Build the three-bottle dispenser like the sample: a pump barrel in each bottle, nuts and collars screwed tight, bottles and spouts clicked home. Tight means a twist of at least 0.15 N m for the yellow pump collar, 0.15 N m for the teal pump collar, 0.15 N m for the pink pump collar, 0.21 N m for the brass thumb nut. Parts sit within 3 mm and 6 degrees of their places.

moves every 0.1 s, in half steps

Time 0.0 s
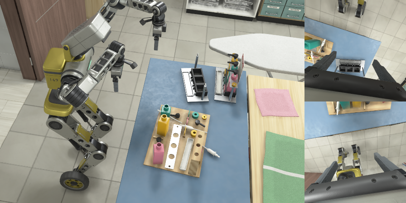C548 R475820568500600500492500400110e436784511 L524816644500600500508500600110e468778686

hold
R500496500 L500496500
R500486500e500486500 L500486500e500486500
R500470500e500468500 L500470500e500468500
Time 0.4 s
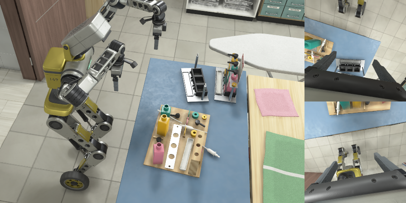C548 R475818568500600500492500400110e436783511 L524813644500600500508500600110e468777686

R500458500e500458500 L500458500e500458500
R500450500e500456502 L500450500e500458496
R500450500e500458502 L500450500e500458496
R500456500e500458500 L500456500e500458498
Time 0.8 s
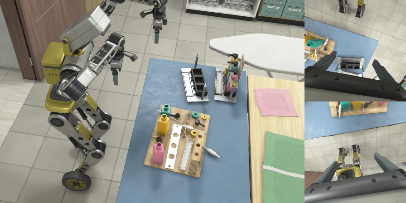C548 R475809568500600500492500400110e436774512 L524804644500600500508500600110e468768685

R500460500e500458500 L500460500e500458502
R500458500e500458500 L500458500e500458500
R500460500e500460500 L500460500e500460500
R500460500e500460500 L500460500e500460500
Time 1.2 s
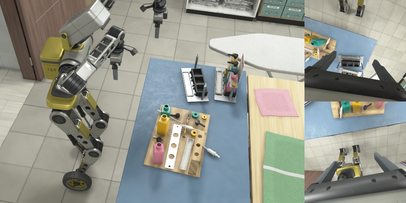C548 R475800568500600500492500400110e436765512 L524795644500600500508500600110e468759685

R500462500e500460500 L500462500e500460502
R500460500e500460500 L500462500e500460502
R500464500e500460498 L500464500e500460502
R500472500e500462496 L500472500e500460504
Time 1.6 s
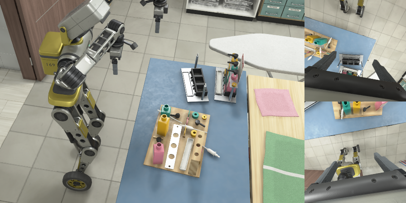C548 R475790569500600500492500400110e436756511 L524786644500600500508500600110e468750685

L500486500e500476504
R500498500
hold
hold
hold
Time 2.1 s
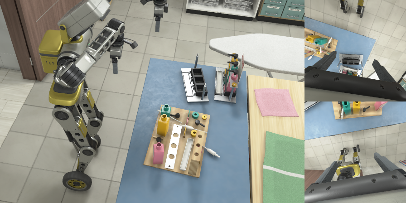C548 R475790568500600500492500400110e436753511 L524785644500600500508500600110e468747686

L500500500
B500500497
B500500490
B500500482
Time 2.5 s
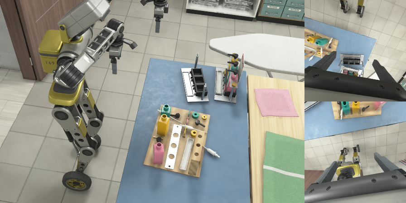C548 R474790567500600500490500401110e434753511 L525785642500600500510500599110e469747685

B500500474
L500500498 B500500466
B500500458
R500500498 L500498498 B500500451
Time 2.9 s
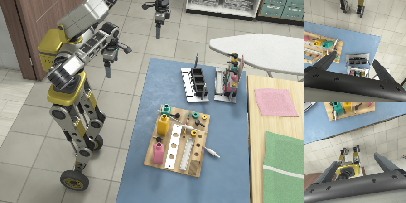C548 R469790560500600500479500402110e424753508 L527785628500600500521500598110e475747678

R498500498 L500498498 B500500444
B500500438
B500500433
B500500429
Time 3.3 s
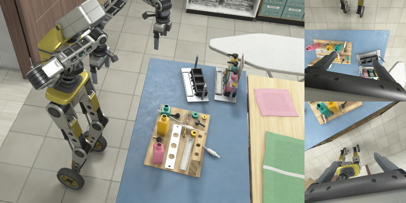C548 R458790550500600500463500407110e404753506 L527785608500600500537500593110e485747664

B500500425
L498500498 B500500421
B500500419
B500500417
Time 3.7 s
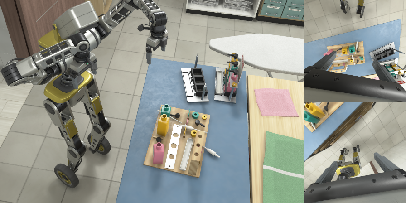C548 R439790538500600500440500420110e378753510 L520785576500600500560500580110e494747644

B500500417
B500500417
B500500418
B500500419
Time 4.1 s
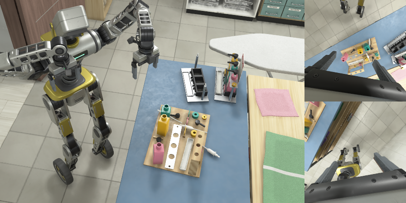C548 R418790533500600500422500437110e352753520 L506785549500600500578500563110e498747621

B500500422
B500500426
B500500430
B500500435
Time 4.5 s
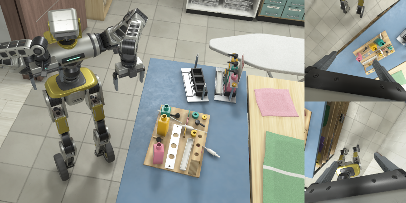C548 R401790532500600500411500454110e332753534 L491785530500600500589500546110e496747600

L502500500 B500500440
B500500446
B500500453
L502500502 B500500461
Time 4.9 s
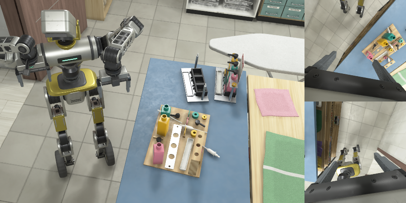C548 R387790533500600500405500469110e319753548 L476785517500600500595500531110e492747585

B500500468
B500500476
B500500484
R502500498 L502500500 B500500492
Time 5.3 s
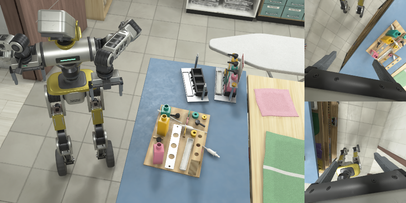C548 R381790535500600500403500477110e314753554 L468785512500600500597500523110e490747579

B504500498
B514500501
B528500501
B541500500
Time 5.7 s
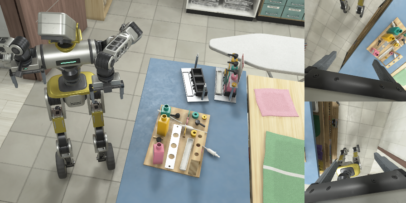C548 R383789528500600500403500477110e315753549 L470785505500600499597500523110e491747573

B551500500
B558500500
B562500500
B563500500
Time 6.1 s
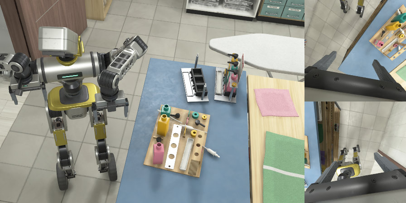C548 R388790506500600500403500477110e321753525 L475785483500600500597500523110e497747550

B561500500
B556500500
B549500500
B540500501
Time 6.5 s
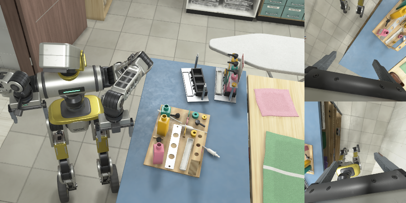C548 R394790481500600500403500477110e327753501 L481785459500600500597500523110e503747526

B528500501
B515500500
B504500502
B499500509
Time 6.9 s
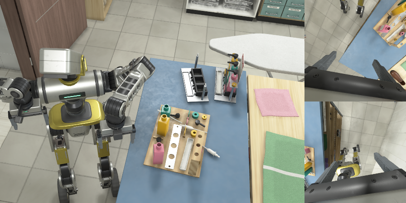C548 R396790473500600500403500476110e329753493 L483785451500600500597500524110e505747518

B498500520
R502500500 L502500500 B500500532
B501500542
R502500500 L504500500 B501500551
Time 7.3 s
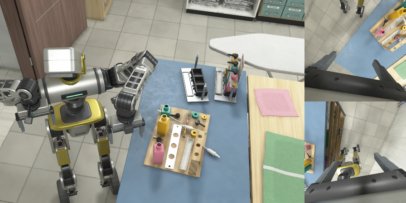C548 R405790472500600500406500466110e335753486 L494785459500600500594500534110e508747526

R502500500 L502500502 B500500559
B500500566
B500500572
B500500576
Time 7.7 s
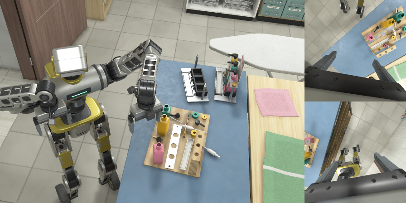C548 R422790471500600500415500448110e350753471 L512785476500600500585500552110e512747544

B500500578
B500500579
B500500579
B500500577
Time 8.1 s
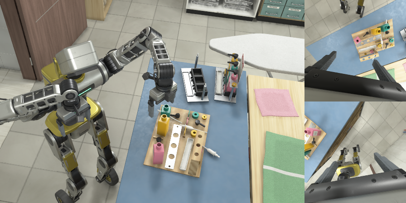C548 R440790473500600500427500431110e372753457 L527785497500600500572500569110e512747566

B500500574
B500500569
L500500500 B500500562
B500500554
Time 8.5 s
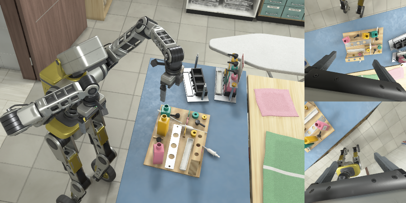C548 R457790480500600500443500418110e394753449 L537785521500600500556500583110e508747585

B500500545
B500500536
B500500525
L498500498 B500500514
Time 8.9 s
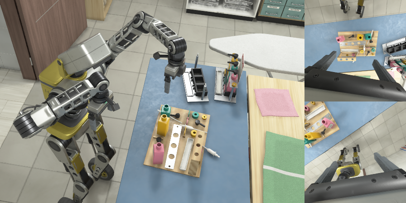C548 R466790485500600500454500411110e406753447 L540785535500600500546500589110e505747595

R498500498 L498500496
hold
hold
hold
hold
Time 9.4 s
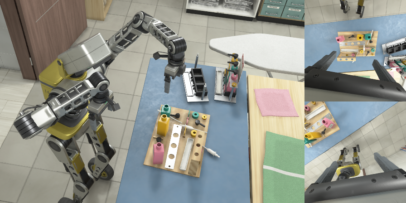C548 R466790484500600500454500411110e407753447 L540785535500600500546500589110e504747595

L508520506500486500460e511508513
L517544515500470500460e521518523
L529570524500456500460e526524532
L535588528500444500460e534534536
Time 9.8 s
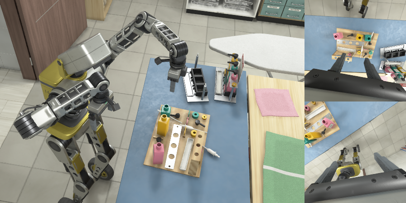C548 R466790484500600500454500411110e407753447 L542791537500600500533500595056e508750600

L538596530500436500464e542544540
L540598532500434500500e542550538
L540600532500432500500e540558536
L538602532500432500500e534558532
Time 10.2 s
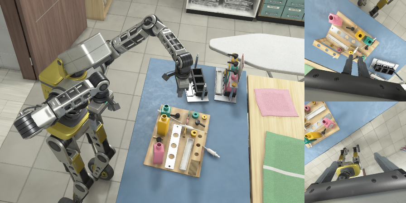C548 R466790484500600500454500411110e407753447 L552815545500600500479500598016e517761608

L538600532500434500500e531554528
L540600532500434500500e529556524
L540600532500432500500e527560522
L540602532500432498500e521554515
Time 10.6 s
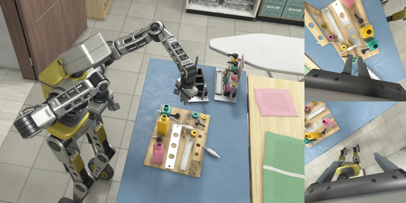C548 R466790485500600500454500411110e407753447 L559834551499600500440500580016e523774613

L538600530500436498500e519556513
L536598530500440500500e518556509
L533596526500444500500e514550503
L527590524500452498500
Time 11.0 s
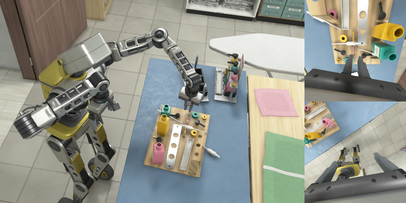C548 R466790484500600500454500411110e407753447 L567856558499600500410499544016e527785614

L519570515500468498500
L510548509500482500500e508536500
L504526502
hold
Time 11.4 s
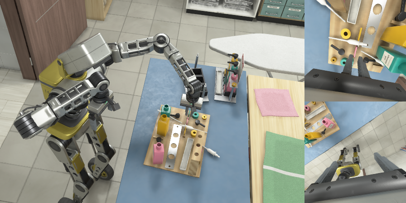C548 R466790485500600500454500411110e407753447 L570870561499600501403499523016e528792614

hold
hold
hold
hold
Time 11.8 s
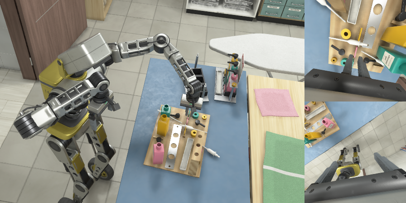C548 R466790484500600500454500411110e407753447 L571870561500600500403500524016e528792614

L498516500
L498534502500498500500
L498546502
L498546502498498500500
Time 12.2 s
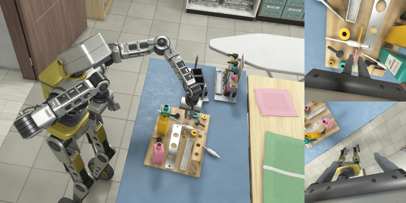C548 R466790484500600500454500411110e407753447 L570877561500600500403500523016e529795614

L500540500
L500530500
L500518500
hold
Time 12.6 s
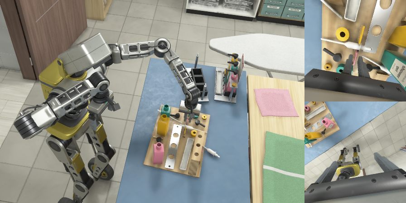C548 R466790484500600500454500411110e407753447 L570883561500600500403500523016e529798613

hold
hold
L500498500500500500484
hold
L500500500
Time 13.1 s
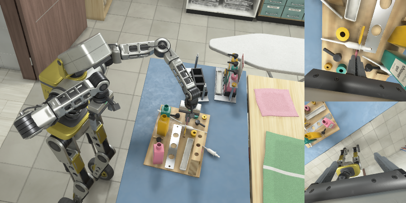C548 R466790484500600500454500411110e407753447 L570883561500600500403500523003e529798613

hold
L500488500
L500464500
L503440510500498500500
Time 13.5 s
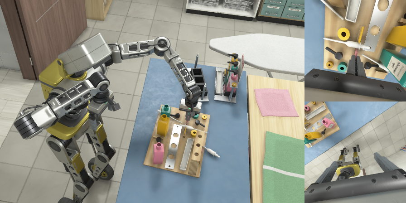C548 R466790484500600500454500411110e407753447 L570879561500600500403500523003e529797614

L506426528500496500500
L513430553500492500500
L520446579500488500500
L525466596502486500500e477486559
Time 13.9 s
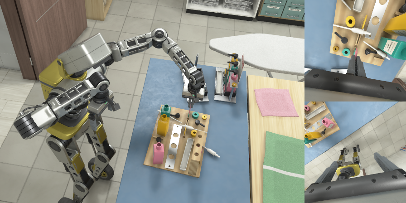C548 R466790484500600500454500411110e407753447 L573864574500600499401500516003e526792624

L526480606502486500500e477494557
L528490608500484500500e477512557
L528498612500484500500e477524555
L528504612500484500500
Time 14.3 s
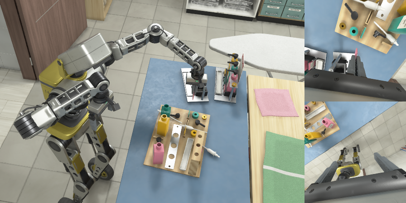C548 R466790484500600500454500411110e407754447 L579862598500600499400500504003e521793636

L528506608500484500500
L527512600502484500500
L525520594502486500500
L520528573500490500500
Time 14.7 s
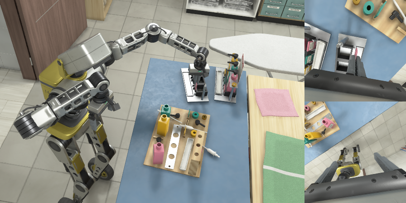C548 R466790484500600500454500411110e407753447 L585866619500600500400500493003e518797642

L512534543500494500500
L505528516
hold
L500502500
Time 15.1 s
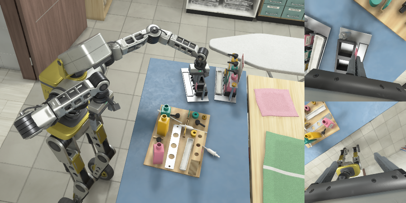C548 R466790484500600500454500411110e407753447 L586870623500600500400500491003e518799642

hold
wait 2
L498510500
L498522500498500498500
L500524500
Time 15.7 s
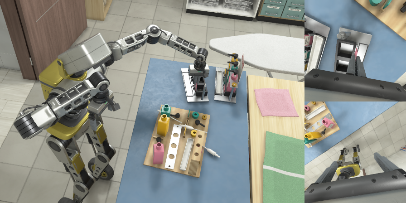C548 R466790484500600500454500411110e407753447 L585872623500600499400500492003e518800642

L502520500
L502518500
L502520500
L500520500
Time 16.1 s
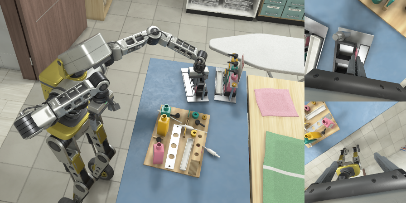C548 R466790484500600500454500411110e407753447 L586876623501600499400501491003e518802641

L500520500
L500520500
L500518500
L498512500
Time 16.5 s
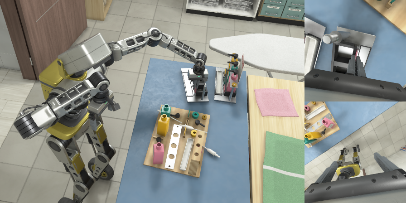C548 R466790484500600500454500411110e407753447 L586881623501600499400501492003e519803640

hold
hold
hold
L500500500500500500500
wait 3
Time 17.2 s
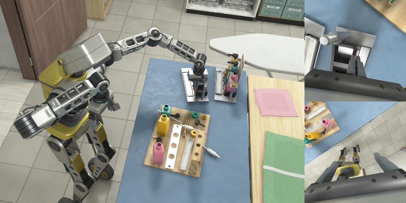C548 R466790484500600500454500411110e407753447 L586881623501600499400501492003e519803641

L500500500500500500523
hold
hold
hold
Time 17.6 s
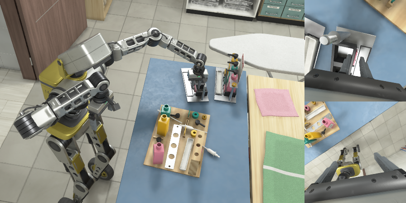C548 R466790484500600500454500411110e407753447 L586881623501600499400501492026e519803641

L500492500
L498472496
L495456482500502502500
L487450451500510502500
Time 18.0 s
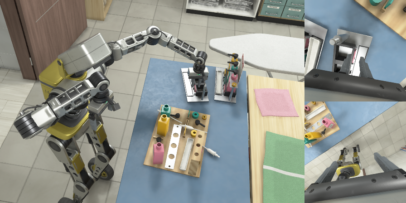C548 R466790485500600500454500411110e407753447 L585876621501600499400501492026e518801641

L480454421500516500500
L475464402500520500500
L474474394500520502500
L472480392502520502500
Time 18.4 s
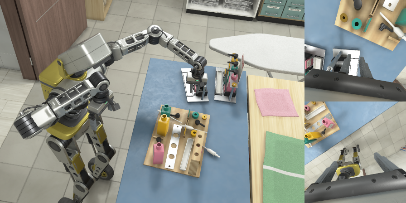C548 R466790484500600500454500411110e407753447 L580867599500600499400500507026e520798638

L474486392500520500500e523480455
L474496398500520500500
L479506415500518500500
L485520443500512502500
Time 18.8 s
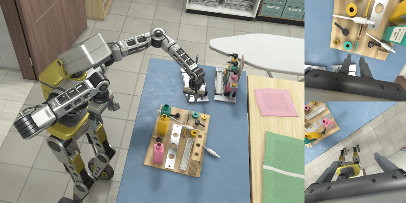C548 R466790484500600500454500411110e407754447 L575867580500600500402500520026e524795629

L492522469
L497512488500502500500
L500504498
hold
hold
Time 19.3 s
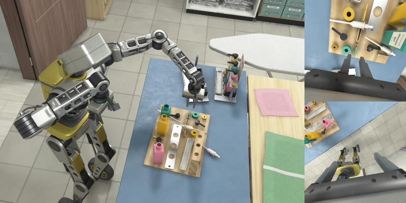C548 R466790484500600500454500411110e407754447 L574870576500600500403500523026e526796626

hold
L500516500498500500490
L500534500
L500546502
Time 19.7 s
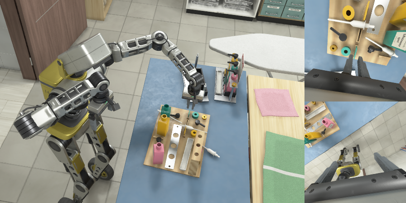C548 R466790484500600500454500411110e407754447 L574874576500600499403500523016e526797626

L500546500
L498542500500500498500
L498532500
L500518500
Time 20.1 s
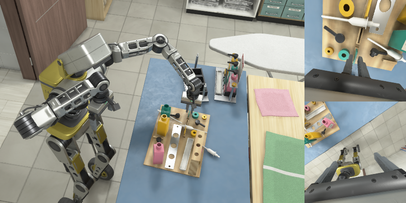C548 R466790484500600500454500411110e407754447 L574882576500600500403500523016e526801625

hold
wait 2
L500500500500500500484
hold
hold
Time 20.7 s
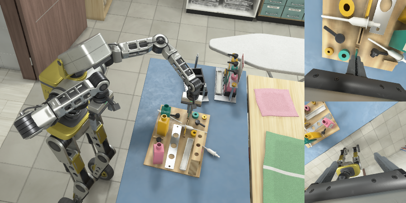C548 R466790484500600500454500411110e407754447 L574883576500600500403501523003e527802625

hold
L500488500
L500468500
L503452516500496500500
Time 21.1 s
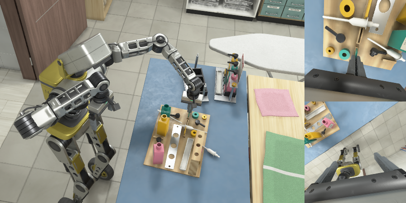C548 R466790484500600500454500411110e407754447 L574880576500600500403500523003e526800625

L507446546500492500500
L512454575500490500500
L513466591500488502500
L517476599502486502500e473490547
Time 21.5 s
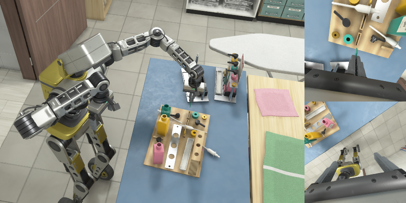C548 R466790485500600500454500411110e407754447 L576870590500600499401500516003e522798635

L518480603502486500500
L518482607500484500500
L516486607500484500500
L518490605500486500500
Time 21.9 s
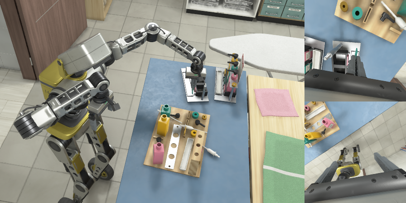C548 R466790485500600500454500411110e407753447 L580866613500600499400500504003e516798644

L518492603500486500500
L517498599502486500500
L515508591502486500500
L512518571500490500500
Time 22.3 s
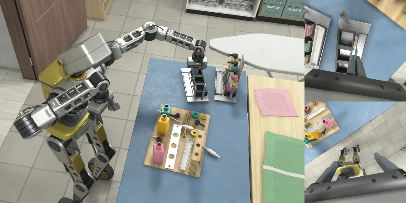C548 R466790485500600500454500411110e407753447 L583866635500600500400500494003e513799648

L508528540
L503524516502498498500
L500512504
hold
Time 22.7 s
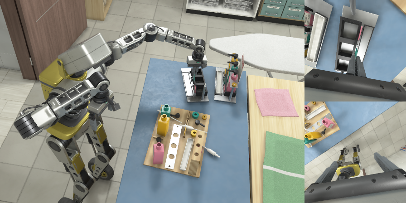C548 R466790484500600500454500411110e407753447 L584870640500600500400500491003e513801648

hold
hold
hold
L500510498498500500500
L500520498
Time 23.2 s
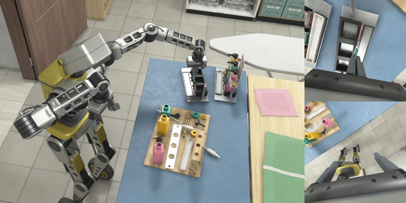C548 R466790484500600500454500411110e407753447 L584872640500600499400500491003e513801648

L500524500498500500500
L502520500
L502518500
L500520498
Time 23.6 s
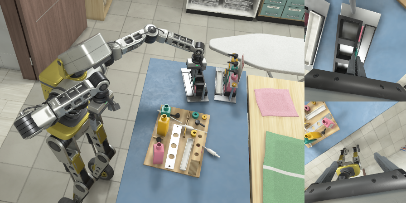C548 R466790484500600500454500411110e407753447 L584876640500600499400500491003e514803647

L500522500
L500520500
L500520500
L500518500
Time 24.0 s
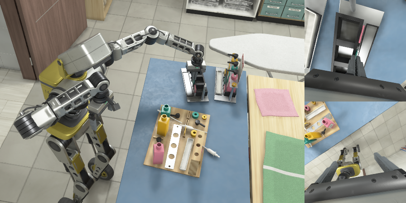C548 R466790484500600500454500411110e407753447 L584880640501600499400500491003e515804646

L498512500
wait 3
L500500500500500500500
hold
hold
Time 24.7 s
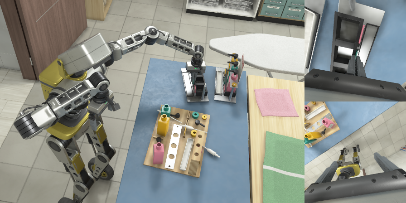C548 R466790484500600500454500411110e407753447 L584881640501600499400501491003e515805646

hold
L500500500500500500523
hold
hold
hold
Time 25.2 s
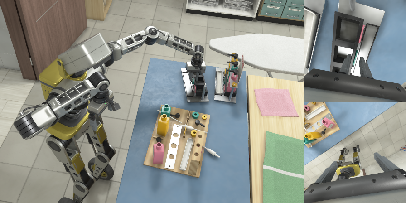C548 R466790484500600500454500411110e407753447 L584881640501600499400501491026e515805646

L500496500
L500478496
L497458486
L491454453500504500500
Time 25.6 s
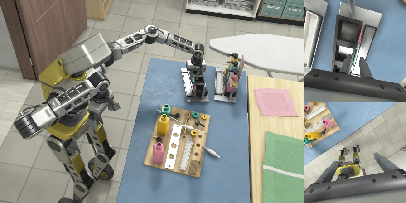C548 R466790484500600500454500411110e407753447 L584878639501600499400501491026e514803647

L484462421500508502500
L481472403500510502500
L480480395500510500500
L480484391500512500500
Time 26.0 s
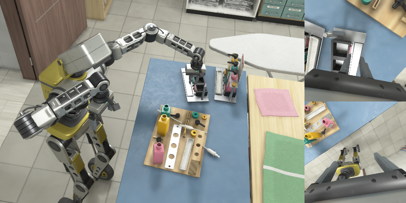C548 R466790484500600500454500411110e407753447 L580870619501600499400500498026e514801646

L478488389500512502500e522482467
L478490387500510502500
L478490387500510502500
L478492387500512500500
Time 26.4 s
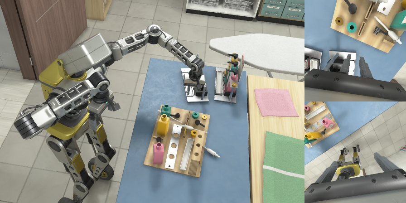C548 R466790484500600500454500411110e407754447 L576868595499600500400500506026e520797638

L478492387500512500500
L478492389500510500500
L478492389502510502500
L480494391500512502500
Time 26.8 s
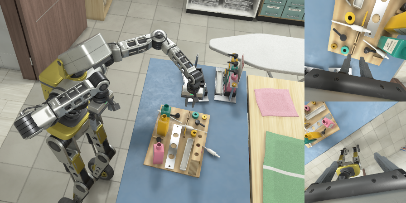C548 R466790484500600500454500411110e407754447 L572866574499600500401499513026e526796624

L480498393500512500500e520492421
L481504401500510500500
L485510413500508500500
L487520439500506500500
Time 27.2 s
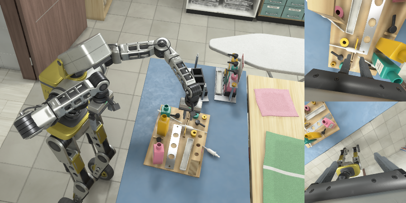C548 R466790484500600500454500411110e407753447 L567867549499600501402498522026e530796608

L492522464
L497516484
hold
L502500500
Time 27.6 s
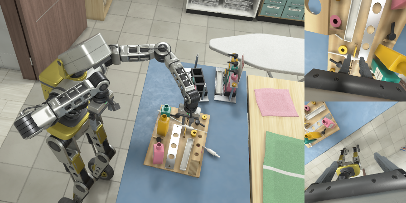C548 R466790484500600500454500411110e407754447 L566870544499600501403499523026e530798603

hold
hold
L500502502500500500490
L500516502498500500500
L500534504
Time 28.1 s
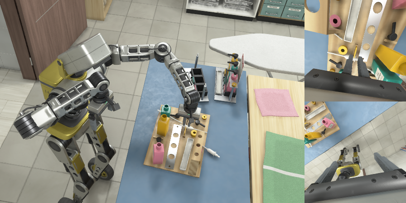C548 R466790484500600500454500411110e407754447 L566872544499600500403499523016e530798604

L500544504
L502546502498500498500
L500542500
L500532500
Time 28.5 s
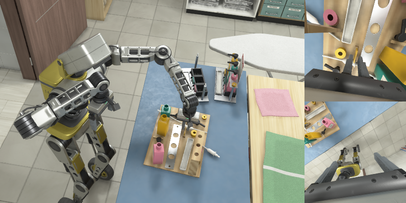C548 R466790484500600500454500411110e407754447 L566880545500600500403500523016e531803604

L500518500
hold
hold
hold
L500500500500500500484
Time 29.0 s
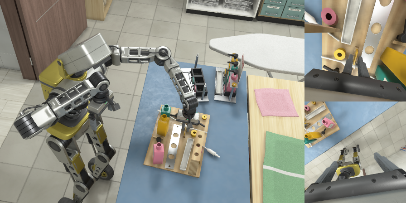C548 R466790484500600500454500411110e407754447 L566883545500600500403500523016e531804603

hold
hold
hold
L500486500
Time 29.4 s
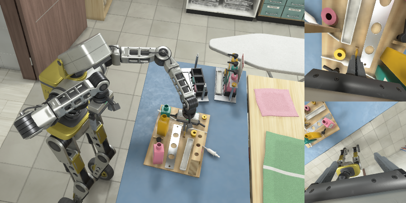C548 R466790484500600500454500411110e407754447 L566883545500600500403500523003e531804603

L500464500
L501442510500498500500
L504426528
L507430554500496500500
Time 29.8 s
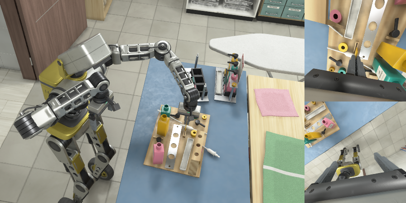C548 R466790484500600500454500411110e407754447 L567869549500600499403500522003e530799608

L512446579500492500500e486468567
L515464597502492502500
L516478605502492502500
L516490611500490500500
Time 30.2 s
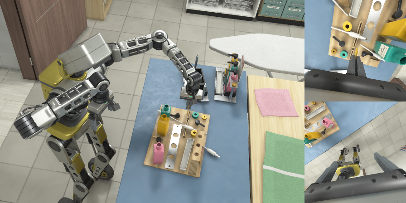C548 R466790484500600500454500411110e407753447 L570862570500600500401500516003e526794623

L518498615500490500500
L518500615500492500500
L518500615502492500500
L518500615502490500500
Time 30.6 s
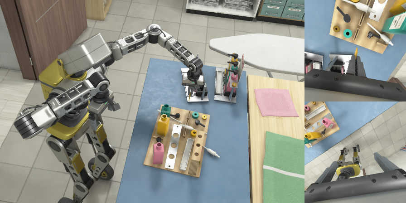C548 R466790484500600500454500411110e407754447 L573862592500600499401500510003e519796639

L518500615500490500500e467502548
L518500615500490500500
L518500613500490500500
L516502613500490500500
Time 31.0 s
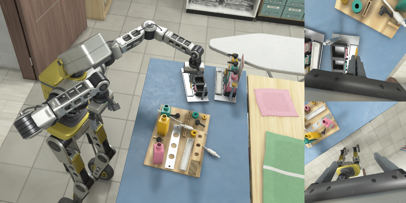C548 R466790484500600500454500411110e407754447 L577862617500600499400500503003e512798648

L516502613502492500500
L518502613502492500500
L518506609500490500500
L516512603500490500500
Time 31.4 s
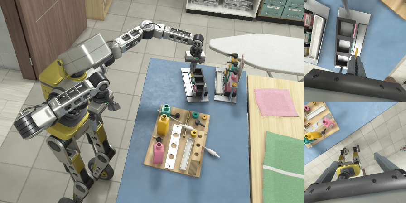C548 R466790484500600500454500411110e407754447 L580864644499600499400499495003e509800652

L515518595502492498500
L512526573502494498500
L506534542
L503528518
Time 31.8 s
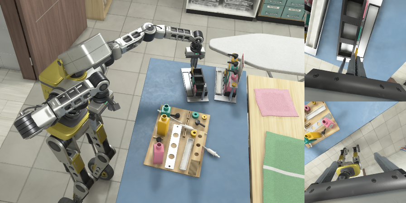C548 R466790484500600500454500411110e407754447 L582870657500600499400500491003e511803650

hold
hold
L500500498
hold
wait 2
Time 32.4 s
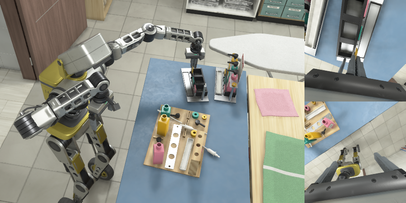C548 R466790484500600500454500411110e407754447 L582870658500600500400500491003e512803650

L500510500
L500522500
L500524500
L502520500
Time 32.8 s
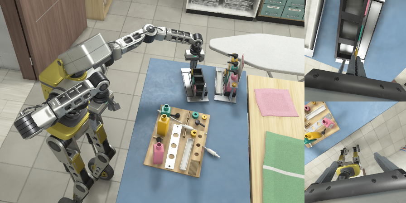C548 R466790484500600500454500411110e407754447 L582874658500600500400500491003e512804649

L502518500
L500518498
L500520500
L500522500
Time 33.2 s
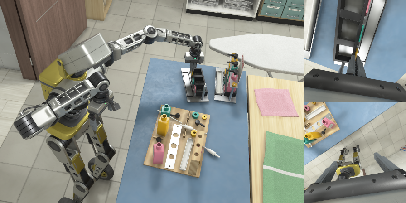C548 R466790485500600500454500411110e407754447 L582879658500600500400500491003e513806648

L500520500
L500518500
L500512500
L500504500
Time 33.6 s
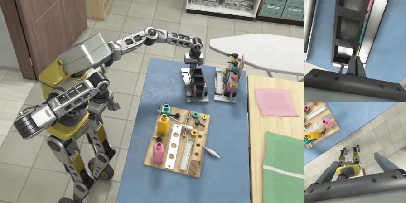C548 R466790484500600500454500411110e407754447 L582881658500600500400500491003e514807647

hold
hold
L500502500500500500523
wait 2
L500502500
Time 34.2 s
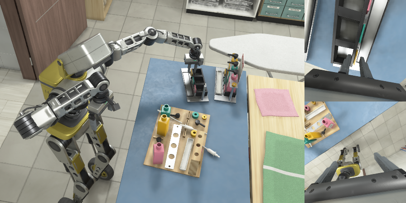C548 R466790484500600500454500411110e407754447 L582882658500600500400500491026e514807647

L500488498
L498466494500498498500
Re500500498 L498456472498492498500e485472519
L493462440498482498500
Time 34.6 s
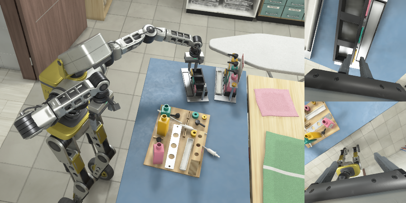C548 R466790485500600500454500411110e407754447 L582876655501600499401501489026e512804650

L491472409498474496500
L488484397498470494500
L488490391496468494500
L488496387496468494500
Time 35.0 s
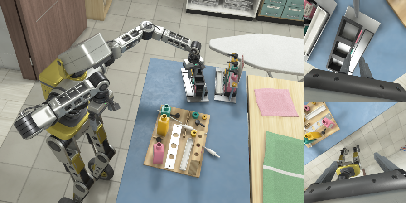C548 R466790485500600500454500411110e407754447 L580872634506600498405505468026e509802653

L488498385494468494500
L488498385494466496500
L488500385494466496500e526488469
L488500383494466496500e530484462
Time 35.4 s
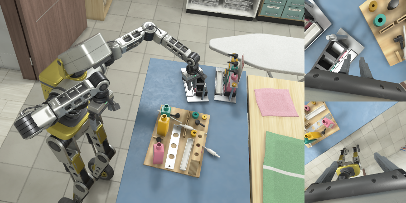C548 R466790485500600500454500411110e407754447 L578871609510599497416507446026e513800648

L488498385492466494500
L488498385492466494500
L486500385492466496500
L486500385492468496500
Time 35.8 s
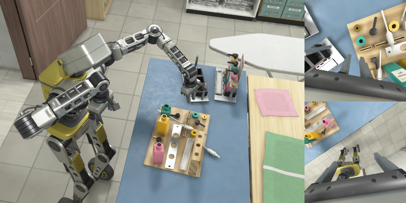C548 R466790485500600500454500411110e407754447 L575871584516599495432507427026e520798638

L488500385492468496500
L488500387492468496500e532492426
L490502389492468496500e529490419
L488504391492468496500
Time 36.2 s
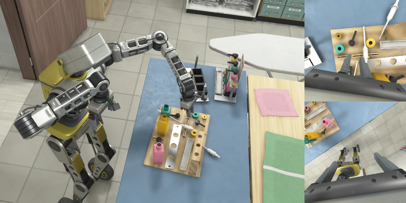C548 R466790485500600500454500411110e407754447 L573871562520598494449505414026e527796622

L488510395490470495500
L489514403490472495500
L492520421492478496500
L495524450496486498500
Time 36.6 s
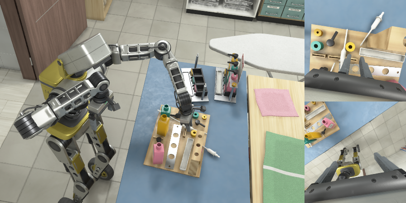C548 R466790484500600500454500411110e407754447 L571874539524597493470501405026e530798605

L497522474498492500500
hold
hold
hold
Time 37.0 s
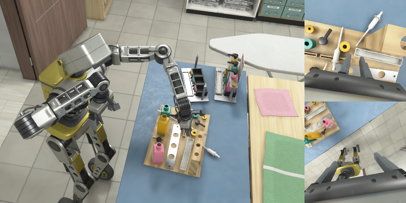C548 R466790484500600500454500411110e407754447 L570877536525597493474500404026e531800602

hold
hold
hold
hold
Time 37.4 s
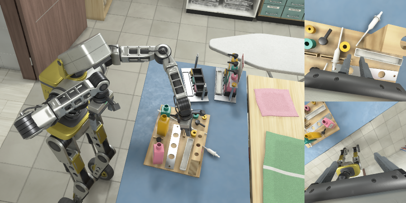C548 R466790484500600500454500411110e407754447 L570877536525597493473500404026e531800602

L504516498500500500488
L508534498
L510544499500502500500
L512544499
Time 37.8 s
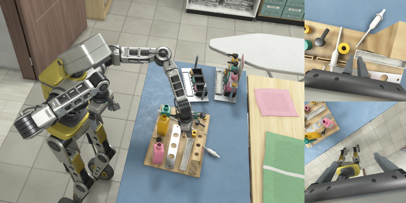C548 R466790484500600500454500411110e407754447 L572883535525597493473500404014e531803600

L510540497
L508532496
L506516498
hold
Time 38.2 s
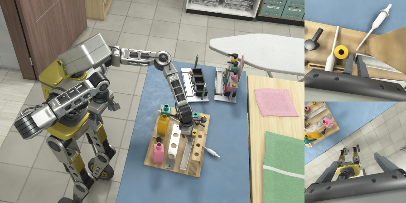C548 R466790484500600500454500411110e407754447 L574890535525597493473500404014e531807598

L500500500
hold
L500500500500500500486
hold
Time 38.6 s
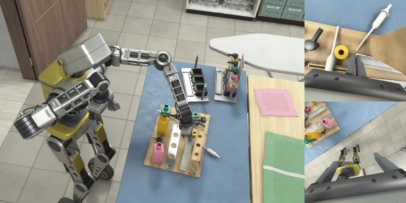C548 R466790484500600500454500411110e407754447 L574890535525597493473500404005e531807598

hold
hold
L500498500
L498482498
L497466488
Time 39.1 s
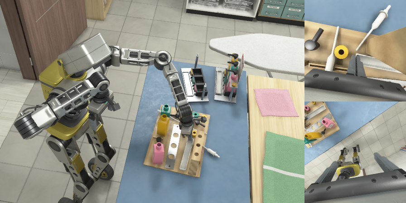C548 R466790484500600500454500411110e407754447 L574888535525597492473499404002e531807598

L488468459
L480474435e497488450
L485450447e496474464
L495420476e496454494
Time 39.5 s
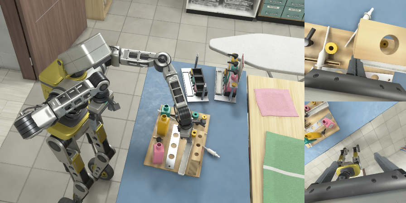C548 R466790484500600500454500411110e407753447 L571880524525597493472500404002e530803591

L498404496
L500402502500500500500
L500406500
L500418500
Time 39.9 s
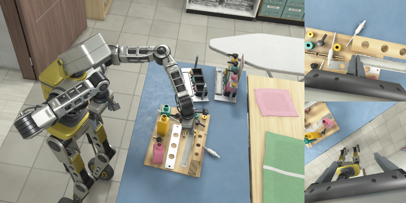C548 R466790484500600500454500411110e407754447 L571859524525597493472500404002e529792593

L500438500
L500456500
L500478500
hold
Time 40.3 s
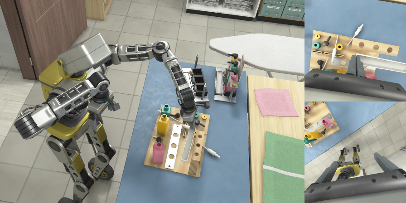C548 R466790484500600500454500411110e407754447 L570849524525597493472500404002e529788594

hold
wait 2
B500500495
B500500481
L500500498 B500500463
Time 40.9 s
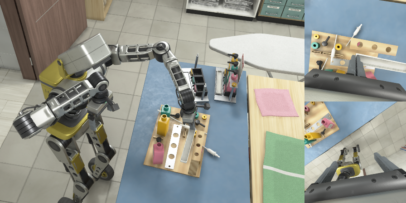C548 R464790484500600500452500412110e405754447 L570849521525597492470500404002e530788592

R498500498 L498498496 B500500450
B500500447
R498500500 B500500454
L500500500 B500500471
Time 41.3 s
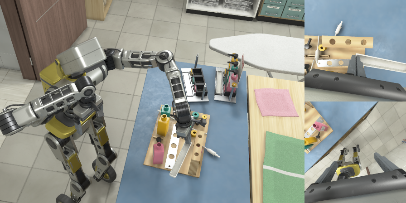C548 R453790478500600500439500420110e389754450 L563849499523597489457500410002e533788575

hold
R504500502 L504500504
hold
R500500500 L500500500
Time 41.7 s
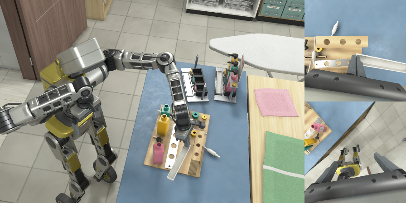C548 R452790477500600500438500421110e387754451 L562849497523597488455500411002e534788573

hold
hold
hold
L503504524500498500500
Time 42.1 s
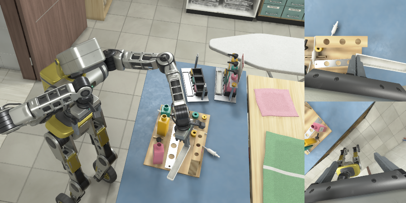C548 R451790477500600500438500421110e387754451 L562849496523597488455500411002e534788573

L503508552500496500500
L508510581500492502500
L508514601500490502500
L510516613500490502500
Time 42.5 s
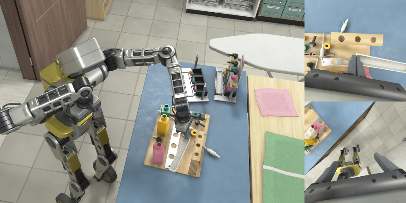C548 R451790477500600500438500421110e387754451 L563851512523597489460500408002e536788588

L510518617500490500500
L510518617500488500500
L510518617502488502500
L510518617502488502500e474512601
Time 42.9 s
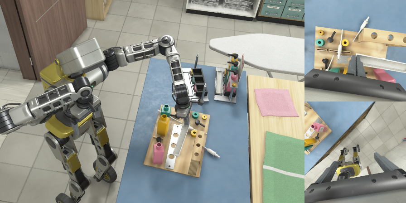C548 R451790477500600500438500421110e387754451 L565855534524597491466499406002e535791611

L510518617502488500500
L510518617500490500500
L509518619500490502500
L509518619502488500500
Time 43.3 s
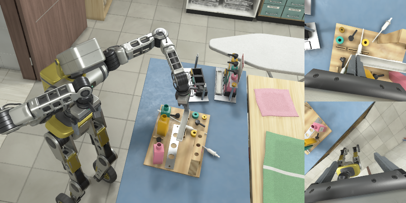C548 R451790477500600500438500421110e387754451 L567859560524597493474499403002e526797633

L510518617502488500500
L510516617500488500500
L510516617500488500500
L510518617500490500500
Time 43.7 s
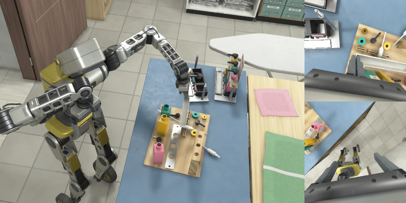C548 R451790477500600500438500421110e387754451 L569863588525597495484499401002e512806649

L510518617502490500500
L510518617502488500500e438536539
L510518617500488500500e442534531
L510518617500488500500e447530525
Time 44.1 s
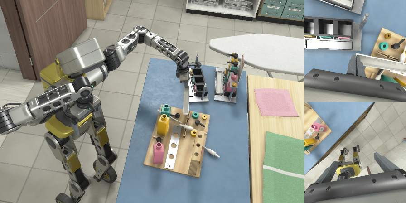C548 R451790477500600500438500421110e387754451 L570866611525597498491500400002e499813657

L510518617500488500500
L510516615500490498500
L510518615502490498500
L510520613502488500500e476512507
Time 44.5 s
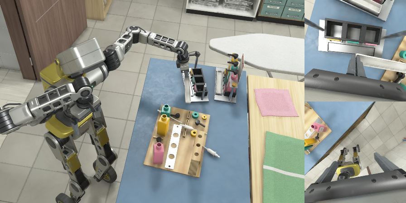C548 R451790477500600500438500421110e387754451 L572871639525597500500500400002e490816661

L508524607500488500500e484514503
L509530599500490498500e492510502
L507536587500492498500e498504500
L505538556e504502498
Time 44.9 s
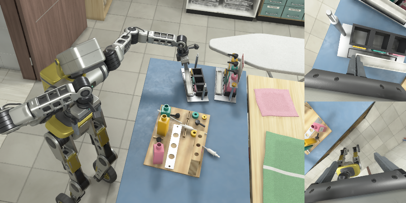C548 R451790477500600500438500421110e387754451 L574877661525597501507499400002e488819661

L502534528502498500500e506506496
L501520510e502502498
hold
hold
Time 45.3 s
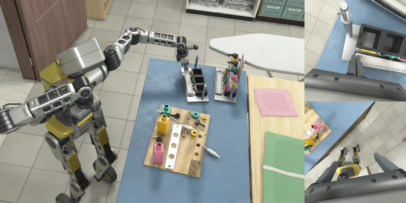C548 R451790477500600500438500421110e387754451 L574882664525597502508500400002e489819661

hold
hold
L500514498492498500500
L500524498486498497500
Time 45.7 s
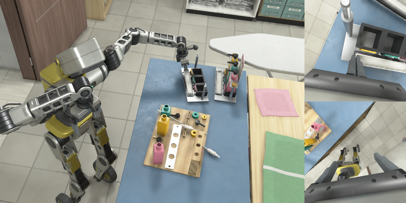C548 R451790477500600500438500421110e387754451 L574884664526597499509497400002e489819661

L500524498488500497500
L500520498492500500500
L500516498
L500512500
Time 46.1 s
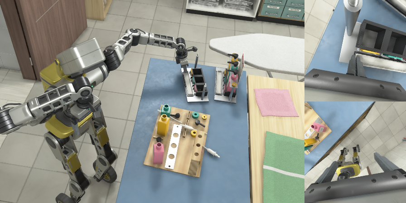C548 R451790477500600500438500421110e387754451 L574888664526596495509492401002e489821660

L500506500
hold
hold
L500502500500500500540
L500502500500500500540
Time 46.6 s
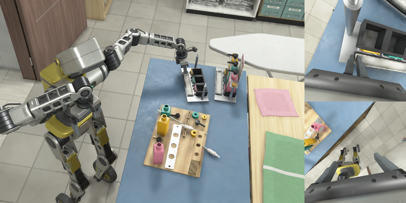C548 R451790477500600500438500421110e387754451 L574888664526596495509492401026e490821660

L500502500500500500538
hold
L500498500
L496482502
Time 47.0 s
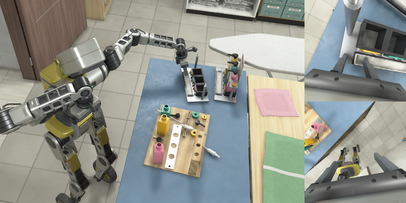C548 R451790477500600500438500421110e387754451 L574888664526596495509492401048e490821660

L492462500e484502505
L485446477504512500500e480502507
L479440449508526502500
L472446422512540505500
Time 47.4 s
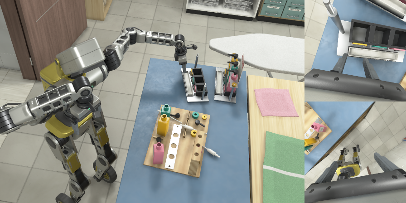C548 R451790477500600500438500421110e387754451 L571878659525597495500495400048e485820662

L467456406514548505500
L464462396514552507500e500490502
L464464394512554507500e510492499
L464464394512556507500e518486497
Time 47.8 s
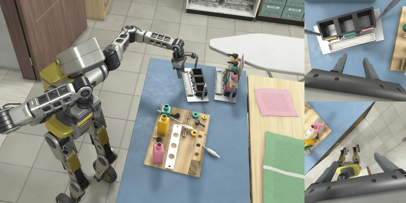C548 R451790477500600500438500421110e387754451 L563868635520598497458505409048e485817663

L462466394512556509500e528486494
L464466392510554509500e537486490
L464466392508554506500e545484484
L464466392508556506500e553480479
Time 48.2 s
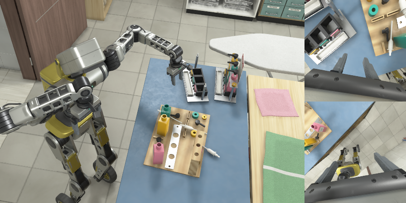C548 R451790477500600500438500421110e387754451 L556862614514599498429508430048e492814660

L464466394508556508500
L464466394508554508500
L464468394506554508500
L464470396504554508500
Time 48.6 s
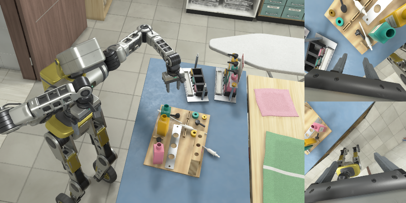C548 R451790477500600500438500421110e387754451 L549854591508600499406507466048e507807653

L464470398504554508500
L465478402504552508500
L469486408502548508500
L476500429500536506500
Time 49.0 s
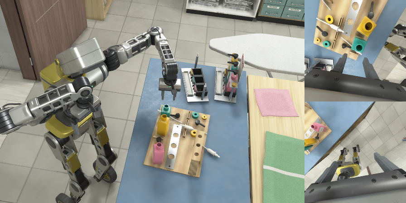C548 R451790477500600500438500421110e387754451 L541849570502600500400502504048e521800639

L484512455500524504500e524480465
L491514479e511490483
hold
hold
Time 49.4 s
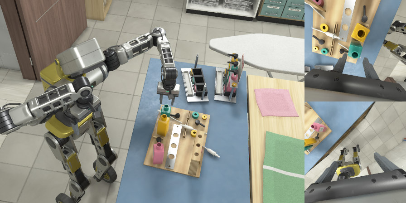C548 R451790477500600500438500421110e387754451 L539851564500600500401500515048e525798634

L502500500
hold
L500500500500502500500
hold
L500500500500500500500
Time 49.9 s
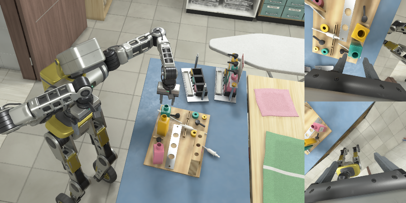C548 R451790477500600500438500421110e387754451 L539851564500600500401500515048e525798634

L500502500500500500524
L500512500
L500526500
L500536500
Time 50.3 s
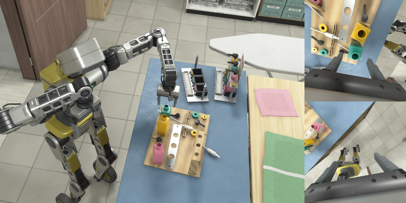C548 R451790477500600500438500421110e387754451 L539855564500600500401500515072e525798634

L500540500
L500544500
L500548500
L500544500
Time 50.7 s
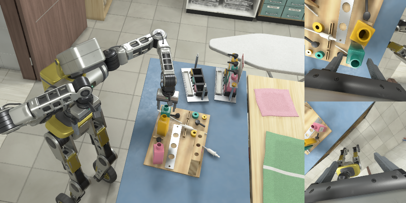C548 R451790477500600500438500421110e387754451 L539865564500600500401500515072e525800634

L500536500
L500522500
L500510500
hold
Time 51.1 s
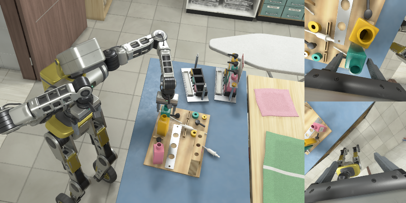C548 R451790477500600500438500421110e387754451 L539869564500600500401500515072e526802633

hold
L500498500500502500472
hold
hold
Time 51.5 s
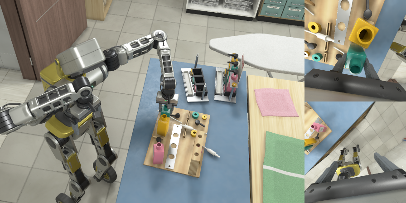C548 R451790477500600500438500421110e387754451 L539869564500600500401500516049e526802633

hold
hold
L502480502500498500495
L504454504500496500500
L513446519500476500500
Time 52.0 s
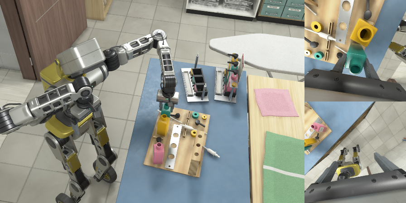C548 R451790477500600500438500421110e387754451 L539866564500600500401500515049e525801634

L526454537500450500500
L535468550500436500500
L539480554500432500500
L539488554502432500500
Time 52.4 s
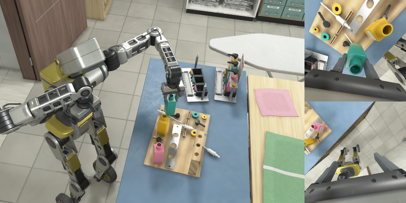C548 R451790477500600500438500421110e387754451 L546857574500600499404500472049e520802641

L539492554502432500500
L539494554500432498500
L539494554500432498500
L539494554500432500500
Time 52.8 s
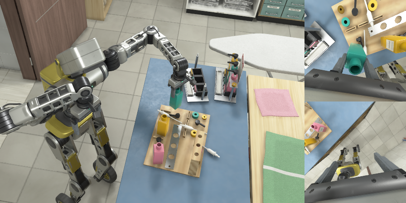C548 R451790477500600500438500421110e387754451 L554855586500600500430500429049e515804646

L539494554500430500500
L537494554502430500500
L537494554502432500500
L539492554500432500500
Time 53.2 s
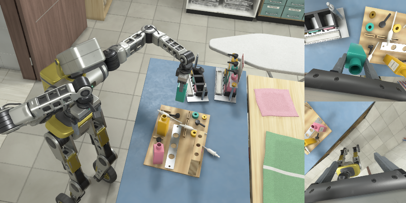C548 R451790477500600500438500421110e387754451 L563854597500600500475500403049e512805649

L539492554500432498500
L539494554502432500500
L539494554502432500500
L537494552500432500500
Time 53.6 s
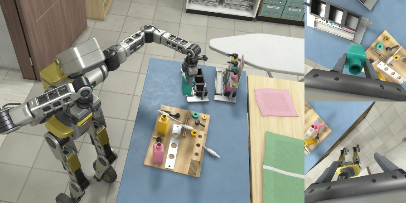C548 R451790477500600500438500421110e387754451 L571852609499600500526500403049e512805649

L537494552500432498500
L539494554500432498500
L539494554502432500500
L539494554502432500500
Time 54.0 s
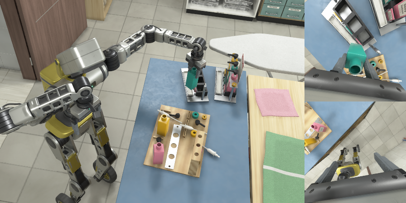C548 R451790477500600500438500421110e387754451 L579851621500600500570500429049e513804648

L539494554500432500500
L537496554500432500500
L537498554502432498500e519490481
Re500498498 L537504550502434498500e521484477
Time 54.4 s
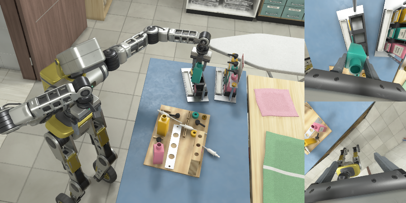C548 R451790477500600500438500421110e387754451 L587850633499600500596500473049e517803645

L535514548500438498500
L526524535500454498500
L513534521502474500500
L506526508500490500500
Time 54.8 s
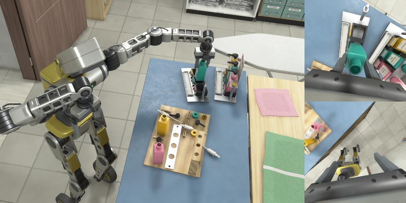C548 R451790477500600500438500421110e387754451 L593855641500600500600500507049e521801640

hold
L500500500500500500500
hold
hold
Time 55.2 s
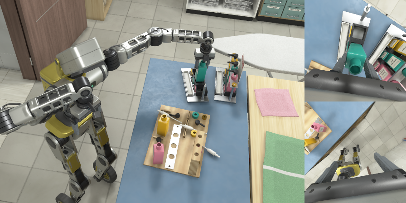C548 R451790477500600500438500421110e387754451 L593857641500600500600500509049e521802640

L500512500
L500524500
L500530500
L500530498
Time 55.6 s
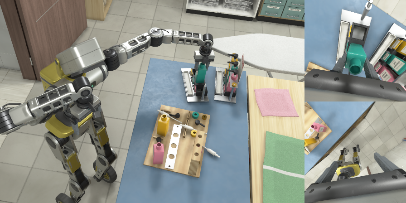C548 R451790477500600500438500421110e387754451 L593862641500600500600500509049e521802640

L500530500
L500530500
L500528500
L500526500
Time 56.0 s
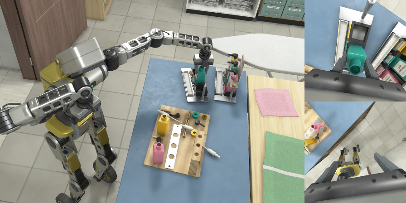C548 R451790477500600500438500421110e387754451 L593867641500600500600500509049e522804639

L500526500
L502534500
L502534502
hold
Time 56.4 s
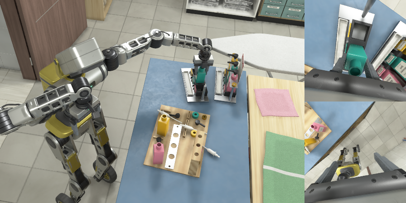C548 R451790477500600500438500421110e387754451 L593869640500600500600500509050e522804639

hold
hold
L504504502500500502500
hold
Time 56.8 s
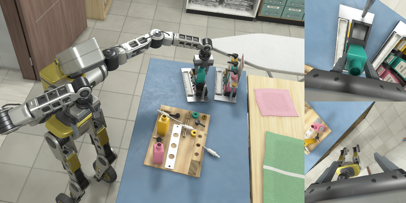C548 R451790477500600500438500421110e387754451 L593868640500600499600500509049e522804638

L502506500500500500500
L500506500502500498504
hold
L502506502500500500500
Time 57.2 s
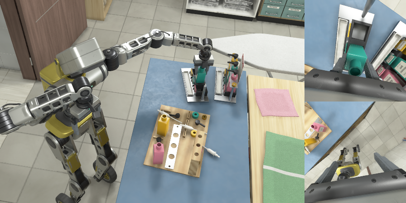C548 R451790477500600500438500421110e387754451 L593868640500600500600500509049e522804639

L502502500
hold
hold
hold
L500500500500500500500
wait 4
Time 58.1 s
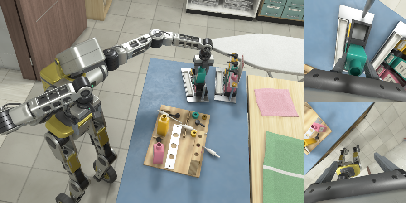C548 R451790477500600500438500421110e387754451 L593868640500600500600501509049e522804639

L500500500500500500510
hold
hold
hold
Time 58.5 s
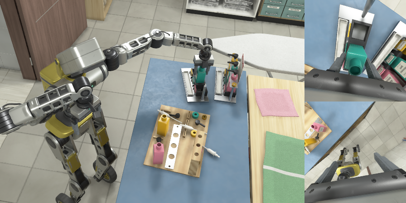C548 R451790477500600500438500421110e387754451 L593868640499600500600501509059e522804639

L500498502
L500494502500500498500
L498484502
L498470500
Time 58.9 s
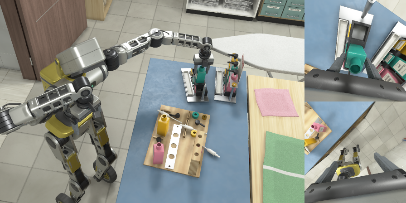C548 R451790477500600500438500421110e387754451 L593866641500600500600500509059e521804640

L500460500
L500454500
L500456500
L500462502
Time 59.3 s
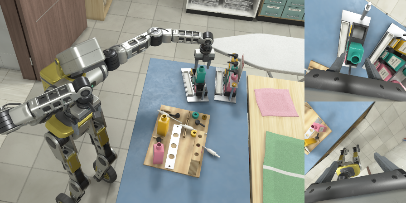C548 R451790477500600500438500421110e387754451 L593856641501600500600499509059e521802640

L500474502
hold
hold
hold
hold
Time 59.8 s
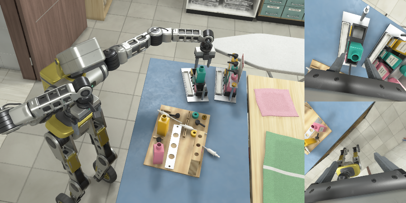C548 R451790477500600500438500421110e387754451 L593854641500600500600500509059e521802640

L500500500500500502460
L500500500500500502460
L500500500500500500462
hold
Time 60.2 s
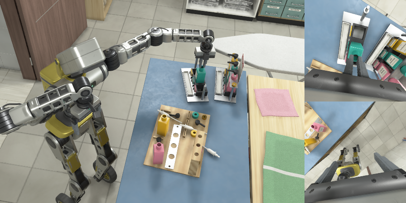C548 R451790477500600500438500421110e387754451 L593854641500600500600500509013e521802640

L500502502
L500510500
L500518500
L500522500
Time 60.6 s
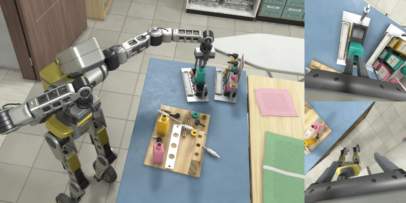C548 R451790477500600500438500421110e387753451 L593855641500600500600500509013e521802640

L500528502
L500538502
L502544504
L500544502
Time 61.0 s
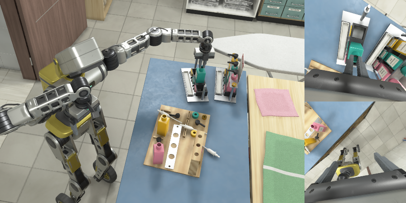C548 R450790477501600500438500421110e387753451 L593855641501600500600499509012e521802640

hold
hold
hold
L500522502
L500502500
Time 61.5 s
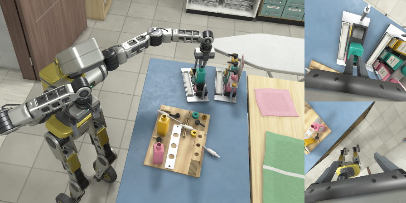C548 R451790477500600500438500421110e387754451 L593855641500600500600500509012e521802640

L496480492500504502500
L489464477500508500500
L473468444500518500500
L461486416500528500500
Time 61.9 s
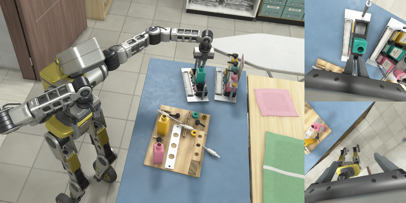C548 R451790477500600500438500421110e387754451 L590850635500600500600500502013e519802642

L454496399500532500500
L450498395500534500500
L450496393498536500500
L450496391498536502500
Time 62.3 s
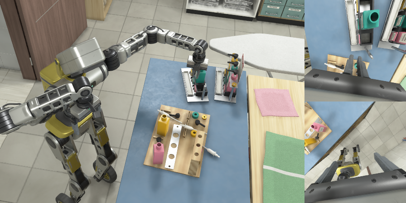C548 R451790477500600500438500421110e387754451 L579849610501600500596499474013e516803645

L450496391500536502500
L450498393500536502500
L450498393498534502500e522488473
L450496393498534500500e526482465
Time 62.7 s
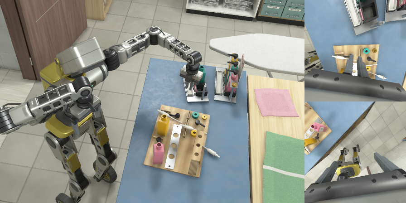C548 R451789477500600500438500421110e387753451 L568848587500600500586500450013e520801641

L450496393500536500500
L452496393500536500500
L450496393498534502500
L450496395498534502500
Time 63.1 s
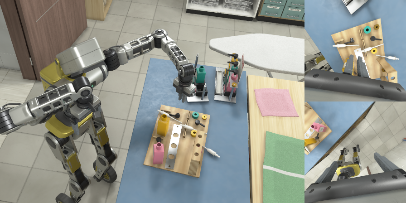C548 R451790477500600500438500421110e387754451 L559847567500600501572500431013e527798631

L452496395500536500500
L452498393500536500500e532478420
L452496393500534500500
L450494395498534500500
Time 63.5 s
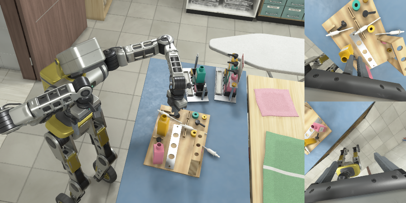C548 R451790477500600500438500421110e387754451 L547846541500600501549501413013e534794614

L450496395498534500500
L452498395500534500500
L454500395500534502500
L454504399498534502500e497490402
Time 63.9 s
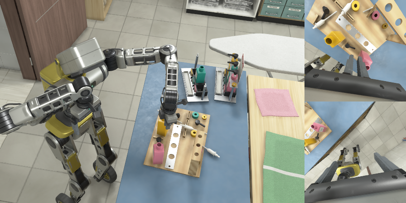C548 R451790477500600500438500421110e387754451 L538846521500600501528501404013e537792592

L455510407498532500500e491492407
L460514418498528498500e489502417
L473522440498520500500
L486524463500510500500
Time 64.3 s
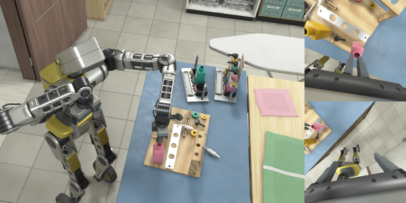C548 R451790477500600500438500421110e387753451 L529850502500600500507500400013e535792575

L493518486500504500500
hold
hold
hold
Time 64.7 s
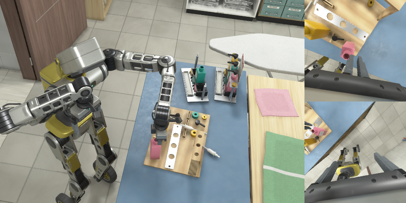C548 R451790477500600500438500421110e387753451 L529851501500600500506500400013e535793573

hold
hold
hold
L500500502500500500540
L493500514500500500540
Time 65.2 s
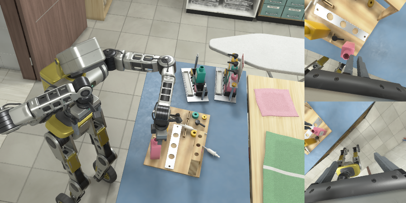C548 R451790477500600500438500421110e387753451 L529851502500600500506500400018e535793573

L486500527500500500540
L484500533500500500523
L486500529
L491500518
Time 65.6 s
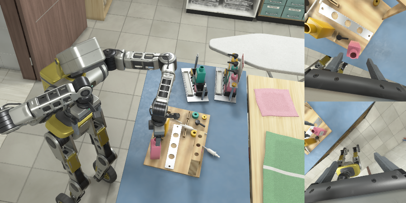C548 R451790477500600500438500421110e387753451 L526851507500600500506500400072e536793579

hold
hold
hold
hold
L500524500
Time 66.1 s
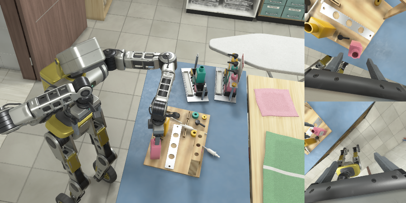C548 R451790477500600500438500421110e387753451 L525851508500600500506500400072e536793579

L500548502
L500560502
L500560500
L500556500
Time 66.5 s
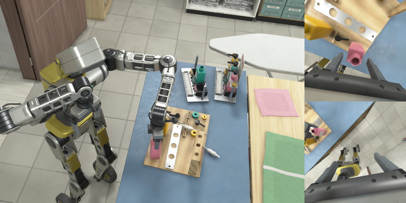C548 R451790477500600500438500421110e387753451 L525863509500600500506500400072e537798579

L500544500
L500524500
hold
L500500500
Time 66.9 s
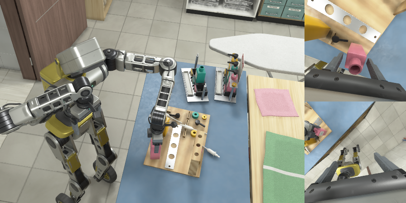C548 R451790477500600500438500421110e387753451 L525869509500600500506500400072e537801578

hold
L500500500500500500473
hold
hold
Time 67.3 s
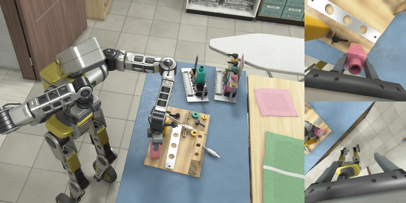C548 R451790477500600500438500421110e387753451 L525869509500600500506500400049e537801578

hold
L500496500
L500474500500500500495
L502450500
L502426504
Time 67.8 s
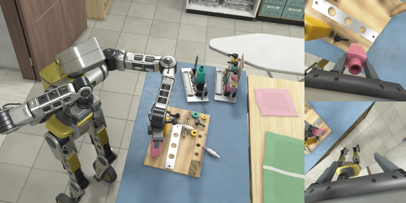C548 R451790477500600500438500421110e387753451 L525864509500600500506500400049e537799579

L504412508
L509404515
L515402523
L522406537e496456540
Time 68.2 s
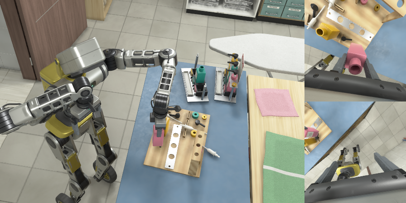C548 R451790477500600500438500421110e387753451 L527843512500600500506500400049e536790583

L531414550e495460552
L540428564
L548442577
L555460589
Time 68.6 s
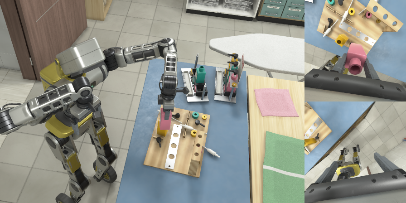C548 R451790477500600500438500421110e387754451 L537826528500600500506500400049e535784596

L559474595
L561484600500498500500
L562490602
L562494602
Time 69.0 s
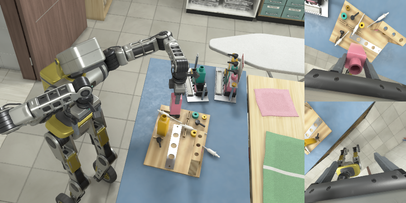C548 R451790477500600500438500421110e387754451 L548823547500600500507500400049e533788615

L563494600
L563492600
L561490600
L560492602e477508545
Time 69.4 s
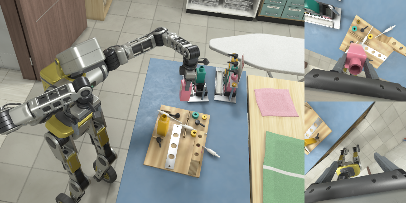C548 R451790477500600500438500421110e387754451 L561822569500600500507500400049e528792627

L562492602
L563492600500498500500
L563492600
L563496600
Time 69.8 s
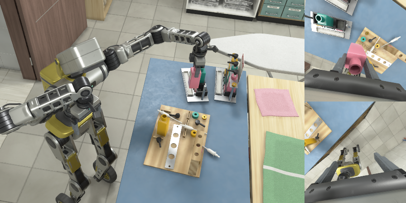C548 R451790477500600500438500421110e387754451 L576820593499600499508499400049e525794634

L561500600
L559516595
L555532587
L548554575
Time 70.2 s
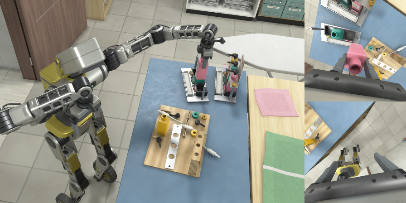C548 R451790477500600500438500421110e387754451 L588824613499600499508499400049e524795635

L541570560
L530582544
L520588529500498498500
L513588519
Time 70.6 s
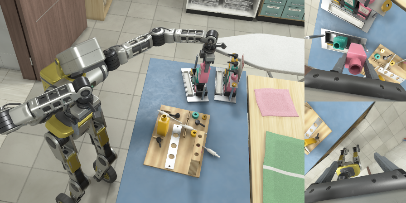C548 R451790477500600500438500421110e387754451 L594843622500600500509500400049e524799636

L507584512
L504568504
L502550500
L500528500
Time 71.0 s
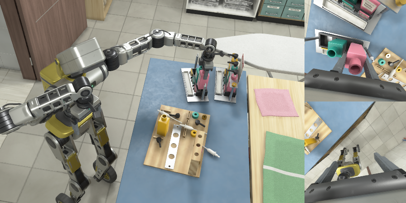C548 R451790477500600500438500421110e387754451 L595856623500600500509500400049e524802637

hold
hold
hold
hold
L500514500e500496496
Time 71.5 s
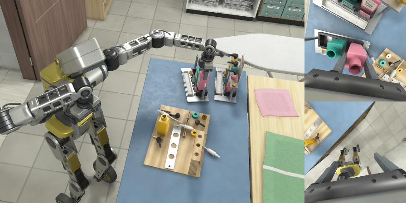C548 R451790477500600500438500421110e387754451 L595857624500600500509500400049e524803637

L500530500502500500500
L500536498
L500536498
L500536500
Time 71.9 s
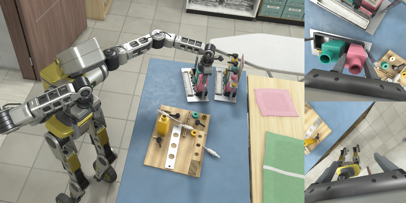C548 R451790477500600500438500421110e387754451 L595864623500600501509501400049e524803636

L500532500
L500518500
hold
hold
L500500500
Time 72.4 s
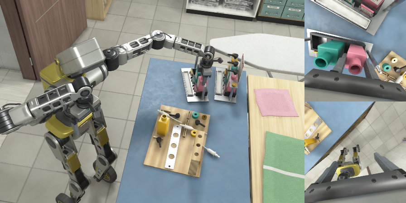C548 R451790477500600500438500421110e387754451 L595867623500600501509500400049e524804636

hold
hold
hold
L502500500500500500519
hold
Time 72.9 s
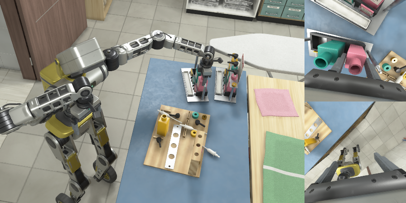C548 R451790477500600500438500421110e387754451 L595867623500600500509500400068e524804636

hold
hold
hold
L498482500
L498460500
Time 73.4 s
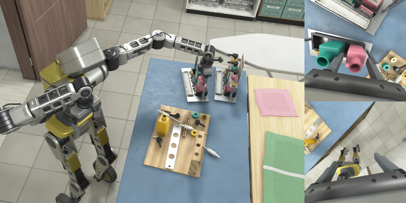C548 R451790477500600500438500421110e387754451 L595865623500600500509500400068e524804636

L494438492498506502500
L487424481498514502500
L468436460496534502500
L449458437494552502500
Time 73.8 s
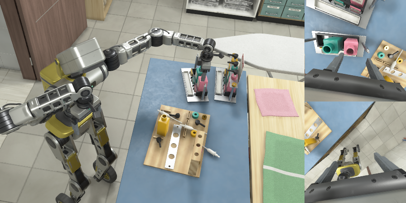C548 R451790477500600500438500421110e387754451 L591852619499600499496499400068e522801639

L438478422492562502500
L436486418490566501500
L434492418490566501500
L434494418490566499500
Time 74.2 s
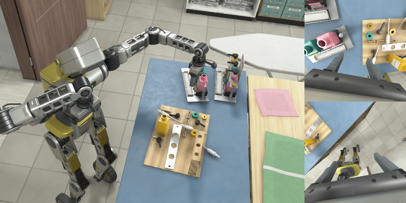C548 R451790477500600500438500421110e387754451 L576848600497600493446492416068e518802643

L436496418488566497500
L436496418488564497500
L436496418488564497500
L436494418488564497500
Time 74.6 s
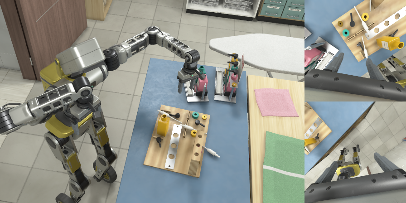C548 R451790477500600500438500421110e387754451 L564847584495599488416489447068e518802643

L436496418488564495500
L436496418488564493500e511492485
L436496418486564493500e515490481
L436498420486564493500e519490475
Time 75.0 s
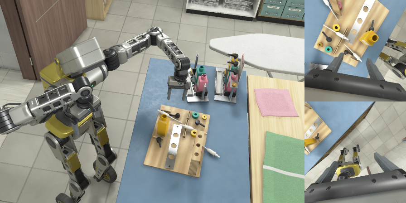C548 R451790477500600500438500421110e387753451 L549846564492598481400492500068e521801640

L440506425486560491500e520494473
L444512429486556491500
L457520446490542493500
L474524466494526496500
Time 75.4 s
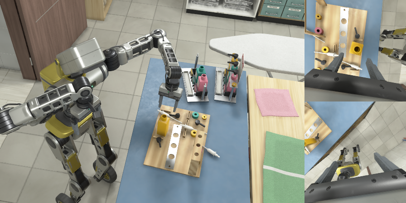C548 R451790477500600500438500421110e387754451 L538849551491597477407499536068e525800634

L489518483496512498500
L496508496498504500500
hold
hold
hold
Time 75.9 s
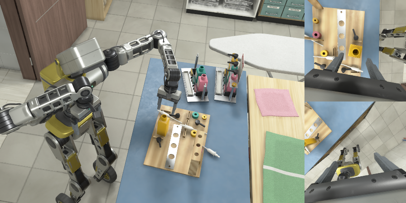C548 R451790477500600500438500421110e387754451 L537851550490597476408500539068e526801633

L498516496500500500504
L496534492
L495544490
L495548490
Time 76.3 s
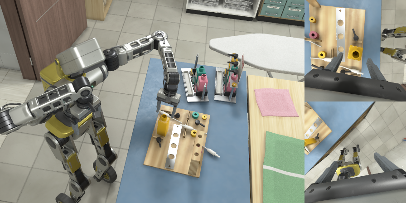C548 R451790477500600500438500421110e387754451 L537857548490597476408500539072e527802632

L495548488
L497544488
L496538492
L496530494
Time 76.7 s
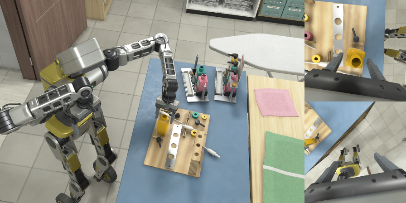C548 R451790477500600500438500421110e387754451 L536867546490597476408500539072e528804630

L498516496
hold
hold
L500500500500500500472
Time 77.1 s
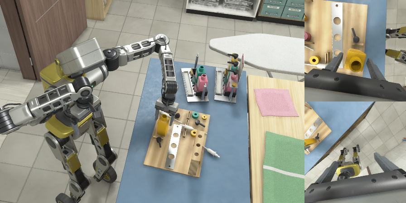C548 R451790477500600500438500421110e387754451 L535869546490597476408500539072e529805629

hold
hold
hold
L500496500
L500474500
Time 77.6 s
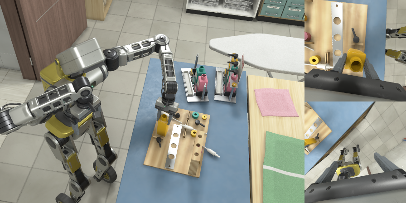C548 R451790477500600500438500421110e387754451 L535869546490597476408500539049e529805629

L502448502
L506424508500496500500e494478508
L509410519502490502500e489474517
L518408535504482502500
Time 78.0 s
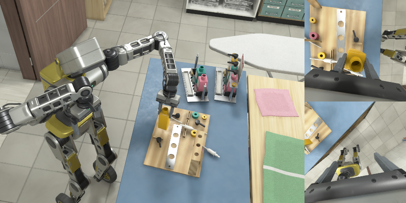C548 R451790477500600500438500421110e387753451 L536856547491597476407500537049e527800631

L527414554506472502500
L536426572508462500500
L543442585510456501500
L549456595510450503500
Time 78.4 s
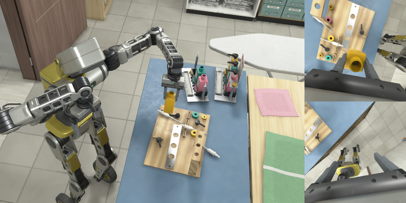C548 R451790477500600500438500421110e387754451 L544837562496598479401498510049e521799639

L552466601510446503500
L556476607508444500500
L558480609508444498500
L556480609508442496500
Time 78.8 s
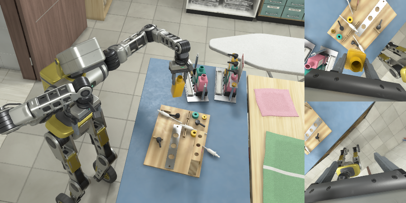C548 R451790477500600500438500421110e387754451 L555831585502599484405497469049e514802648

L556480607506442496500
L558480609504442496500
L558480609504442496500
L558480609502442494500
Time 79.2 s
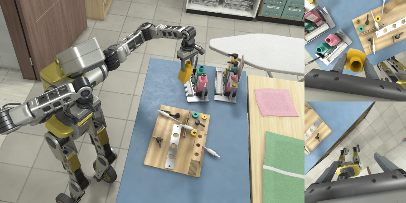C548 R451790477500600500438500421110e387754451 L566827606509599489423500436049e509804651

L558480609502442492500
L558482609500442492500
L558486607500442492500
L556498605498444492500
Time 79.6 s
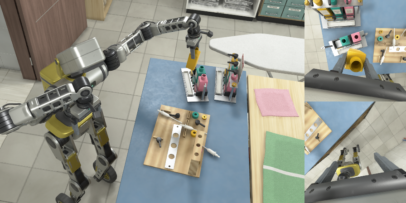C548 R451790477500600500438500421110e387754451 L578823629516599494457502410049e509803652

L554514601498448492500
L549538591499454490500e504504498
L544558577499460490500e498510502
Re500502502 L533576558498470494500e494512506
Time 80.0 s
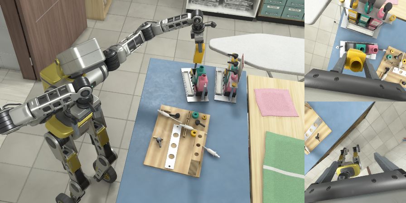C548 R451790477500600500438500421110e387754451 L589830652523597500497501400049e509804651

L524588539500478496500e488508507
Re500496500 L515592523500488496500e485510509
L507588512500494496500
L506570504
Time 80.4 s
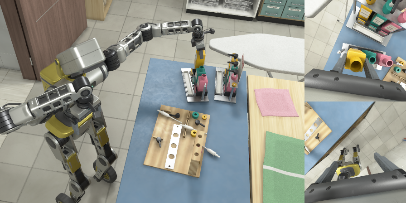C548 R451790477500600500438500421110e387754451 L592849658526597502508500400049e507806653

L502554502500498500500
L500528500
hold
hold
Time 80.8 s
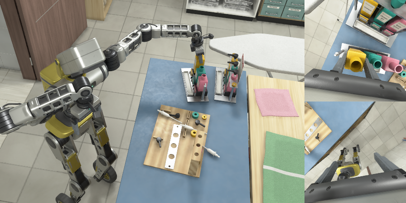C548 R451790477500600500438500421110e387754451 L592856659526597502509500400049e506806653

L500500500
hold
hold
hold
L500514498
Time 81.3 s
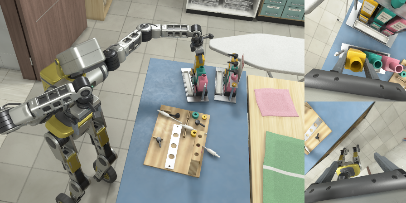C548 R451790477500600500438500421110e387754451 L592857659526597502509500400049e506806653

L500530498
L500538500
L500536500
L500534500
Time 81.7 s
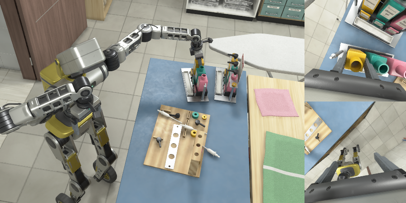C548 R451790477500600500438500421110e387754451 L593864658526597502509500400049e506806653

L500530500
L500518500
hold
hold
hold
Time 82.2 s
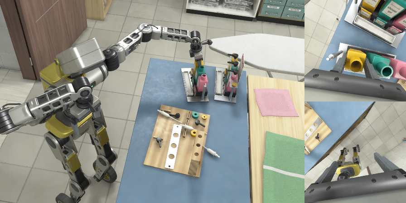C548 R451790477500600500438500421110e387754451 L593867658526597503509500400049e507806653

L502502500500500500500
hold
hold
hold
L500500500
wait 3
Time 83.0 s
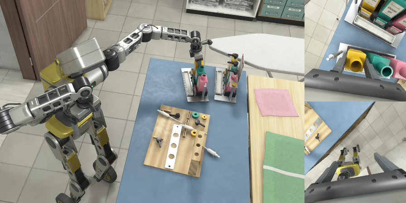C548 R451790477500600500438500421110e387754451 L593867658526597503509500400049e507806653

L502500500500500500510
hold
hold
hold
L498498500
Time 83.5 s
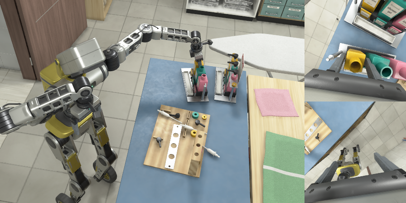C548 R451790477500600500438500421110e387754451 L593867658526597503509500400059e507806653

L496484500
L494470500498500502500
L494460500498500504500
L496456500500500508500
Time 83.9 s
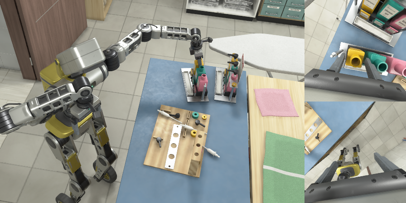C548 R451790477500600500438500421110e387754451 L592863658525597502509500400059e506806654

L500464500499500522500
L502474502498500534500
L502482500498502532500
L500486498499502524500
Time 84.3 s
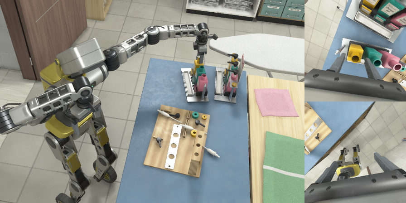C548 R452790477500600500438500421110e387754451 L592855658505600500508500400059e518803643

L498492500499500512500
hold
hold
hold
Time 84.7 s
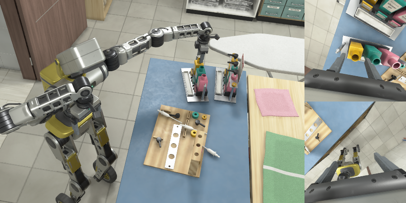C548 R451790477500600500438500421110e387754451 L592854658500600500508500400059e522802638

L500500500500500500460
L500500500500500500460
L500500500500500500469
hold
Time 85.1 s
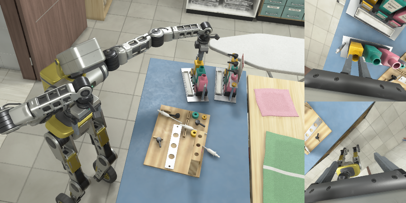C548 R451790477500600500438500421110e387754451 L592854658500600500508500400015e522802638

hold
hold
L500502500
L500510500
L500520500
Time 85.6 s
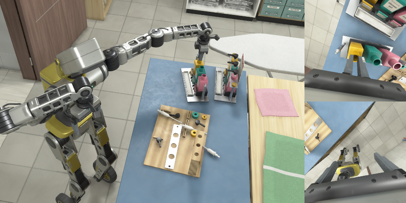C548 R451790477500600500438500421110e387754451 L592855658500600500508500400013e522802638

L500522500
L500528500
L502536502
L502542502
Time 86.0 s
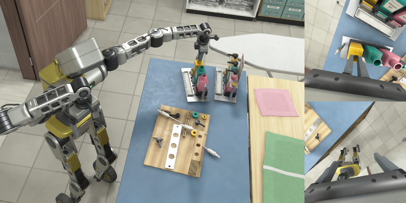C548 R450790477501600500438500421110e387754451 L591855658502600500508500400013e523803638

L502544502
hold
hold
L500522502
L500500500
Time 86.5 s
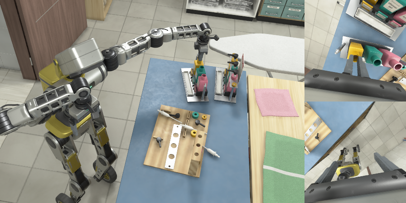C548 R450790477501600500438501421110e387754451 L591855658502600500508500400013e522803638

L498482494500506502500
L493466484500514498500
L486472463498534496500
L483494445498552496500
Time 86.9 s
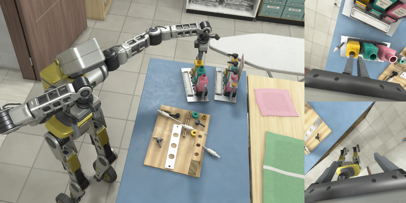C548 R451790477500600500438500421110e387754451 L590851654502600500495500400013e519803643

L480506435500562494500
L478506433500566494500
L478504431500566494500
L480506431500566494500
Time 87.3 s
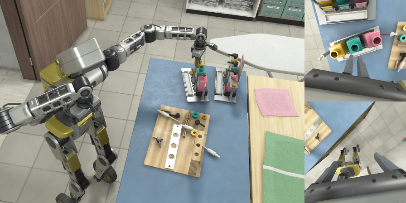C548 R451790477500600500438500421110e387754451 L586852642505600499455502411013e511804650

L480508431502566492500
L478506433502566492500
L478504433504566494500
L480506433504564494500
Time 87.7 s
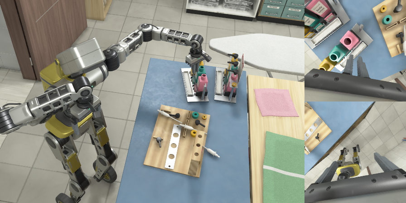C548 R451790477500600500438500421110e387754451 L581853625511599498415508448013e508805652

L480508431504564492500
L480506431504566492500
L478504433506566492500
L478506431508564492500
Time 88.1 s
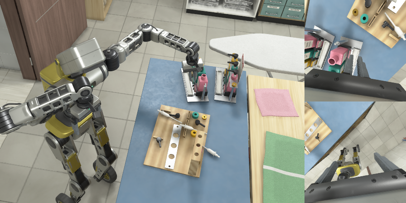C548 R451790477500600500438500421110e387754451 L577854610515599496401515495013e508805652

L480506431509564490500
L480506433509564490500
L478506433511564491500
L480506431511564491500
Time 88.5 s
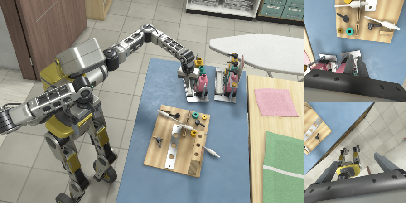C548 R451790477500600500438500421110e387754451 L573855597519598495409520537013e511804650

L480506433512564493500
L480506433513564491500
L480504433513564491500
Re502500500 L478504433513564491500e528492473
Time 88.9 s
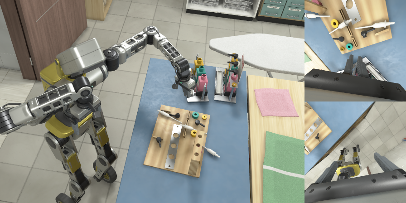C548 R451790477500600500438500421110e387754451 L568857581524597494444519580013e516804645

L478506433515564491500
L480508433515562489500
L478518433517562489500
L478528433517562489500
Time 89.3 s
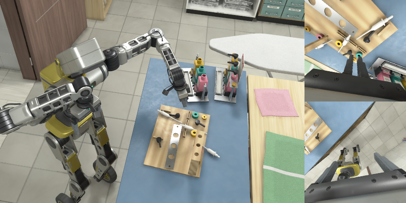C548 R451790477500600500438500421110e387754451 L563859566529596493488511599013e523803638

L481546439515556491500
L485562449512546493500
L490560469508528494500
L495548486504512498500e513506483
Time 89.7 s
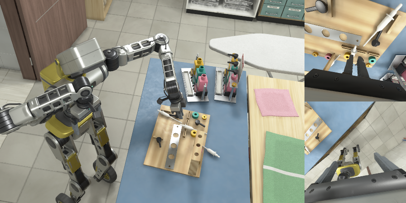C548 R451790477500600500438500421110e387754451 L560870555531595492522501597013e528805629

L498526496500504500500e504500492
L500508500
hold
hold
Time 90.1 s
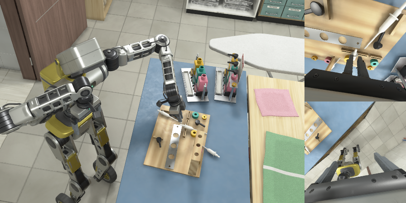C548 R451790477500600500438500421110e387754451 L560874555531595492524501597013e529805628

hold
L506514498500500500521
L510530499
L512542497
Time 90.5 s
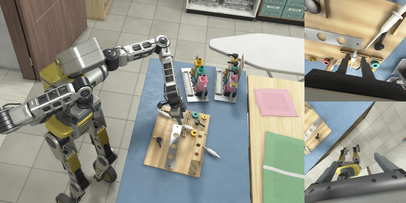C548 R451790477500600500438500421110e387754451 L561878555531595492524501597034e529805627

L514542497
L514538497
L510532497
L506518498
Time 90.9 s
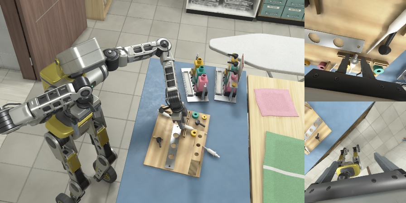C548 R451790477500600500438500421110e387754451 L563885554531595492524501597034e531808624

L502506500
hold
hold
L500500500500500498473
hold
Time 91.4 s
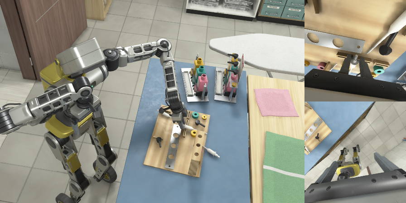C548 R451790477500600500438500421110e387754451 L564886554532594492524500597013e531808624

hold
hold
L500486500
L500464500
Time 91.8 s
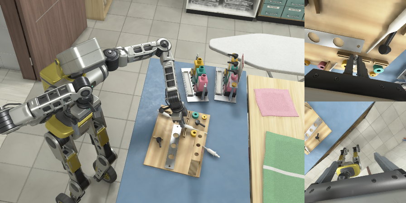C548 R451790477500600500438500421110e387754451 L564884554532594492524500597012e531808625

L504440506496494502500
L511422523486480501500
L518418537476466501500
L523426549468454500500
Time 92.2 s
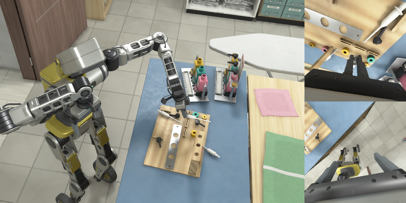C548 R451790477500600500438500421110e387754451 L566868560534593485506513599012e526805633

L527436556462448504500
L529442558460448506500
L529444560460450508500
L529448560458450508500
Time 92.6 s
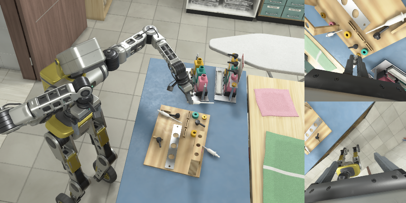C548 R451790477500600500438500421110e387754451 L572855572538588472468541585012e514805647

L529448560457450510500
L529448558457450514500e450512535
L529448558457452516500e459514526
L529448558457454518500e461518524
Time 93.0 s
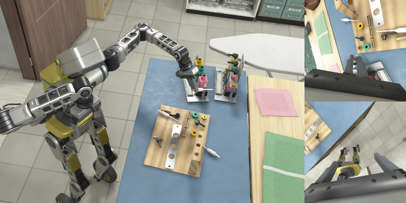C548 R451790477500600500438500421110e387754451 L578843585542581459437559551012e503807655

L529446558457456520500
L527448560457456522500
L527446560455458522500
L527446560455458524500
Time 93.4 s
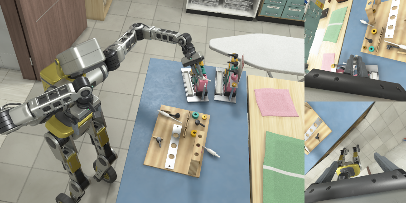C548 R451790477500600500438500421110e387754451 L584832598545572447418557507012e497809659

L529446560455460526500
L529446558454462528500
L529448558454464528500
L527450560452466529500
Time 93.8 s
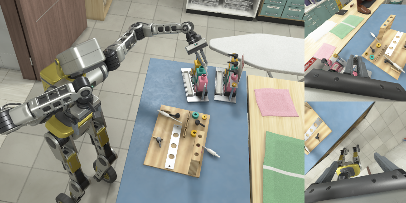C548 R451790477500600500438500421110e387754451 L590820611548561437412534466012e497810659

L527456558454468530500
L525468555456470530500e514502493
L520486543465478524500
L513510527479486515500
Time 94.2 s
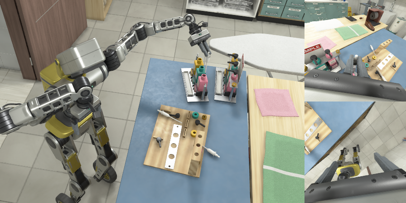C548 R451790477500600500438500421110e387754451 L595815622549550429417503444012e499810658

L507520512492494508500
hold
L500504500500500500500
hold
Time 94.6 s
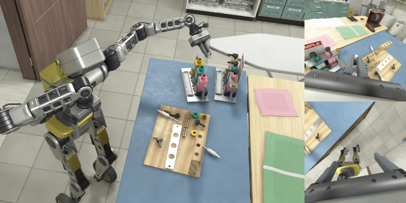C548 R451790477500600500438500421110e387754451 L595817623550550429418500443012e499810658

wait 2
L500502500
L500506500
L500510500498500500500
L500512500
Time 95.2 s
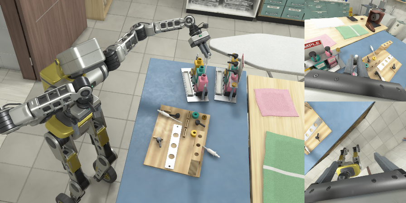C548 R451790477500600500438500421110e387754451 L595819622550549429418500443012e498810658

L500512502
L500512500
L500512500
L500508500
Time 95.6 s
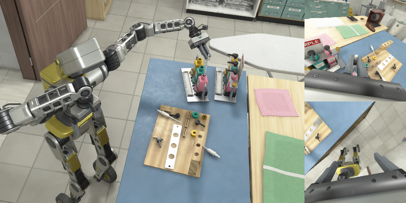C548 R451790477500600500438500421110e387754451 L595821622550549429418500443012e498810658

hold
hold
L500522500
L500544500
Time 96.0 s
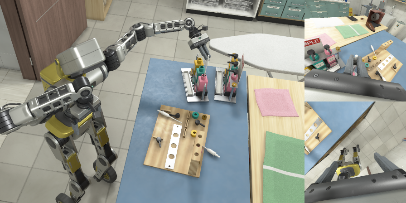C548 R451790477500600500438500421110e387754451 L595822622550549428418500443012e497811659

L500562500
L500570500
L500566500e496516500
L500556502
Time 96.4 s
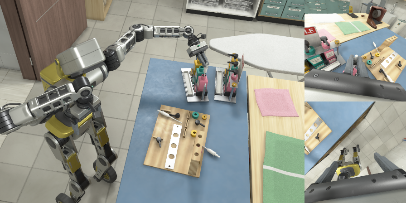C548 R451790477500600500438500421110e387754451 L595837622550549428418500443012e496813659

L500548500
L498546500
L500544500
L500542502
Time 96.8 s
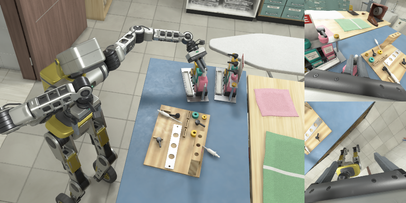C548 R451790477500600500438500421110e387754451 L595847623550549429418500443012e496814659

L500532500
L500522500
L500512500
hold
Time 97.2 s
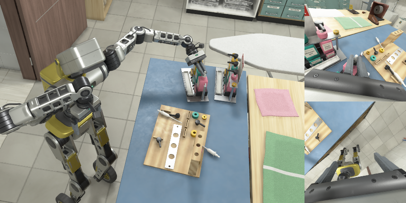C548 R451790477500600500438500421110e387754451 L595852623550549428418500443012e497815658

hold
L500502500500500502540
L500502500500500502540
L500502500502500500540
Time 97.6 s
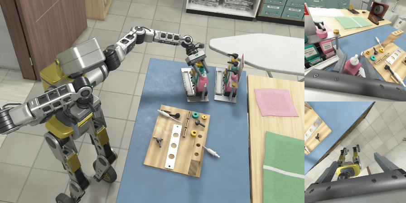C548 R451790477500600500438500421110e387754451 L595853623549549428418499443054e497815658

L500500500502500500514
L500500500500500500500
L500500500
L496490506
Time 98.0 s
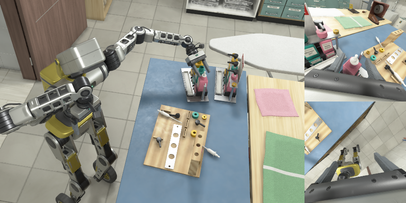C548 R451790477500600500438500421110e387754451 L595853623549549429418500443062e497815658

L489474517
L481462515502500500500
L480454499506502500500
L476468465516506501500
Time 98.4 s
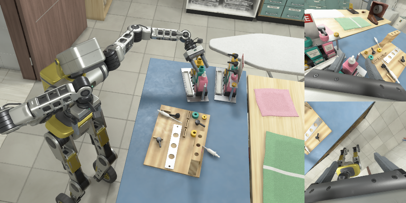C548 R451790477500600500438500421110e387754451 L591844624549552430418501443062e493814660

L468498424528510502500e486488507
L459520400534514502500
L458528395534516502500
L458532395534516504500
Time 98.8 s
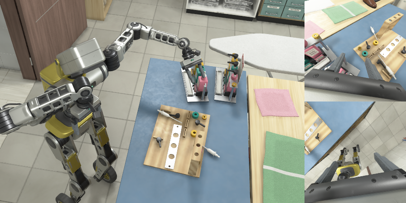C548 R451790477500600500438500421110e387754451 L584848606542567439413512452062e492810661

L458534395534518504500
L458534395534518504500
L458534397534518506500
L458534399534520508500
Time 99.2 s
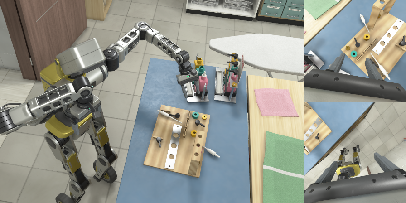C548 R451790477500600500438500421110e387754451 L575855583533582453407519468062e503805656

L458532399532520508500
L458532397530520508500
Re498500500 L456532397530522508500e583494414
L456530397530522510500
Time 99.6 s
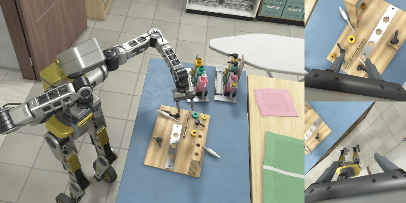C548 R451790477500600500438500421110e387754451 L565863558520594471402518491062e520805641

L459528400529522512500
L457534403529522514500
L459534406527522514500
L461534410523520511500
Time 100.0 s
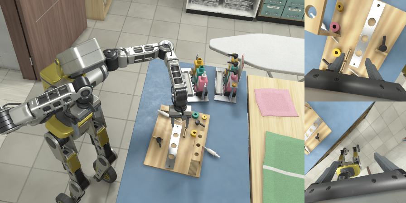C548 R451790477500600500438500421110e387754451 L556870537507599490401508509062e535804615

L463538416519520511500
L470540432515516511500
L482538457510510507500
L491528479506504504500
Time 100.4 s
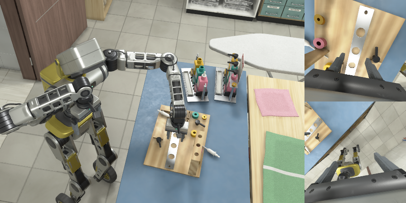C548 R451790477500600500438500421110e387754451 L551878525500600500402500519062e538807595

hold
hold
hold
hold
L500500498
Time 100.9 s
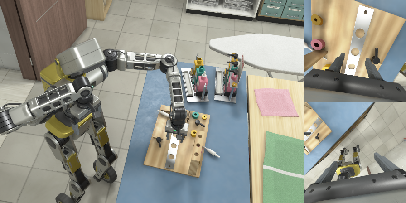C548 R451790477500600500438500421110e387754451 L551879524499600501402499519062e538808593

hold
L500500500
hold
L500508500
L500524500
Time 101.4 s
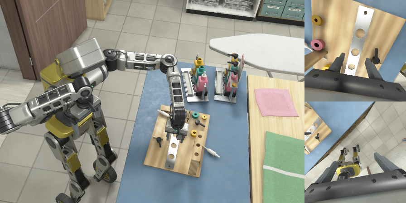C548 R451790477500600500438500421110e387754451 L551879524500600500402500519062e538808593

L500540500
L500548500
L500544498498502498500
L500538498
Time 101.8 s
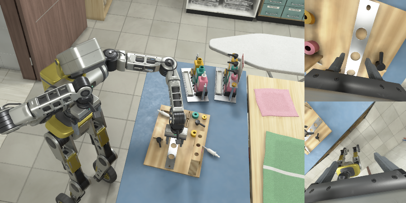C548 R451790477500600500438500421110e387754451 L551889524500600500402500520062e538812592

L498524500500500500500
L500512500
L500502500
hold
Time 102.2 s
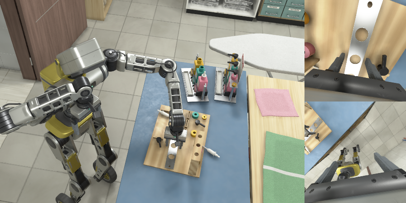C548 R451790477500600500438500421110e387754451 L550892524500600500402500520062e538814591

hold
L502500500500500500477
hold
L500500500
hold
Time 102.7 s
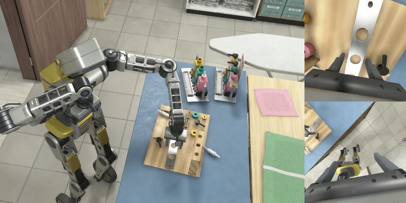C548 R451790477500600500438500421110e387754451 L551892524500600500402500520062e538814591

hold
hold
hold
hold
L500486500500500500492e502484498
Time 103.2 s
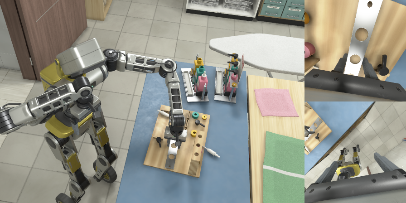C548 R451790477500600500438500421110e387754451 L551892524500600500402500520045e538814591

L500464500e502478508
L505444514e503470522
L514436541500498500500e501466546
L524438565500494500500e498472566
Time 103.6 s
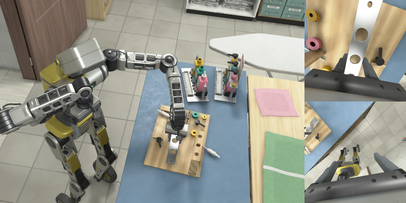C548 R451790477500600500438500421110e387754451 L552882528500600500402500519045e538808596

L532444582500494500500
L533454594500494500500
L535458596500492500500
L537462600502492502500
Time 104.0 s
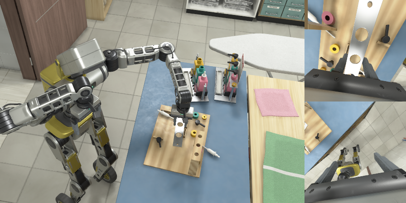C548 R451790477500600500438500421110e387754451 L559871547501600500401501514045e535804614

L539462600502494502500
L538462602500494500500
L538462602500492498500
L538462602502492500500e467490556
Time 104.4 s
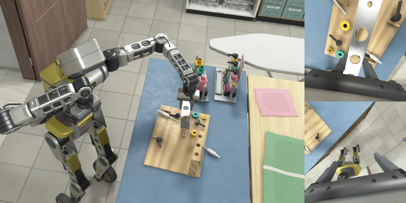C548 R451790477500600500438500421110e387754451 L567863569500600500400500509045e528803630

L538462602502492500500
L538462602500492500500
L538464604500492500500
L538462602500492500500
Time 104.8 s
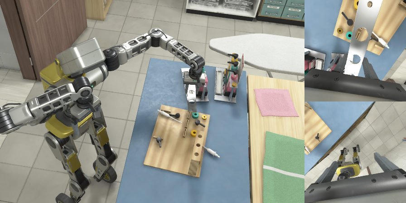C548 R451790477500600500438500421110e387754451 L575855592500600500400500503045e521802640

L538462602502492500500
L538462602502494500500
L538464602502494498500
L539466600500492498500
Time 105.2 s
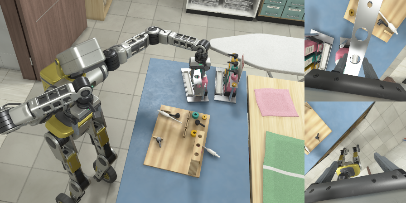C548 R451790477500600500438500421110e387754451 L582848611499600500400499499045e518802643

L537468598500492500500
L537474594502494500500
L535484590502494500500
L528500572502494498500
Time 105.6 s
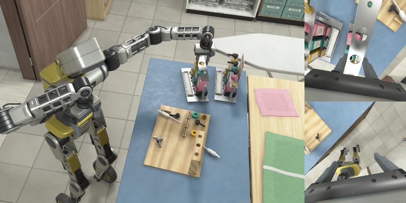C548 R451790477500600500438500421110e387754451 L591842635499600499400499493045e521801640

L518518541502496498500
L509522517
L504512504
hold
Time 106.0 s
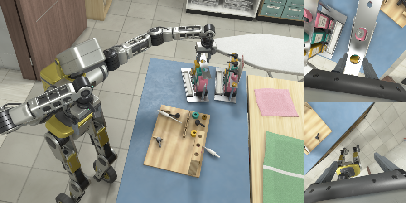C548 R451790477500600500438500421110e387754451 L593845641500600500400500491045e522801639

L500498500
hold
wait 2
L500522498
L500542498
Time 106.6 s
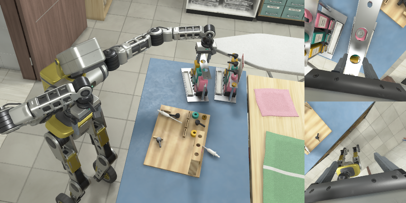C548 R451790477500600500438500421110e387754451 L593847641500600500400500491045e522801639

L498548500
L500542498
L500532498
L500524500
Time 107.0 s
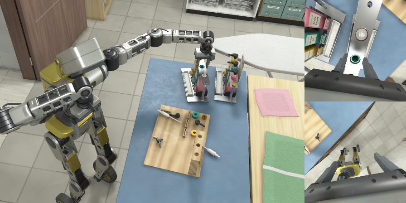C548 R451790477500600500438500421110e387754451 L593855641500600501400500491045e521803640

L498520500
L498520502
L500520500
L500516500
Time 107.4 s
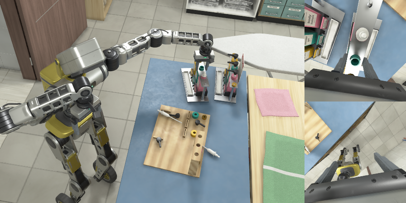C548 R451790477500600500438500421110e387754451 L593861641500600500400500491045e521804640

L500508500
L500502500
hold
hold
L500500500
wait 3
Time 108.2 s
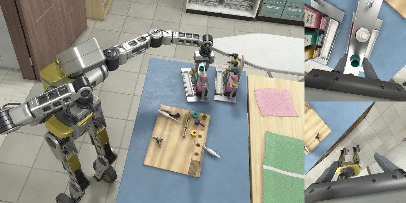C548 R451790477500600500438500421110e387754451 L593862640500600500400500491045e521805640

L500500500500500500523
hold
hold
hold
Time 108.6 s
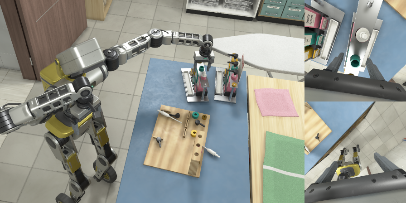C548 R451790477500600500438500421110e387754451 L593862640500600500400500491068e521805640

L500492500
L500472500
L498448496500498500500
L495428482498496498500
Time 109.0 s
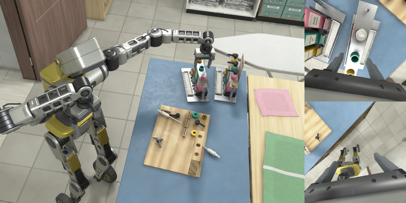C548 R451790477500600500438500421110e387754451 L593854640500600500400500490068e521804640

L490426459498490494500
L480448431497482490500
L473474406495478488500
L470496396491476487500
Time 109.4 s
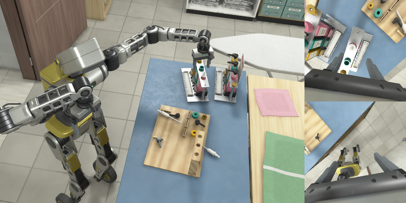C548 R451790477500600500438500421110e387754451 L588844624509600498403508477068e517803645

L470510390491474487500
L470520388489472485500
L468524388489472485500
L468524390487472487500
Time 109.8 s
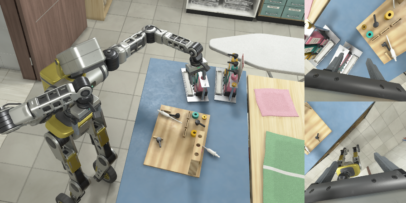C548 R451790477500600500438500421110e387754451 L582848600520598494411516457068e514804647

L468526388487474487500
L468526386487474487500
L468524388487474489500
L470524390485474489500
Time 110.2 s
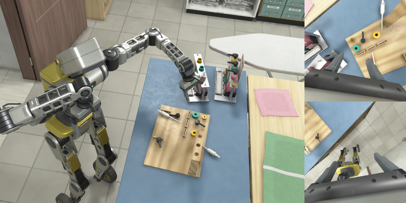C548 R451790477500600500438500421110e387754451 L575853576531594489423519440068e518804643

Re498500500 L470524390483474487500e536496456
L468524390483474487500
L468520388483474489500
L468524388483474489500
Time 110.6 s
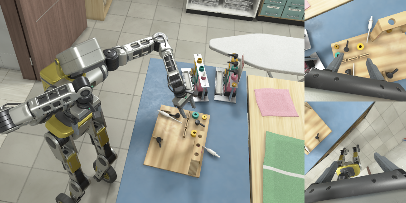C548 R451790477500600500438500421110e387754451 L569858555541590486435517426068e527804632

L470522390481476489500
L468522390481476489500
L468522392481476489500
L470524394480478491500e525518403
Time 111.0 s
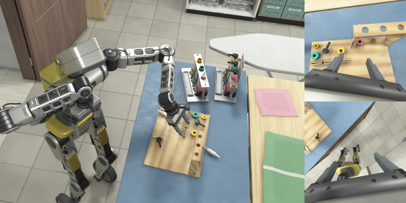C548 R451790477500600500438500421110e387753451 L562863528552583481453510412068e535808612

L472526398480480491500
L473526404480480491500
L482534419482484493500
L505546442488490495500
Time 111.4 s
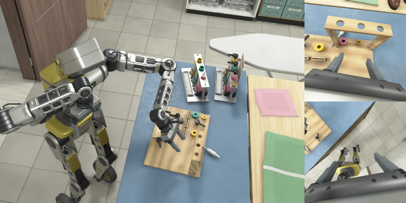C548 R451790477500600500438500421110e387754451 L558870508560577478465501406068e538814592

L532552462
L558544471498498500500
L565530476
L555520481
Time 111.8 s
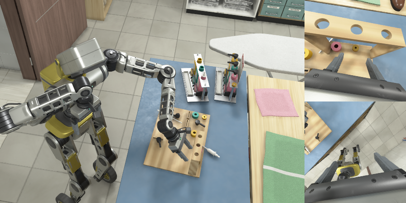C548 R451790477500600500438500421110e387754451 L569879502560577479467500406068e536819585

L539512488
L520506495
hold
hold
hold
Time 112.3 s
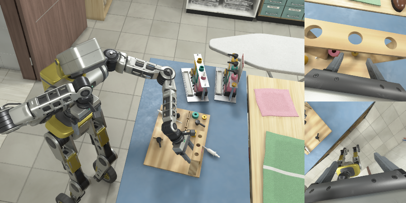C548 R451790477500600500438500421110e387754451 L573880501560577478466500406068e536820583

hold
L510512497500500500480
L520526493e497504486
L527534491
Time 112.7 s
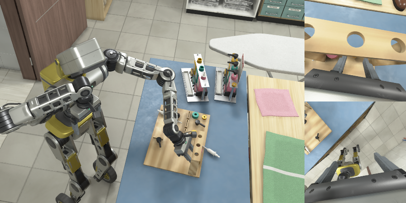C548 R451790477500600500438500421110e387754451 L575883501560577478466500406048e536821582

L527534491
L522532493
L520524493
L510512495
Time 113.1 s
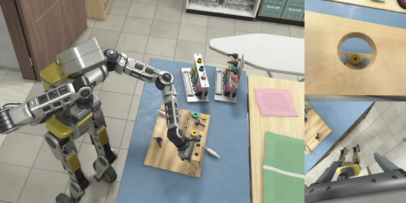C548 R451790477500600500438500421110e387754451 L581890499560577478466500406048e534824578

L502504498
L500500500
hold
L500500500500500498473
hold
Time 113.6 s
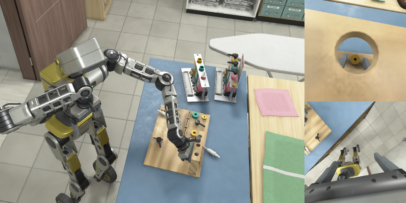C548 R451790477500600500438500421110e387754451 L581890499561576478466500406034e534824577

L500500500
hold
L498498502
L488486505500500500495
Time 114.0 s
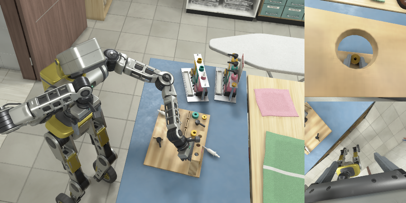C548 R451790477500600500438500421110e387754451 L580889499561576478466500406025e534824578

L473476511
L451480517
L430492526
L422494530
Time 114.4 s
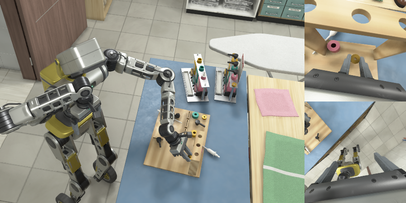C548 R451790477500600500438500421110e387754451 L570886502561576478466500406025e535823583

L432486532500498502500
L469466548500486508500e508476536
L510448571499474512500
L533448592501464516500
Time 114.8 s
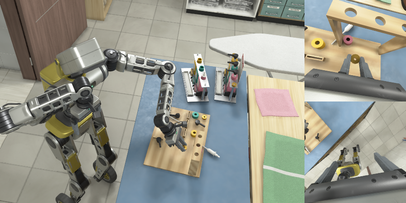C548 R451790477500600500438500421110e387754451 L564878515559580485479498402025e537819592

L538456604501458516500
L540460608499456514500
L540462610501454512500
L540462610501454510500
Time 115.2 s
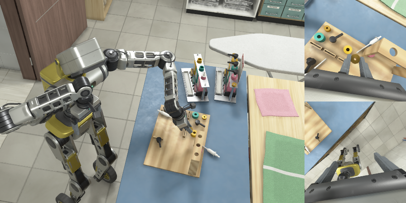C548 R451790477500600500438500421110e387754451 L572869539552586504512497401025e536814607

L540462608504454508500e491474550
L538462610504454504500e489476545
L538462610506454502500e488482543
L540462610506452500500e488484537
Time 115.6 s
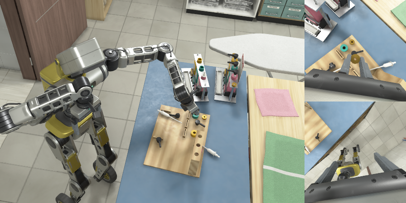C548 R451790477500600500438500421110e387753451 L579862560545587520541500409025e534809618

L538462608506452498500
L538462608508454496500
L538462608508456494500
L538466606508456492500
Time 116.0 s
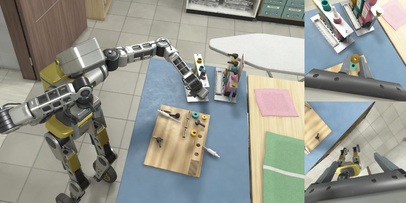C548 R451790477500600500438500421110e387754451 L588853586535584541573503431025e531807624

L536470604511458491500
L535476600511460489500
L531486590511464487500
L523506561509476490500
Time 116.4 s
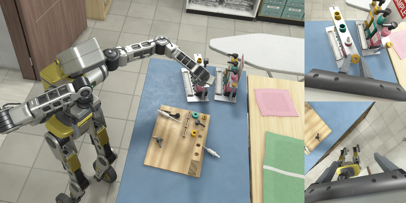C548 R451790477500600500438500421110e387754451 L595849607528578556589501455025e529806627

L512522531506488494500
L503518510502496498500
hold
L500500500
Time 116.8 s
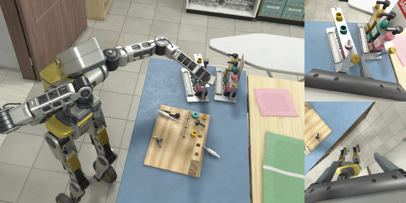C548 R451790477500600500438500421110e387754451 L596852609527577558591500458025e529807627

hold
hold
hold
L498508498
L498516498
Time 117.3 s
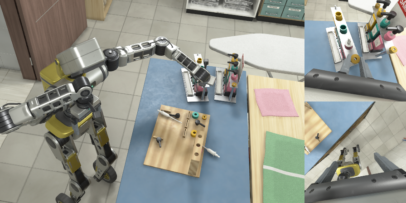C548 R451790477500600500438500421110e387754451 L596853609527577558591500458025e529807627

L500518498
L500516500
L500516500
L500514500
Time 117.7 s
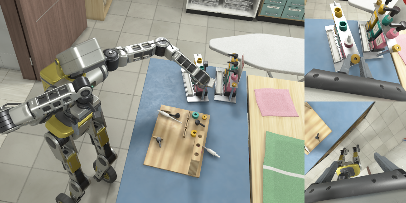C548 R451790477500600500438500421110e387754451 L596857609527577558591500458025e530808627

hold
hold
hold
L500500500
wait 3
L500500500500500500515
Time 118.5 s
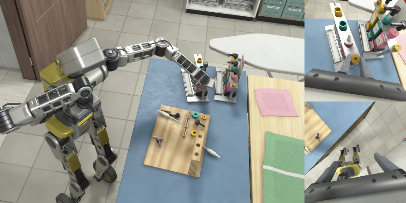C548 R451790477500600500438500421110e387754451 L596857609527577558591500458025e530808627

hold
hold
hold
L500500500494498502500
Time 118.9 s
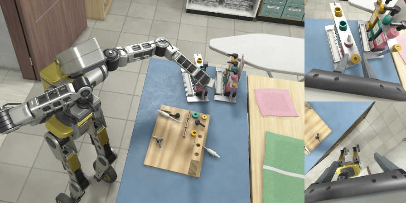C548 R451790477500600500438500421110e387754451 L596857609527577558591500458040e530808627

L500496500482494503500
L500496502465490508500
L500502500443482517500
L500506498429472522500
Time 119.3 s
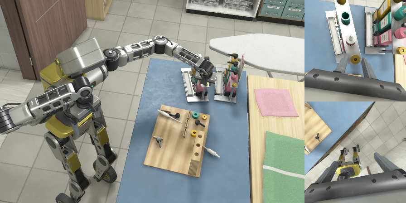C548 R451790477500600500438500421110e387754451 L596857609517591538594497466040e528807630

L498504498429458522500
L498504498443444517500
L500504496468432506500
L500504496490432501500
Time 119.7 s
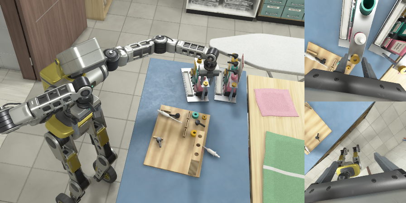C548 R451790477500600500438500421110e387754451 L596858609500600501600500506040e527807631

L500504500498446500500
L500502502500464500500
hold
L500500500
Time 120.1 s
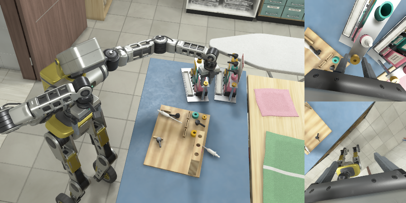C548 R451790477500600500438500421110e387754451 L596858609500600500594500534040e527808631

hold
hold
L498500498500544500481
L498500498500588500500
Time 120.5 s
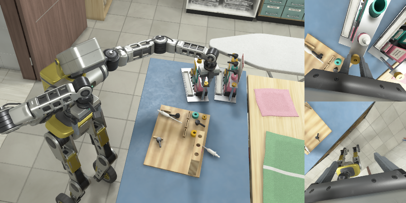C548 R451790477500600500438500421110e387754451 L596858608500600500599500513026e527808631

L500502500500604500500
L500502500500606500500
L500502500500606500495
L500502500500606500500
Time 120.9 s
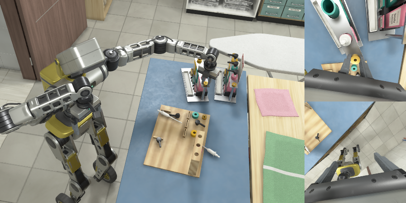C548 R451790477500600500438500421110e387754451 L596858608500600500580500439025e527808631

L500502500500606500500
L500502500500606500500
L500502498500606500500e500492502
L500502498500608500500
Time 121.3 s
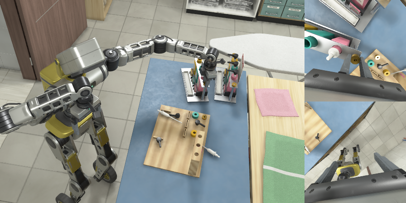C548 R451790477500600500438500421110e387754451 L596858608500600500513500401025e527807631

L500502498500608500500
L500502498500606500500
L500502498500606500500
L500502498500606500500
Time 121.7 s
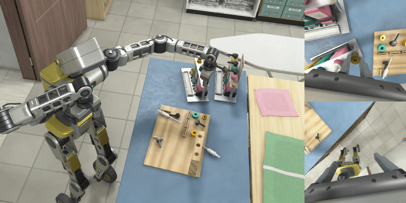C548 R451790477500600500438500421110e387754451 L596858609500600500439500421025e527807631

L500502498500608500500
L500502498500608500500
L500502498500606500500
L500502496500606500500
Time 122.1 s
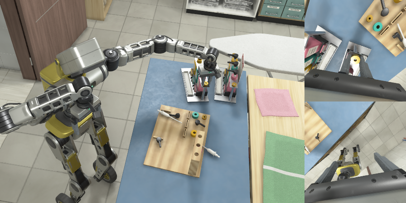C548 R451790477500600500438500421110e387754451 L596858609500600500401500488025e527807631

L500502496500606500500
L500502496500606500500
L500502498500608500500
L498502498500608502500
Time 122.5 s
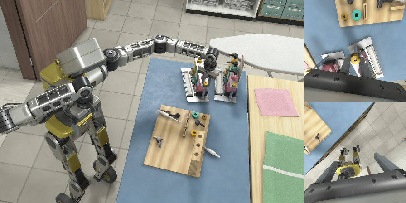C548 R451790477500600500438500421110e387754451 L596858609500600500422500562025e527807631

L498502498500606502500
L498502498500606500500
L498502498500606502500
L498502498500600502500e502496498
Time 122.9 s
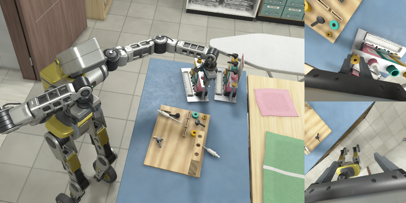C548 R451790477500600500438500421110e387754451 L596858608500600500488500599025e527808631

L498502498500564500500
hold
hold
L498502498500500502500
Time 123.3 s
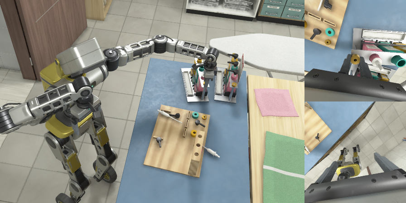C548 R451790477500600500438500421110e387754451 L596858608500600500507500600025e527807631

hold
hold
L500500500500500500500
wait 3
L498502498500454500510
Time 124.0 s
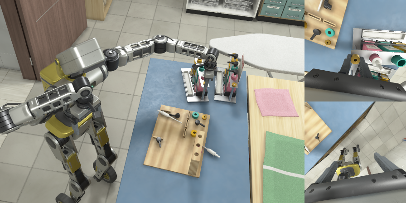C548 R451790477500600500438500421110e387754451 L596858608500600500507500600025e527807631

L498502498500412500509
L498502500500396500500
L500500500500394500500
L500500500500394500500
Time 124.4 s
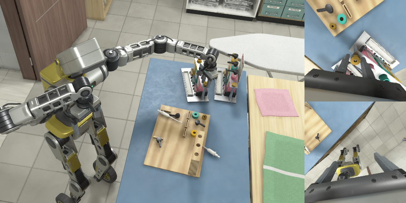C548 R451790477500600500438500421110e387754451 L596859608500600500441500581034e527807631

L500500500500394500500
L500500500500394500500
L500500500500394500500
L500500500500394500500
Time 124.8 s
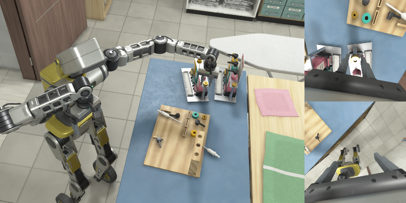C548 R451790477500600500438500421110e387754451 L596859608500600500401500515034e527808631

L500500500500394500500
L500500500500394500500
L500500500500394500500
L500500500500394500500
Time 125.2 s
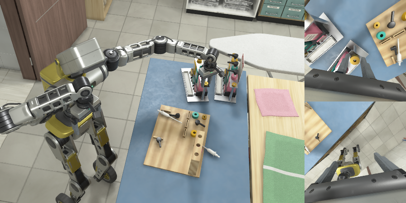C548 R451790477500600500438500421110e387754451 L596859608500600500414500449034e527808631

L500500500500394500500e500494502
L500500500500396500500
L502498500500396500500
L500500500500394500500
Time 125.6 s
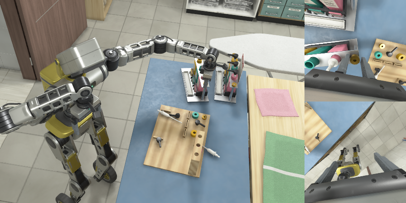C548 R451790477500600500438500421110e387754451 L596859608500600500485500401034e527808631

L500500500500394500500
L500500502502394500500
L500500500502394500500
L500500500500394500500
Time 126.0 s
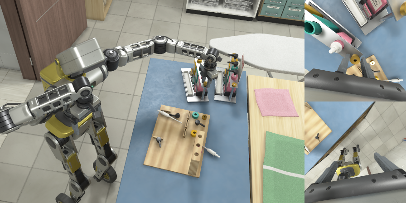C548 R451790477500600500438500421110e387754451 L596859608500600500559500420034e527808631

L500500500500394500500
L500500500500394500500
L500500498500402500500
L500500500500438500500
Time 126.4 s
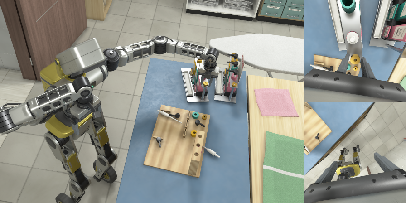C548 R451790477500600500438500421110e387754451 L596859608500600500597500475034e527808631

hold
L500500500500496500500
hold
hold
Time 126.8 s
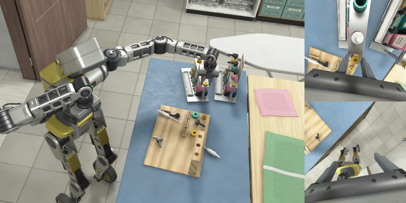C548 R451790477500600500438500421110e387754451 L596859608500600500600500494034e528808631

L500500500500544500486
L500500502500588500500
L500500502500606500500
L500500502500606500500
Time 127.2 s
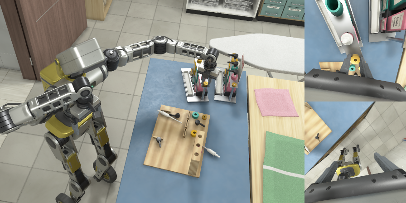C548 R451790477500600500438500421110e387754451 L596859608500600500584500445026e527809631

L500500500500606500493e500492502
L500500500500606500504
L502500500500606500500
L502500500500606500500
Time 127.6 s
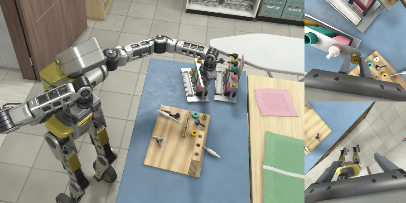C548 R451790477500600500438500421110e387753451 L596859608500600500521500402026e527808631

L502500500500606500500
L500500500500606500500
L500500500500606500500
L500500500500606500504
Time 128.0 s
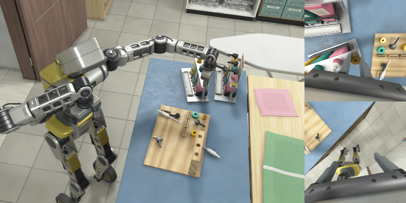C548 R451790477500600500438500421110e387753451 L596859608500600500454500411025e527808631

L500500500500606500500
L500500500500606500500
L500500500500606500500
L500500500500606500500
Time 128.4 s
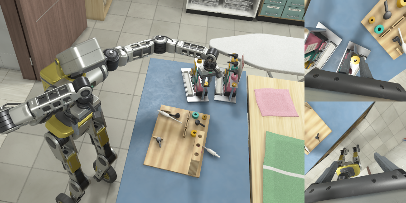C548 R451790477500600500438500421110e387753451 L596859608500600500402500479025e527808631

L500500500500606500500
L500500500500606500500
L500500500500606500500
L500500500500606500500
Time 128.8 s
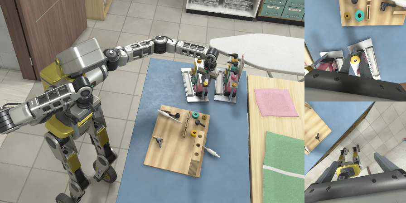C548 R451790477500600500438500421110e387753451 L596859608500600500411500546025e527808631

L500500500500608500500
L500500500500608500500
L500500500500606500500e500492502
L500500500500598500500
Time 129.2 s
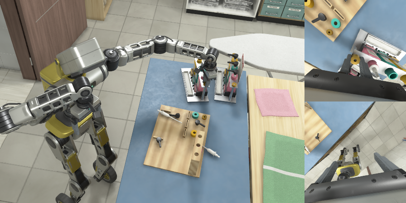C548 R451790477500600500438500421110e387754451 L596859608500600500471500596025e527807631

L500500500500562500500
hold
L500500500500504500500
hold
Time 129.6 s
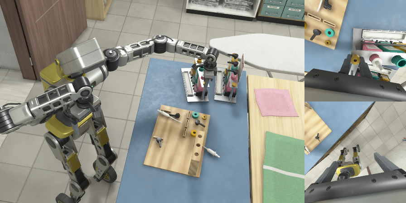C548 R451790477500600500438500421110e387754451 L596859608500600500508500600025e527807631

hold
L500500500500456500510
L500500500500412500509
L500500500500396500500
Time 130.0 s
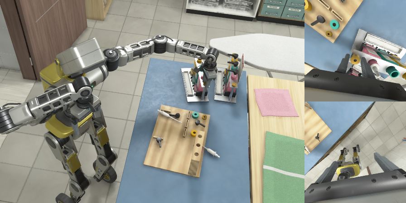C548 R451790477500600500438500421110e387754451 L596859609500600500477500597035e527807631

L500500498500396500500
L498500498500394500500
L498500500500394500500
L500500502500394500500
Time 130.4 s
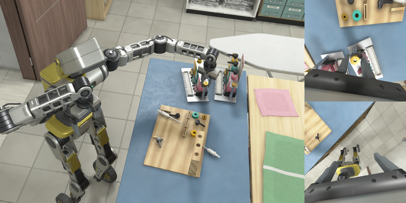C548 R451790477500600500438500421110e387754451 L596859608500600500410500544034e527808631

L500500500500394500500
L500500500500394500500
L500500500500394500500
L500500500500394500500
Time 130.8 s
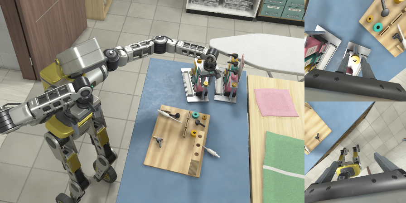C548 R451790477500600500438500421110e387754451 L596859608500600500405500467034e527808631

L500500500500394500500
L500500500500394500500
L500500500500394500500e500492502
L500500500500396500500
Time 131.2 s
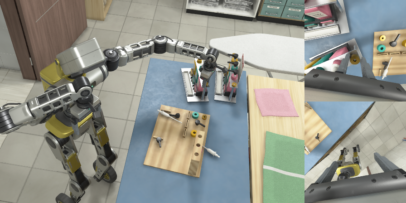C548 R451790477500600500438500421110e387754451 L596859608500600500456500410034e527808631

L502498500500394500500
L500500500500394500500
L500500500500394500500
L500500500500394500500
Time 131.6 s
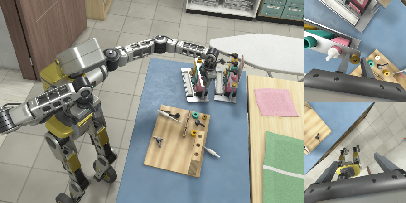C548 R451790477500600500438500421110e387754451 L596859608500600500523500403034e527808631

L500500500500394500500
L500500500500394500500
L500500500500394500500
L500500500500396500500
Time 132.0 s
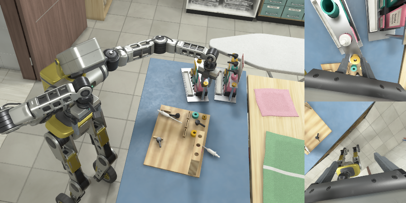C548 R451790477500600500438500421110e387754451 L596859608500600500590500456034e527808631

L500500500500402500500
L500500500500438500500
hold
L500500500500496500500
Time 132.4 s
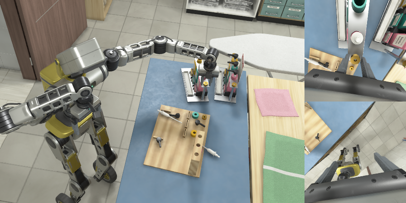C548 R451790477500600500438500421110e387754451 L596859608500600500600500492034e527808631

hold
hold
L500500500500544500486
L500500500500588500500
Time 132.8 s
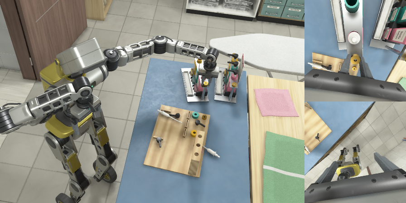C548 R451790477500600500438500421110e387754451 L596859608500600500598500481026e527808631

L500500500500606500500
L500500500500606500500
L500500500500606500493
L500500500500606500504
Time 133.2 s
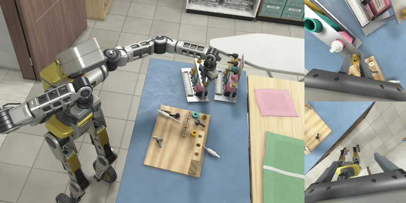C548 R451790477500600500438500421110e387754451 L596859608500600500547500412026e527808631

L500500500500606500500
L500500500500606500500
L500500500500606500500e500490502
L500500500500606500500
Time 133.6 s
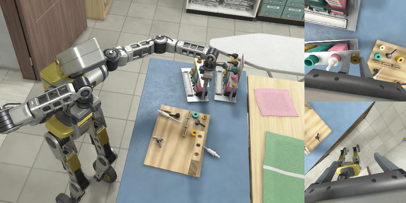C548 R451790477500600500438500421110e387754451 L596859609500600500481500402026e527808631

L500500500500606500500
L500500500500606500500
L500500498500606500500
L500500498500606500500
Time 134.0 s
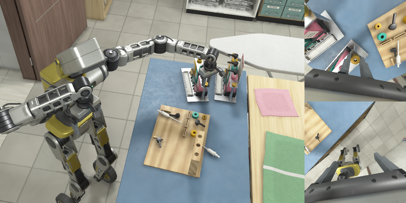C548 R451790477500600500438500421110e387754451 L596859609500600500412500453026e527807631

L500500498500606500500
L500500498498606500500
L500500498498606500500
L498500498500606500500
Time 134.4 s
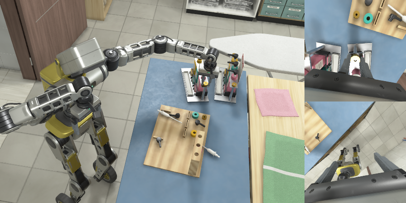C548 R451790477500600500438500421110e387754451 L596859609500600500404500529026e527808631

L498500498500606500500
L500500500500606500500
L500500500500606500504
L500500500500606500500
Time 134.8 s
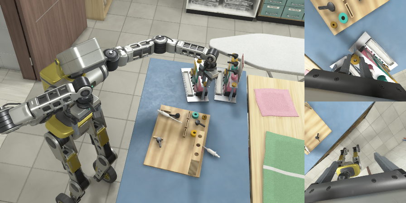C548 R451790477500600500438500421110e387754451 L596859608500600500453500588025e527808631

L500500500500606500500
L500500500500598500500
L500500500500562500500
L500500500500524500500
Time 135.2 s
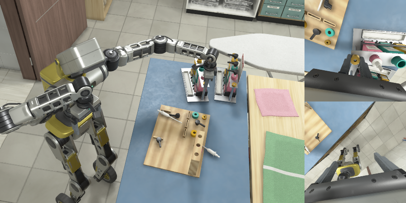C548 R451790477500600500438500421110e387754451 L596859608500600500508500600025e527808631

hold
hold
L500500500500456500510
L500500500500412500509
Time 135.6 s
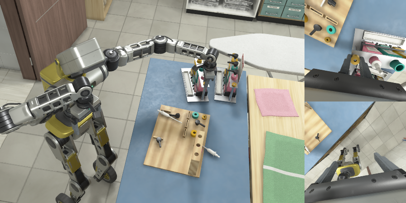C548 R451790477500600500438500421110e387754451 L596859608500600500487500599035e527808631

L500500500500394500500
L500500500500394500500e502494500
L500500500500394500500
L500500500500394500500
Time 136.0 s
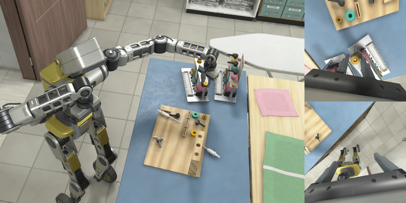C548 R451790477500600500438500421110e387753451 L596859608500600500421500561034e527807631

L500500500500394500500
L500500500500394500500
L500500500500394500500
L500500500500394500500
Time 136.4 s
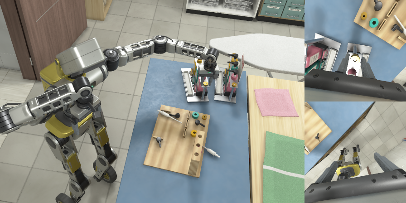C548 R451790477500600500438500421110e387754451 L596859608500600500400500496034e527808631

L500500500500394500500
L500500500500396500500
L500500500500396500500
L500500500500394500500
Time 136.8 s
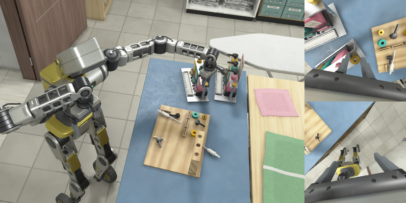C548 R451790477500600500438500421110e387754451 L596859608500600500439499421034e527808631

L500500500500394500500
L500500500502394500500
L500500500502394500500
L500500500500394500500e500494502
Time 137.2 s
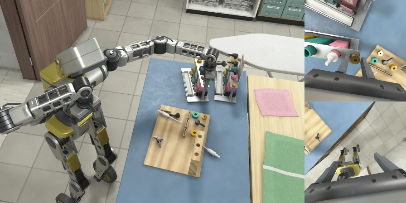C548 R451790477500600500438500421110e387754451 L596859608500600500513500401034e527809631

L500500500500394500500
L500500500500394500500
L500500500500394500500
L500500500500394500500
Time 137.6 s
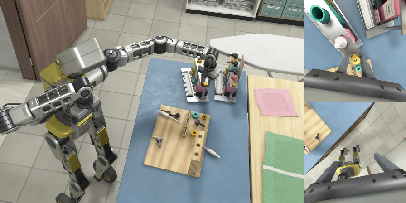C548 R451790477500600500438500421110e387754451 L596859608500600500580500439034e527808631

L500500500500394500500
L500500500500402500500
L500500500500438500500
hold
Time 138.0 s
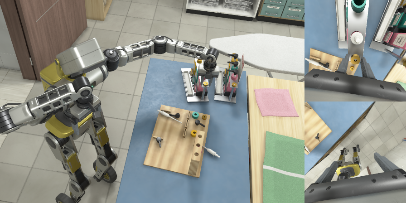C548 R451790477500600500438500421110e387754451 L596859608500600500600500492034e527808631

hold
hold
L500500500500544500486
L500500500500586500500
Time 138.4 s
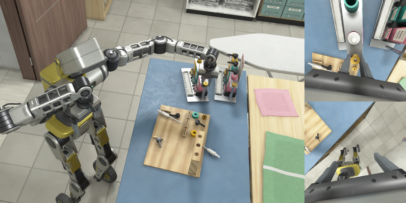C548 R451790477500600500438500421110e387754451 L596859608500600500596500471027e527808631

L500500500502604500500
L500500500500606500500
L500500500500606500493
L500500500500606500500
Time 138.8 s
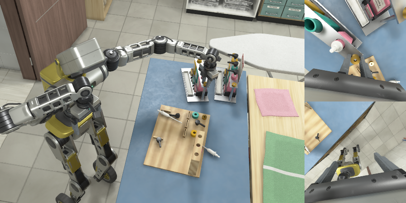C548 R451790477500600500438500421110e387754451 L596859608500600500547500412027e527808631

L500500500500606500504
L500500500500606500500
L500500500500606500500e500492502
L500500500500606500500
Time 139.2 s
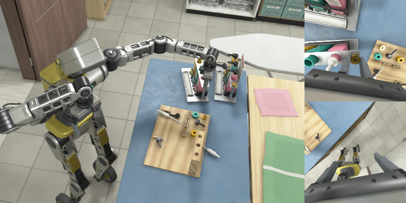C548 R451790477500600500438500421110e387754451 L596859608500600500471500404027e527808631

L500500500500606500500
L500500500500606500500
L500500500500606500500
L500500500500606500500
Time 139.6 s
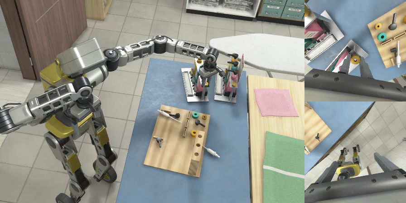C548 R451790477500600500438500421110e387754451 L596859609500600500412500453027e527808631

L500500498500606500500
L500500498500606500500
L500500498500606500500
L498500500500606500500
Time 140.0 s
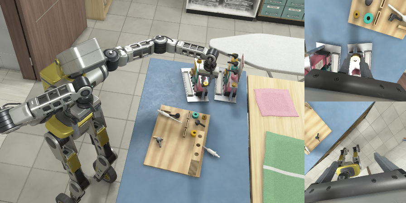C548 R451790477500600500438500421110e387754451 L596859609500600500404500529027e527808631

L498500500500606500500
L498500500500606500500
L498500500500606502500
L498500500500604502500
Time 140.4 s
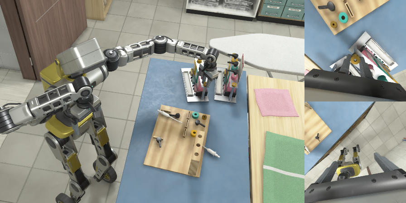C548 R451790477500600500438500421110e387754451 L596859609500600500453500588027e527808631

L498500500500604500500
L498500500500598500500
L498500500500564500500
hold
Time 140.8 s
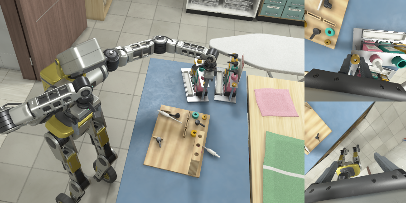C548 R451790477500600500438500421110e387754451 L596859608500600500507500600027e527808631

hold
hold
L498500500500456502510
L498500500500412502507e502496498
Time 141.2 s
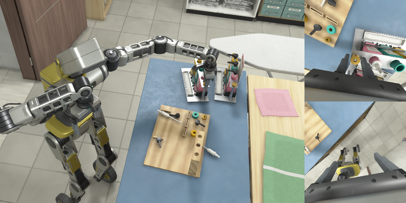C548 R451790477500600500438500421110e387754451 L596859608500600500487500599035e527808631

L500500500500394500500
L500500502500394500500
L500500500500394500500
L500500500500394500500
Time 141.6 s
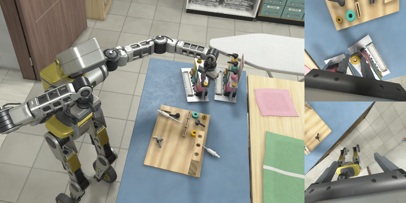C548 R451790477500600500438500421110e387754451 L596859608500600500420500560034e527808631

L500500500500394500500
L500500500500394500500
L500500500500394500500
L500500500500394500500
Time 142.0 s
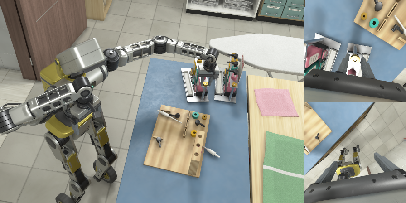C548 R451790477500600500438500421110e387754451 L596859608500600500400500496034e527808631

L500500500500394500500
L500500502500394500500e498494504
L500500502500396500500
L500500500500396500500
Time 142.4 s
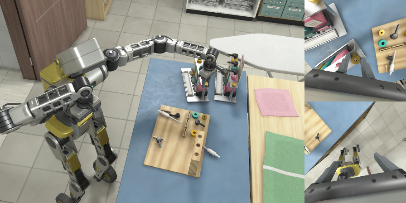C548 R451790477500600500438500421110e387754451 L596859609500600500439500420034e527808631

L500500498500394500500
L500500498500394500500
L500500500500394500500
L500500500500394500500
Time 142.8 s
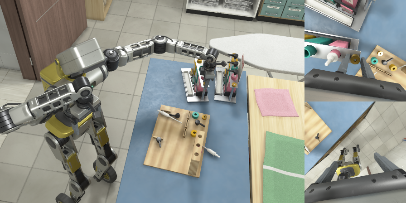C548 R451790477500600500438500421110e387754451 L596859608500600500514500401034e527808631

L500500500500394500500
L500500500500394500500
L500500500500394500500
L500500500500394502500
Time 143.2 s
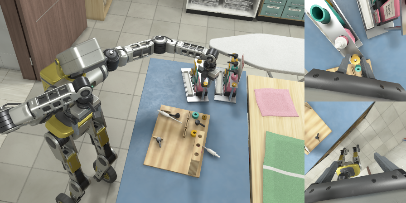C548 R451790477500600500438500421110e387754451 L596859608501600500580500440034e527808631

L500500500500394502500
L500500500500402500500
L500500500500438500500
hold
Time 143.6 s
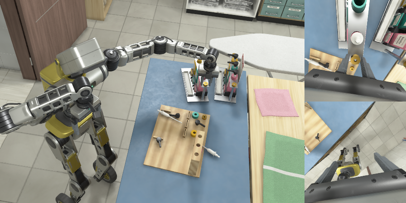C548 R451790477500600500438500421110e387754451 L596859608500600500600500491034e527809631

hold
hold
L500500500500544500487e500490502
L500500500500586500500
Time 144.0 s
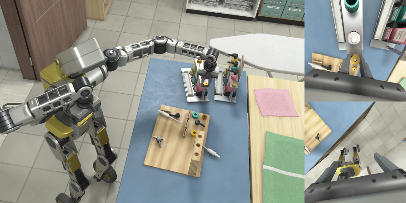C548 R451790477500600500438500421110e387754451 L596859608500600500596500471027e527808631

L500500502500604500500
L500500500500606500500
L500500500500606500492
L500500500500606500500
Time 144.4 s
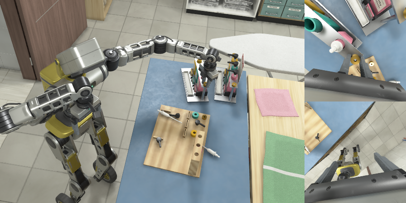C548 R451790477500600500438500421110e387754451 L596859608500600500548500412027e527808631

L500500500500606500500
L500500500500606500500
L500500500500606500500
L500500500500606500500
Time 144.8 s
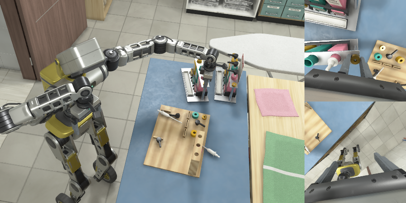C548 R451790477500600500438500421110e387754451 L596859608500600500472500404027e527808631

L500500500500606500500
L500500500500606500500
L500500500500606500500
L500500500500606500500
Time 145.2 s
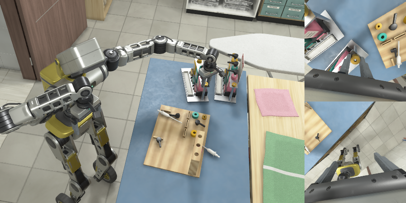C548 R451790477500600500438500421110e387754451 L596859609500600500412500452027e527808631

L500500500500606500500
L500500498500606500500
L500500498500606500500
L500500498500606500500
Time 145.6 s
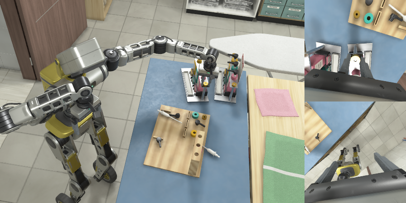C548 R451790477500600500438500421110e387754451 L596859609500600500402500519027e527808631

L498500500500606502500
L498500500500606502500
L498500500500606502500e500492500
L498500500500606502500
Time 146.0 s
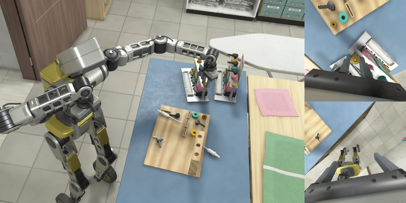C548 R451790477500600500438500421110e387753451 L596859609500600500452500588027e527808631

L498500500500604502500
L498500500500598500500
L498500500500562500500
hold
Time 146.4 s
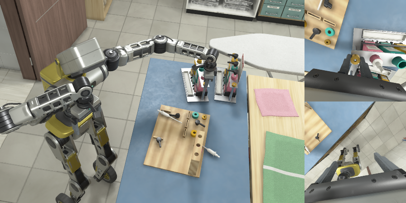C548 R451790477500600500438500421110e387753451 L596860608500600500507500600027e527807631

L498500500500504502500
hold
hold
L498500500500454500510
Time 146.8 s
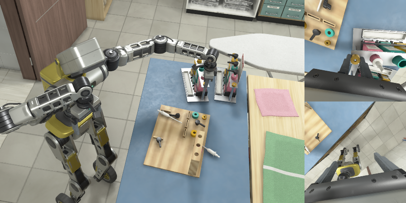C548 R451790477500600500438500421110e387753451 L596860608500600500504500600027e527807631

L498500500500412500507
L498500500500394500500
L500500500500392500500
L500500500500394500500
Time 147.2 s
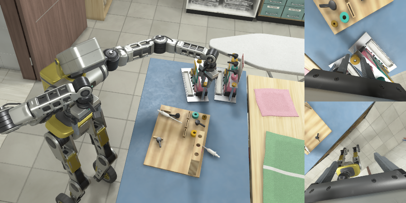C548 R451790477500600500438500421110e387753451 L596860608500600500433500574034e527808631

L500500500500394500500
L500500500500394500500
L500500500500394500500
L500500500500394500500
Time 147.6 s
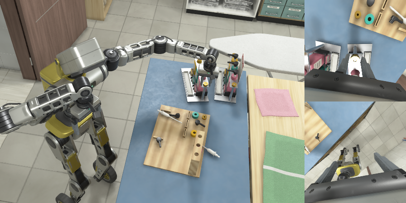C548 R451790477500600500438500421110e387753451 L596859608500600500400500505034e527808631

L500500500500394500500
L500500500500394500500
L500500500500396500500
L500500500500396500500e500494502
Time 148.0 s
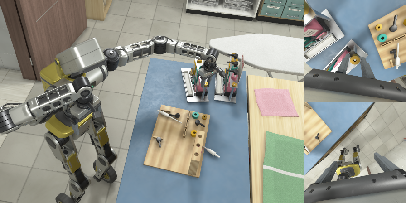C548 R451790477500600500438500421110e387753451 L596860608500600500425500434034e527809631

L500500500500394500500
L502498502500394500500
L500500500500394500500
L500500500500394500500
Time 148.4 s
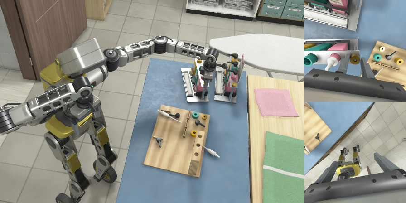C548 R451790477500600500438500421110e387754451 L596859608500600500494500400034e527808631

L500500500500394500500
L500500500500394500500
L500500500500402500500
L500500500500438500500
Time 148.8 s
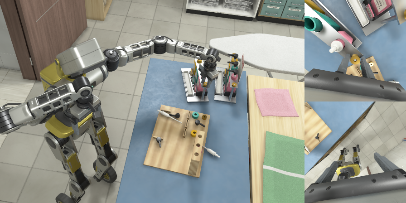C548 R451790477500600500438500421110e387754451 L596859608500600500562500422034e527808631

hold
L500500500500496500500
hold
hold
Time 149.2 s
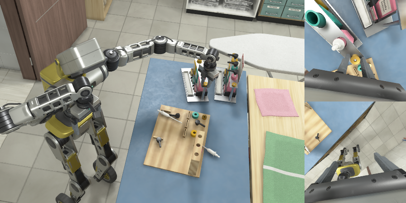C548 R451790477500600500438500421110e387754451 L596859608500600500566500425034e527808631

L500500500500544500486
L500500500500588500500
L500500500500604500500
L500500500500604500500
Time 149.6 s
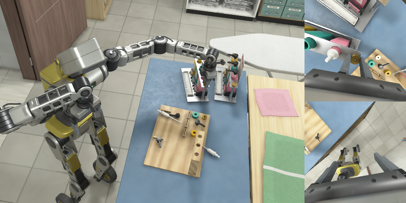C548 R451790477500600500438500421110e387754451 L596859608500600500511500401027e527808631

L500500500500604500500
L500500500500604500492
L500500500500604500500
L500500500500604500500e502492500
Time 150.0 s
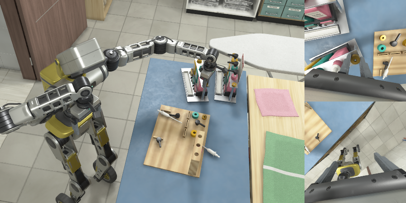C548 R451790477500600500438500421110e387754451 L596859609500600500439500421026e527809631

L500500500500604500500
L500500500500604500500
L500500500500606500500
L500500500498606500504
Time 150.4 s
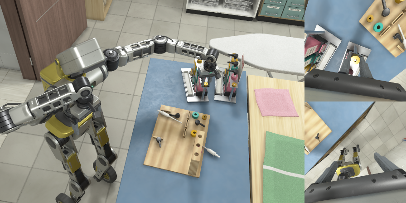C548 R451790477500600500438500421110e387754451 L596860609500600500401500486025e527808631

L500500500498606500500
L500500500500606500500
L498500500500608500500
L498500498500608500490
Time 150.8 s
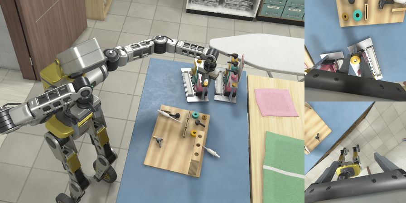C548 R451790477500600500438500421110e387754451 L596860608500600500420500560027e527808631

L498500500500606500500
L500500502500598500500
L500500500500564500500
L500500500500526500490
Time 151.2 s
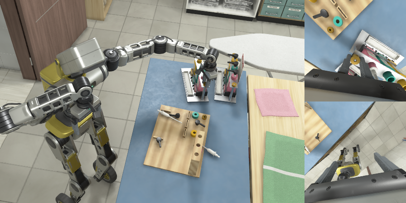C548 R451790477500600500438500421110e387754451 L596860608500600500463500593027e527808631

hold
hold
L500500500500534500500
L500500500500562500500
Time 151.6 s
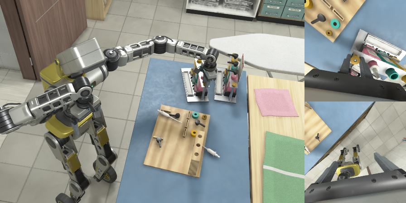C548 R451790477500600500438500421110e387754451 L596860608500600500479500598027e527808631

L500500500500546500500
L500500500500516500500
L500500500500502500504
hold
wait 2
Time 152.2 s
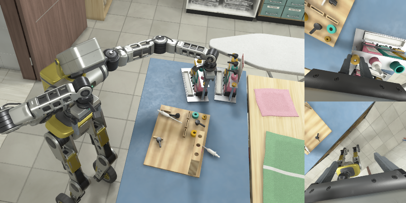C548 R451790477500600500438500421110e387754451 L596860608500600500493500600025e527808631

L500500500500522500500
L500500500500542500500
L500500500500534500500
L500500500500516500500
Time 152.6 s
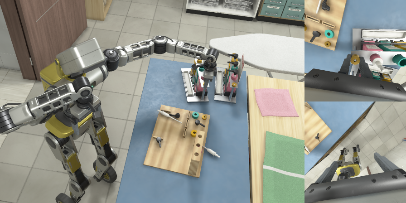C548 R451790477500600500438500421110e387754451 L596860608500600500512500599026e527808631

hold
hold
L500500500500502500524
hold
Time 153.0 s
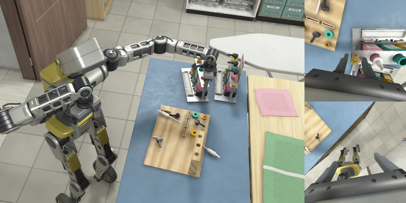C548 R451790477500600500438500421110e387754451 L596860608500600500513500599050e527808631

hold
hold
L500498500
L500486500
L500470500
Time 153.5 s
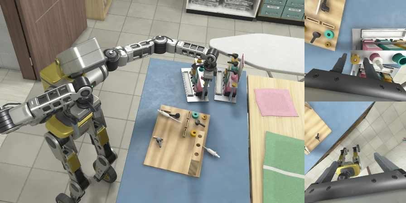C548 R451790477500600500438500421110e387754451 L596858608500600500514500599050e527808631

L500454500
L500448500
L500456500
L500470500
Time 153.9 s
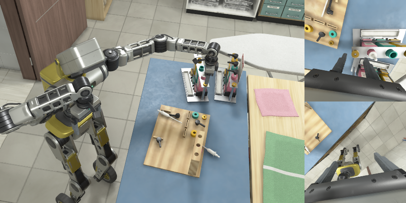C548 R451790477500600500438500421110e387754451 L596849609500600500514500599050e528805630

L500484500
hold
hold
hold
B500500498
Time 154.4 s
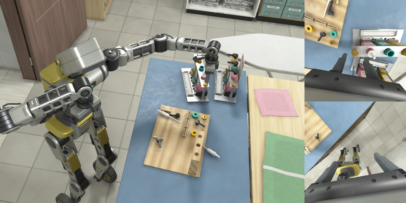C548 R451790477500600500438500421110e387754451 L596846609500600500514500599050e528805630

B500500490
B500500479
L500500496 B500500468
B500500459
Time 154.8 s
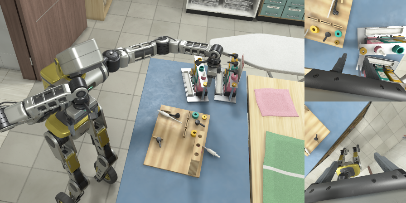C548 R447790476500600500434500425110e381754453 L598847598500600500519500598050e532805623

B500500450
R498500500 L500500498 B500500441
B500500434
B500500428
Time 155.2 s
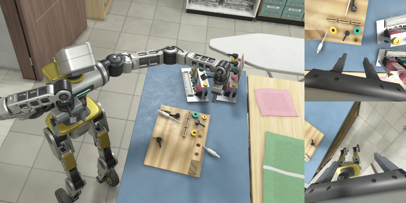C548 R435790472500600500424500435110e364754461 L603847572500600500533500594050e542805603

B500500424
B500500421
B500500420
R498500500 L500500498500502500500 B500500421
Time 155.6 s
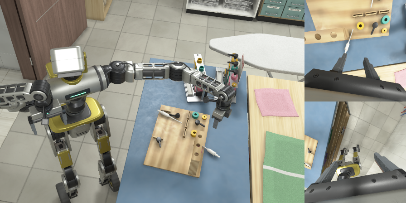C548 R415790471500600500411500455110e343754477 L601847529500600500554500584050e550805573

B500500423
R500500500 B500500426
B500500430
B500500437
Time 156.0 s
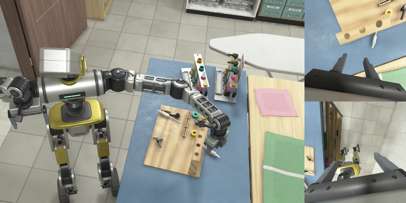C548 R395790474500600500403500476110e327754496 L590847488499600500572500569050e550805543

L502500502 B500500445
B500500453
L502500502 B500500462
R502500500 B500500472
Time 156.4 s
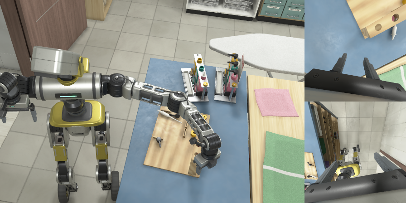C548 R382790480500600500400500493110e319754510 L576847460500600500583500555050e547805524

L502500502 B500500483
L502500504500498500500
hold
hold
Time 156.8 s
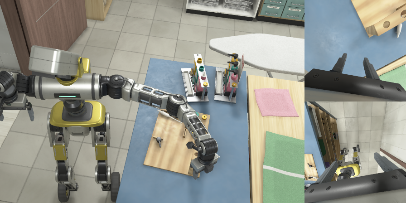C548 R380790481500600500400500496110e318754513 L573847456500600500584500554050e546805521

R500500498
hold
R500500500
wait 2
L500498502500498500500
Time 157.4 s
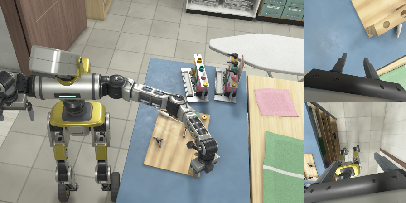C548 R380790481500600500400500496110e318754513 L573847456500600500584500554050e546805521

L504486506500488500500
L509476515500474500500
L517482525500456500500
L520494533500442500500
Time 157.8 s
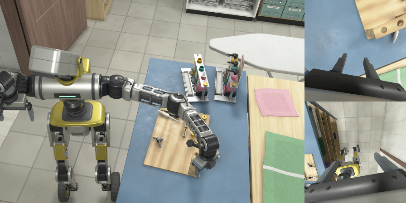C548 R380790481500600500400500496110e318754513 L575843459500600500573500569050e546804523

L522506537500434500500
L524512537500430498500
L524514537500430498500
L522516539500432500500
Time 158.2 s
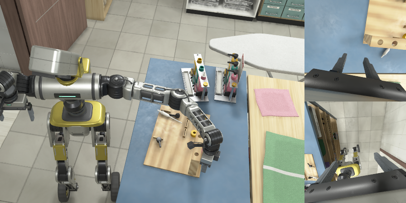C548 R380790481500600500400500496110e318754513 L580845466501600500536500593050e548805530

L522516539500432500500
L524516537500430500500
L524516537498430500500
L522516537498430500500
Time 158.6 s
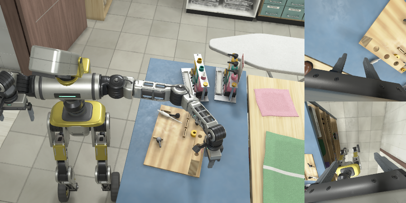C548 R380790481500600500400500496110e318754513 L584848474500600500485500599050e550805537

L524516539500430500500
L524516537500432500500
L524516537500432500500
L522516537500430500500
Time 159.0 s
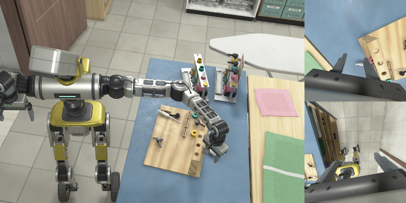C548 R380790481500600500400500496110e318754513 L590852483501600500433501575050e550804544

L522516539500430500500
L524516539498432500500
L524516539498432500500
L524516537500430500500
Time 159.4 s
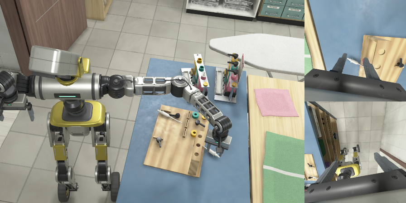C548 R380790481500600500400500496110e318754513 L595856492501600499405501532050e550803549

L522516537500430500500
L522516537500430500500
L524518537498432500500e501500518
L524520539498432500500e501504518
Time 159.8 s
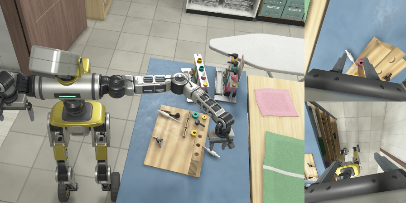C548 R380790481500600500400500496110e318754513 L600859500501600499402501480050e550802553

L522526537498432500500
L522534537500432500500
L522554535500436500500
L518570529500446500500
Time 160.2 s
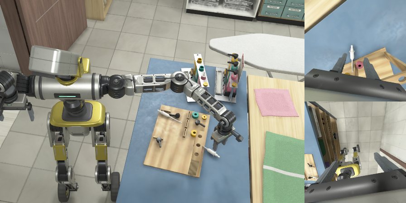C548 R380790481500600500400500496110e318754513 L604865507501600499420500440050e550802555

L511568519500466500500
L506552508500484500500
L502528502
hold
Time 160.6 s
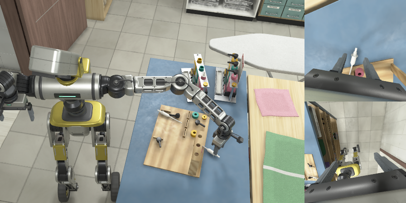C548 R380790481500600500400500496110e318754513 L606879511501600499436500424050e550803552

hold
hold
hold
L500516500498500498484
L500532500
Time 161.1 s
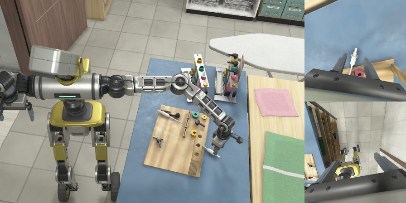C548 R380790481500600500400500496110e318754513 L606880511502600499435500424036e550803552

L500542500
L500544500
L500540500
L500532500
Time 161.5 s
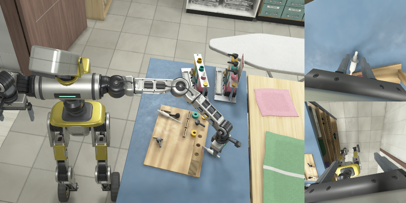C548 R380790481500600500400500496110e318754513 L606888511502600498435500424034e550805549

L500518500
hold
hold
hold
L500500498500500500474
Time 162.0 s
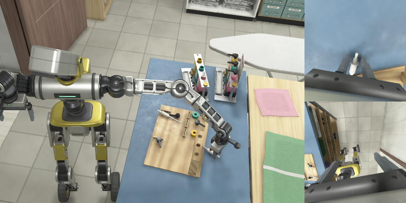C548 R380790481500600500400500496110e318754513 L606891511502600498435500424034e550806547

hold
hold
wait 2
L500500500500500500495
L500488500
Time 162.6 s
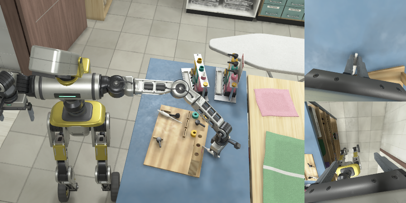C548 R380790481500600500400500496110e318754513 L606891511502600498435500424012e550806547

L500466502
L507446512
L522436533
L528424540
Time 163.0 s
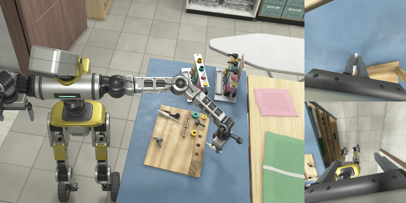C548 R380790481500600500400500496110e318754513 L607883513502600498435500424012e550803552

L519406525
L506392508
L500388502e497490518
L500390500e498498506
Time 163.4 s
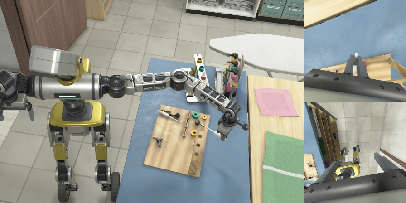C548 R380790481500600500400500496110e318754513 L611859517502600498435500424012e549800558

L500394500
L500410500
L500434498
L500462498
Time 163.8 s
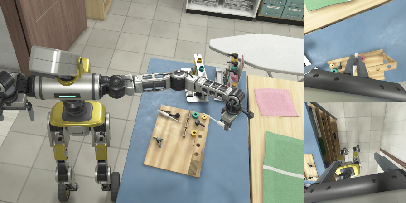C548 R380790481500600500400500496110e318754513 L611839518502600498436500424012e549800555

L500486498
hold
hold
B499500500
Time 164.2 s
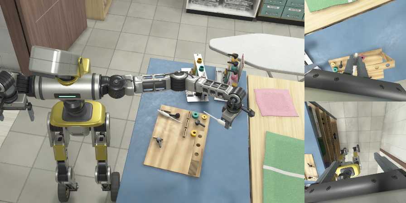C548 R380790481500600500400500496110e318754513 L611838518502600498435500424012e549800554

B490500500
B475500500
B461500500
B453500500
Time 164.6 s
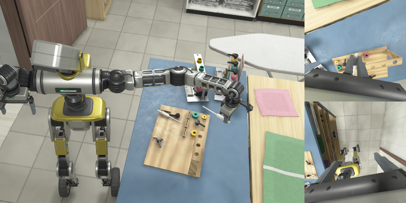C548 R379790490500600500400500496110e318754522 L611838526502600499435500424012e549800563

B453500500
B463500500
B479500500
B494500503
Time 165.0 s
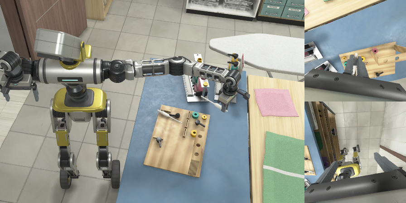C548 R379789507500600499400500496110e317754538 L610838544502600498435500424012e549800580

B502500512
B503500525
L500500504 B501500539
B499500550
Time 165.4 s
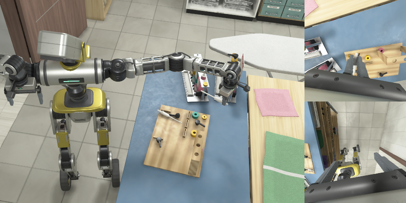C548 R386790502500600500401500487110e320754531 L613838559502600499442500418012e548800588

R502500500 L502500504 B499500560
B500500567
L500500502500498500500 B500500573
B500500575
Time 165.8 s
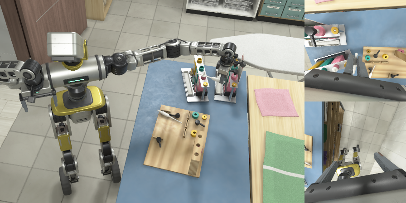C548 R403790497500600500405500467110e332754513 L613838600503600499461500408012e544800614

B499500575
L500500500 B500500573
R500500500 B500500568
B500500561
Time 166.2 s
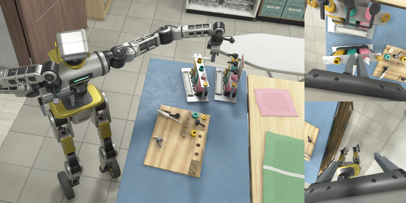C548 R421790496500600500415500448110e349754496 L604838641503600499482500402012e534800641

L500500498 B500500551
B500500540
L500500496 B500500527
B500500514
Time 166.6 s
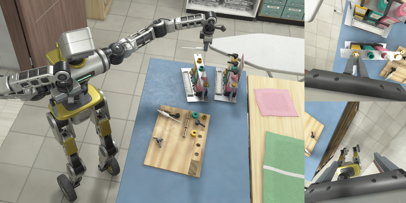C548 R430790497500600500421500439110e361754488 L597838661503600500492500400012e526800655

R498500500 L500500496
L500498498500502500500
hold
L500500500
hold
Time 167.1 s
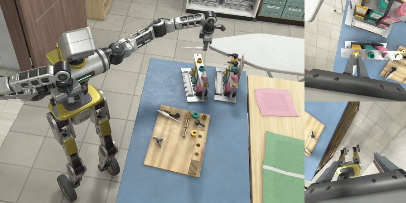C548 R430790497500600500421500439110e361754487 L597838660503600500492500400012e525800655

hold
L500500500498502500500
L500496498492506494500
L498492496483512487500
L496486496471520476500
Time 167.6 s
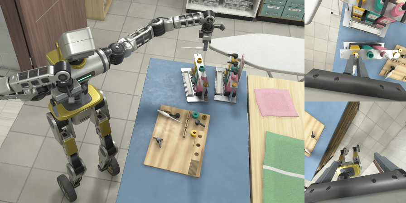C548 R430790497500600500421500439110e361754487 L597837660507600493487494401012e523799658

L498482494464526470500
L498478494462528464500
L496476492462530460500
L494474494462528458500e452538535
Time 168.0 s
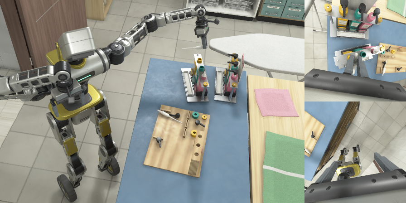C548 R430790497500600500421500439110e361754487 L596833659528589464463475411012e512801667

L496472494464526456500
L496472494467524452500
L494472496467522450500
L494470498469520450500
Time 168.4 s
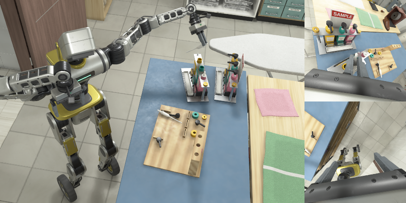C548 R430790497500600500421500439110e361754487 L595827657546563437438472427012e503811672

L494470498471518448500
L492470498471516446500
L492468500471512446500e493568486
L492470502473508448500
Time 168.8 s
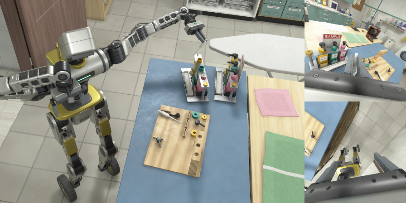C548 R430790497500600500421500439110e361754487 L594820657556526421422486439012e500824671

L492474502476506455500
L494486502484502467500
L496498500491502479500
hold
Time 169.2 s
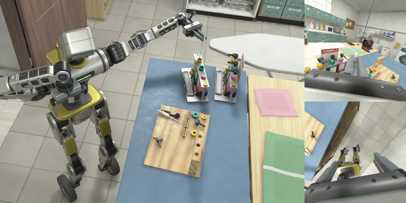C548 R430790497500600500421500439110e361754487 L592817657558501418418500442012e500833668

L500502500498500498500
hold
hold
hold
L500502500
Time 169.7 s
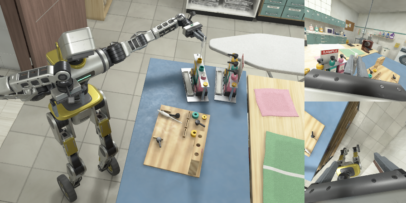C548 R430790497500600500421500439110e361754487 L592817657558500418418500442012e500834667

L500506500
L500512500500500498500
L498512500
L498512500
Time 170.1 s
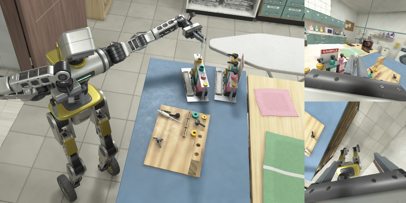C548 R430790497500600500421500439110e361754487 L592819657557499418418501442012e499835667

L500510500
L500510500
L500510500
hold
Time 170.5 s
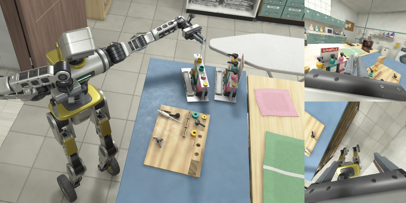C548 R430790497500600500421500439110e361754487 L592821657558499418418501442012e499835667

hold
hold
L500520500
L500544500
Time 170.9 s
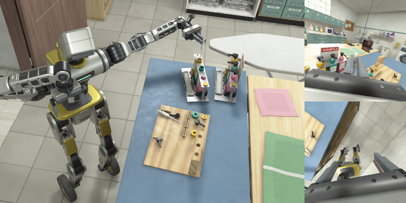C548 R430790497500600500421500439110e361754487 L592823657557500418418501443012e499836666

L500562502
L500570500
L500566500
L500558500
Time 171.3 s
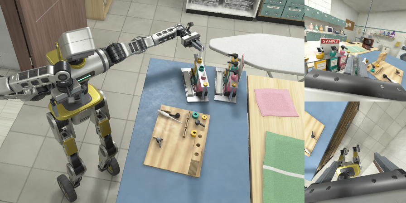C548 R430790497500600500421500439110e361754487 L592837657558499418418501442012e499840664

L500550500
L500546500
L500544500
L500540500
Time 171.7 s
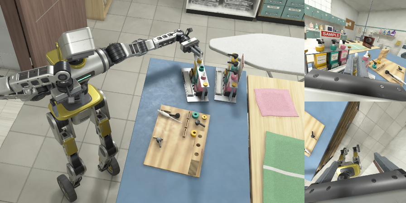C548 R430790497500600500421500439110e361754487 L592846657558499418418501442012e501842662

L500532500
L500522500
L500510500
hold
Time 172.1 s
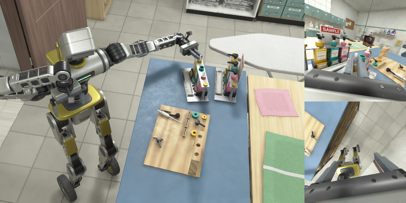C548 R430790497500600500421500439110e361754487 L592852657557499418418501443012e502843661

hold
L500502500500500500536
hold
hold
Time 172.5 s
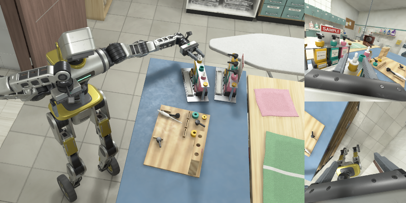C548 R430790497500600500421500439110e361754487 L592852657558499418418501442048e502843661

hold
L495494510
L485484523
L478464529
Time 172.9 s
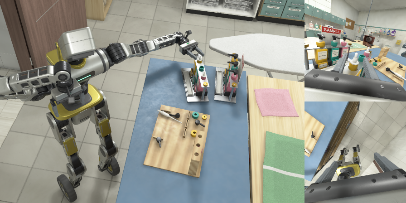C548 R430790497500600500421500439110e361754487 L591851659557499418418501443048e502842662

L483442523
L494434496503500512500e473492519
L504444456506498532500
L508460426507496550500
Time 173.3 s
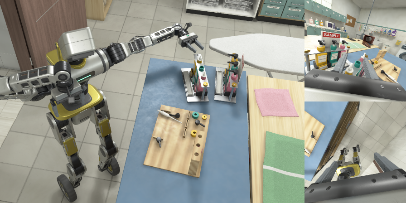C548 R430790497500600500421500439110e361754487 L589838658558508419419493442048e495840666

L509480412509492561500
L509496406508488565500
L509506404510484565500
L507510404511480563500e517428519
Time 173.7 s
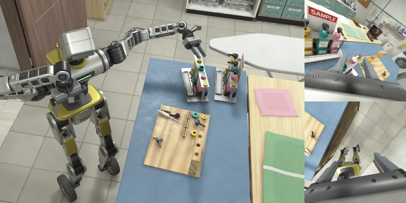C548 R430790497500600500421500439110e361754487 L591836639553540425435463434048e491828673

L507510406513476563500e532420510
L507508408513472561500e550416499
L507508408515468559500e563418485
L507510408517464555500e578436468
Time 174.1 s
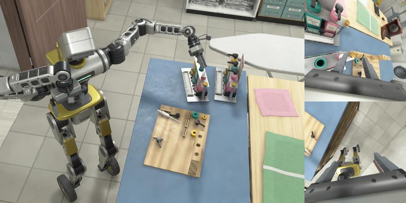C548 R430790497500600500421500439110e361754487 L593838621544565438465449422048e501811673

L507508408519462553500
L507506410521458551500
L505508412523456547500
L505512412524454543500
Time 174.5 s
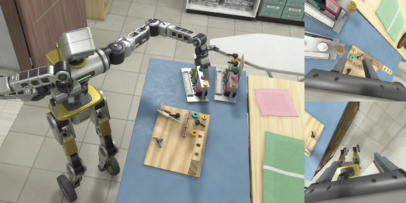C548 R430790497500600500421500439110e361754487 L594840599526589463514459410048e521803660

L507522412526452541500
L505538414528454538500
L504560424528458530500
L503578438523466521500
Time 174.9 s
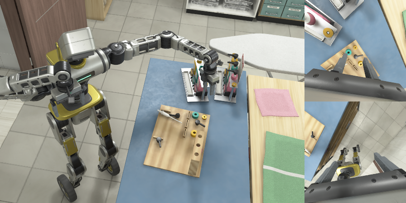C548 R430790497500600500421500439110e361754487 L596848581508599488552486415048e538805636

L502588456517476515500
L502592472512484509500
L501592482508490504500e508518466
L501584490504494502500
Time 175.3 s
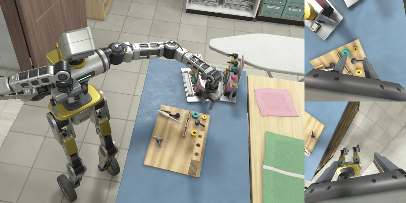C548 R430790497500600500421500439110e361754487 L596868574500600499563499423048e542810623

L500564494
L500544498500498500500
L500520500
hold
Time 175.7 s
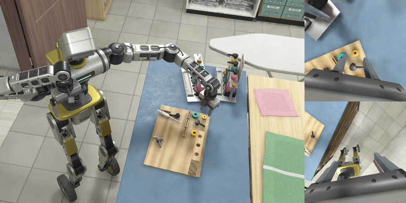C548 R430790497500600500421500439110e361754487 L596878573500600500565500424048e543813621

hold
hold
hold
L500516500
L498534500
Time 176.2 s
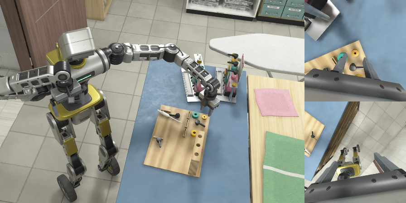C548 R430790497500600500421500439110e361754487 L596878573500600500565500424048e543813621

L498546500
L500546500
L498542500
L500532500
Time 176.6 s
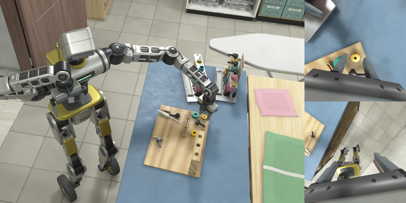C548 R430790497500600500421500439110e361754487 L596889573500600500565500424048e543816619

L500518500
hold
hold
hold
L500500500500500500473
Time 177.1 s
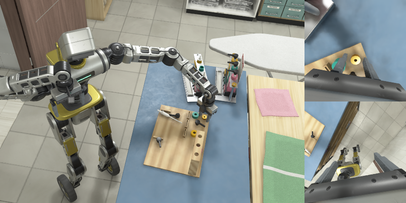C548 R430790497500600500421500439110e361754487 L596891573500600500565500424048e542817619

hold
hold
hold
L500486500
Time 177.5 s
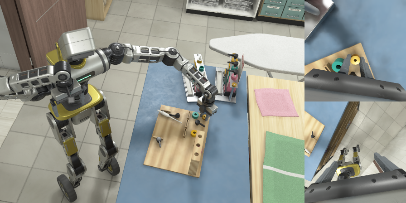C548 R430790497500600500421500439110e361754487 L596891573500600500565500424027e542817619

L500462500500500500493
L502434502500500500504
L502416504
L500406506
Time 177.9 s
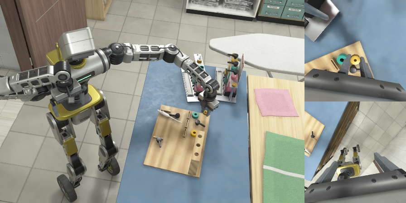C548 R430790497500600500421500439110e361754487 L596881574500600500565500424027e543813621

L499400510500496500500
L499398518500494500500
L499398526500492500500
L498402538500490502500
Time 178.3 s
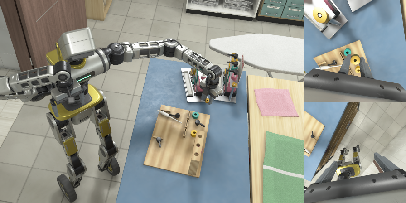C548 R430790497500600500421500439110e361754487 L596857577501600500568499426027e542807626

L497408554502486502500
L496422572502480500500
L495440590500476500500
L496464606500472500500
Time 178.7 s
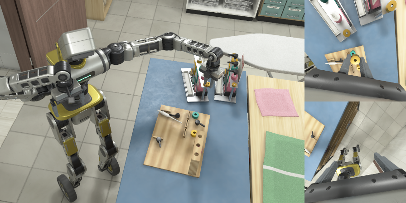C548 R430790497500600500421500439110e361754487 L595840592500600500577500437027e539803634

L496488614500468500500
L493504618500468500500
L493512620500468500500
L493514620500468500500
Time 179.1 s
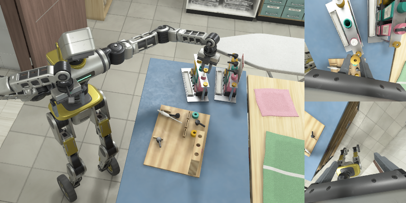C548 R430790497500600500421500439110e361754487 L593839618500600500590500457027e531803649

L495514620500466502500
L495514620500466502500
Re500500498 L493514620502468500500e468506534
L493516618502468498500
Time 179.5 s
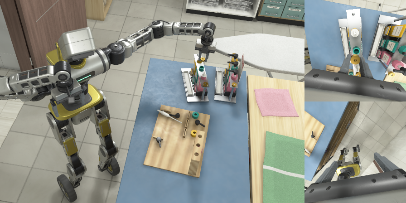C548 R430790497500600500421500439110e361754487 L592842644500600500598500481027e523803658

L496518612500468500500
L496524606500470500500
L497530598502474500500
L496534578502480500500
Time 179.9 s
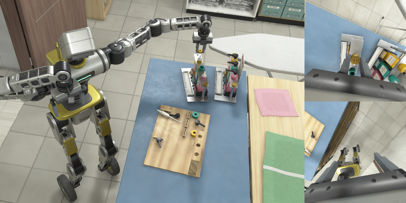C548 R430790497500600500421500439110e361754487 L591847664500600499600500500027e520804661

L498536544502488500500
L499530518
L500514506500498498500
hold
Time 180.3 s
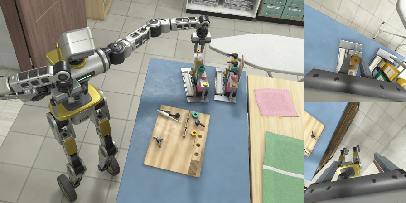C548 R430790497500600500421500439110e361754487 L590854673500600500600500509027e519804662

hold
hold
hold
hold
L500508498
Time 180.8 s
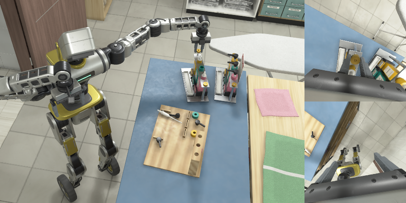C548 R430790497500600500421500439110e361754487 L590854673500600500600500509027e519804662

L500516498
L500518500
L500516500
L500514500
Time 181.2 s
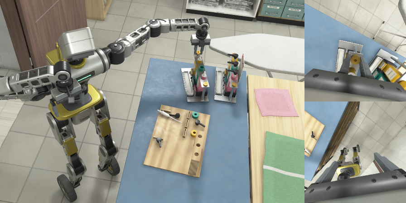C548 R430790497500600500421500439110e361754487 L590857673500600500600500509027e519804662

L500512500
hold
hold
hold
L500504500500544500500e502506500
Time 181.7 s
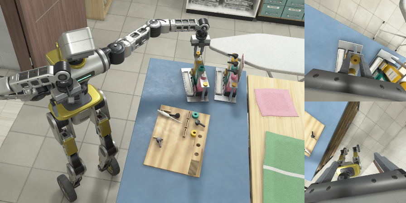C548 R430790497500600500421500439110e361754487 L590858673500600500600500509027e519804662

L500504500500590500500
L500504500500608500500
L502502500500608500500
Re500498500 L502502500500608500500e502504498
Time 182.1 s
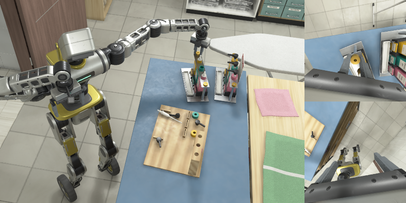C548 R430790497500600500421500439110e361754487 L590858673500600500581500442027e519804662

L502502500500610500500
L502502500500610500500
L502502500500608498500
L502502500500608498500
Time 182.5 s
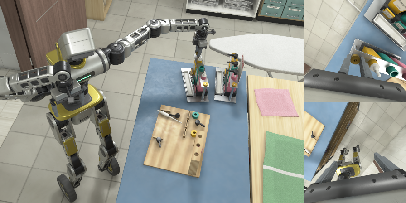C548 R430790497500600500421500439110e361754487 L590859673500600500514500401027e519805662

L502502500500608500500e500504502
L502502500500608500500
L502502498500608500500
L502502498500608500500
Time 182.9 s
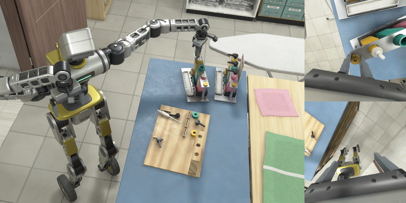C548 R430790497500600500421500439110e361754487 L590859673500600500447500415027e519805662

L502502498500608500500e500502502
L502502498500608498500
L502502498500608500500
L502502498500608500500
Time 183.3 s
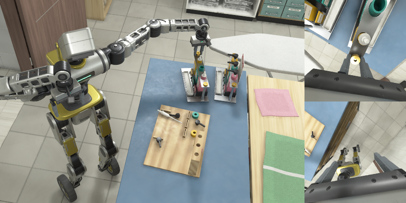C548 R430790497500600500421500439110e361754487 L590859673500600500402500479027e519804662

L502502498500608500500e500504502
L500500498498608500500
L500500498498608500500
L500500498500608500500
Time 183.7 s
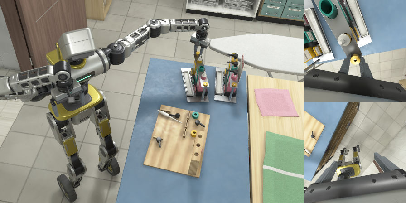C548 R430790497500600500421500439110e361754487 L590859673500600500423500563027e519804662

Re500498500 L500500498500600500500e500504500
L500500498500564500500
L500500498500524500500
hold
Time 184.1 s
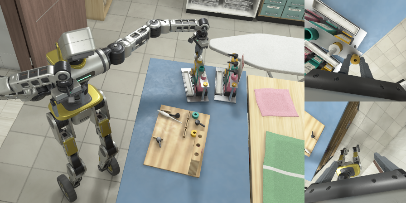C548 R430790497500600500421500439110e361754487 L590859673500600500461500592027e519805662

hold
L500500498500456500510
L500500498500412500507
L500500500500394500500
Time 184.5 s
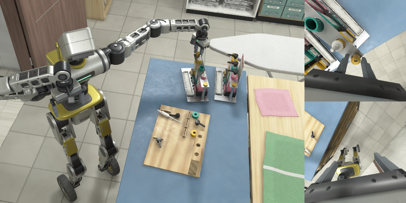C548 R430790497500600500421500439110e361754487 L590859673500600500435500576037e519805662

L500500502500394500500e500504502
L500500502500394500500
L500500500500394500500
L500500500500394500500
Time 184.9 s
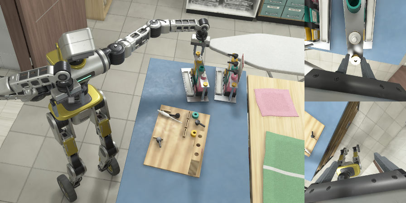C548 R430790497500600500421500439110e361754487 L590859673500600500400500507034e519805662

L500500500500394500500e500502502
L500500500500394500500
L500500500500394500500
L500500500500394500500
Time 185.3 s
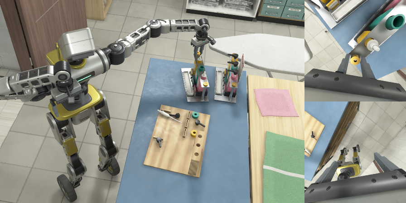C548 R430790497500600500421500439110e361754487 L590859673500600500424500434034e519804662

Re500498500 L500500500500394498500e498506502
L500500500500394500500
L500500500500394500500
L500500500500396500500
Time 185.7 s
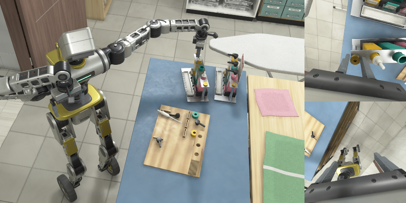C548 R430790497500600500421500439110e361754487 L590859673500600500493500400034e519805662

L500500500500396500500
Re500498500 L500500502500394500500e500506500
L500500500500394500500
L500500500500394500500
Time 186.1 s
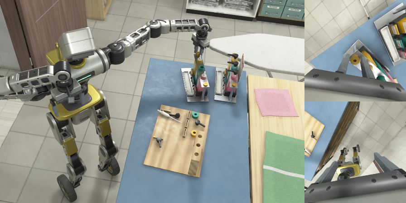C548 R430790497500600500421500439110e361754487 L590859673500600500565500424034e519805662

L498500500500394500500
L500498500500394500500
L500498500500394500500e502502500
L500500500500394500500
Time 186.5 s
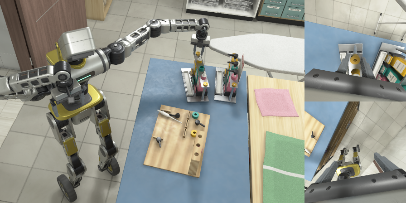C548 R430790497500600500421500439110e361754487 L590858673500600500600500493034e519805662

L500500500500402500500
L500500500500438500500
hold
hold
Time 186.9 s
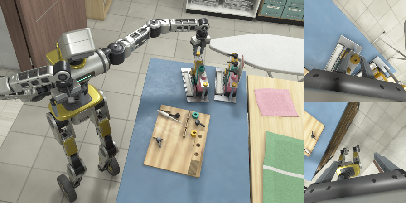C548 R430790497500600500421500439110e361754487 L590858673500600500592500539034e519805662

L500500500500500500500
hold
L500500500500506500487
Re500498500 L500500500500544500500e502506498
L500500500500584500500
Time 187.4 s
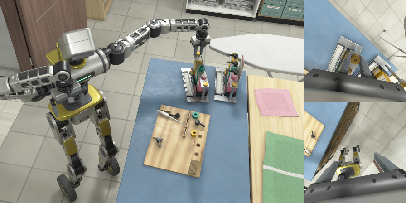C548 R430790497500600500421500439110e361754487 L590858673500600500594500534027e519805662

L500500500500602500500
L500500500500606500500
Re500498500 L500500500500606500493e500504500
L500500500500606500504
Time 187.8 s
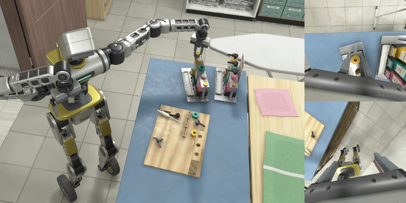C548 R430790497500600500421500439110e361754487 L590859673500600500592500461026e519805662

L500500500500606500500
L500500500500606500500
L500500500500606500504
L502500500500606500500e500502502
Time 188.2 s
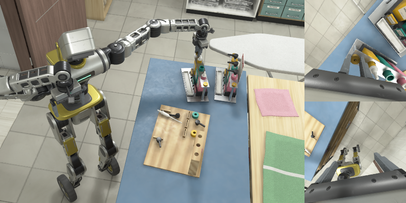C548 R430790497500600500421500439110e361754487 L590859673500600500528500404025e519804662

L502500500500606500500
L502500500500604500500
L502500500500606500500
L502500500500606500500e500504502
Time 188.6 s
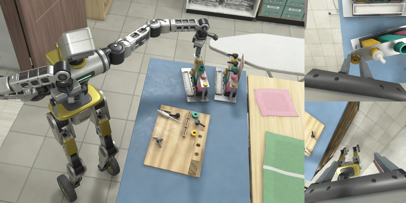C548 R430790497500600500421500439110e361754487 L590859673500600500452500412025e519804662

L500500500500606500500
L500500500500606500500
L500500498500606500500
L500500498500606500500e500502502
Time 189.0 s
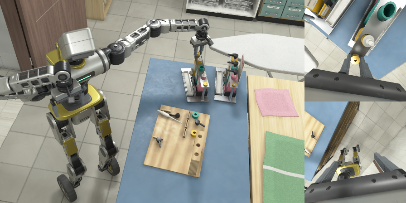C548 R430790497500600500421500439110e361754487 L590859673500600500404500471025e519804662

L500500498500606500500
L500500498500606500500
L500500498500606500500
Re500498500 L500500498500606500500e500504500
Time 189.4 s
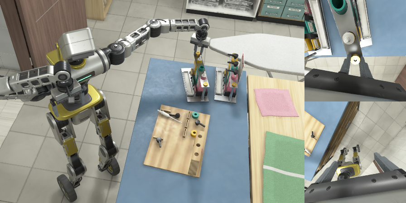C548 R430790497500600500421500439110e361754487 L590859673500600500412500548025e519804662

L500500498500606500500
L500500498500598500500
L500500500500562500500
L500500500500524500500
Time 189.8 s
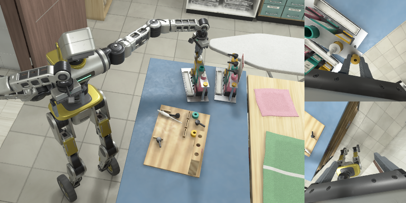C548 R430790497500600500421500439110e361754487 L590859673500600500457500590025e519804662

hold
hold
L500500498500456500510
L500500500500412500509e500504502
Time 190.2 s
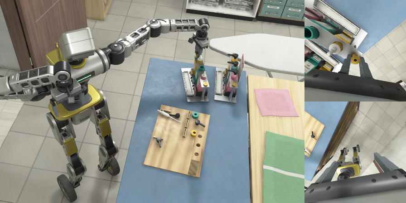C548 R430790497500600500421500439110e361754487 L590859673500600500450500587035e519804662

L500500500500394500500
L500500500498394500500
L500500500500394500500
L500500502500394500500e498504502
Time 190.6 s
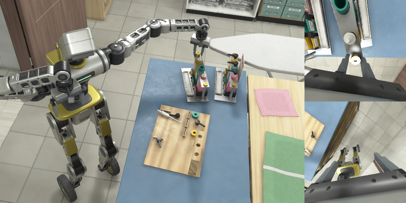C548 R430790497500600500421500439110e361754487 L590859673500600500403500526034e519804662

L500500500500394500500
L500500500500394500500
L500500500500394500500
L500500500500394500500e498504502
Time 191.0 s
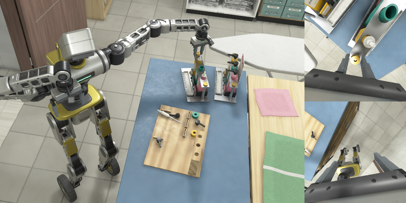C548 R430790497500600500421500439110e361754488 L590859673500600500413500450034e519804662

L500500500500394500500
L500500500500396500500
L500500500500396500500
L500500500500394500500e500502502
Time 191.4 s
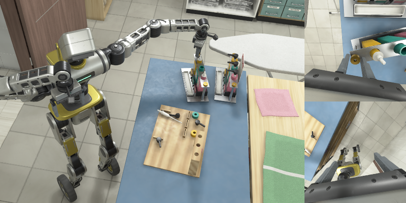C548 R430790497500600500421500439110e361754488 L590859673500600500473500404034e519804662

L500500500500394500500
L500500500500394500500
L500500500500394500500
Re500498500 L500500500500394500500e500506500
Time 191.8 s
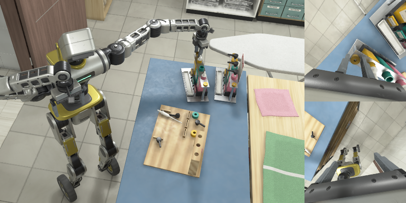C548 R430790497500600500421500439110e361754487 L590859673500600500550500413034e519804662

L500500500500394500500
L500500500500394500500
L500500500500394500500
L500500500500394500500
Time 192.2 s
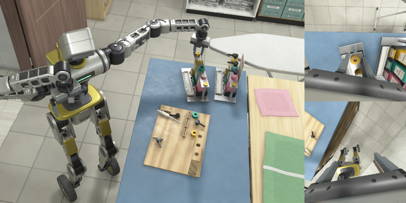C548 R430790497500600500421500439110e361754487 L590859673500600500597500474034e519805662

Re500498500 L500500500500394500500e502506498
L500500500500402500500
L500500500500438500500
hold
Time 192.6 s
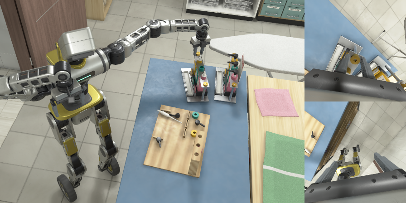C548 R430790497500600500421500439110e361754487 L590859673500600500592500538034e519805662

hold
hold
L500500500500544500486
L500500500500588500500
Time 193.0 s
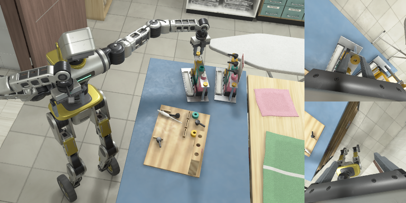C548 R430790497500600500421500439110e361754487 L590859673500600500596500528026e519805662

L500500500500604500500
L500500500500604500500e500504500
L500500500500606500493
L500500500500606500504
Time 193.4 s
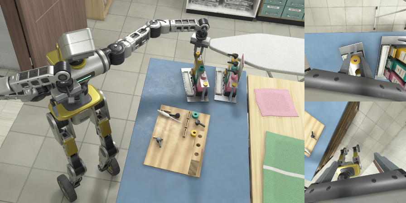C548 R430790497500600500421500439110e361754488 L590859673500600500588500453026e519805662

L498500500500606500500
L498500500500606500500
Re500498500 L498500500500606500500e500504500
L498500500500606500500
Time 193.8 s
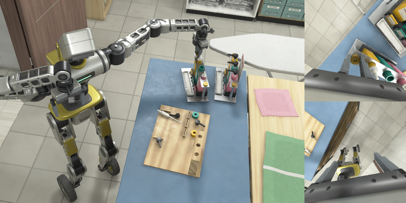C548 R430790497500600500421500439110e361754488 L590859673500600500529500404026e519805662

L498500500500606500500
L498500500500606500500
Re500498500 L500500500500606500500e500504500
L500500500500606500500
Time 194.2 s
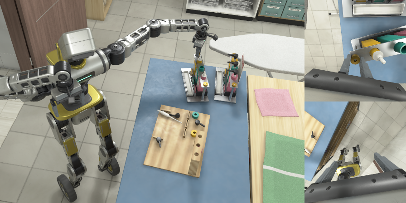C548 R430790497500600500421500439110e361754488 L590859673500600500452500412026e519805662

L500500500500606500500
L500500500500606500500
L500500500500606500500
L500500500500606500500e500504502
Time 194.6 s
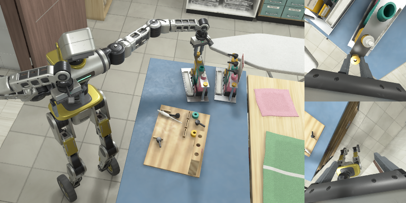C548 R430790497500600500421500439110e361754488 L590859673500600500404500471026e519804662

L500500500500606500500
L500500500500606500500
L500500500500606498500
L500500500500606498500
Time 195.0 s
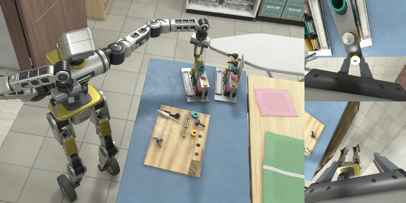C548 R430790497500600500421500439110e361754488 L590859673500600500408500539026e519804662

L500500500500606500500e500504502
L500500500500598500500
L500500500500562500500
L500500500500524500500
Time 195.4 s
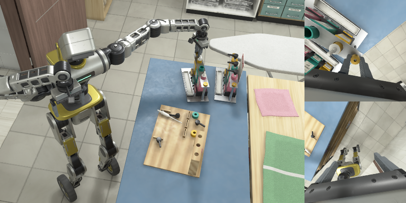C548 R430790497500600500421500439110e361754488 L590859673500600500459500591026e519805662

hold
hold
L500500500500456500510
L500500500500412500508
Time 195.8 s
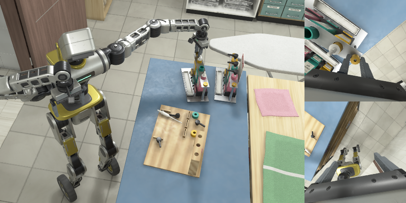C548 R430790497500600500421500439110e361754488 L590859673500600500450500587036e519804662

Re500498500 L500500500500396500500e500504500
L500500500500394500500
L500500500500394500500
L500500502500394500500
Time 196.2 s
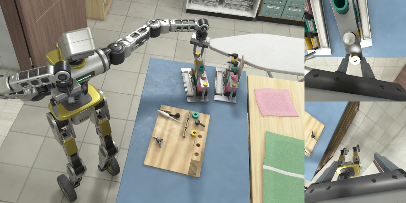C548 R430790497500600500421500439110e361754488 L590859673500600500404500527034e519805662

L500500500500394500500e500504502
L500500500500394500500
L500500500500394500500
L500500500500394500500
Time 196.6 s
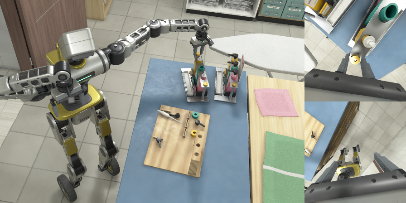C548 R430790497500600500421500439110e361754488 L590859673500600500413500450034e519805662

Re500498500 L500500500500396500500e500504500
L500500500500396500500
L500500500500394500500
L500500500500394500500
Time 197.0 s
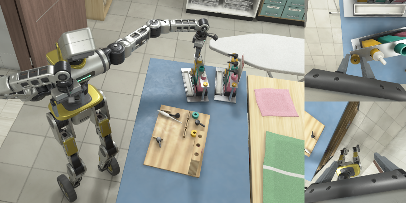C548 R430790497500600500421500439110e361754488 L590859673500600500473500404034e519805662

L500500500500394500500e500502502
L500500500500394500500
L500500500500394500500
L500500500500394500500e500502502
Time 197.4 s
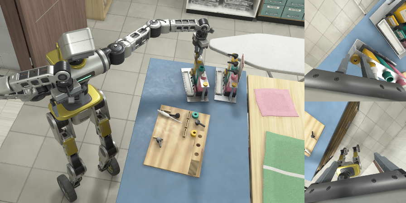C548 R430790497500600500421500439110e361754488 L590859673500600500549500413034e519805662

L500500500500394500500
L500500500500394500500
L500500500500394500500
Re500498500 L500500500500394500500e500506500
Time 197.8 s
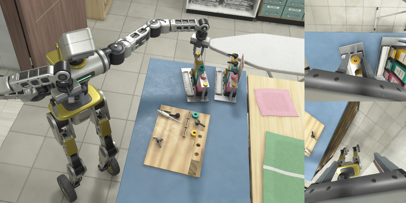C548 R430790497500600500421500439110e361754488 L590859673500600500596500474034e519804662

L500500500500394500500
L500500500500402500500
L500500500500438500500
hold
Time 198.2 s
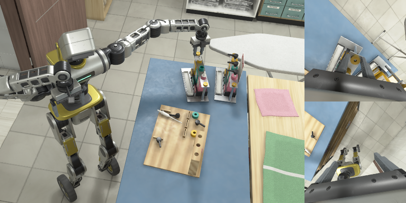C548 R430790497500600500421500439110e361754488 L590859673500600500593500538034e519805662

L500500500
hold
L500500500500508500486
L500500500500544500500
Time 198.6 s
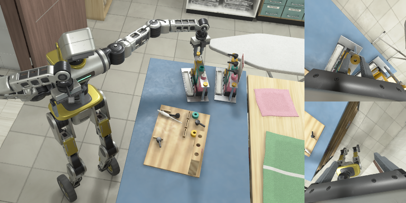C548 R430790497500600500421500439110e361754488 L590859673500600500593500537026e519805662

L500500500500582500500
Re500498500 L500500500500602500500e502504498
L500500500500606500493
L500500500500606500504
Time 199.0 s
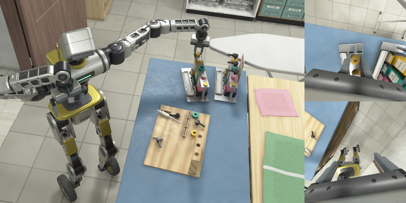C548 R430790497500600500421500439110e361753488 L590859673500600500595500470026e519805662

L500500500500606500500
L500500500500606500500
L500500500500606500500e500504502
L500500500500606500500
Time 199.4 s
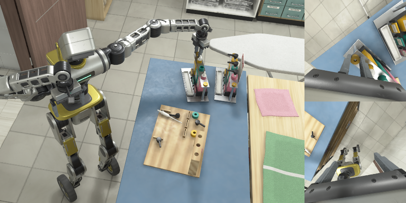C548 R430790497500600500421500439110e361754488 L590859673500600500546500411026e519805662

L500500500500606500500
L500500500500606498500
Re500498500 L500500500500606498500e498504502
L500500500500606500500
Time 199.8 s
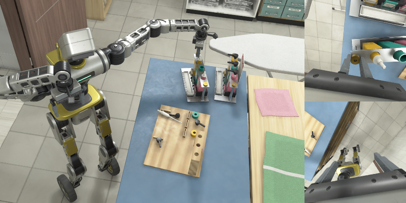C548 R430790497500600500421500439110e361754488 L590859673500600500470500405026e519805662

L500500500500604500500
L500500500500604500500
L500500500500606500500
L500500500500606500500e500504502
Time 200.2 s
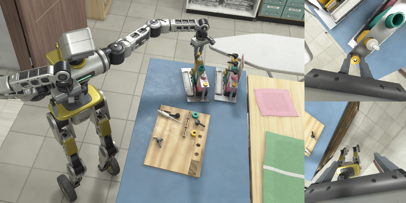C548 R430790497500600500421500439110e361753488 L590859673500600500412500453026e519804662

L500500500500606500500
L500500500500606500500
L500500500500606500500
L500500500500606500500
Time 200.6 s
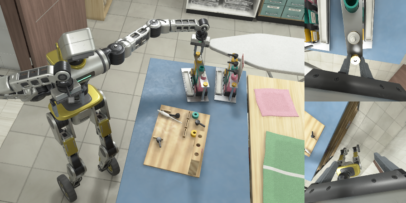C548 R430790497500600500421500439110e361754488 L590859673500600500404500529026e519804662

L500500500500606500500e500504502
L500500500500606500500
L500500500500598500500
L500500500500562500500
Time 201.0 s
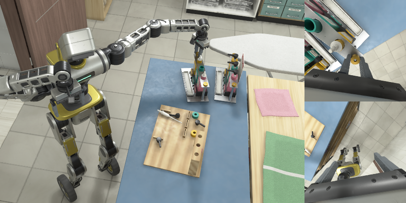C548 R430790497500600500421500439110e361754488 L590859673500600500451500587026e519805662

L500500500500524500500
hold
hold
L500500500500456500510
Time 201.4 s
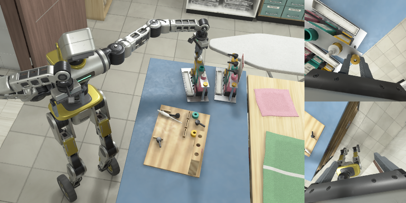C548 R430790497500600500421500439110e361754488 L590859673500600500461500592026e519804662

Re500498500 L500500500500412500508e498506502
L500500500500396500500
L500500500500394500500
L500500502500394500500
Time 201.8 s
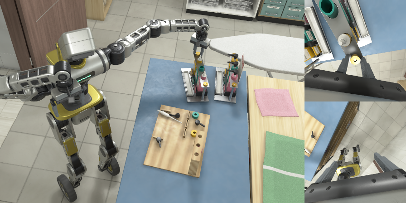C548 R430790497500600500421500439110e361753488 L590859673500600500411500545034e519805662

L500500500500394498500
L500500500500394500500e498504502
L500500500500394500500
L500500500500394500500
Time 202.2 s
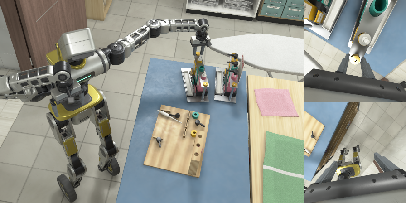C548 R430790497500600500421500439110e361754488 L590859673500600500405500468034e519805662

L500500500500394500500
Re500498500 L500500500500394500500e500504500
Re500500492 L500500500500394500500
L500500500500396500500
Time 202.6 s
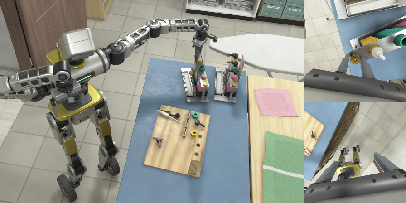C548 R430790497500600500421500439110e361754488 L590859673500600500456500410034e519805662

L500500500500396500500e500502502
L500500500500394500500
L500500500500394500500
L500500500500394500500
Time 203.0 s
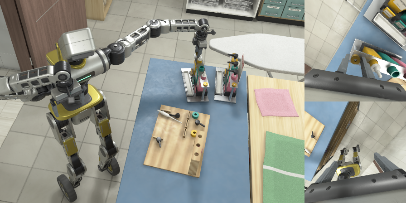C548 R430790497500600500421500439110e361754487 L590859673500600500532500405034e519805662

Re500498500 L500500500500394500500e500504500
L500500500500394500500
L500500498500394500500
L500500500500394500500
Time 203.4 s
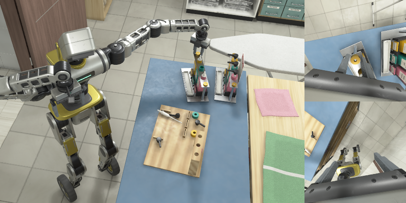C548 R430790497500600500421500439110e361754487 L590859673500600500585500447034e519805662

Re500498500 L500500500500394500500e500504500
L500500500500394500500
L500500500500402500500
L500500500500438500500
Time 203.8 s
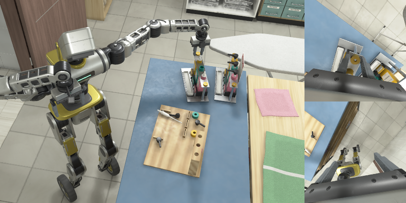C548 R430790497500600500421500439110e361754487 L590859673500600500595500530034e519805662

hold
L500500500
hold
L500500500500506500486
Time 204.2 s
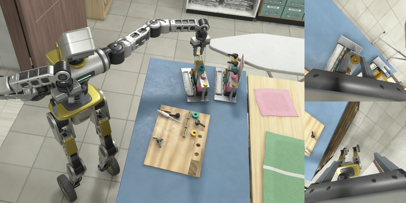C548 R430790497500600500421500439110e361754487 L590859673500600500592500539034e519805662

L500500500500542500500
L500500500500584500500e502502498
L500500500500604500500
L500500500500606500500
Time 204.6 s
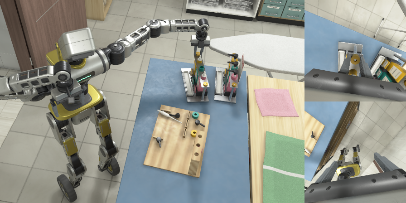C548 R430790497500600500421500439110e361754487 L590859673500600500600500499026e519805662

Re500498500 L500500500500606500493e502504498
L500500500500606500504
L500500500500606500500
L500500500500606500500
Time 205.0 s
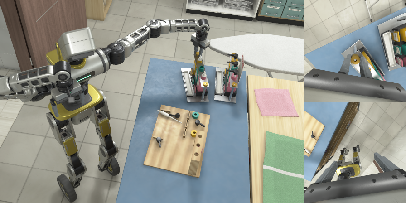C548 R430790497500600500421500439110e361754487 L590859673500600500563500422026e519805662

L500500500500606500500
L500500500500606500500e498504502
L500500500500606498500
L500500500500606498500
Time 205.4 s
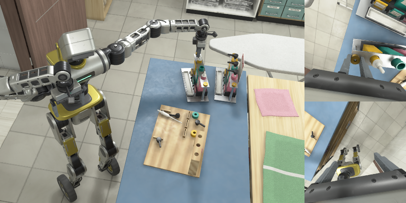C548 R430790497500600500421500439110e361754487 L590859673500600500489500401026e519805662

L500500500500606500500
L500500500500606500500
Re500498500 L500500500500606500500e500504500
L500500500500606500500
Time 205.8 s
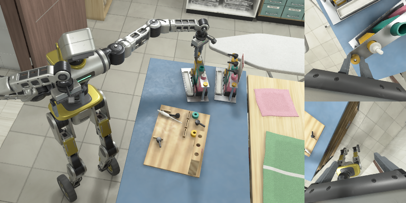C548 R430790497500600500421500439110e361754487 L590859673500600500422500437026e519805662

L500500500500606500500
L500500500500606500500
L500500500500604500500e500502502
L500500500500606500500
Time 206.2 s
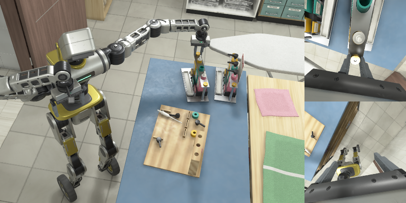C548 R430790497500600500421500439110e361754487 L590859673500600500400500501026e519805662

L500500498500606500500
L500500498500606500500
L500500500500606500500e500504502
L500500500500598500500
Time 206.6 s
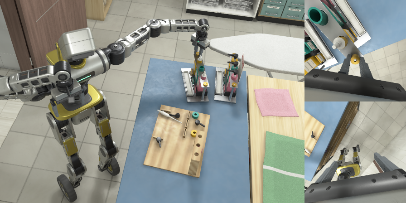C548 R430790497500600500421500439110e361754487 L590859673500600500437500578026e519805662

L500500500500562500500
L500500500500524500500
hold
hold
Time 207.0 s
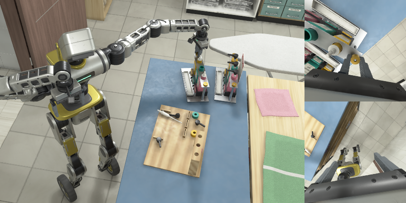C548 R430790497500600500421500439110e361754487 L590859673500600500461500592026e519805662

L500500500500456500510
L500500500500412500508
Re500498500 L500500500500396500500e498504502
L500500500500394500500
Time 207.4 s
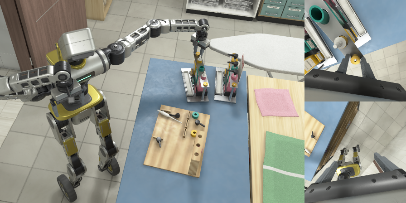C548 R430790497500600500421500439110e361754487 L590859673500600500421500562034e519805662

L500500500500394500500
L500500500500394500500
L500500500500394500500e500502502
L500500500500394500500
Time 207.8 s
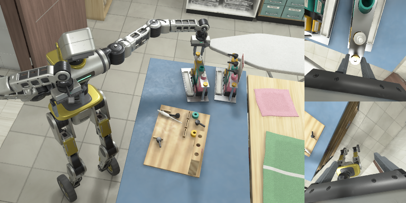C548 R430790497500600500421500439110e361754487 L590859673500600500400500497034e519805662

L500500500500394500500
L500500500500394500500e500502502
L500500500500394500500
L500500500500394500500
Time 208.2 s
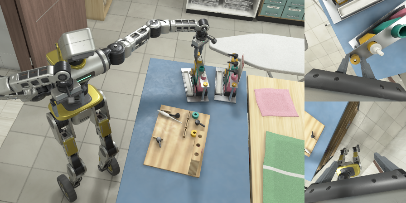C548 R430790497500600500421500439110e361754488 L590859673500600500431500427034e519805662

L500500500500394500500
Re500498500 L500500500500396500500e500504500
L500500500500396500500
L500500500500394500500
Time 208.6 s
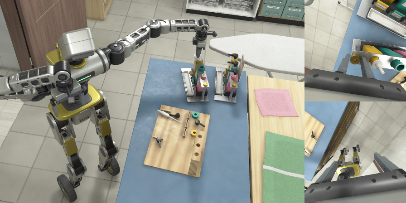C548 R430790497500600500421500439110e361754488 L590859673500600500512500401034e519805662

L500500500502394500500
Re500498500 L500500500500394500500e500504500
L500500500500394500500
L500500500500394500500
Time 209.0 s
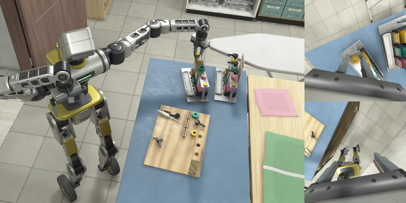C548 R430790497500600500421500439110e361754488 L590859673500600500572500431034e519805662

L500500500500394500500
L500500500500394500500e500504500
L500500500500394500500
L500500500500402500500
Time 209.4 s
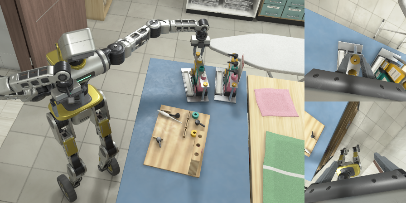C548 R430790497500600500421500439110e361754488 L590859673500600500599500513034e519805662

L500500500500438500500
hold
hold
hold
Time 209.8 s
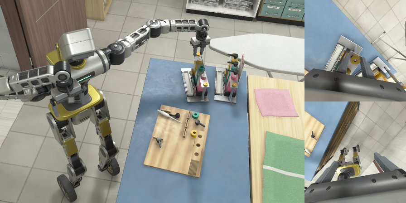C548 R430790497500600500421500439110e361754488 L590859673500600500592500539034e519805662

L500500500500542500486
L500500500500584500500
Re500498500 L500500500500602500500e500506500
L500500500500604500500
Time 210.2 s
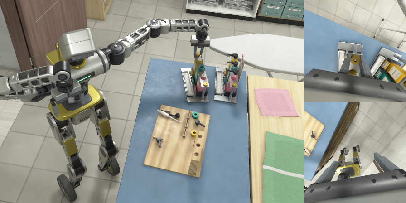C548 R430790497500600500421500439110e361754488 L590860673500600500600500501026e519805662

L500500500500604500492
L500500500500604500500
L500500500500604500500
Re500498500 L500500500500604500500e500504500
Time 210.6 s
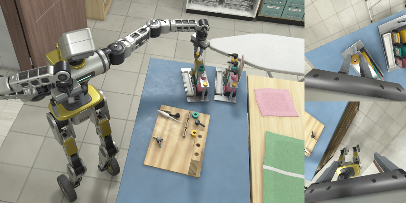C548 R430790497500600500421500439110e361754488 L590860673500600500565500424026e519805662

L500500500500604500500
L500500500500604500500
L500500500500602500500
L500500500500602500500
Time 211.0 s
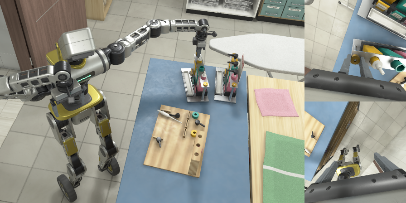C548 R430790497500600500421500439110e361754488 L590860673500600500503500400026e519805662

L500500500500604500500e498504502
L500500500500604500500
L500500500500604500500
L500500500500606500500
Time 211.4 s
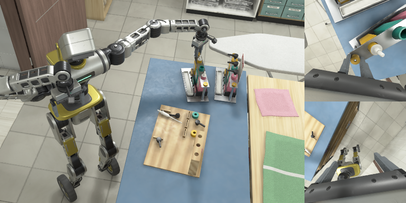C548 R430790497500600500421500439110e361754488 L590860673500600500427500431028e519805662

L500500500500608500500
Re500498500 L500500500500606500500e498506502
L500500500500604500500
L500500500500604500500
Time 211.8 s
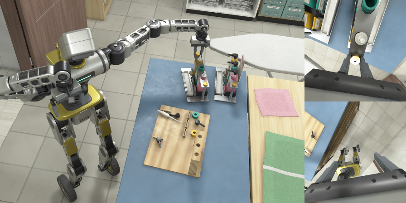C548 R430790497500600500421500439110e361754488 L590860673500600500400500492028e519805662

L500500500500606500490
L500500500498600500490
L500500500500562500500
L500500500500524500500
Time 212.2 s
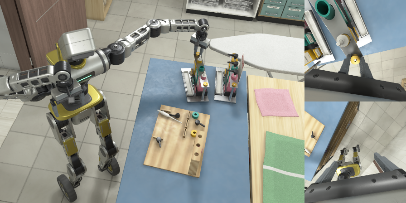C548 R430790497500600500421500439110e361754488 L590860673500600500421501561026e519804662

hold
hold
hold
hold
L500500500500536500500
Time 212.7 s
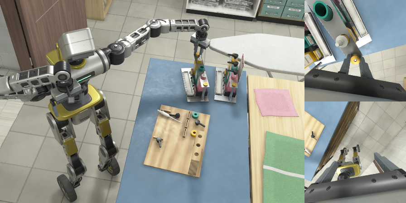C548 R430790497500600500421500439110e361754488 L590860673500600500422501562026e519804662

Re500498500 L500500500500564500500e500506500
L500500498500550500500
hold
L500500500
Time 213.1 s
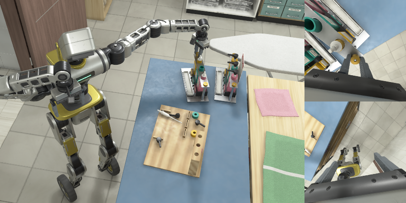C548 R430790497500600500421500439110e361754488 L590860673500600500444500583027e519805662

hold
L500500500500502500523
hold
hold
hold
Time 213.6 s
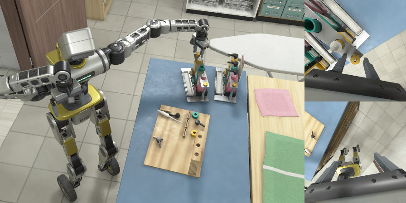C548 R430790497500600500421500439110e361754488 L590860673500600500444500583050e519805662

L500496500
L500484500
L500470500
L500458500
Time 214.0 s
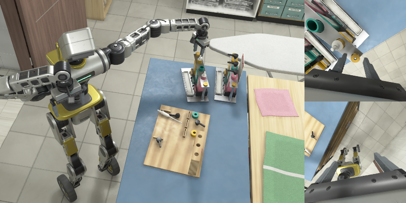C548 R430790497500600500421500439110e361754488 L590856673500600500445500583050e519804662

L500450500
L500458500
L500470500
L500486500
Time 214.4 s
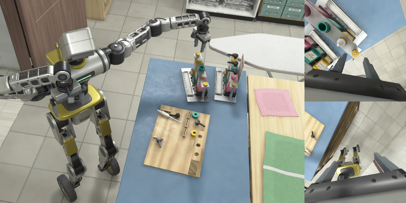C548 R430790497500600500421500439110e361754488 L590848673500600499445501583050e520803661

L500496500
hold
hold
B500500504
B500500516
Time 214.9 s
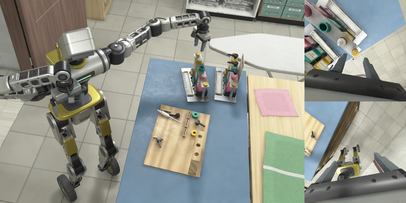C548 R430790497500600500421500439110e361754488 L590847674500600500444500583050e520803661

B500500533
L498500504500498500500 B500500549
R502500502 B500500560
L498500504 B500500566
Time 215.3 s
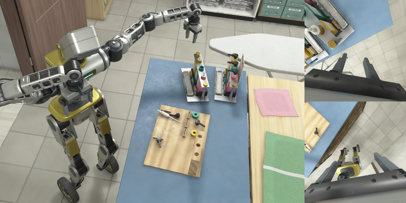C548 R440790499500600500428500431110e374754481 L579847692500600500435500576050e508803674

B500500566
B500500560
B500500549
L502500498 B500500534
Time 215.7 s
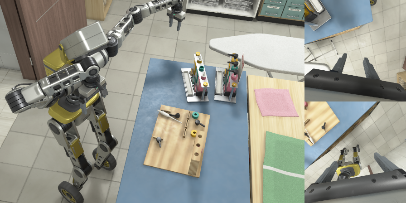C548 R456790505500600500444500417110e393753475 L552847723500600500421500561050e490803689

B500500517
L502500496
R498500498 L502500496
hold
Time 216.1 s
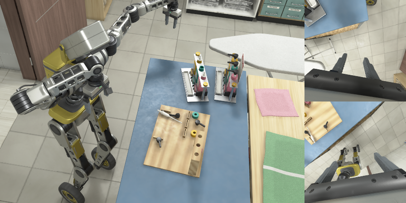C548 R458790506500600500446500416110e396754474 L549847726500600500419500559050e487803691

hold
hold
L499504476500508498500
L499508446502516496500
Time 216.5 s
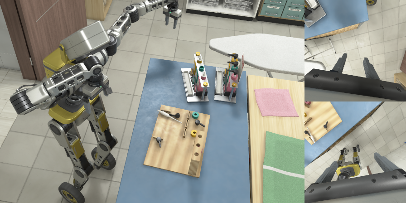C548 R458790506500600500446500416110e396754474 L549847724501600500421501561050e485803691

L497512416502524496500
L496516394502530496500
L497520382502534494500e459508512
L497520380504534494500e469512508
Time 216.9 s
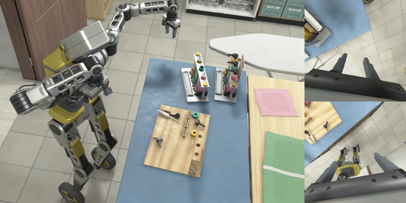C548 R458790506500600500446500416110e396754474 L548851703504600502435501576050e475804694

L497520378504534494500
L497520378504536494500
L497520378504536494500
L499518378504536494500e524502495
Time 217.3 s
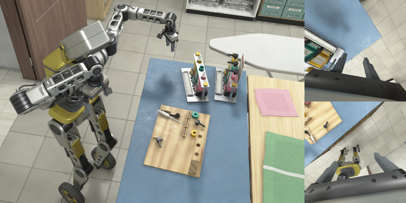C548 R458790506500600500446500416110e396753474 L548854680509599504454500589050e473804695

L499518378506536496500e536504492
L497518380506534496500e547502489
L495520380506534496500e555500483
L495520380506534494500e565500476
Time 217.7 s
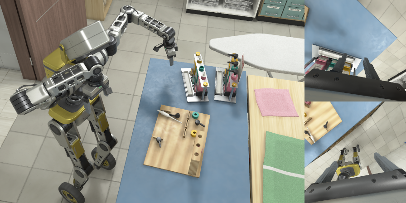C548 R458790506500600500446500416110e396754474 L547859651514599507481496598050e483804692

L493520379508536496500
L489518379508536496500
L487518381508534496500
L483520381508534496500
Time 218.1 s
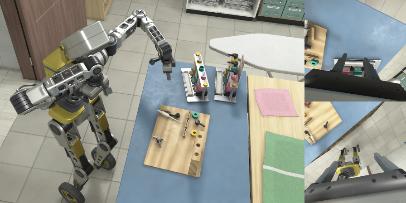C548 R458790506500600500446500416110e396754474 L545863628519598509504490599050e501805683

L479520381510534497500
L472520382510534497500e589508413
L462518388510534497500e580506402
L456518391510532497500e570516398
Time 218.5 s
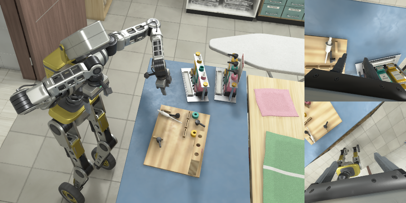C548 R458790506500600500446500416110e396753474 L540867602524596511529482594050e520807665

L454528399510530499500e560520393
L457534411508526498500e546518400
L469536440506518498500e526522427
L482534467502510500500
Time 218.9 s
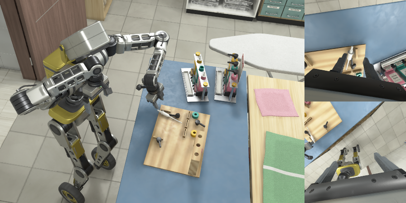C548 R458790506500600500446500416110e396754474 L531873582528595513547475585050e530812644

L493524488
L498508496500502500500
hold
hold
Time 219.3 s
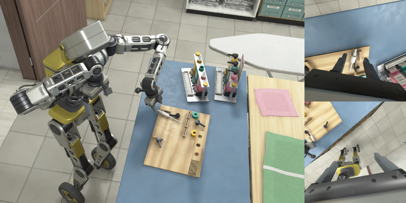C548 R458790506500600500446500416110e396754474 L529877579528595513550474583050e530814641

hold
L506516502500500502484
L512532503
L514542505502500502500
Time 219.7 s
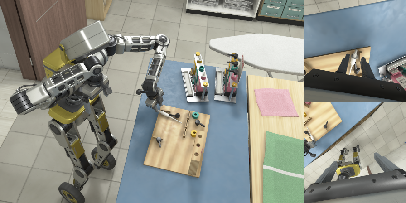C548 R458790506500600500446500416110e396754474 L531881579528595513550474583034e530815642

L514544507
L510538507
L508530504
L506518502
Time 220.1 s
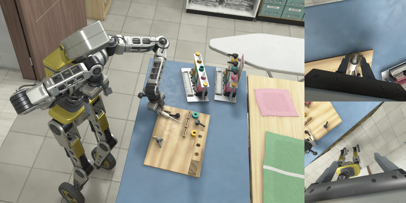C548 R458790506500600500446500416110e396754474 L533888581527595513550474583034e529818642

hold
hold
hold
L500500500500500500474
hold
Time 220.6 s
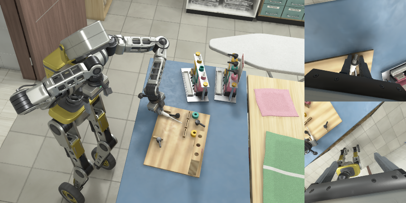C548 R458790506500600500446500416110e396754474 L533889581527595513550474582012e529818642

hold
hold
L498486500
L498462500500500502496
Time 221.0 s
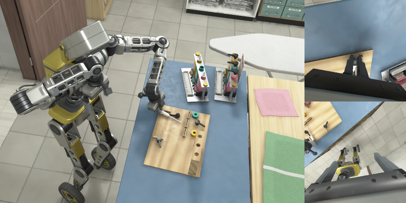C548 R458790506500600500446500416110e396754474 L533887581527595513550474582012e529818642

L502434500500498500500
L504412500498496500500
L508402504494492498500
L518398509490488495500
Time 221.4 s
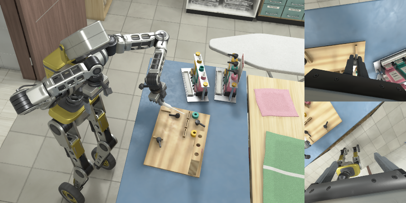C548 R458790506500600500446500416110e396754474 L534871581527596512548476585012e529811646

L531402518482476493500
L547412525470464490500
L558430533463456490500
L562450535458450492500
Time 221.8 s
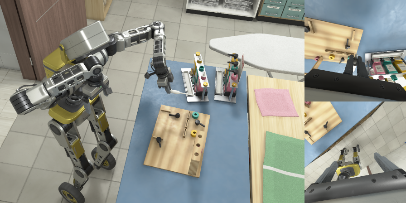C548 R458790506500600500446500416110e396754474 L543852586532595500524492597012e524805658

L560464537456448494500
L556468539454450495500
L552468541452452497500
L548468543452452499500
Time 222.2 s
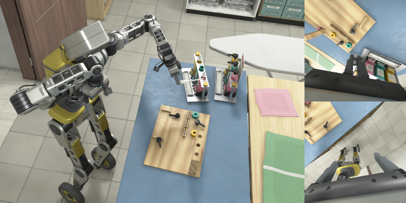C548 R458790506500600500446500416110e396754474 L555844595538590481487525596012e513805673

L546468543452452503500
L546466543450454505500
L544466542449454509500
L542466544449456511500
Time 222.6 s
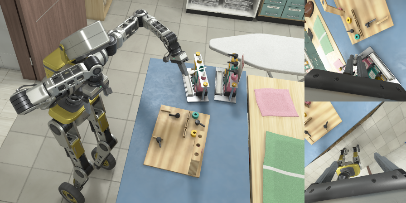C548 R458790506500600500446500416110e396754474 L565837604545582463455556570012e501804683

L540466544449458513500
L540464544447460515500e461504524
L539464546447462517500e467506520
L539464546447464519500e471506516
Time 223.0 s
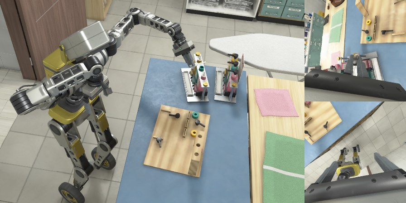C548 R458790506500600500446500416110e396754474 L575828615550568446430569521012e492804688

L538464544447466521500e479504513
L538464544445468525500e486506507
L538464546444470527500e490506503
L538464546444472527500e496506500
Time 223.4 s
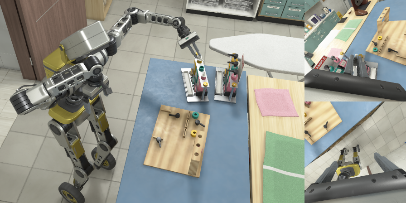C548 R458790506500600500446500416110e396754474 L582821624553554435420557482012e488805690

L538466546444474529500
L537466548444478529500
L536474546444480531500
L534482542446484531500
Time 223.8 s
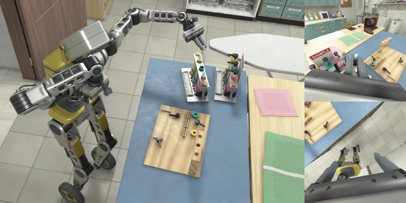C548 R458790506500600500446500416110e396754474 L591814636555534424417518448012e489806689

L528496534459488524500
L519516523475492515500
L507522510488496507500
L502514502
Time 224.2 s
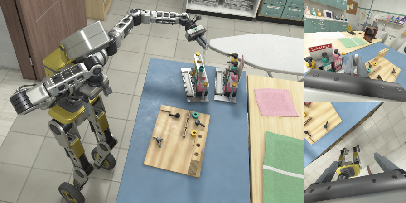C548 R458790506500600500446500416110e396754474 L594817640556526421418500442012e491807689

hold
hold
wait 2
L500502500
L500506500498500500500
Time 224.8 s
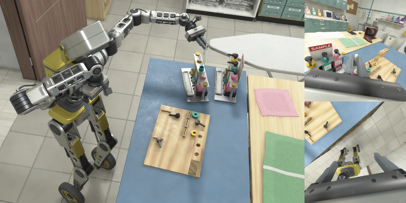C548 R458790506500600500446500416110e396754474 L594817640556526421418500442012e491807689

L500510500
L500512500
L500512500498500500500
L500512500
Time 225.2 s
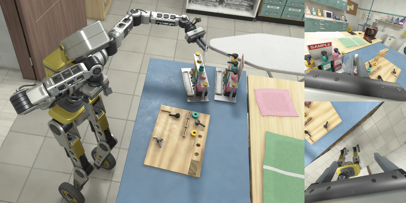C548 R458790506500600500446500416110e396754474 L594820640556525421419500442012e491807689

L500510502
L500508500
hold
hold
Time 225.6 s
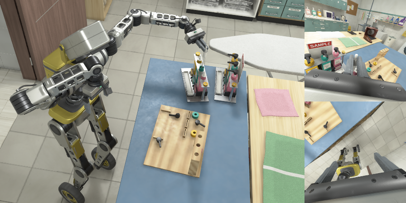C548 R458790506500600500446500416110e396754474 L594821640556525421419499442012e491807689

hold
hold
L500522500
L500544500
L500562500
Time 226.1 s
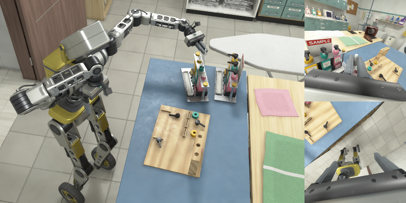C548 R458790506500600500446500416110e396754474 L594827640556525421419499442012e491807689

L500570500
L500566502
L500556502
L500550500
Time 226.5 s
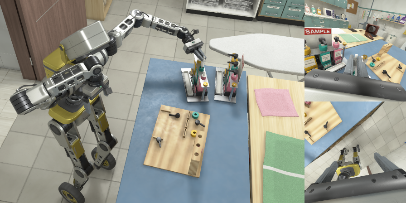C548 R458790506500600500446500416110e396754474 L594841640556525421418499442012e493808688

L500546498
L500544500
L500542500
L500532500
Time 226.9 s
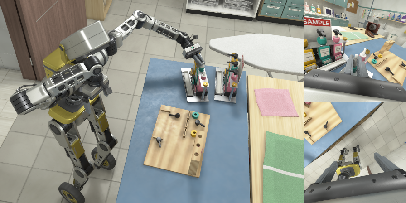C548 R458790506500600500446500416110e396754474 L594850640556525421419500442012e497808686

L500522500
L498512500
hold
hold
hold
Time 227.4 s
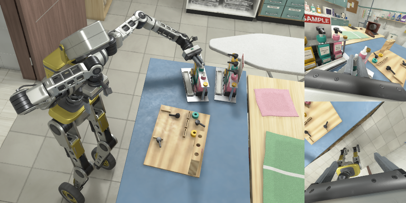C548 R458790506500600500446500416110e396754474 L594852640556524421419500442012e498808685

L500502500500500500510
L500502500500500500509
hold
hold
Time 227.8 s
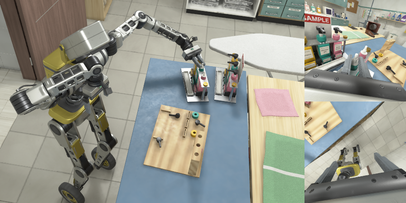C548 R458790506500600500446500416110e396754474 L594852640556524421419500442021e498808685

L496492508
L485478521
L480458527
L487436519e463504518
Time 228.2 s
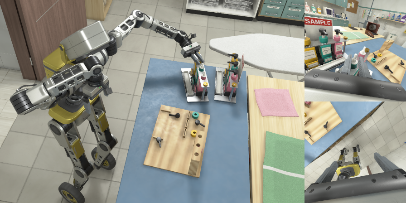C548 R458790506500600500446500416110e396754474 L591848643556524421419500442021e493808688

L492438494503498514500
L494458456506492536500
L494486432509486551500
Re500502500 L494508422511482557500e523468489
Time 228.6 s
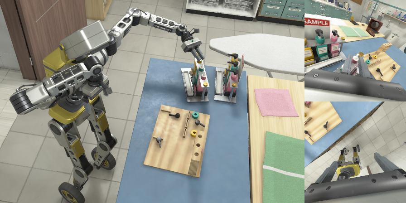C548 R458790506500600500446500416110e396753474 L590838636553540425423485437021e490805689

Re498502500 L494526422513478557500e537474480
L492534421513476555500
L492534423513472553500
L492536423515468553500
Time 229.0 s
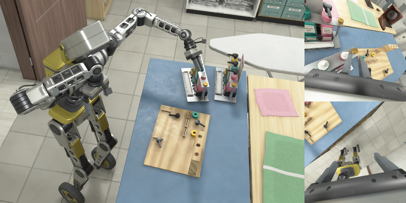C548 R458790506500600500446500416110e396754474 L588844621545563436442466426021e500803684

L492538421519462553500
L492536421521458551500
L492536421523456549500
L492538419526454545500
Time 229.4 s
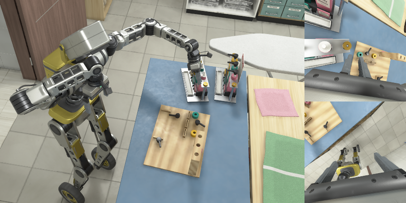C548 R458790506500600500446500416110e396754474 L586853602528588460485463408021e516810669

L490540419528454542500
L488548421530452538500
L488556421530452536500
L490568431527460528500
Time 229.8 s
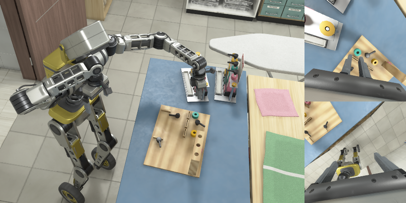C548 R458790506500600500446500416110e396753474 L584863585509599487527485405021e530814643

L491574445523468519500
L494568468515480511500
L499552486508492504500
L500530496
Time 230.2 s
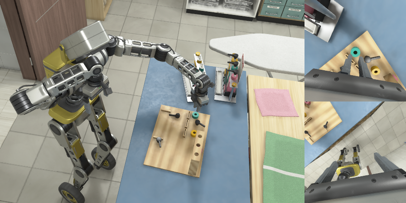C548 R458790506500600500446500416110e396753474 L583877577500600500543500409021e532819627

hold
L500500500498500500500
hold
hold
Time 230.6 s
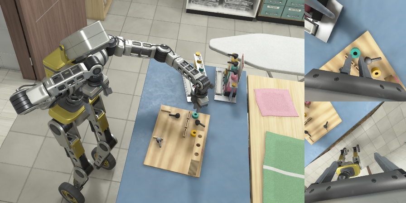C548 R458790506500600500446500416110e396754474 L583878577500600500543500410021e532819627

hold
L500514500500500500537
L500528500
L500538500
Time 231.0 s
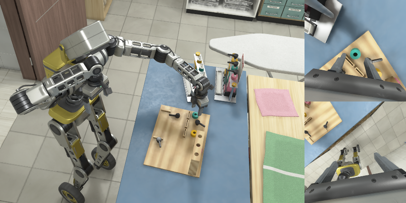C548 R458790506500600500446500416110e396754474 L583881577500600500543500410058e532821627

L500542500
L500544500
L498542502
L500524500
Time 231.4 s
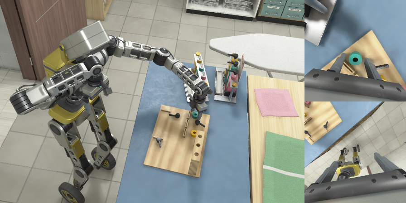C548 R458790506500600500446500416110e396754474 L583890577500600500543500410058e531824625

L500508500
hold
hold
L500500500500500500473
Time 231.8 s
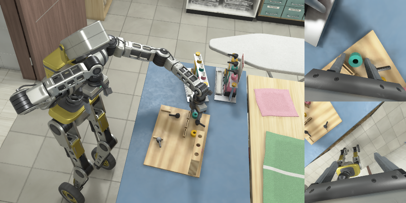C548 R458790506500600500446500416110e396754474 L583891577500600500543500410057e531825625

hold
hold
hold
L500488500
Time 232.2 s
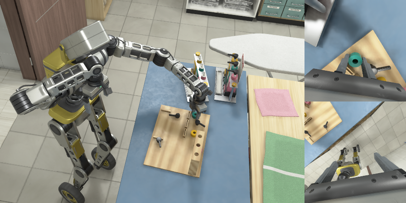C548 R458790506500600500446500416110e396754474 L583891577500600500543500410037e531825625

L500464500500498500493
L502440504500498500504
L501422510500496500500
L503412522500490500500
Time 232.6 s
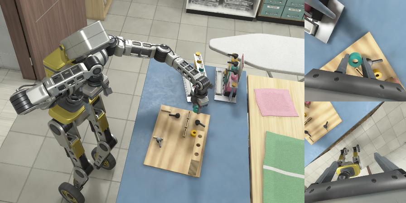C548 R458790506500600500446500416110e396754474 L584877578500600500545500411037e532820628

L506408534500484500500
L507414548500476502500
L509420563500470502500
L512428575502464500500
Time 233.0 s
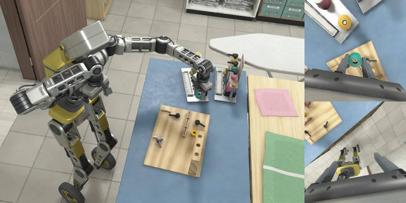C548 R458790506500600500446500416110e396754474 L585859590500600500561500421037e532813636

L513436585502460500500
L515444593500456500500
L517450599500454500500
L516458601500452500500
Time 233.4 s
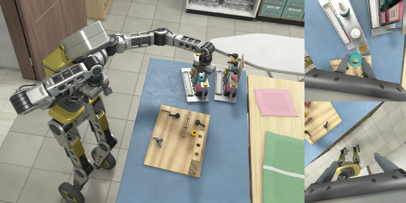C548 R458790506500600500446500416110e396754474 L588847610500600500584500446037e529808647

L515462599500452500500
L515468597500454500500
L515476593500456500500
L512494575502466502500
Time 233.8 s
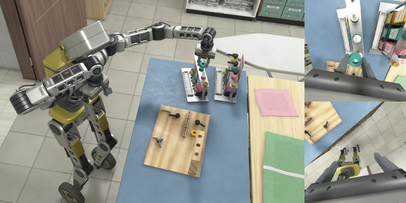C548 R458790506500600500446500416110e396754474 L591841631500600499597500477037e526805654

L508516544502480500500
L503522518502490500500
hold
L500504500500500500500
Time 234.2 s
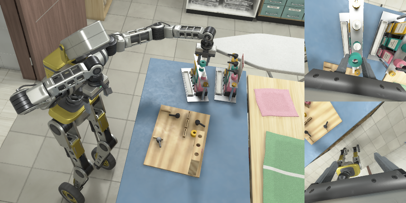C548 R458790506500600500446500416110e396754474 L592844635500600500599500483037e525805656

hold
hold
hold
L505506518
L508514536
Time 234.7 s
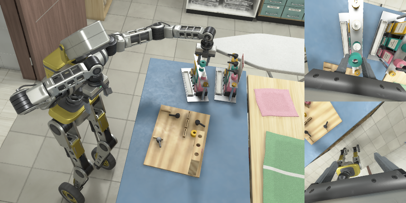C548 R458790506500600500446500416110e396754474 L592845636500600500599500483037e525806656

L506532534
L503544518
L502540506
L500528502
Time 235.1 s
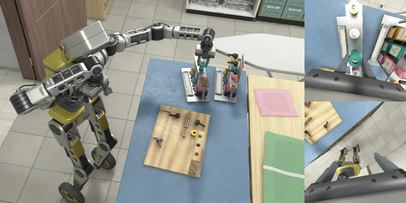C548 R458790506500600500446500416110e396754474 L593852641500600500599500483037e524808658

L500516502
L500510502
L500510500
L500512500
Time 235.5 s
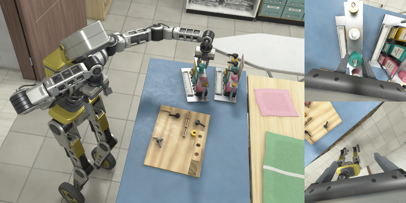C548 R458790506500600500446500416110e396754474 L593856641500600500599500483037e524809658

L500508500
hold
hold
L500504500500542500500
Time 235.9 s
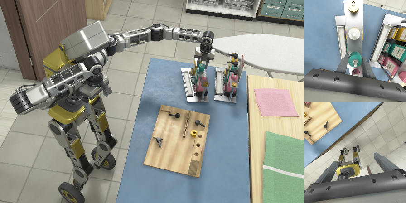C548 R458790506500600500446500416110e396754474 L593856641500600500598500480037e524809658

L500504500500584500500
L500504500500600500500
L500504500500602500500
L500504500500604500500
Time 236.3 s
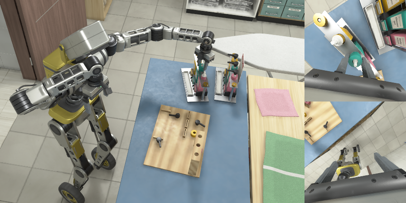C548 R458790506500600500446500416110e396754474 L593856641500600500559500420037e524809659

L500504500500604500500
L500502500500602500500
L500502500500602502500
L500502500500604502500
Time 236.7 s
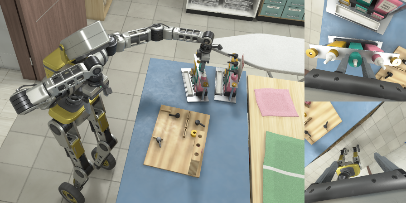C548 R458790506500600500446500416110e396754474 L593856641500600500488500401037e524809658

L500502502500604500500
L500502502500602500500e498494504
L500502502500602500500
L500502502500602500500
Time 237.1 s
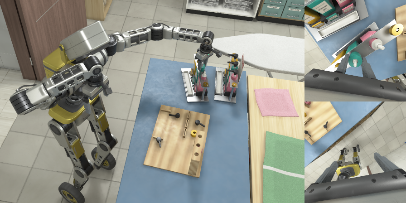C548 R458790506500600500446500416110e396754474 L593856641500600500422500437037e523808659

L500502502500602500500
L500502502500600500500
L500502502500600500500
L500502502500602500500
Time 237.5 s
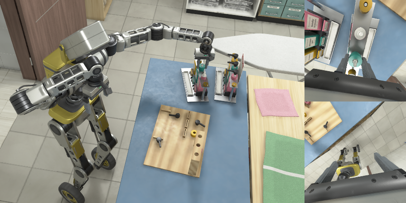C548 R458790506500600500446500416110e396754474 L593856641500600500400500497037e523808659

L500500502500602500500
L500500502500602500500
L500500502500602500500
L500500502500602500500
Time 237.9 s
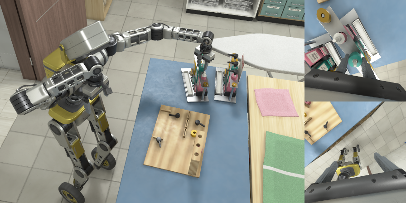C548 R458790506500600500446500416110e396754474 L593856641500600500432500573037e523808659

L502500502500602500500
L502500502500602500500
L502500502500594500500
L502500502500560500500
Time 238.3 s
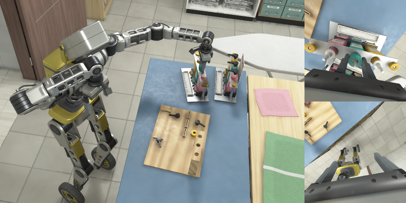C548 R458790506500600500446500416110e396754474 L593857641500600500495500600037e523808659

hold
hold
hold
L500500500500500500500
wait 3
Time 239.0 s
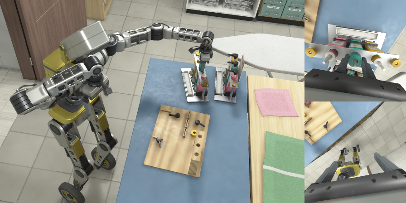C548 R458790506500600500446500416110e396754474 L593857641500600500500500600037e523808659

L502500500500456500510
L502500500500412500507
L500500500500396500500
L500498500500394500500
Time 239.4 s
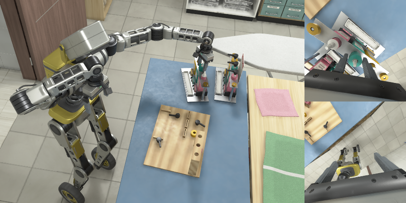C548 R458790506500600500446500416110e396754474 L593857641500600500443500582044e523808659

L500498500500394500500
L500500498500394500500
L500500498500394500500
L500500500500394500500
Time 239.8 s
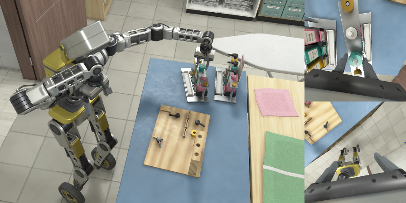C548 R458790506500600500446500416110e396754474 L593856641500600500404500527044e524809659

L500500500500396500500
L500500500500396500500
L500500500500394500500
L500500500500394500500
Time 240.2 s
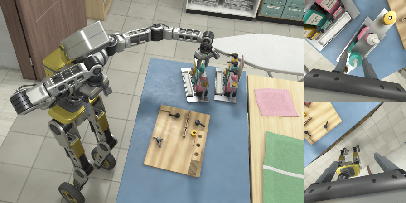C548 R458790506500600500446500416110e396754474 L593856641500600500413500451044e524809658

L500500500500394500500
L500500500500394500500
L500500500500394500500
L500500500500394500500
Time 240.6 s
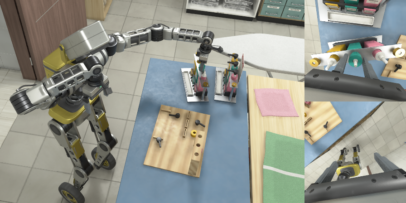C548 R458790506500600500446500416110e396754474 L593856641500600500483500402044e524810658

L500500500500394500500
L500500500500394500500
L500500500500396500500
L500500500500396500500
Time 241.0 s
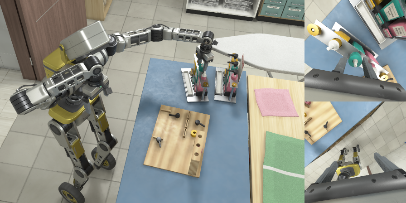C548 R458790506500600500446500416110e396754474 L593856641500600500549500413044e524810658

L500500500500394500500e500492502
L500500500500394502500
L500498500500394500500
L500500500500394500500
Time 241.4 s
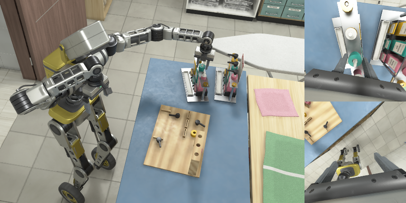C548 R458790506500600500446500416110e396754474 L593856641500600500596500473044e524809658

L500500500500394500500
L500500500500394500500
L500500500500394500500
L500500500500402500500
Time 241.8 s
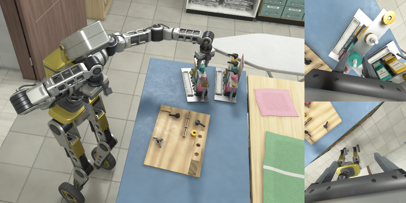C548 R458790506500600500446500416110e396754474 L593856641500600500582500557044e524810658

L500500500500438500500
hold
L500500500500496500500
hold
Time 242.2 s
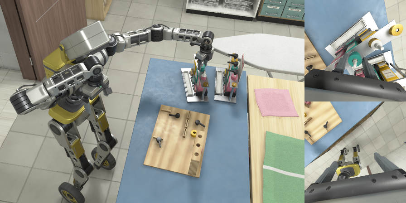C548 R458790506500600500446500416110e396754474 L593856641500600500570500571044e524810658

hold
L498500498500544500487
L498500498500588500500
L500500500500606500500
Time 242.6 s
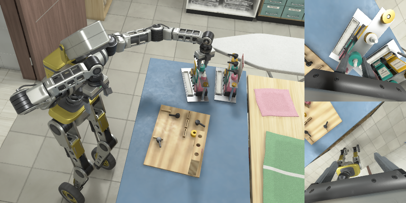C548 R458790506500600500446500416110e396754474 L593856641500600500593500537037e523810659

L500500500500606502500
L500500500500606500493
L500500500500606500504
L500500500500606500500
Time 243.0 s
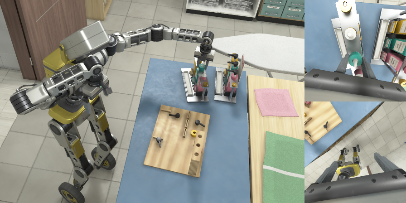C548 R458790506500600500446500416110e396754474 L593856641500600500595500470037e524810658

L500500500500606500500
L500500500500606500500
L500500500500606500500
L500500500500606500500
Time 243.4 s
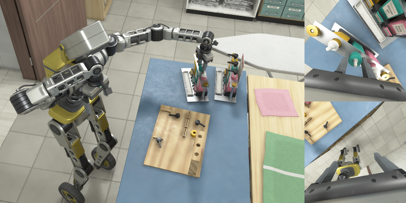C548 R458790506500600500446500416110e396754474 L593856641500600500537500407037e523810659

L500500500500606500500
L500500500500606500500
L500500500500606500500
L500500500500606500500
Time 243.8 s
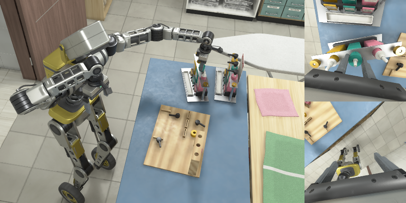C548 R458790506500600500446500416110e396754474 L593857641500600500460500408037e523810659

L500500500500606500500
L500500500500606500500
L500500500500606500500
L500500498500606500500
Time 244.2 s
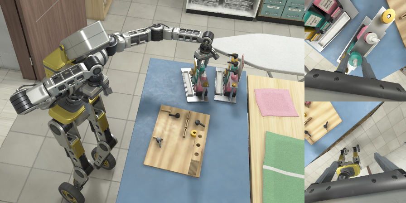C548 R458790506500600500446500416110e396754474 L593857641500600500407500463037e523809659

L500500498500606500500
L500500498500606500500
L500500498500606500500
L500500500500606500500
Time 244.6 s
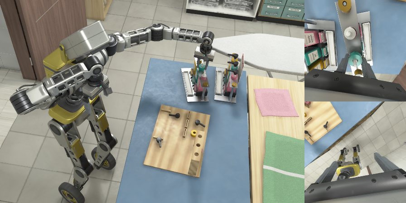C548 R458790506500600500446500416110e396754474 L593857641500600500405500531037e524809659

L500500500500606500500
L500500500500606500500
L500500498500606500500
L500500498500606500500
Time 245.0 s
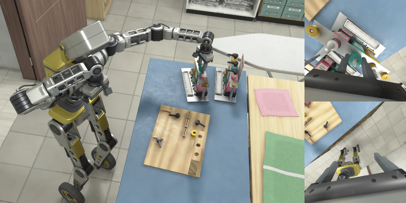C548 R458790506500600500446500416110e396754474 L593857641500600500463500593037e524809658

L500500500500600500500
L500500500500562500500
L500500500500522500500
hold
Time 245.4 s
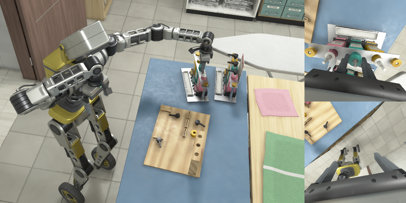C548 R458790506500600500446500416110e396754474 L593857641500600500500500600037e524809658

hold
L500500500500456500510
L500500500500414500507e498496502
L500500500500396500500
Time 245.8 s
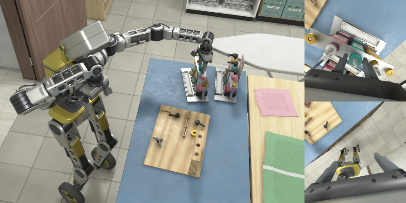C548 R458790506500600500446500416110e396754474 L593857641500600500461500592044e524809658

L500500500500394500500
L500500500500394500500
L500500500500394500500
L500500500500394500500
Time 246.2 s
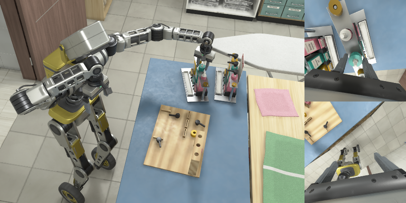C548 R458790506500600500446500416110e396754474 L593857641500600500411500546044e524809658

L500500500500394500500
L500500500500394500500
L498500500500394500500
L500500500500394500500
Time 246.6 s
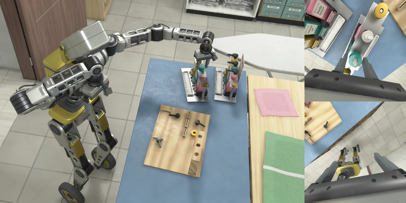C548 R458790506500600500446500416110e396754474 L593857641500600500405500470044e524809658

L500500502500394500500
L500500500500396500500
L500500500502396500500
L500500500502394500500
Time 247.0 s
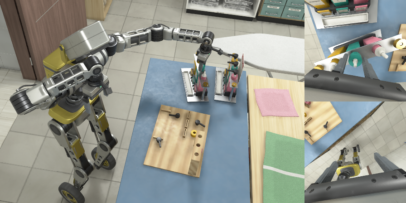C548 R458790506500600500446500416110e396754474 L593857641500600500463500407044e524810658

L500500500500394500500
L500500500500394500500e496492504
L500500500500394500500
L500500500500394500500
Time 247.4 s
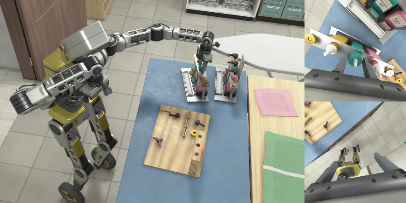C548 R458790506500600500446500416110e396754474 L593857641500600500530500405044e524809658

L500500500500394500500
L500500500500394500500
L500500500500394500500
L500500500500394500500
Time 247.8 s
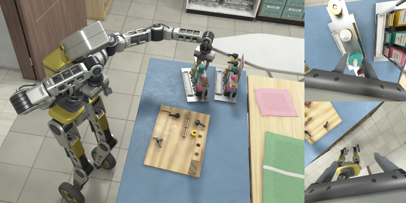C548 R458790506500600500446500416110e396754474 L593857641500600500593500463044e524810658

L500500500500396500500
L500500500500396500500
L500500500500394500500
L500500500500394500500
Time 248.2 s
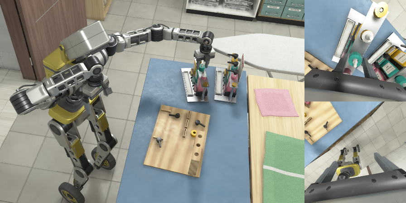C548 R458790506500600500446500416110e396754474 L593857641500600500595500530044e523810659

L500500500500402502500
L500500500500438502500
L500500500500476500500
hold
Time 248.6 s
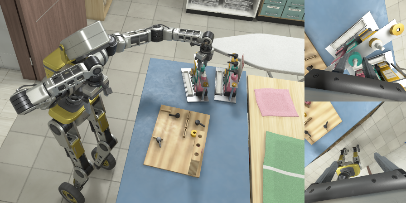C548 R458790506500600500446500416110e396754474 L593857641500600500571500571044e524810658

hold
L500502500500544500487
L498502500500588500500
L500502500500606500500
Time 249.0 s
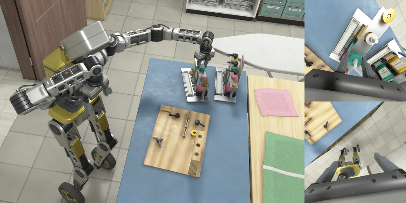C548 R458790506500600500446500416110e396754474 L593857641500600500593500536037e523810658

L500502500500606500500
L500502500500606500493
L500502500500606500504
L500502500500606500500
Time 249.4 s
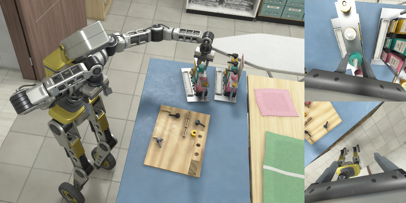C548 R458790506500600500446500416110e396754474 L593857641500600500592500460037e524810658

L500502500500606500500
L500502500500606500500
L500502500500606500500
L500502500500606500500
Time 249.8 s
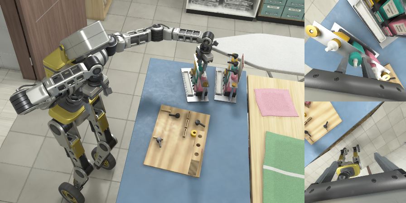C548 R458790506500600500446500416110e396754474 L593857641500600500536500407037e524810658

L500502500500606500500
L500502500500606500500
L500500500500606500500
L500500500500606500500
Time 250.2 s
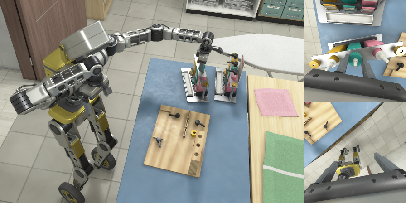C548 R458790506500600500446500416110e396754474 L593857641500600500469500405037e523810659

L500500500500606500500
L500500500500606500500
L500500500500604500500
L500502498500604500500
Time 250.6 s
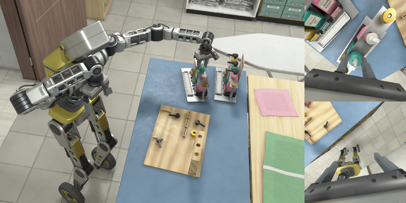C548 R458790506500600500446500416110e396754474 L593857641500600500411500455037e523810659

L500502498500606500500
L500502498500606500500
L500502500500606500500
L500500500500606500500
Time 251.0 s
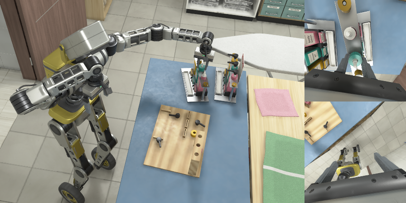C548 R458790506500600500446500416110e396754474 L593857641500600500405500531037e523809659

L500500500500606500500
L500500498500606500500
L500500498500606500500
L500500500500606500500
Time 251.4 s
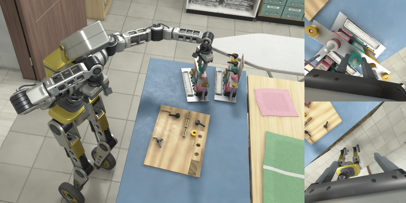C548 R458790506500600500446500416110e396754474 L593857641500600500455500589037e523809659

L500500500500600500500
L498500500500562500500
L498500500500522500500
hold
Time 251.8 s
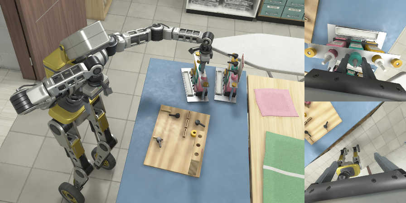C548 R458790506500600500446500416110e396754474 L593857641500600500501500600037e523809659

hold
L500500500500456500510e502492500
L500500500500412500507
L500500500500394500500
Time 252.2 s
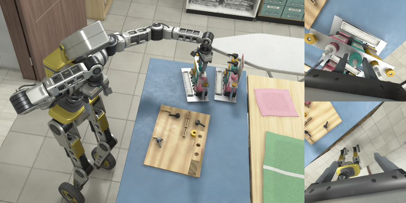C548 R458790506500600500446500416110e396754474 L593857641500600500470500595044e523808659

L500502500500394500500
L500500500500394500500
L498500500500394500500
L498500500500394500500
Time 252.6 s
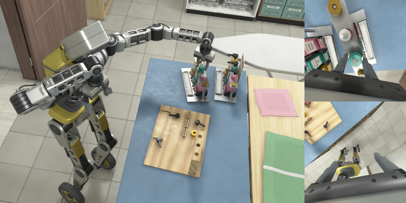C548 R458790506500600500446500416110e396754474 L593858641500600500407500537044e523809659

L500500500500394500500
L502500500500396500500
L500500500500396500500
L500500500500394500500
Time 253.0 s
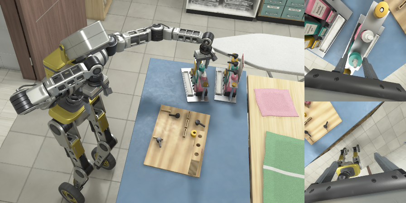C548 R458790506500600500446500416110e396754474 L593857641500600500405500470044e523809659

L500500500500394500500
L500500500500394500500
L500500500500394500500
L500500500500394500500
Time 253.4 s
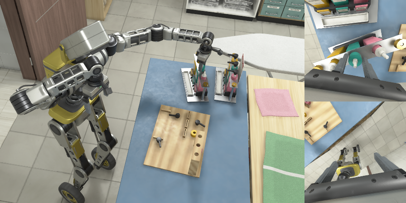C548 R458790506500600500446500416110e396754474 L593857641500600500463500407044e524810658

L500500500500394500500
L500500500500394500500
L500500500500394500500
L500500500500396500500
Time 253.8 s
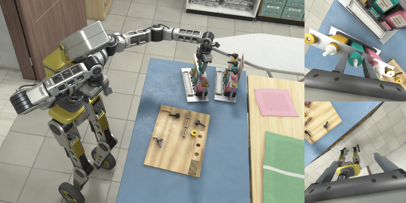C548 R458790506500600500446500416110e396754474 L593857641500600500540500408044e523810658

L500500500502396500500
L500500500502394500500
L500500500500394500500
L500500500500394500500e498494502
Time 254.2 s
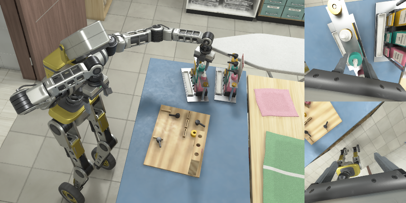C548 R458790506500600500446500416110e396754474 L593858641500600500593500463044e524811658

L500500500500394500500
L500500500500394500500
L500500500500394500500
L500500500500394500500
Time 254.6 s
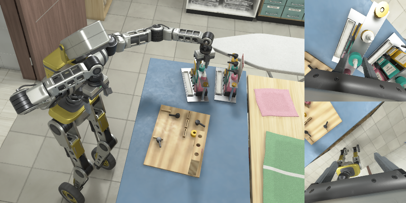C548 R458790506500600500446500416110e396753474 L593857641500600500595500530044e524810658

L500500500500402500500
L500500500500438500500
hold
hold
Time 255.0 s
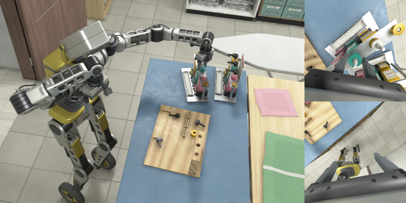C548 R458790506500600500446500416110e396753474 L593857641500600500571500570044e524811658

L500500500500500500500
hold
L500500500500508500487
L500500500500544500500
L500500500500584500500
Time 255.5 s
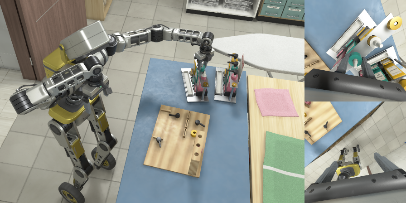C548 R458790506500600500446500416110e396753474 L593857641500600500585500553036e524811658

L500500500500602500500
L500500500500606500494
L500500500500608500500
L500500500500608500500
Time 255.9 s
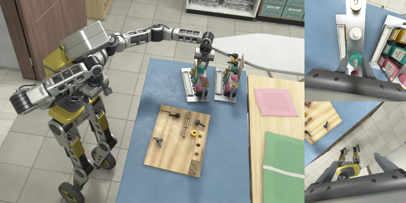C548 R458790506500600500446500416110e396753474 L593858641500600500597500477036e523810659

L500500500500606500500
L500500500500606500500
L500500500500606500500
L500500500500608500500
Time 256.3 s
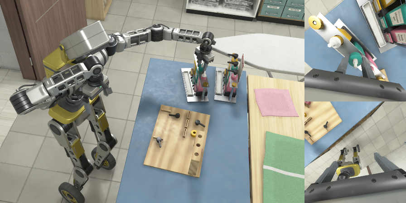C548 R458790506500600500446500416110e396753474 L593858641500600500561500421036e523810659

L500500500500608500500
L500500500500606500500
L500500500500606500500
L500500500500606500500
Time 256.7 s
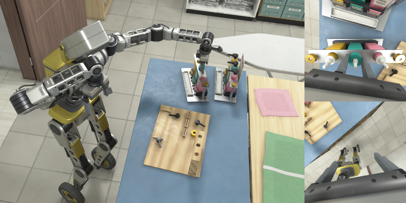C548 R458790506500600500446500416110e396753474 L593858641500600500476500403036e523810659

L500500500500608500500
L500500500500608500500
L500500500500606500500
L500500500500606500500
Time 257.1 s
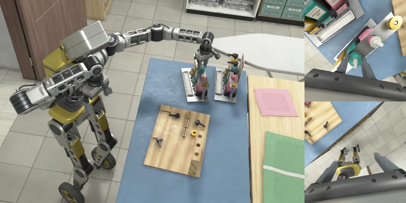C548 R458790506500600500446500416110e396753474 L593858641500600500414500449036e523810659

L500500500500608500500
L500500500500608500500
L500500500500608500500
L500500498500610500500
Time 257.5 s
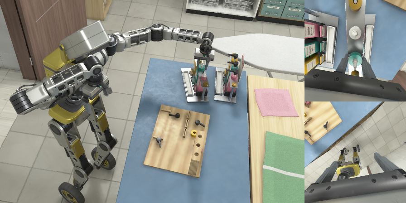C548 R458790506500600500446500416110e396753474 L593858641500600500403500524038e523810659

L500500498500612500500
L500500500500612500491
L500500500500610500500
L500500500500602500500
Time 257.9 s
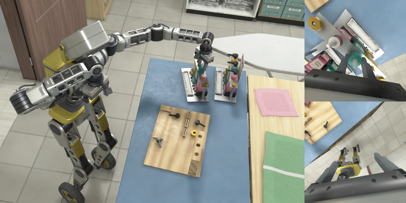C548 R458790506500600500446500416110e396753474 L593858641500600500448500585038e523809659

L500500500500566500500
L500500500500530500500
hold
hold
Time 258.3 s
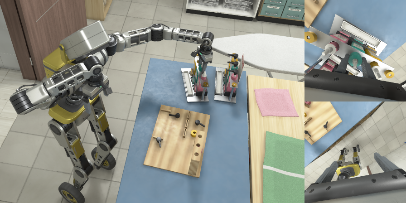C548 R458790506500600500446500416110e396753474 L593858641500600500466500594037e523809659

hold
hold
L500500500500526500500
L500500500500548500500
L500500500500538500500
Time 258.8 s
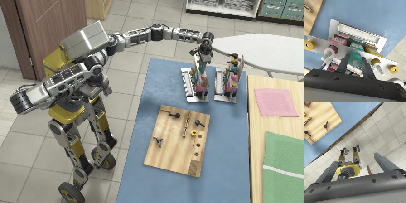C548 R458790506500600500446500416110e396753474 L593858641500600500486500599037e523809659

hold
L498500498500506500504
hold
L498500500500504500500
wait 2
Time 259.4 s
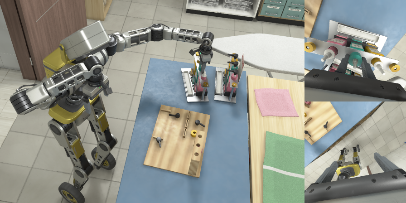C548 R458790506500600500446500416110e396753474 L593858641500600500488500599036e523809659

L498500500500504500524
hold
hold
hold
L502492500
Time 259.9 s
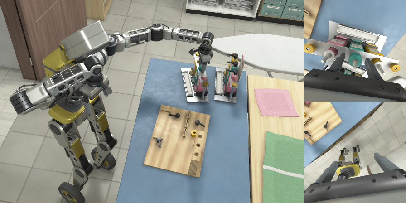C548 R458790506500600500446500416110e396753474 L593858641500600500489500599060e523809659

L502476500
L500458500
L500442500
L500434498
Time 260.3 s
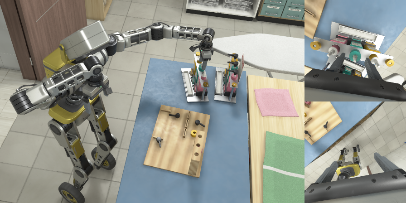C548 R458790506500600500446500416110e396753474 L593850641500600500489500599060e524807658

L500430498
L500438500
L500454500
L500474500
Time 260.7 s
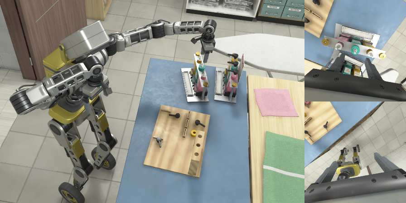C548 R458790506500600500446500416110e396753474 L593837641500600500489500599060e525802655

L502490500
hold
L500500500
hold
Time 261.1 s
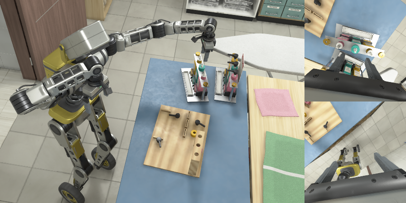C548 R458790506500600500446500416110e396753474 L593835641500600500489500599060e526801655

B500500497
B500500488
B500500474
L500500498 B500500460
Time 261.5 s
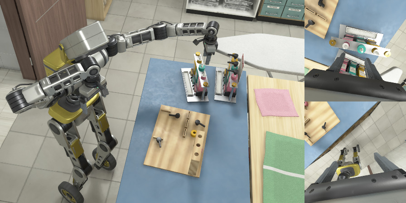C548 R454790504500600500442500419110e392753475 L596835632500600500494500600060e528801651

R498500498 L500500496 B500500448
L500500496 B500500439
B500500432
B500500427
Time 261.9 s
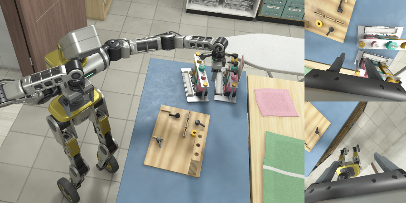C548 R441790499500600500430500429110e374754481 L602835602500600500511500599060e539801630

R498500500 B500500425
L500500498 B500500425
B500500429
L500500500 B500500435
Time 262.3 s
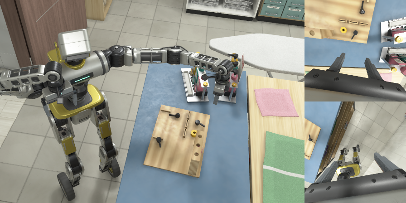C548 R420790496500600500414500449110e352754493 L601835556500600500535500594060e547801602

B500500443
R502500500 L500500502 B500500453
L500500502 B500500465
L502500504 B500500479
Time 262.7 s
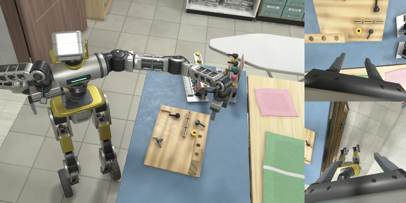C548 R409790496500600500408500460110e340754504 L596835532500600500547500588060e548801583

B500500492
R502500500 L502500504
R502500500
hold
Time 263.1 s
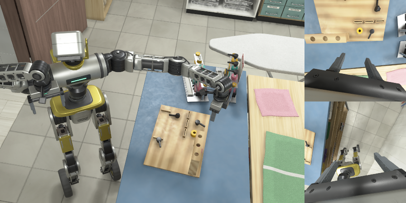C548 R409790497500600500408500461110e339754505 L596835532500600500547500588060e548801582

hold
L494500500500486500500
L488502499500470498500
L482502497502452498500
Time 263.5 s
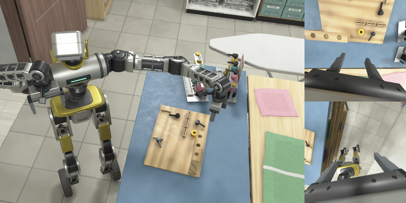C548 R409790497500600500408500461110e339754505 L595836532501600500533499594060e549802583

L478502495502440498500
L474500495500434496500
L474502497500432496500
L474502497500432496500
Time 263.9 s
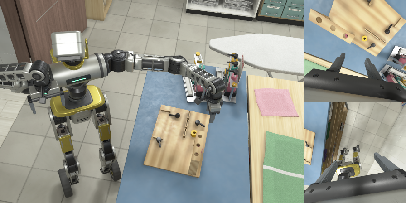C548 R409790497500600500408500461110e339754505 L589836531503600502485499599060e549803586

L474502495500432496500
L472502494500430496500
L474502495498430496500
L474502497498430494500
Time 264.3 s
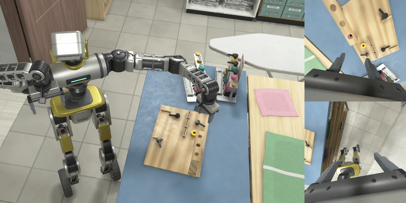C548 R409790496500600500408500461110e339754505 L584836530505600504438500579060e549805588

L474502497498432494500
L474502495498432494500
L474502495498430494500
L474502495496430494500
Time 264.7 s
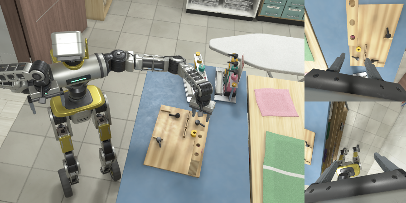C548 R409790496500600500408500461110e339754505 L578837529508600506408505538060e549806589

L474502497496432494500
L474502497496432494500
L474502495496430494500
L472502494494430494500
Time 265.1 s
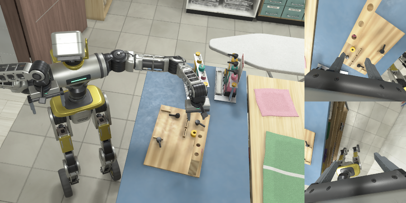C548 R409790496500600500408500461110e339754505 L572837528510599507401510488060e549807589

L472502494494432492500
L476506497497432490500
L478510493497432488500e500494496
L480514491497432484500e500492494
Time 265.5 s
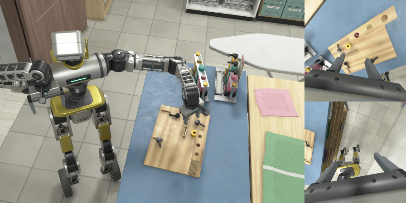C548 R409790496500600500408500461110e339753505 L567839526514599510421517441060e549807589

L483520489499434480500e499500484
L485528487499436476500e499502478
L489532485500438472500e499494476
L493538484500440468500e498492470
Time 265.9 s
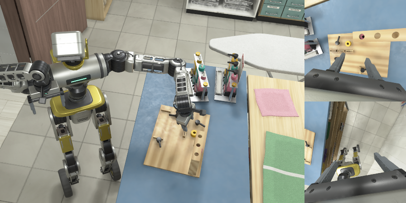C548 R409790496500600500408500461110e339754505 L564845524526595519461528413060e549806585

L495544482498442464500e496494460
L497550480498444458500e493498454
L499552478499448454500e489498443
L499554478497450452500e485494437
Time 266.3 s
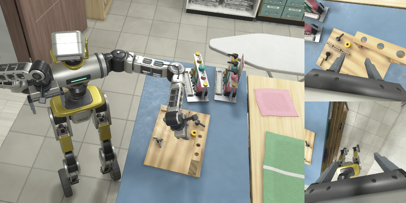C548 R409790497500600500408500461110e339753505 L564854520542585531502533406060e547806575

L499552478493452450500e480494429
L499552478491456449500e474496424
Re502500500 L501554478489460447500e464502420
L507558474489464445500e456522419
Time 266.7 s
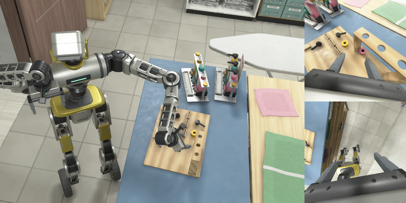C548 R409790497500600500408500461110e339753505 L564867514561565545547515413060e541805558

L514562473491470445500
L527568475496482458500
L541566482503492474500
L542550496505498486500
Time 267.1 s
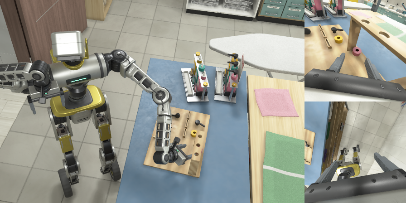C548 R409790496500600500408500461110e339753505 L570880510570548552560500420060e530817544

L538532508
L524516509
hold
hold
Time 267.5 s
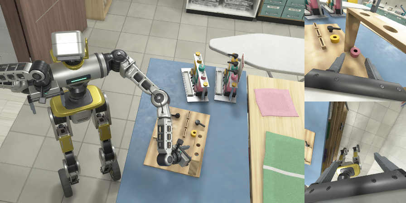C548 R409790497500600500408500461110e339753505 L575884511572546553559499420060e529821543

L500500500502500500500
L500500500
hold
hold
L512508509500500500484
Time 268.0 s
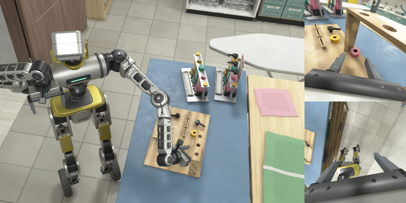C548 R409790496500600500408500461110e339753505 L575884511572545553559500420060e528821543

L523516519
L529518524
L527516520
L523514515
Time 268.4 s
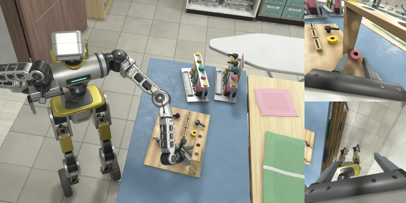C548 R409790497500600500408500461110e339753505 L580887515572545553560500420044e530823545

L519512515
L514508509
hold
L500500500
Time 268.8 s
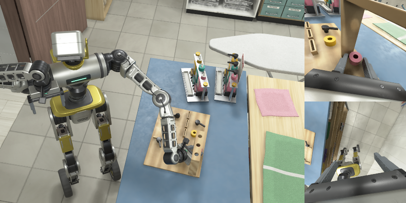C548 R409790496500600500408500461110e339753505 L583889517572545553559500420044e530824546

hold
L500498500498500500488
hold
L500500500500500500500
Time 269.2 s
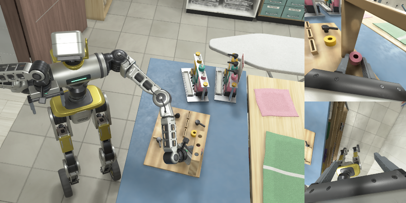C548 R409790497500600500408500461110e339753505 L583889517572546553559500420037e531823547

hold
L498500500500500500495
hold
L498498498
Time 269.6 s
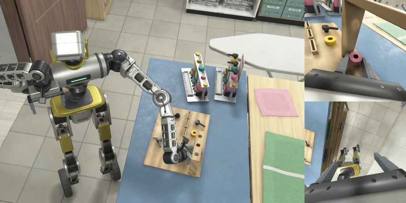C548 R409790497500600500408500461110e339753505 L583889517572546553559500420037e531823547

L490496491
L477492483
L459490478
L447492477
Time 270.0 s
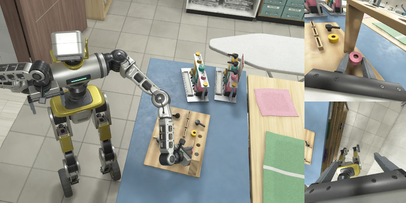C548 R409790496500600500408500461110e339753505 L576887513572546553559500420037e529823545

L438494495
L433496516
L434498530
L438502535
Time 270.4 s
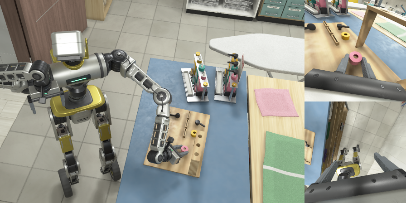C548 R409790497500600500408500461110e339753505 L562887517572546552559499419037e531821546

L456510528
L475516517
L490514507
hold
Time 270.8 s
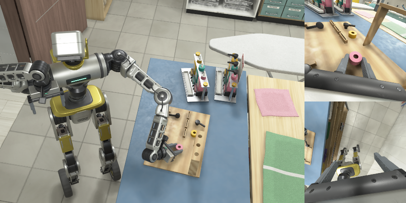C548 R409790496500600500408500461110e339753505 L557889520572545553559500420037e532822547

L500500500
hold
L500500500500500500517
hold
hold
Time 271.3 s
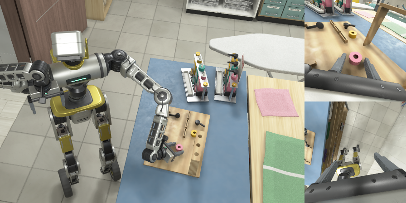C548 R409790496500600500408500461110e339753505 L557889520572546553559500420054e532822547

hold
L500500500500500502500
L500500500493500510500
L502500500483498521500
L504500502474498533500
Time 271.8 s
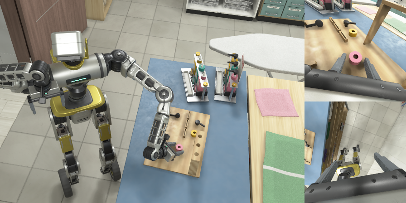C548 R409790496500600500408500461110e339753505 L557889520568554550560500420054e535820550

L504500502468498542500
L502498502463496548500
L500498502461496550500
L500500500459496550500e533478586
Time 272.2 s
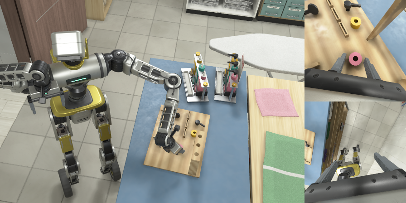C548 R409790496500600500408500461110e339753505 L558889520543584533562499421054e544814567

L498500500461496550500
L498502500463496548500
L498504500467498544500
L500508498474498533500
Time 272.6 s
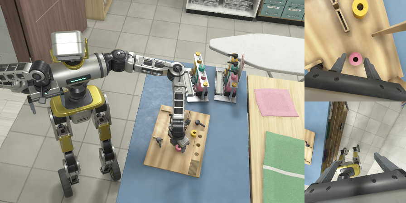C548 R409790497500600500408500461110e339753505 L557889520510599508564500423054e548812584

L500512498483498521500
L500512500
L500506500498500502500
hold
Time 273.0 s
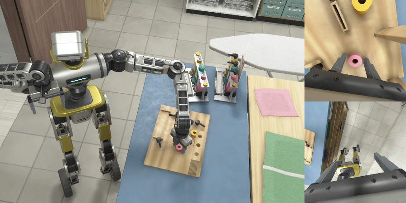C548 R409790496500600500408500461110e339753505 L557891520500600500565500424054e549812587

hold
hold
L500500500500500500477
hold
hold
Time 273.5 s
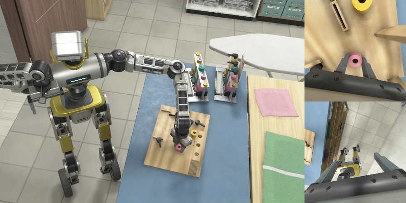C548 R409790496500600500408500461110e339753505 L557891520500600500565500424037e549812588

hold
L500486502
L502464504500500500493
L509444521500496500504
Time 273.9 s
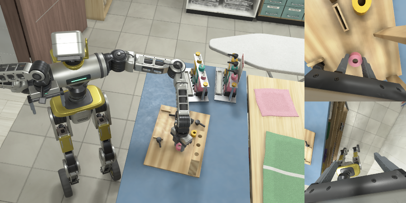C548 R409790496500600500408500461110e339753505 L557889520500600500565499424037e549811589

L517436549500490502500
L526438574500484502500
L533444586502482500500
L537448594502482500500
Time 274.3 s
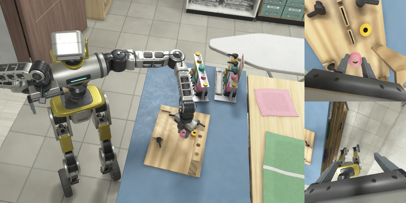C548 R409790497500600500408500461110e339753505 L562876532500600499571500430037e548807604

L537450598500480500500
L539452600500478500500
L538454602502478500500
L538454602502480500500e470500572
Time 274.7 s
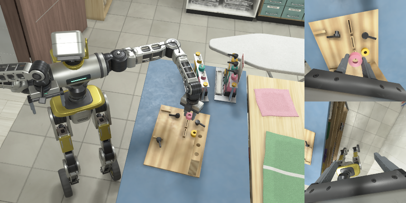C548 R409790497500600500408500461110e339753505 L571864556500600500582500443037e543804622

L538454602500480500500e468504566
L540454602500478500500e469504558
L540454604502478500500e467502548
L538454602502480500500e472502540
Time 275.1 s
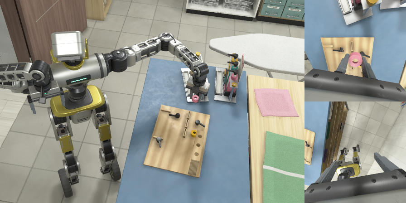C548 R409790497500600500408500461110e340754505 L579854578500600500590500457037e535805635

L538454602500480500500e474502535
L538456602500478500500e478500529
L539460600502478500500e483492523
Re500498500 L537468596502480500500e485478517
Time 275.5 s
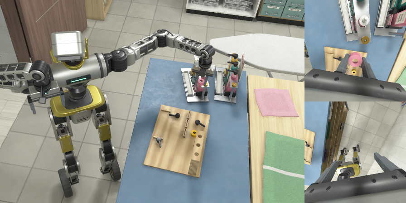C548 R409790497500600500408500461110e339753505 L586845598500600499595500470037e530805642

L535476592500482500500e489468511
L530492576500486500500e489478509
L519512547502490498500
L509522521
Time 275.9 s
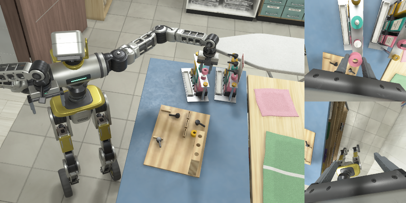C548 R409790497500600500408500461110e339753505 L593843616500600500598500482037e528800644

L502514506500498500500
hold
hold
hold
hold
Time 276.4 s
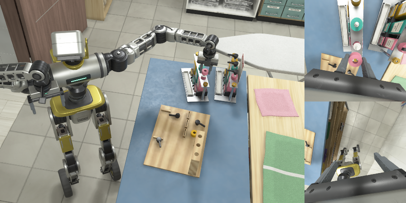C548 R409790496500600500408500461110e339753505 L593844617500600500599500483037e527801644

L503506516
L508516535
L506532532
L503542518
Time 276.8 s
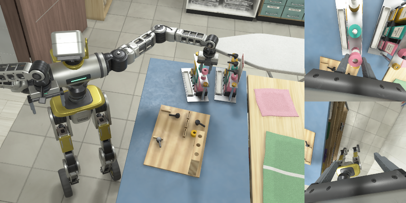C548 R409790497500600500408500461110e339753505 L594849623499600500599500483037e527801645

L502538508
L500528502
L500516500
L500510500
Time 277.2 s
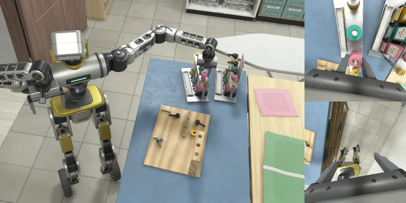C548 R409790497500600500408500461110e339753505 L595854623500600500599500483037e526801646

L500510500
L500512500
L500508500
hold
hold
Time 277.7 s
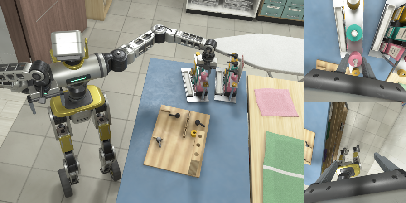C548 R409790496500600500408500461110e339753505 L594856623500600500599500483037e526802646

L500504500500542500500e500506500
L500504500500586500500
L500504500500604500500e502508500
L500504500500604500500
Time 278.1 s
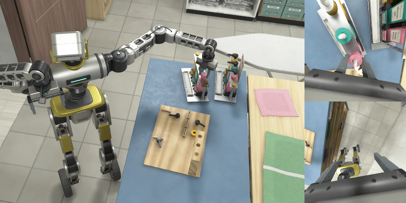C548 R409790496500600500408500461110e339753505 L594856623500600500579500438037e526803646

L500502500500604500500
L500502500500604500500
L502502500500604500500e500506500
L502502500500604500500
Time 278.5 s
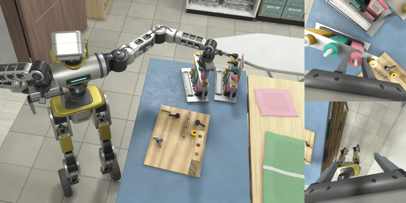C548 R409790496500600500408500461110e339753505 L594856623500600500514500401037e526802646

L502502498500604500500
L500502498500604500500e498504502
L500502498498604500500
L500502500498604500500
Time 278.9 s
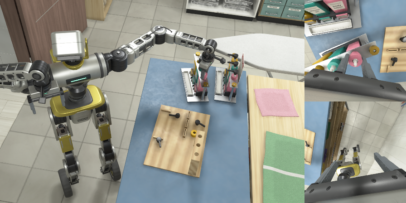C548 R409790497500600500408500461110e339753505 L594856623500600500441500419037e526803646

L500502500498604500500
L500502498500604500500e500502500
L500502498500604500500
L500502498498604500500
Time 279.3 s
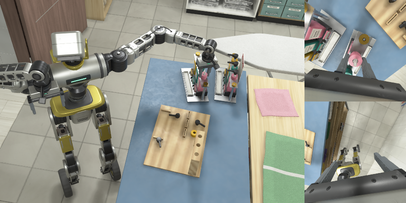C548 R409790496500600500408500461110e339754505 L594856623500600501401500483037e526803646

L500502500498602502500e500504500
L500502500500602502500
L500502498500604500500
L500502500500604500500e502506500
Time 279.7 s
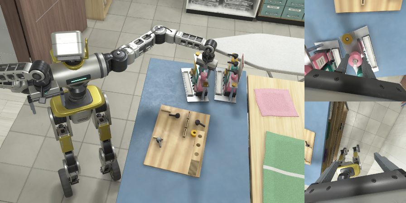C548 R409790497500600500408500461110e339753505 L594856623500600500417500556037e526802646

L500502500500604500500
L500500500500604500500
L500500500500604500500
L500500500500596500500e504502498
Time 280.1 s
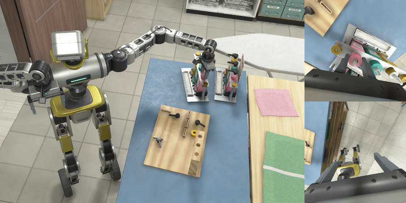C548 R409790496500600500408500461110e339753505 L594857623500600500480500598037e526803646

L500500500500560500500
L500500500500522500500
hold
hold
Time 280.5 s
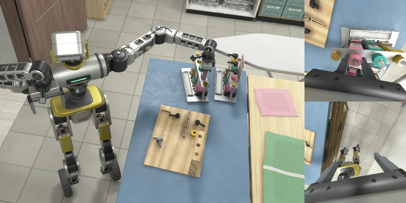C548 R409790497500600500408500461110e339754505 L594857623500600500507500600037e526803646

L500500500500456500510
L500500500500412500507e500500500
L500500500500396500500
L500500500500396500500e500502500
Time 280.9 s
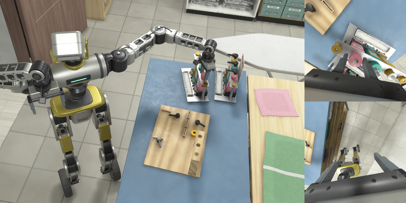C548 R409790496500600500408500461110e339754505 L594857623500600500457500590044e526803646

L500500500500394500500
L500500498500394500500
L500500500500394500500e500500500
L500500500500394500500
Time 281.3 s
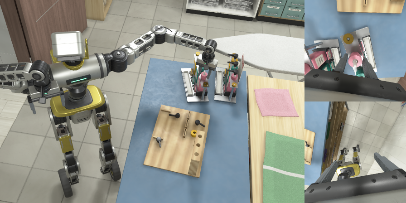C548 R409790496500600500408500461110e340754505 L594857623500600500406500534044e526803646

L500500500500394500500e498506502
L500500500500394500500
L500500500500394500500
L500500500500394500500e500498500
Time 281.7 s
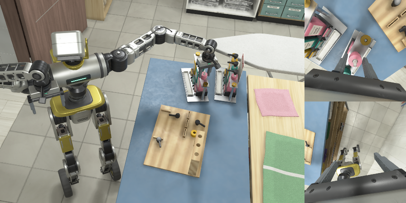C548 R409790497500600500408500461110e339753505 L594857623500600500410500457044e526803646

L500500500500394498500
L500500500500394500500e498504502
L500498500500396500500
L500500500500396500500
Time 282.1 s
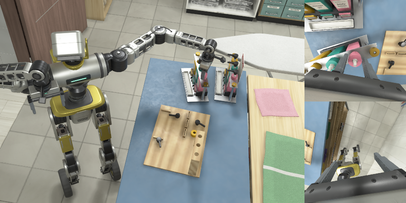C548 R409790497500600500408500461110e339753505 L595856623500600500466500406044e526803646

L500500500500394500500e500498500
L500500500500394500500
L500500500500394500500e502506500
L500500500500394500500
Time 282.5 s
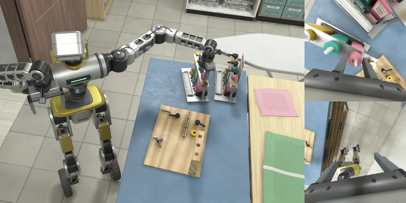C548 R409790496500600500408500461110e339753505 L594856623500600500543500410044e526803646

L500500500500394500500
L500500500500394500500
L500500500500394500500e504502498
L500500500500394502500
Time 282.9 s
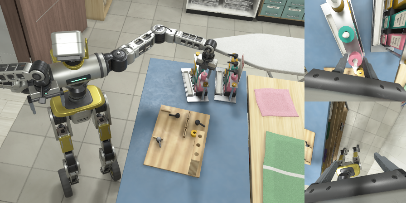C548 R409790496500600500408500461110e339753505 L595856623500600500590500457044e526802646

L500500500500396500500
L500500500500396500500e500498500
L500500500500394500500
L500498498500400500500e500502500
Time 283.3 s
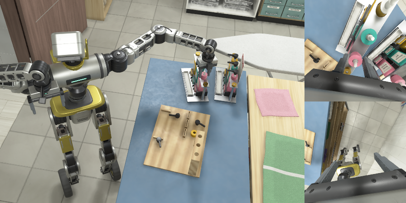C548 R409790497500600500408500461110e340754505 L595856623500600500590500543044e526802646

L500500500500438500500
L500500500500478500500
L500500500
hold
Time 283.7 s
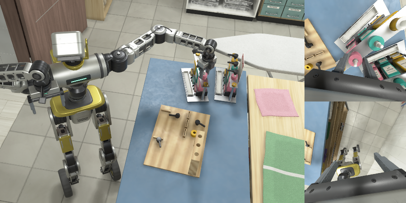C548 R409790497500600500408500461110e340754505 L595856623500600500575500566044e526802646

L500500500500508500487
L500500500500544500500
L500500500500582500500e502506500
L500500502500602500500
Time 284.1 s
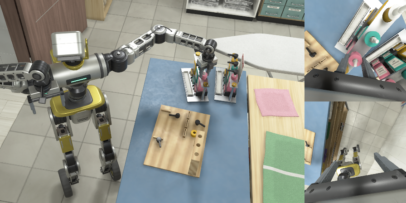C548 R409790496500600500408500461110e339753505 L595856623500600500592500540037e526802646

L500502500500606500493
L500502500500606500504
L500500500500606500500e500504500
L500500500500606500500
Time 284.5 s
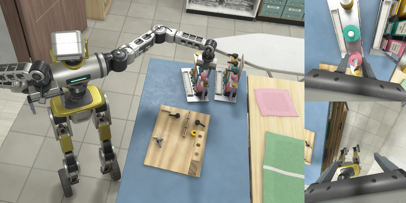C548 R409790496500600500408500461110e339753505 L595856623500600500596500472037e526802646

L500500500500606500500
L500500500500606500500e500500500
L500500500500606500500
L500500500500606500500e500502500
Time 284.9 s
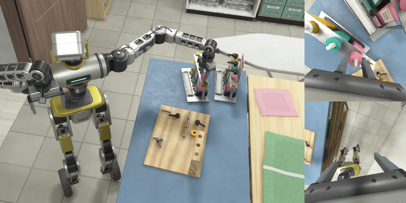C548 R409790497500600500408500461110e339753505 L594856623500600500548500412037e526802646

L500500500500606500500
L500500500500606500500e498508502
L500500500500606500500
L500500500500606500500
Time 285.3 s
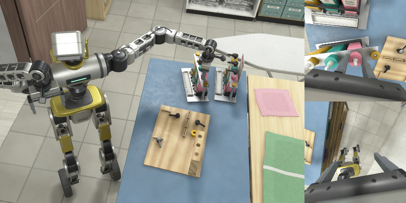C548 R409790497500600500408500461110e339753505 L594857623500600500472500404037e526803646

L500500500500606500500
L500500500498606500500e498506502
L500500500498606500500
L500500500500606500500
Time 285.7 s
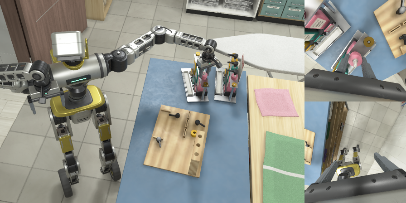C548 R409790497500600500408500461110e339754505 L594857624500600500408500461037e526803646

L500500500500606500500
L500500500500606500500e502506500
L500500500500606500500
L500500500500606500500
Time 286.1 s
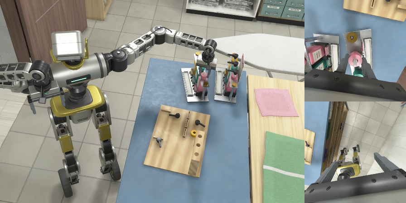C548 R409790497500600500408500461110e339753505 L595857623500600500407500537037e526803646

L500500500500606500500e500500500
L500500500500606500500
L500500500500606500500
L500500500500606500500e500500500
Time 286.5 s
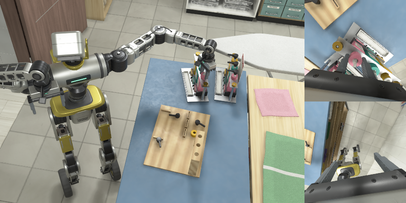C548 R409790496500600500408500461110e339754505 L595857623500600500461500592037e526803646

L500500500500598500500
L500500500500562500500
L500500500500524500500
hold
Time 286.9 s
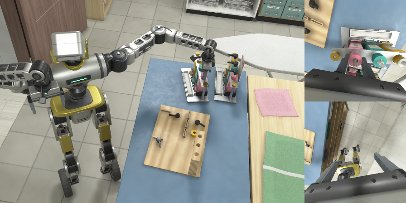C548 R409790497500600500408500461110e340754505 L595857623500600500508500600037e526803646

hold
L498500500500456500510e504508500
L498500500500412500507
L500500500500396500500
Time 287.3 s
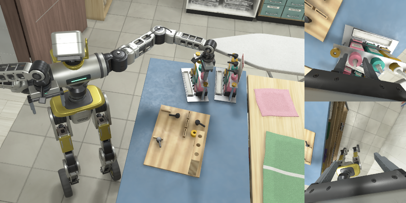C548 R409790497500600500408500461110e339753505 L594857623500600500476500597044e526803646

L500500500500394502500
L502500498500394500500e502500498
L500500500500394500500
L500500500500394500500e502506500
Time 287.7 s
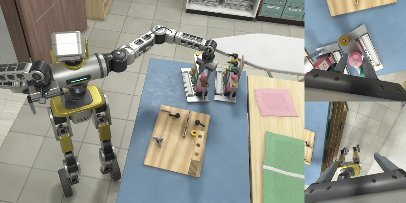C548 R409790496500600500408500461110e339754505 L594857623500600500415500552044e526803646

L500500500500394500500
L500500500500394500500
L500500500500394500500e500498500
L500500500500394500500
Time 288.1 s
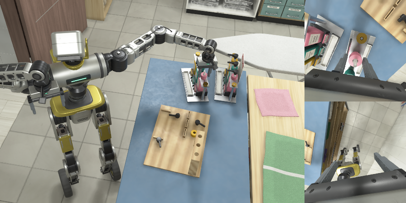C548 R409790496500600500408500461110e339753505 L594857623500600500401500486044e526803646

L500500500500394500500e502506500
L500500500500394500500
L500500500500396500500
L500500500500396500500
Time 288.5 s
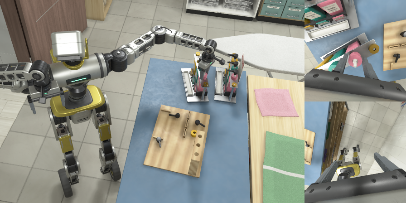C548 R409790497500600500408500461110e339753505 L594857623500600500448500415044e526803646

L500500500500394500500e502504500
L500500500500394500500
L500500500500394500500
L500500500502394500500e498496500
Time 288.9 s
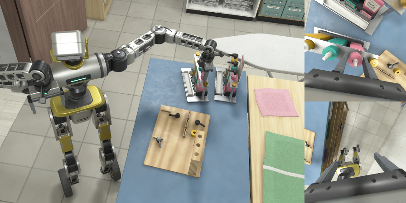C548 R409790497500600500408500461110e339753505 L595857623500600500524500403044e526802646

L500500500500394500500
L500500498500394500500e500504500
L500500500500394500500
L500500500500396500500
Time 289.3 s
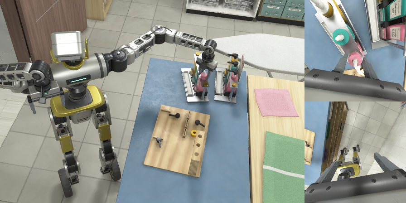C548 R409790497500600500408500461110e339753505 L595857623500600500585500448044e526803646

L500500500500394500500e500500500
L500500500500394500500
L500500500500394502500
L500500500500394500500e500502500
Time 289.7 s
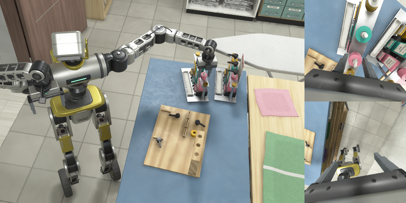C548 R409790497500600500408500461110e339754505 L595857623500600500597500524044e526802646

L500500500500402500500
L498500500500438500500
L500500500
hold
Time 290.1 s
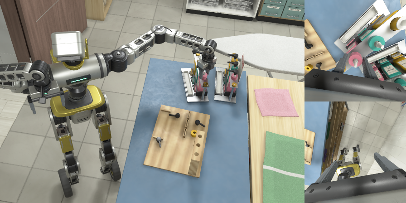C548 R409790497500600500408500461110e339754505 L594857623500600500576500565044e526802646

L500500500500500500500
hold
hold
L500500500500544500487
L500500500500588500500e502506500
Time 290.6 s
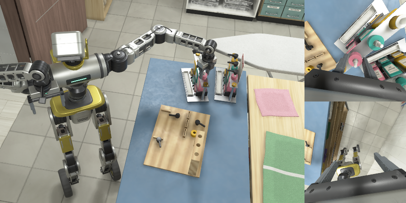C548 R409790496500600500408500461110e339754505 L595857623500600500583500556037e526802646

L498500500500604500500
L498500500500606500500
L500500500500606500493
L500500500500606500504e500502500
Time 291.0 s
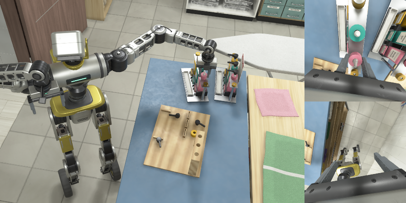C548 R409790496500600500408500461110e339753505 L594857623500600500598500481037e526802646

L500500500500606500500
L500500500500606500500e502508500
L500500500500606500500
L500500500500606500500
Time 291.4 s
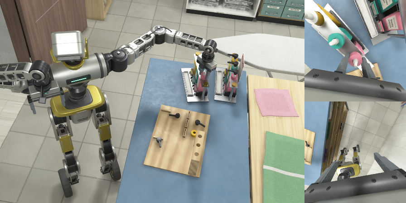C548 R409790497500600500408500461110e339753505 L594857623500600500564500423037e526803646

L500500500500606500500
L500500500500606500500e500502500
L500500500500606500500
L500500500500606500500e502508500
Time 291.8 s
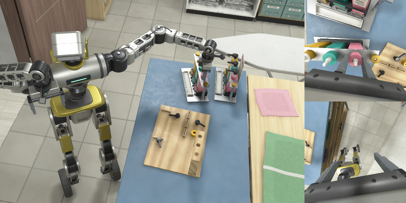C548 R409790496500600500408500461110e339754505 L594857623500600500491500400037e526803646

L500500500500606500500
L500500500500606500500
L500500500500606500500e500500500
L500500500500606500500
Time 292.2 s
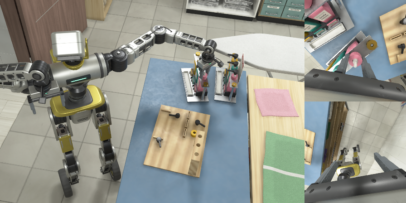C548 R409790496500600500408500461110e339753505 L594857623500600500417500444037e526803646

L500500500500606500500
L500500500500606500500e500502500
L500500500500604500500
L500500500500604500500
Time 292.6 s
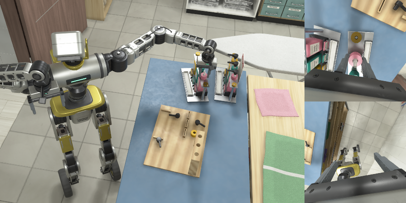C548 R409790496500600500408500461110e339754505 L594857623500600500402500519037e526803646

L500500500500606500500e502506500
L500500500500606500500
L500500498500606500500
L498500498500606500500
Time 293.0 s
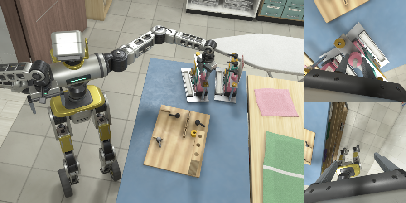C548 R409790497500600500408500461110e339753505 L594858623500600500444500583037e526803646

L498500500500606500500e498504502
L500500500500600500500
L500500500500562502500
L500500500500522502500
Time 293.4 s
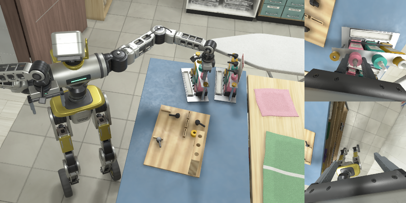C548 R409790497500600500408500461110e339753505 L594858623500600500506500600037e526803646

hold
hold
L498500500500456500510
L498500500500414500507e502502500
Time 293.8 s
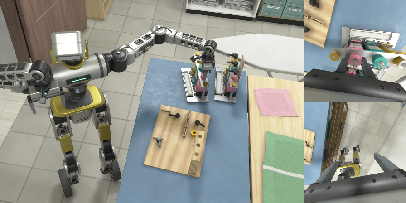C548 R409790497500600500408500461110e339753505 L594858623500600500504500600037e526803646

L500500500500396500500
L500500500500394500500e502506500
L500500500500394500500
L500500500500394500500
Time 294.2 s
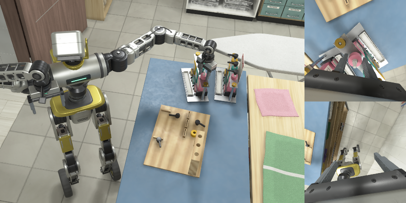C548 R409790497500600500408500461110e339753505 L594858623500600500426500568044e526804646

L500500500500394500500
L500500500500394500500e500502500
L500500500500394500500
L500500500500394500500
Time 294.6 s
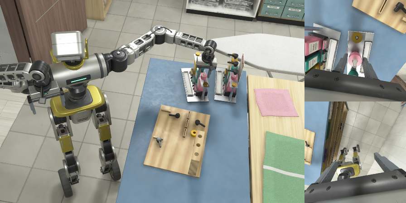C548 R409790496500600500408500461110e339754505 L594858623500600500400500496044e526803646

L500500500500396500500e502504500
L500500500500396500500
L502500498500394498500
L500500500500394498500
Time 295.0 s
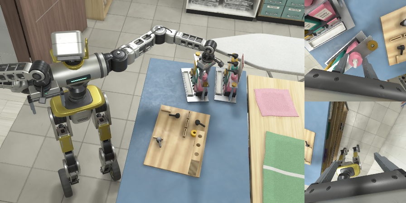C548 R409790497500600500408500461110e339753505 L594858623500600500432500427044e526803646

L500500500500394500500e500502500
L500500500500394500500
L500500500500394500500
L500500500500394500500e500500500
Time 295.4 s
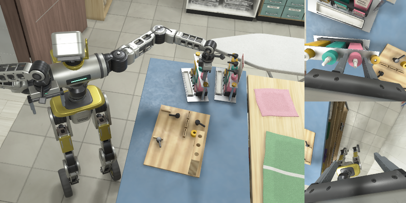C548 R409790496500600500408500461110e339754505 L594858623500600500504500400044e526802646

L500500500500394500500
L500500500500394500500e500500500
L500500500500394500500
L500500500500394500500e500500500
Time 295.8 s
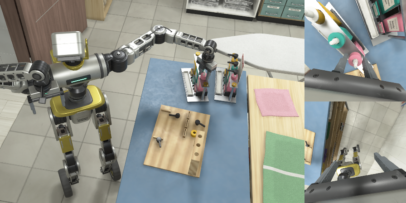C548 R409790497500600500408500461110e340754505 L594858623500600500574500432044e526802646

L500500500500394500500
L500500500500396500500e500502500
L500500500500396500500
L500500500500394500500
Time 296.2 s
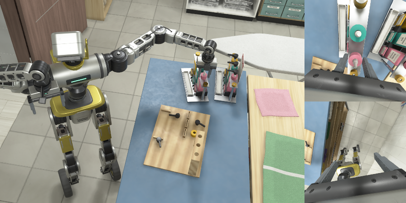C548 R409790496500600500408500461110e339754505 L594858623500600500600500504044e526802646

L500500500500394500500e500500500
L500500500500402500500
L500500500500438500500
L500500500500476500500
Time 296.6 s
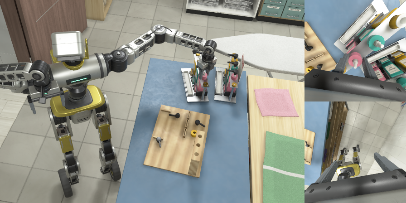C548 R409790497500600500408500461110e340754505 L594858623500600500579500562044e526802646

hold
hold
L500500500500544500487e502508500
L500500500500588500500
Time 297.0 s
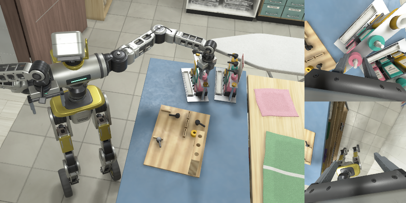C548 R409790496500600500408500461110e339753505 L594858623500600500583500556039e526802646

L500500498500606500500
L500500498500606500500e500500500
L500500500500606500500
L500500500500606500492
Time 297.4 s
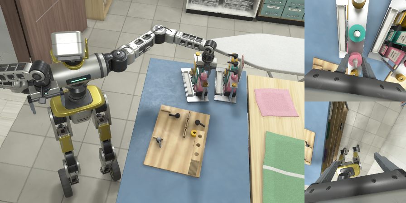C548 R409790496500600500408500461110e339754505 L594858623500600500600500491037e526802646

L500500500500604500500e502506500
L500500498500604500500
L500500498500606500500
L500500500500606500500e500500500
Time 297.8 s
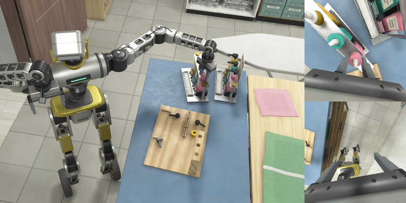C548 R409790497500600500408500461110e339753505 L594858623500600500557500418037e526802646

L500500500500606500500
L500500500500606500500
L500500500500606500500e500502500
L500500498500606500500
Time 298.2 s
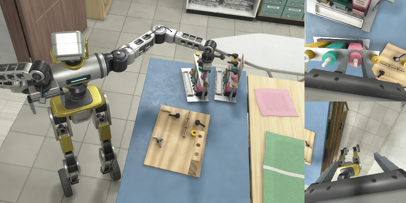C548 R409790497500600500408500461110e339754505 L594858623500600500482500402037e526803646

L500500498500604500500e500506500
L500500498500604500500
L500500500500606500500
L500500500500606500500e500500500
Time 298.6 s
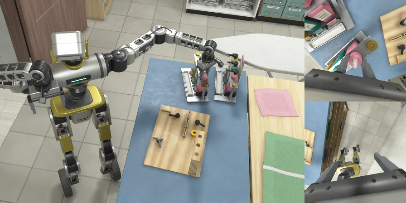C548 R409790497500600500408500461110e340754505 L594858623500600500418500443037e526803646

L500500500500606500500
L500500498500606500500e500504500
L500500498500606500500
L500500498500606500500
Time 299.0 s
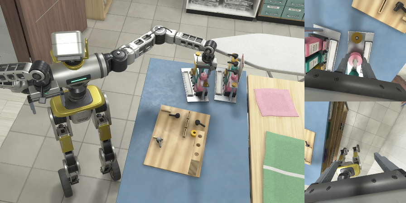C548 R409790497500600500408500461110e339753505 L594858623500600500401500516038e526803646

L500500500500608500500e500502500
L500500502500608500500
L500500500500610500500
L500500500500604500500e502506500
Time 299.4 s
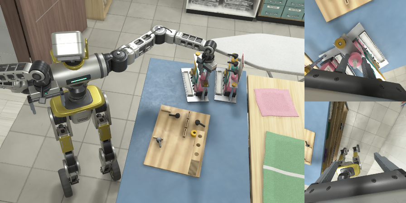C548 R409790496500600500408500461110e339754505 L594858623500600500433500575038e526803646

L500500500500566500500
hold
hold
hold
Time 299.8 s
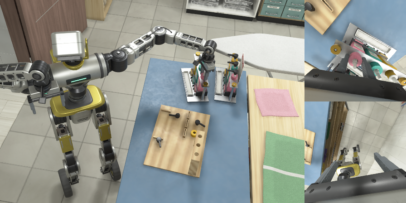C548 R409790497500600500408500461110e339753505 L594858623500600500465500594037e526804646

L500502500500504500523
hold
hold
L500500500
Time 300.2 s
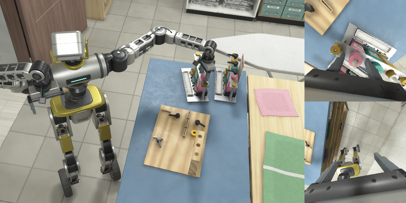C548 R409790496500600500408500461110e339753505 L594858623500600500467500594060e526804646

L500488500
L500466500
L497462488500492500500
L492480464500474500500
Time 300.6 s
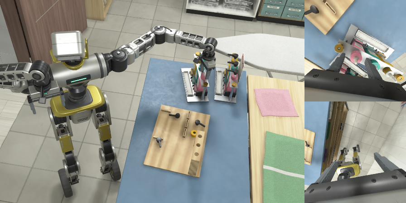C548 R409790497500600500408500461110e339753505 L594853622500600500465500594060e526803646

L489500437500456500500
L484516419500444500500
L481524409500436500500
L481526405500432500500e523508475
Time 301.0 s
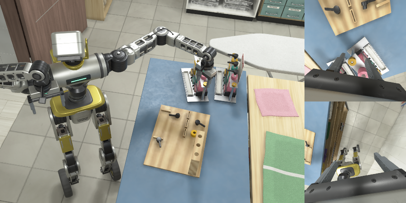C548 R409790497500600500408500461110e339753505 L591855606500600500432500573060e529802643

L481526407500432500500
L481524405498432500500
L481526407498432500500
L481526405500432500500
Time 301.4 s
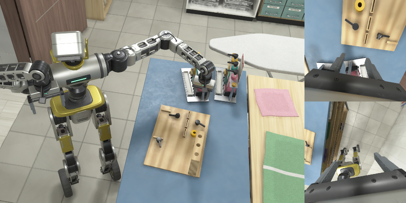C548 R409790497500600500408500461110e339754505 L587861586500600500405500532060e535803635

L481526405500432500500
L481526405500432500500
L481526407500432500500
L481528407498432500500
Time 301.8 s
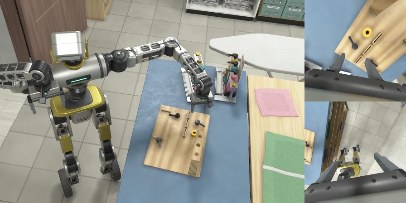C548 R409790497500600500408500461110e339754505 L583866565500600501402500482060e542804623

L483534409498434500500
L483540413500438500500
L486540429500450500500
L490538455500466500500
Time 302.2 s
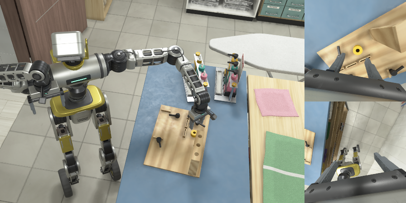C548 R409790496500600500408500461110e339754505 L580876546500600500420500439060e547807610

L495528480500482500500
L498514492
hold
hold
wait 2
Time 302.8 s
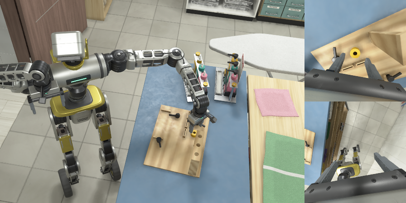C548 R409790496500600500408500461110e339754505 L579878544500600500424500436060e548808607

L500516500500500498497
L500534500
L500544502500500500500e505500488
L500546502
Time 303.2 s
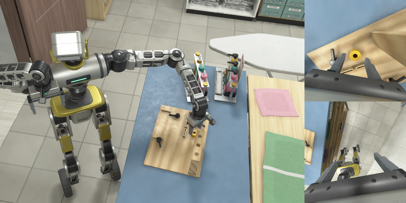C548 R409790496500600500408500461110e339753505 L579883544500600500424501435057e548809605

L500540498
L500534502
L500518500
hold
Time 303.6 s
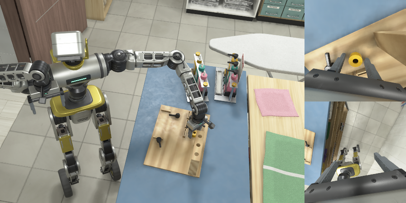C548 R409790496500600500408500461110e339753505 L579891544500600500424500435057e548810603

hold
hold
L500498502500500500474
hold
L500500500
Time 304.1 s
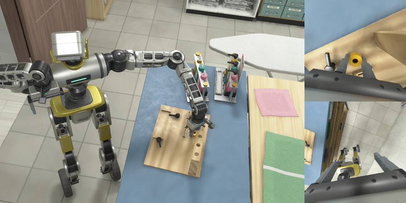C548 R409790496500600500408500461110e339753505 L579891544500600500424500435036e548810604

hold
L500486500500498500500
L500462504500496500494
L503442522498484500500
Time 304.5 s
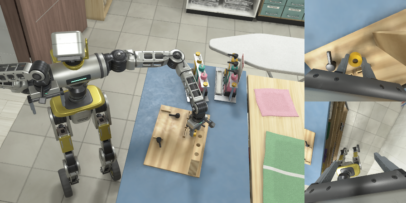C548 R409790496500600500408500461110e339753505 L579887544500600500424500434037e548809605

L507432554500464500500
L512432581500448500500
L513438595500438500500
L513444599500432502500
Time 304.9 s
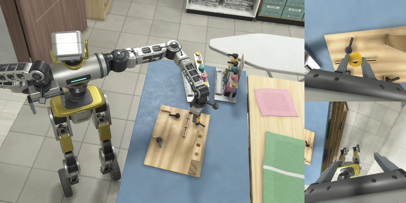C548 R409790497500600500408500461110e339753505 L581873560501600500452500412037e543805620

L512446601500432502500
L512448603502432500500
L512450603502430500500e461496562
L512452603500430500500e461502556
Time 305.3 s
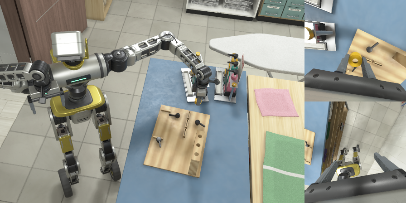C548 R409790496500600500408500461110e339754505 L584862582501600500502500400037e535803635

L514452603500432500500
L514450603500432500500
L512450603502430502500
L512450603502430502500
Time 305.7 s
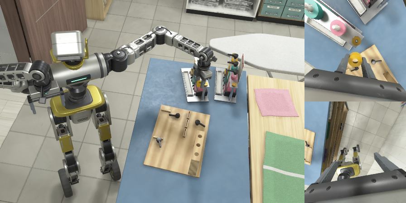C548 R409790497500600500408500461110e339753505 L586851604500600500552500414037e527802645

L514452601500432500500e473496525
L514452603500432498500e479490519
L512452603502432500500e481474513
L512456603502430500500e483462509
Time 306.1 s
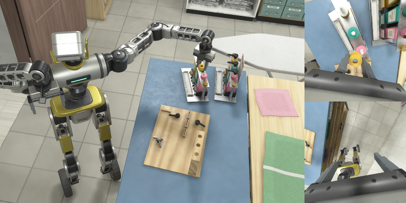C548 R409790497500600500408500461110e340754505 L589842624500600500584500446037e522799649

L512464601500430500500e490458503
L513486597500434500500
L513514589500440500500
L510536567502456500500
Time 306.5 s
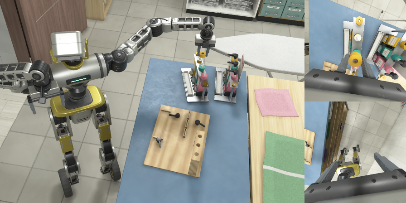C548 R409790496500600500408500461110e339753505 L591837648500600499600500499037e520793649

L504546534502478500500
L502538508
hold
hold
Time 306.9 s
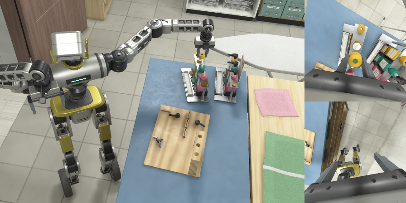C548 R409790496500600500408500461110e339754505 L592844652500600500600500509037e520796650

L500500500
hold
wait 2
L499506518
L498514536
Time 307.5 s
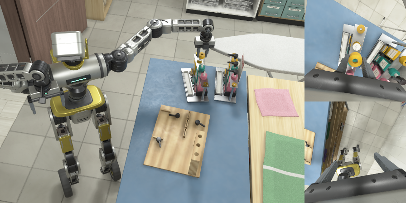C548 R409790496500600500408500461110e339753505 L592845653500600500600500509037e520796650

L498530532
L499544518
L500540508
L498528502
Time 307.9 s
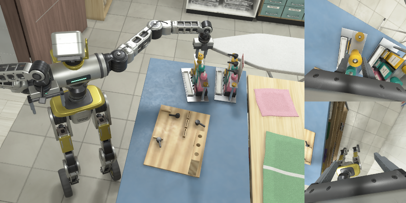C548 R409790496500600500408500461110e339753505 L592852658500600500600500509037e520798650

L500516500
L500510500
L500510500
L500512500
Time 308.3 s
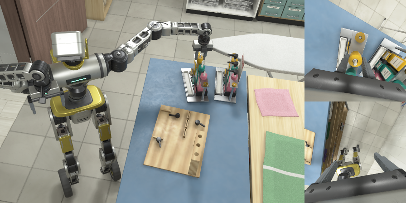C548 R409790496500600500408500461110e339753505 L592855658500600500600500509037e520799651

hold
hold
hold
L500504500500544500500e500510502
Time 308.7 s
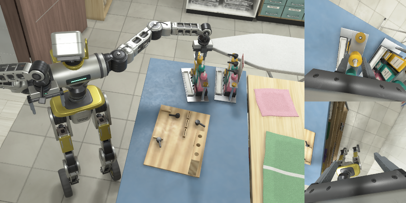C548 R408790496500600500408500461110e339753505 L591856658500600500600500505036e520800651

L500504500500590500500
L502504500500608500500
L502504500500610500500
L502504500500610500500e500508500
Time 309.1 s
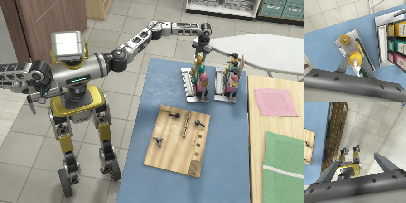C548 R408790496500600500408500461110e339753505 L591856658500600500574500433036e520800651

L502504500500610500500
L502504500498610500500
L502504500498612500500
L500504498500612500500e498506502
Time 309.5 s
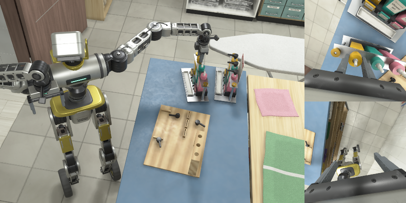C548 R408790496500600500408500461110e340754505 L591856658500600500503500400036e520801651

L500504498500610500500
L502502500498610500500
L502502500498610500500
L500502498500610500500e498506502
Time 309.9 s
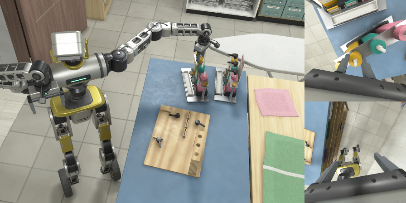C548 R409790496500600500408500461110e339753505 L592856658500600500430500429036e520801651

L500502498500610500500
L500502500498610500500
L500502500498608500500
L500502500500608500500e502506500
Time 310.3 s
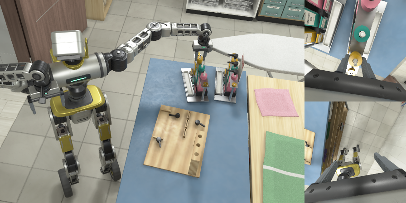C548 R409790496500600500408500461110e339753505 L592856658500600500400500492036e520801651

L500502500500610502500
L500502500500610502500
L500500500500608500500
L500500500500608500500e502504500
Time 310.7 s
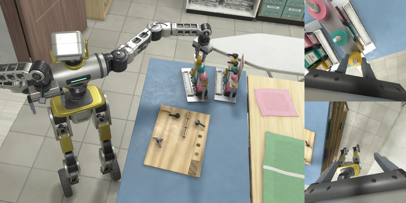C548 R409790497500600500408500461110e339754505 L592856658500600500432500574036e520802651

L500500500500602500500
L500500500500564500500
L500500500500524500500
hold
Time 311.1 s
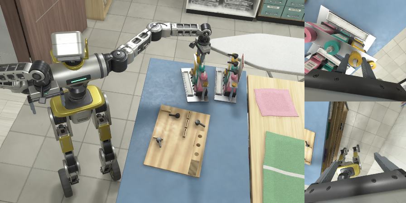C548 R409790497500600500408500461110e340754505 L592856658500600500466500594036e520802651

hold
L500500500500456500510
L500500500500412502508e500502498
L500500500500396502500
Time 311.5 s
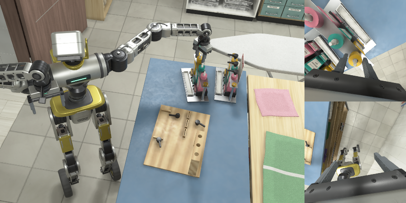C548 R409790496500600500408500461110e339753505 L592856658500600500438500579044e520802651

L500500498500396500500
L500500500500394500500e500502500
L500500500500394500500
L500500500500394500500
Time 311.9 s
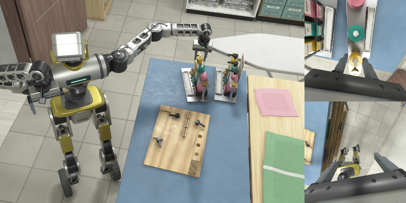C548 R409790496500600500408500461110e340754505 L592857658500600500401500512044e520802651

L500498500500394500500e496496502
L500500500500394500500
L500500500500394500500e498504502
L500500500500394500500
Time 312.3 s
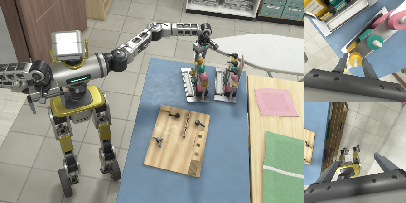C548 R409790496500600500408500461110e339753505 L592856658500600499428500431044e520802651

L500500500500394500500
L500502500500394500500
L500500500500394500500e502498500
L500500500500394500500
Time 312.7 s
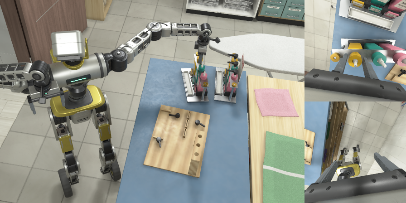C548 R409790496500600500408500461110e339753505 L592856658500600499488500401044e520801651

L500498500500394500500e502500500
L500498500500396502500
L500500500500396502500
L500500500500394500500e498502502
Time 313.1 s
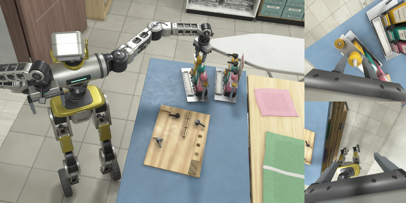C548 R409790497500600500408500461110e340754505 L592856658500600500569500427044e520801651

L500500500502394500500
L500502500500394500500
L500502500500394500500
L500500500500394500500e500500500
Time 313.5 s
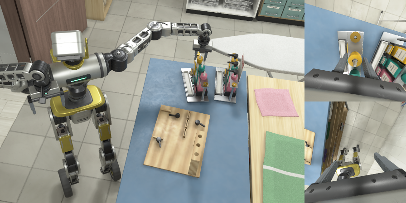C548 R409790496500600500408500461110e339753505 L592856658500600500599500488044e520800651

L500498500500402500500
L500498500500438500500
hold
L500500500500496500500
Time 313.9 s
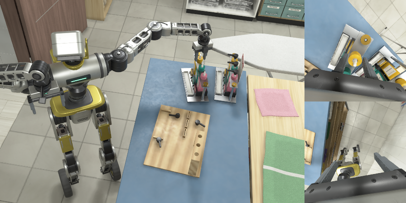C548 R409790496500600500408500461110e339753505 L592856658500600500594500534044e520800651

hold
hold
L498502500500544500487
L498502500500588500500e500508502
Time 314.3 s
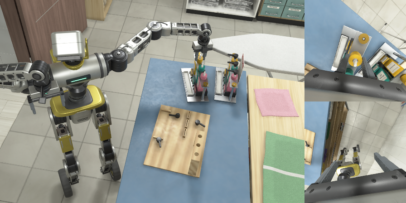C548 R409790496500600500408500461110e339753505 L591856658500600500599500514036e520800651

L500500502500606500500
L500500502500606500500
L500500502500606500494
L500500500500606500500e498502500
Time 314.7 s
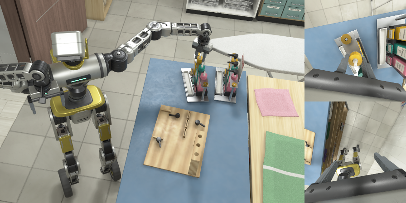C548 R409790496500600500408500461110e339753505 L591856658500600500580500440036e520801651

L500500500500606500500
L500500500500606500500
L500500500500606500500e498504500
L500500500500606498500
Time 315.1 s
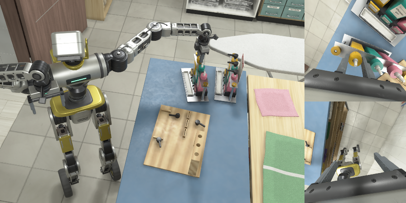C548 R409790496500600500408500461110e339753505 L591856658500600500523500403036e520801651

L500500500500606500500
L500500500500606500500e498504500
L500500500500606500500
L500500500500606500500
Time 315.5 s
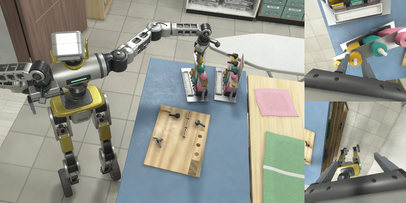C548 R409790497500600500408500461110e339754505 L591856658500600500439500420036e520802651

L500500500500606500500
L500500500500606500500e502508500
L500500500500606500500
L500500500500606500500
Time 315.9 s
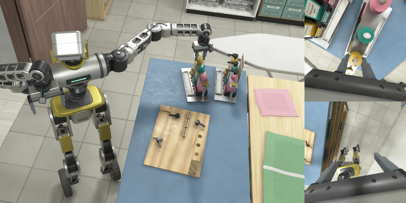C548 R409790497500600500408500461110e339753505 L591857658500600500401500487036e520802651

L500500500500606500500
L500500500500606500500
L500500500500606500500e504508500
L500500500500606500500
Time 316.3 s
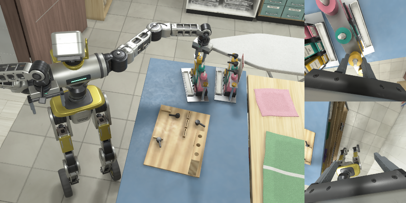C548 R409790496500600500408500461110e339753505 L591857658500600500421500561036e520802651

L500500500500606500500
L500500500500600500500
L500500500500562500500
L500500500500524500500
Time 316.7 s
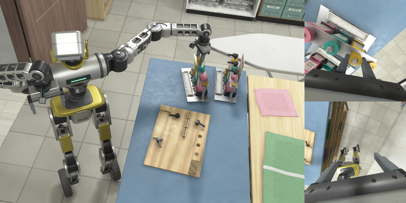C548 R409790496500600500408500461110e339753505 L592857658500600500466500594036e520802651

hold
hold
L500500500500456500510
L500500500500412500508e502506500
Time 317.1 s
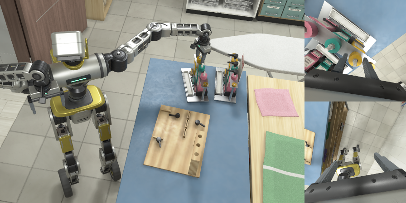C548 R409790496500600500408500461110e339753505 L591857658500600500447500585046e520802651

L500500500500394500500
L500500498500394500500
L500500500500394500500
L500500500500394500500e498502500
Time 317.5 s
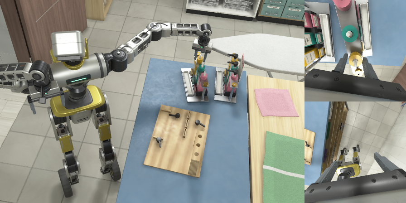C548 R409790496500600500408500461110e339753505 L592857658500600500403500523044e520802651

L500500500500394500500
L500500500498394500500
L500500500500394500500
L500500500500394500500e502500500
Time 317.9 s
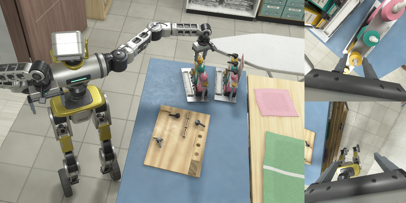C548 R409790496500600500408500461110e339753505 L591857658500600500415500447044e520802651

L500500498500396500500
L500500500500396500500
L500500502500394500500e496504502
L500500502500394500500
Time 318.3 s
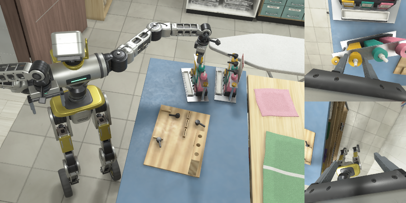C548 R409789496500600500408500461110e339753505 L592857658500600499477499403044e520802651

L500500500500394500500
L500500500500394500500
L500500500500394500500e502502500
L500500500500394500500
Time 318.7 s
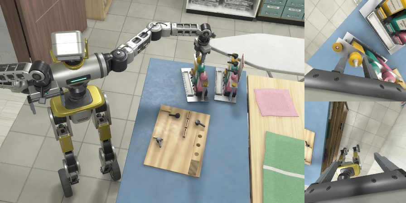C548 R409790496500600500408500461110e339753505 L592857658500600500553500415044e520801651

L500500498500394500500
L500500500500394500500
L500500500500394500500e502502500
L500500500500394502500
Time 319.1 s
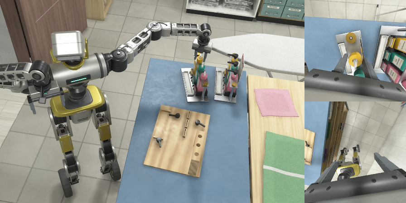C548 R409790496500600500408500461110e339753505 L591857658500600500595500468044e519801651

L500500500500396500500
L500500500500402500500
L500500500500438500500
L500500500
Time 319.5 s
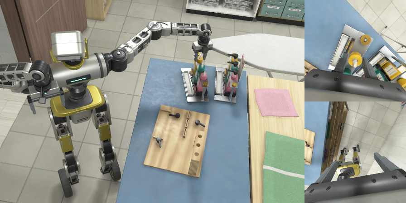C548 R409790496500600500408500461110e339753505 L592857658500600500595500532044e520800651

L500500500500496500500
hold
hold
L500500500500544500487e502506500
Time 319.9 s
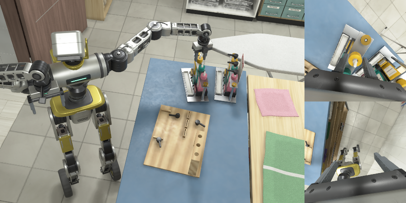C548 R409790496500600500408500461110e339753505 L592857658500600500595500531042e520800651

L500500500500588500500
L500500500500606500500
L500500500500606500500e502504500
L500500500500606500493
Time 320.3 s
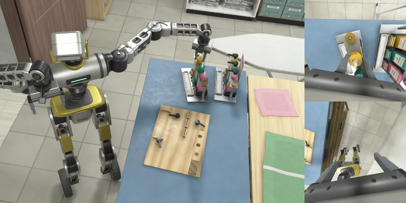C548 R409790496500600500408500461110e339754505 L591857658500600500590500456037e520801651

L500500500500606500504
L500500500500606500500
L500500500500606500500e502504500
L500500500500606500500
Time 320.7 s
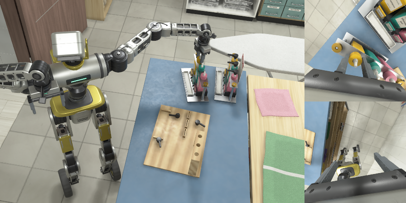C548 R409790497500600500408500461110e339753505 L591857658500600500541500409037e520801651

L500500500500606500500
L500500500500606500500e500506500
L500500500500604500500
L500500500500604500500
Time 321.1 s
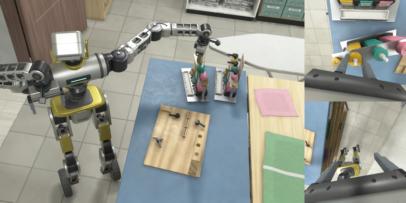C548 R409790496500600500408500461110e339754505 L591857658500600500465500406037e520802651

L500500500500606500500
L500500500500606500500e502506500
L500500500500606500500
L500500500500606500500
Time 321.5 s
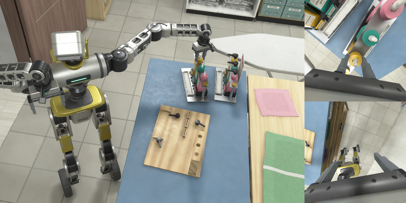C548 R409790497500600500408500461110e339753505 L591857658500600500405500468037e520802651

L500500500500606500500
L500500500500606500500e502506500
L500500500500606500500
L500500500500606500500
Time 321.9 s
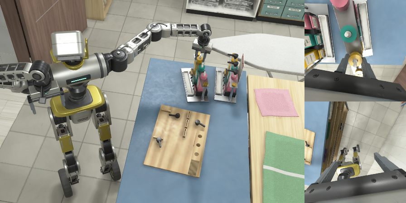C548 R409790497500600500408500461110e339753505 L591857658500600500406500535037e520803651

L500500500500606500500
L500500500500606500500
L500500500500598500500e502504500
L500500500500562500500
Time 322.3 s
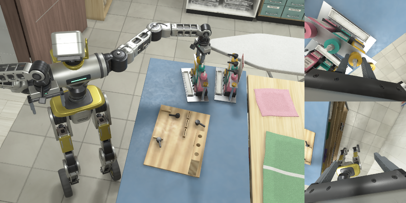C548 R409790496500600500408500461110e339753505 L591857658500600500462500593037e520802651

L500500500500524500500
hold
hold
L500500500500456500510
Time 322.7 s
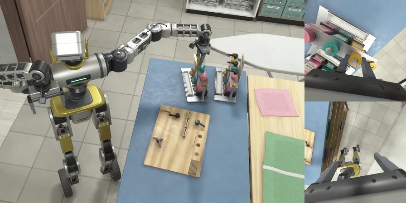C548 R409790496500600500408500461110e339753505 L591857658500600500464500593037e520803651

L500500500500412500507
L500500500500394500500e500502500
L500500500500394500500
L500500500500394500500
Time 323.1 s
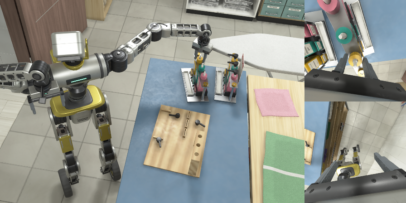C548 R409790496500600500408500461110e339754505 L591857658500600500413500550044e520802651

L500500500500394500500e502502500
L500500500500394500500
L500500500500394500500
L500500500500394500500
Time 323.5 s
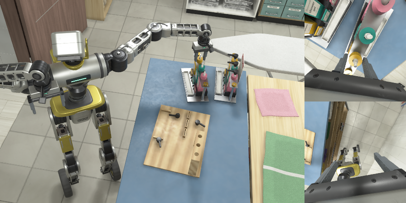C548 R409790497500600500408500461110e339753505 L591857658500600500407500464044e520802651

L500500500500396500500e500502500
L500500500500396500500
L500500500500394500500
L500498500500394500500e496502502
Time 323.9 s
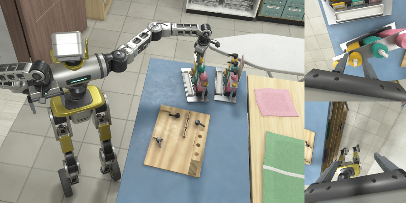C548 R409790497500600500408500461110e340754505 L591857658500600500459500409044e520802651

L500500500500394500500
L500500500500394500500
L500502500502394500500
L500500500500394500500e500498500
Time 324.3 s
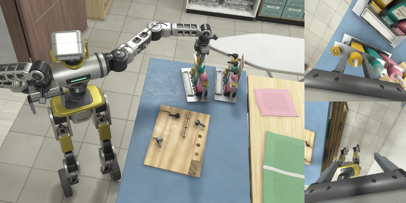C548 R409790496500600500408500461110e339753505 L591857658500600500535500406044e520801651

L500500500500394500500
L500498500500394500500e502500500
L500498500500402500500
L500500500500438500500
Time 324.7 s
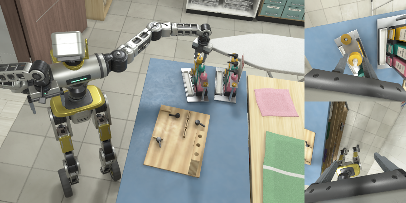C548 R409790497500600500408500461110e340754505 L591857658500600500589500454044e520801651

hold
hold
L500500500500500500500
hold
L500500500500508500487
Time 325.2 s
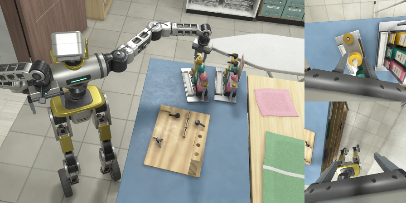C548 R409790496500600500408500461110e340754505 L591857658500600500590500457043e520801651

L500500500500544500500
L500502500500582500500e502506500
L500502500500602500500
L500500500500606500494
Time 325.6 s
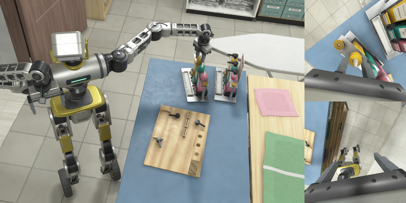C548 R409790496500600500408500461110e340754505 L592857658500600500550500413036e520801651

L500500500500606500500
L500500500500606500500e502508500
L500502500500606500500
L500502500500604500500
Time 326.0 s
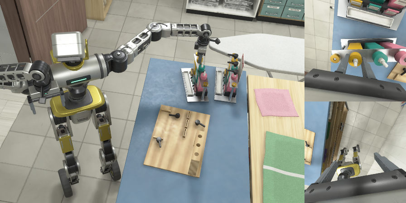C548 R409790496500600500408500461110e340754505 L592857658500600500484500401036e520802651

L500502500500604500500
L500502500500606500500
L500502500500606500500e498508502
L500502500500606500500
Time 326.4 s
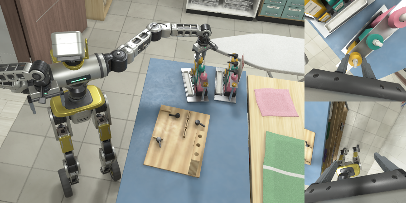C548 R409789496500600500408500461110e339753505 L591857658500600500414500449036e520802651

L500500500500606500500
L500500500500606500500
L500500500500606500500e502504500
L500500500500606500500
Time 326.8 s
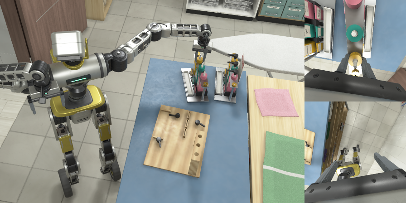C548 R409790496500600500408500461110e339753505 L591858658500600500401500516036e520802651

L500500500500606500500
L500500500500606500500
L500500500500606500500e502504500
L500500500500598500500
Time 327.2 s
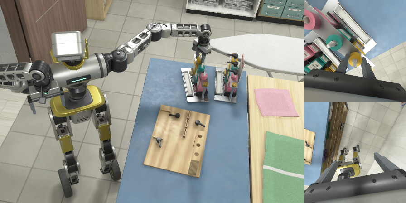C548 R409790497500600500408500461110e339753505 L591858658500600500449500586036e520803651

L500500500500562500500
hold
hold
hold
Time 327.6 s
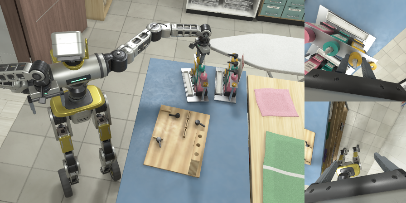C548 R409790497500600500408500461110e339754505 L591858658500600500466500594036e520803651

L500500500500456500510
L500500500500412500508e502504500
L500500500500396500500
L500500500500396500500
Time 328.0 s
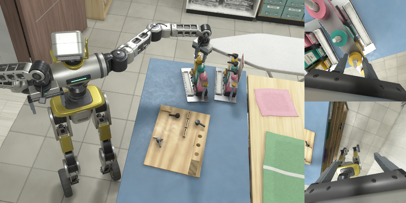C548 R409790497500600500408500461110e339753505 L591858658500600500418500558044e520803651

L500500500500394500500
L500500500500394500500e500504500
L500500500500394500500
L500500500500394500500
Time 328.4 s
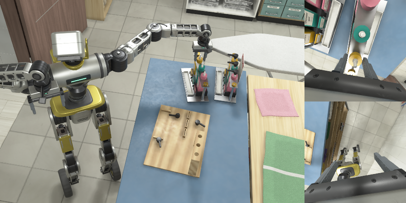C548 R409790497500600500408500461110e339753505 L591858658500600500401500483044e520803651

L500500500500394500500
L500500500500394500500
L500500500500394500500e502502500
L500500500500394500500
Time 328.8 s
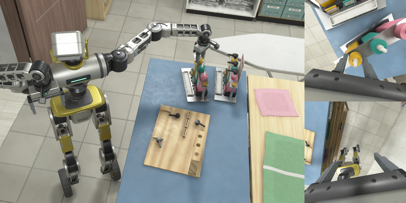C548 R409790496500600500408500461110e339753505 L591858658500600500435500424044e520802651

L500500500500396500500
L500500500500396500500e496504502
L500500500500394500500
L500500500500394500500
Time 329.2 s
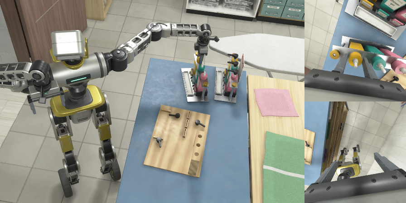C548 R409790497500600500408500461110e339753505 L591858658500600499517499401044e520802651

L500500500502394500500
L500500500502394500500
L500500500500394500500e500502500
L500500500500402500500
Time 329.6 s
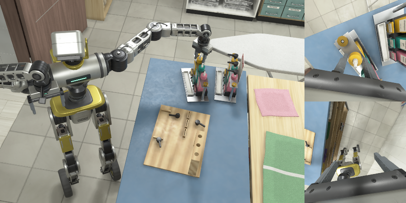C548 R409790496500600500408500461110e339753505 L591858658500600500576500435044e520801651

L500500500500438500500
L500500500500476500500
hold
hold
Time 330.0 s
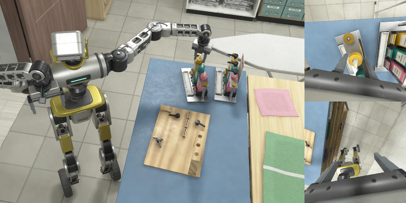C548 R409790496500600500408500461110e339753505 L591858658500600500591500458044e520801651

L500500500500546500487
L500500500500588500500
L500500500500604500500e502506500
L500500500500606500500
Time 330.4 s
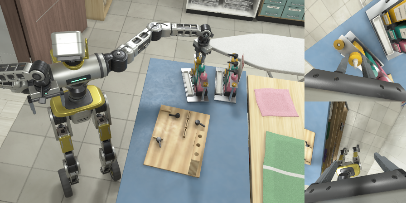C548 R409790496500600500408500461110e339753505 L591858658500600500551500414037e520802651

L500500500500606500492
L500500500500606500500
L500500500500606500500e502504500
L500500500498606500500
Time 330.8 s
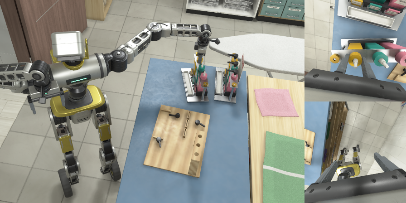C548 R409790496500600500408500461110e339754505 L591858658500600500475500403037e520802651

L500500500498606500500
L500500500500606500500e502502500
L500500500500608500500
L500500500500610500500
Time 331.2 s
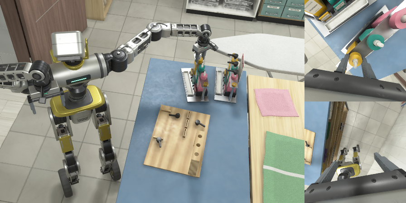C548 R409790496500600500408500461110e339753505 L591858658500600500415500448038e520802651

L500500500500610500500e502506500
L500500500500608500500
L500500498498610500500
L500500500500604500490
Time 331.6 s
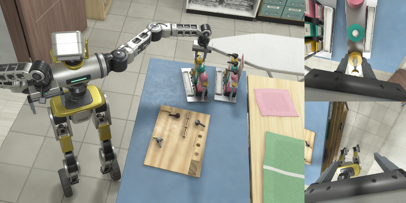C548 R409790497500600500408500461110e339753505 L591858658500600499401500513038e520803651

L500500500500568500500
hold
hold
hold
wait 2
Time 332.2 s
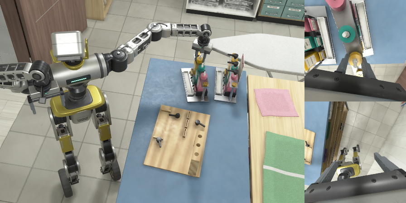C548 R409790496500600500408500461110e339753505 L592858658500600499408500540037e520802651

L500500500500504500534
hold
hold
L500500500500502500500
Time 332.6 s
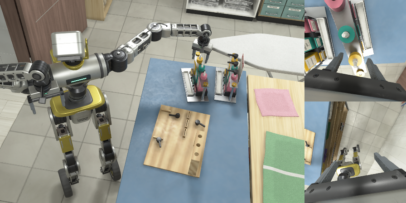C548 R409790496500600500408500461110e339753505 L592858658500600500409500542071e520802651

L500488500
L500464500
L494442492e496484502
L489426477502498498500e488478507
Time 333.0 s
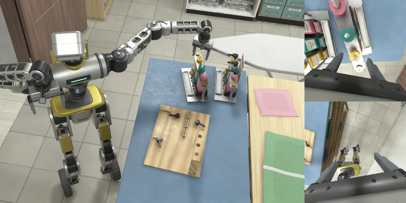C548 R409790496500600500408500461110e340754505 L591851658500600499409500542071e520800651

L478436455506496494500e473476519
L464466428508494492500e458486528
L455498411508494492500e456498528
L453520403508494492500e467504520
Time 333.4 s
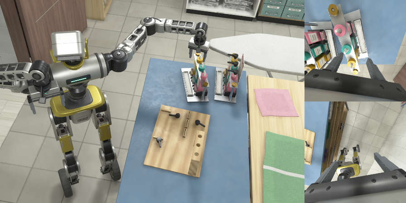C548 R409790497500600500408500461110e339753505 L583843641506600506408503539071e512797656

L451532401507494490500e475506515
L452538399507494490500e488506507
L451540401507492490500e500502500
L452542399506492492500e514502493
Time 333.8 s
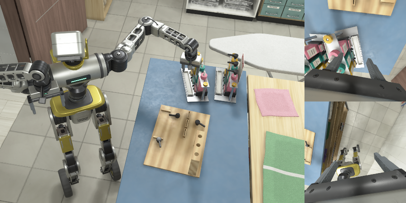C548 R409790497500600500408500461110e339754505 L574850623512599512406507535071e509797657

L451542401508494492500e529500484
L451540401509494490500e539504478
L451540401507492490500
L453540403507492490500
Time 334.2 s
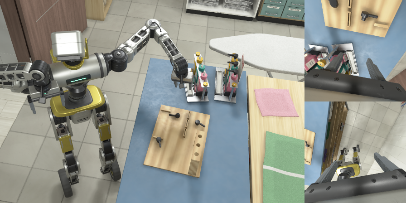C548 R409790497500600500408500461110e339753505 L563859599519596520405512530071e517798652

L453542405507494490500
L455542407507494490500
L459544414507494490500
L462546422504494492500
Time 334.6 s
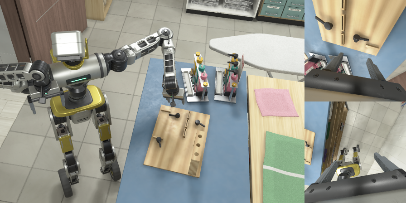C548 R409790496500600500408500461110e339753505 L554868581524594525405517527071e533800637

L469546438502494494500
L480542461502496496500
L489530481
L496512494500500498500
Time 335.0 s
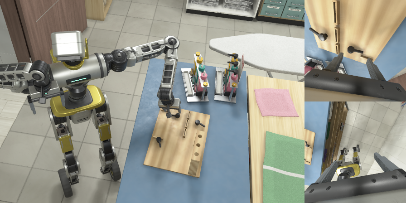C548 R409790496500600500408500461110e339753505 L550876572526592528405520525071e541804625

hold
hold
hold
hold
L506516504500502500500
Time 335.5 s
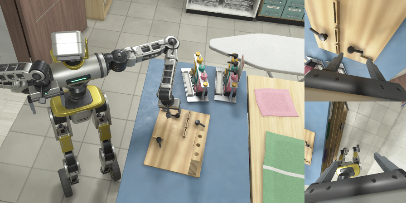C548 R409790496500600500408500461110e339753505 L550876572527592528405520525071e542804625

L509532511
L513542513500502502500
L513542513
L511538513
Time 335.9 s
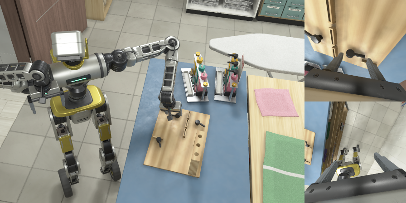C548 R409790496500600500408500461110e339753505 L552886574527592528406519527071e542804624

L509530511
L506516504
hold
hold
hold
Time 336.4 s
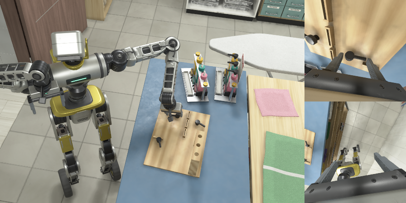C548 R409790496500600500408500461110e339753505 L553889575527592528406519527071e542804624

L500500500500500500487
hold
hold
hold
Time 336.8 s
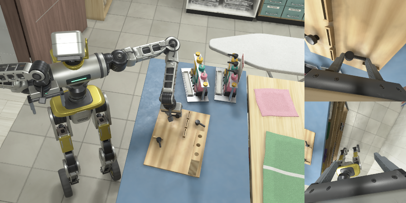C548 R409790496500600500408500461110e339753505 L553889575527592528406519526062e542804624

L500488500
L500466500500500500495
L507446510492498500500e477490547
L522436529480496503500e449478581
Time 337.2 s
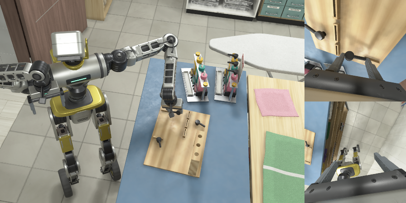C548 R409790496500600500408500461110e339753505 L555880577526593524405520525062e539803628

L534434546468496504500e422474604
L541434554462496506500
L545436559458494508500
L549438561456492508500
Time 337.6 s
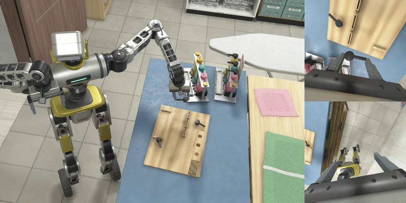C548 R409790497500600500408500461110e339754505 L562868587522598501404522516062e520798650

L552438565456492508500e413518559
L552438567453492509500e430532542
L552438567453492511500e455536524
L552438565453494511500e479538511
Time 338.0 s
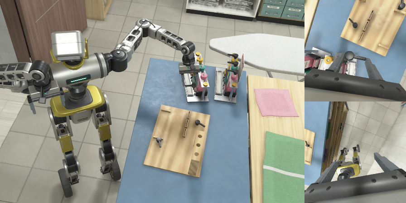C548 R409790497500600500408500461110e339753505 L575852603516592464401517501062e505803660

L550438565453494513500e500536500
L550440565455494514500e517530491
L549448563457494514500
L547458563459496514500
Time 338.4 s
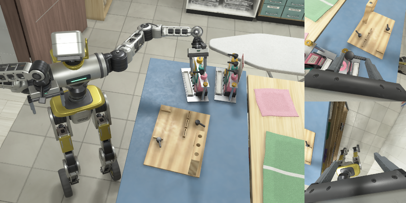C548 R409790497500600500408500461110e339753505 L585840617509576436400506493062e508810658

L539476552467496512500
L526502532480496507500
L513516515492498504500
L504512506
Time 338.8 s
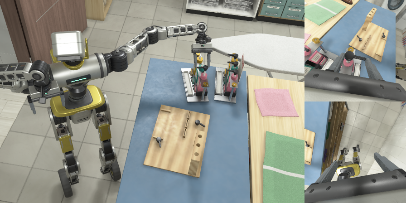C548 R409790497500600500408500461110e339753505 L590840624506567426400500492062e515811654

hold
hold
hold
hold
L500510500
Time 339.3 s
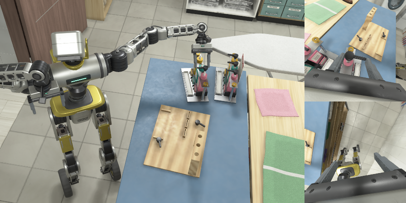C548 R409790496500600500408500461110e339753505 L590841624506567426400500491062e515811654

L500520500
L500524502
L500520502
L500516500
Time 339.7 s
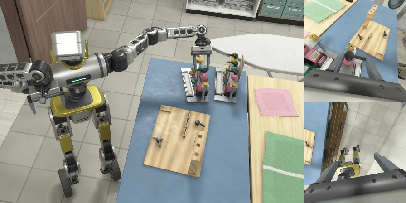C548 R409790497500600500408500461110e339753505 L590845624506567426400500491062e515813654

L500514500
L500510500
hold
L500502500500500500500
hold
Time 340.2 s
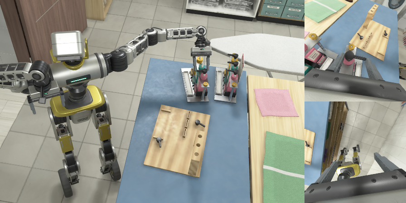C548 R409790496500600500408500461110e339753505 L590846624507567426400501491062e515814654

L500502500500500500510
hold
L500502500
hold
L500498502
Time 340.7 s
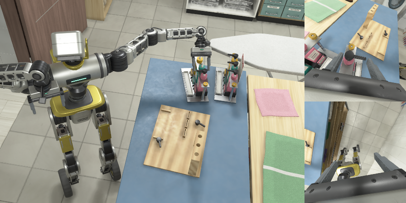C548 R409790496500600500408500461110e339753505 L590847624507567426400501491072e515814654

L500484508
L499470512502500502500
L501470510512500503500
L504480504524500501500
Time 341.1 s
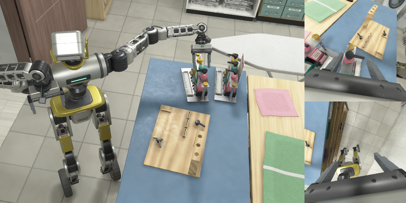C548 R409790497500600500408500461110e339753505 L590842626506569428400500491072e516811654

L508494498540500502500
L510506495552500505500e515456491
L513510491560500505500e521452483
L513510491560500505500e525452477
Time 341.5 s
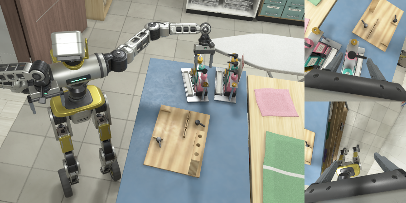C548 R409790497500600500408500461110e339753505 L592842625504590457400500491072e518801652

L510508493558500505500e530458472
L510504495552500503500
L508502496540500502500
L506500498526500501500
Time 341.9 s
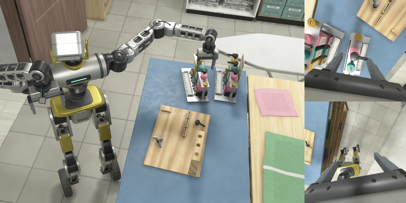C548 R409790496500600500408500461110e339754505 L594843623501600494400500491072e524793646

L502502500514500501500
hold
L500500500
hold
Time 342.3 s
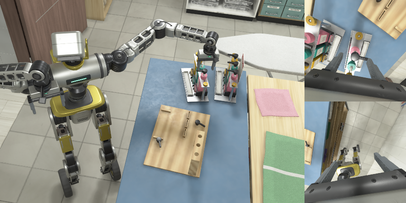C548 R409790497500600500408500461110e339754505 L594843624500600500400500491072e525792645

L500500500498500500460
L500500500498500500460
L500500500500500500460
L500500500500500500481
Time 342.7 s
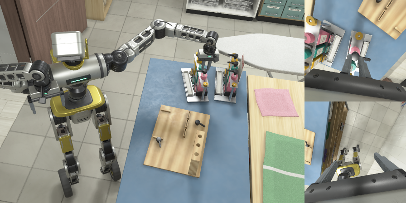C548 R409790497500600500408500461110e339754505 L594843624500600500400500491013e525793645

hold
hold
hold
L500508500
L500518500
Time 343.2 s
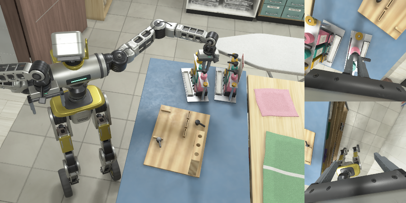C548 R409790496500600500408500461110e339754505 L594844623500600499400500491013e525793645

L500522500
L500526500
hold
L502526500502502504500
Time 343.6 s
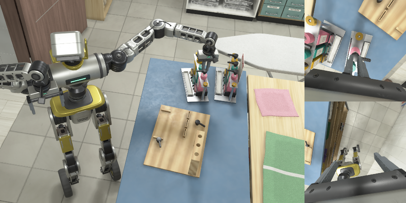C548 R408790496500600500408500461110e339754505 L594845624502600499400502491013e525793645

hold
hold
L500500500
L500476500502498504500
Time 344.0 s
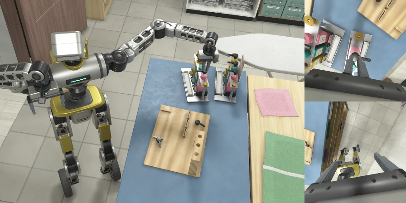C548 R408790496500600500408500461110e339754505 L594845623500600500400500491013e525793645

L500444500500482502500
L498428500500464500500
L500444500500448500500e502492494
L502470500500438500500
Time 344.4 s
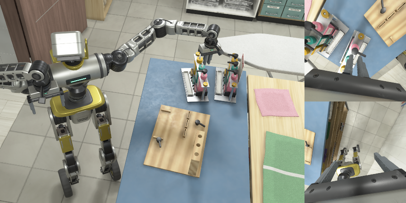C548 R408790496500600500408500461110e339753505 L594832623500600499407500462013e526790643

L502488500500434500500
L500500500500434500500
L500526500500440500500
L500552500500448500500
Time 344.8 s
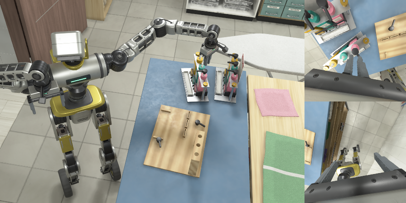C548 R409790496500600500408500461110e339753505 L594835623500600500434500425013e526789643

L500558500500468500500
L500548500500486500500
L500526500
hold
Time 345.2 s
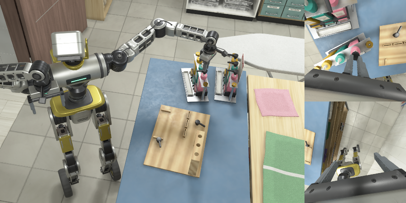C548 R409790496500600500408500461110e339753505 L595843624500600500443500418013e525791644

hold
hold
L500500500500500500518
hold
hold
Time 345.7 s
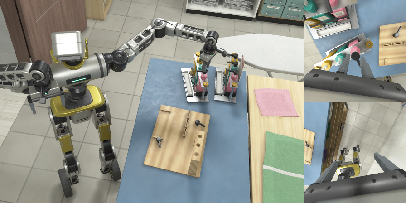C548 R409790496500600500408500461110e339753505 L594843624500600500443500418031e525791644

hold
L500510500e500510502
L500526500
L500540498
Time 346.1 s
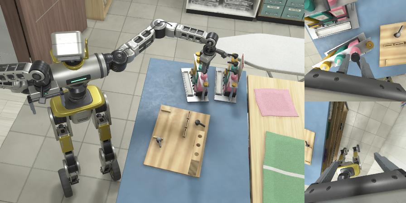C548 R409790496500600500408500461110e339754505 L594845624500600500443500418031e525792645

L500546500
L500542500
L500534500
L500526500
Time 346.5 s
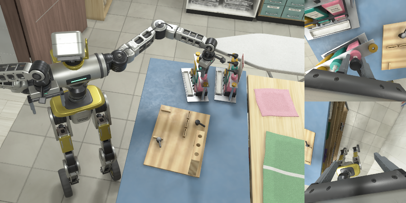C548 R409790496500600500408500461110e339754505 L594854623500600500443500418031e526793645

L500520500
L500524500
hold
L500526500
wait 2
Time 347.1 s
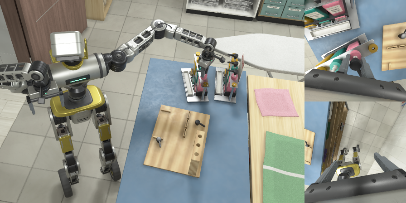C548 R408790496500600500408500461110e339754505 L594854623501600499443500418031e526793645

L500502500
L500476500
L500442498e498492500
L496422492e500490498
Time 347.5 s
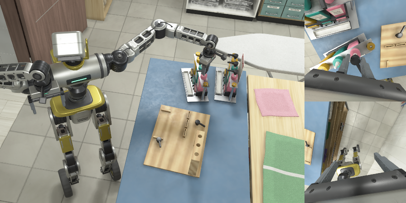C548 R409790497500600500408500461110e340754505 L594846623500600500443500418031e525792645

L490454457500494500500
L488500421500488500500
L487532403500486500500
L483544403500486500500
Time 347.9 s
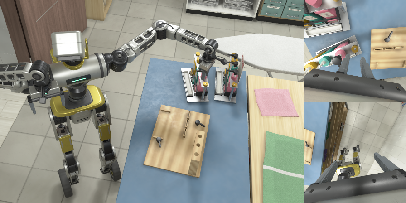C548 R409790496500600500408500461110e339753505 L592847607500600500449500414031e528792642

L483550403500486500500
L485554403500486500500
L485556403500488500500
L483556403500488500500
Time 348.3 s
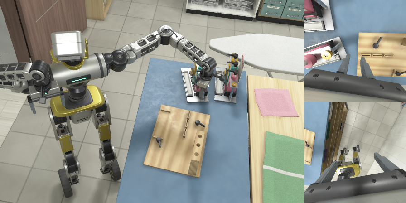C548 R409790496500600500408500461110e339753505 L589858586500600500458500409031e534795635

L485556407500486500500
L487558413498486500500
L488560421498488500500
L488558433500492500500
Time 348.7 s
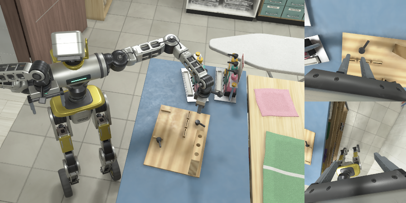C548 R409790496500600500408500461110e339753505 L586871567500600500467500406031e541801624

L493550454500494500500
L495538474
L499520490
L500506498
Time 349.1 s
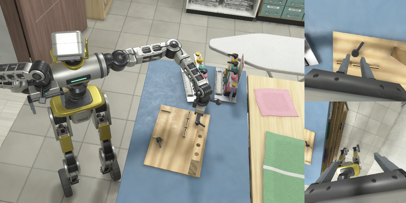C548 R409790496500600500408500461110e339753505 L585878562500600500469500405031e544804619

hold
L500500500
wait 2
L500516500500500500517
L500534500
L500544500
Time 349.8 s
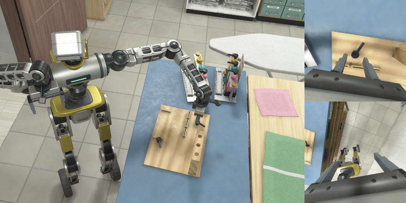C548 R409790497500600500408500461110e339753505 L585881562500600500469500405048e544805618

L500546500500502500500
L500542500
L500534500
L500518502
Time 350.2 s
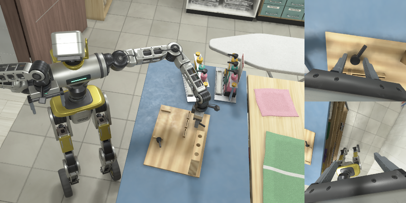C548 R409790496500600500408500461110e339753505 L585890562500600500468500405048e545807616

hold
L500500500
hold
L500500500500500500473
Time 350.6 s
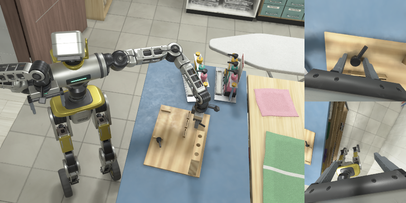C548 R409790496500600500408500461110e339753505 L585891562500600500468500405048e545808616

hold
hold
hold
L500496500
L500474500500500500494
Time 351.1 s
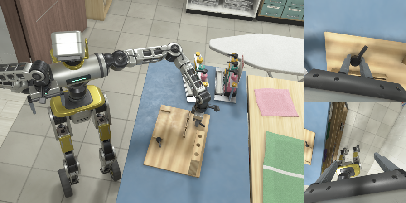C548 R409790496500600500408500461110e339753505 L585891563500600500468500405026e545808616

L500448502500502500500
L501424516500514500500
L504412532500528500500
L505412550500544500500e479474549
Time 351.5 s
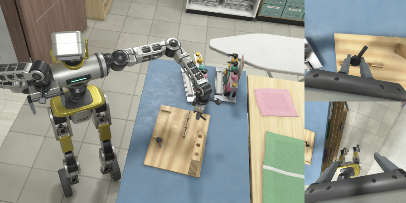C548 R409790496500600500408500461110e339753505 L585876566501600500458500409026e543802622

L506422566500558500500
L508434575500564502500
L510444579502568502500
L510452579500570500500
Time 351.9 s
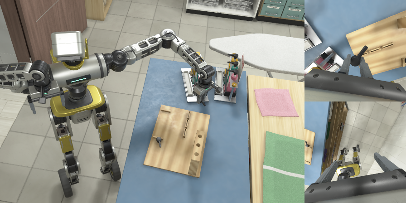C548 R409790497500600500408500461110e339754505 L587862579500600500426500432026e537797632

L508456577500570500500
L508456579500568500500
L510456579500568500500e472492533
L510456579500570500500e474496529
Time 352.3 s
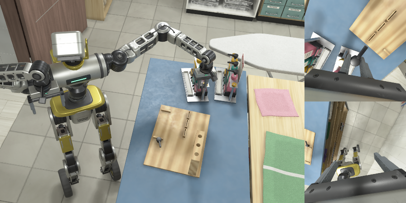C548 R409790496500600500408500461110e339753505 L589851598500600499401500483026e530793640

L510458577502570500500e475492525
L510458577502570500500e477492521
L510456579500570500500e481492517
L508458579500568500500e483496515
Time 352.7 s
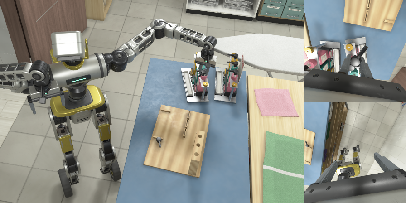C548 R409790496500600500408500461110e339754505 L590842615500600499406500534026e525792645

L508460579500568500500e487496511
L510466579502570500500e490496507
L510478577502570500500
L508506571500564500500
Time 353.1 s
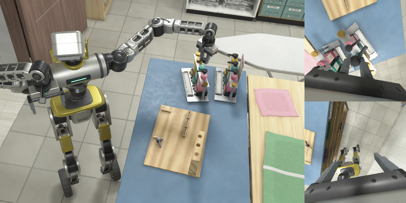C548 R409790496500600500408500461110e339753505 L592835632500600500435500576026e523791647

L507532560500554500500
L504544538500534500500
L501544516502516500500
L502528502
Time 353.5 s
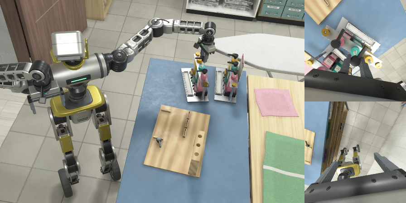C548 R409790497500600500408500461110e339753505 L593843641499600500457500590026e522793648

hold
hold
hold
hold
L498510498500498500500
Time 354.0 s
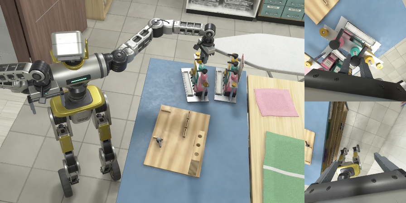C548 R409790496500600500408500461110e339753505 L593844641500600500458500591026e522793648

L498520498
L498522500
L500520500
L500516500
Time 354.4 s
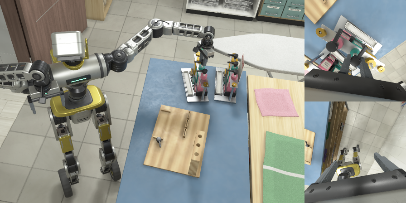C548 R409790496500600500408500461110e339753505 L593848641500600500457500590026e521795649

L500514498
L500508498
hold
hold
L500502500500500500511
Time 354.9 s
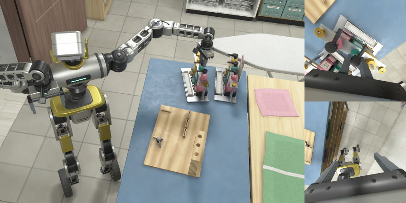C548 R409790496500600500408500461110e339753505 L593850641500600500457500590026e521795649

hold
hold
hold
L500492500
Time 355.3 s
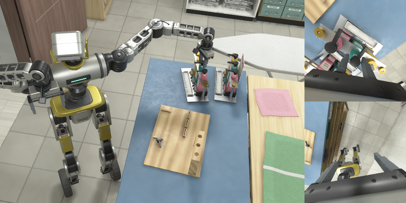C548 R409790496500600500408500461110e339753505 L593850641500600500457500590037e521795649

L500478500
L500470500e498500500
L500470500
L500480500
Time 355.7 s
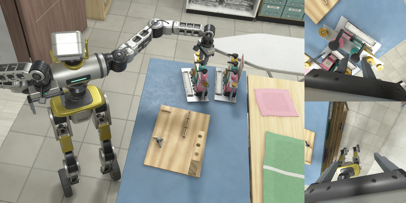C548 R409790496500600500408500461110e339753505 L593844641500600500457500590037e521794649

hold
hold
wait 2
L500500500498500500476
hold
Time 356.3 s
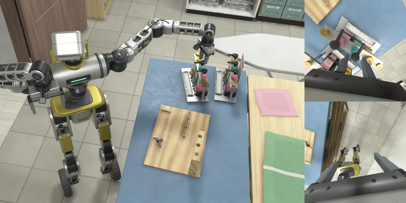C548 R409790496500600500408500461110e339753505 L593843641500600500457500590037e521794649

hold
hold
hold
hold
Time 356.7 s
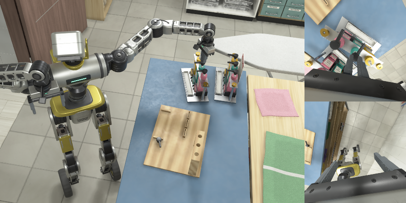C548 R409790496500600500408500461110e339753505 L593843641500600499457501590013e521794649

hold
L500508500
L500518500
L500522500
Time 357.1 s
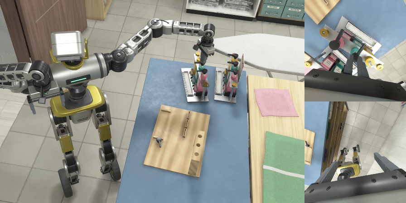C548 R408790496500600500408500461110e339753505 L593844641500600499457501590013e521794649

L502526500
L502528500
hold
hold
L502532500
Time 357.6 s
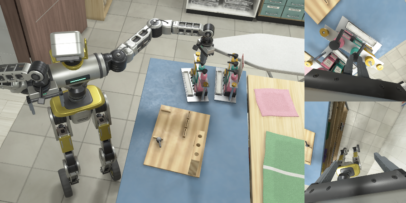C548 R408790496500600500408500461110e339753505 L593844641501600499457501590013e521795649

L502536500
L502536500
hold
hold
L502512500
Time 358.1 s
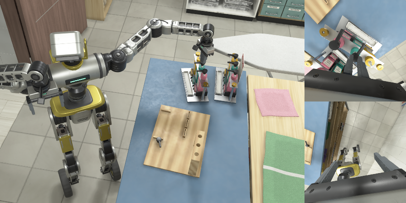C548 R408790496501600500408501461110e339753505 L593845641502600499457502590013e521795649

L498488496502500504500
L487466479500494502500
L472452456500490500500
L462472430500484500500
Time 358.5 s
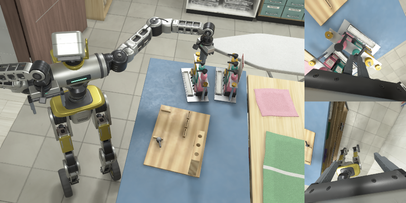C548 R409790497500600500408500461110e340754505 L590839636500600500453500588013e520792650

L457504411500480500500e485500511
L453524403500478500500e489508509
L449530401500476502500
L448532399498476502500
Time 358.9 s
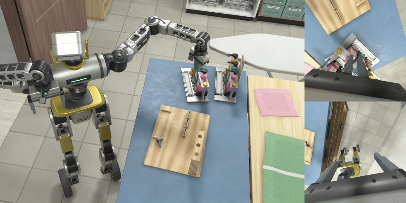C548 R409790497500600500408500461110e340754505 L580842616500600500440500580013e517792651

L448534399498476500500
L450536399500476500500
L450536399500476500500e529510480
L450534399498476500500
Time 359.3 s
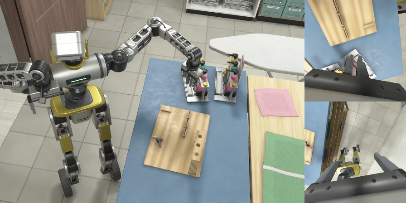C548 R409790497500600500408500461110e339753505 L569849594501600501427500568013e522793648

L447534401498476500500
L447534401500476502500
L447534401498476502500
L447534401498474500500
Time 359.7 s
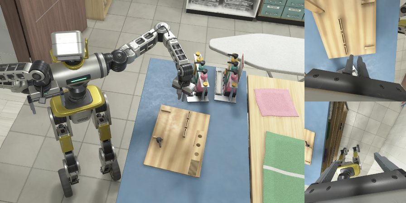C548 R409790496500600500408500461110e339753505 L558857573500600500416500554013e531795639

L445534403500474500500
L443534403500476500500
L441534403500476500500
L437534406498476500500
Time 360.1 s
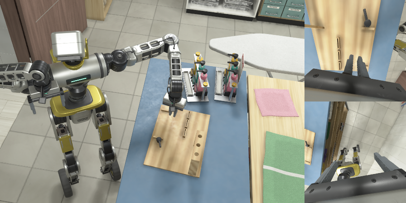C548 R409790496500600500408500461110e339753505 L546864551500600501408500538013e542802623

L435536410498476500500
L440540421500478500500
L448544431500482500500
L464544454498488500500
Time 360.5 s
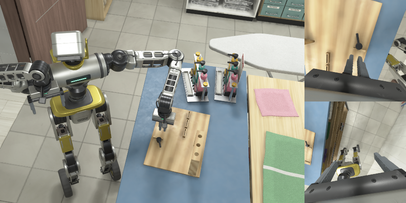C548 R409790496500600500408500461110e339753505 L533873534500600500403500523013e548812604

L481538477498494500500
L494522492
L498508500
L500502500500500500500
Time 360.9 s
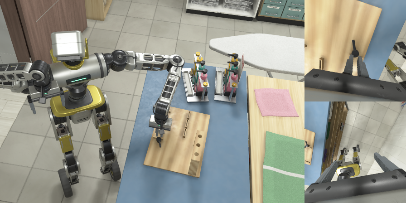C548 R409790496500600500408500461110e339753505 L530878531500600500402500521013e548814600

L500500500
hold
hold
L500514500500498500535
L500528500e500500494
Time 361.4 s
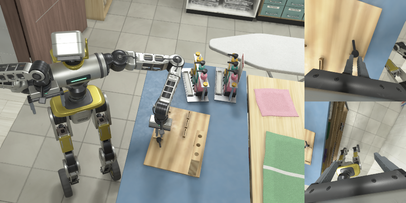C548 R409790496500600500408500461110e339753505 L530878531500600500402500520013e548815600

L502538500
L502542500
L500544502
L500540500
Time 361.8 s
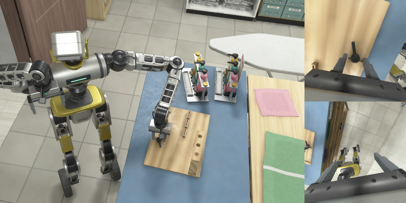C548 R409790496500600500408500461110e339753505 L531888531500600500402500520048e548816599

L500524500
hold
hold
hold
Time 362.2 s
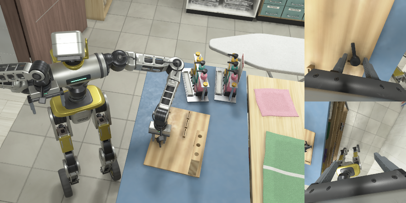C548 R409790497500600500408500461110e339753505 L531891531500600500402500520048e548817598

L500500500500500500473
hold
hold
hold
L500496500
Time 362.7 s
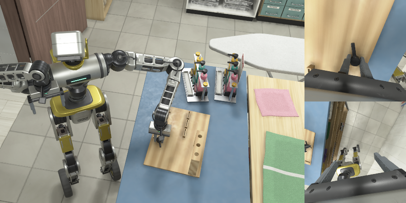C548 R409790496500600500408500461110e339753505 L531891531500600500402500520026e548817598

L500474500500498500494
L502448502500496500500
L511426513500486500500
L521416525500470500500
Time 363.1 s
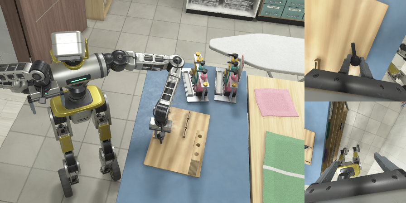C548 R409790496500600500408500461110e339753505 L532881532500600500401501515026e548814601

L532424542500452500500
L539440552500440500500
L545456557500434502500
L545468559502432502500
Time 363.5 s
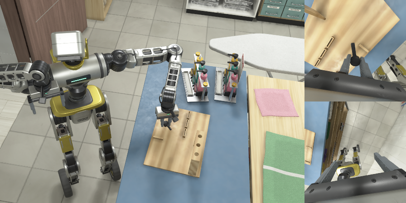C548 R409790497500600500408500461110e339753505 L538868541501600499402500480026e546806614

L545476559502432500500
L543478560502434498500
L539478560500434500500
L537478562500434500500e469478556
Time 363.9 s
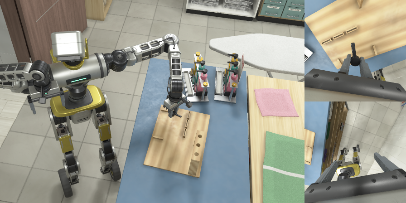C548 R409790496500600500408500461110e339753505 L548862555500600500429500430026e540800627

L537478562500432500500e469484548
L535478562500432500500e467486548
L533478564500434500500
L530480566502434500500
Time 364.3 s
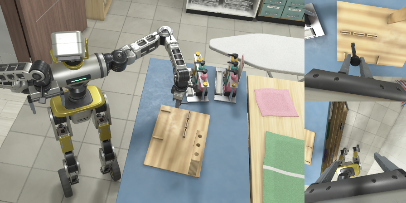C548 R409790497500600500408500461110e339753505 L555858567500600499466499406026e533796637

L531478564502432500500
L529478564500432500500
L528478566500434500500
L526478566502434500500e466488530
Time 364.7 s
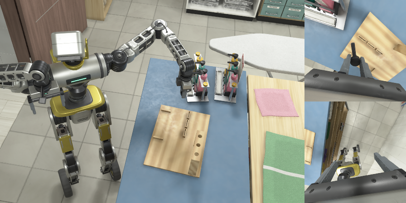C548 R409790496500600500408500461110e339753505 L561853581500600499516499401026e525792645

L526478566502434500500e468492526
L526478566500434500500e471492522
L526478566500432500500
L526478566500432500500
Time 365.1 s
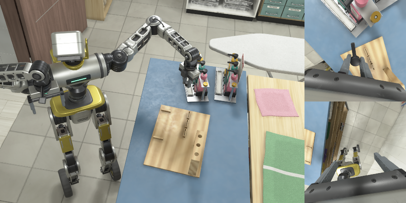C548 R409790497500600500408500461110e339753505 L568848597500600500567500426026e518790650

L526478566502434500500
L526478566502434500500
L526478566500434498500e483492509
L528478566500432498500e488498507
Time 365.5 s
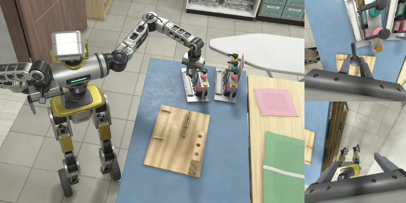C548 R409790496500600500408500461110e339753505 L573843612500600500594500467026e514787653

L526478566500432500500
L526478566502434500500
L526478566502434500500
L526478566500434500500
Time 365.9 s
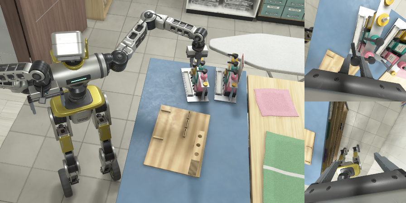C548 R409790496500600500408500461110e339754505 L578839624500600500599500511026e512784653

L526478566500432500500
L526478566500432500500e506496494
L526480566502434500500
L526484566502434500500
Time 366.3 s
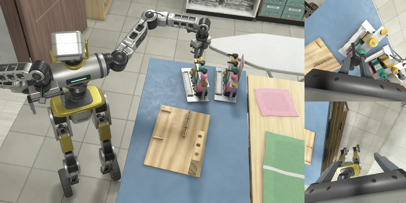C548 R409790496500600500408500461110e339753505 L584834639500600500581501558026e514783651

L526490566500434498500
L527500564500434498500
L525526559502440500500
L521550551502450500500
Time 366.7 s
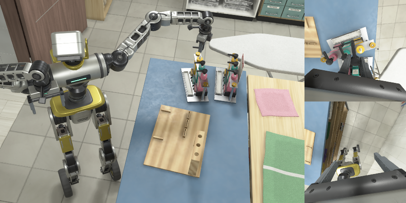C548 R409790497500600500408500461110e339753505 L590834654500600500539500592026e519783648

L512556531500470498500
L505546512500488498500e504526506
L500526502
hold
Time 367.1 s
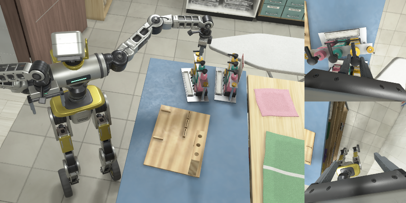C548 R409790497500600500408500461110e339754505 L592844658500600500526500597026e520788648

hold
hold
hold
L500510500
L500520500
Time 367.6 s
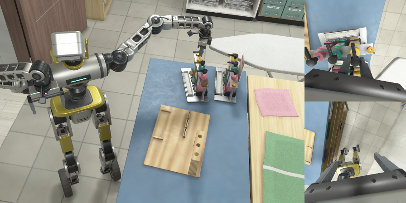C548 R409790496500600500408500461110e339754505 L592845658500600500526500597026e520788648

L500522498
L500520498
L500518500
L500514500
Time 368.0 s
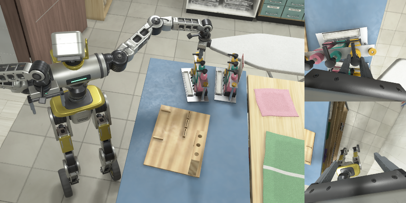C548 R409790496500600500408500461110e339754505 L592849658500600500526500597026e520790649

L500508500
hold
hold
L500504500500500502511
hold
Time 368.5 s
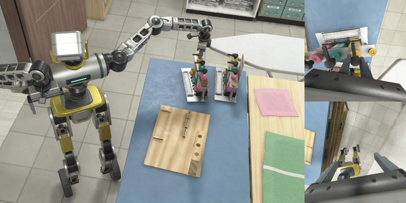C548 R409790496500600500408500461110e339754505 L592850658500600500526500597026e520790649

hold
hold
hold
hold
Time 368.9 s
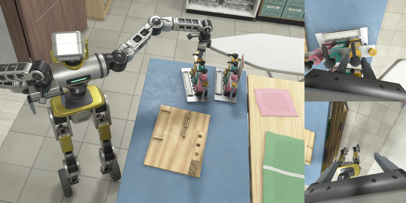C548 R409790497500600500408500461110e339754505 L592850658500600500526500597037e520790649

L500496500
L500484500
L500472500
L498468502
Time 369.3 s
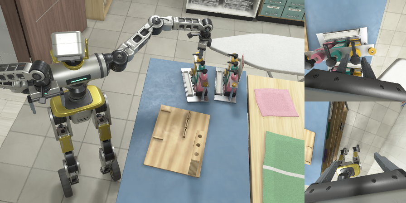C548 R409790497500600500408500461110e339754505 L592848658500600500526500597037e520789648

L498472502
L500484500
hold
hold
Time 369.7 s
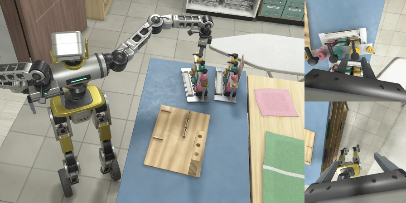C548 R409790496500600500408500461110e339754505 L591843658500600500526500597037e520787648

L500500500500500500476
hold
hold
hold
L500502500
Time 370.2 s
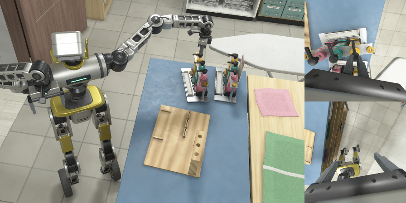C548 R409790496500600500408500461110e339754505 L591843658500600500526500597013e520787648

L500508500
L500516500
L500520500
L500524500
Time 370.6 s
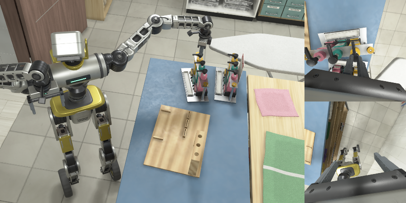C548 R408790496500600500408500461110e339753505 L591844658501600500526500597013e520788648

L502530500
L502534500
L502536500
hold
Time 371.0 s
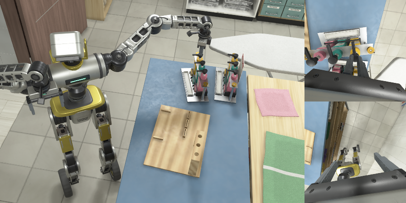C548 R408790496500600500408501461110e339753505 L591845658502600500526500597013e520788648

hold
L500524500
L500512500
L500502500
L500492500
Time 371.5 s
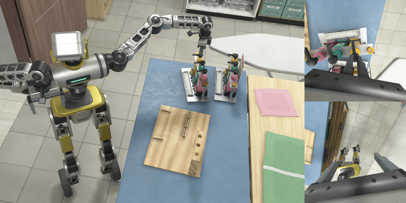C548 R409790496500600500408500461110e339754505 L591845658500600500526500597013e520788648

hold
L500494500
hold
hold
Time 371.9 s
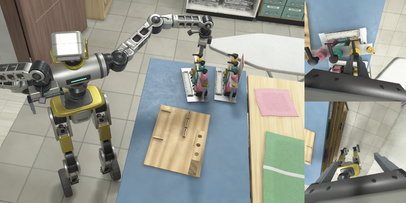C548 R409790496500600500408500461110e340754505 L591843658500600500526500597013e520787648

L500500500500500500518
hold
hold
hold
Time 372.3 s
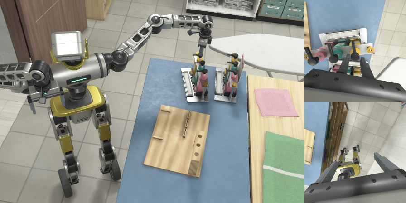C548 R409790496500600500408500461110e339754505 L591843658500600500526500597031e520787648

L500504500
L500518500
L500534500e502520506
L502542500
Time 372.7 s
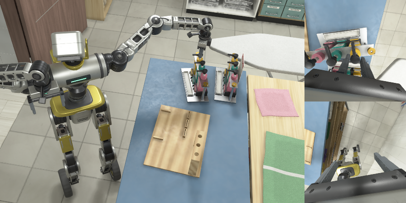C548 R409790496500600500408500461110e339754505 L591848658500600500526500597031e520789649

L502544500
L500536500
L498528500
L500522500
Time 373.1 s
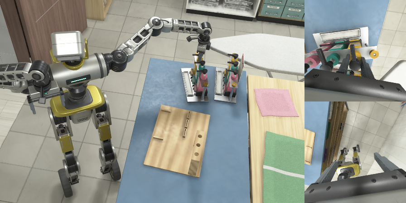C548 R408790496500600500408500461110e339753505 L591854658500600500526500597031e520792649

L500524500
L500526500
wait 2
L500510500
L500490500
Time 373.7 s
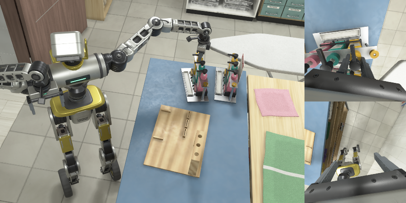C548 R408790496500600500408500461110e339754505 L592854658501600500526500597031e520792649

L500466500
L498444500
L498448500
L500464500
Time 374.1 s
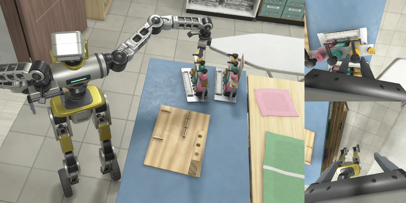C548 R408790496500600500408500461110e340754505 L591846658500600500526500597031e520788648

L502482500
hold
hold
hold
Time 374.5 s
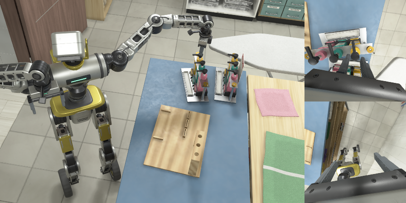C548 R409790496500600500408500461110e339753505 L592843658500600500526500597031e520787648

L486480501500500500529e485496511
L470456504
L455434510
L449426509
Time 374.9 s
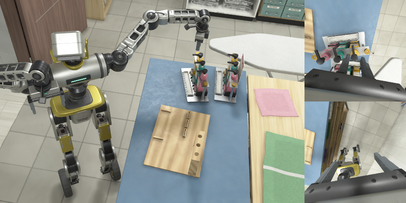C548 R409790497500600500408500461110e339753505 L586834659500600500526500597031e514783651

L458438506
L470456502
L486478501
L496492502
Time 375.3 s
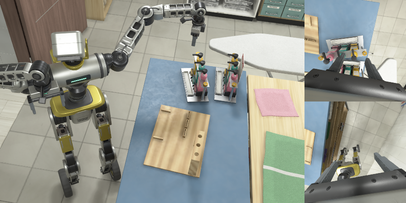C548 R409790496500600500408500461110e339753505 L579824660500600500526500597060e508778653

L500500500
hold
hold
hold
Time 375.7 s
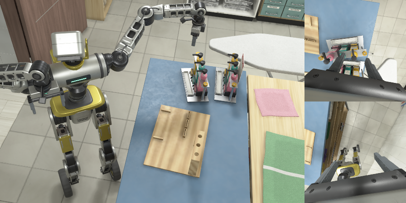C548 R409790496500600500408500461110e339753505 L579824660500600500526500597060e508778653

hold
hold
hold
hold
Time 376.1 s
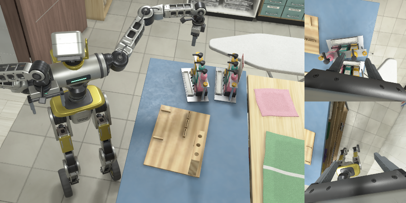C548 R409790496500600500408500461110e339753505 L579824660500600500526500597060e508778653

done
